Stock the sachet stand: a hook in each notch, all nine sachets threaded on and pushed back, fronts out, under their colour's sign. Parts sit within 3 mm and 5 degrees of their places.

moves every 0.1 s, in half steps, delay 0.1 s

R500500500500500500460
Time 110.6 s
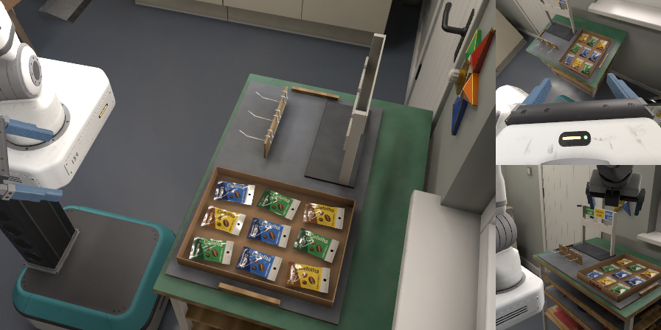C553 R421661373568567529532508406110e374578438

R510508515497496499460
R524520537490492498460
R537530560486486499500
R545538576483480498500
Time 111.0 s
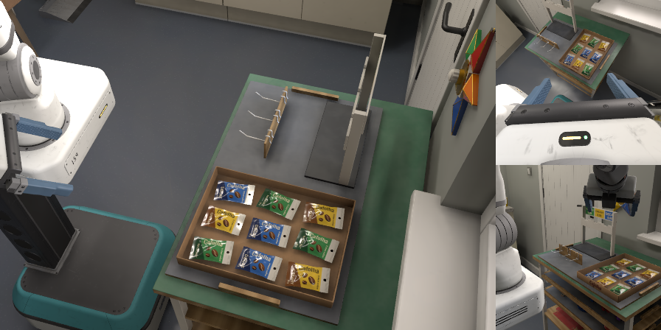C553 R425665378568568529536504407110e374578440

R550542580480476497500
R550544580480474497460
R551542582481470499460
R551542582481468499460
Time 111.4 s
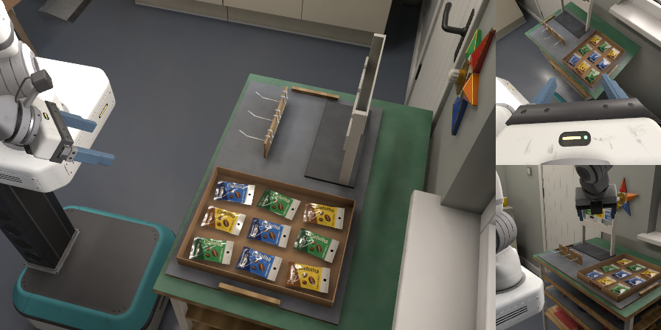C553 R435674396563571531552490415083e373578448

R551544582480464497460
R549544583480462497462
R549542583483460498500
R549544583481458499500
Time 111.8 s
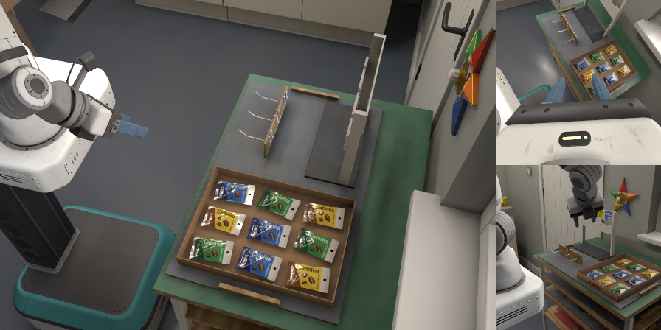C553 R445682412556575535570479432052e372578449

R551544582480456497500
R549544583480456497500
R549544583482456496500
R551544582481456494500
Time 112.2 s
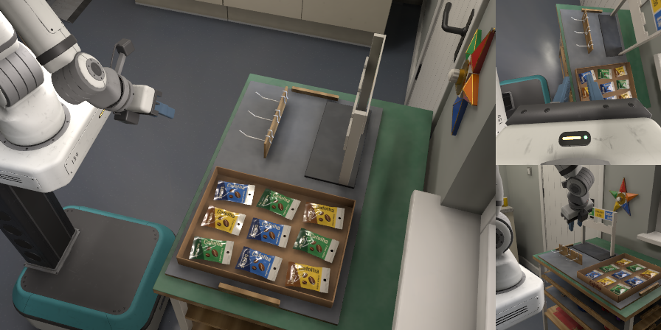C553 R456693432543580541589469466032e377578444

R552544581478456493500
R551544582478456493500
R551542582479458491500
R552544581479460491500
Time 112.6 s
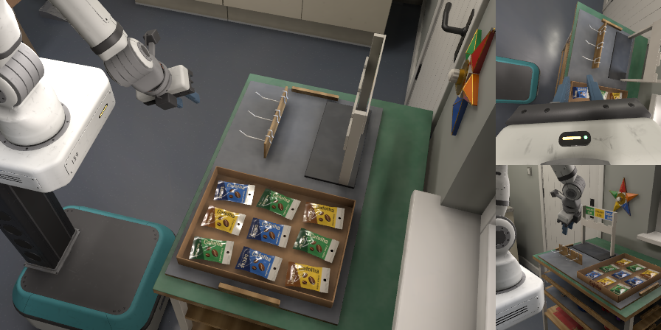C553 R467703450533585540593463502032e390579441

R554544580478462489500
R554544580477462487500
R553544578476464485500
R554546575474464485500
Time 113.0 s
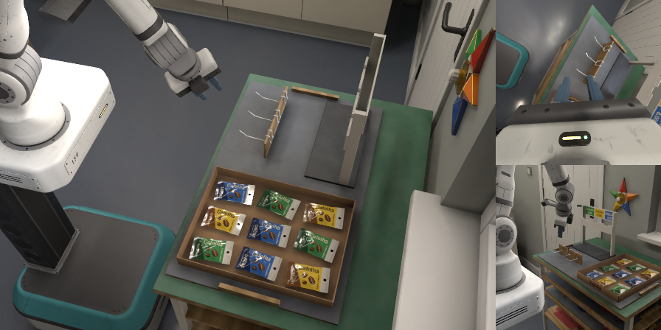C553 R478713467530589534584458535032e406583446

R558550573471466484500
R558554571467468481500
R558556566464470479500
R559560559458472477500
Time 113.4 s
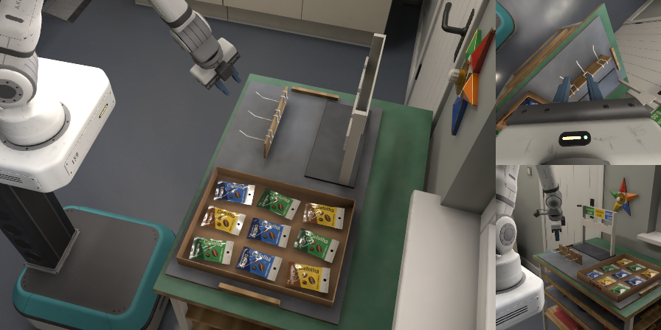C553 R488723481533591523569460560032e420590457

R562562555455472474500
R563564555454472473500
R561564551450476470500
R559564546447478469500
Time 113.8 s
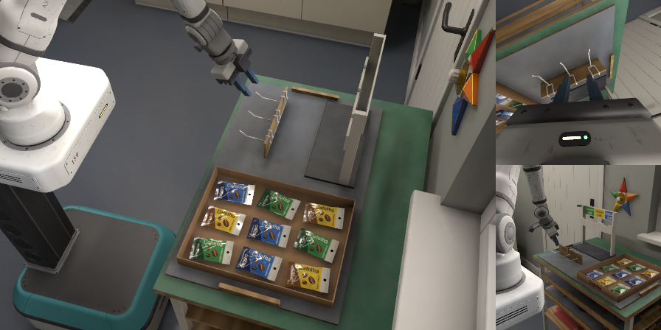C553 R502738494549587499544476587032e433602474

R552558538453482471500
R543546529463486474500
R527528517477490483500
R511512508
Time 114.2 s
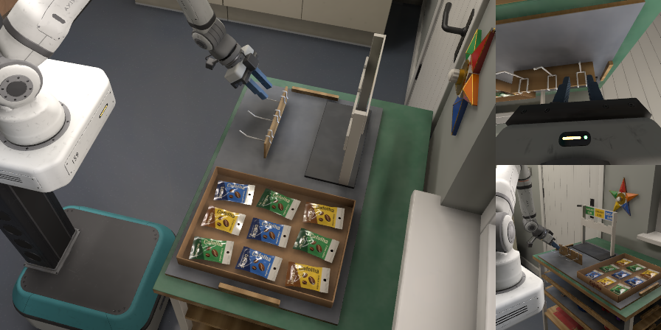C553 R512750502566572481530498595032e442620492

hold
hold
R510516497500500500484
R518532495
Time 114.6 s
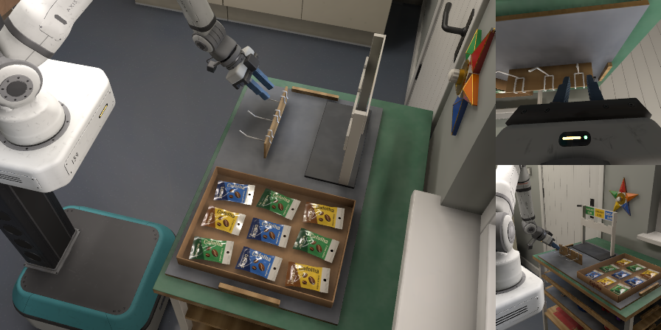C553 R513751502568571480529500596032e443623494

R520538494500502500500
R516534496
R510518497
hold
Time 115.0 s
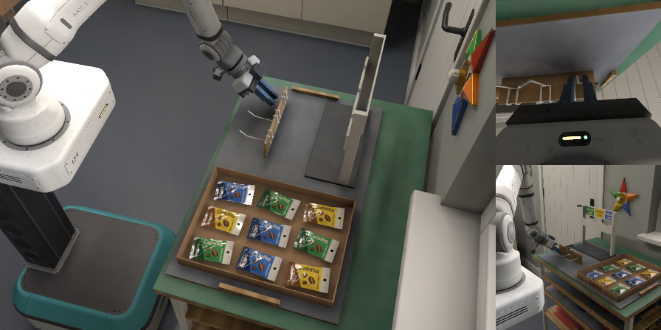C553 R517758501567571479530500595016e447630494

hold
R500500500499500498484
hold
hold
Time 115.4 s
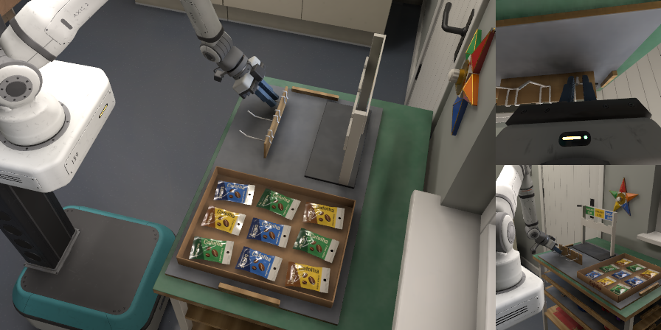C553 R517758501568571479530500595015e448631495

hold
hold
hold
R498472501
R496442502
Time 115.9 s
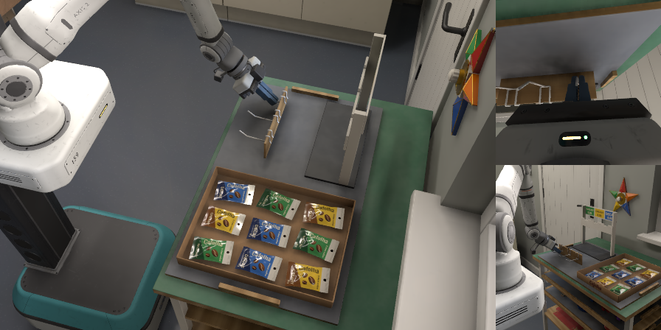C553 R517758501568570479530500595002e448631495

R498422501499500503500
R504418498
R532422492498502501500
R559428487
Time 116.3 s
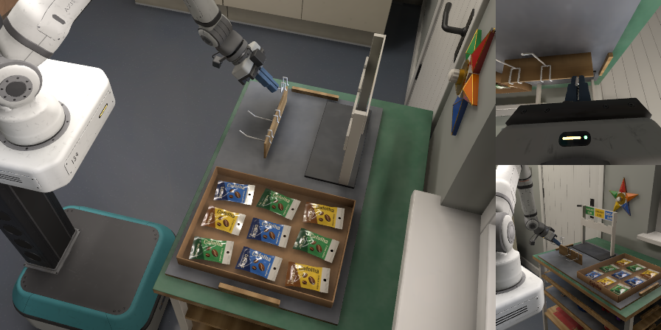C553 R517744501567571479530501596002e442619491

R577434486498502501500
R583438485
R582442483
R585444481
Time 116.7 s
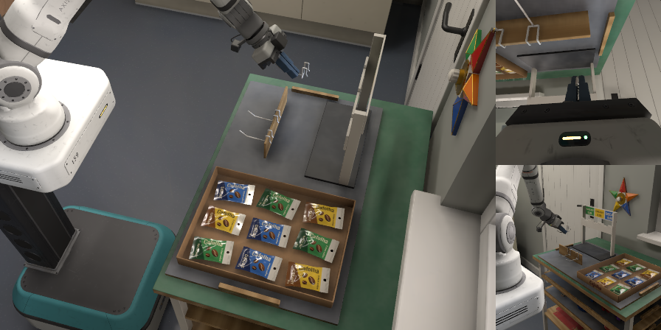C553 R532729498566571477531502595002e442615484

R589454480502498499500
R589466480
R577480479502498499500
R559492482
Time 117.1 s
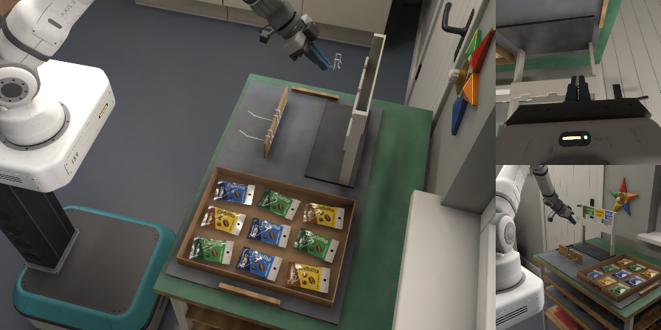C553 R551719494566571478530501595002e447618479

R531498490
R510498497
hold
hold
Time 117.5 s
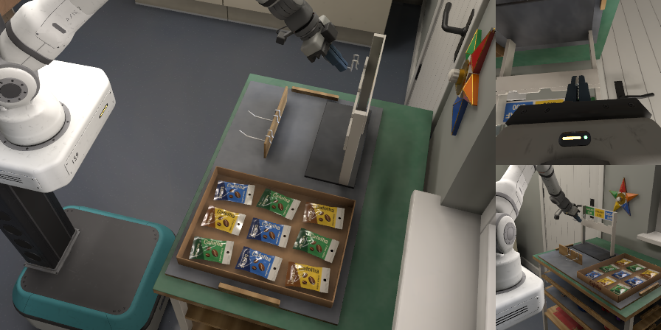C553 R559718492567571479530500595002e450621477

R515500494
R530502488
R529512487498500501500
R520520491
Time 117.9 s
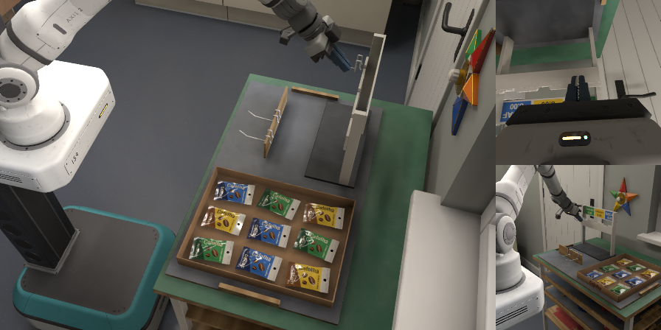C553 R563718491567571479530500595002e452623476

R510524497
R502528499
R500530500
R497530499500500500522
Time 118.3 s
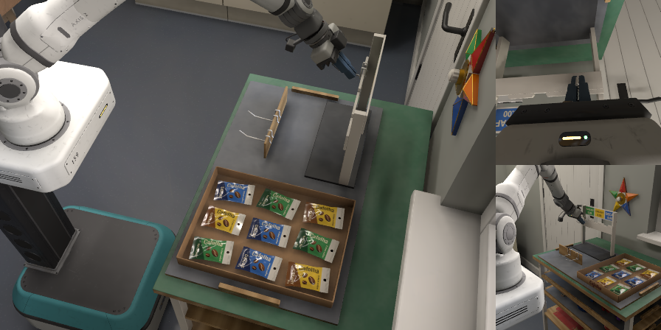C553 R565723489567571478530501595002e455628476

R498518501
hold
R498498501
hold
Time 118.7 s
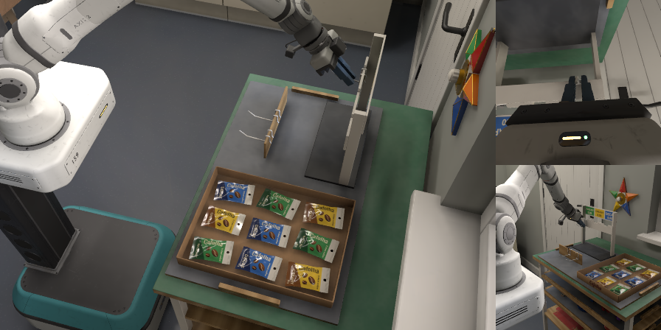C553 R565728489567571478530501595015e456630477

hold
hold
hold
R479478507500500500508
R457460512
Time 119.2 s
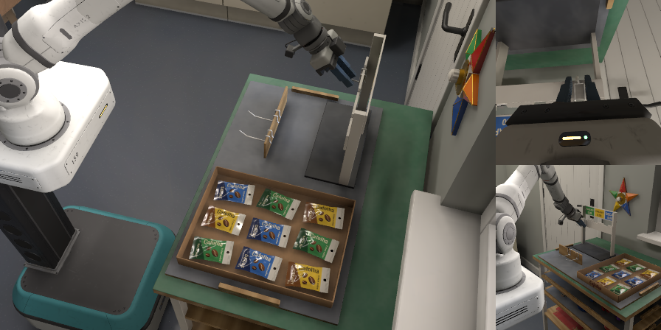C553 R565728489567571478530501595024e456630477

R433464511498502501500
R419488505496504500500
R415520494493504499500
R413544486493504499500
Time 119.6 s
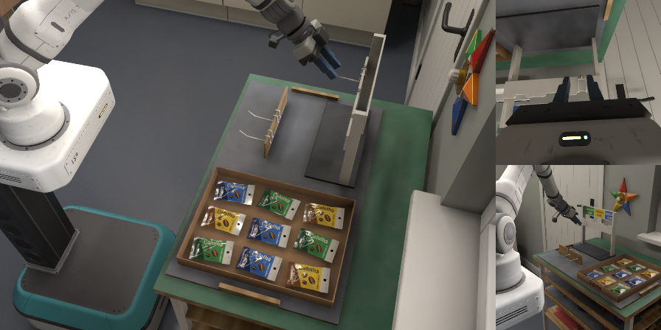C553 R552722491567571476531502595032e448619478

R412556484495504498500
R413556486496502497500
R414556487499498498500
R415556486
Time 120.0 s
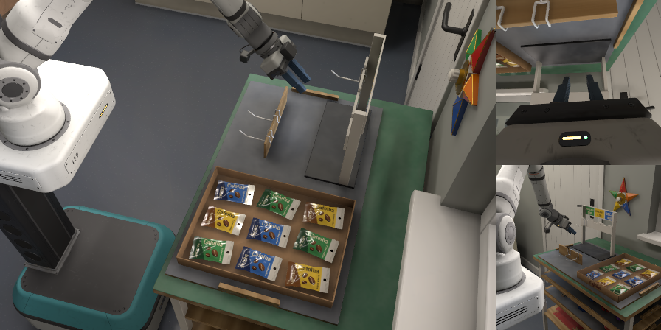C553 R533732488567569472533506594032e445616481

R415556486504496500500
R416554488507496501500
R428546489508496502500
R446536493508498502500
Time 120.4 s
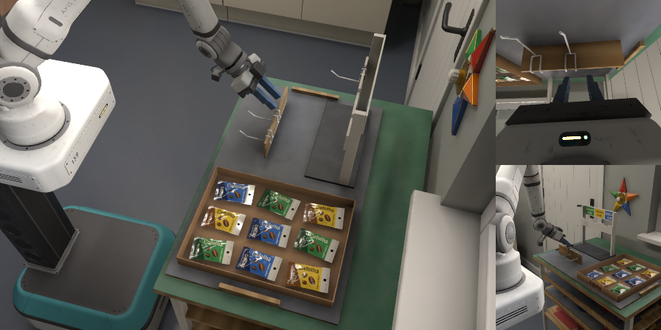C553 R514744485568569476530503595032e444617483

R470522495
hold
hold
hold
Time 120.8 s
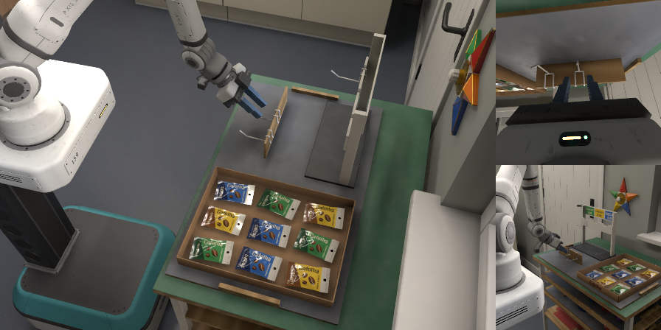C553 R507749484568571479529500596032e445618484

hold
R508518498500500500484
R516536496
R520544496
R518538495
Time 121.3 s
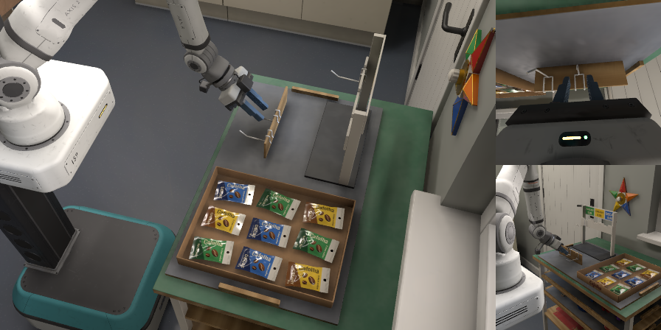C553 R509753484568571479529500596031e447622485

R508522498
hold
hold
R500498500500498500484
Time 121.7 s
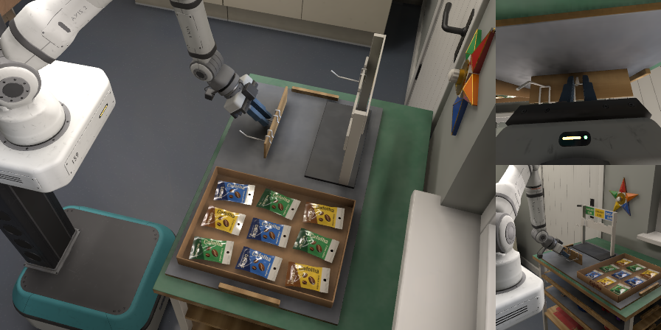C553 R511759483568571479529500596016e451627485

hold
hold
hold
R500500500
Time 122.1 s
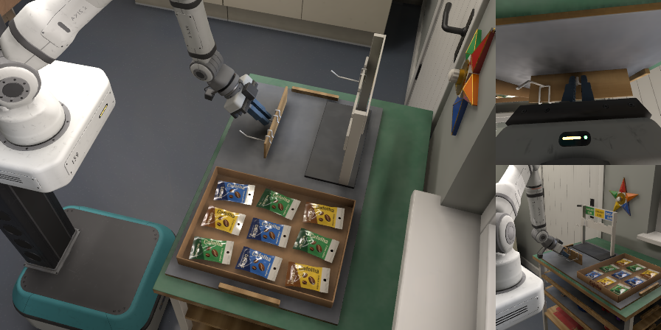C553 R511758483568571480528500596005e451627485

hold
hold
hold
R498472501
R497444499
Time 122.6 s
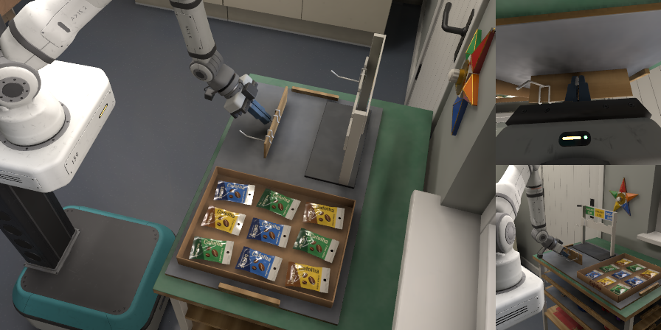C553 R511758483568571480528500596002e451627485

R497424499500502500500
R505418497
R531420490498502501500
R558428480496504502500
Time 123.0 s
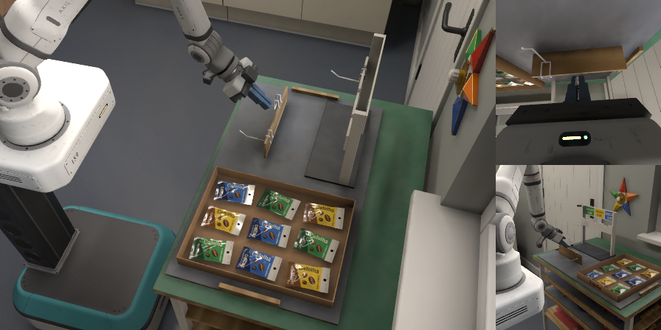C553 R512742483568571479529500596002e443615481

R573434475496504502500
R580438475
R582440474500502500500
R582444474
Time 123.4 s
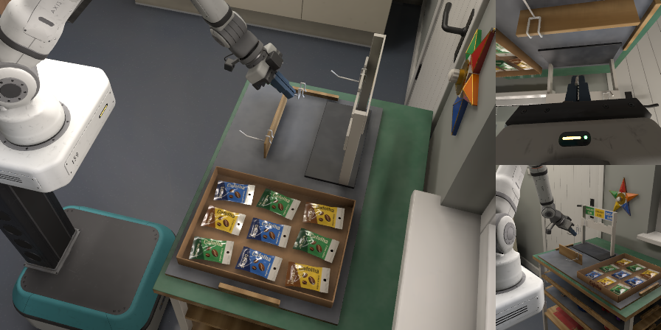C553 R528727478566571476531502595002e441609474

R586454474502498499500
R588466473
R577480474502498499500
R559492482502498499500
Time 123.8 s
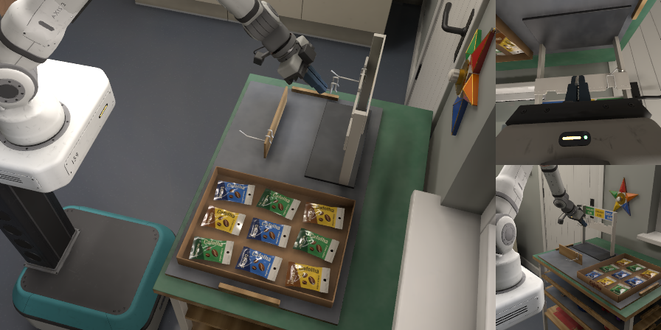C553 R547719472566571478531501595002e444610468

R531498490
R510498497
hold
hold
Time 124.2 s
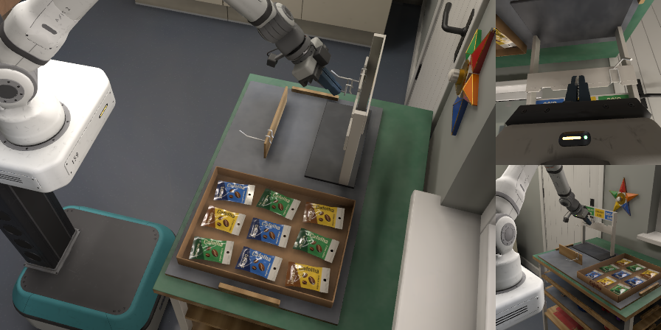C553 R553718470567571479530500595002e447613466

R513502495
R528504492
R528510492
R520516494
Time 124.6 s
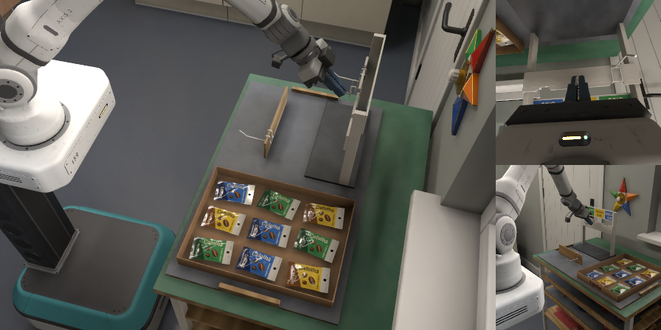C553 R557719469567571479530500595002e449615465

R510522497
R504528498
R500532500
R498530501501498502522
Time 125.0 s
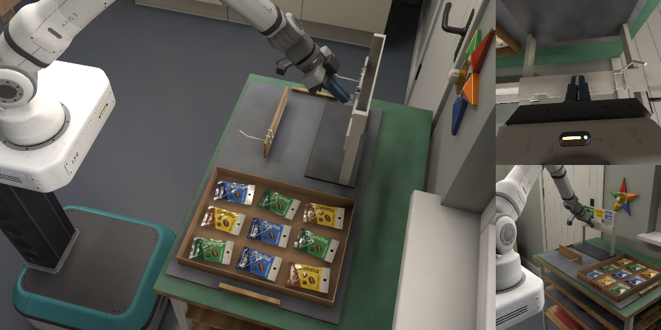C553 R559724468567571478530500595002e452619465

R496520502
R496508500
hold
hold
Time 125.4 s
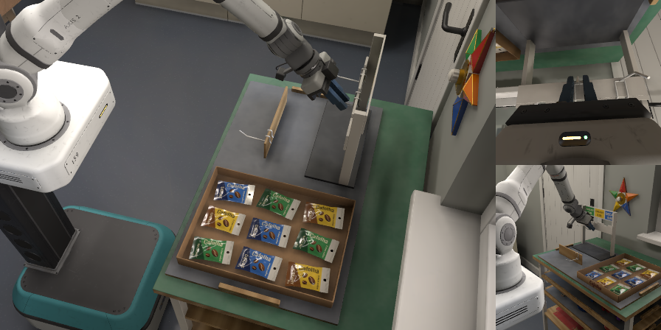C553 R558728469567572479529500596021e454621466

hold
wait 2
R483480507500500500508
R463462511498502501500
R443456512
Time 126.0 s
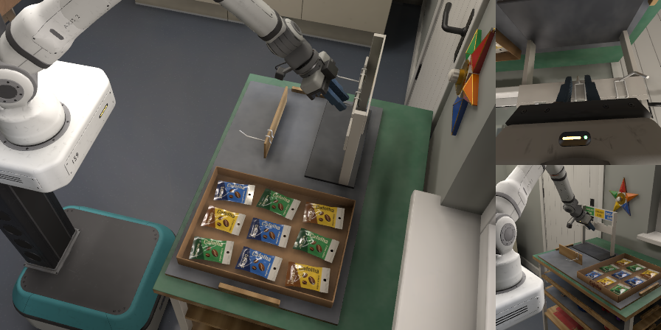C553 R557726469566572479529500596026e453620466

R431464510497502499500
R423486500495504498500
R419510493494506497500
R420524491493504495500
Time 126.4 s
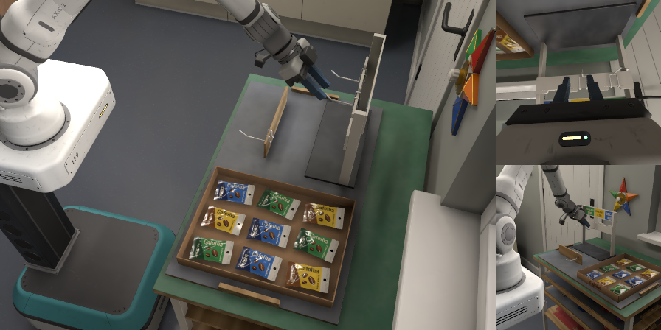C553 R543719471567571476531502595032e443609467

R422528490494502494500
R422538490
R423550492499500498500
R428562493500498500500
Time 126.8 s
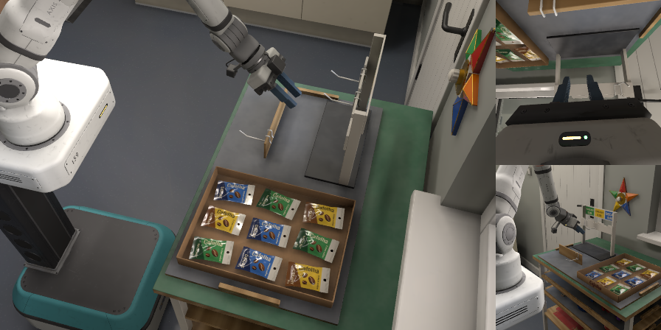C553 R528724469569567472533505594032e440606469

R432568496501498502500
R434570495505498504500
R435568494507496505500
R447558494508496502500
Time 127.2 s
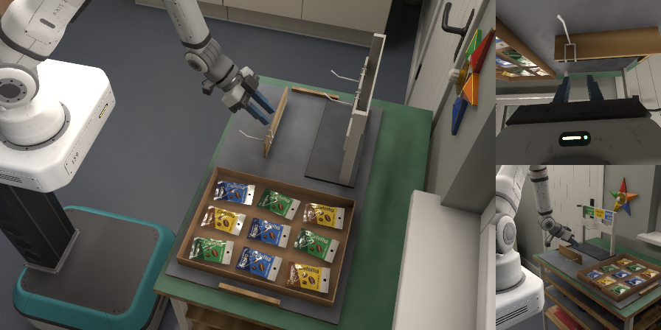C553 R510740467569568474532504595032e443611472

R461542496506498503500
R478522498504500503500
hold
hold
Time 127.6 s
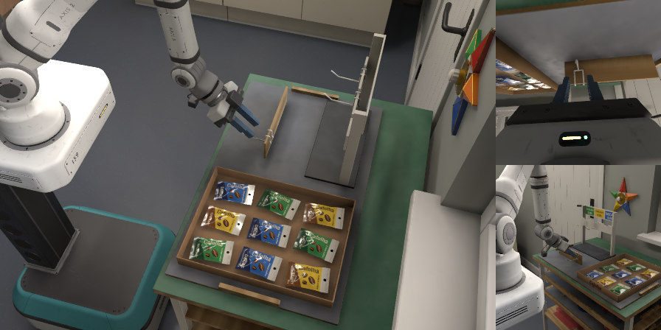C553 R502749466568571479530500595032e447616473

hold
R508518498500500500484
R516538496
R520544496
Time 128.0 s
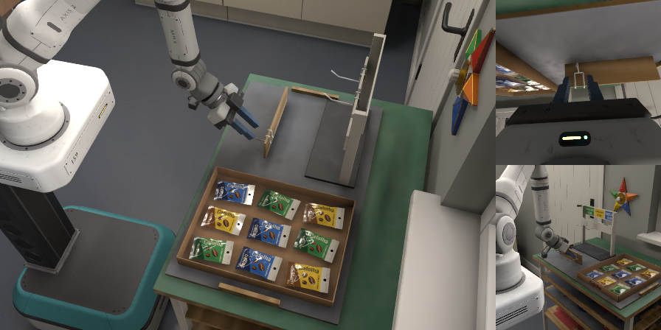C553 R502752466567571479530500595032e448617474

R518538495
R510522497
hold
hold
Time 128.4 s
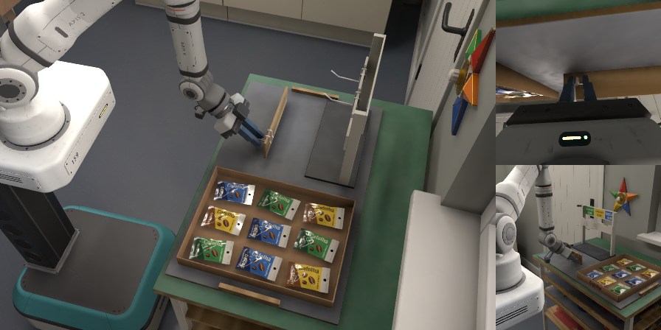C553 R506759465567571479530500595016e454625474

R498498501500500500484
R500500500
hold
hold
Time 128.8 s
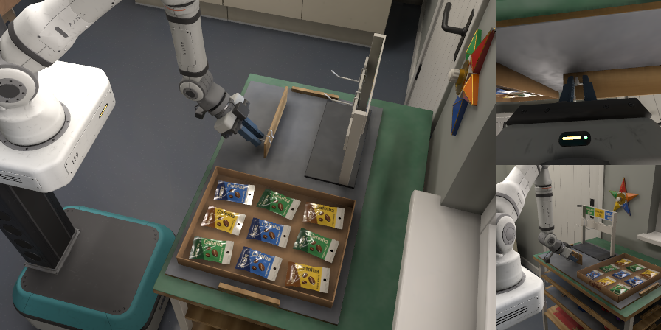C553 R506758465567571479530500595012e454625474

hold
hold
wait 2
R498472501
R498442501
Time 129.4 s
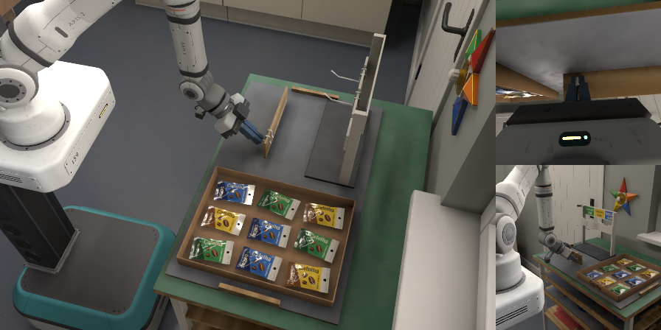C553 R506758465567571479530500595002e454625474

R497422499
R504418495498500501500
R531422486496502502500
R554428473496504500500
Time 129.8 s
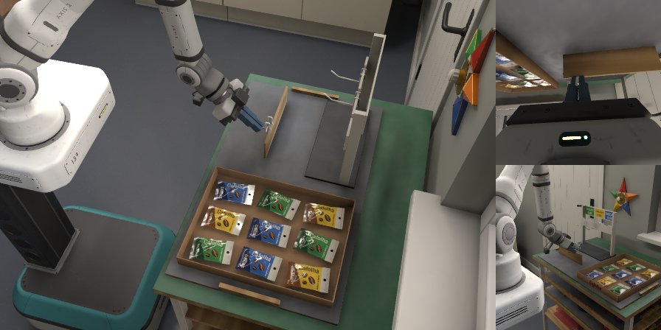C553 R506744465567571479530500595002e445612471

R571434467497504499500
R577438466498504501500
R578442467
R580444468500500500500
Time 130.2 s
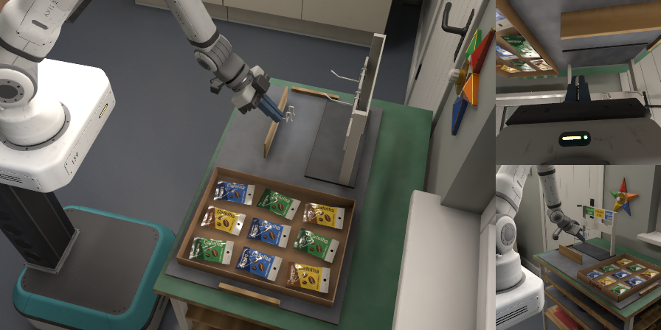C553 R518731460567571476532502595002e440605463

R584454466502498499500
R585466468504496498500
R574480474504496498500
R559490482502496499500
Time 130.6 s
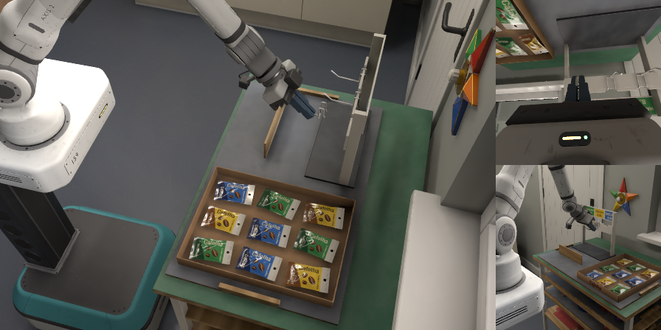C553 R538719452567571477531501595002e441605457

R531496490
R510498497
hold
hold
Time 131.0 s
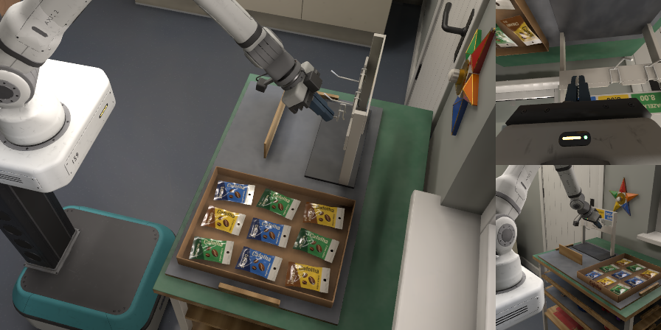C553 R546718449567571479530500596002e444608455

R512502498
R526502493
R528506489
R523510492
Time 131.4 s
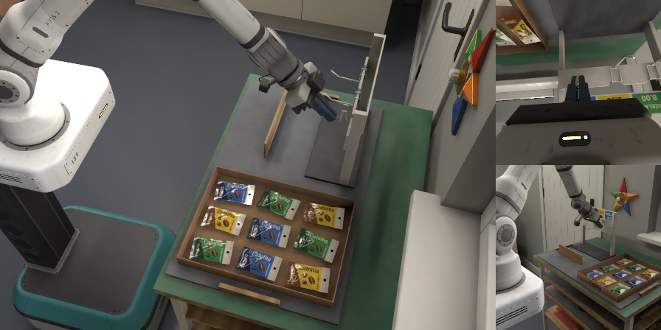C553 R549718449567571479530500596002e446609454

R512514496
R504520500
R500522500
R498524501
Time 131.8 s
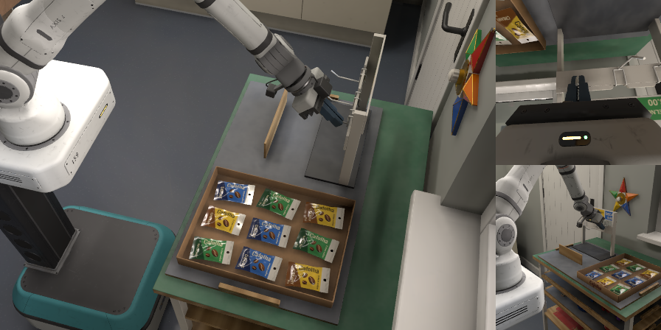C553 R552722448567571479530500595002e449613454

R500524500
R496528500501500502522
R496516500
hold
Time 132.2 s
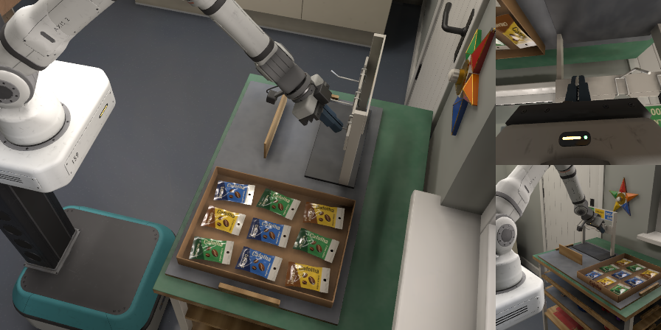C553 R552727448567571479530500595002e451616454

hold
hold
R498500501
hold
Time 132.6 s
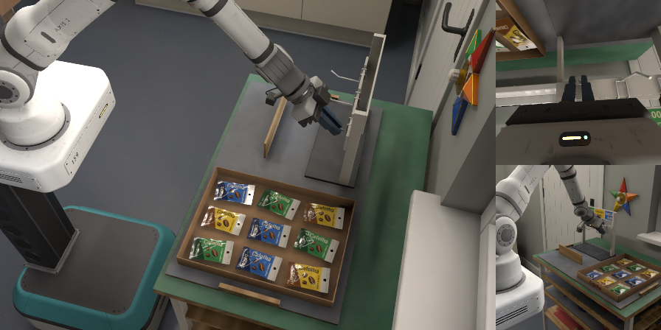C553 R552728448567571479530500596015e452616454

hold
hold
hold
R480478506500500500508
R457458509500500500540
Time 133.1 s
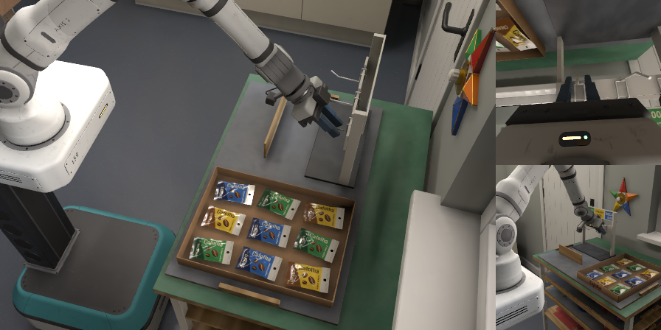C553 R552728448567571479530500596024e452616454

R433454502502498504500
R418470487503496510500
R411494466506494515500
R406514453509494518500
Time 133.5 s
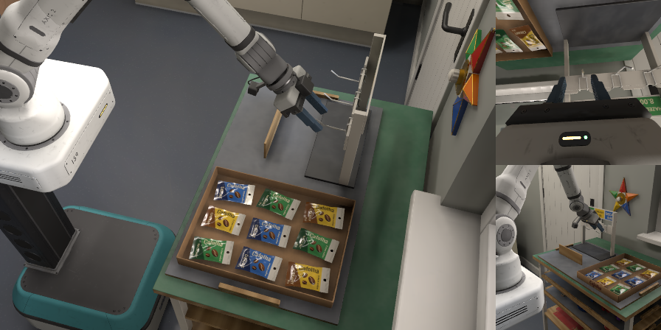C553 R539720448565573481528500596052e442605453

R405522446510494519500
R407524445510496519500
R407528445510498522500
R409532445509500525500
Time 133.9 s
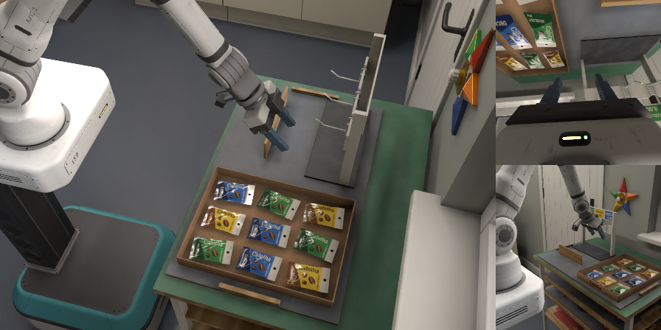C553 R522722438557581488524497597064e434598445

R411538441510502527500
R415546439511502528500
R421558438507504530500
R427566437506504533500
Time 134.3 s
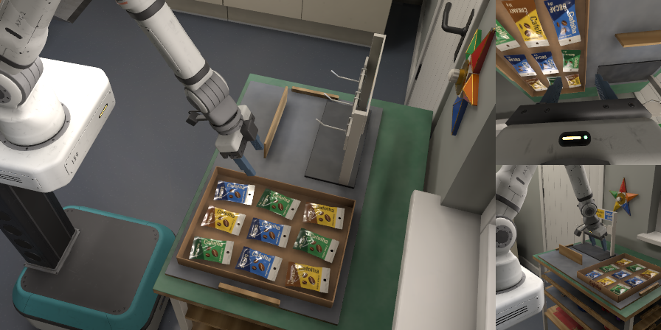C553 R500731424539592496526494596064e431597436

R436572437505504534500
R445572439504502532500
R456562448501500527500
R468546461500500521500
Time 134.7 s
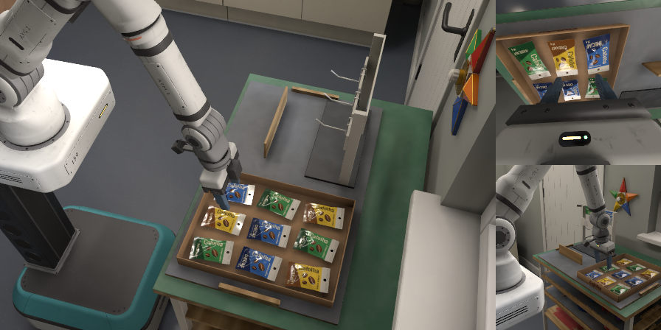C553 R488744412518598498529496596064e438604425

R482524480499500512500
R494506494
hold
hold
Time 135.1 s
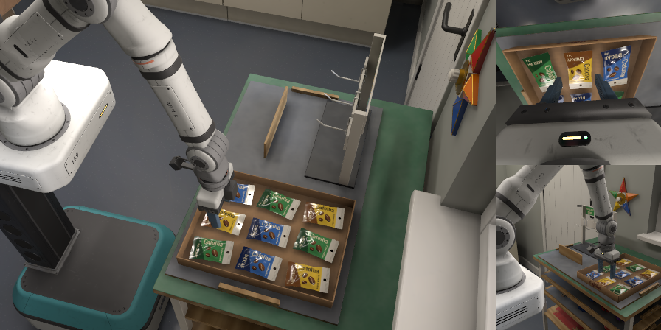C553 R482752406505600499529500596064e442609420

hold
hold
R497524504500502500500
R495550507
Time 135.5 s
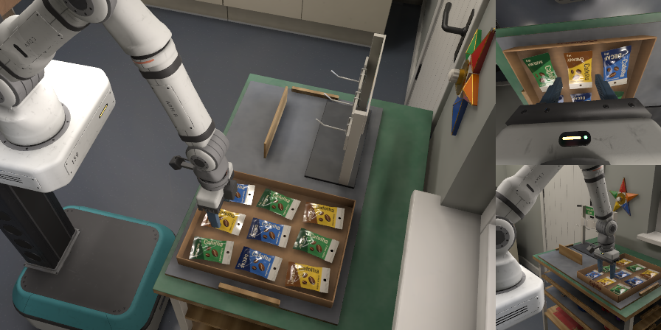C553 R482752406506600499529500596064e441609421

R498556505
R499544503
R498524501
R500508500
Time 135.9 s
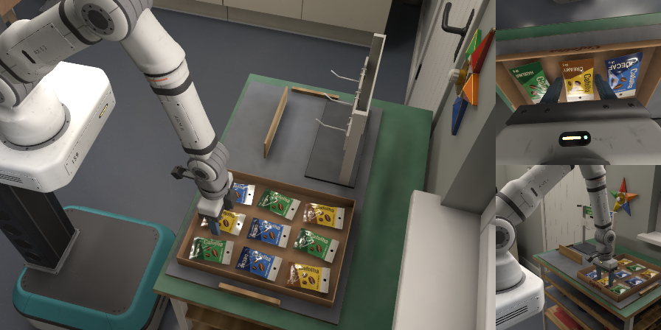C553 R481762407505600499530500595064e448617419

hold
R500500500500500500484
hold
hold
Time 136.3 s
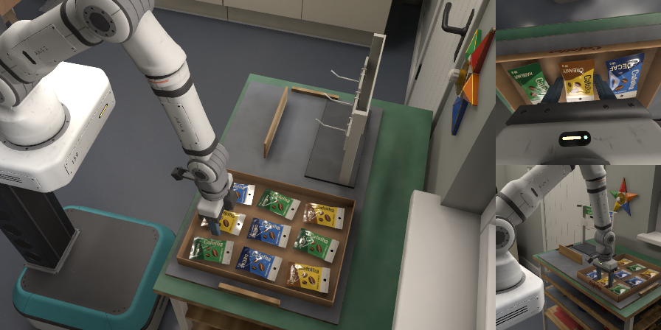C553 R481763407505600499530500595062e448617419

hold
hold
hold
hold
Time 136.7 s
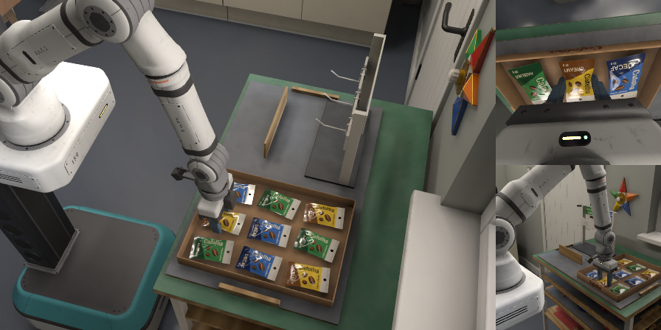C553 R481763407505600499530500595049e448617419

hold
hold
hold
hold
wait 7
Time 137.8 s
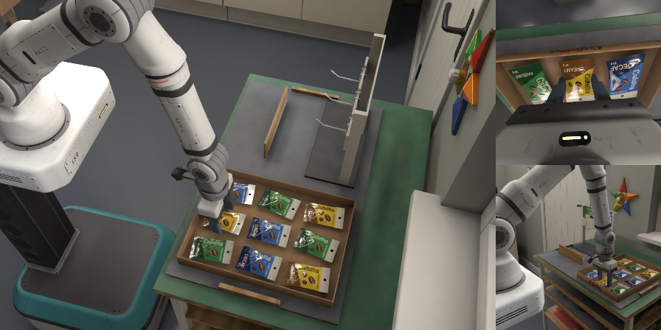C553 R481763407505600499530500595048e448617419

hold
hold
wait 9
R500474500
R501448502
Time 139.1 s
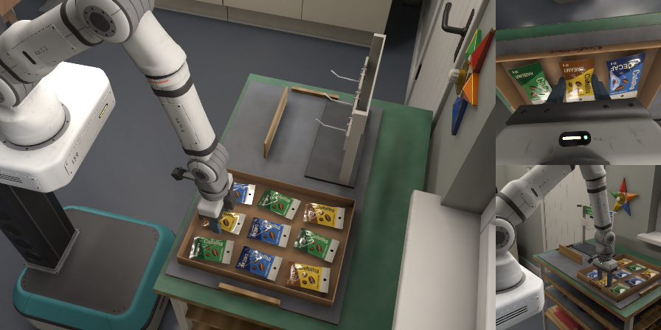C553 R481763407505600499530500595048e448617419

R504428507499500498500
R510426515500500496500
R530436539499500485500
R547450561497500474500
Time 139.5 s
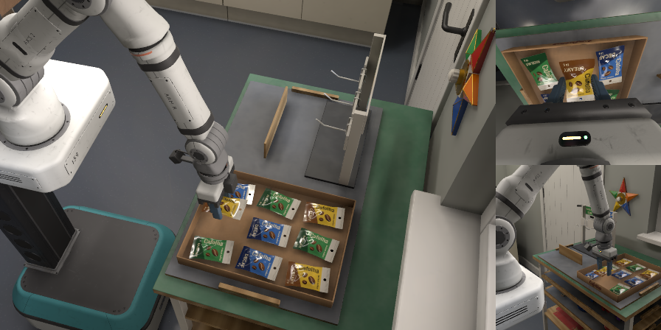C553 R482750408507600498530500595048e440607423

R555464577496498471500
R559472580495496469500
R559476580495496469500
R557476576495498469500
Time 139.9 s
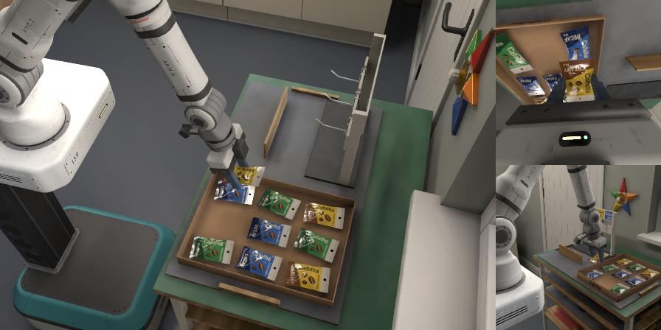C553 R495741425531595495528496596048e437601434

R558474578493498470500
R560472581491498471500
R561472583490500469500
R560472581490500469500
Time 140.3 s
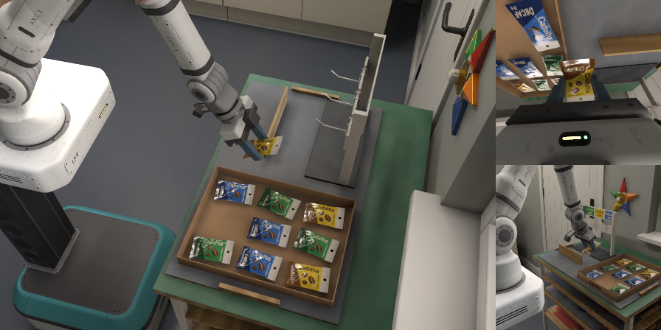C553 R507735442551585490526496597048e438601446

R559472580488500470500
R559472580487502468500
R557472581487504468500
R556472579488504470500
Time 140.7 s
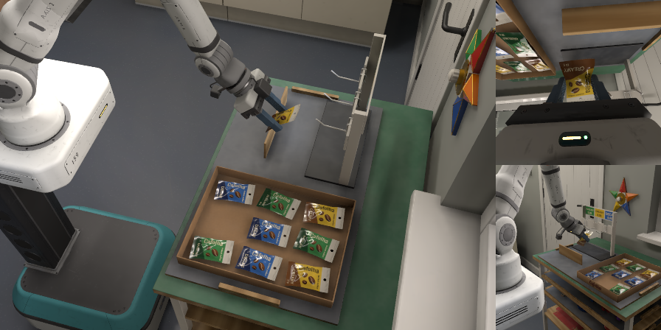C553 R520729460569570482526499596048e440604460

R547474566490504473500
R534480550493504479500
R520488528495504487500
hold
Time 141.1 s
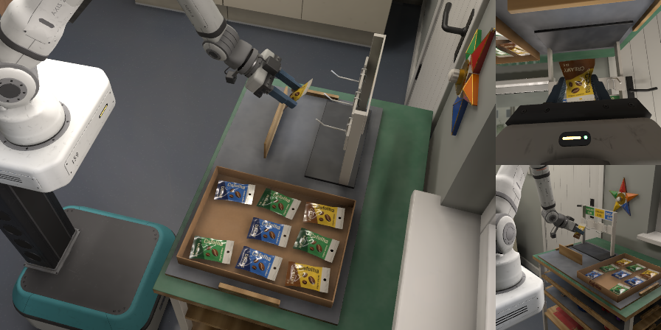C553 R529725473580555476529500596048e442609472

hold
hold
hold
hold
hold
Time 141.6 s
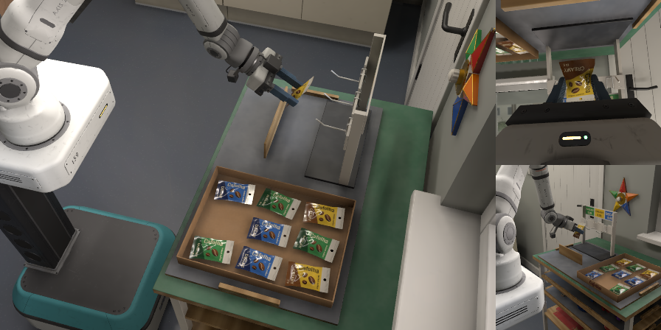C553 R530724473580554475530500595048e442610473

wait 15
R521516509503500505500
R542532514504500512500
R545536508
R538528498502500504500
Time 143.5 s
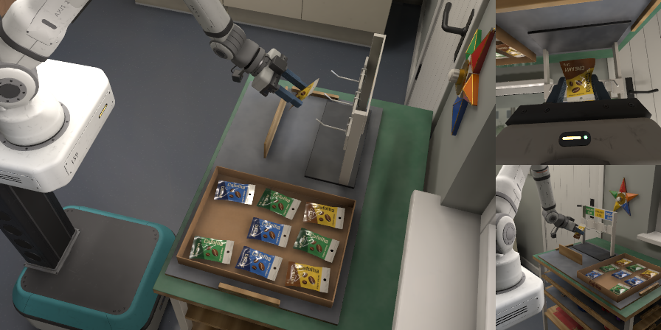C553 R534728475578558476530500595048e445613473

R528520492
R519514492
R510508497
hold
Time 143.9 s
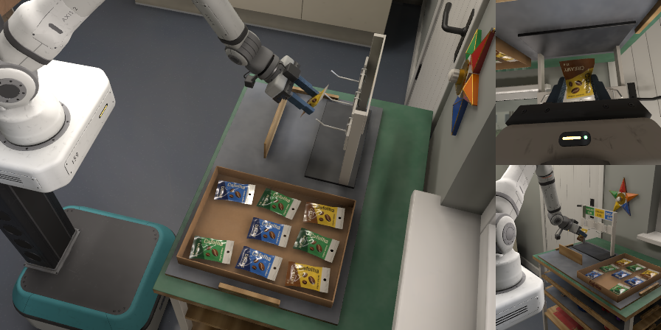C553 R540733474577560476530500595048e450619473

hold
hold
hold
hold
hold
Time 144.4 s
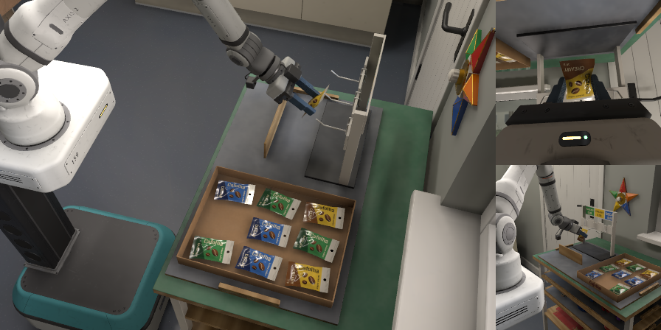C553 R541733474577559476530500595048e450619473

hold
hold
hold
hold
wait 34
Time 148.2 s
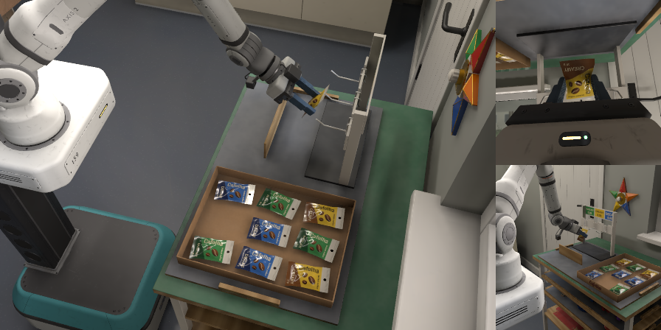C553 R541733474577559476530500595048e450619473

hold
hold
hold
hold
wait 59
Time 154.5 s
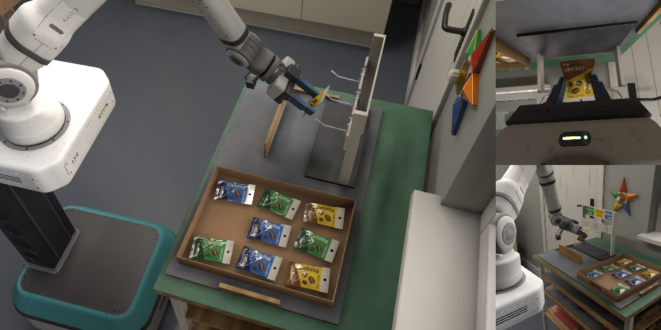C553 R541733474577559476530500595048e450619473

hold
hold
hold
hold
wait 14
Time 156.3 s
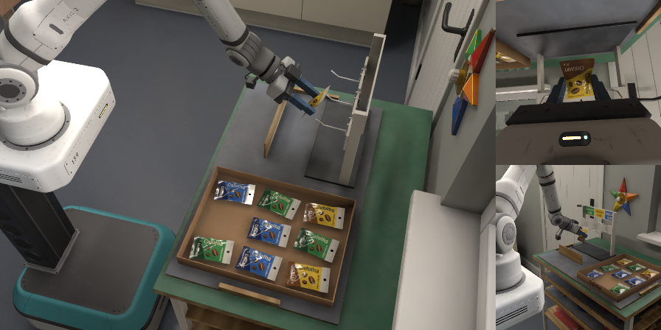C553 R541733474577559476530500595048e450619473

hold
hold
hold
hold
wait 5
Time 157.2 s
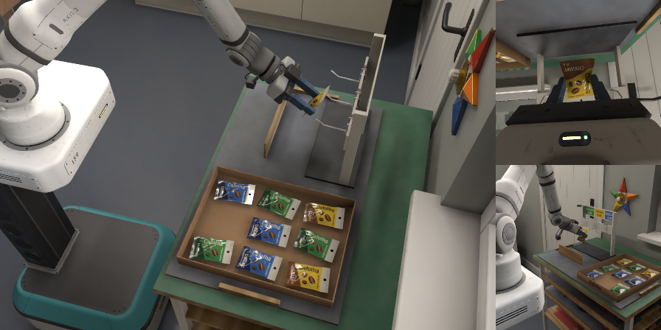C553 R541733474577559476530500595048e450619473

hold
hold
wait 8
R512508496501500502500
R523516492
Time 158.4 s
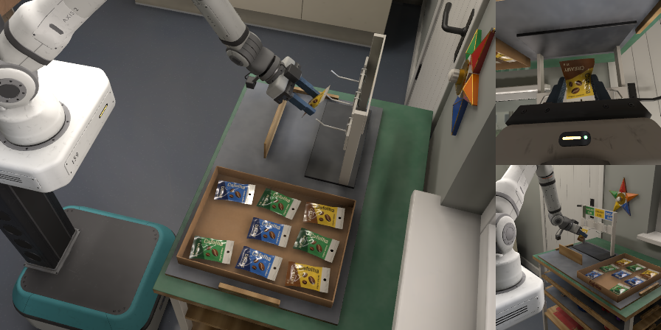C553 R541734474577560476530500595048e450619473

R525520491497500495500
R521516493493500483500
R521510493493500479500
R524504494494500480500
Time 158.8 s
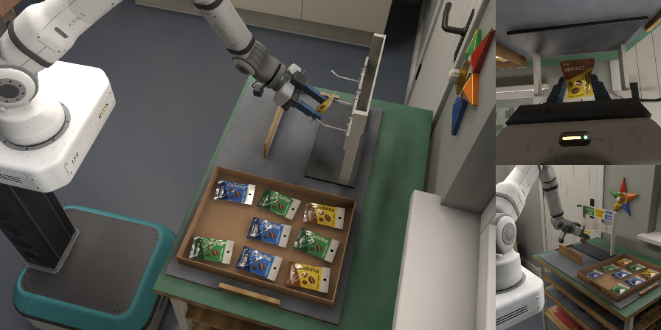C553 R547737472581553474530500595048e454625473

R528502489496500484500
R533502489496500488500
R536502487
R536502487498500496500
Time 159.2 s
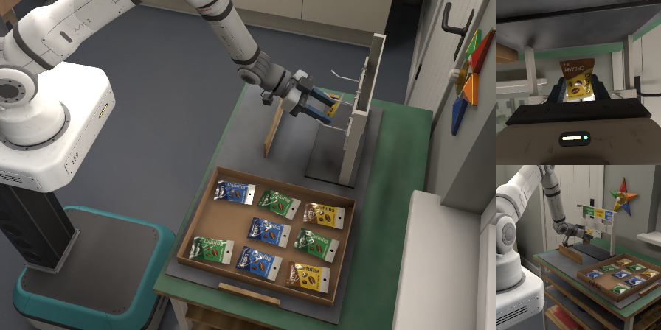C553 R553738470586544473530500595048e458631473

R527500490500500496500
R516500496501498497521
hold
hold
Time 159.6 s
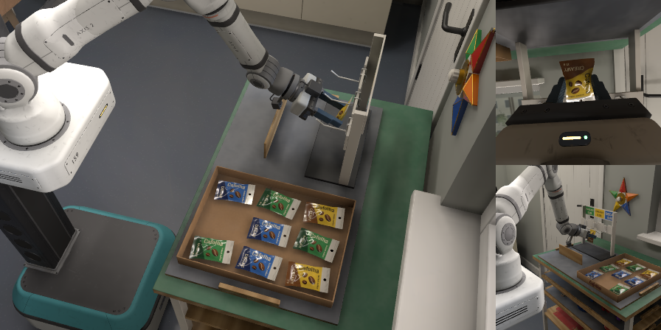C553 R559738468587542473529500596053e460635471

hold
hold
hold
hold
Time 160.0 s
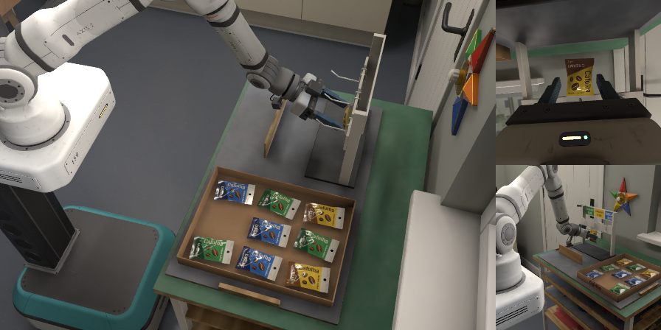C553 R559738468587542474529500596069e460635471

hold
hold
hold
hold
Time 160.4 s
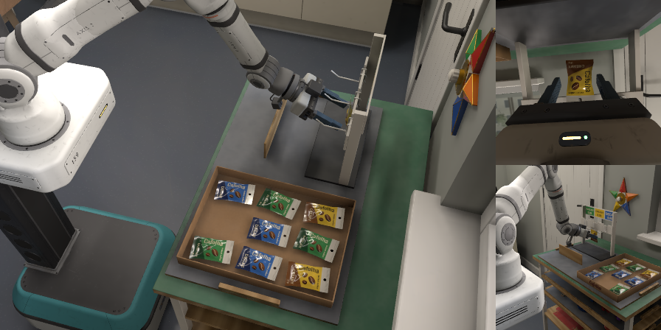C553 R559738468587542474529500596069e460635471

hold
hold
hold
hold
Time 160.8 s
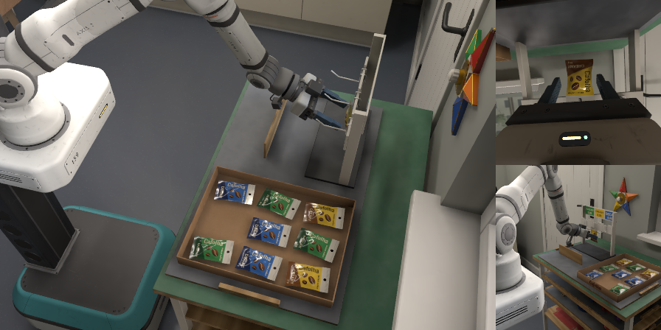C553 R559738468587542474529500596069e460635471

hold
hold
hold
hold
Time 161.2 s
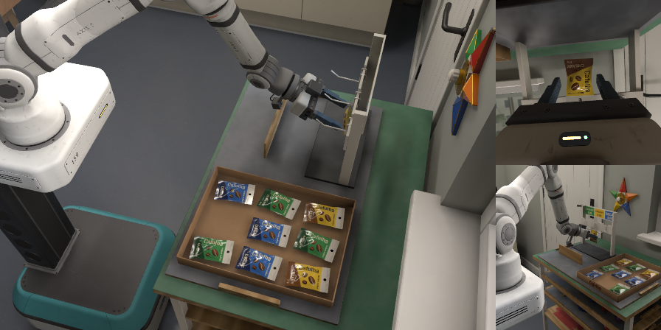C553 R559738468587542474529500596069e460635471

hold
hold
hold
hold
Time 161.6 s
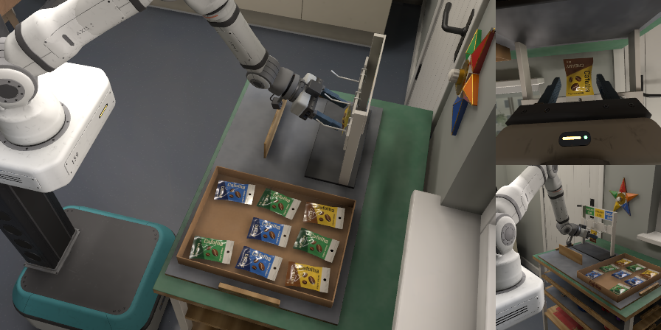C553 R559738468587542474529500596069e460635471

hold
hold
hold
hold
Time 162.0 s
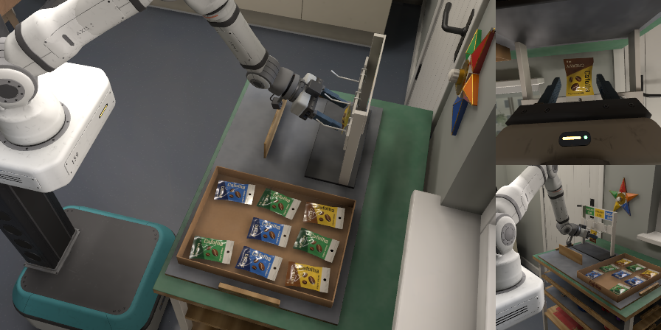C553 R559738468587542474529500596069e460635471

hold
hold
hold
hold
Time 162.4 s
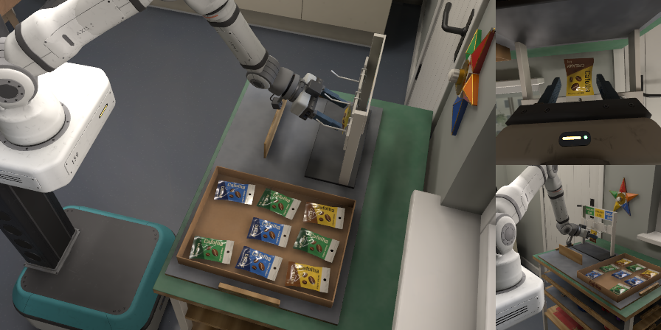C553 R559738468587542474529500596069e460635471

hold
hold
hold
hold
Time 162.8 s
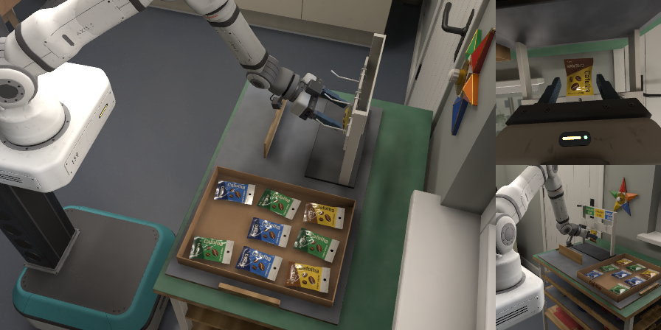C553 R559738468587542474529500596069e460635471

hold
hold
hold
hold
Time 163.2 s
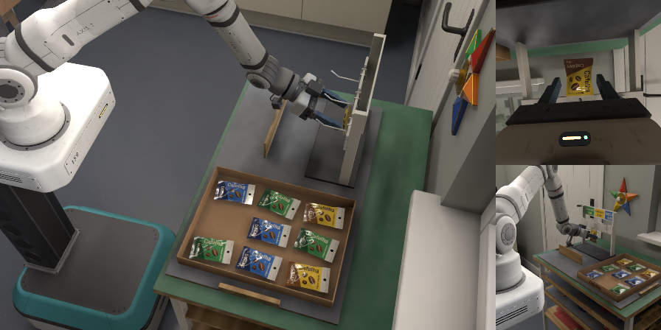C553 R559738468587542474529500596069e460635471

hold
hold
hold
hold
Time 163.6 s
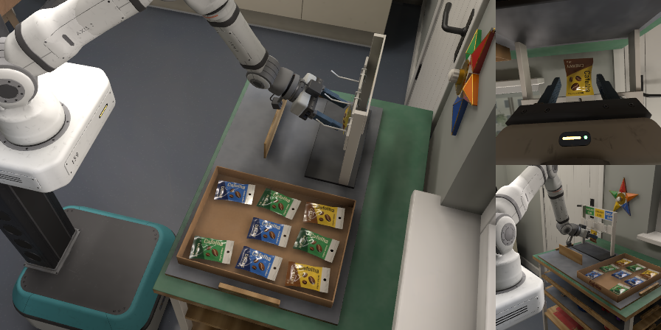C553 R559738468587542474529500596069e460635471

hold
hold
R472488508501502506500
R446478518503502514500
R426468526505500518500
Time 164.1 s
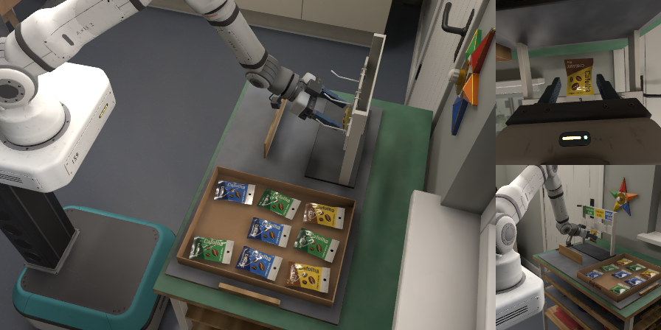C553 R557738469586544473530500595069e459632471

R420468520507500521495
R428484489511496526500
R439504453513494529500
R451520422515494533500
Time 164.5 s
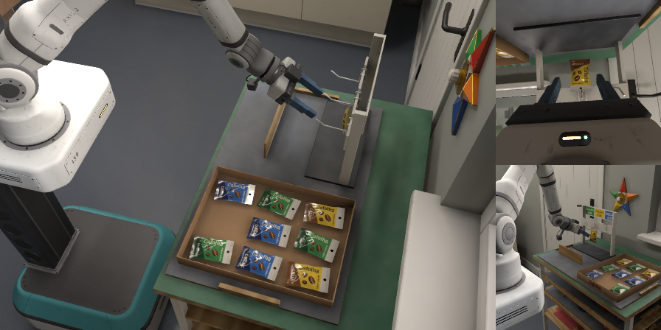C553 R540732472578558477529499596068e450618471

R462526409517496532500
R464528404516496530500
R464530404514496531500
R464528404514498531500
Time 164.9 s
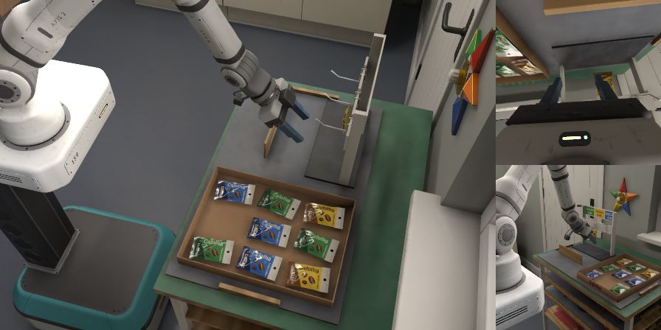C553 R531737453563577488526494597064e448612455

R464528404513500532500
R463528402510500531500
R464528404509500529500
R461528403505500531500
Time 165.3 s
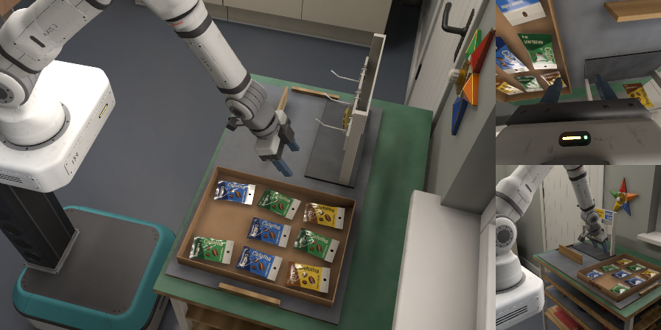C553 R525742435546589496526491596064e448612439

R460528401504498532500
R460526401502498533500
R461524403499500532500
R468520420497500529500
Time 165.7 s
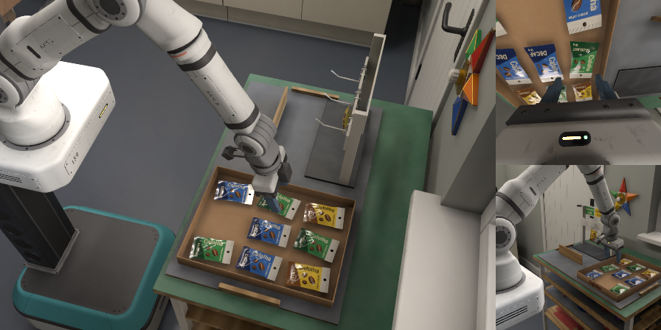C553 R515749411521598500527494596064e450617426

R477516440498500522500
R487508468498500513500
hold
hold
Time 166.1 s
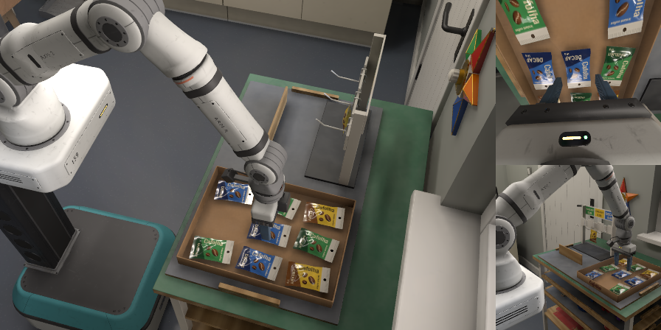C553 R510752397505600499527500596064e452622418

hold
R495524503
R489548506
R491554505
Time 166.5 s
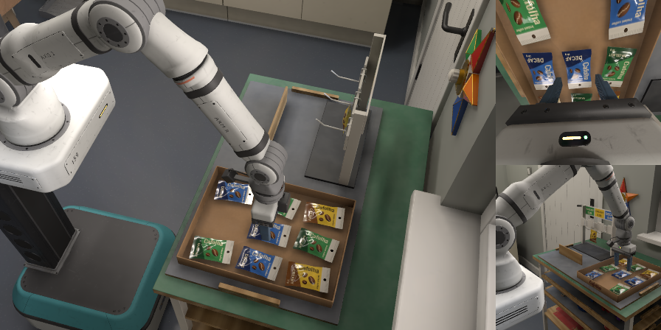C553 R510754398505600498527500596064e452623418

R496544502
R498526501
hold
R500500500499500498484
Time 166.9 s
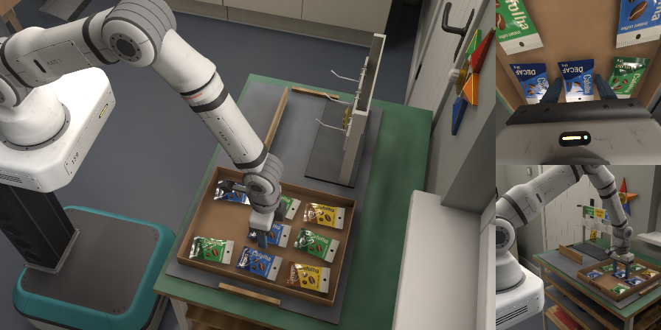C553 R509763398505600499527500596064e456629417

R500502500
hold
hold
hold
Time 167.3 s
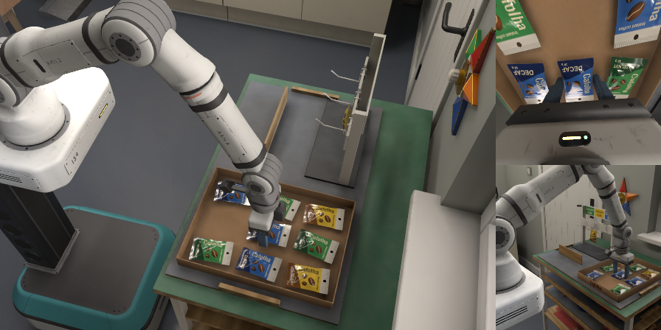C553 R509763398505600498527500596053e456629417

hold
hold
hold
hold
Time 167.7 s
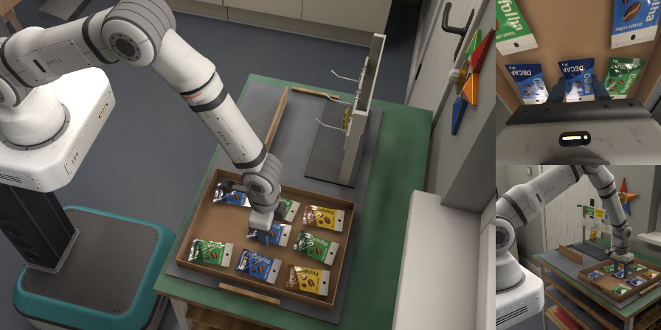C553 R509763398505600498527500596049e456629417

hold
hold
hold
hold
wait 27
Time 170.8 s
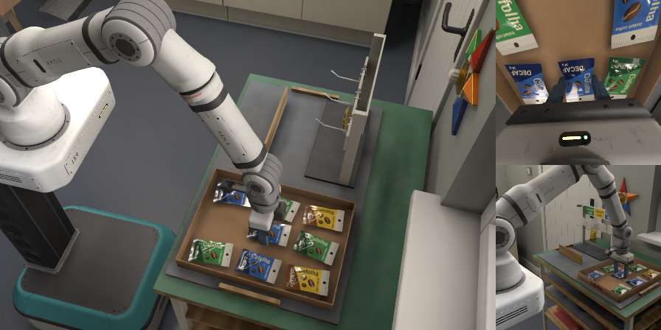C553 R509763398505600498527500596049e456629417

hold
hold
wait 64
R499474498
R500444500
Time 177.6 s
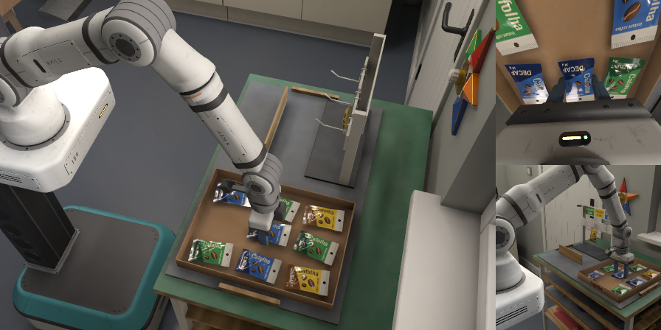C553 R509763398505600498527500596049e456629417

R502422508501502497500
R504418520500502491500
R511432542499502480500
R518452563499504469500
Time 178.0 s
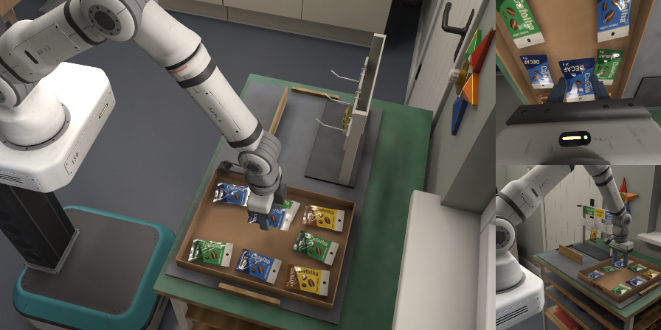C553 R510747401510599498528499596049e449618420

R518470559498502471500
R509486529499502485500
hold
R502502499500500500500
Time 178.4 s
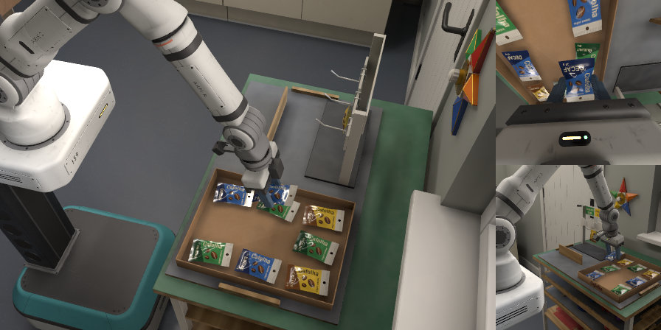C553 R512742411526596497530495595049e444610427

hold
hold
hold
hold
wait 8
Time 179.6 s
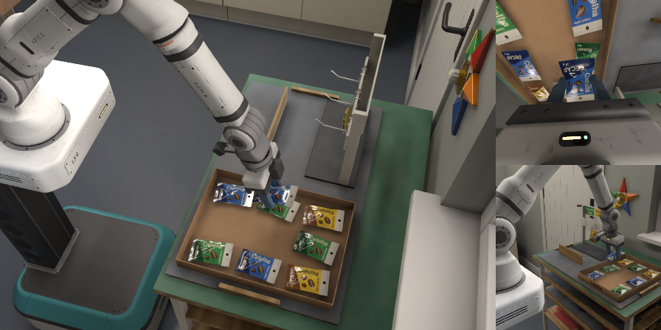C553 R512742411526597497530495595049e445610427

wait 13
R505488522499500489500
R513474545495502478500
R516464564493502470500
R519464574493502465500
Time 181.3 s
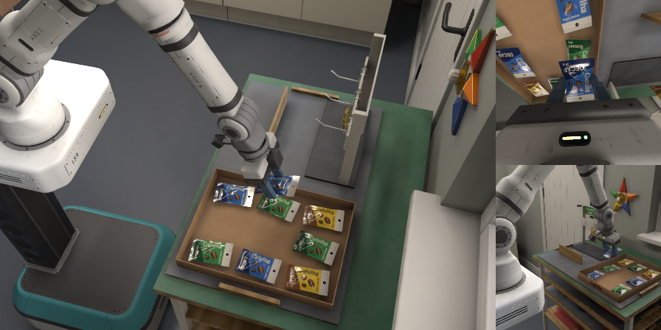C553 R514739417536593494530494595049e443608430

R522466575490502464500
R523466576488502465500
R520468575486502466500
R519470574486502465500
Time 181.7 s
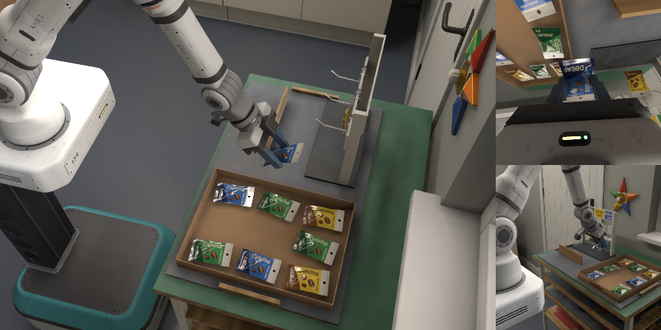C553 R519731433559580487530494595049e440603442

R518474572484500466500
R516478568483500468500
R513482554486502474500
R510486540490502481500
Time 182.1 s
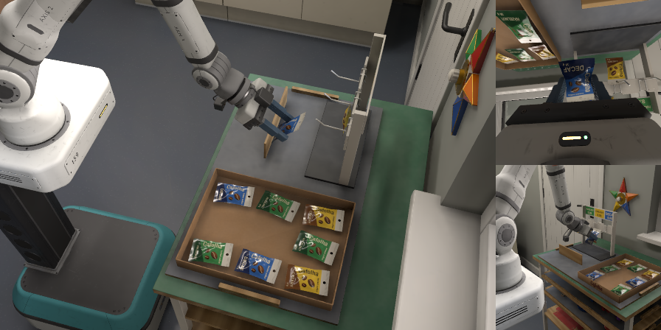C553 R522726448576561478529499596049e441604455

R505492522493500488500
hold
hold
hold
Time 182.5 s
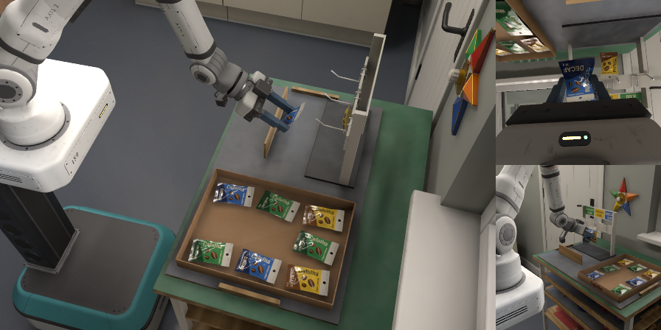C553 R523725452580554475530500595049e442607460

R500498500
hold
hold
hold
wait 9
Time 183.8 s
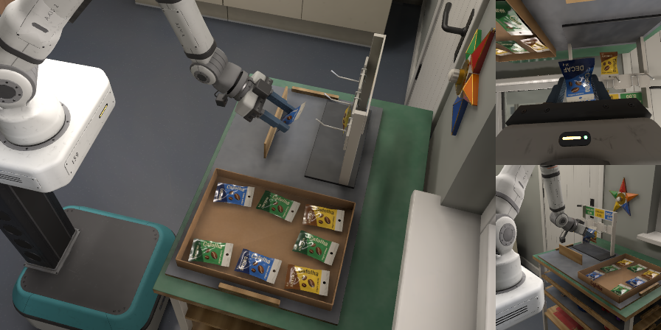C553 R523724452580554475530500595049e442606460

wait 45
R520516507502500504500
R542530514504500507500
R547534507501500506500
R538528498500500504500
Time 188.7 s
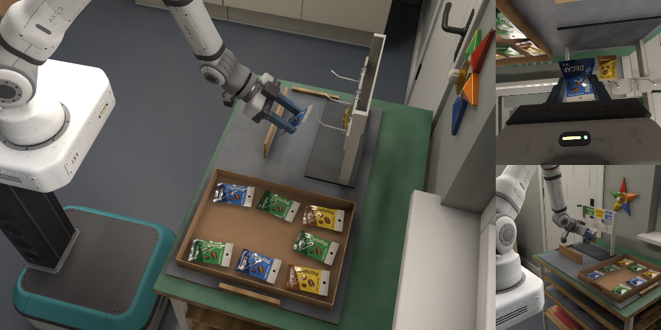C553 R529729454578557476530500595049e445609461

R526520493
R519514492
R510508497
hold
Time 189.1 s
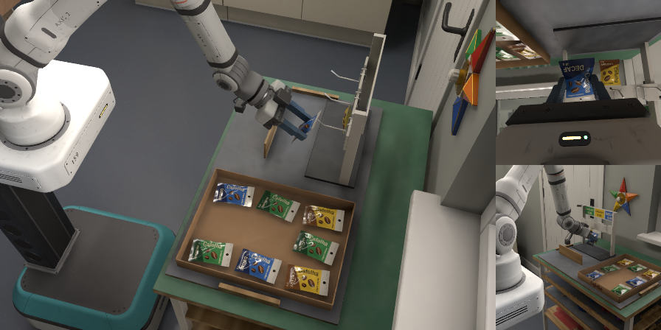C553 R534733453577558476530500595049e450615460

hold
R500500500
hold
hold
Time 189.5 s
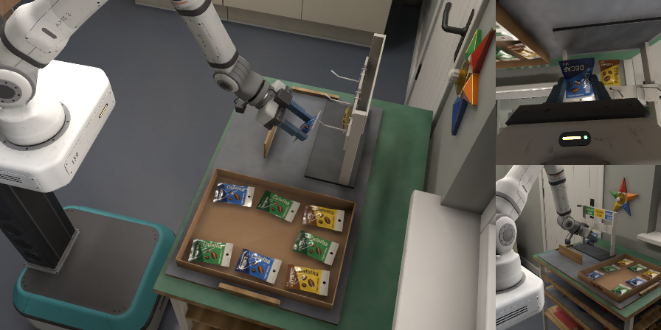C553 R535733453578558476530500595049e450615460

hold
hold
hold
hold
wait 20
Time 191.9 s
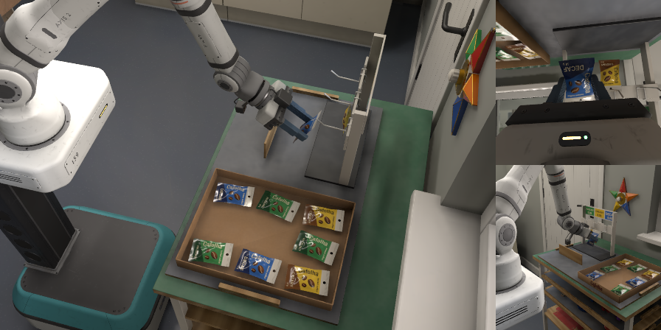C553 R535733453578558476530500595049e450615460

hold
hold
hold
hold
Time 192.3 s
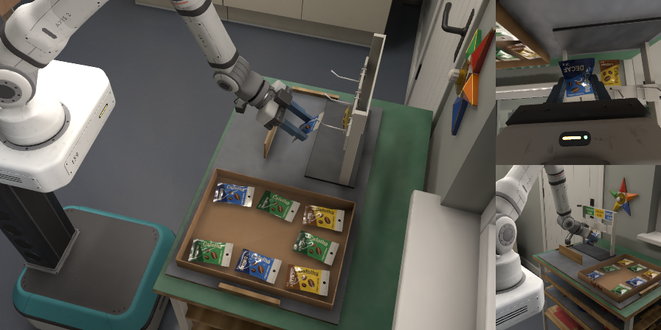C553 R535733453578558476530500595049e450615460

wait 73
R510506497499500494500
R521514493497500490500
R525518491494500485500
R521516493493500479500
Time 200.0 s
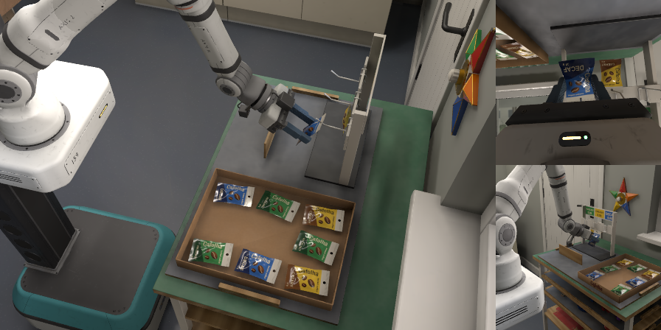C553 R537735452580555475530500595049e452618460

R520510494495500478500
R523504492494500480500
R528502489494500485500
R533502489496500488500
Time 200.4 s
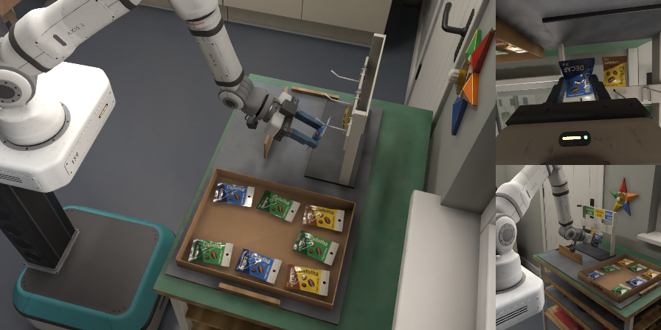C553 R543737450587540473530500595049e458626461

R536502487
R536502487498500496500
R528500492498500496500
R514500497499500498520
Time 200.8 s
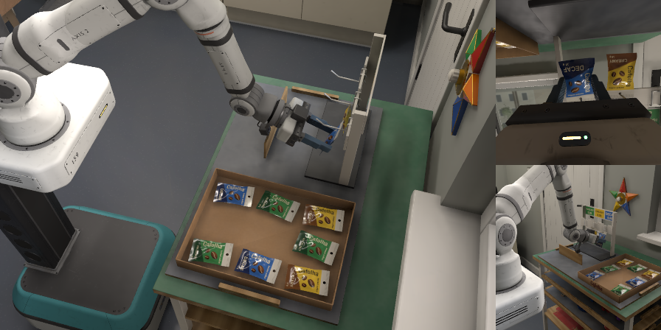C553 R550738448589536472530500595049e461631459

hold
hold
hold
R500500500
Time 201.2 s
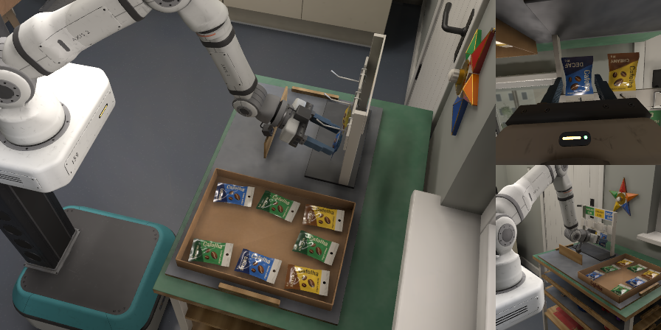C553 R552738447589535472530500595066e462632459

hold
hold
hold
hold
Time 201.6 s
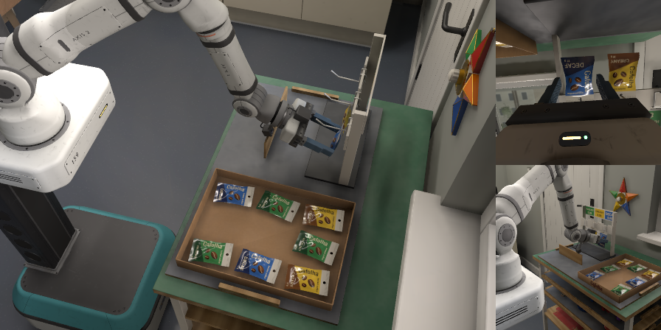C553 R552738447589535472530500595069e462633459

hold
hold
hold
hold
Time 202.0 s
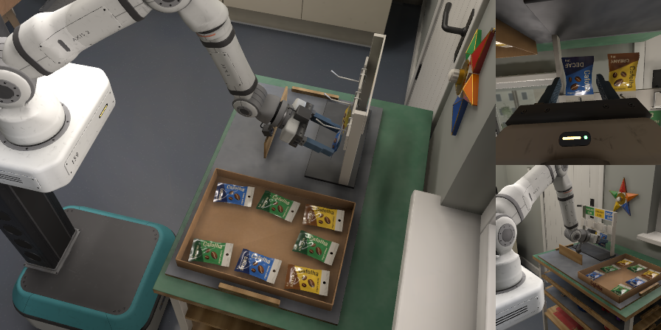C553 R552738447589535472530500595069e462632459

hold
hold
hold
hold
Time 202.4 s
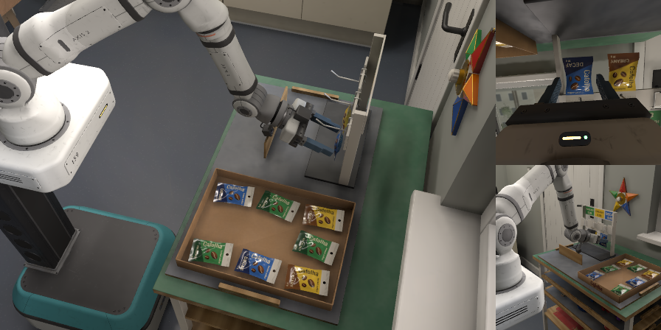C553 R552738447589535472530500595069e462632459

hold
hold
hold
hold
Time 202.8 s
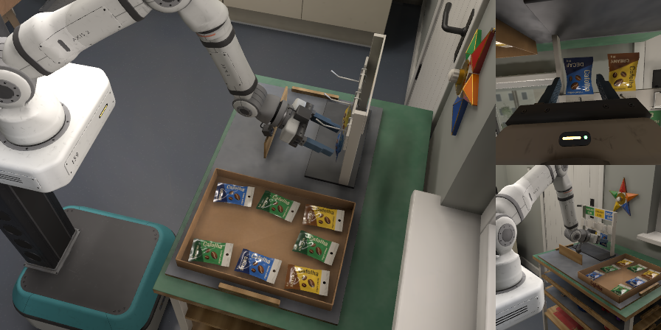C553 R552738447589535472530500595069e462632459

hold
hold
hold
hold
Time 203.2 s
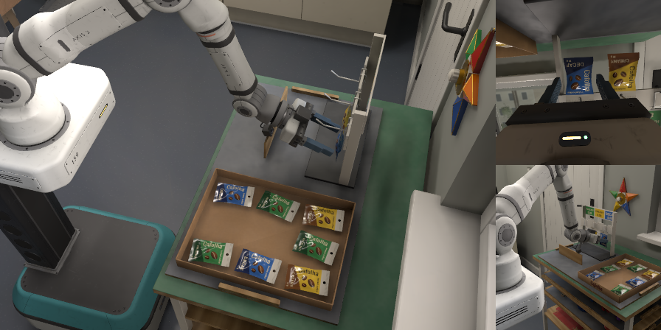C553 R552738447589535472530500595069e462632459

hold
hold
hold
hold
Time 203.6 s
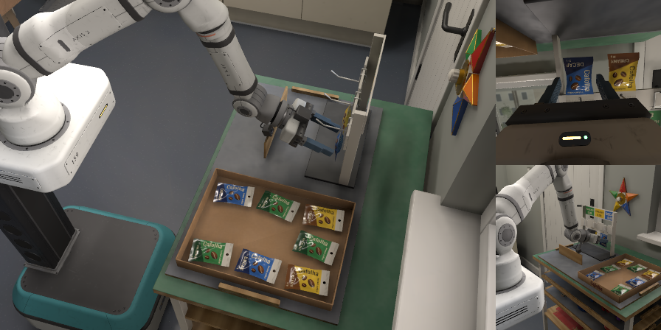C553 R552738447589535472530500595069e462632459

hold
hold
hold
hold
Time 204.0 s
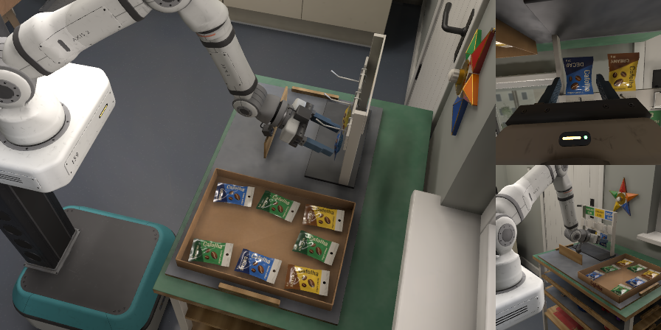C553 R552738447589535472530500595069e462632459

hold
hold
hold
hold
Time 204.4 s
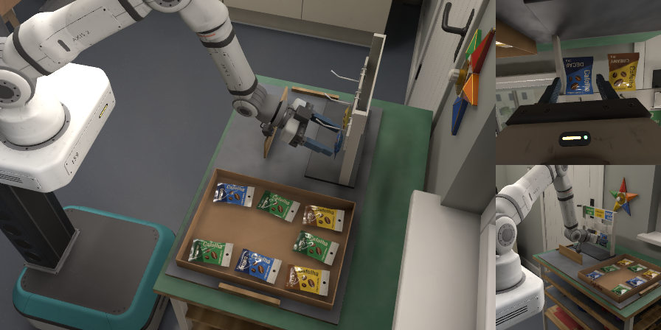C553 R552738447589535472530500595069e462632459

hold
hold
hold
hold
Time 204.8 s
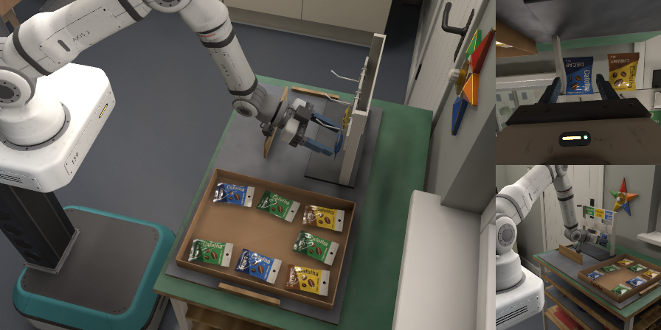C553 R552738447589535472530500595069e462632459

hold
hold
hold
hold
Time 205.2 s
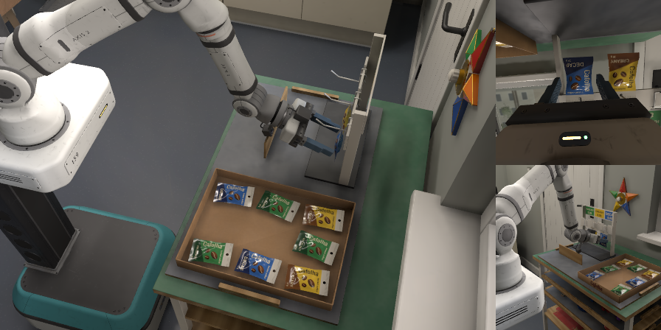C553 R552738447589535472530500595069e462632459

R472490508503500505500
R442482520505500513500
R421474526506500520500
R419476523507500521496
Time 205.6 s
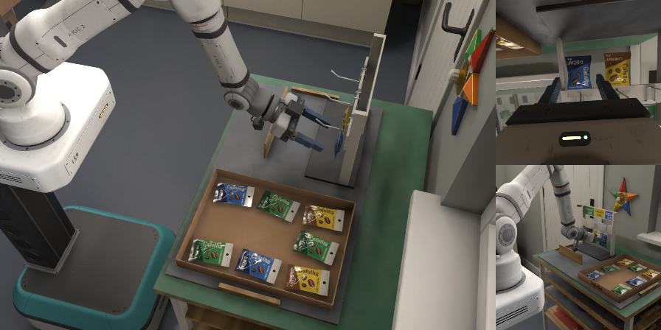C553 R543735450587541473530500595069e459627460

R441488495513500525500
R468504465519502531500
R490518439522502532500
R503526430523502531500
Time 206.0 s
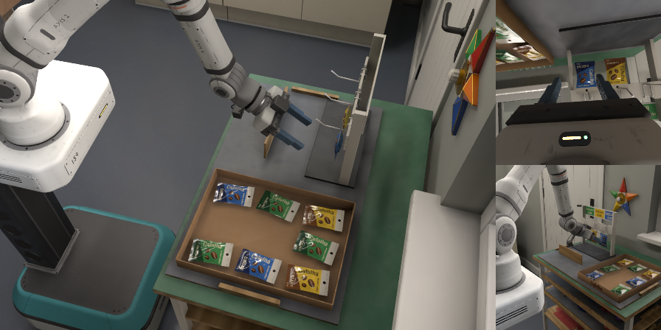C553 R533734447577560478531496595069e450615457

R508526423522502532500
R508524421520502533500
R506526418517502532500
R506526418517500532500
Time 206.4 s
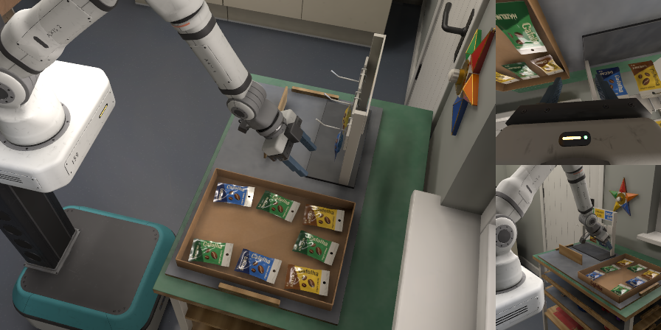C553 R534740430560579488534489593065e450614443

R506526415516500534500
R506526413514500535500
R506526413510500536500
R506526413506498536500
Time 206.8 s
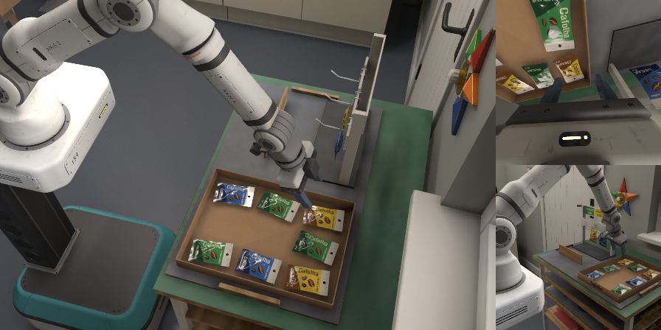C553 R536745412537593497538488592065e453620429

R505524411503500535500
R504524414502500533500
R502520428500500530500
R503514446498500522500
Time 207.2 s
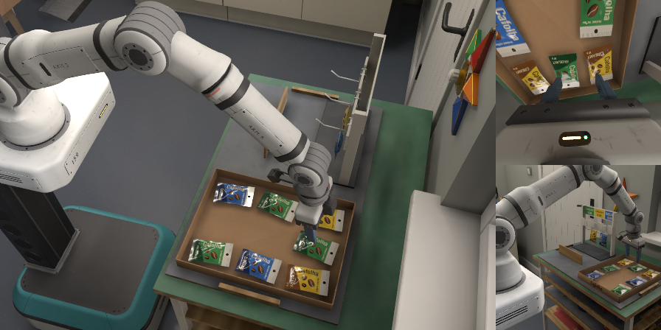C553 R537751393513599499539496592065e459634418

R501506472497500511500
hold
R500498500
hold
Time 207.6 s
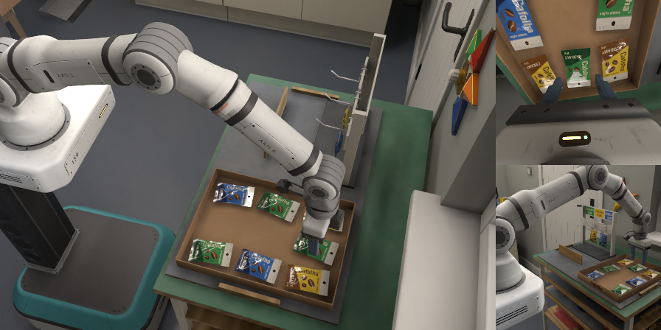C553 R538752387505600498540500592065e462642415

R498504501
R490522503500502500500
R485542506
R488550504
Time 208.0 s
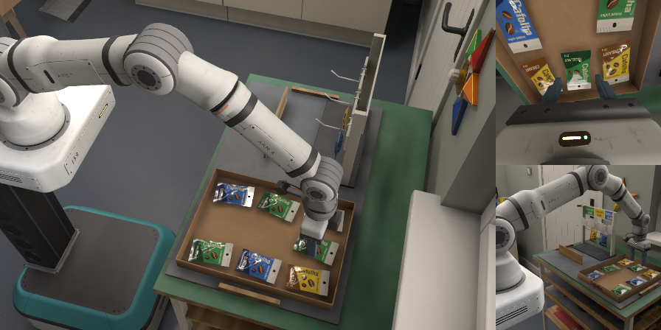C553 R536755388505600498540500592065e462643415

R496546502
R500526500
R500508500
hold
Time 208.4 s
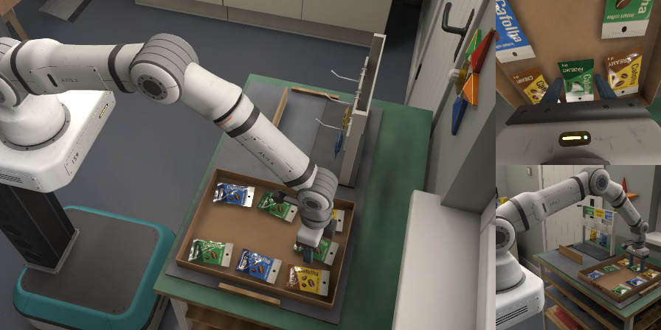C553 R536763388505600498540500592065e463648414

R498500501500500500484
R500500500
hold
hold
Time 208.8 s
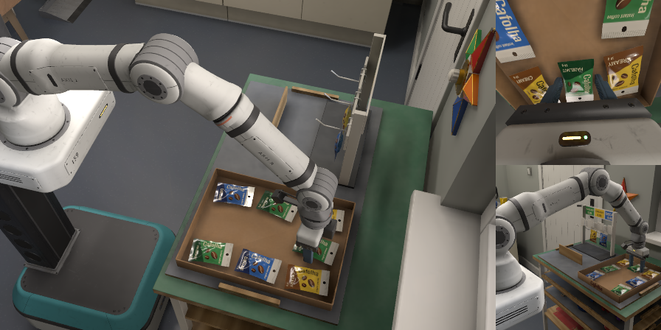C553 R536763388505600498540500592058e463648414

hold
R500500500500500500497
hold
hold
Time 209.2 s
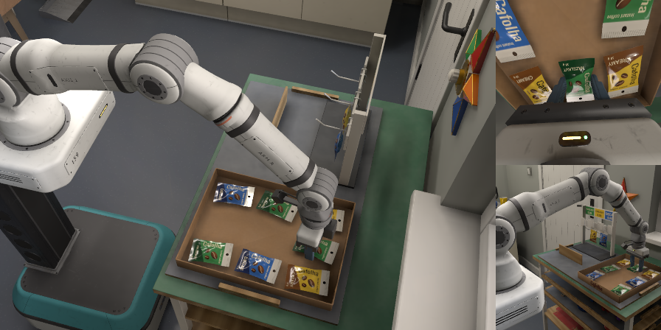C553 R536763388505600498540500592047e463648414

hold
hold
hold
hold
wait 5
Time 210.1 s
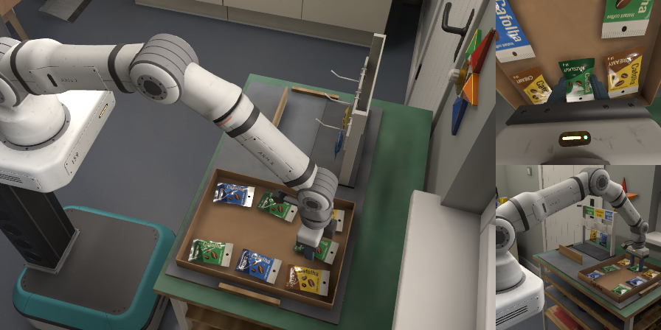C553 R536763388505600498540500592047e463648414

R498500501500500500503
hold
hold
R500498500500500500497
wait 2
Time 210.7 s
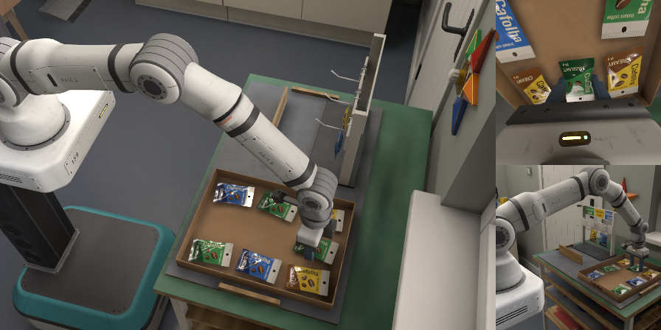C553 R536763388505600498540500592050e463648414

R500500500500500500496
hold
R500500500500500500503
hold
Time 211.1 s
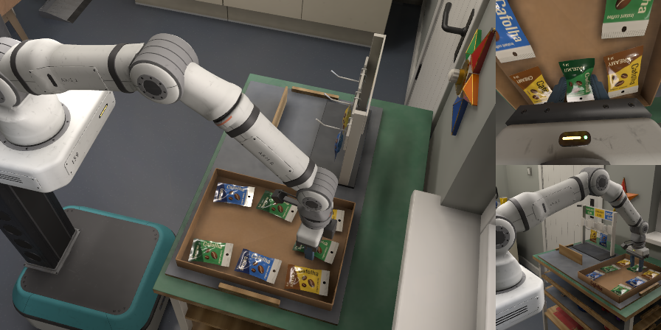C553 R536763388505600498540500592046e463648414

hold
hold
R500500500500500500497
hold
hold
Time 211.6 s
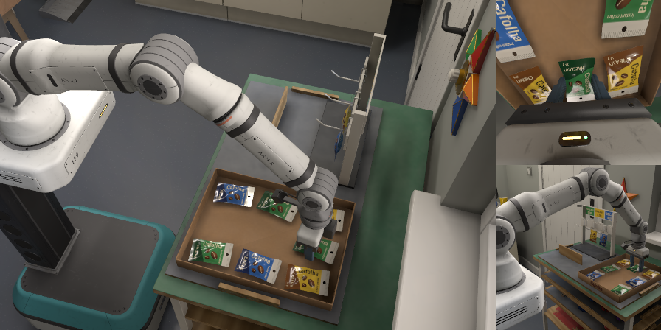C553 R536763388505600498540500592049e463648414

R498498501500500500490
hold
R500500500500500500509
R500500500500500500507
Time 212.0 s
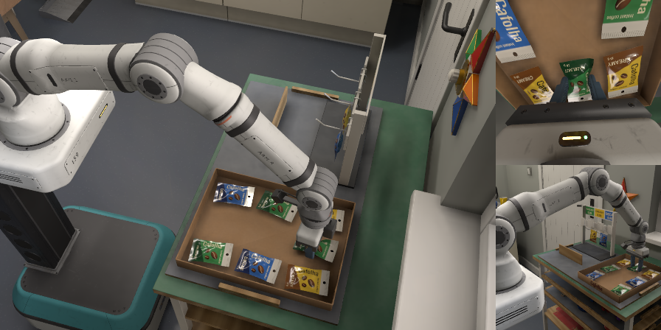C553 R536763388505600498540500592039e463647414

R499480498
R500450500
R496426505502500499500
R491416514504502495500
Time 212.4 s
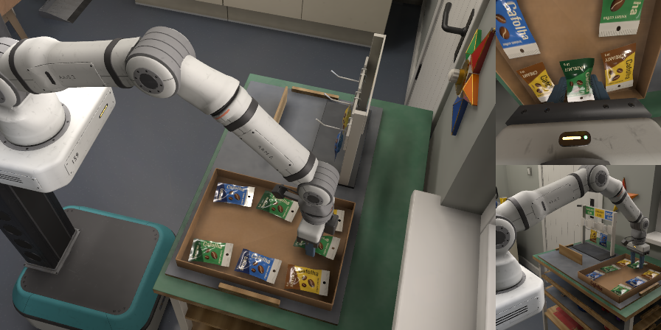C553 R536756388505600498540500592046e462644415

R485428531508504485500
R475450550510508472500
R465464562507512467500
R463468566503514467500
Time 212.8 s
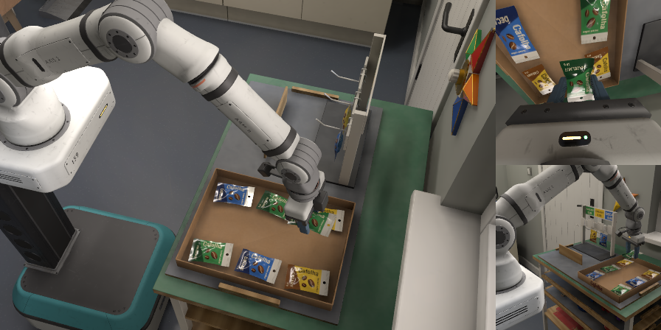C553 R531743396520598503544488589046e455627417

R460470565496514468500
R459472563489516472500
R461474559485514476500
R471478556482508480500
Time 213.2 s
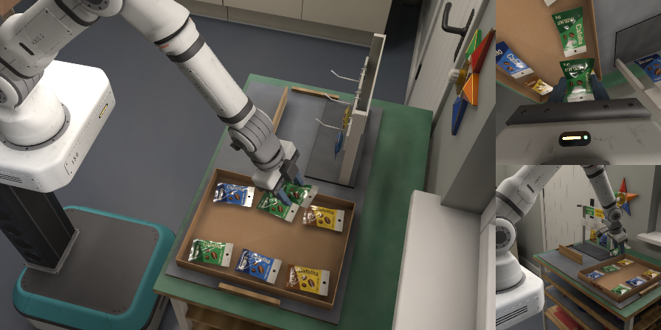C553 R523736410542591495550482585046e445610426

R477480553480506484500
R485480569479502486500
R495480591477496487500
R510484603480492488500
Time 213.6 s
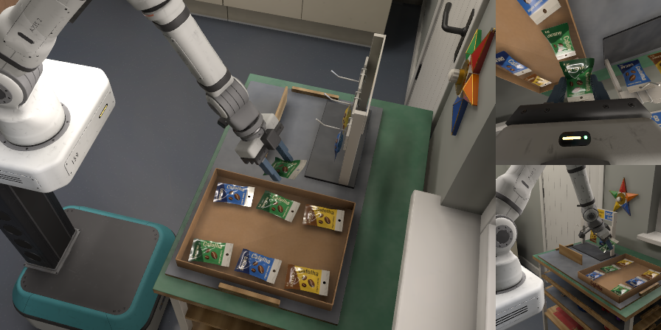C553 R518732424553583480550488586046e440604438

R520486605484490488500
R527488606486488487500
R530490607489486488500
R532490606489488488500
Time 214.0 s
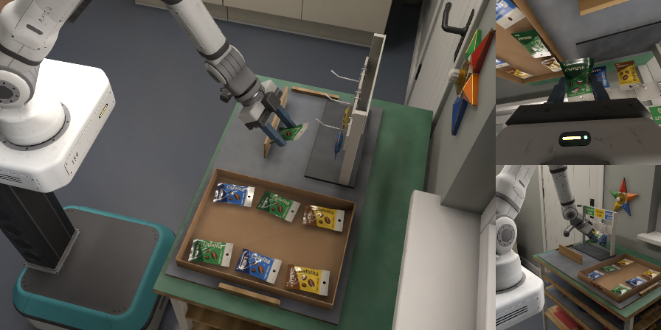C553 R522729447562574475542495590046e441604454

R532488606491488487500
R532490606491490487500
R532490606490490485500
R532488606491492484500
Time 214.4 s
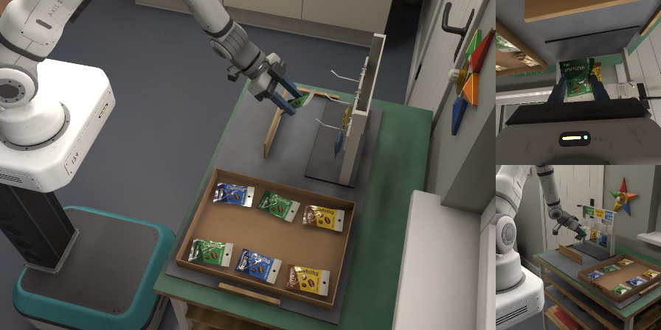C553 R529727470571566475535499594046e442608468

R529488605493494483500
R525490589494494485500
R519492569496496488500
R513494541499498494500
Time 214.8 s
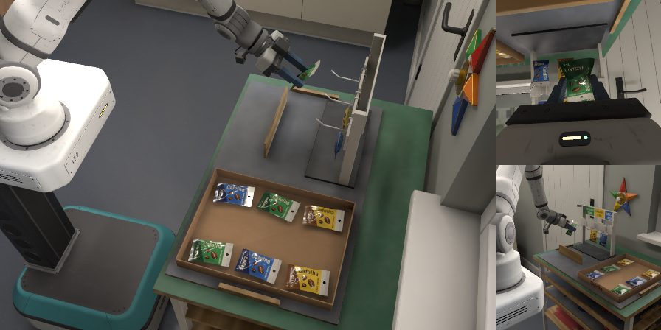C553 R535725489578557475531500595046e442614481

hold
hold
R499500498
hold
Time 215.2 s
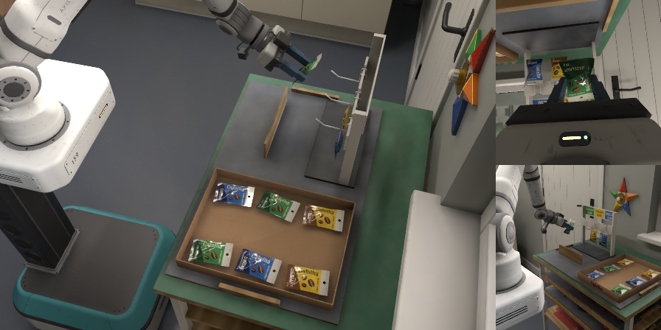C553 R536724494580555475530500595046e443616484

hold
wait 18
R521514505501500502500
R539530509501500506500
R543534504
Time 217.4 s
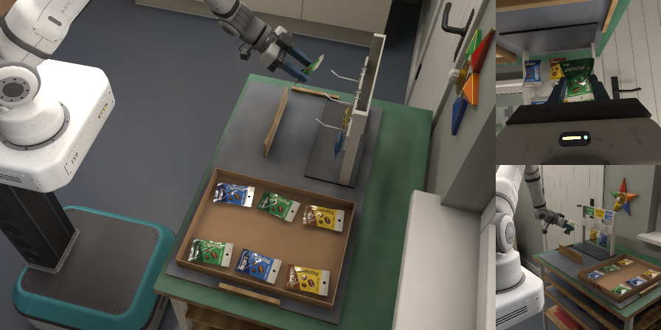C553 R539726495579556475530500595046e444617484

R536528494501500502500
R527520490
R519514492
R510506497
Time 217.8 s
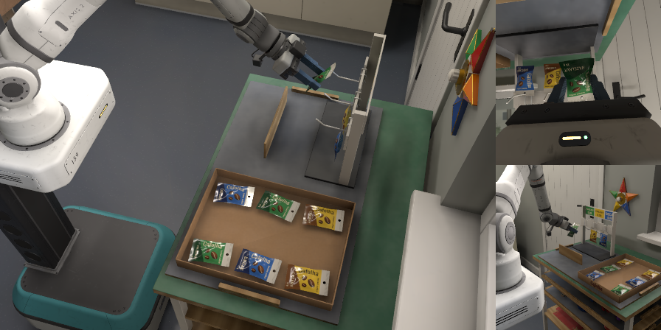C553 R546732494578558475530500595046e449624484

hold
hold
hold
R500500500
hold
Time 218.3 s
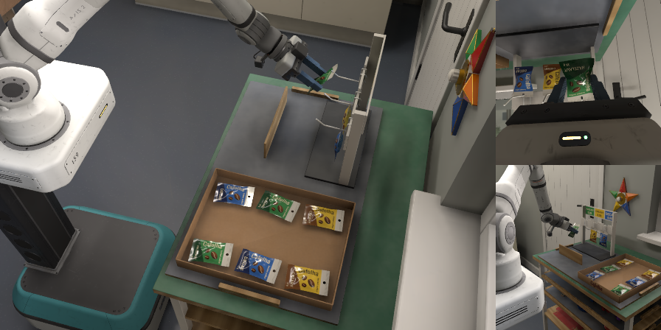C553 R547733494578557476530500595046e450625484

hold
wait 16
R510506497498500496500
R521514493498500492500
R525518491496500484500
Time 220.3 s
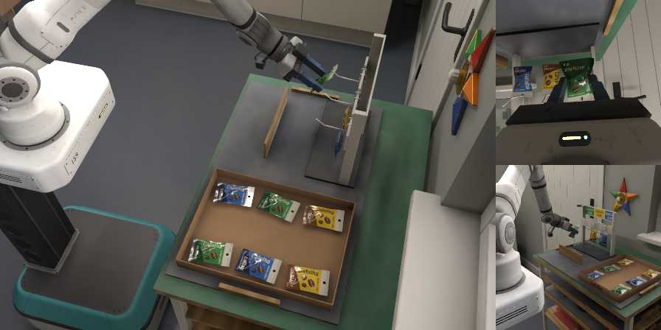C553 R548734494579556475530500595046e451626484

R521516493493500479500
R520510496493500479500
R524504494494500480500
R528502489494500485500
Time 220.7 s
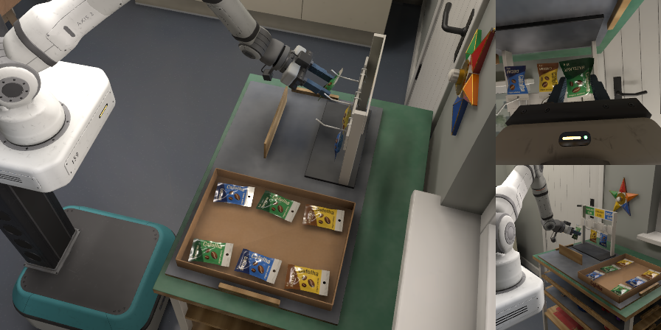C553 R553737492585545473530500595046e455634485

R532502487496500488500
R536502487498500492500
R537502489
R528502492499500498500
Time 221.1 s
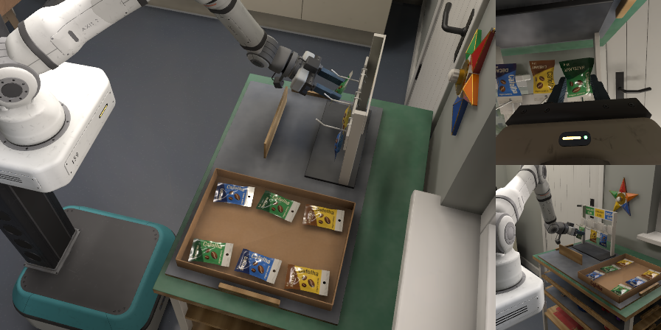C553 R560737490589536472530500595046e458641484

R513500495499500498523
R504500498
hold
hold
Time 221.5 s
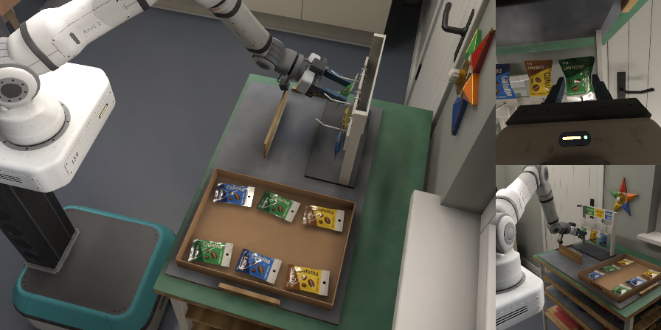C553 R564738489589535472530500595057e460643483

hold
hold
hold
hold
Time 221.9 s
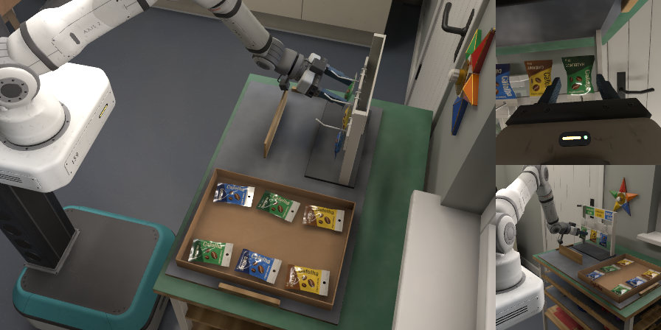C553 R564738489589535472530500595069e460643483

hold
hold
hold
hold
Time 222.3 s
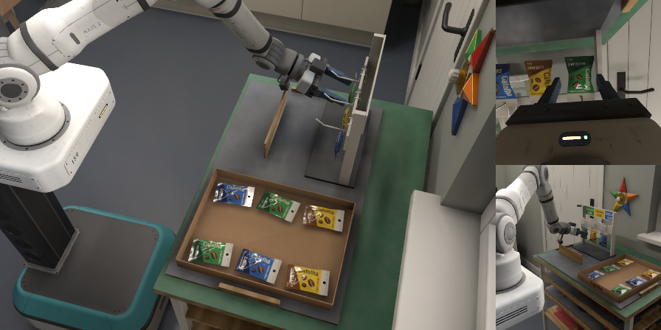C553 R564738489589535472530500595069e460643483

hold
hold
hold
hold
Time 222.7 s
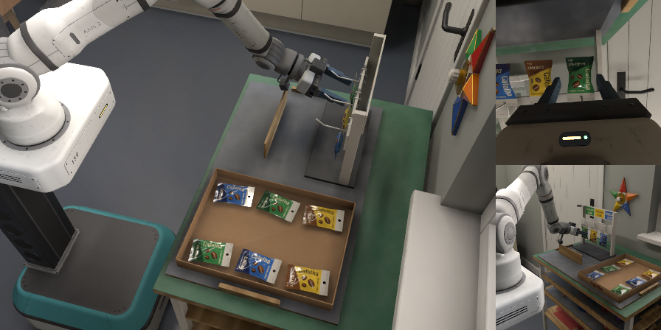C553 R564738489589535472530500595069e460643483

hold
hold
hold
hold
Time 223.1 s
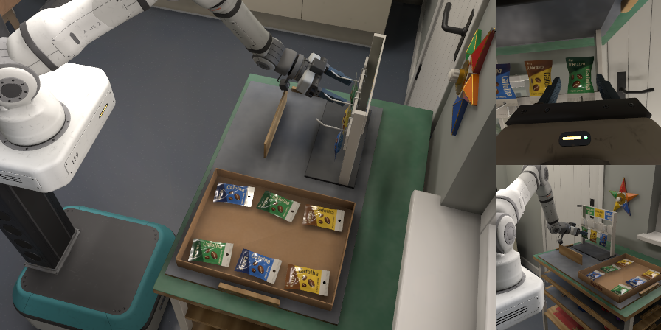C553 R564738489589535472530500595069e460643483

hold
hold
hold
hold
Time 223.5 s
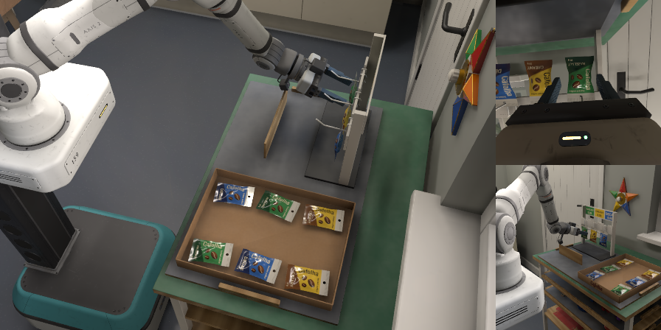C553 R564738489589535472530500595069e460643483

hold
hold
hold
hold
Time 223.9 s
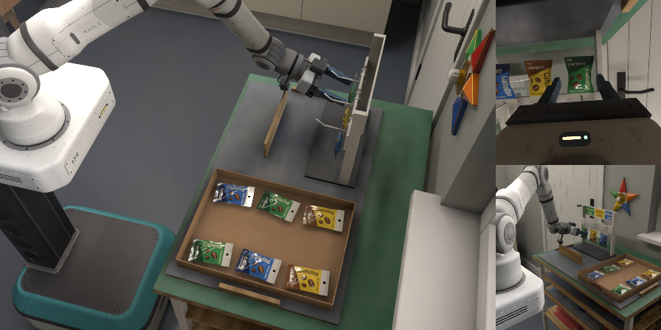C553 R564738489589535472530500595069e460643483

hold
hold
hold
hold
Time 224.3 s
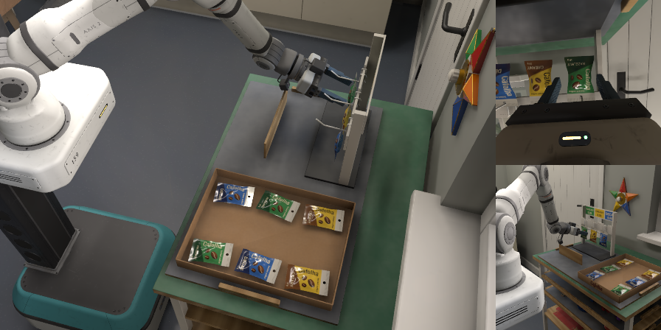C553 R564738489589535472530500595069e460643483

hold
hold
hold
hold
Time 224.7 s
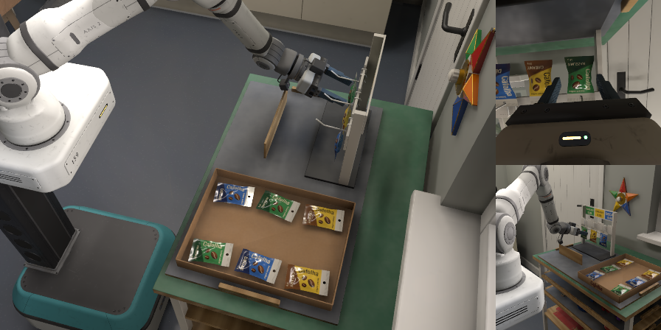C553 R564738489589535472530500595069e460643483

hold
hold
hold
hold
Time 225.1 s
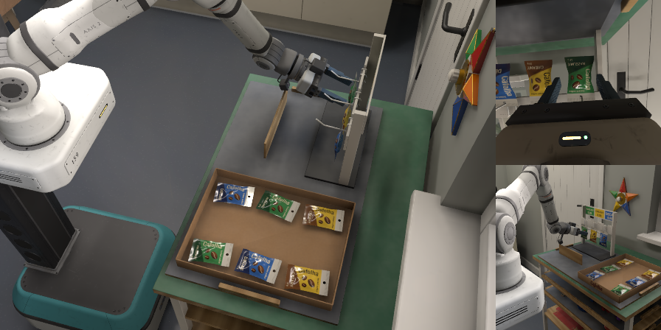C553 R564738489589535472530500595069e460643483

hold
hold
hold
hold
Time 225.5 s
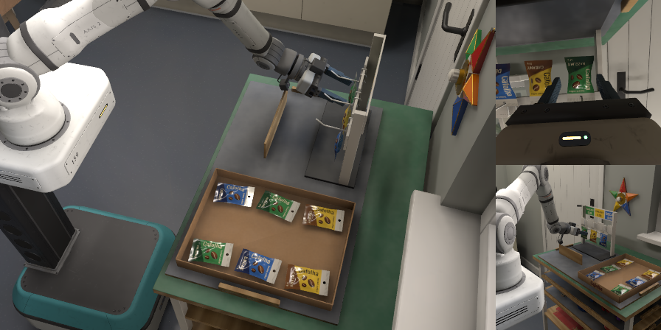C553 R564738489589535472530500595069e460643483

hold
hold
hold
R475490509501500506500
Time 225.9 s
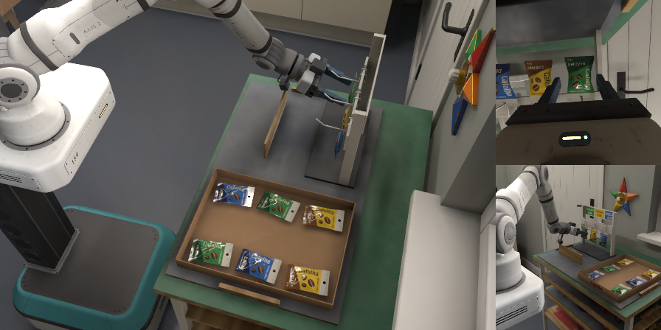C553 R564738489589535472530500595069e460643483

R447482519504500512500
R427474528507500517500
R420476525507498521495
R420486502506494524500
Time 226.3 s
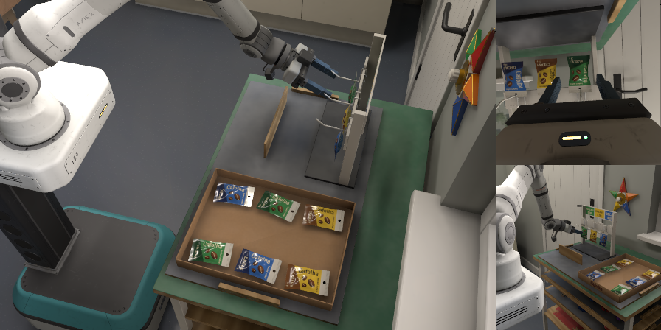C553 R552734493586544474530500596069e455634485

R421500472508490528500
R429514443509488529500
R435522426510488531500
R437526420510488531500
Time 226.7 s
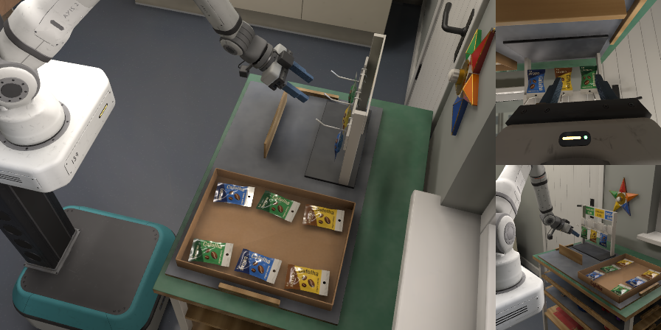C553 R536735486577562483522500598064e448619479

R437526420510490531500
R437526420510494531500
R437524420508494532500
R436524419508496532500
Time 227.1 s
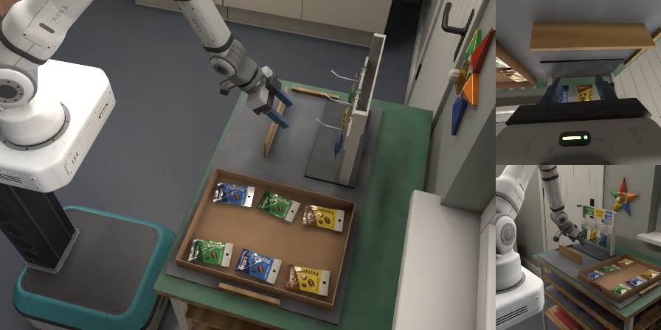C553 R522740468561579493516497599064e446611465

R436524419508498532500
R437522420507500530500
R434524420505500531500
R434524420505500531500
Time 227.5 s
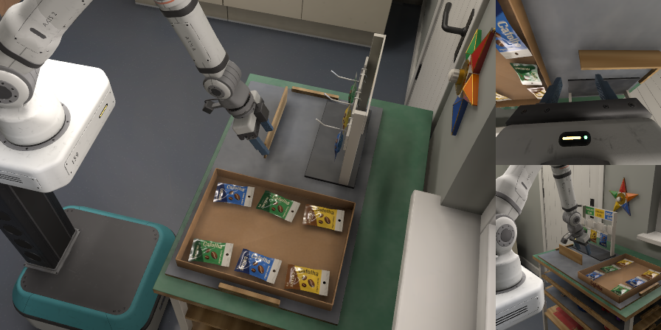C553 R508745451541591498515495599064e444608452

R433522418504500532500
R432522416502502533500
R433522418499502532500
R445518432497502529500
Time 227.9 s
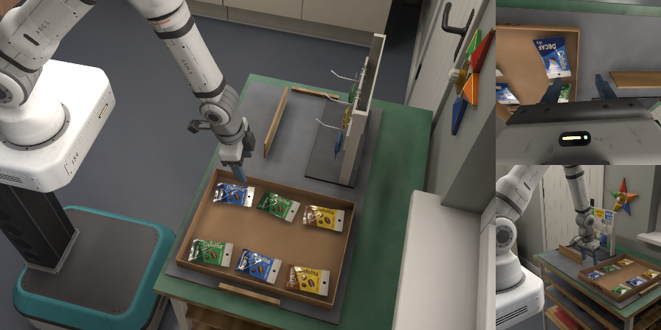C553 R496749436521598501517496599064e444607439

R461512448498502522500
R479506473498500513500
R494502492
hold
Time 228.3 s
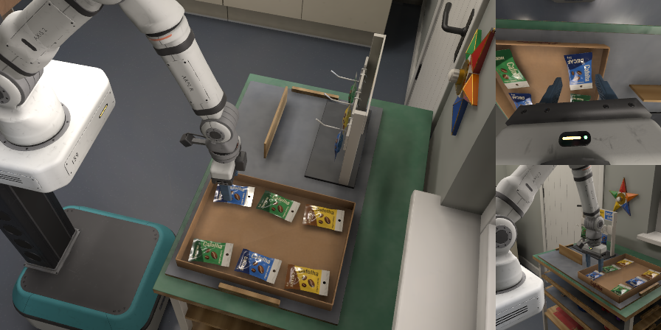C553 R487752424505600499518500598064e445609432

hold
R501522502
R502544504
R504550503
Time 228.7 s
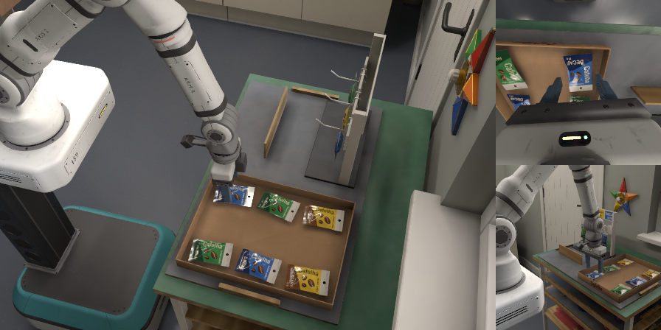C553 R487755424505600499518500598064e446610432

R503540501
R500524500
R499510498
R499506498
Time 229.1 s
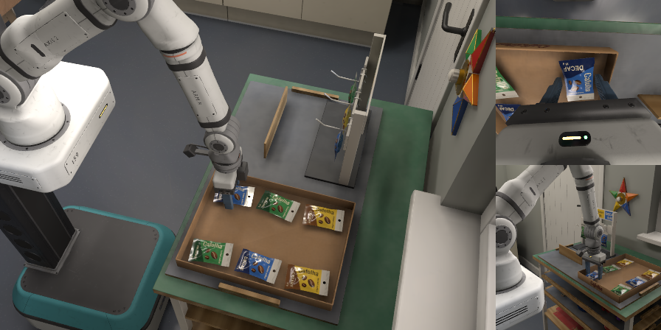C553 R487762425505600499518500598064e451617432

R498506501
hold
hold
R499500498502500499484
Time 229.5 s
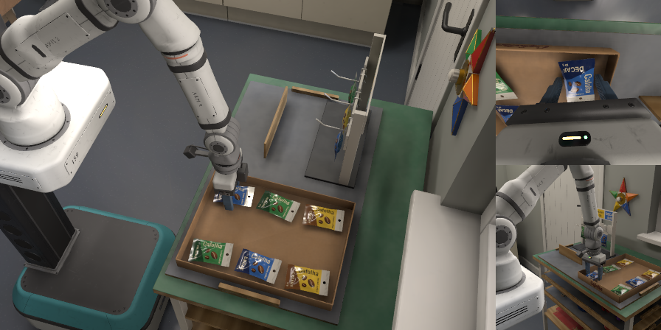C553 R487763425505600499518500598064e452618431

hold
hold
hold
hold
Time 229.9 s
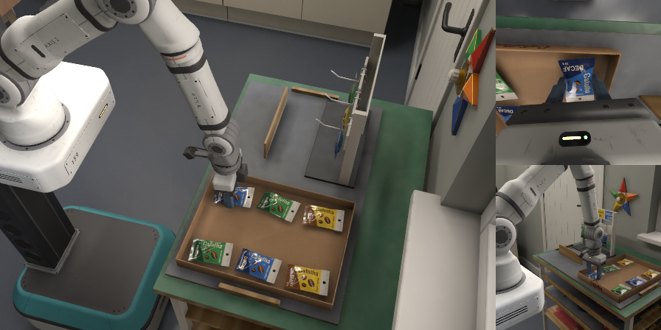C553 R487763424505600500518499598049e452618431

hold
hold
hold
hold
hold
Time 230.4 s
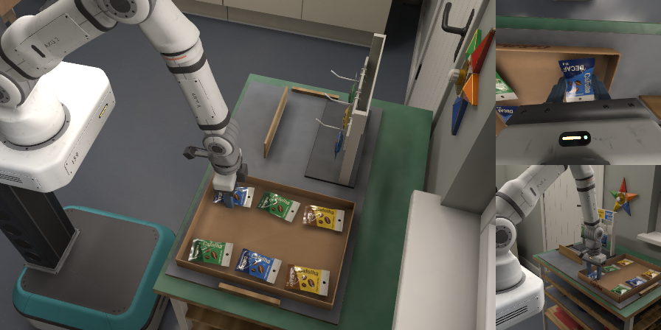C553 R487763424505600500518499598049e452618431

hold
hold
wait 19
R500472500
R501442502
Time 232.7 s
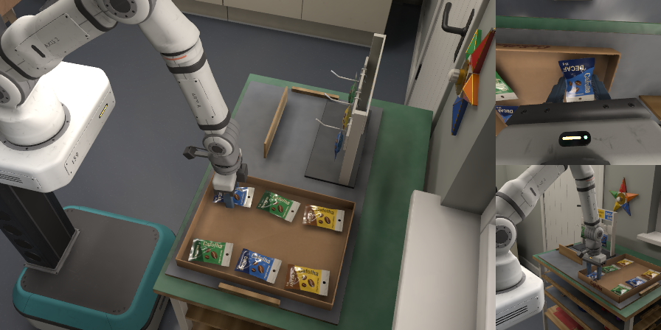C553 R487763424505600500518499598049e452618431

R506422506500500496500
R513418511499502489500
R527434522498504479500
R542454532499506469500
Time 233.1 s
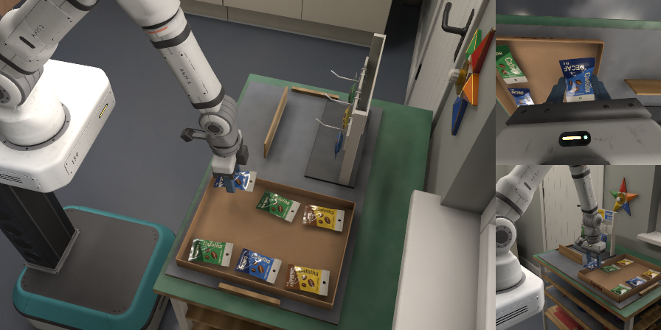C553 R489747426511599499519499598049e443607434

R549466537499506464500
R549470537496506463500
R548472538494504463500
R550470539492504464500
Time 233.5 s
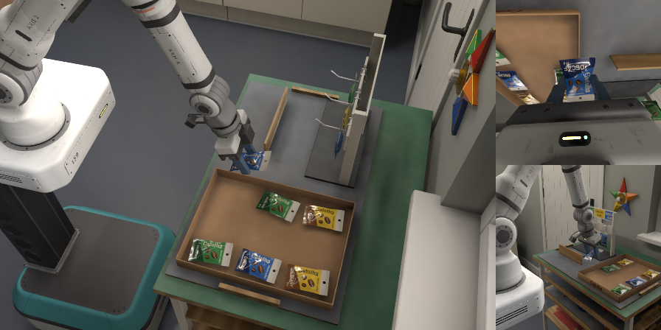C553 R498740433534594497522496598049e438602440

R551468541493506465500
R549468540490506464500
R548470538488504465500
R548470538488506465500
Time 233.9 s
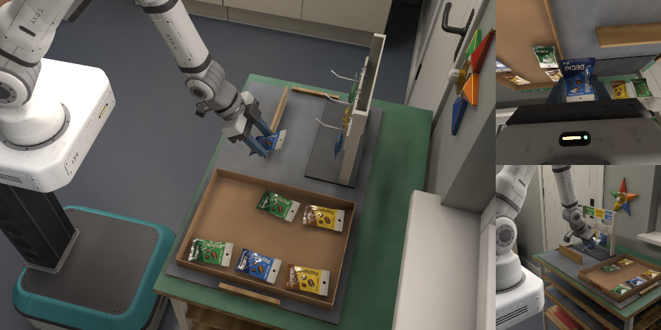C553 R510733442560579488525496597049e438601447

R548468535488506465500
R546470534486506466500
R536474528488506473500
R526480523491504480500
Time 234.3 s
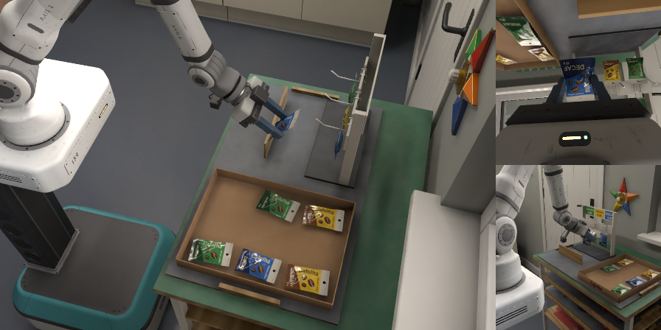C553 R520727449575563479528498596049e440604456

R516488512496502488500
R505496504498500496500
hold
hold
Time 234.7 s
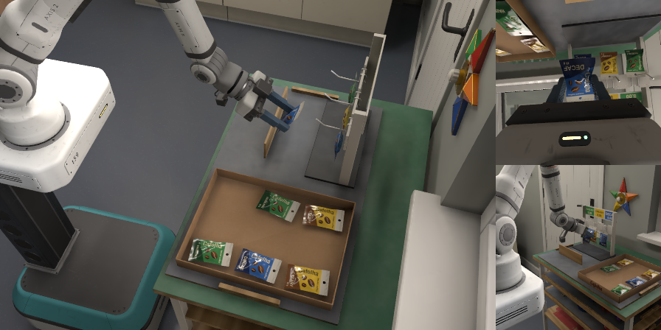C553 R523724452580555475530500595049e442606460

hold
hold
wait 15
R525510505501500506500
R548522508504500512500
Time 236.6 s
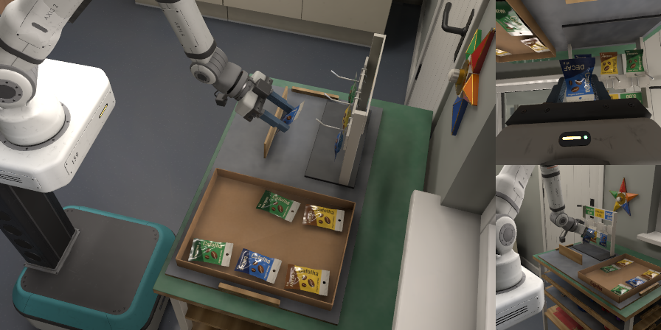C553 R523724452580555475530500596049e442606460

R552528504504500512500
R541526496
R528518494
R518514495
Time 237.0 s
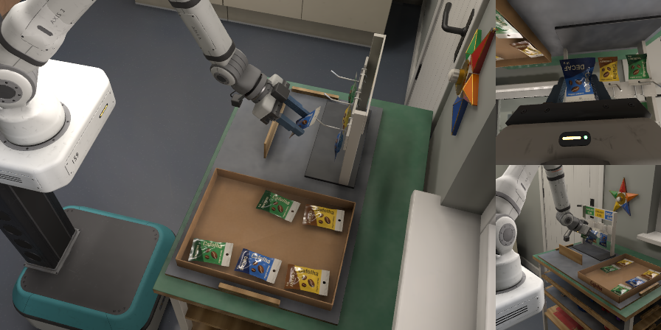C553 R532729453576560476530500595049e447611460

R510508497
hold
hold
hold
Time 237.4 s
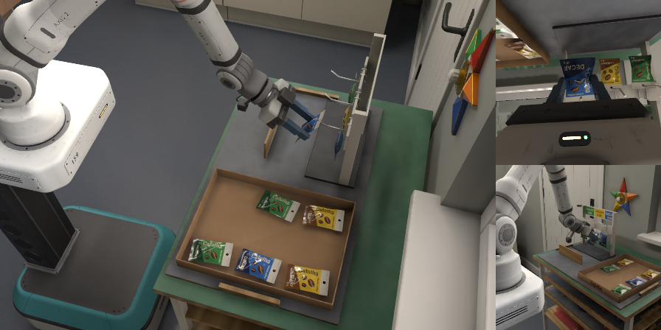C553 R536732452576560476530500595049e449614459

hold
hold
hold
hold
hold
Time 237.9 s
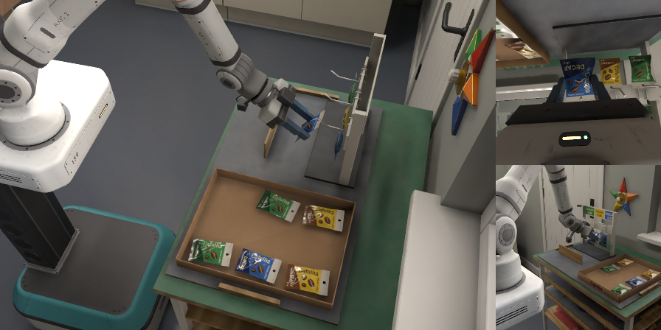C553 R536732452576560476530500596049e449614459

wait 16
R510508497500500496500
R520514496497500490500
R524518494494500485500
R521516493494500480500
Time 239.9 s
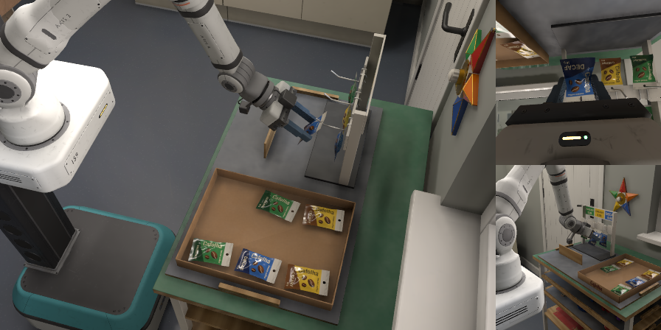C553 R538733452578558476530500595049e451616459

R520510494493500479500
R523504492493500479500
R529502491495500482500
R531502490496500488500
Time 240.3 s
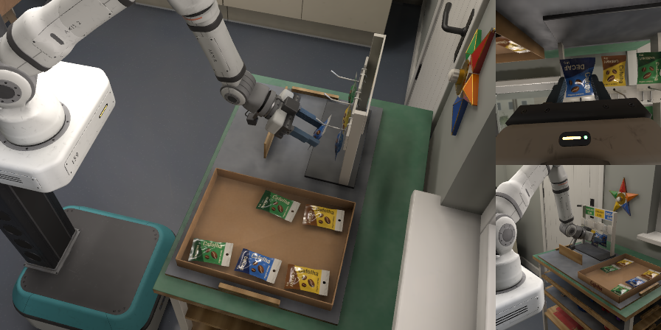C553 R542736451585546474530500596049e457624460

R523502492498500492500
R512500496500500496520
R504500498499500498500
R500498500
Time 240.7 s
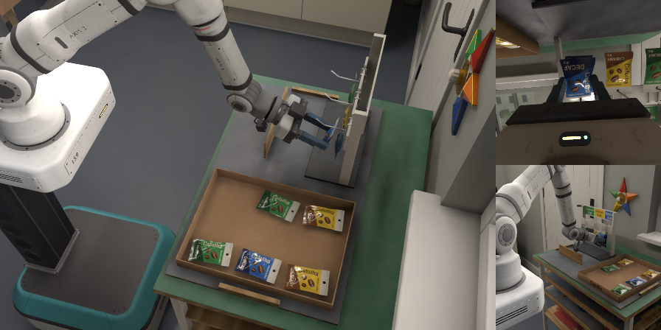C553 R548736449588538473530499595049e460629459

hold
hold
hold
hold
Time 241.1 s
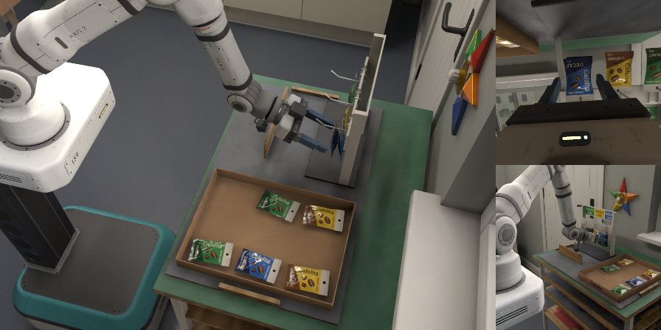C553 R548736449588538473530500595069e460629460

hold
hold
R500500500
hold
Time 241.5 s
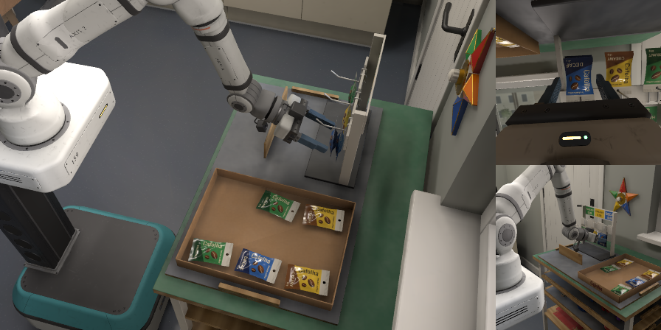C553 R548736449588538473530500595069e460629460

hold
hold
hold
hold
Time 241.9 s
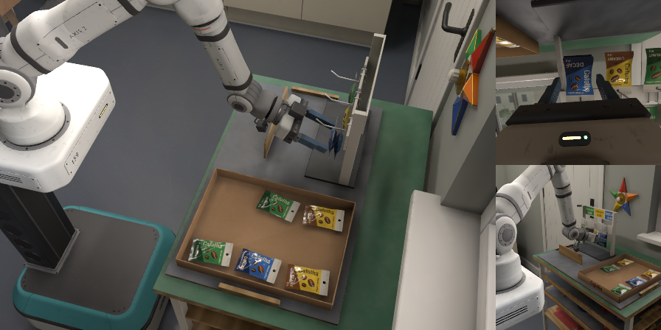C553 R548736449588538473530500595069e460629459

hold
hold
hold
hold
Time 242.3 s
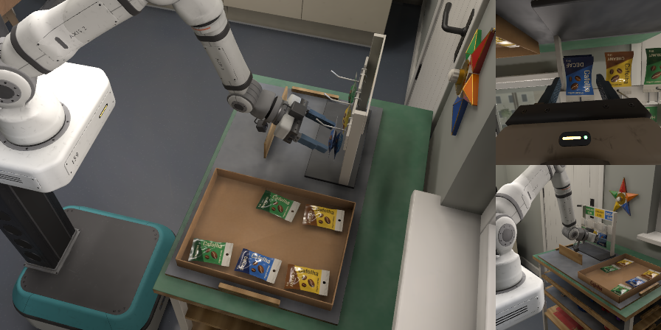C553 R548736449588538473530500595069e460629459

hold
hold
hold
hold
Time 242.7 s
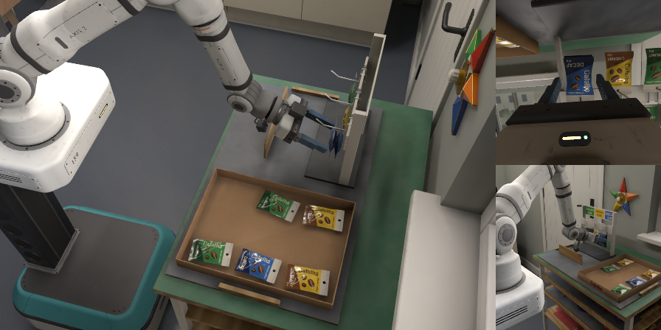C553 R548736449588538473530500595069e460629459

hold
hold
hold
hold
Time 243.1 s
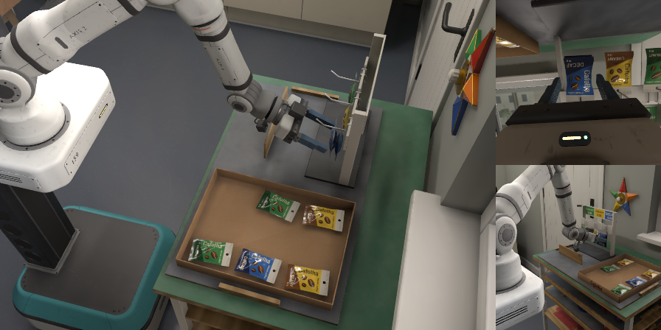C553 R548736449588538473530500595069e460629459

hold
hold
hold
hold
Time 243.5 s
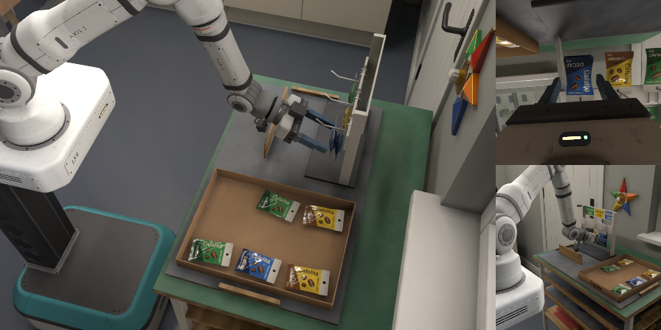C553 R548736449588538473530500595069e460629459

hold
hold
R479488507
R462476514500500500460
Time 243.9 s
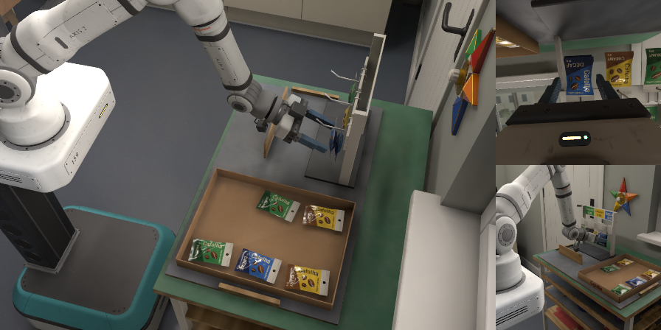C553 R548736449588538473530500595069e460629459

R475468509500500500460
R500472500500500500460
R516480496500500500460
R516486496
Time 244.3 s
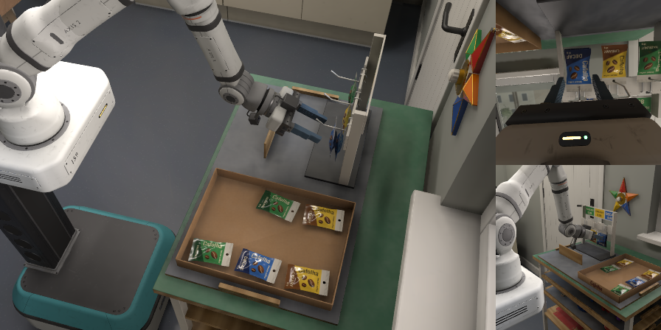C553 R543731450588538473530500596054e456623460

R514492497
R515496494
R515500494
R514500497
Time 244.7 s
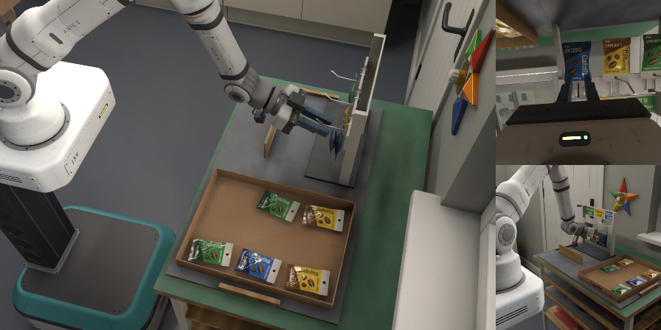C553 R547729449588538473530500596018e456623459

R508500498
hold
hold
hold
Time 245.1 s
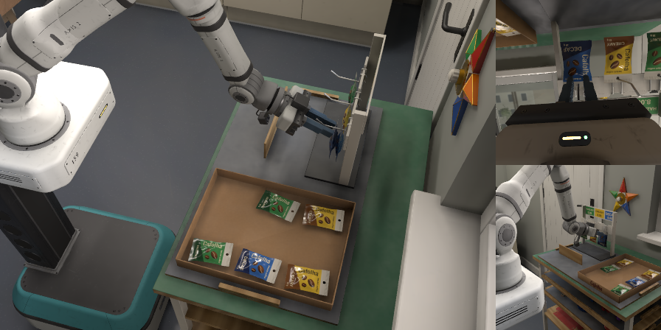C553 R549729449588538473530500596018e457623459

hold
hold
hold
hold
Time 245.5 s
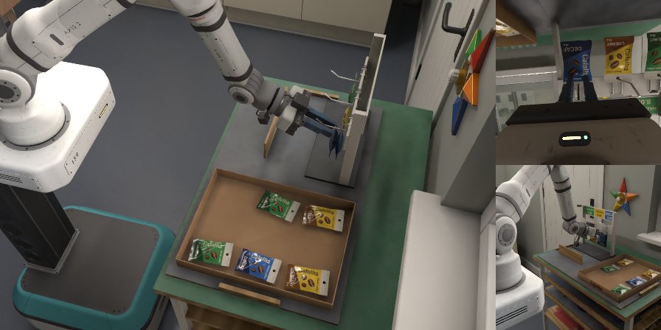C553 R549729449588538473530500596018e457623459

hold
hold
hold
hold
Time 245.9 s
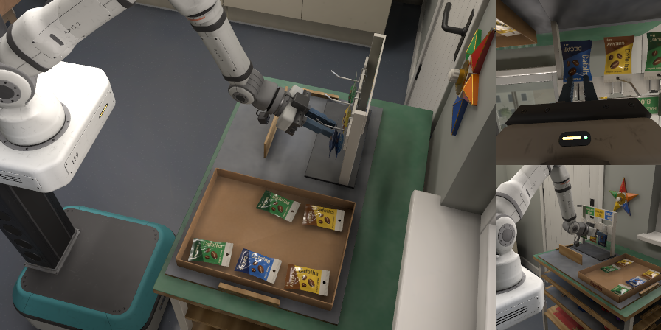C553 R549729449588538473530500596018e457623459

hold
hold
hold
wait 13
R480494506500500504540
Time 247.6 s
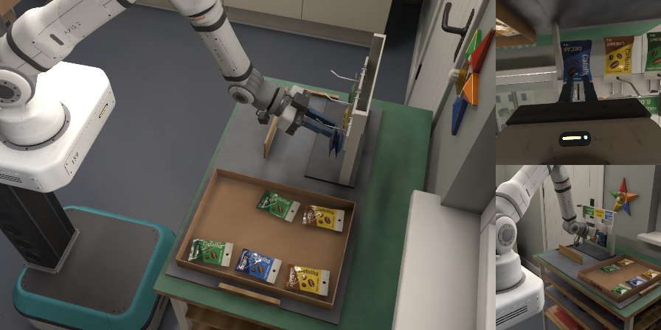C553 R549729449588538473530500596018e457623459

R459486513504500512540
R443482512507500521540
R436486503511500528540
R427496478514500534532
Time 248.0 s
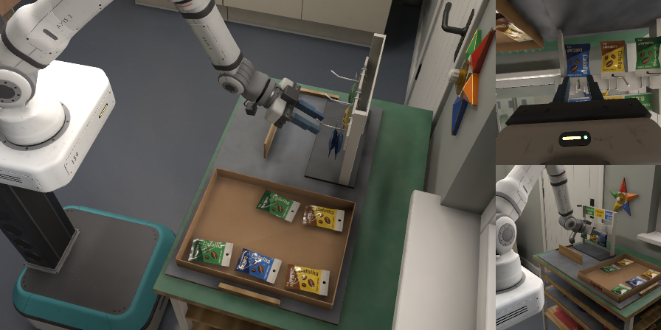C553 R540726451584548474529500596037e451616460

R419502450514500535500
R417506434516502534500
R421510429518504533500
R436516432518502533500
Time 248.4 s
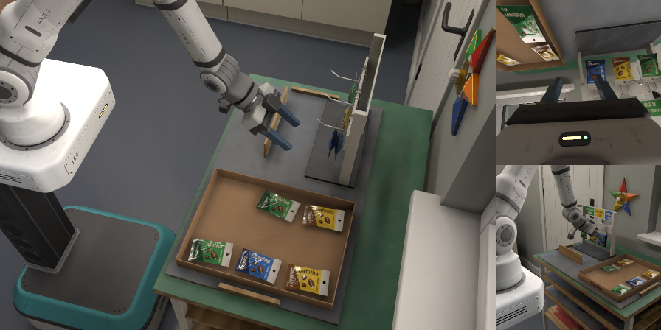C553 R525727442571568480530497595064e441604451

R459522436520502533500
R490530439520500533500
R518538445517496532500
R542544450514492534500
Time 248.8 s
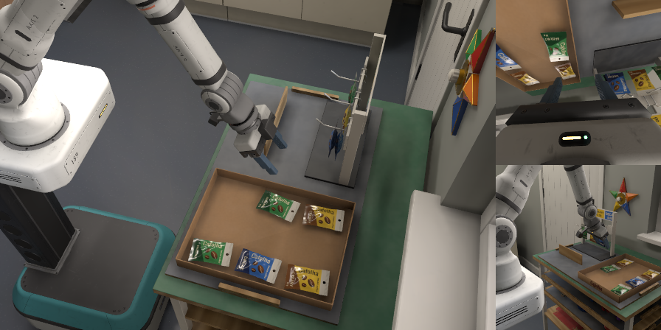C553 R516732427549587492532491594064e438602439

R557548454514490534500
R563550453509490534500
R564550454504488532500
R561546458498490530500
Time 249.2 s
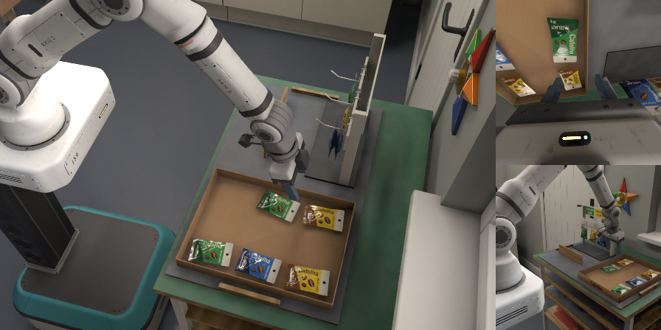C553 R529743416526597502528491596064e450615430

R555540459496490527500
R546532466495492521500
R534522475494496514500
R518510488
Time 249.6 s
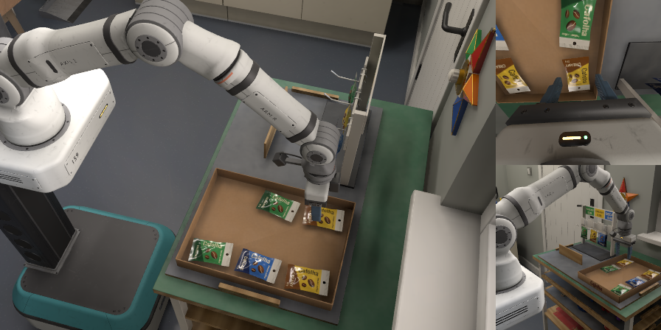C553 R540751408507600500522498597064e462636426

hold
hold
hold
R501500502
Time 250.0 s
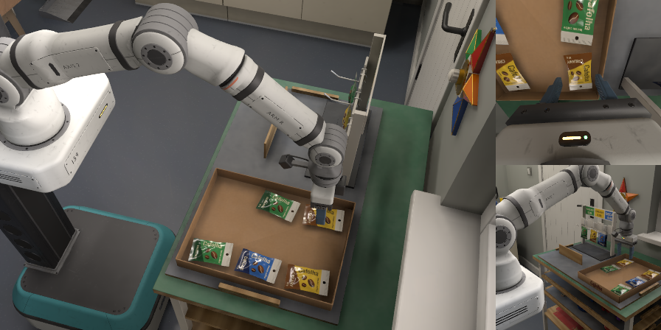C553 R541752407505600499522500598064e464640425

R501500502
R501500502
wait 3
R500520500
R500542500
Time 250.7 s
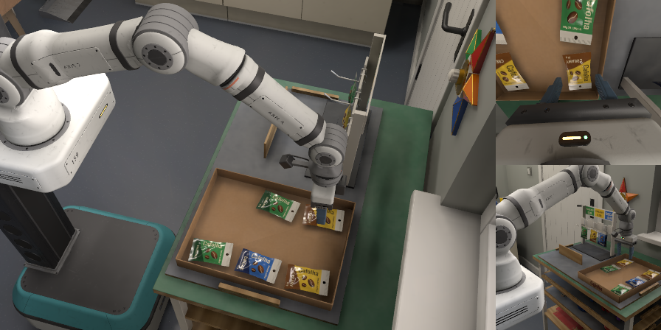C553 R542752408506600499522500598064e464641426

R500548500
R500538500
R500522500
R500510500
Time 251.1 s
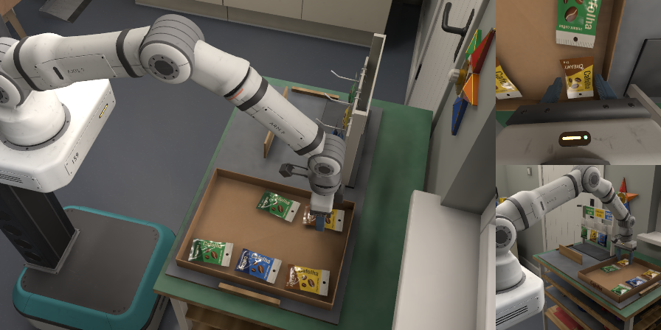C553 R542761408505600499522500598064e466646425

R500506500
R500506500
R500504500500500500484
hold
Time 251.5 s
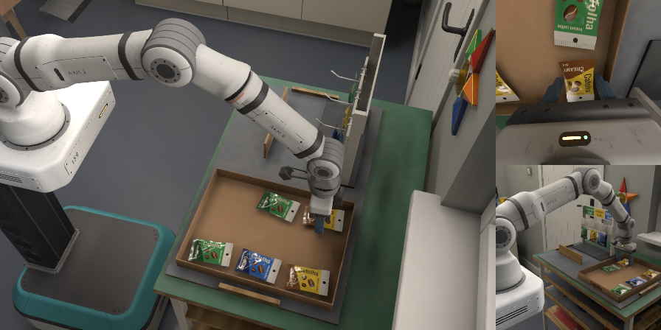C553 R542763408506600499522500598064e467648425

hold
hold
hold
hold
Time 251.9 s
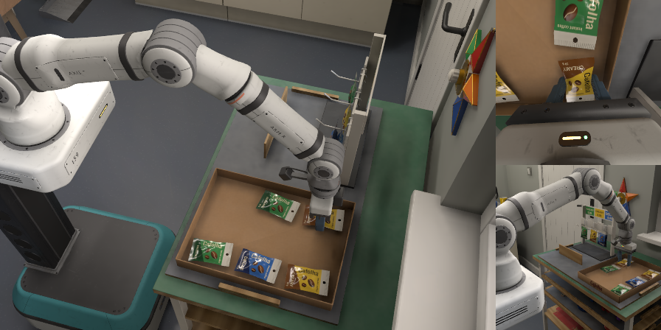C553 R542763408505600499522500598049e467648425

hold
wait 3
R499500498
hold
hold
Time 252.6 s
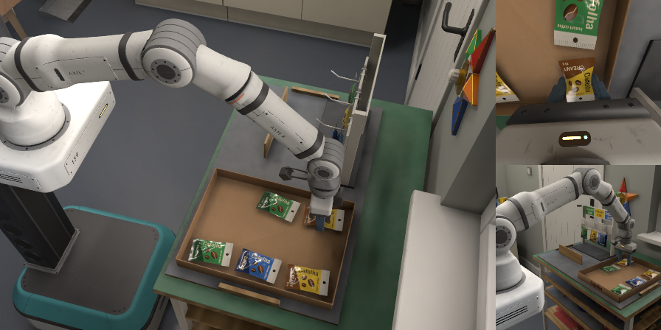C553 R542763407505600499522500598049e467648425

hold
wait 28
R498470501
R498440501
R492418506502500499500
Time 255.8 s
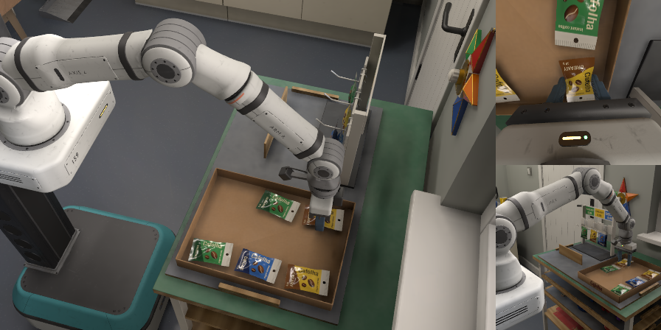C553 R542761407505600499522500598049e466647425

R482418517504502495500
R463430533507504487500
R446446552508506482500
R436454562508508477500
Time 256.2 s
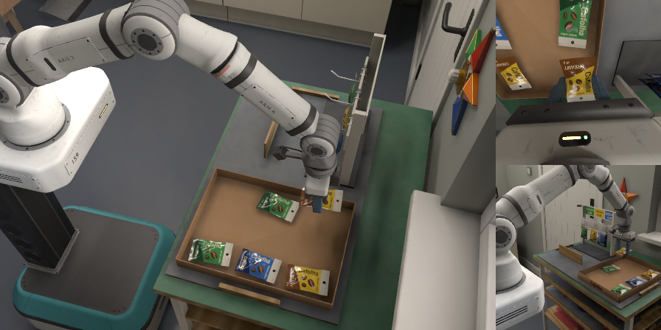C553 R538745411510599502524496597049e459630427

R434460567506510474500
R440464573502510470500
R452466580496510468500
R470470584492508468500
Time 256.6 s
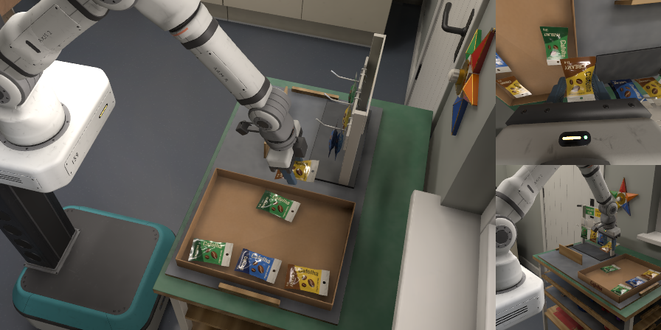C553 R524736426531595504528487595049e446610434

R490474587489504467500
R508478587485502467500
R520482587482502467500
R527482588482502467500
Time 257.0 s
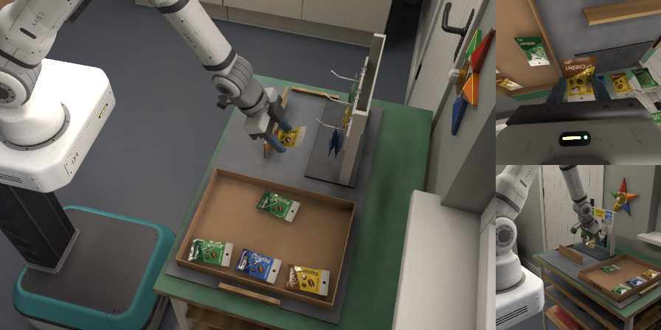C553 R521730444553585495529487595049e439602447

R528482587481502469500
R527484583481502469500
R524484578479502470500
R519486565481504474500
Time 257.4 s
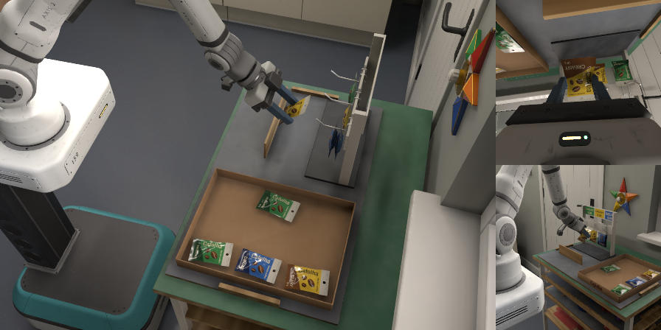C553 R526726463571568483528495596049e441605463

R514490547487504480500
R507494526
R504496507498500496500
hold
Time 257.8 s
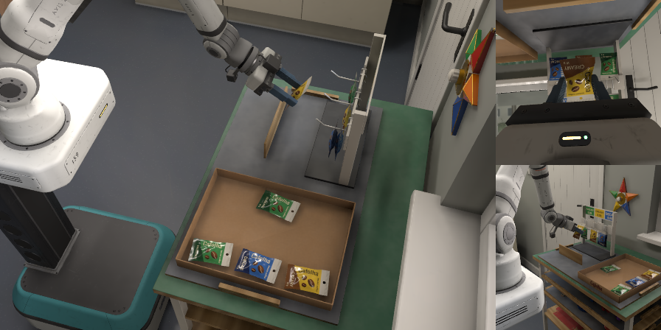C553 R529724473580555475530500595049e442610473

hold
hold
hold
hold
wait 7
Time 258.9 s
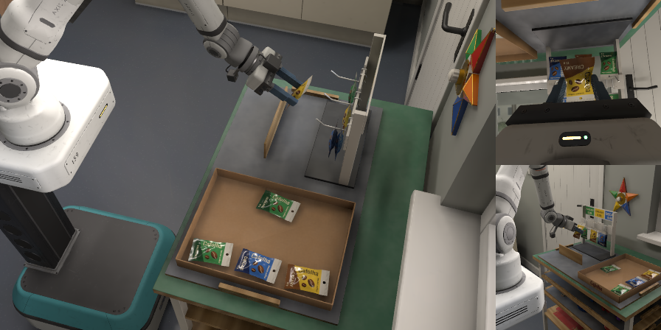C553 R530724473580555475530500595049e442610473

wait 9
R516506505503500505500
R532514508504500512500
R539520504504500512500
R538520500503500510500
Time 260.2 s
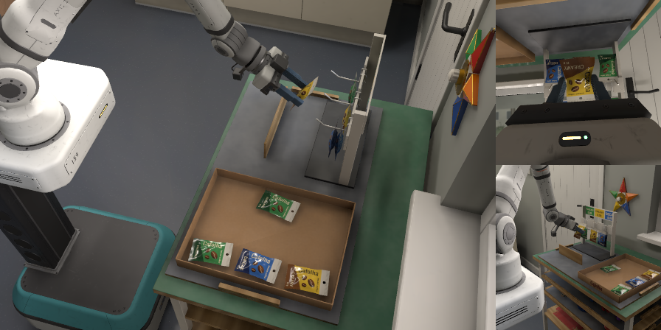C553 R534726474577559476530500595049e444611473

R532518496
R523518497501498502500
R518514495
R512510493
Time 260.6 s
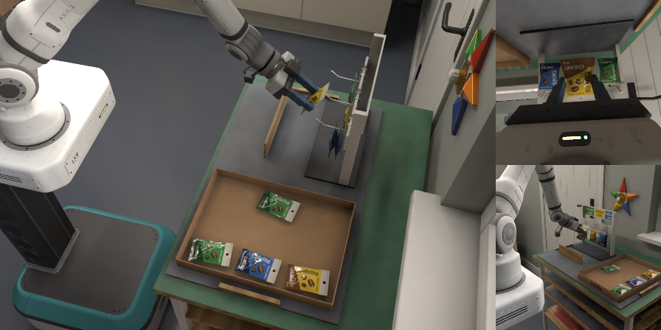C553 R540730474575562477530500596049e448616472

R507504496
hold
hold
hold
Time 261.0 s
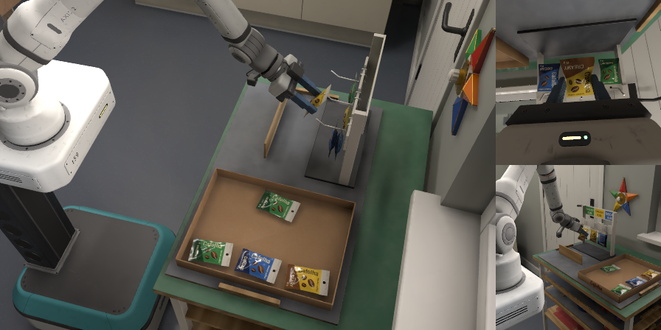C553 R542731473575562477529500596049e449617471

R500500500
hold
hold
hold
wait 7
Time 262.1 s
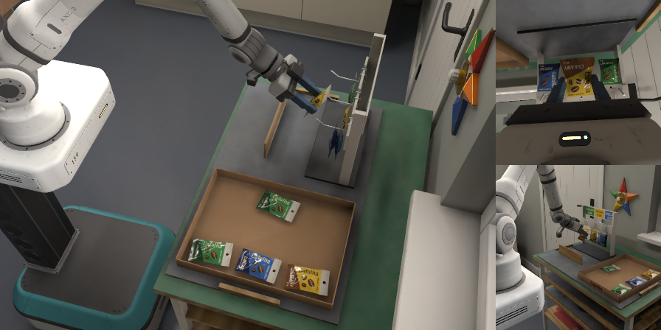C553 R542732473575562477529500596049e449617471

hold
hold
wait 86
R510508497
R520516496
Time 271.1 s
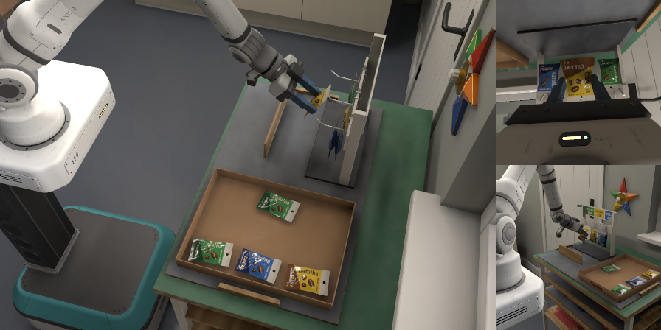C553 R542732473575562477529500596049e449617471

R524520494496500493500
R521516493495500482500
R520510494493500479500
R524504494493500479500
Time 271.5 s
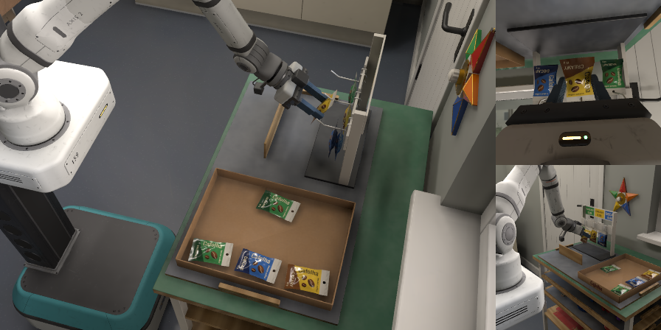C553 R547736472580555475530500596049e453623472

R529502491495500482500
R531502490496500488500
R523500492498500492500
R512500496500500496520
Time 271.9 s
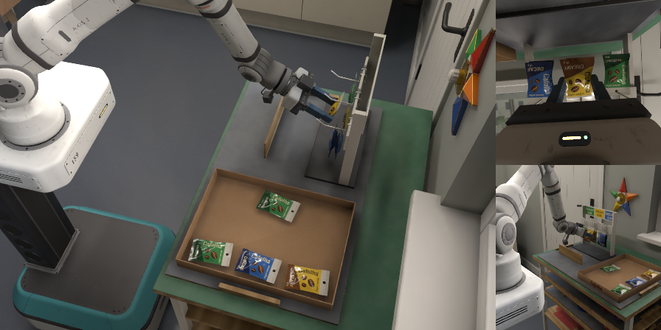C553 R553736470585545473530500595049e457629472

hold
hold
hold
hold
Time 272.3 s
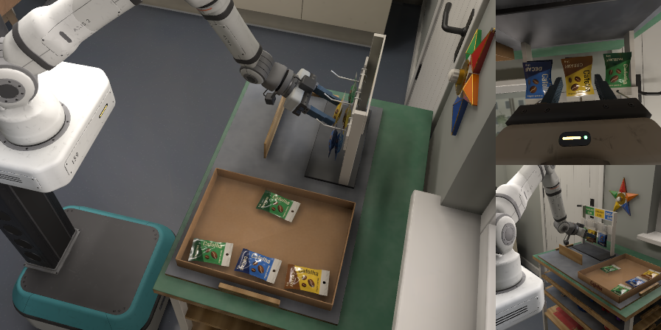C553 R554736470586544474530500596066e458631472

hold
hold
hold
R502500499
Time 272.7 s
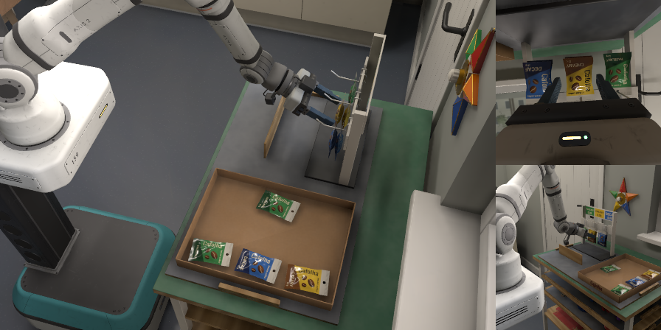C553 R554736470586544474530500595069e458631472

hold
hold
hold
hold
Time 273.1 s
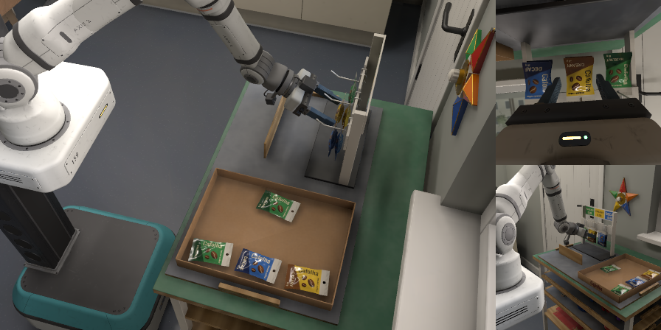C553 R554736470586544474530500595069e458631472

hold
hold
hold
hold
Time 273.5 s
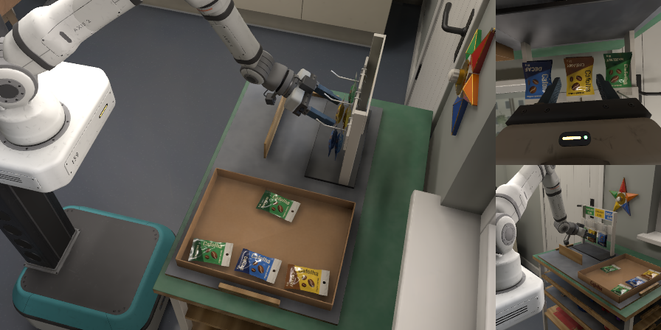C553 R554736470586544474530500595069e458631472

hold
hold
hold
hold
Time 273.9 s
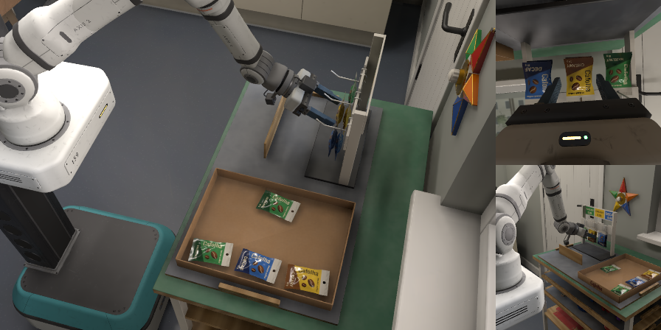C553 R554736470586544474530500595069e458631472

hold
hold
hold
hold
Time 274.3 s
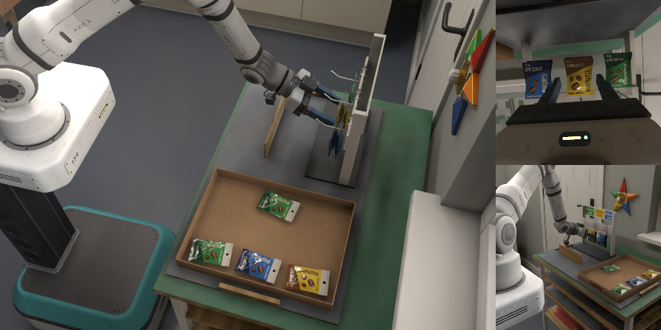C553 R554736470586544474530500595069e458631472

hold
hold
hold
hold
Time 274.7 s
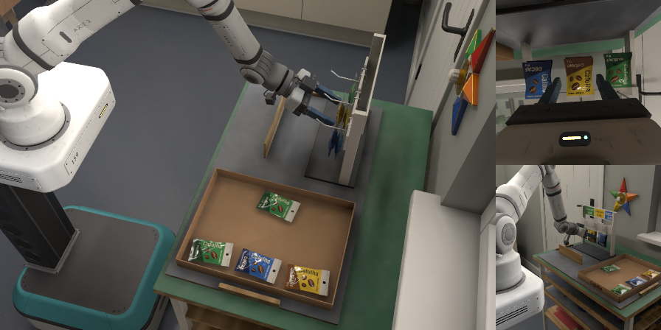C553 R554736470586544474530500595069e458631472

hold
hold
hold
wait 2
R471488509502500508500
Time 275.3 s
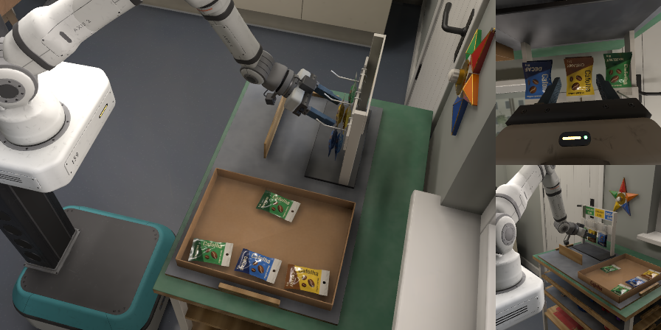C553 R554736470586544474530500595069e458631472

R444476519505500518496
R426470519509500525500
R424480507513498529500
R443500474520496528500
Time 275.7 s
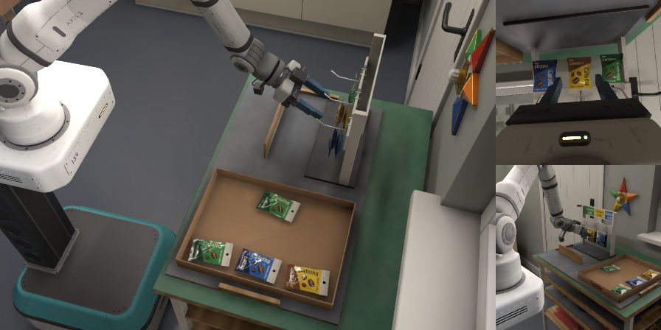C553 R546733472582552475530500595065e452621472

R463520440524496528500
R471532425525498530500
R472532422523500531500
R469530421522502532500
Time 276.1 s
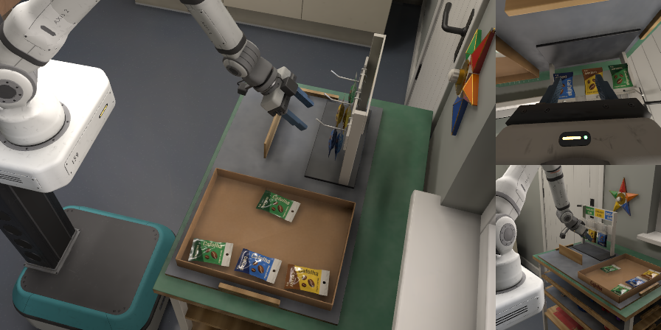C553 R535735462567573488528490595065e448613461

R471530420522504532500
R470532419520504533500
R466532416514504534500
R465532414510504536500
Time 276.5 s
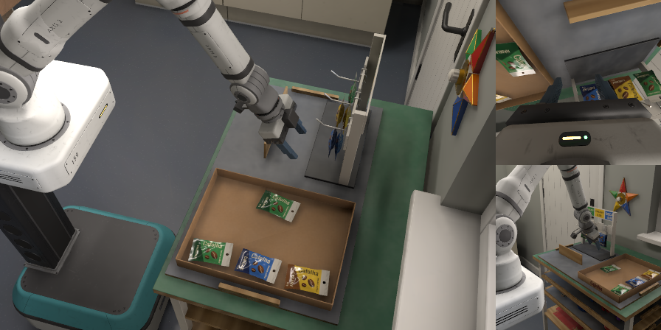C553 R528742445547588499534483593065e449613446

R464532412505506538500
R467530413500508538500
R467526418497506536500
R473520433495504530500
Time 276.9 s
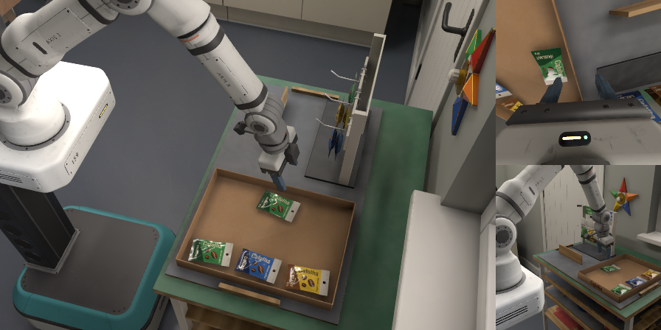C553 R522748429525597502541488591065e452617434

R480516450493504522500
R489508474495502512500
R496502493
hold
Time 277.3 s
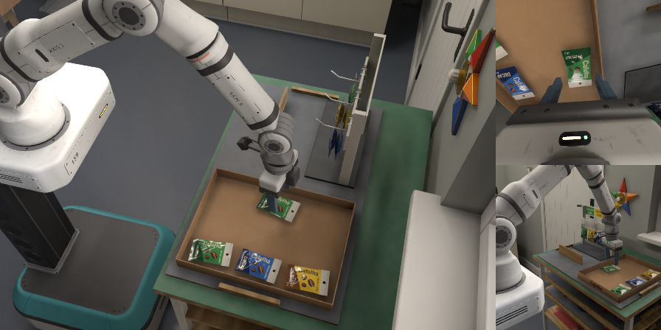C553 R516752415505600498545500589065e455622429

hold
hold
hold
R492518506500498500500
R487538509500496500500
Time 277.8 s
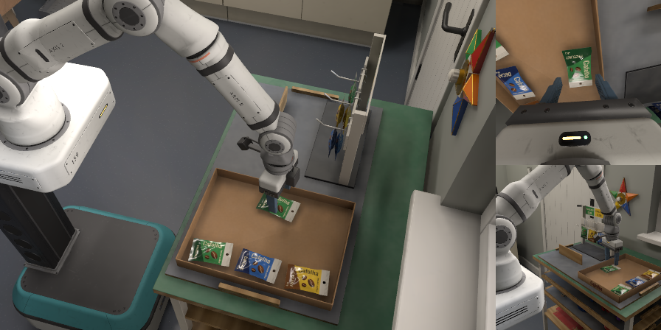C553 R516752415505600498545500589065e455622429

R489546506
R496540502
R497526499
R498512496
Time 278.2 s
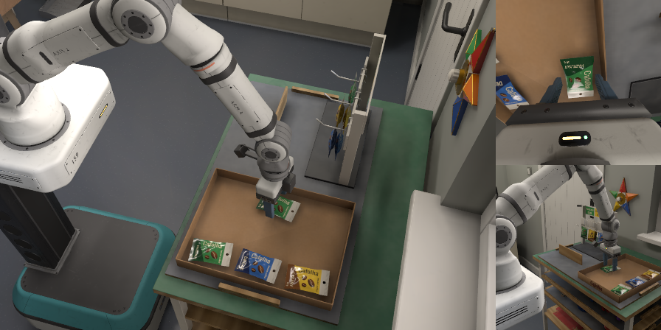C553 R515761416505600498543500590065e458627429

R498506496
R499506498
R500504500
hold
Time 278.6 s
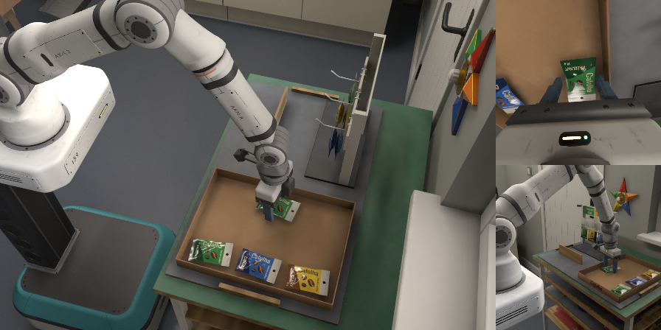C553 R514763416505600498543500590065e459629428

R500500500500500500484
hold
hold
hold
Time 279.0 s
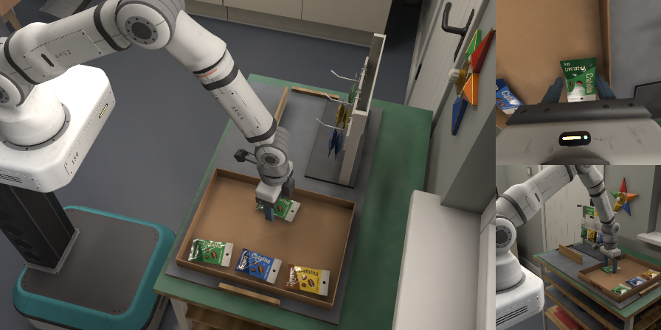C553 R514763416505600498543500590057e459629428

hold
R498500501500500500497
hold
hold
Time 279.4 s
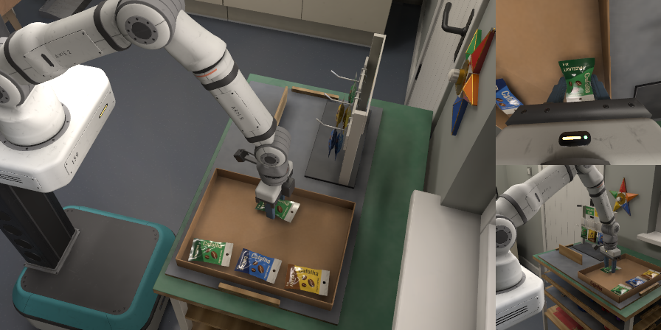C553 R514763416505600498543500590047e459629428

hold
hold
hold
hold
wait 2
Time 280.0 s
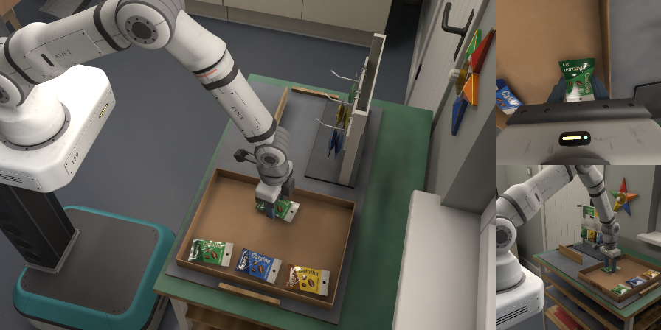C553 R514763416505600498543500590047e459629428

hold
hold
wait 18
R500472500
R500442500
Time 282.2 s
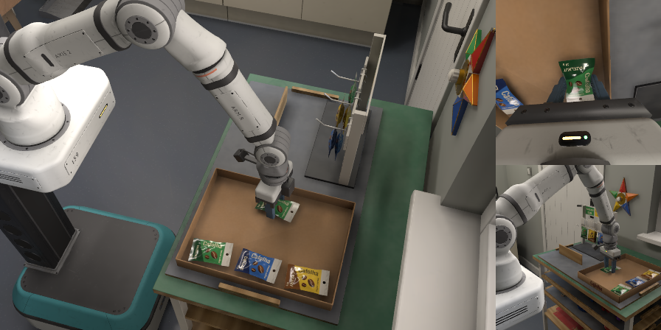C553 R514763416505600498543500590047e459629428

R497420504501500497500
R496416509503500494500
R492424523507504483500
R484434538507506471500
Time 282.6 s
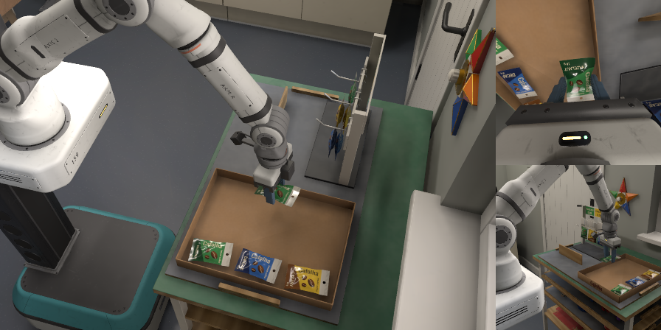C553 R514746417509600499544497590046e452618430

R482442546504506466500
R485448551499506464500
R495456562493502465500
R508460578489498467500
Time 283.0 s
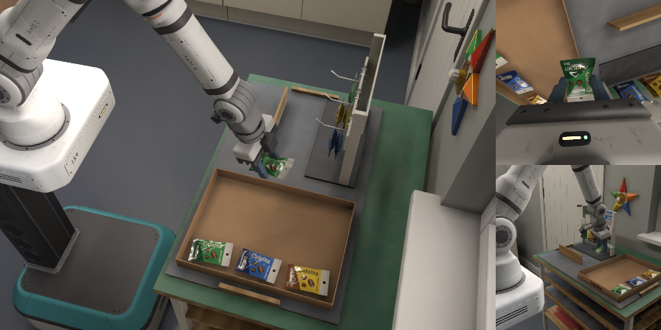C553 R511735426531595501545485588046e440604435

R521470591487494471500
R533480596483492473500
R540486596483492477500
R542490600484492479500
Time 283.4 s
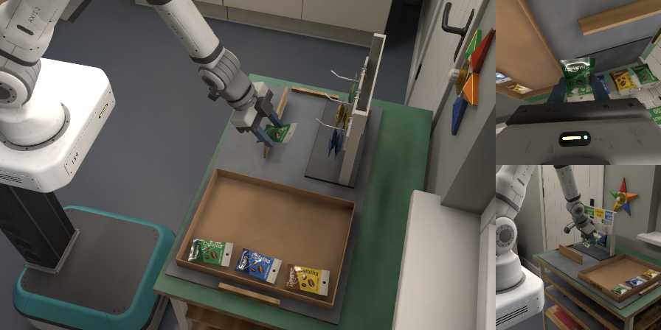C553 R515729447554584492537485592046e436600448

R544490599484492479500
R545490596484492479500
R543490597483494477500
R543490597483496477500
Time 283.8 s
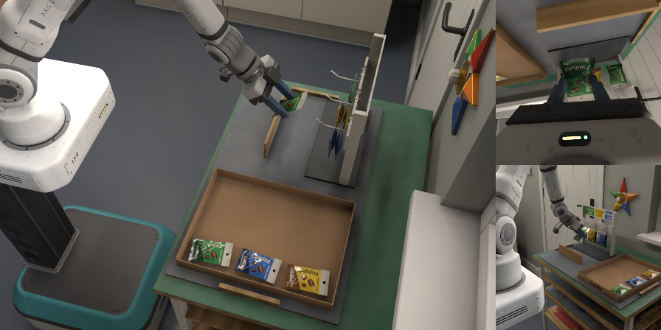C553 R525727468567573486530491595046e439604462

R542490595484498479500
R540492592484502479500
R533492578488502482500
R525494559491502487500
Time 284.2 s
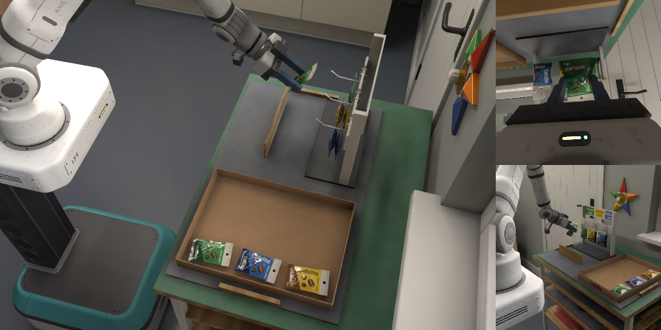C553 R534725489577559477529498596046e442612478

R513496529495502491500
R505498509
hold
hold
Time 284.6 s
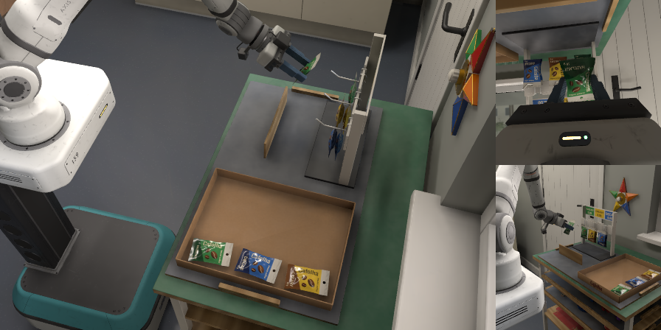C553 R536724495580554475530500595046e443616484

hold
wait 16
R504502500
R524510503501500506500
R545520503503500510500
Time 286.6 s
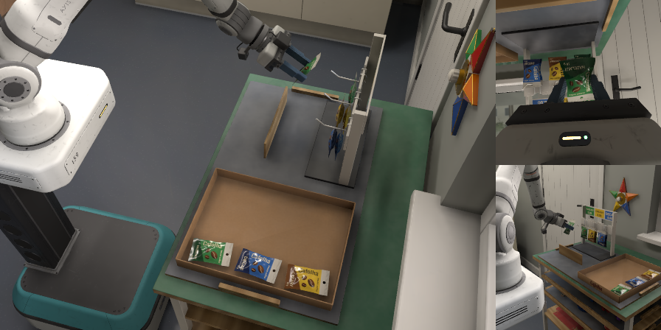C553 R537724494580554475530500595046e443616484

R547526500502500508500
R539526493
R528520492
R520514494
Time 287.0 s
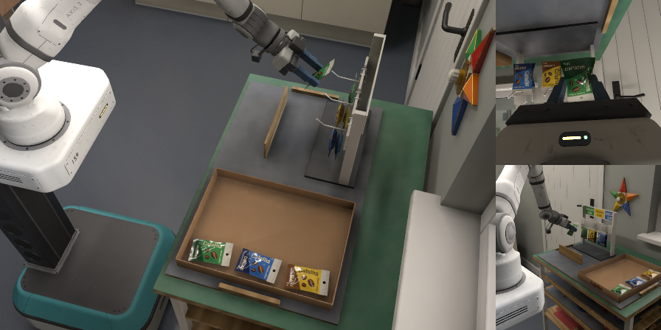C553 R546730494577559475530500595046e448622483

R510508497
hold
hold
hold
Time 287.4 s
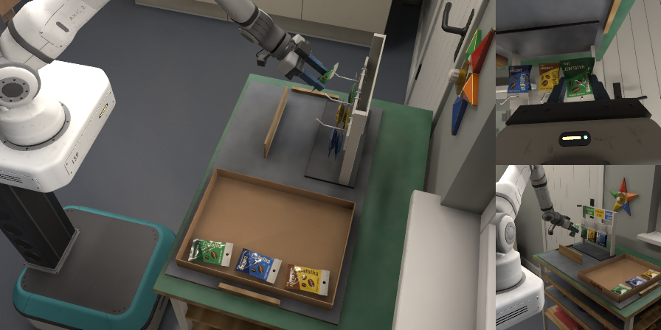C553 R549732494577559476530500595046e450625483

hold
hold
hold
hold
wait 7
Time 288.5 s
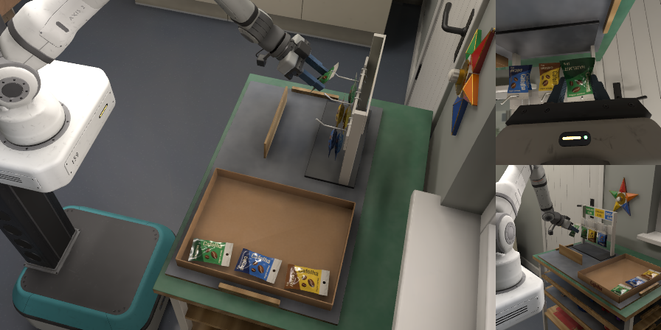C553 R548732494577559476530500595046e450625483

hold
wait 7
R502502499
R510508497500500496500
R518514495498500492500
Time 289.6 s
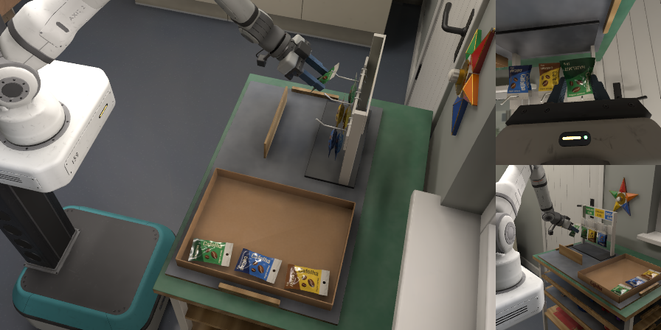C553 R549732493577558476530500595046e450625483

R521518493494500485500
R521516493493500479500
R520510496493500479500
R522504495494500480500
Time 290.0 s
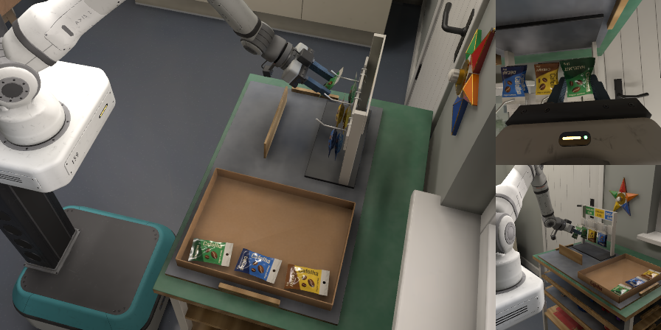C553 R553736492584548473530500595046e454632484

R529502491495500482500
R532502487495500487500
R523502492
R512500496498498496523
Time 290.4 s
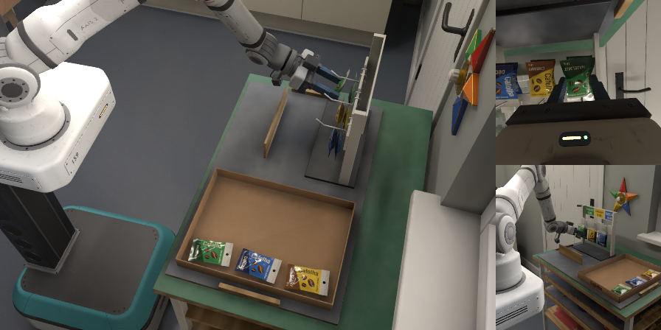C553 R560736490588537472530500595046e458639485

R504498498
hold
hold
hold
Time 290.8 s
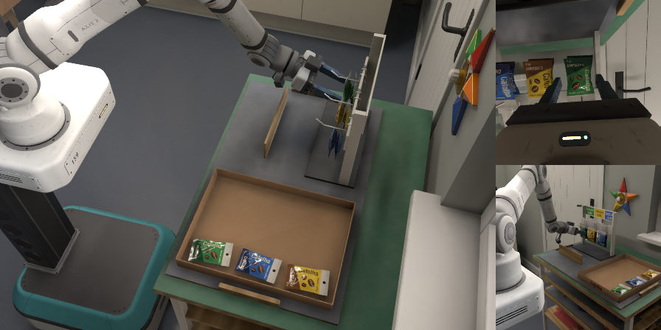C553 R561736490589536472529500596069e458640484

hold
hold
hold
hold
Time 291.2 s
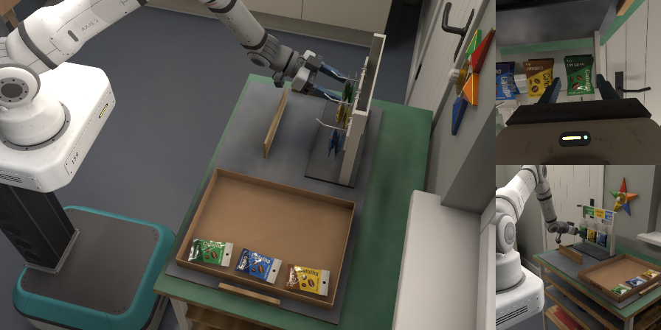C553 R561736490589536472529500596069e458640484

hold
hold
hold
hold
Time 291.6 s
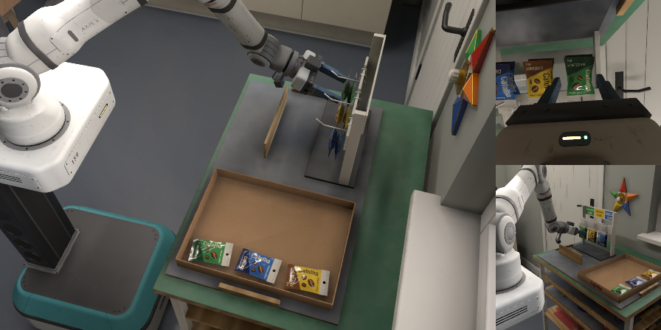C553 R561736490589536472529500596069e458640484

hold
hold
hold
hold
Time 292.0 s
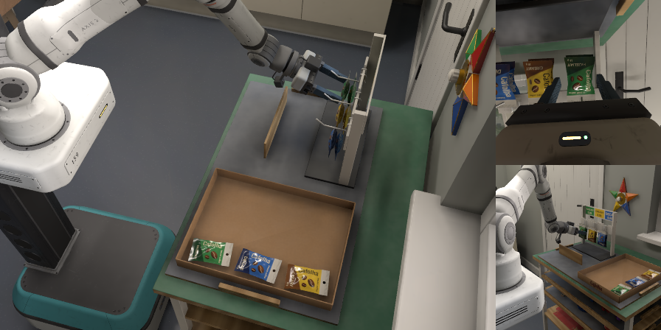C553 R561736490589536472529500596069e458640484

hold
hold
hold
hold
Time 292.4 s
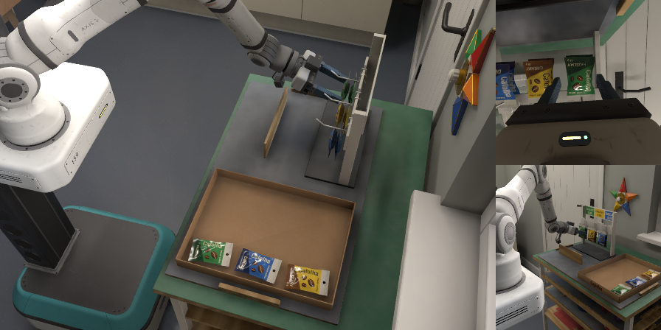C553 R561736490589536472529500596069e458640484

hold
hold
hold
hold
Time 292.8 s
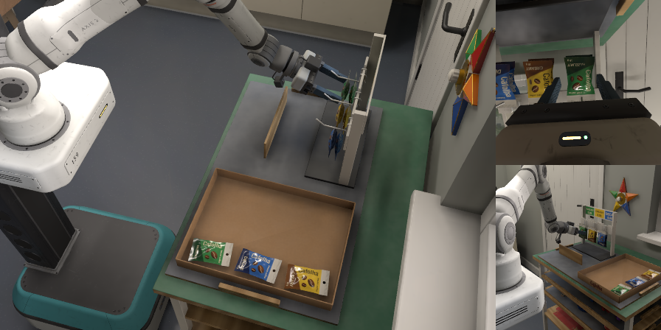C553 R561736490589536472529500596069e458640484

hold
hold
hold
hold
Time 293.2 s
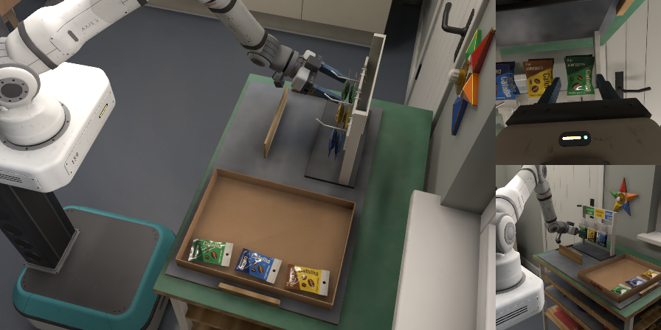C553 R561736490589536472529500596069e458640484

hold
hold
hold
hold
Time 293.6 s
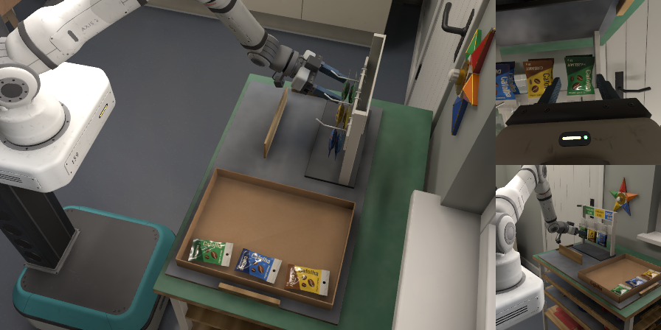C553 R561736490589536472529500596069e458640484

hold
hold
hold
hold
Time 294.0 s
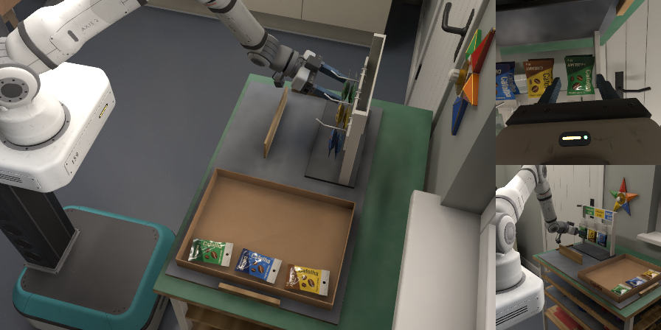C553 R561736490589536472529500596069e458640484

R473492510502500508500
R447482519505502518495
R425474517508500523500
R420476504510498527500
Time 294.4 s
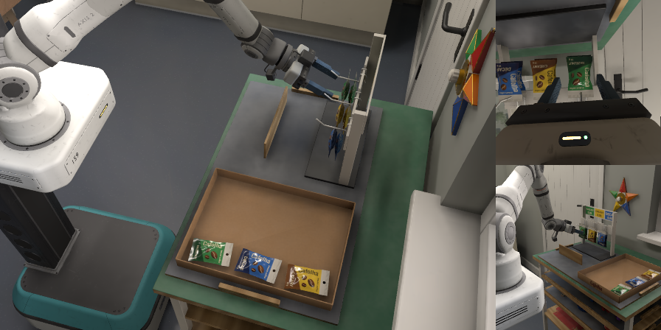C553 R553734492586544473530501595069e455634485

R436486462510498527500
R455496424509496525500
R466502403508496523500
R468500399507498521500
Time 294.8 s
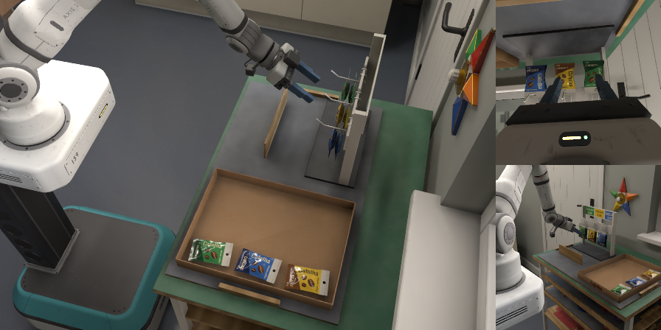C553 R540731482576561479527500596064e448619478

R468500402509500520500
R468500402510502519500
R468500402509502518500
R468500402509502518500
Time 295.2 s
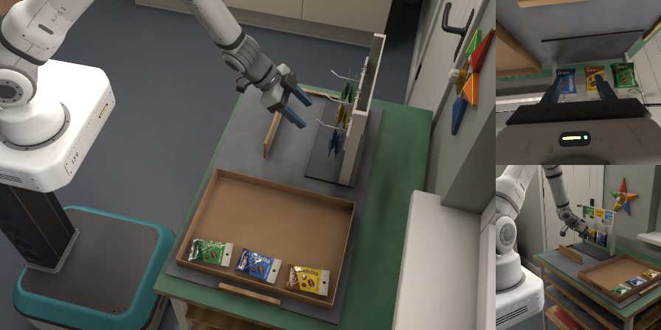C553 R534731461566573483527497596064e446611463

R466500403511504517500
R468498402511504517500
R468498402510504515500
R468500402510506515500
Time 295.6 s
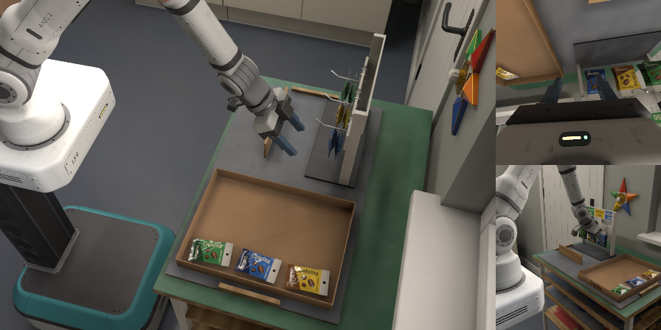C553 R527731439557582488530493595064e443606448

R466500403509506516500
R468500402509506516500
R469504401510504515500
R476510400509502516500
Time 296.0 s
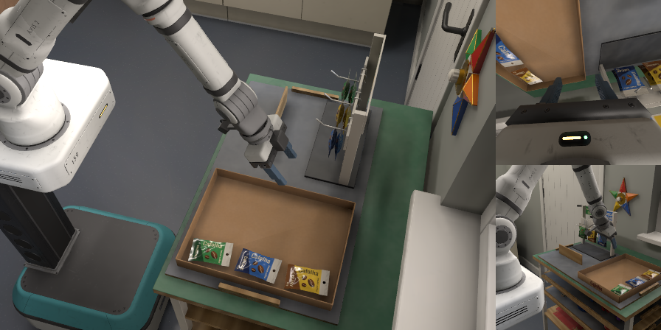C553 R521731421548587492534490593064e440604435

R487516400509500518500
R498524403508496519500
R512532407506492520500
R522538411505490522500
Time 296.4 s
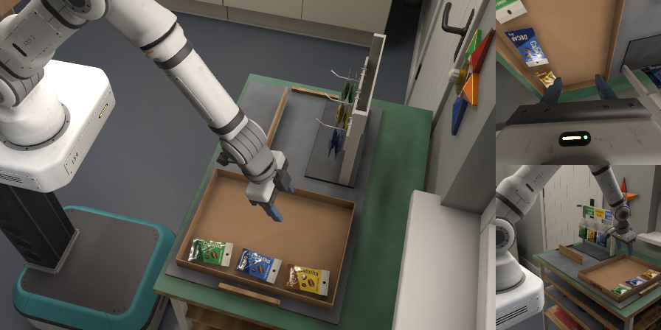C553 R518735397534594500535488593064e441608421

R532544417503486523500
R540548422499484523500
R542548425494484523500
R538544432493486522500
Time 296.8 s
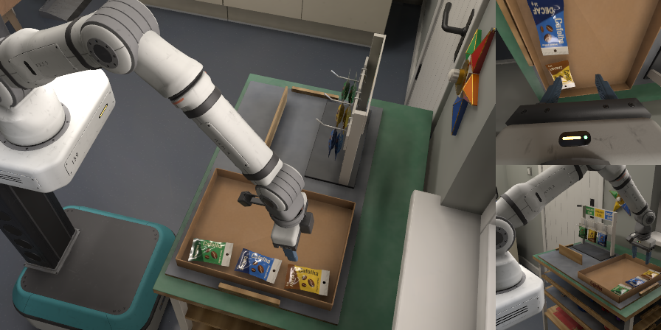C553 R526745379517598504526492596064e450625409

R531534443492490515500
R522522456492494511500
R511510478494498506500
hold
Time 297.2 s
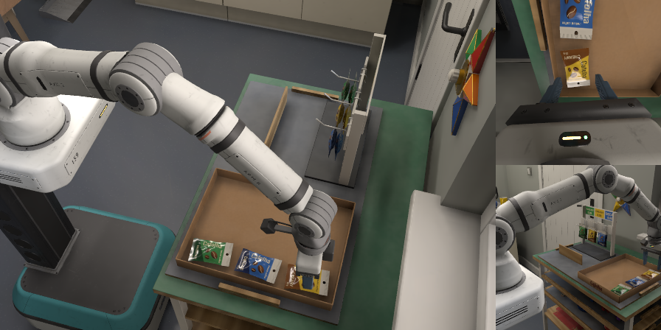C553 R532752367505600500520499598064e457644404

hold
hold
R491520505500498500500
R483538507
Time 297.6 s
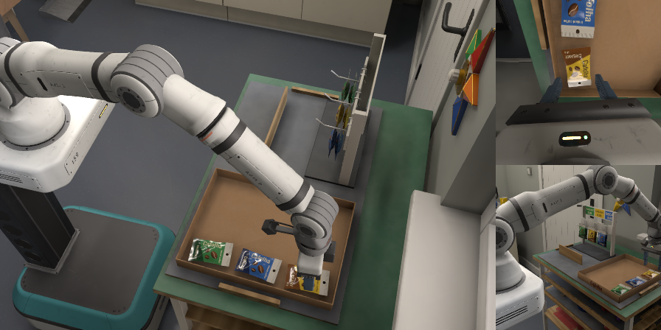C553 R532752367505600499520500598064e458645404

R487544505
R495540503
R499528503
R502512504
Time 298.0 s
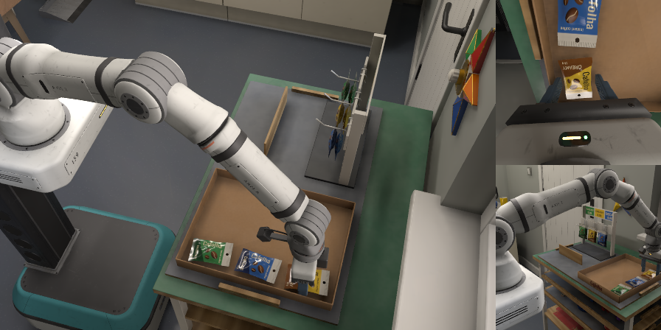C553 R529761369505600499519500598064e459648403

R499506503
R498506501
hold
hold
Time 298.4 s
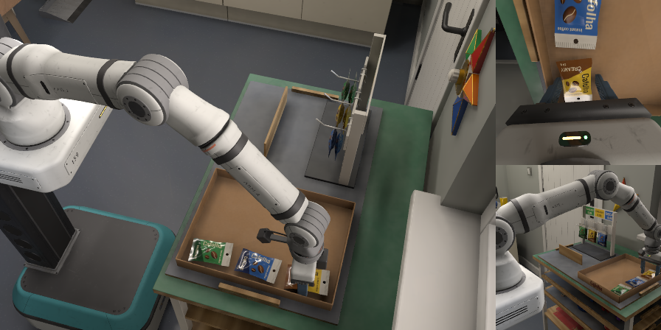C553 R529763369505600499519500598064e459650403

R500498500500500500484
hold
R500500500
hold
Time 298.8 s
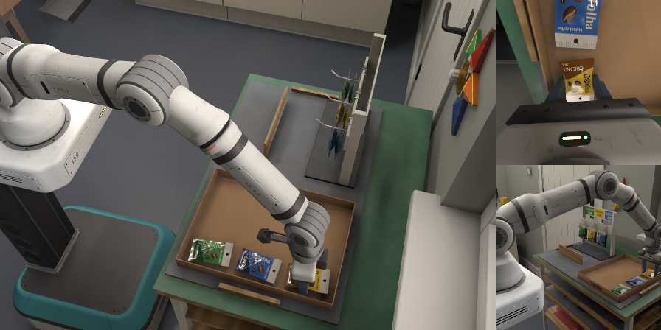C553 R529763369505600499519500598049e459650403

hold
hold
hold
hold
hold
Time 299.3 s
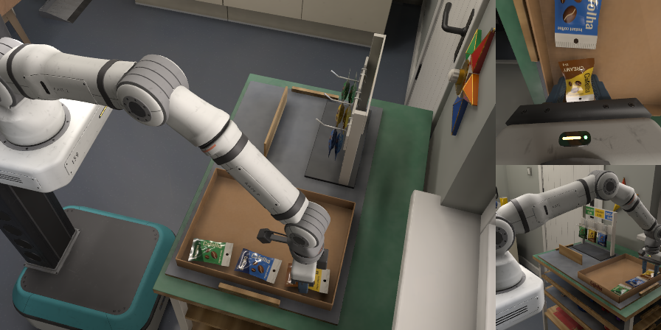C553 R529763369505600499519500598049e459650403

hold
hold
hold
hold
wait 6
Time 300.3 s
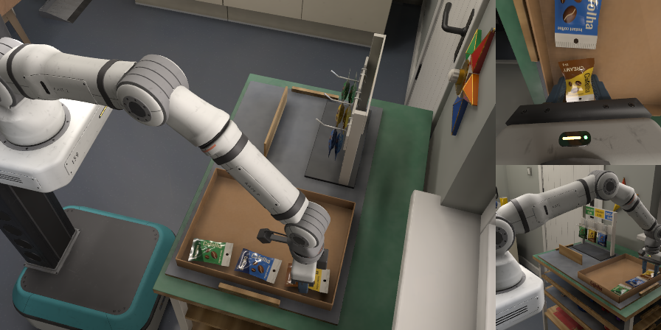C553 R529763369505600499519500598049e459650403

hold
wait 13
R500472500
R498442501
R496420509501502497500
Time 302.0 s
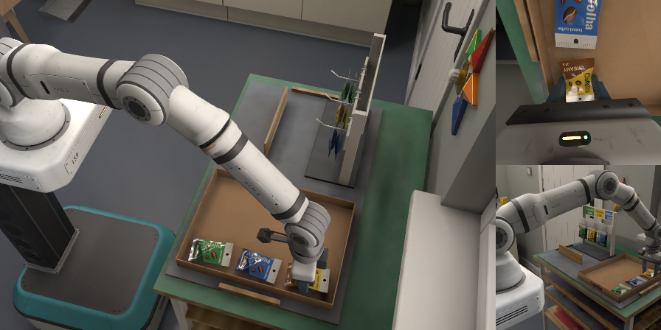C553 R529761369505600499519500598049e459648404

R491418521503504494500
R480430543504508486500
R468446567505512479500
R460456583503514476500
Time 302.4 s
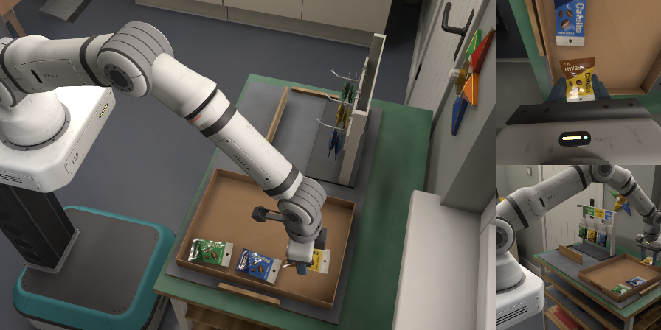C553 R527745374511599500523497597049e453632407

R460460587502516474500
R467464590500514475500
R474468596496512475500
R483474600492510477500
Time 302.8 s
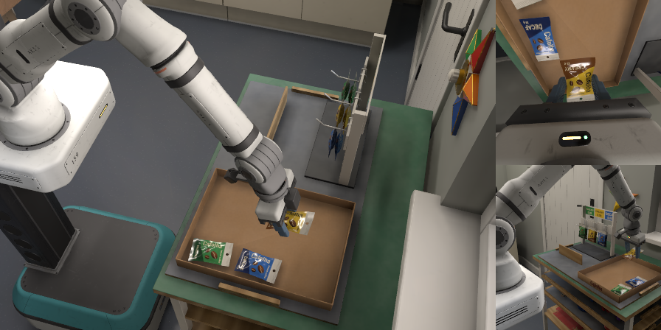C553 R519736392530596499532491594049e443612417

R493478601490506478500
R505482602490502478500
R515486603490500478500
R522488604489498479500
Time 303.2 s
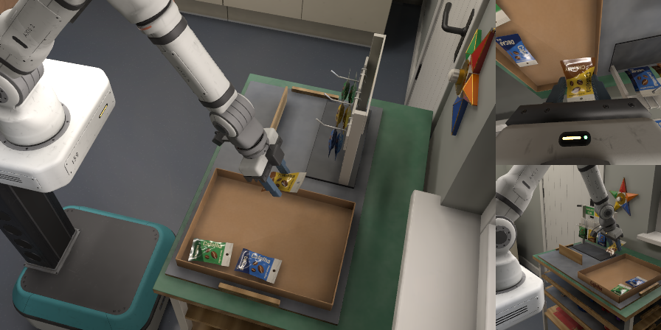C553 R517731414546588491535492593049e438603432

R525486605489498479500
R525486605489496479500
R525488605489496479500
R522490604488496477500
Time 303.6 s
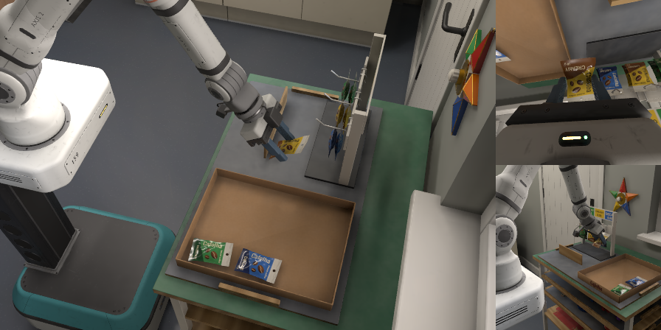C553 R522728437559579484533494594049e439602446

R522488604487496475500
R522486604487498475500
R523486601488498477500
R519490585491500480500
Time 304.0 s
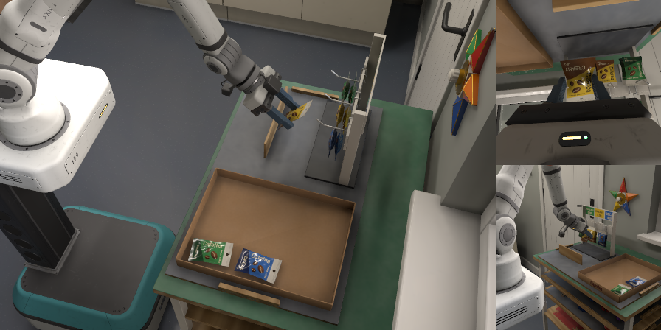C553 R526726459573565478530498595049e441606462

R513492563493500483500
R506494533496500488500
R504496512
hold
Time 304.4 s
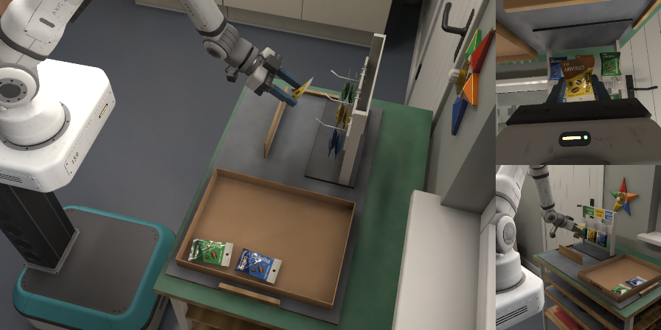C553 R529724473580555475530500595049e442610473

hold
hold
hold
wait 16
R523512506501500506500
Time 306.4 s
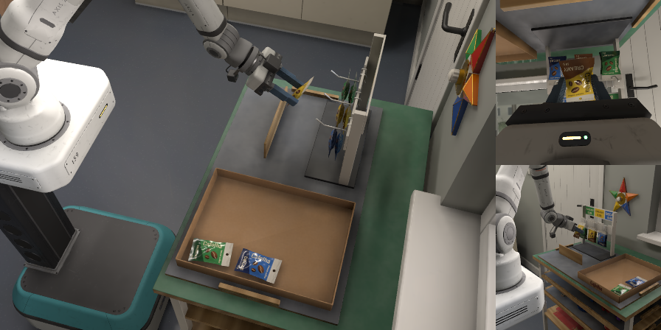C553 R530724473580554475530500595049e442610473

R546524509502500512500
R551530502503500510500
R540526494
R528520492
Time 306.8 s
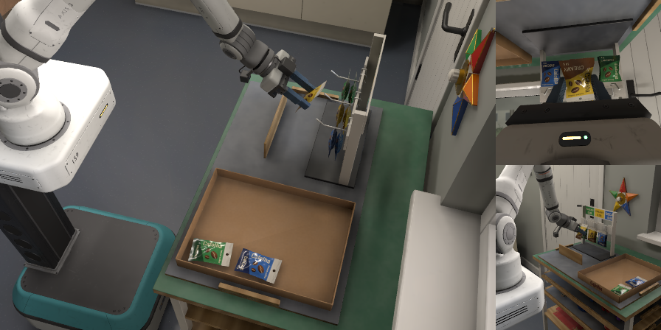C553 R538729474577559476530500595049e446614473

R520516494
R510508497
hold
hold
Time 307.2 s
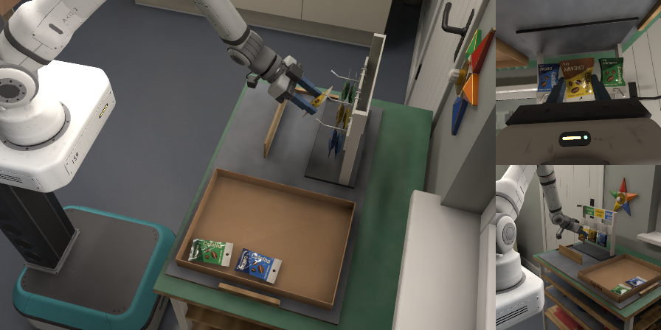C553 R542732473577559476530500595049e450618472

hold
hold
hold
hold
hold
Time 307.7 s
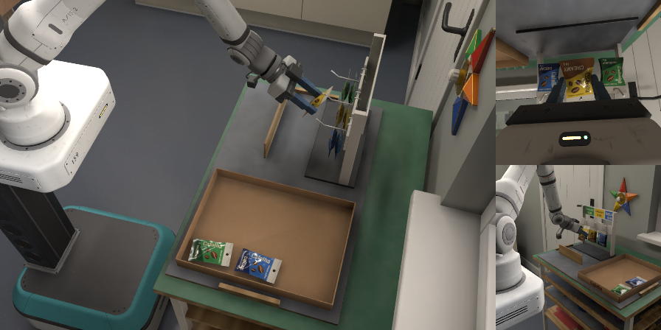C553 R542732473577559476530500595049e450618472

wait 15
R502500499
R510508497498500496500
R519514497498500492500
R522518495494500485500
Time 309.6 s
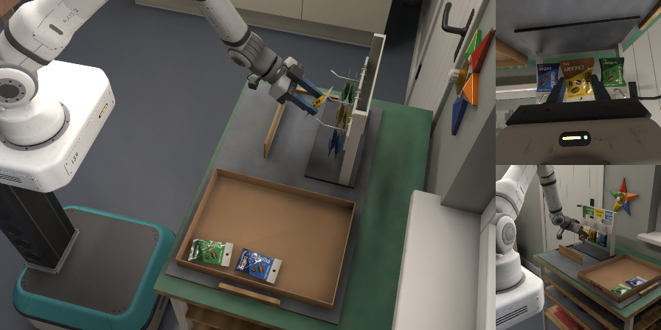C553 R543733473578558475530500595049e451619472

R521516493493500479500
R523510492492500472500
R523506492492500472500
R513502495495500482500
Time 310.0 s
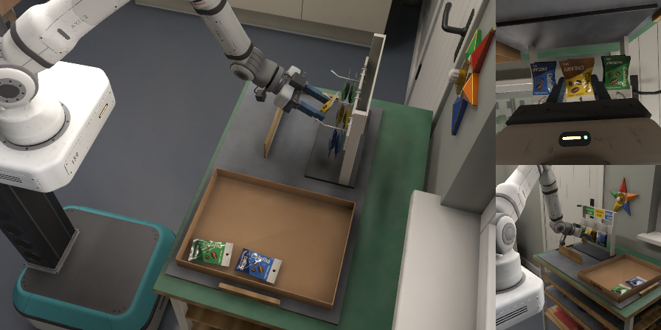C553 R549736471586543473530500595049e456628474

R506500499498500492520
hold
hold
hold
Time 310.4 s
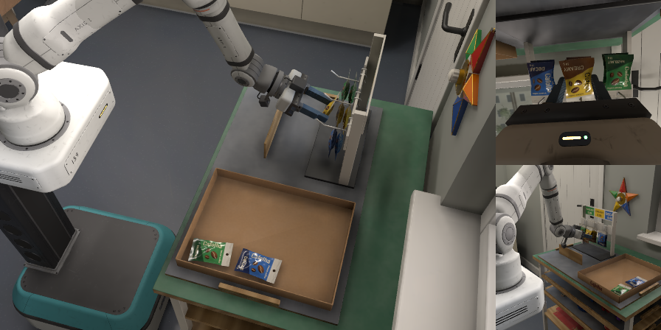C553 R550736471589537472530500595054e458632474

hold
hold
hold
hold
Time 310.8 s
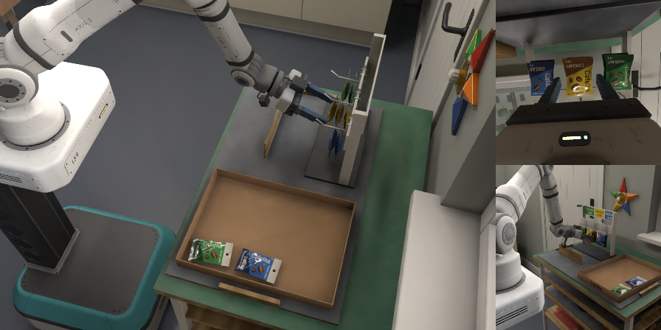C553 R550736471589537472530500595069e458632474

hold
hold
hold
hold
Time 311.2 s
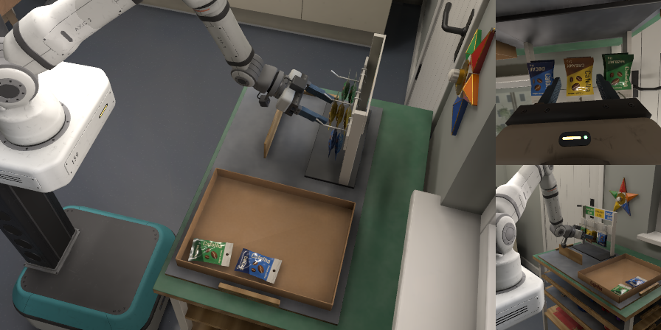C553 R550736471589537472530500595069e458632474

hold
hold
hold
hold
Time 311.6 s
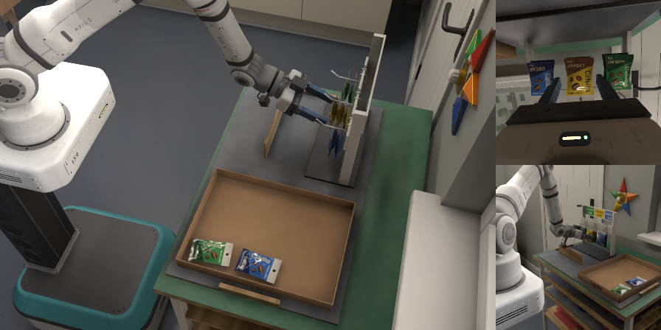C553 R550736471589537472530500595069e458632474

hold
hold
hold
hold
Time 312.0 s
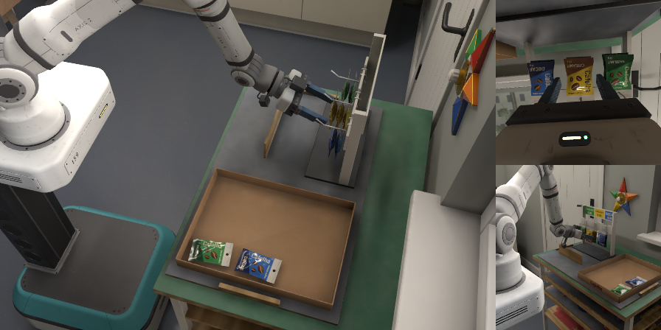C553 R550736471589537472530500595069e458632474

hold
hold
hold
hold
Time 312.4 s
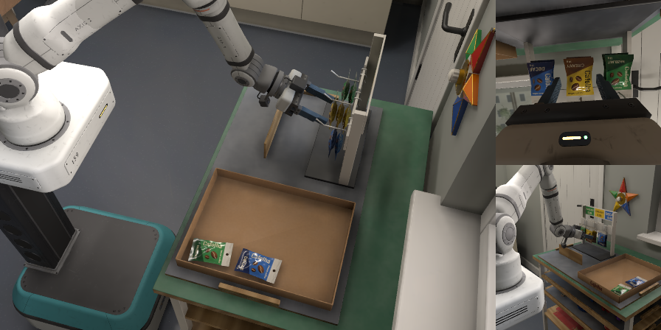C553 R550736471589537472530500595069e458632474

hold
hold
hold
hold
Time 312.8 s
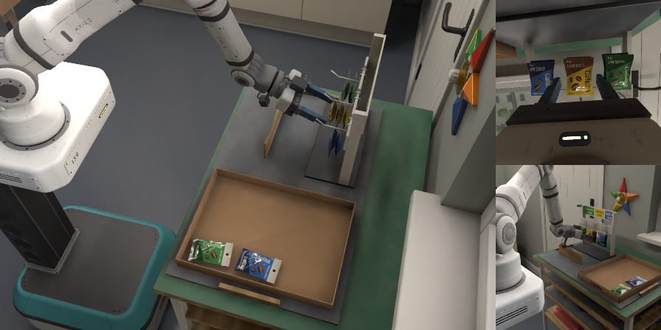C553 R550736471589537472530500595069e458632474

hold
hold
hold
hold
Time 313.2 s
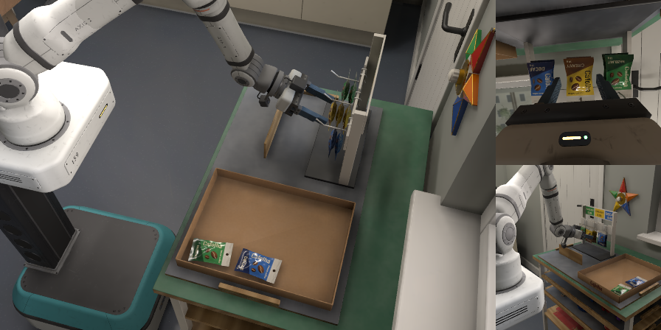C553 R550736471589537472530500595069e458632474

hold
hold
hold
R475492509503500510500
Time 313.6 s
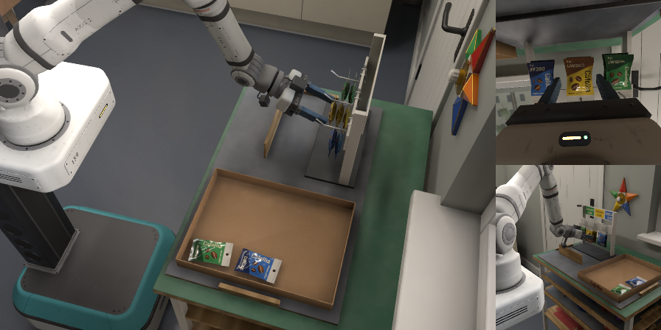C553 R550736471589537472530500595069e458632474

R450486513506500520496
R437484502508498528500
R439494479511498533500
R451506442513498532500
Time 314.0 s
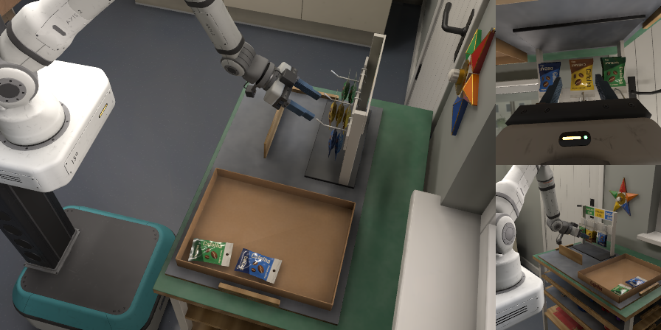C553 R540734472582552475529500596065e453623474

R463516413514498531500
R467522400514498531500
R467522400513500529500
R467522400512500527500
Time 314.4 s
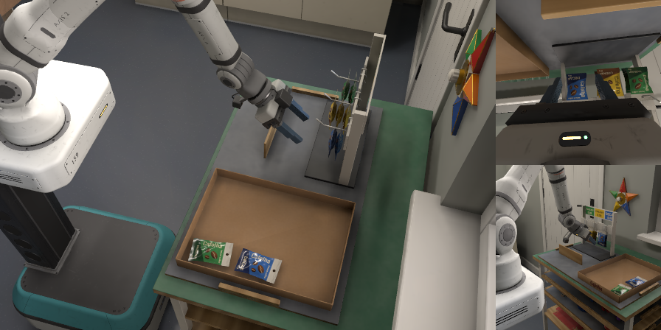C553 R531738453568571482528497596065e449614460

R467520400512502527500
R466520398512502527500
R467518400511502526500
R464520399510502527500
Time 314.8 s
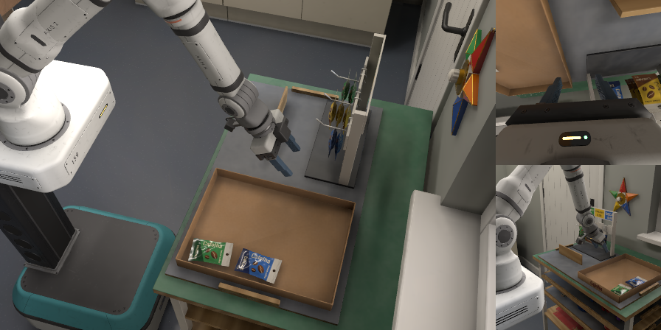C553 R525742434554584488530494595065e448611443

R464520399510502527500
R464520399509502525500
R464520399507504526500
R464520399507502526500
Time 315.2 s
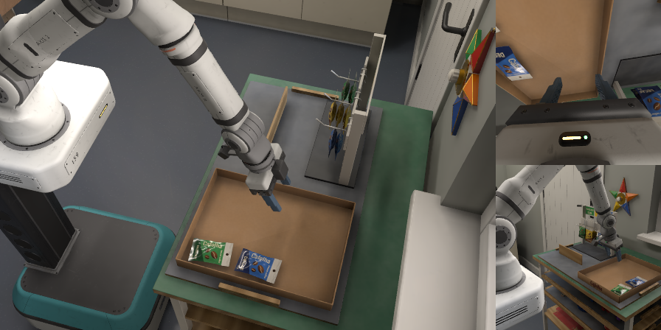C553 R518746413537593495532493594065e447613428

R465518396504502525500
R463516397503502526500
R466516403501500527500
R472514418501500522500
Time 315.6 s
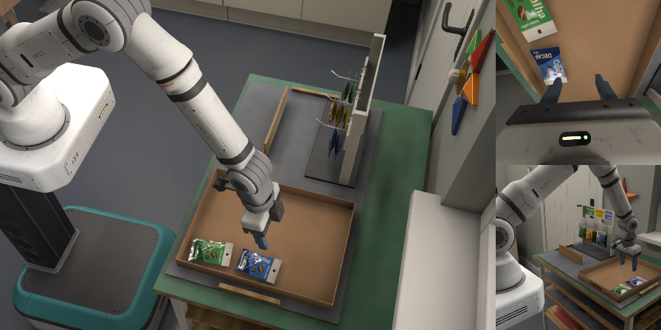C553 R509750388515599498535496594065e447618414

R478510437500502516500
R486504466
R497500490499500503500
hold
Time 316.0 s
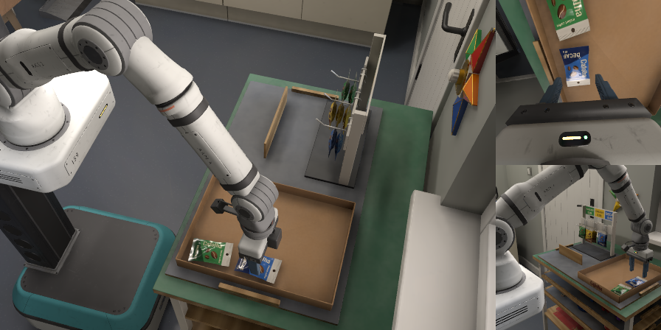C553 R505752376506600498536500593065e448624407

R501500502
hold
hold
R488518504500498500500
R478538505
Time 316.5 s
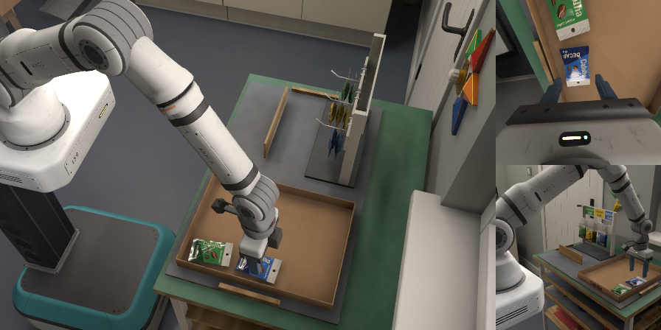C553 R505752376505600498535500593065e448624407

R481548503
R494542501
R500528500
R501512502
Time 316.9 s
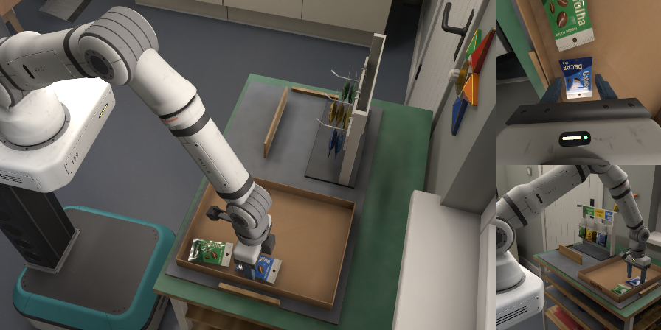C553 R502761377505600498535500594065e450628405

R498506501
R500506500
hold
hold
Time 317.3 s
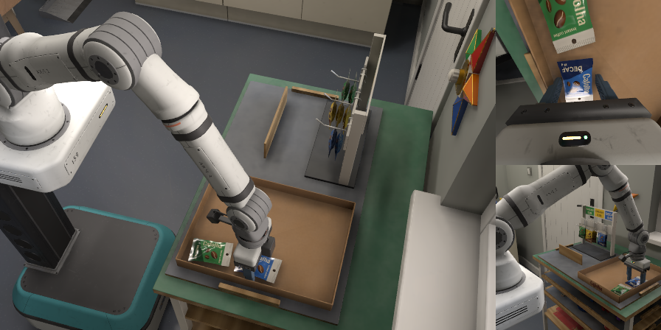C553 R502763377505600498535500594065e451630405

R500498500500500500484
R500500500
hold
hold
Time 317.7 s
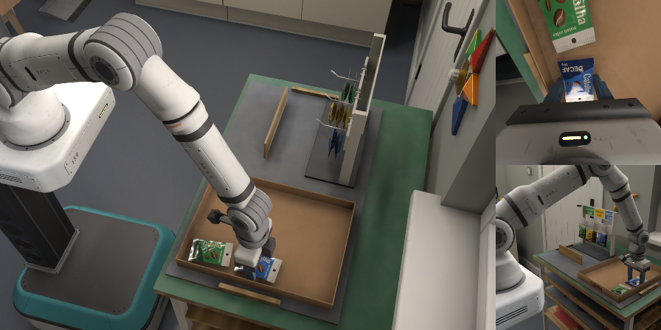C553 R502763377505600498535500594052e451630405

R500500500500500500497
hold
hold
hold
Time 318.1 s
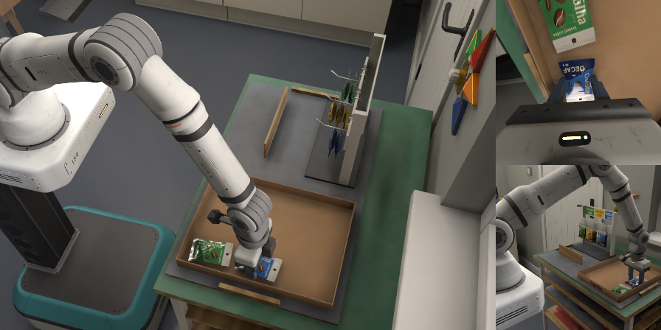C553 R502763377505600498535500594047e451630405

hold
hold
hold
hold
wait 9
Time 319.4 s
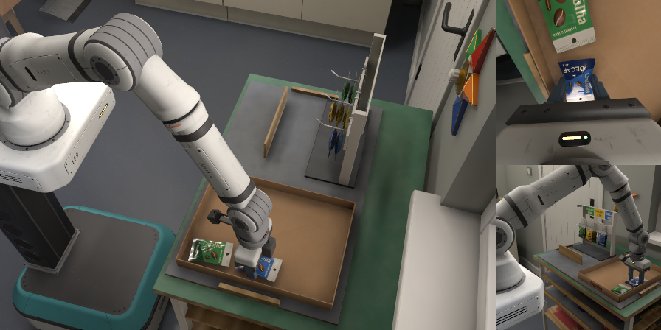C553 R502763377505600498535500594047e451630405

hold
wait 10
R500500500500500500503
R500484500500500500490
R498456501
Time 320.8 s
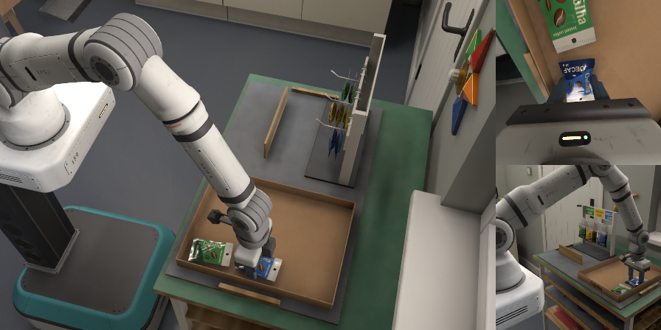C553 R502763377505600498535500594047e451630405

R501430506499500498500
R503418519499500494508
R512426543497500486500
R522444575496502475500
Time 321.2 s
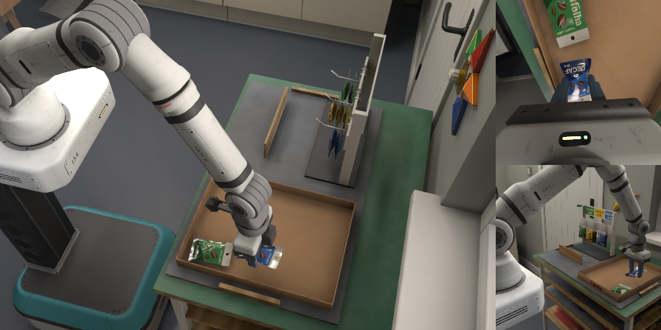C553 R503750379507600498535500594037e446620408

R529460596495502469500
R530468602493500465500
R530472602491500466500
R530472602489500467500
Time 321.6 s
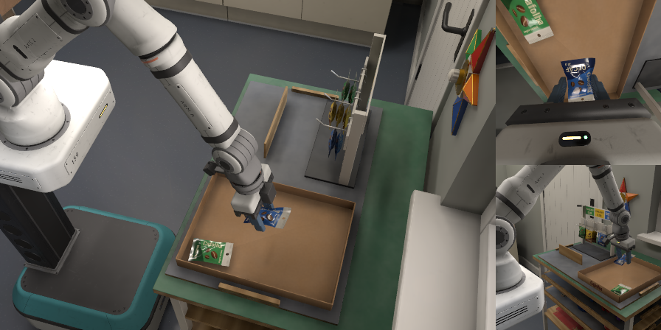C553 R508741398529596493535496594046e441609421

R530470602488500465500
R531470604486500466500
R532468606486498466500
R531468604486496465500
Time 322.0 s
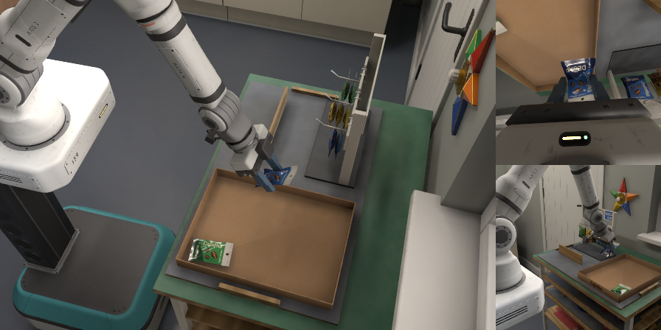C553 R514734420551584485534496594046e440604436

R529468600486496465500
R526468599484496466500
R523472590486496469500
R517478570489498474500
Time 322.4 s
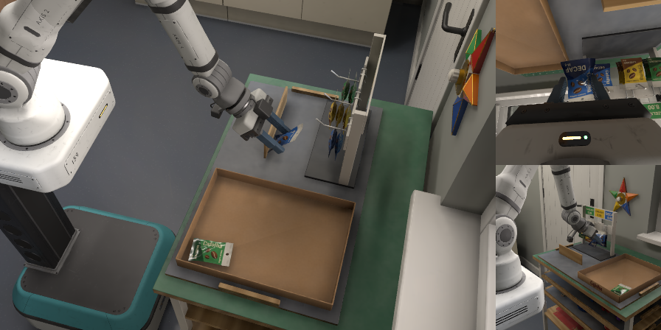C553 R520728442572566478531499595046e441604452

R512484543493500483500
R506492520498500492500
hold
hold
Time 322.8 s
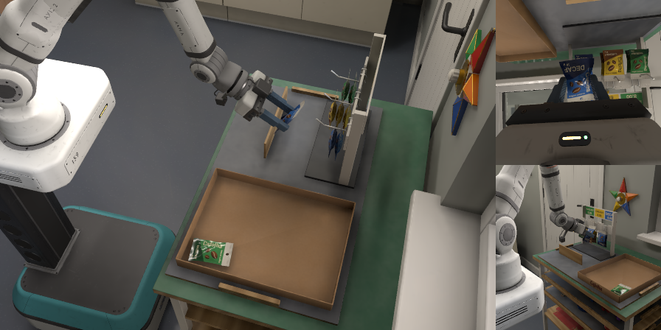C553 R523724453580555475530500595046e442606460

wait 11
R500500500
hold
hold
hold
hold
hold
hold
hold
hold
R523512506501500506500
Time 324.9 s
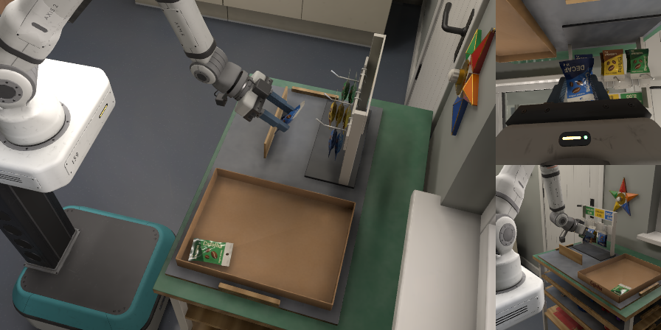C553 R523724452580555475530500595046e442606460

R546524509503500510500
R549528503502498508500
R540526494
R528520492501500502500
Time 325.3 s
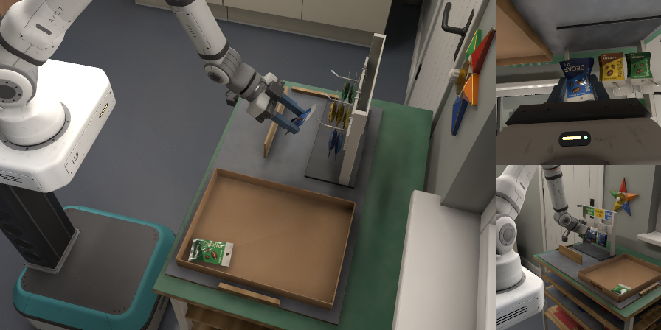C553 R531729453577559476530500595046e446610460

R518516495
R510508497
hold
R500498500
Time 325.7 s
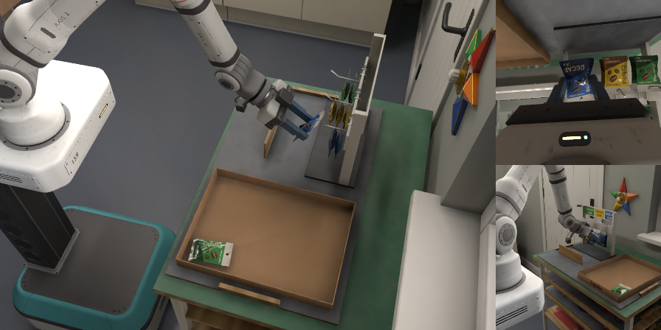C553 R535732452576560476530500595046e449614459

hold
hold
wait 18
R500500500
R510506497500500496500
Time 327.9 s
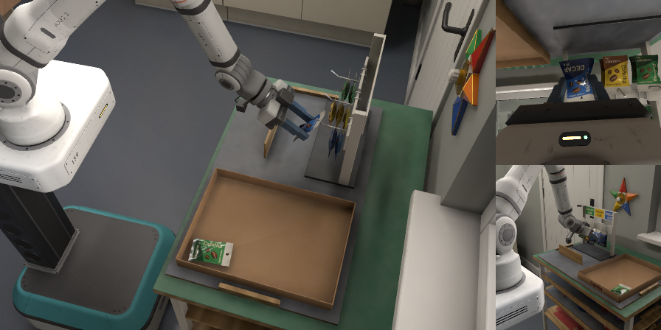C553 R535732452577560476530500595046e449614459

R519514497497500490500
R522520495494500485500
R521518493493500479500
R523510492492500472500
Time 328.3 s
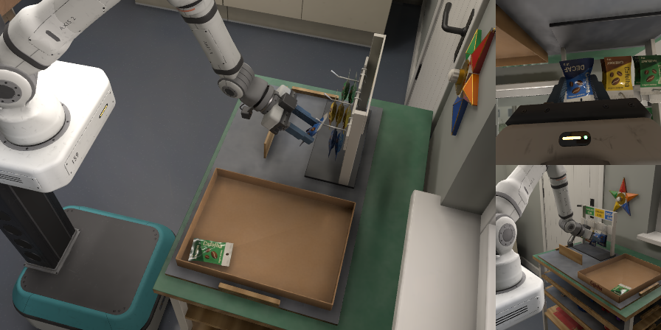C553 R539735451581552475530500595046e453619460

R521506493492500472500
R514502497494500480500
R506500499497500490523
hold
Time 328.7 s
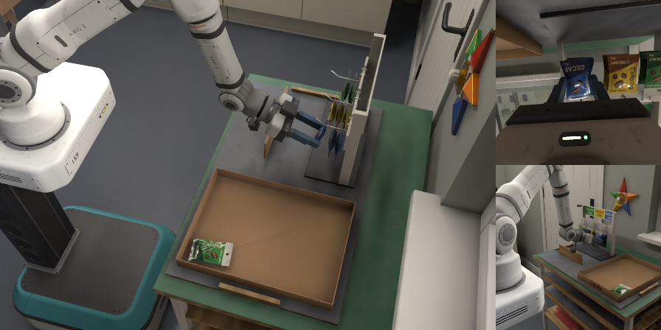C553 R543737450589537472530500595046e459627461

hold
hold
hold
hold
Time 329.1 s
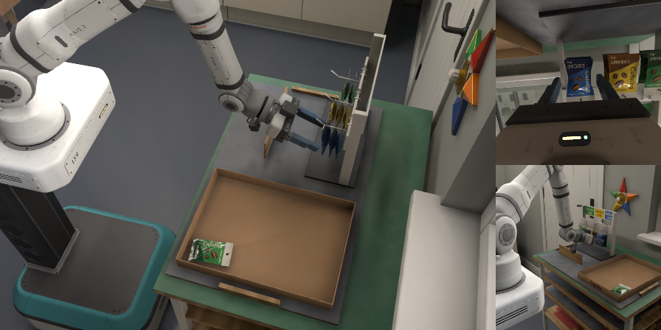C553 R543737450589536472530500595069e459628461

hold
hold
hold
hold
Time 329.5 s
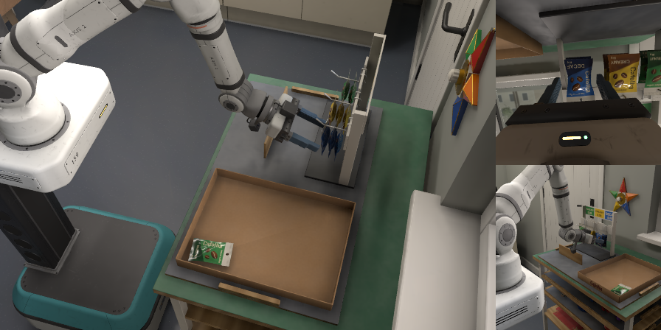C553 R543737450589536472530500595069e459628461

hold
hold
hold
hold
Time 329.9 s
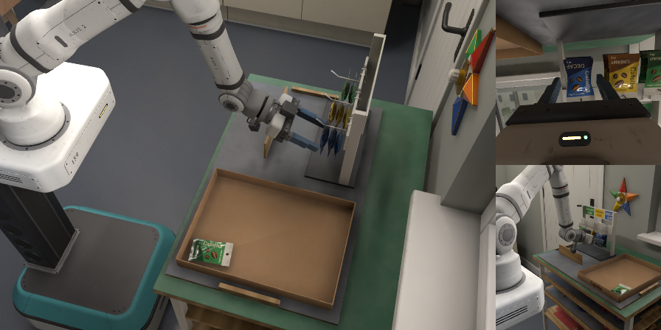C553 R543737450589536472530500595069e459628461

hold
hold
hold
hold
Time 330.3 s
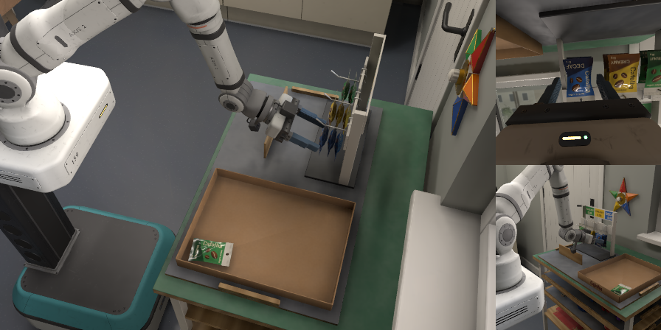C553 R543737450589536472530500595069e459628461

hold
hold
hold
hold
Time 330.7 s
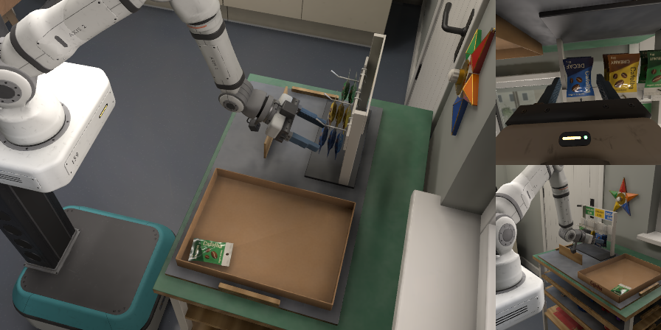C553 R543737450589536472530500595069e459628461

hold
hold
hold
hold
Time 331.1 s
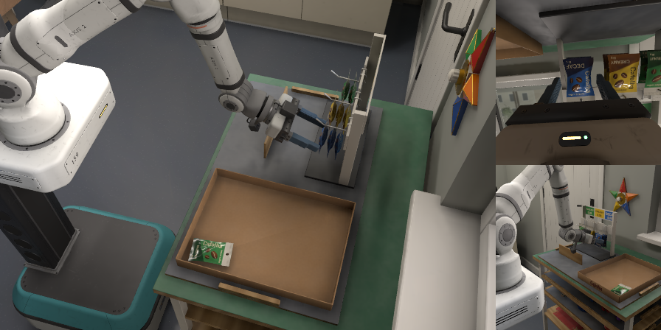C553 R543737450589536472530500595069e459628461

hold
hold
hold
hold
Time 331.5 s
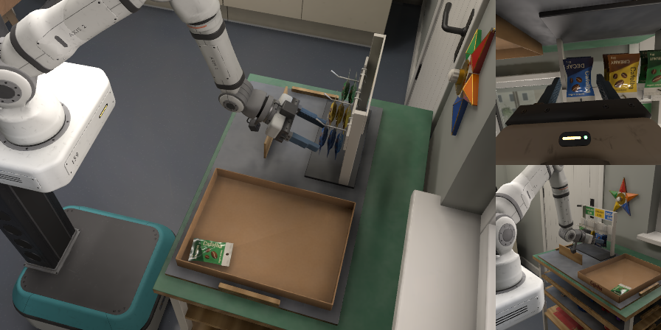C553 R543737450589536472530500595069e459628461

hold
hold
hold
hold
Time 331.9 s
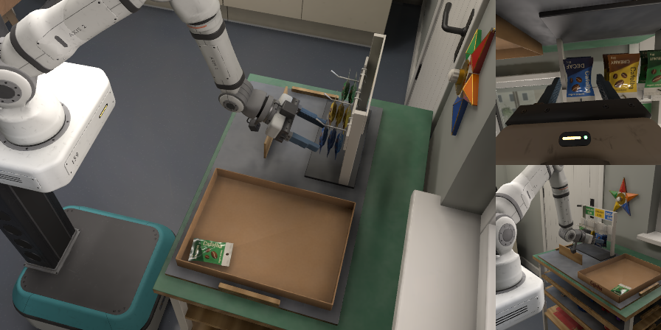C553 R543737450589536472530500595069e459628461

hold
hold
hold
hold
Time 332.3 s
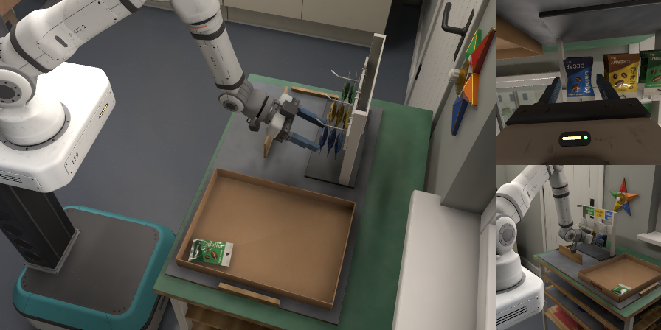C553 R543737450589536472530500595069e459628461

hold
R480486506
R465474512501500502460
R478468510501500502460
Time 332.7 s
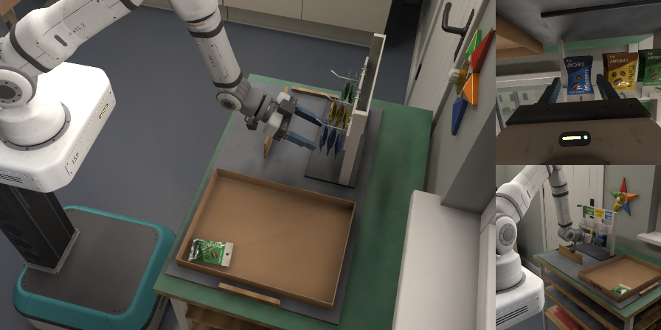C553 R540735451589537472530500595069e458627461

R502472504499500503460
R515478499498500501460
R515482499500500500460
R514490497500500500468
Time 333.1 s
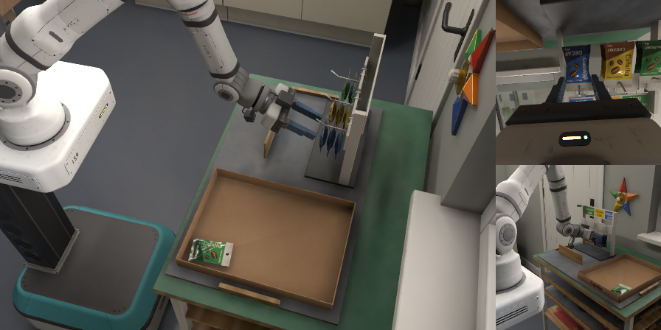C553 R541729451588538472530500595045e455621462

R515498494
R515502494
R514500497
hold
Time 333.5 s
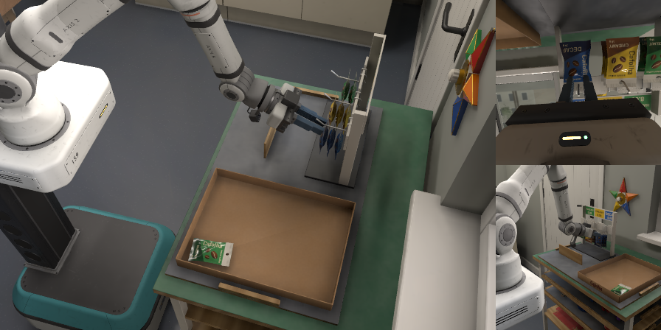C553 R544729451588538472530500595018e455621461

hold
hold
hold
hold
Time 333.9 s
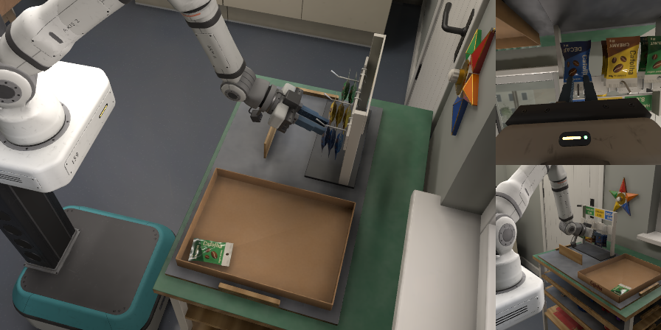C553 R544729451588538472530500595018e455622461

hold
hold
hold
hold
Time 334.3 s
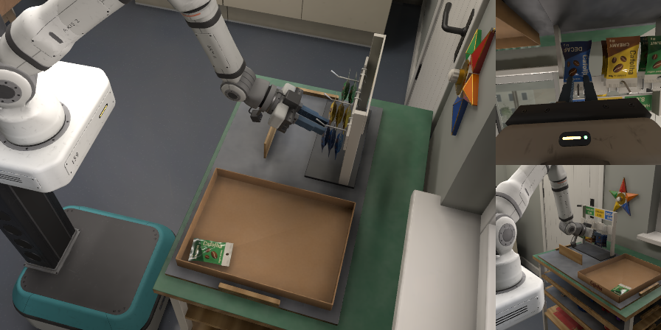C553 R544729451588538472530500595018e455622461

hold
hold
hold
hold
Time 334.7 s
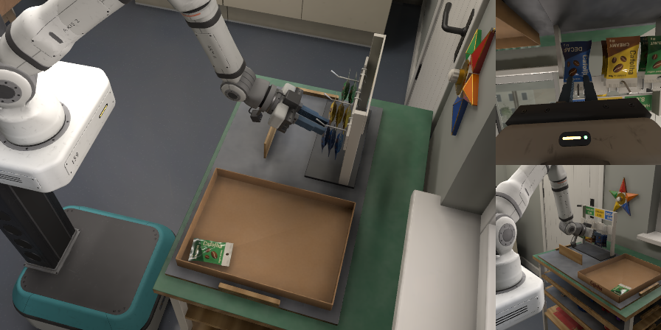C553 R544729451588538472530500595018e455622461

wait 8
R484494504503500505540
R470490507504500512540
R462492505505500522540
R459500495507498530539
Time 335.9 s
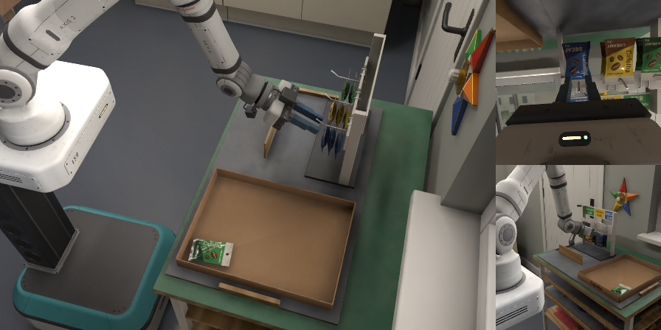C553 R540728451586543473530501595030e453618461

R448514467507496535500
R435526437506494536500
R427532423504494537500
R426532422504494537500
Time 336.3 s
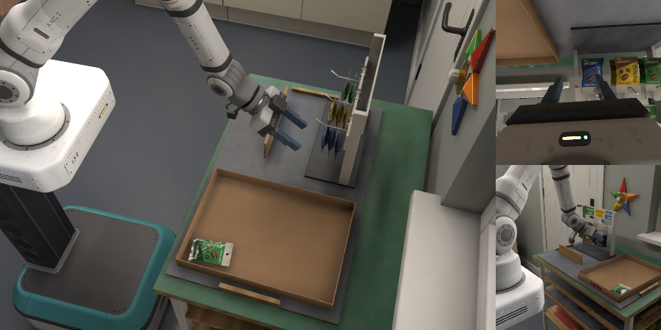C553 R528731442573565478526503596065e446610454

R426532422506496536500
R425532420506498533500
R424530418506498533500
R425530420506496533500
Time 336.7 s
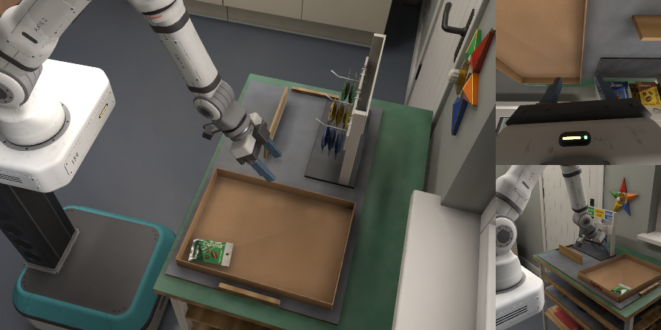C553 R514737427557581482522506597065e442605441

R425530420508498532500
R425530420508498532500
R425530420508498532500
R422530419510498531500
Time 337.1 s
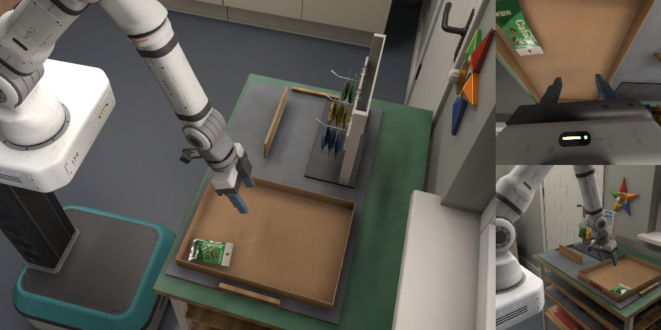C553 R496744408533594489518505598065e439605428

R420530418510500531500
R423528421509500529500
R437524434509498525500
R453518450508498519500
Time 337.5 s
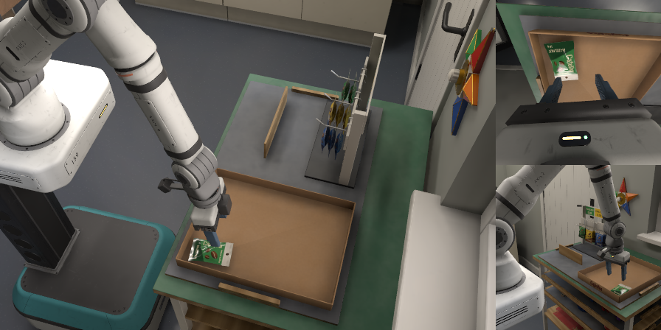C553 R481750393514599496517502599065e437608414

R474510473503500510500
hold
hold
hold
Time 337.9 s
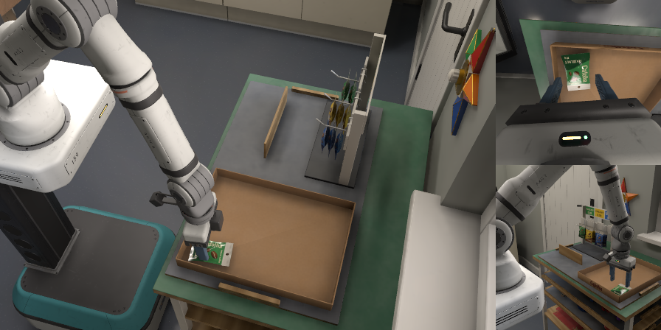C553 R475752386505600499516500599065e436611408

R499520498
R499540498
R502546499
R502538499
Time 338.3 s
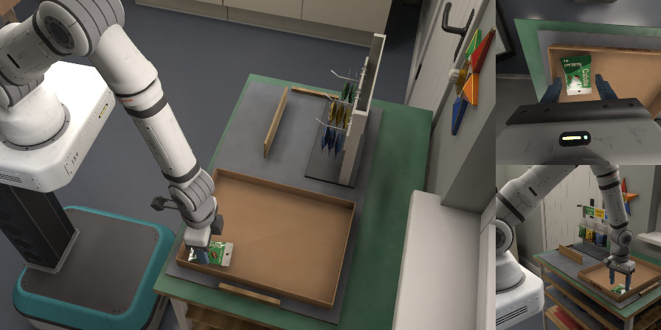C553 R475758386505600499516500599065e439614406

R501522502
R500510504
R500506504
R499506503
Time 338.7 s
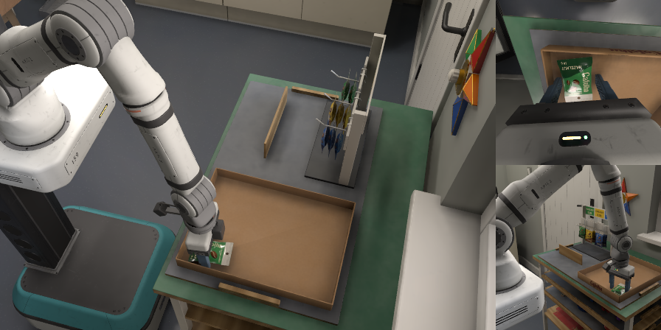C553 R475763386505600499516500599065e442618405

R500504500
hold
hold
R500500500500500500484
hold
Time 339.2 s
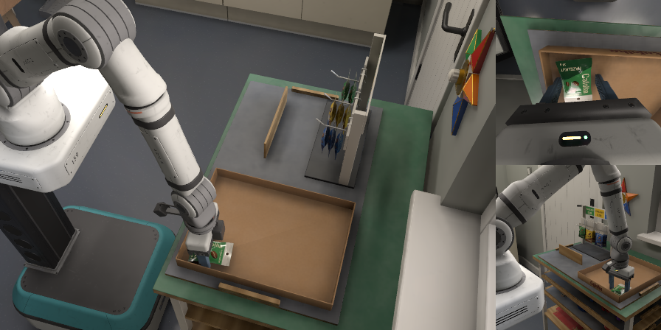C553 R475763386505600499516500599065e442618405

hold
hold
hold
hold
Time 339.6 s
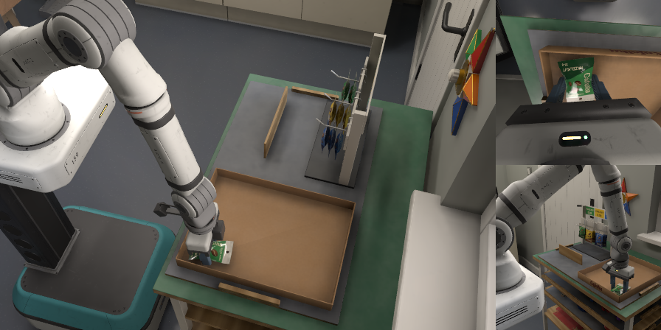C553 R475763386505600499516500599049e442618405

hold
hold
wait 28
R500472500500500500497
R501444502
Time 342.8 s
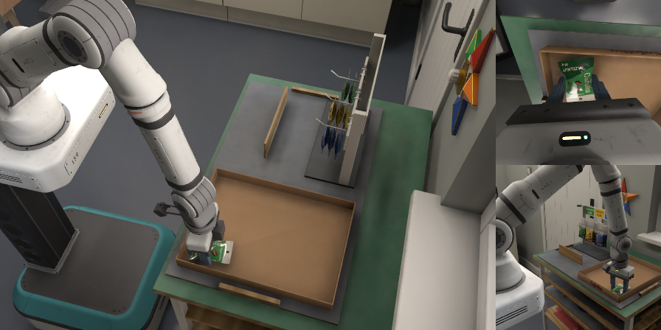C553 R475763386505600499516500599049e442618405

R503424510499500498500
R512422523500500496500
R529440550499500489500
R545460576498500483500
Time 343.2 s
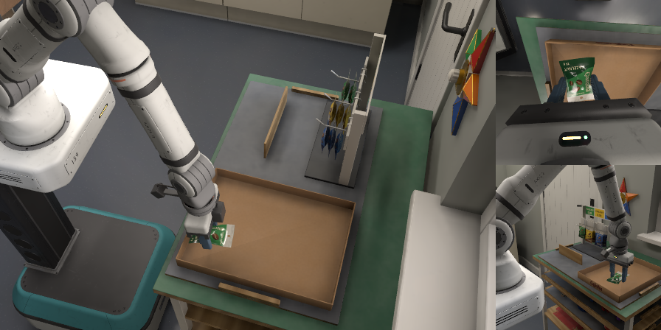C553 R476749389507600499516500599047e435608411

R553474590496500480500
R554480591495500478500
R552484592496498480500
R554482591496498480500
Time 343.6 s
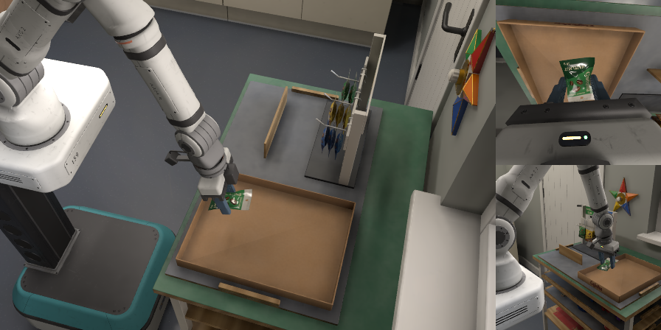C553 R488742409523597495516501599046e435602424

R555482593495498478500
R555480593495498478500
R556478595495498478500
R557478597495498478500
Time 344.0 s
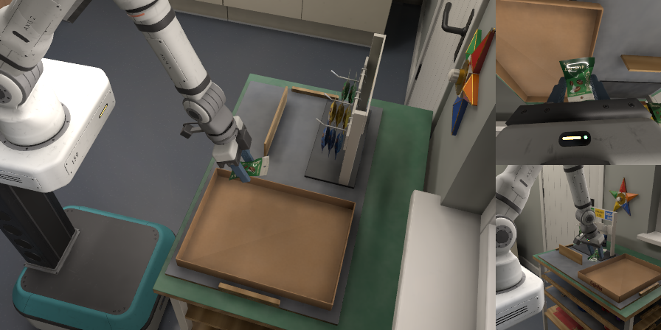C553 R499739429539592492515502599046e437601437

R556478595494500476500
R555478593494502476500
R555480593495502478500
R554480591495502478500
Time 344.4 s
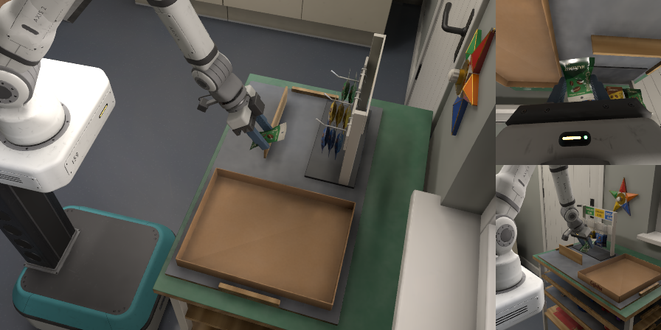C553 R511734449554583488516505599046e438602451

R554480591496502475500
R552478592496504475500
R552480592497506477500
R551478591498506476500
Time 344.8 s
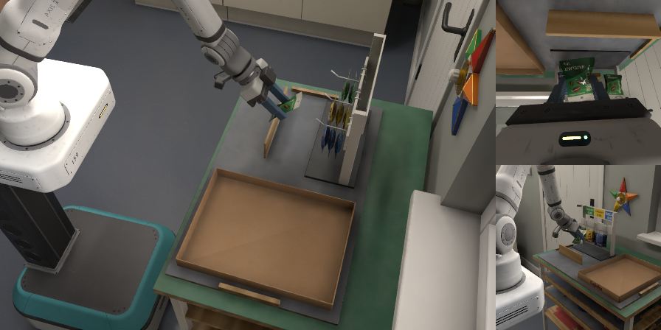C553 R523730469567572483520505598046e440605465

R551480591497508474500
R549480587498510476500
R541484576500510479500
R529486555502508483500
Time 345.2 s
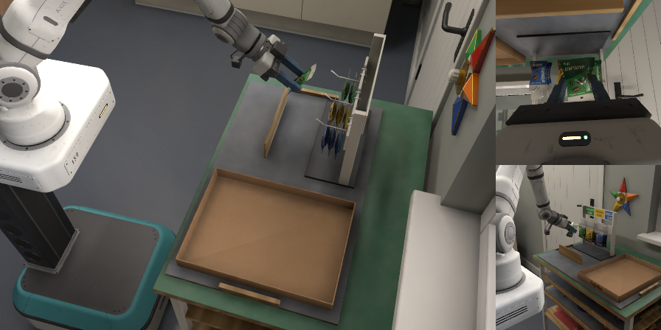C553 R534726489577559477527502596046e442612479

R516492530502504490500
R505496509
hold
hold
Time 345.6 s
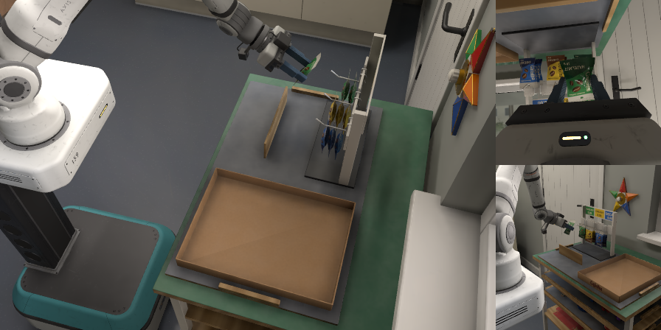C553 R536724494580555475530500595046e443616484

hold
R500500500
hold
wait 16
R524510503501500506500
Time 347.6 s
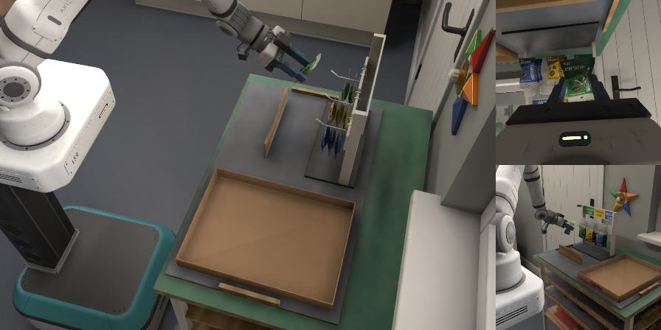C553 R536724494580555475530500595046e443616484

R546520505503500510500
R547526500502500508500
R537524494502500504500
R526518493
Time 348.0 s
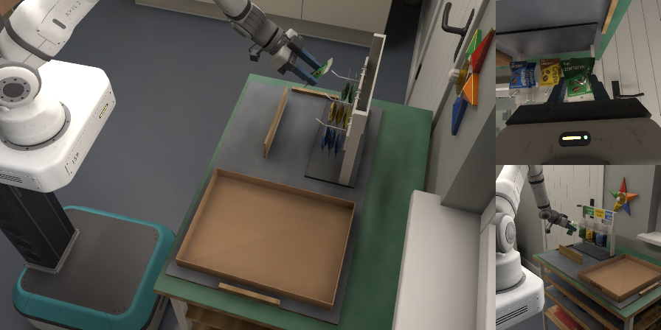C553 R545729494577559476530500595046e447621483

R520514494
R509510495
R504502498500500500500
hold
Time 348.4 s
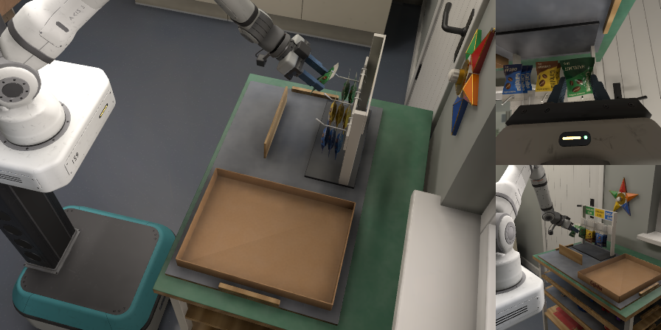C553 R548732493577559476530500595046e450625483

hold
hold
hold
hold
hold
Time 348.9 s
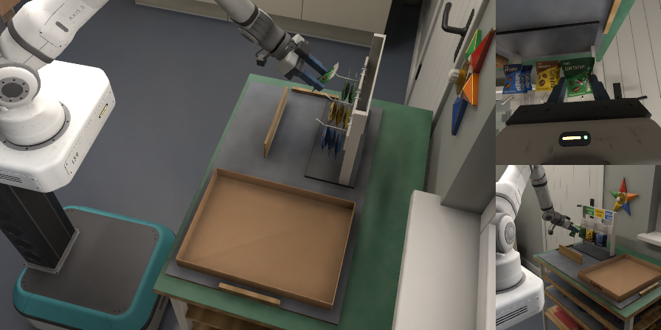C553 R548732493577559476530500595046e450625483

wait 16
R508506498498500496500
R518514495497500490500
R523520492494500485500
R521518493493500479500
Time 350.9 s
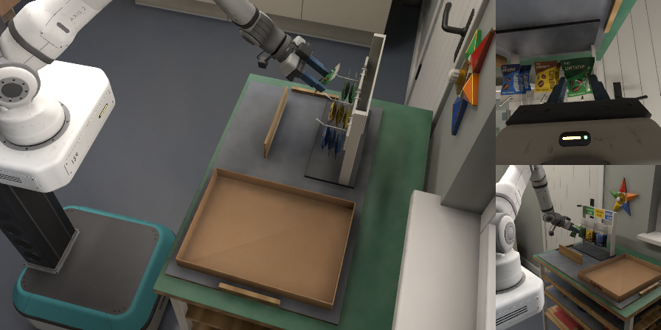C553 R550733493579557475530500595046e452627483

R522510495493500474500
R522504495492500472500
R514502497494500480500
R506500499497500490522
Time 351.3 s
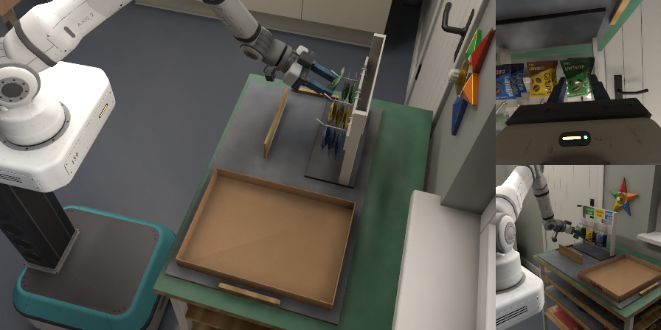C553 R555736492586543473530500595046e456636485

hold
hold
hold
hold
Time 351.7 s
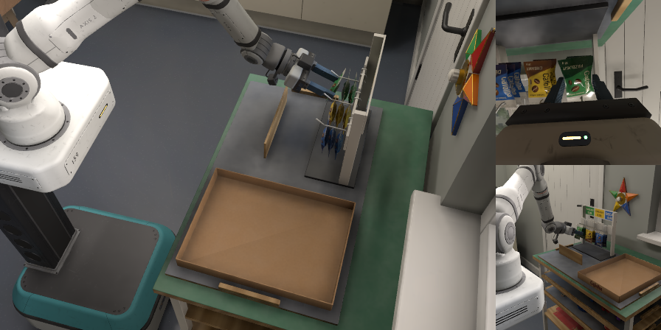C553 R556736491589536472530500595053e457638486

hold
hold
hold
hold
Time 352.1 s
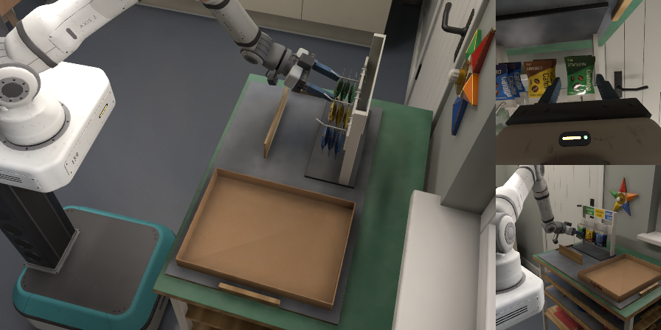C553 R556736491589536472530500595068e457638486

hold
hold
hold
hold
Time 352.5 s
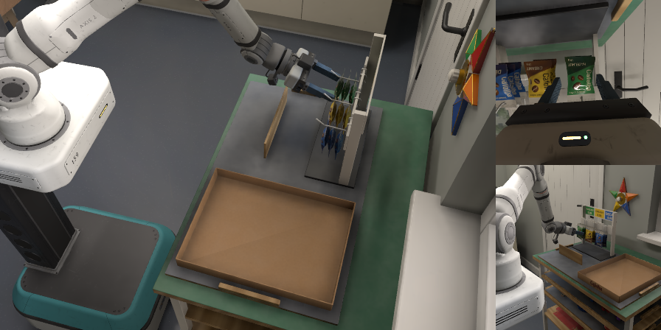C553 R556736491589536472530500595068e456638486

hold
hold
hold
hold
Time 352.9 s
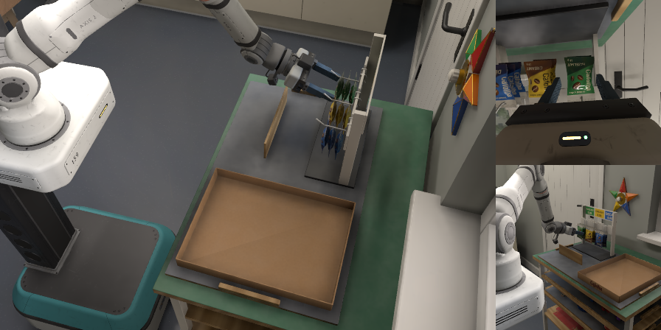C553 R556736491589536472530500595068e456638486

hold
hold
hold
hold
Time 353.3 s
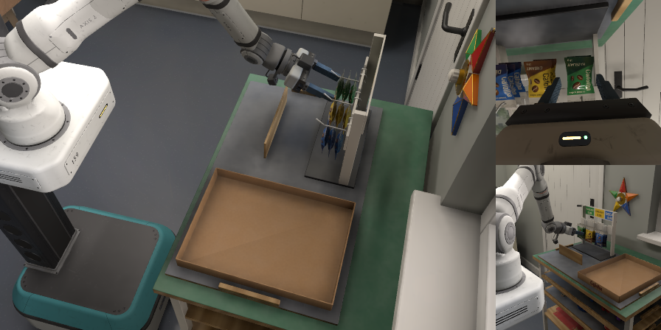C553 R556736491589536472530500595068e456638486

hold
hold
hold
hold
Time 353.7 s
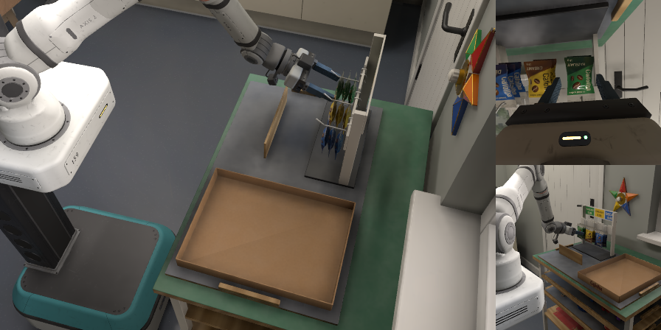C553 R556736491589536472530500595068e456638486

hold
hold
hold
hold
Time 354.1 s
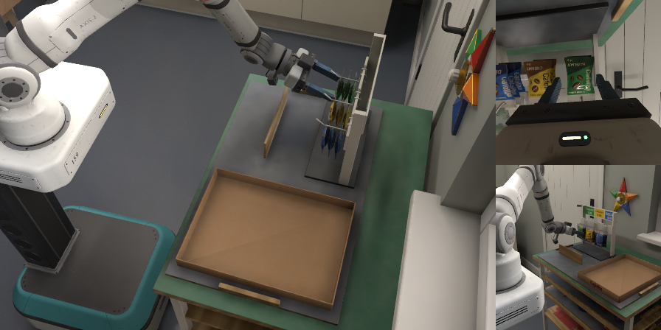C553 R556736491589536472530500595068e456638486

hold
hold
hold
hold
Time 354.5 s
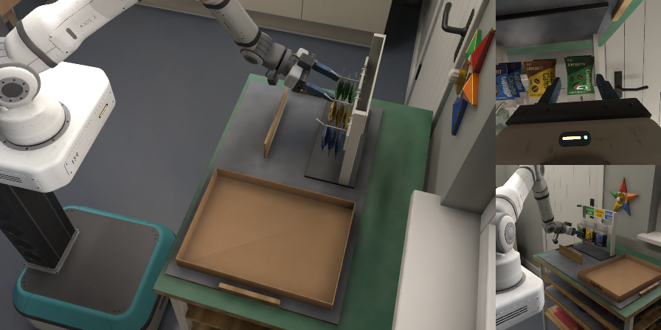C553 R556736491589536472530500595068e456638486

R482488505
R470476512501500502462
R481470510
R502474504
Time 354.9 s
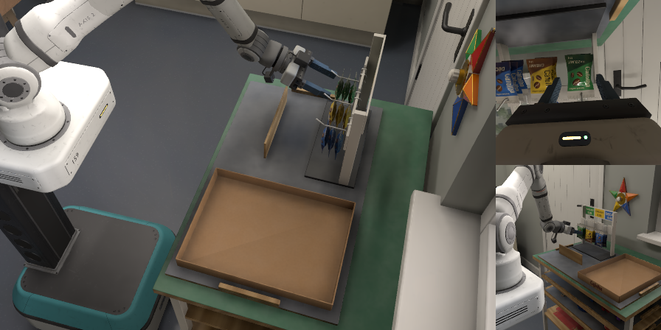C553 R554734492589537472530500595068e454634486

R515482499
R518484499
R515490499
R513496495
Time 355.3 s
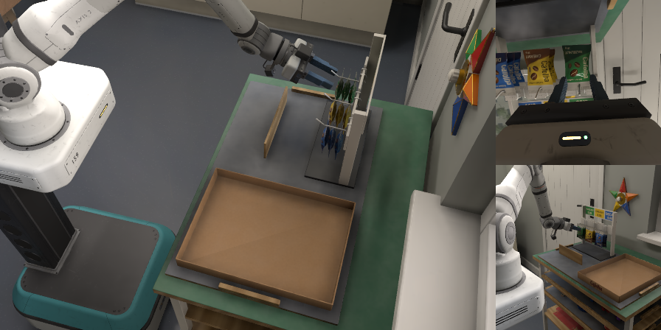C553 R555729493589537472530500595039e453632485

R515500494
R513500495
R508500498
hold
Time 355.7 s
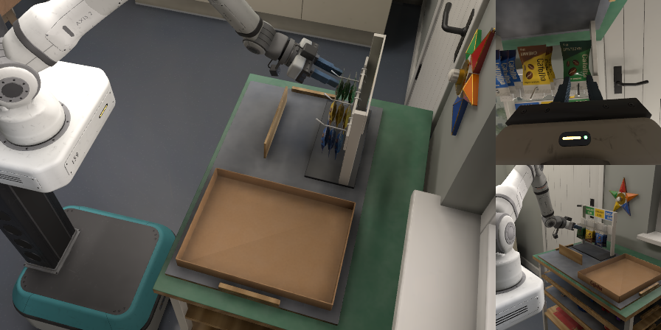C553 R558729492589537472530500595030e455633484

hold
hold
hold
hold
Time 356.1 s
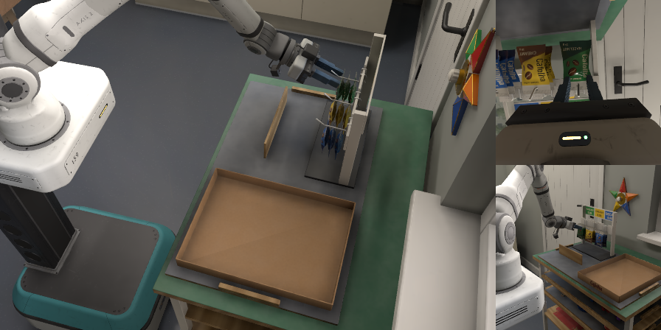C553 R558729492589537472530500595030e455633484

hold
hold
hold
hold
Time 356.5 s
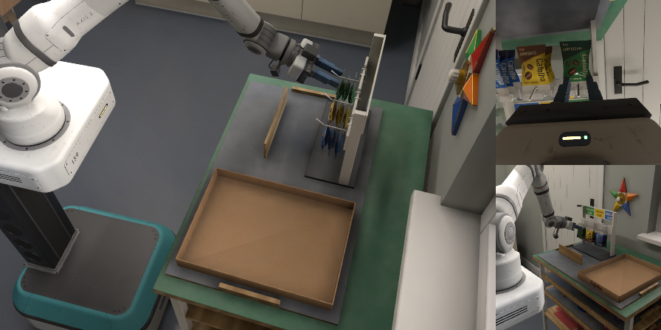C553 R558729492589537472530500595030e455633484

hold
hold
hold
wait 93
R486496503500500504534
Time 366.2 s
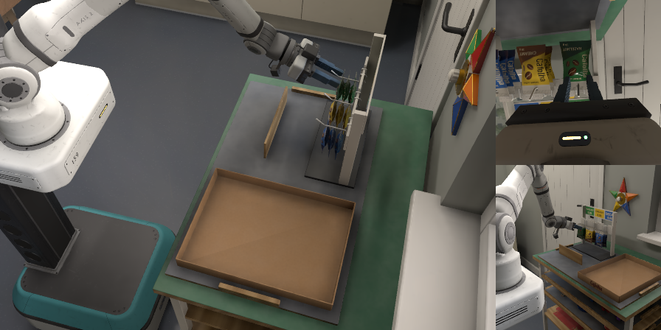C553 R558729492589537472530500595030e455633484

R471490509501500511500
R465488512505500518500
R464488510509500525500
R455470513510500527500
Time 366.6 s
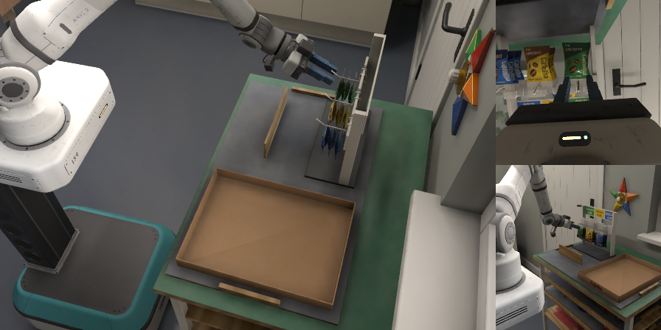C553 R553727493585544473530501595030e452628485

R442450520508500523500
R444450519505500518500
R457462514504500512500
R480482506
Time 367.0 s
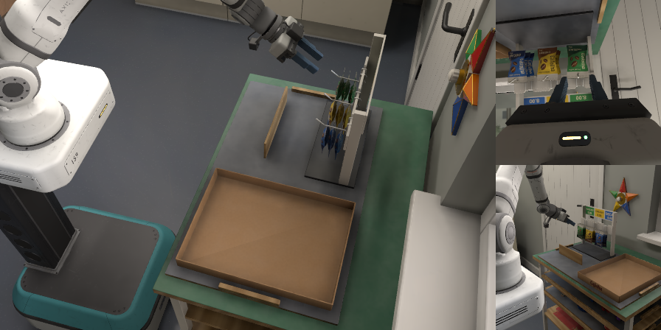C553 R542719497577559476530500595046e442615483

R495494503
hold
hold
hold
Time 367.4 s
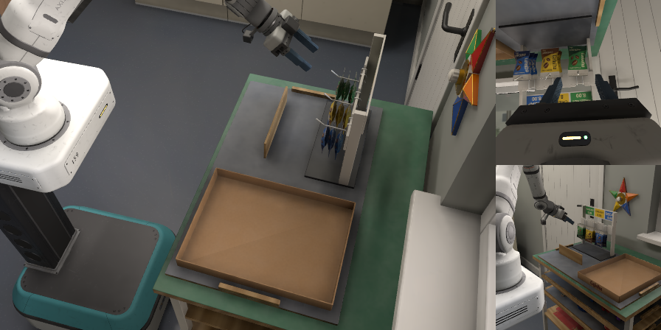C553 R539716498575561477530500595064e440612482

hold
hold
hold
hold
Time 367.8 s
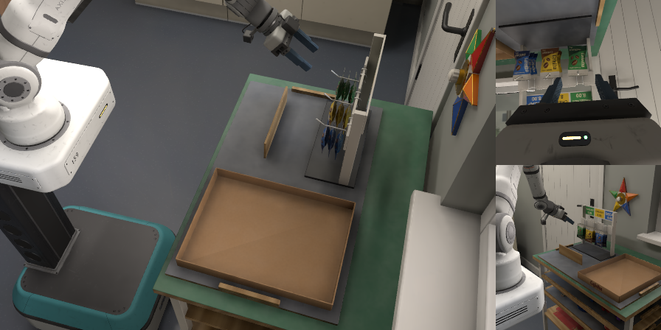C553 R539716498576561476530500595064e440612482

hold
hold
hold
hold
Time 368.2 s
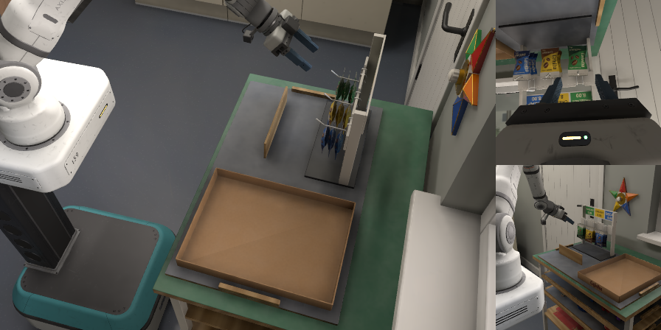C553 R539716498576561476530500595064e440612482

done
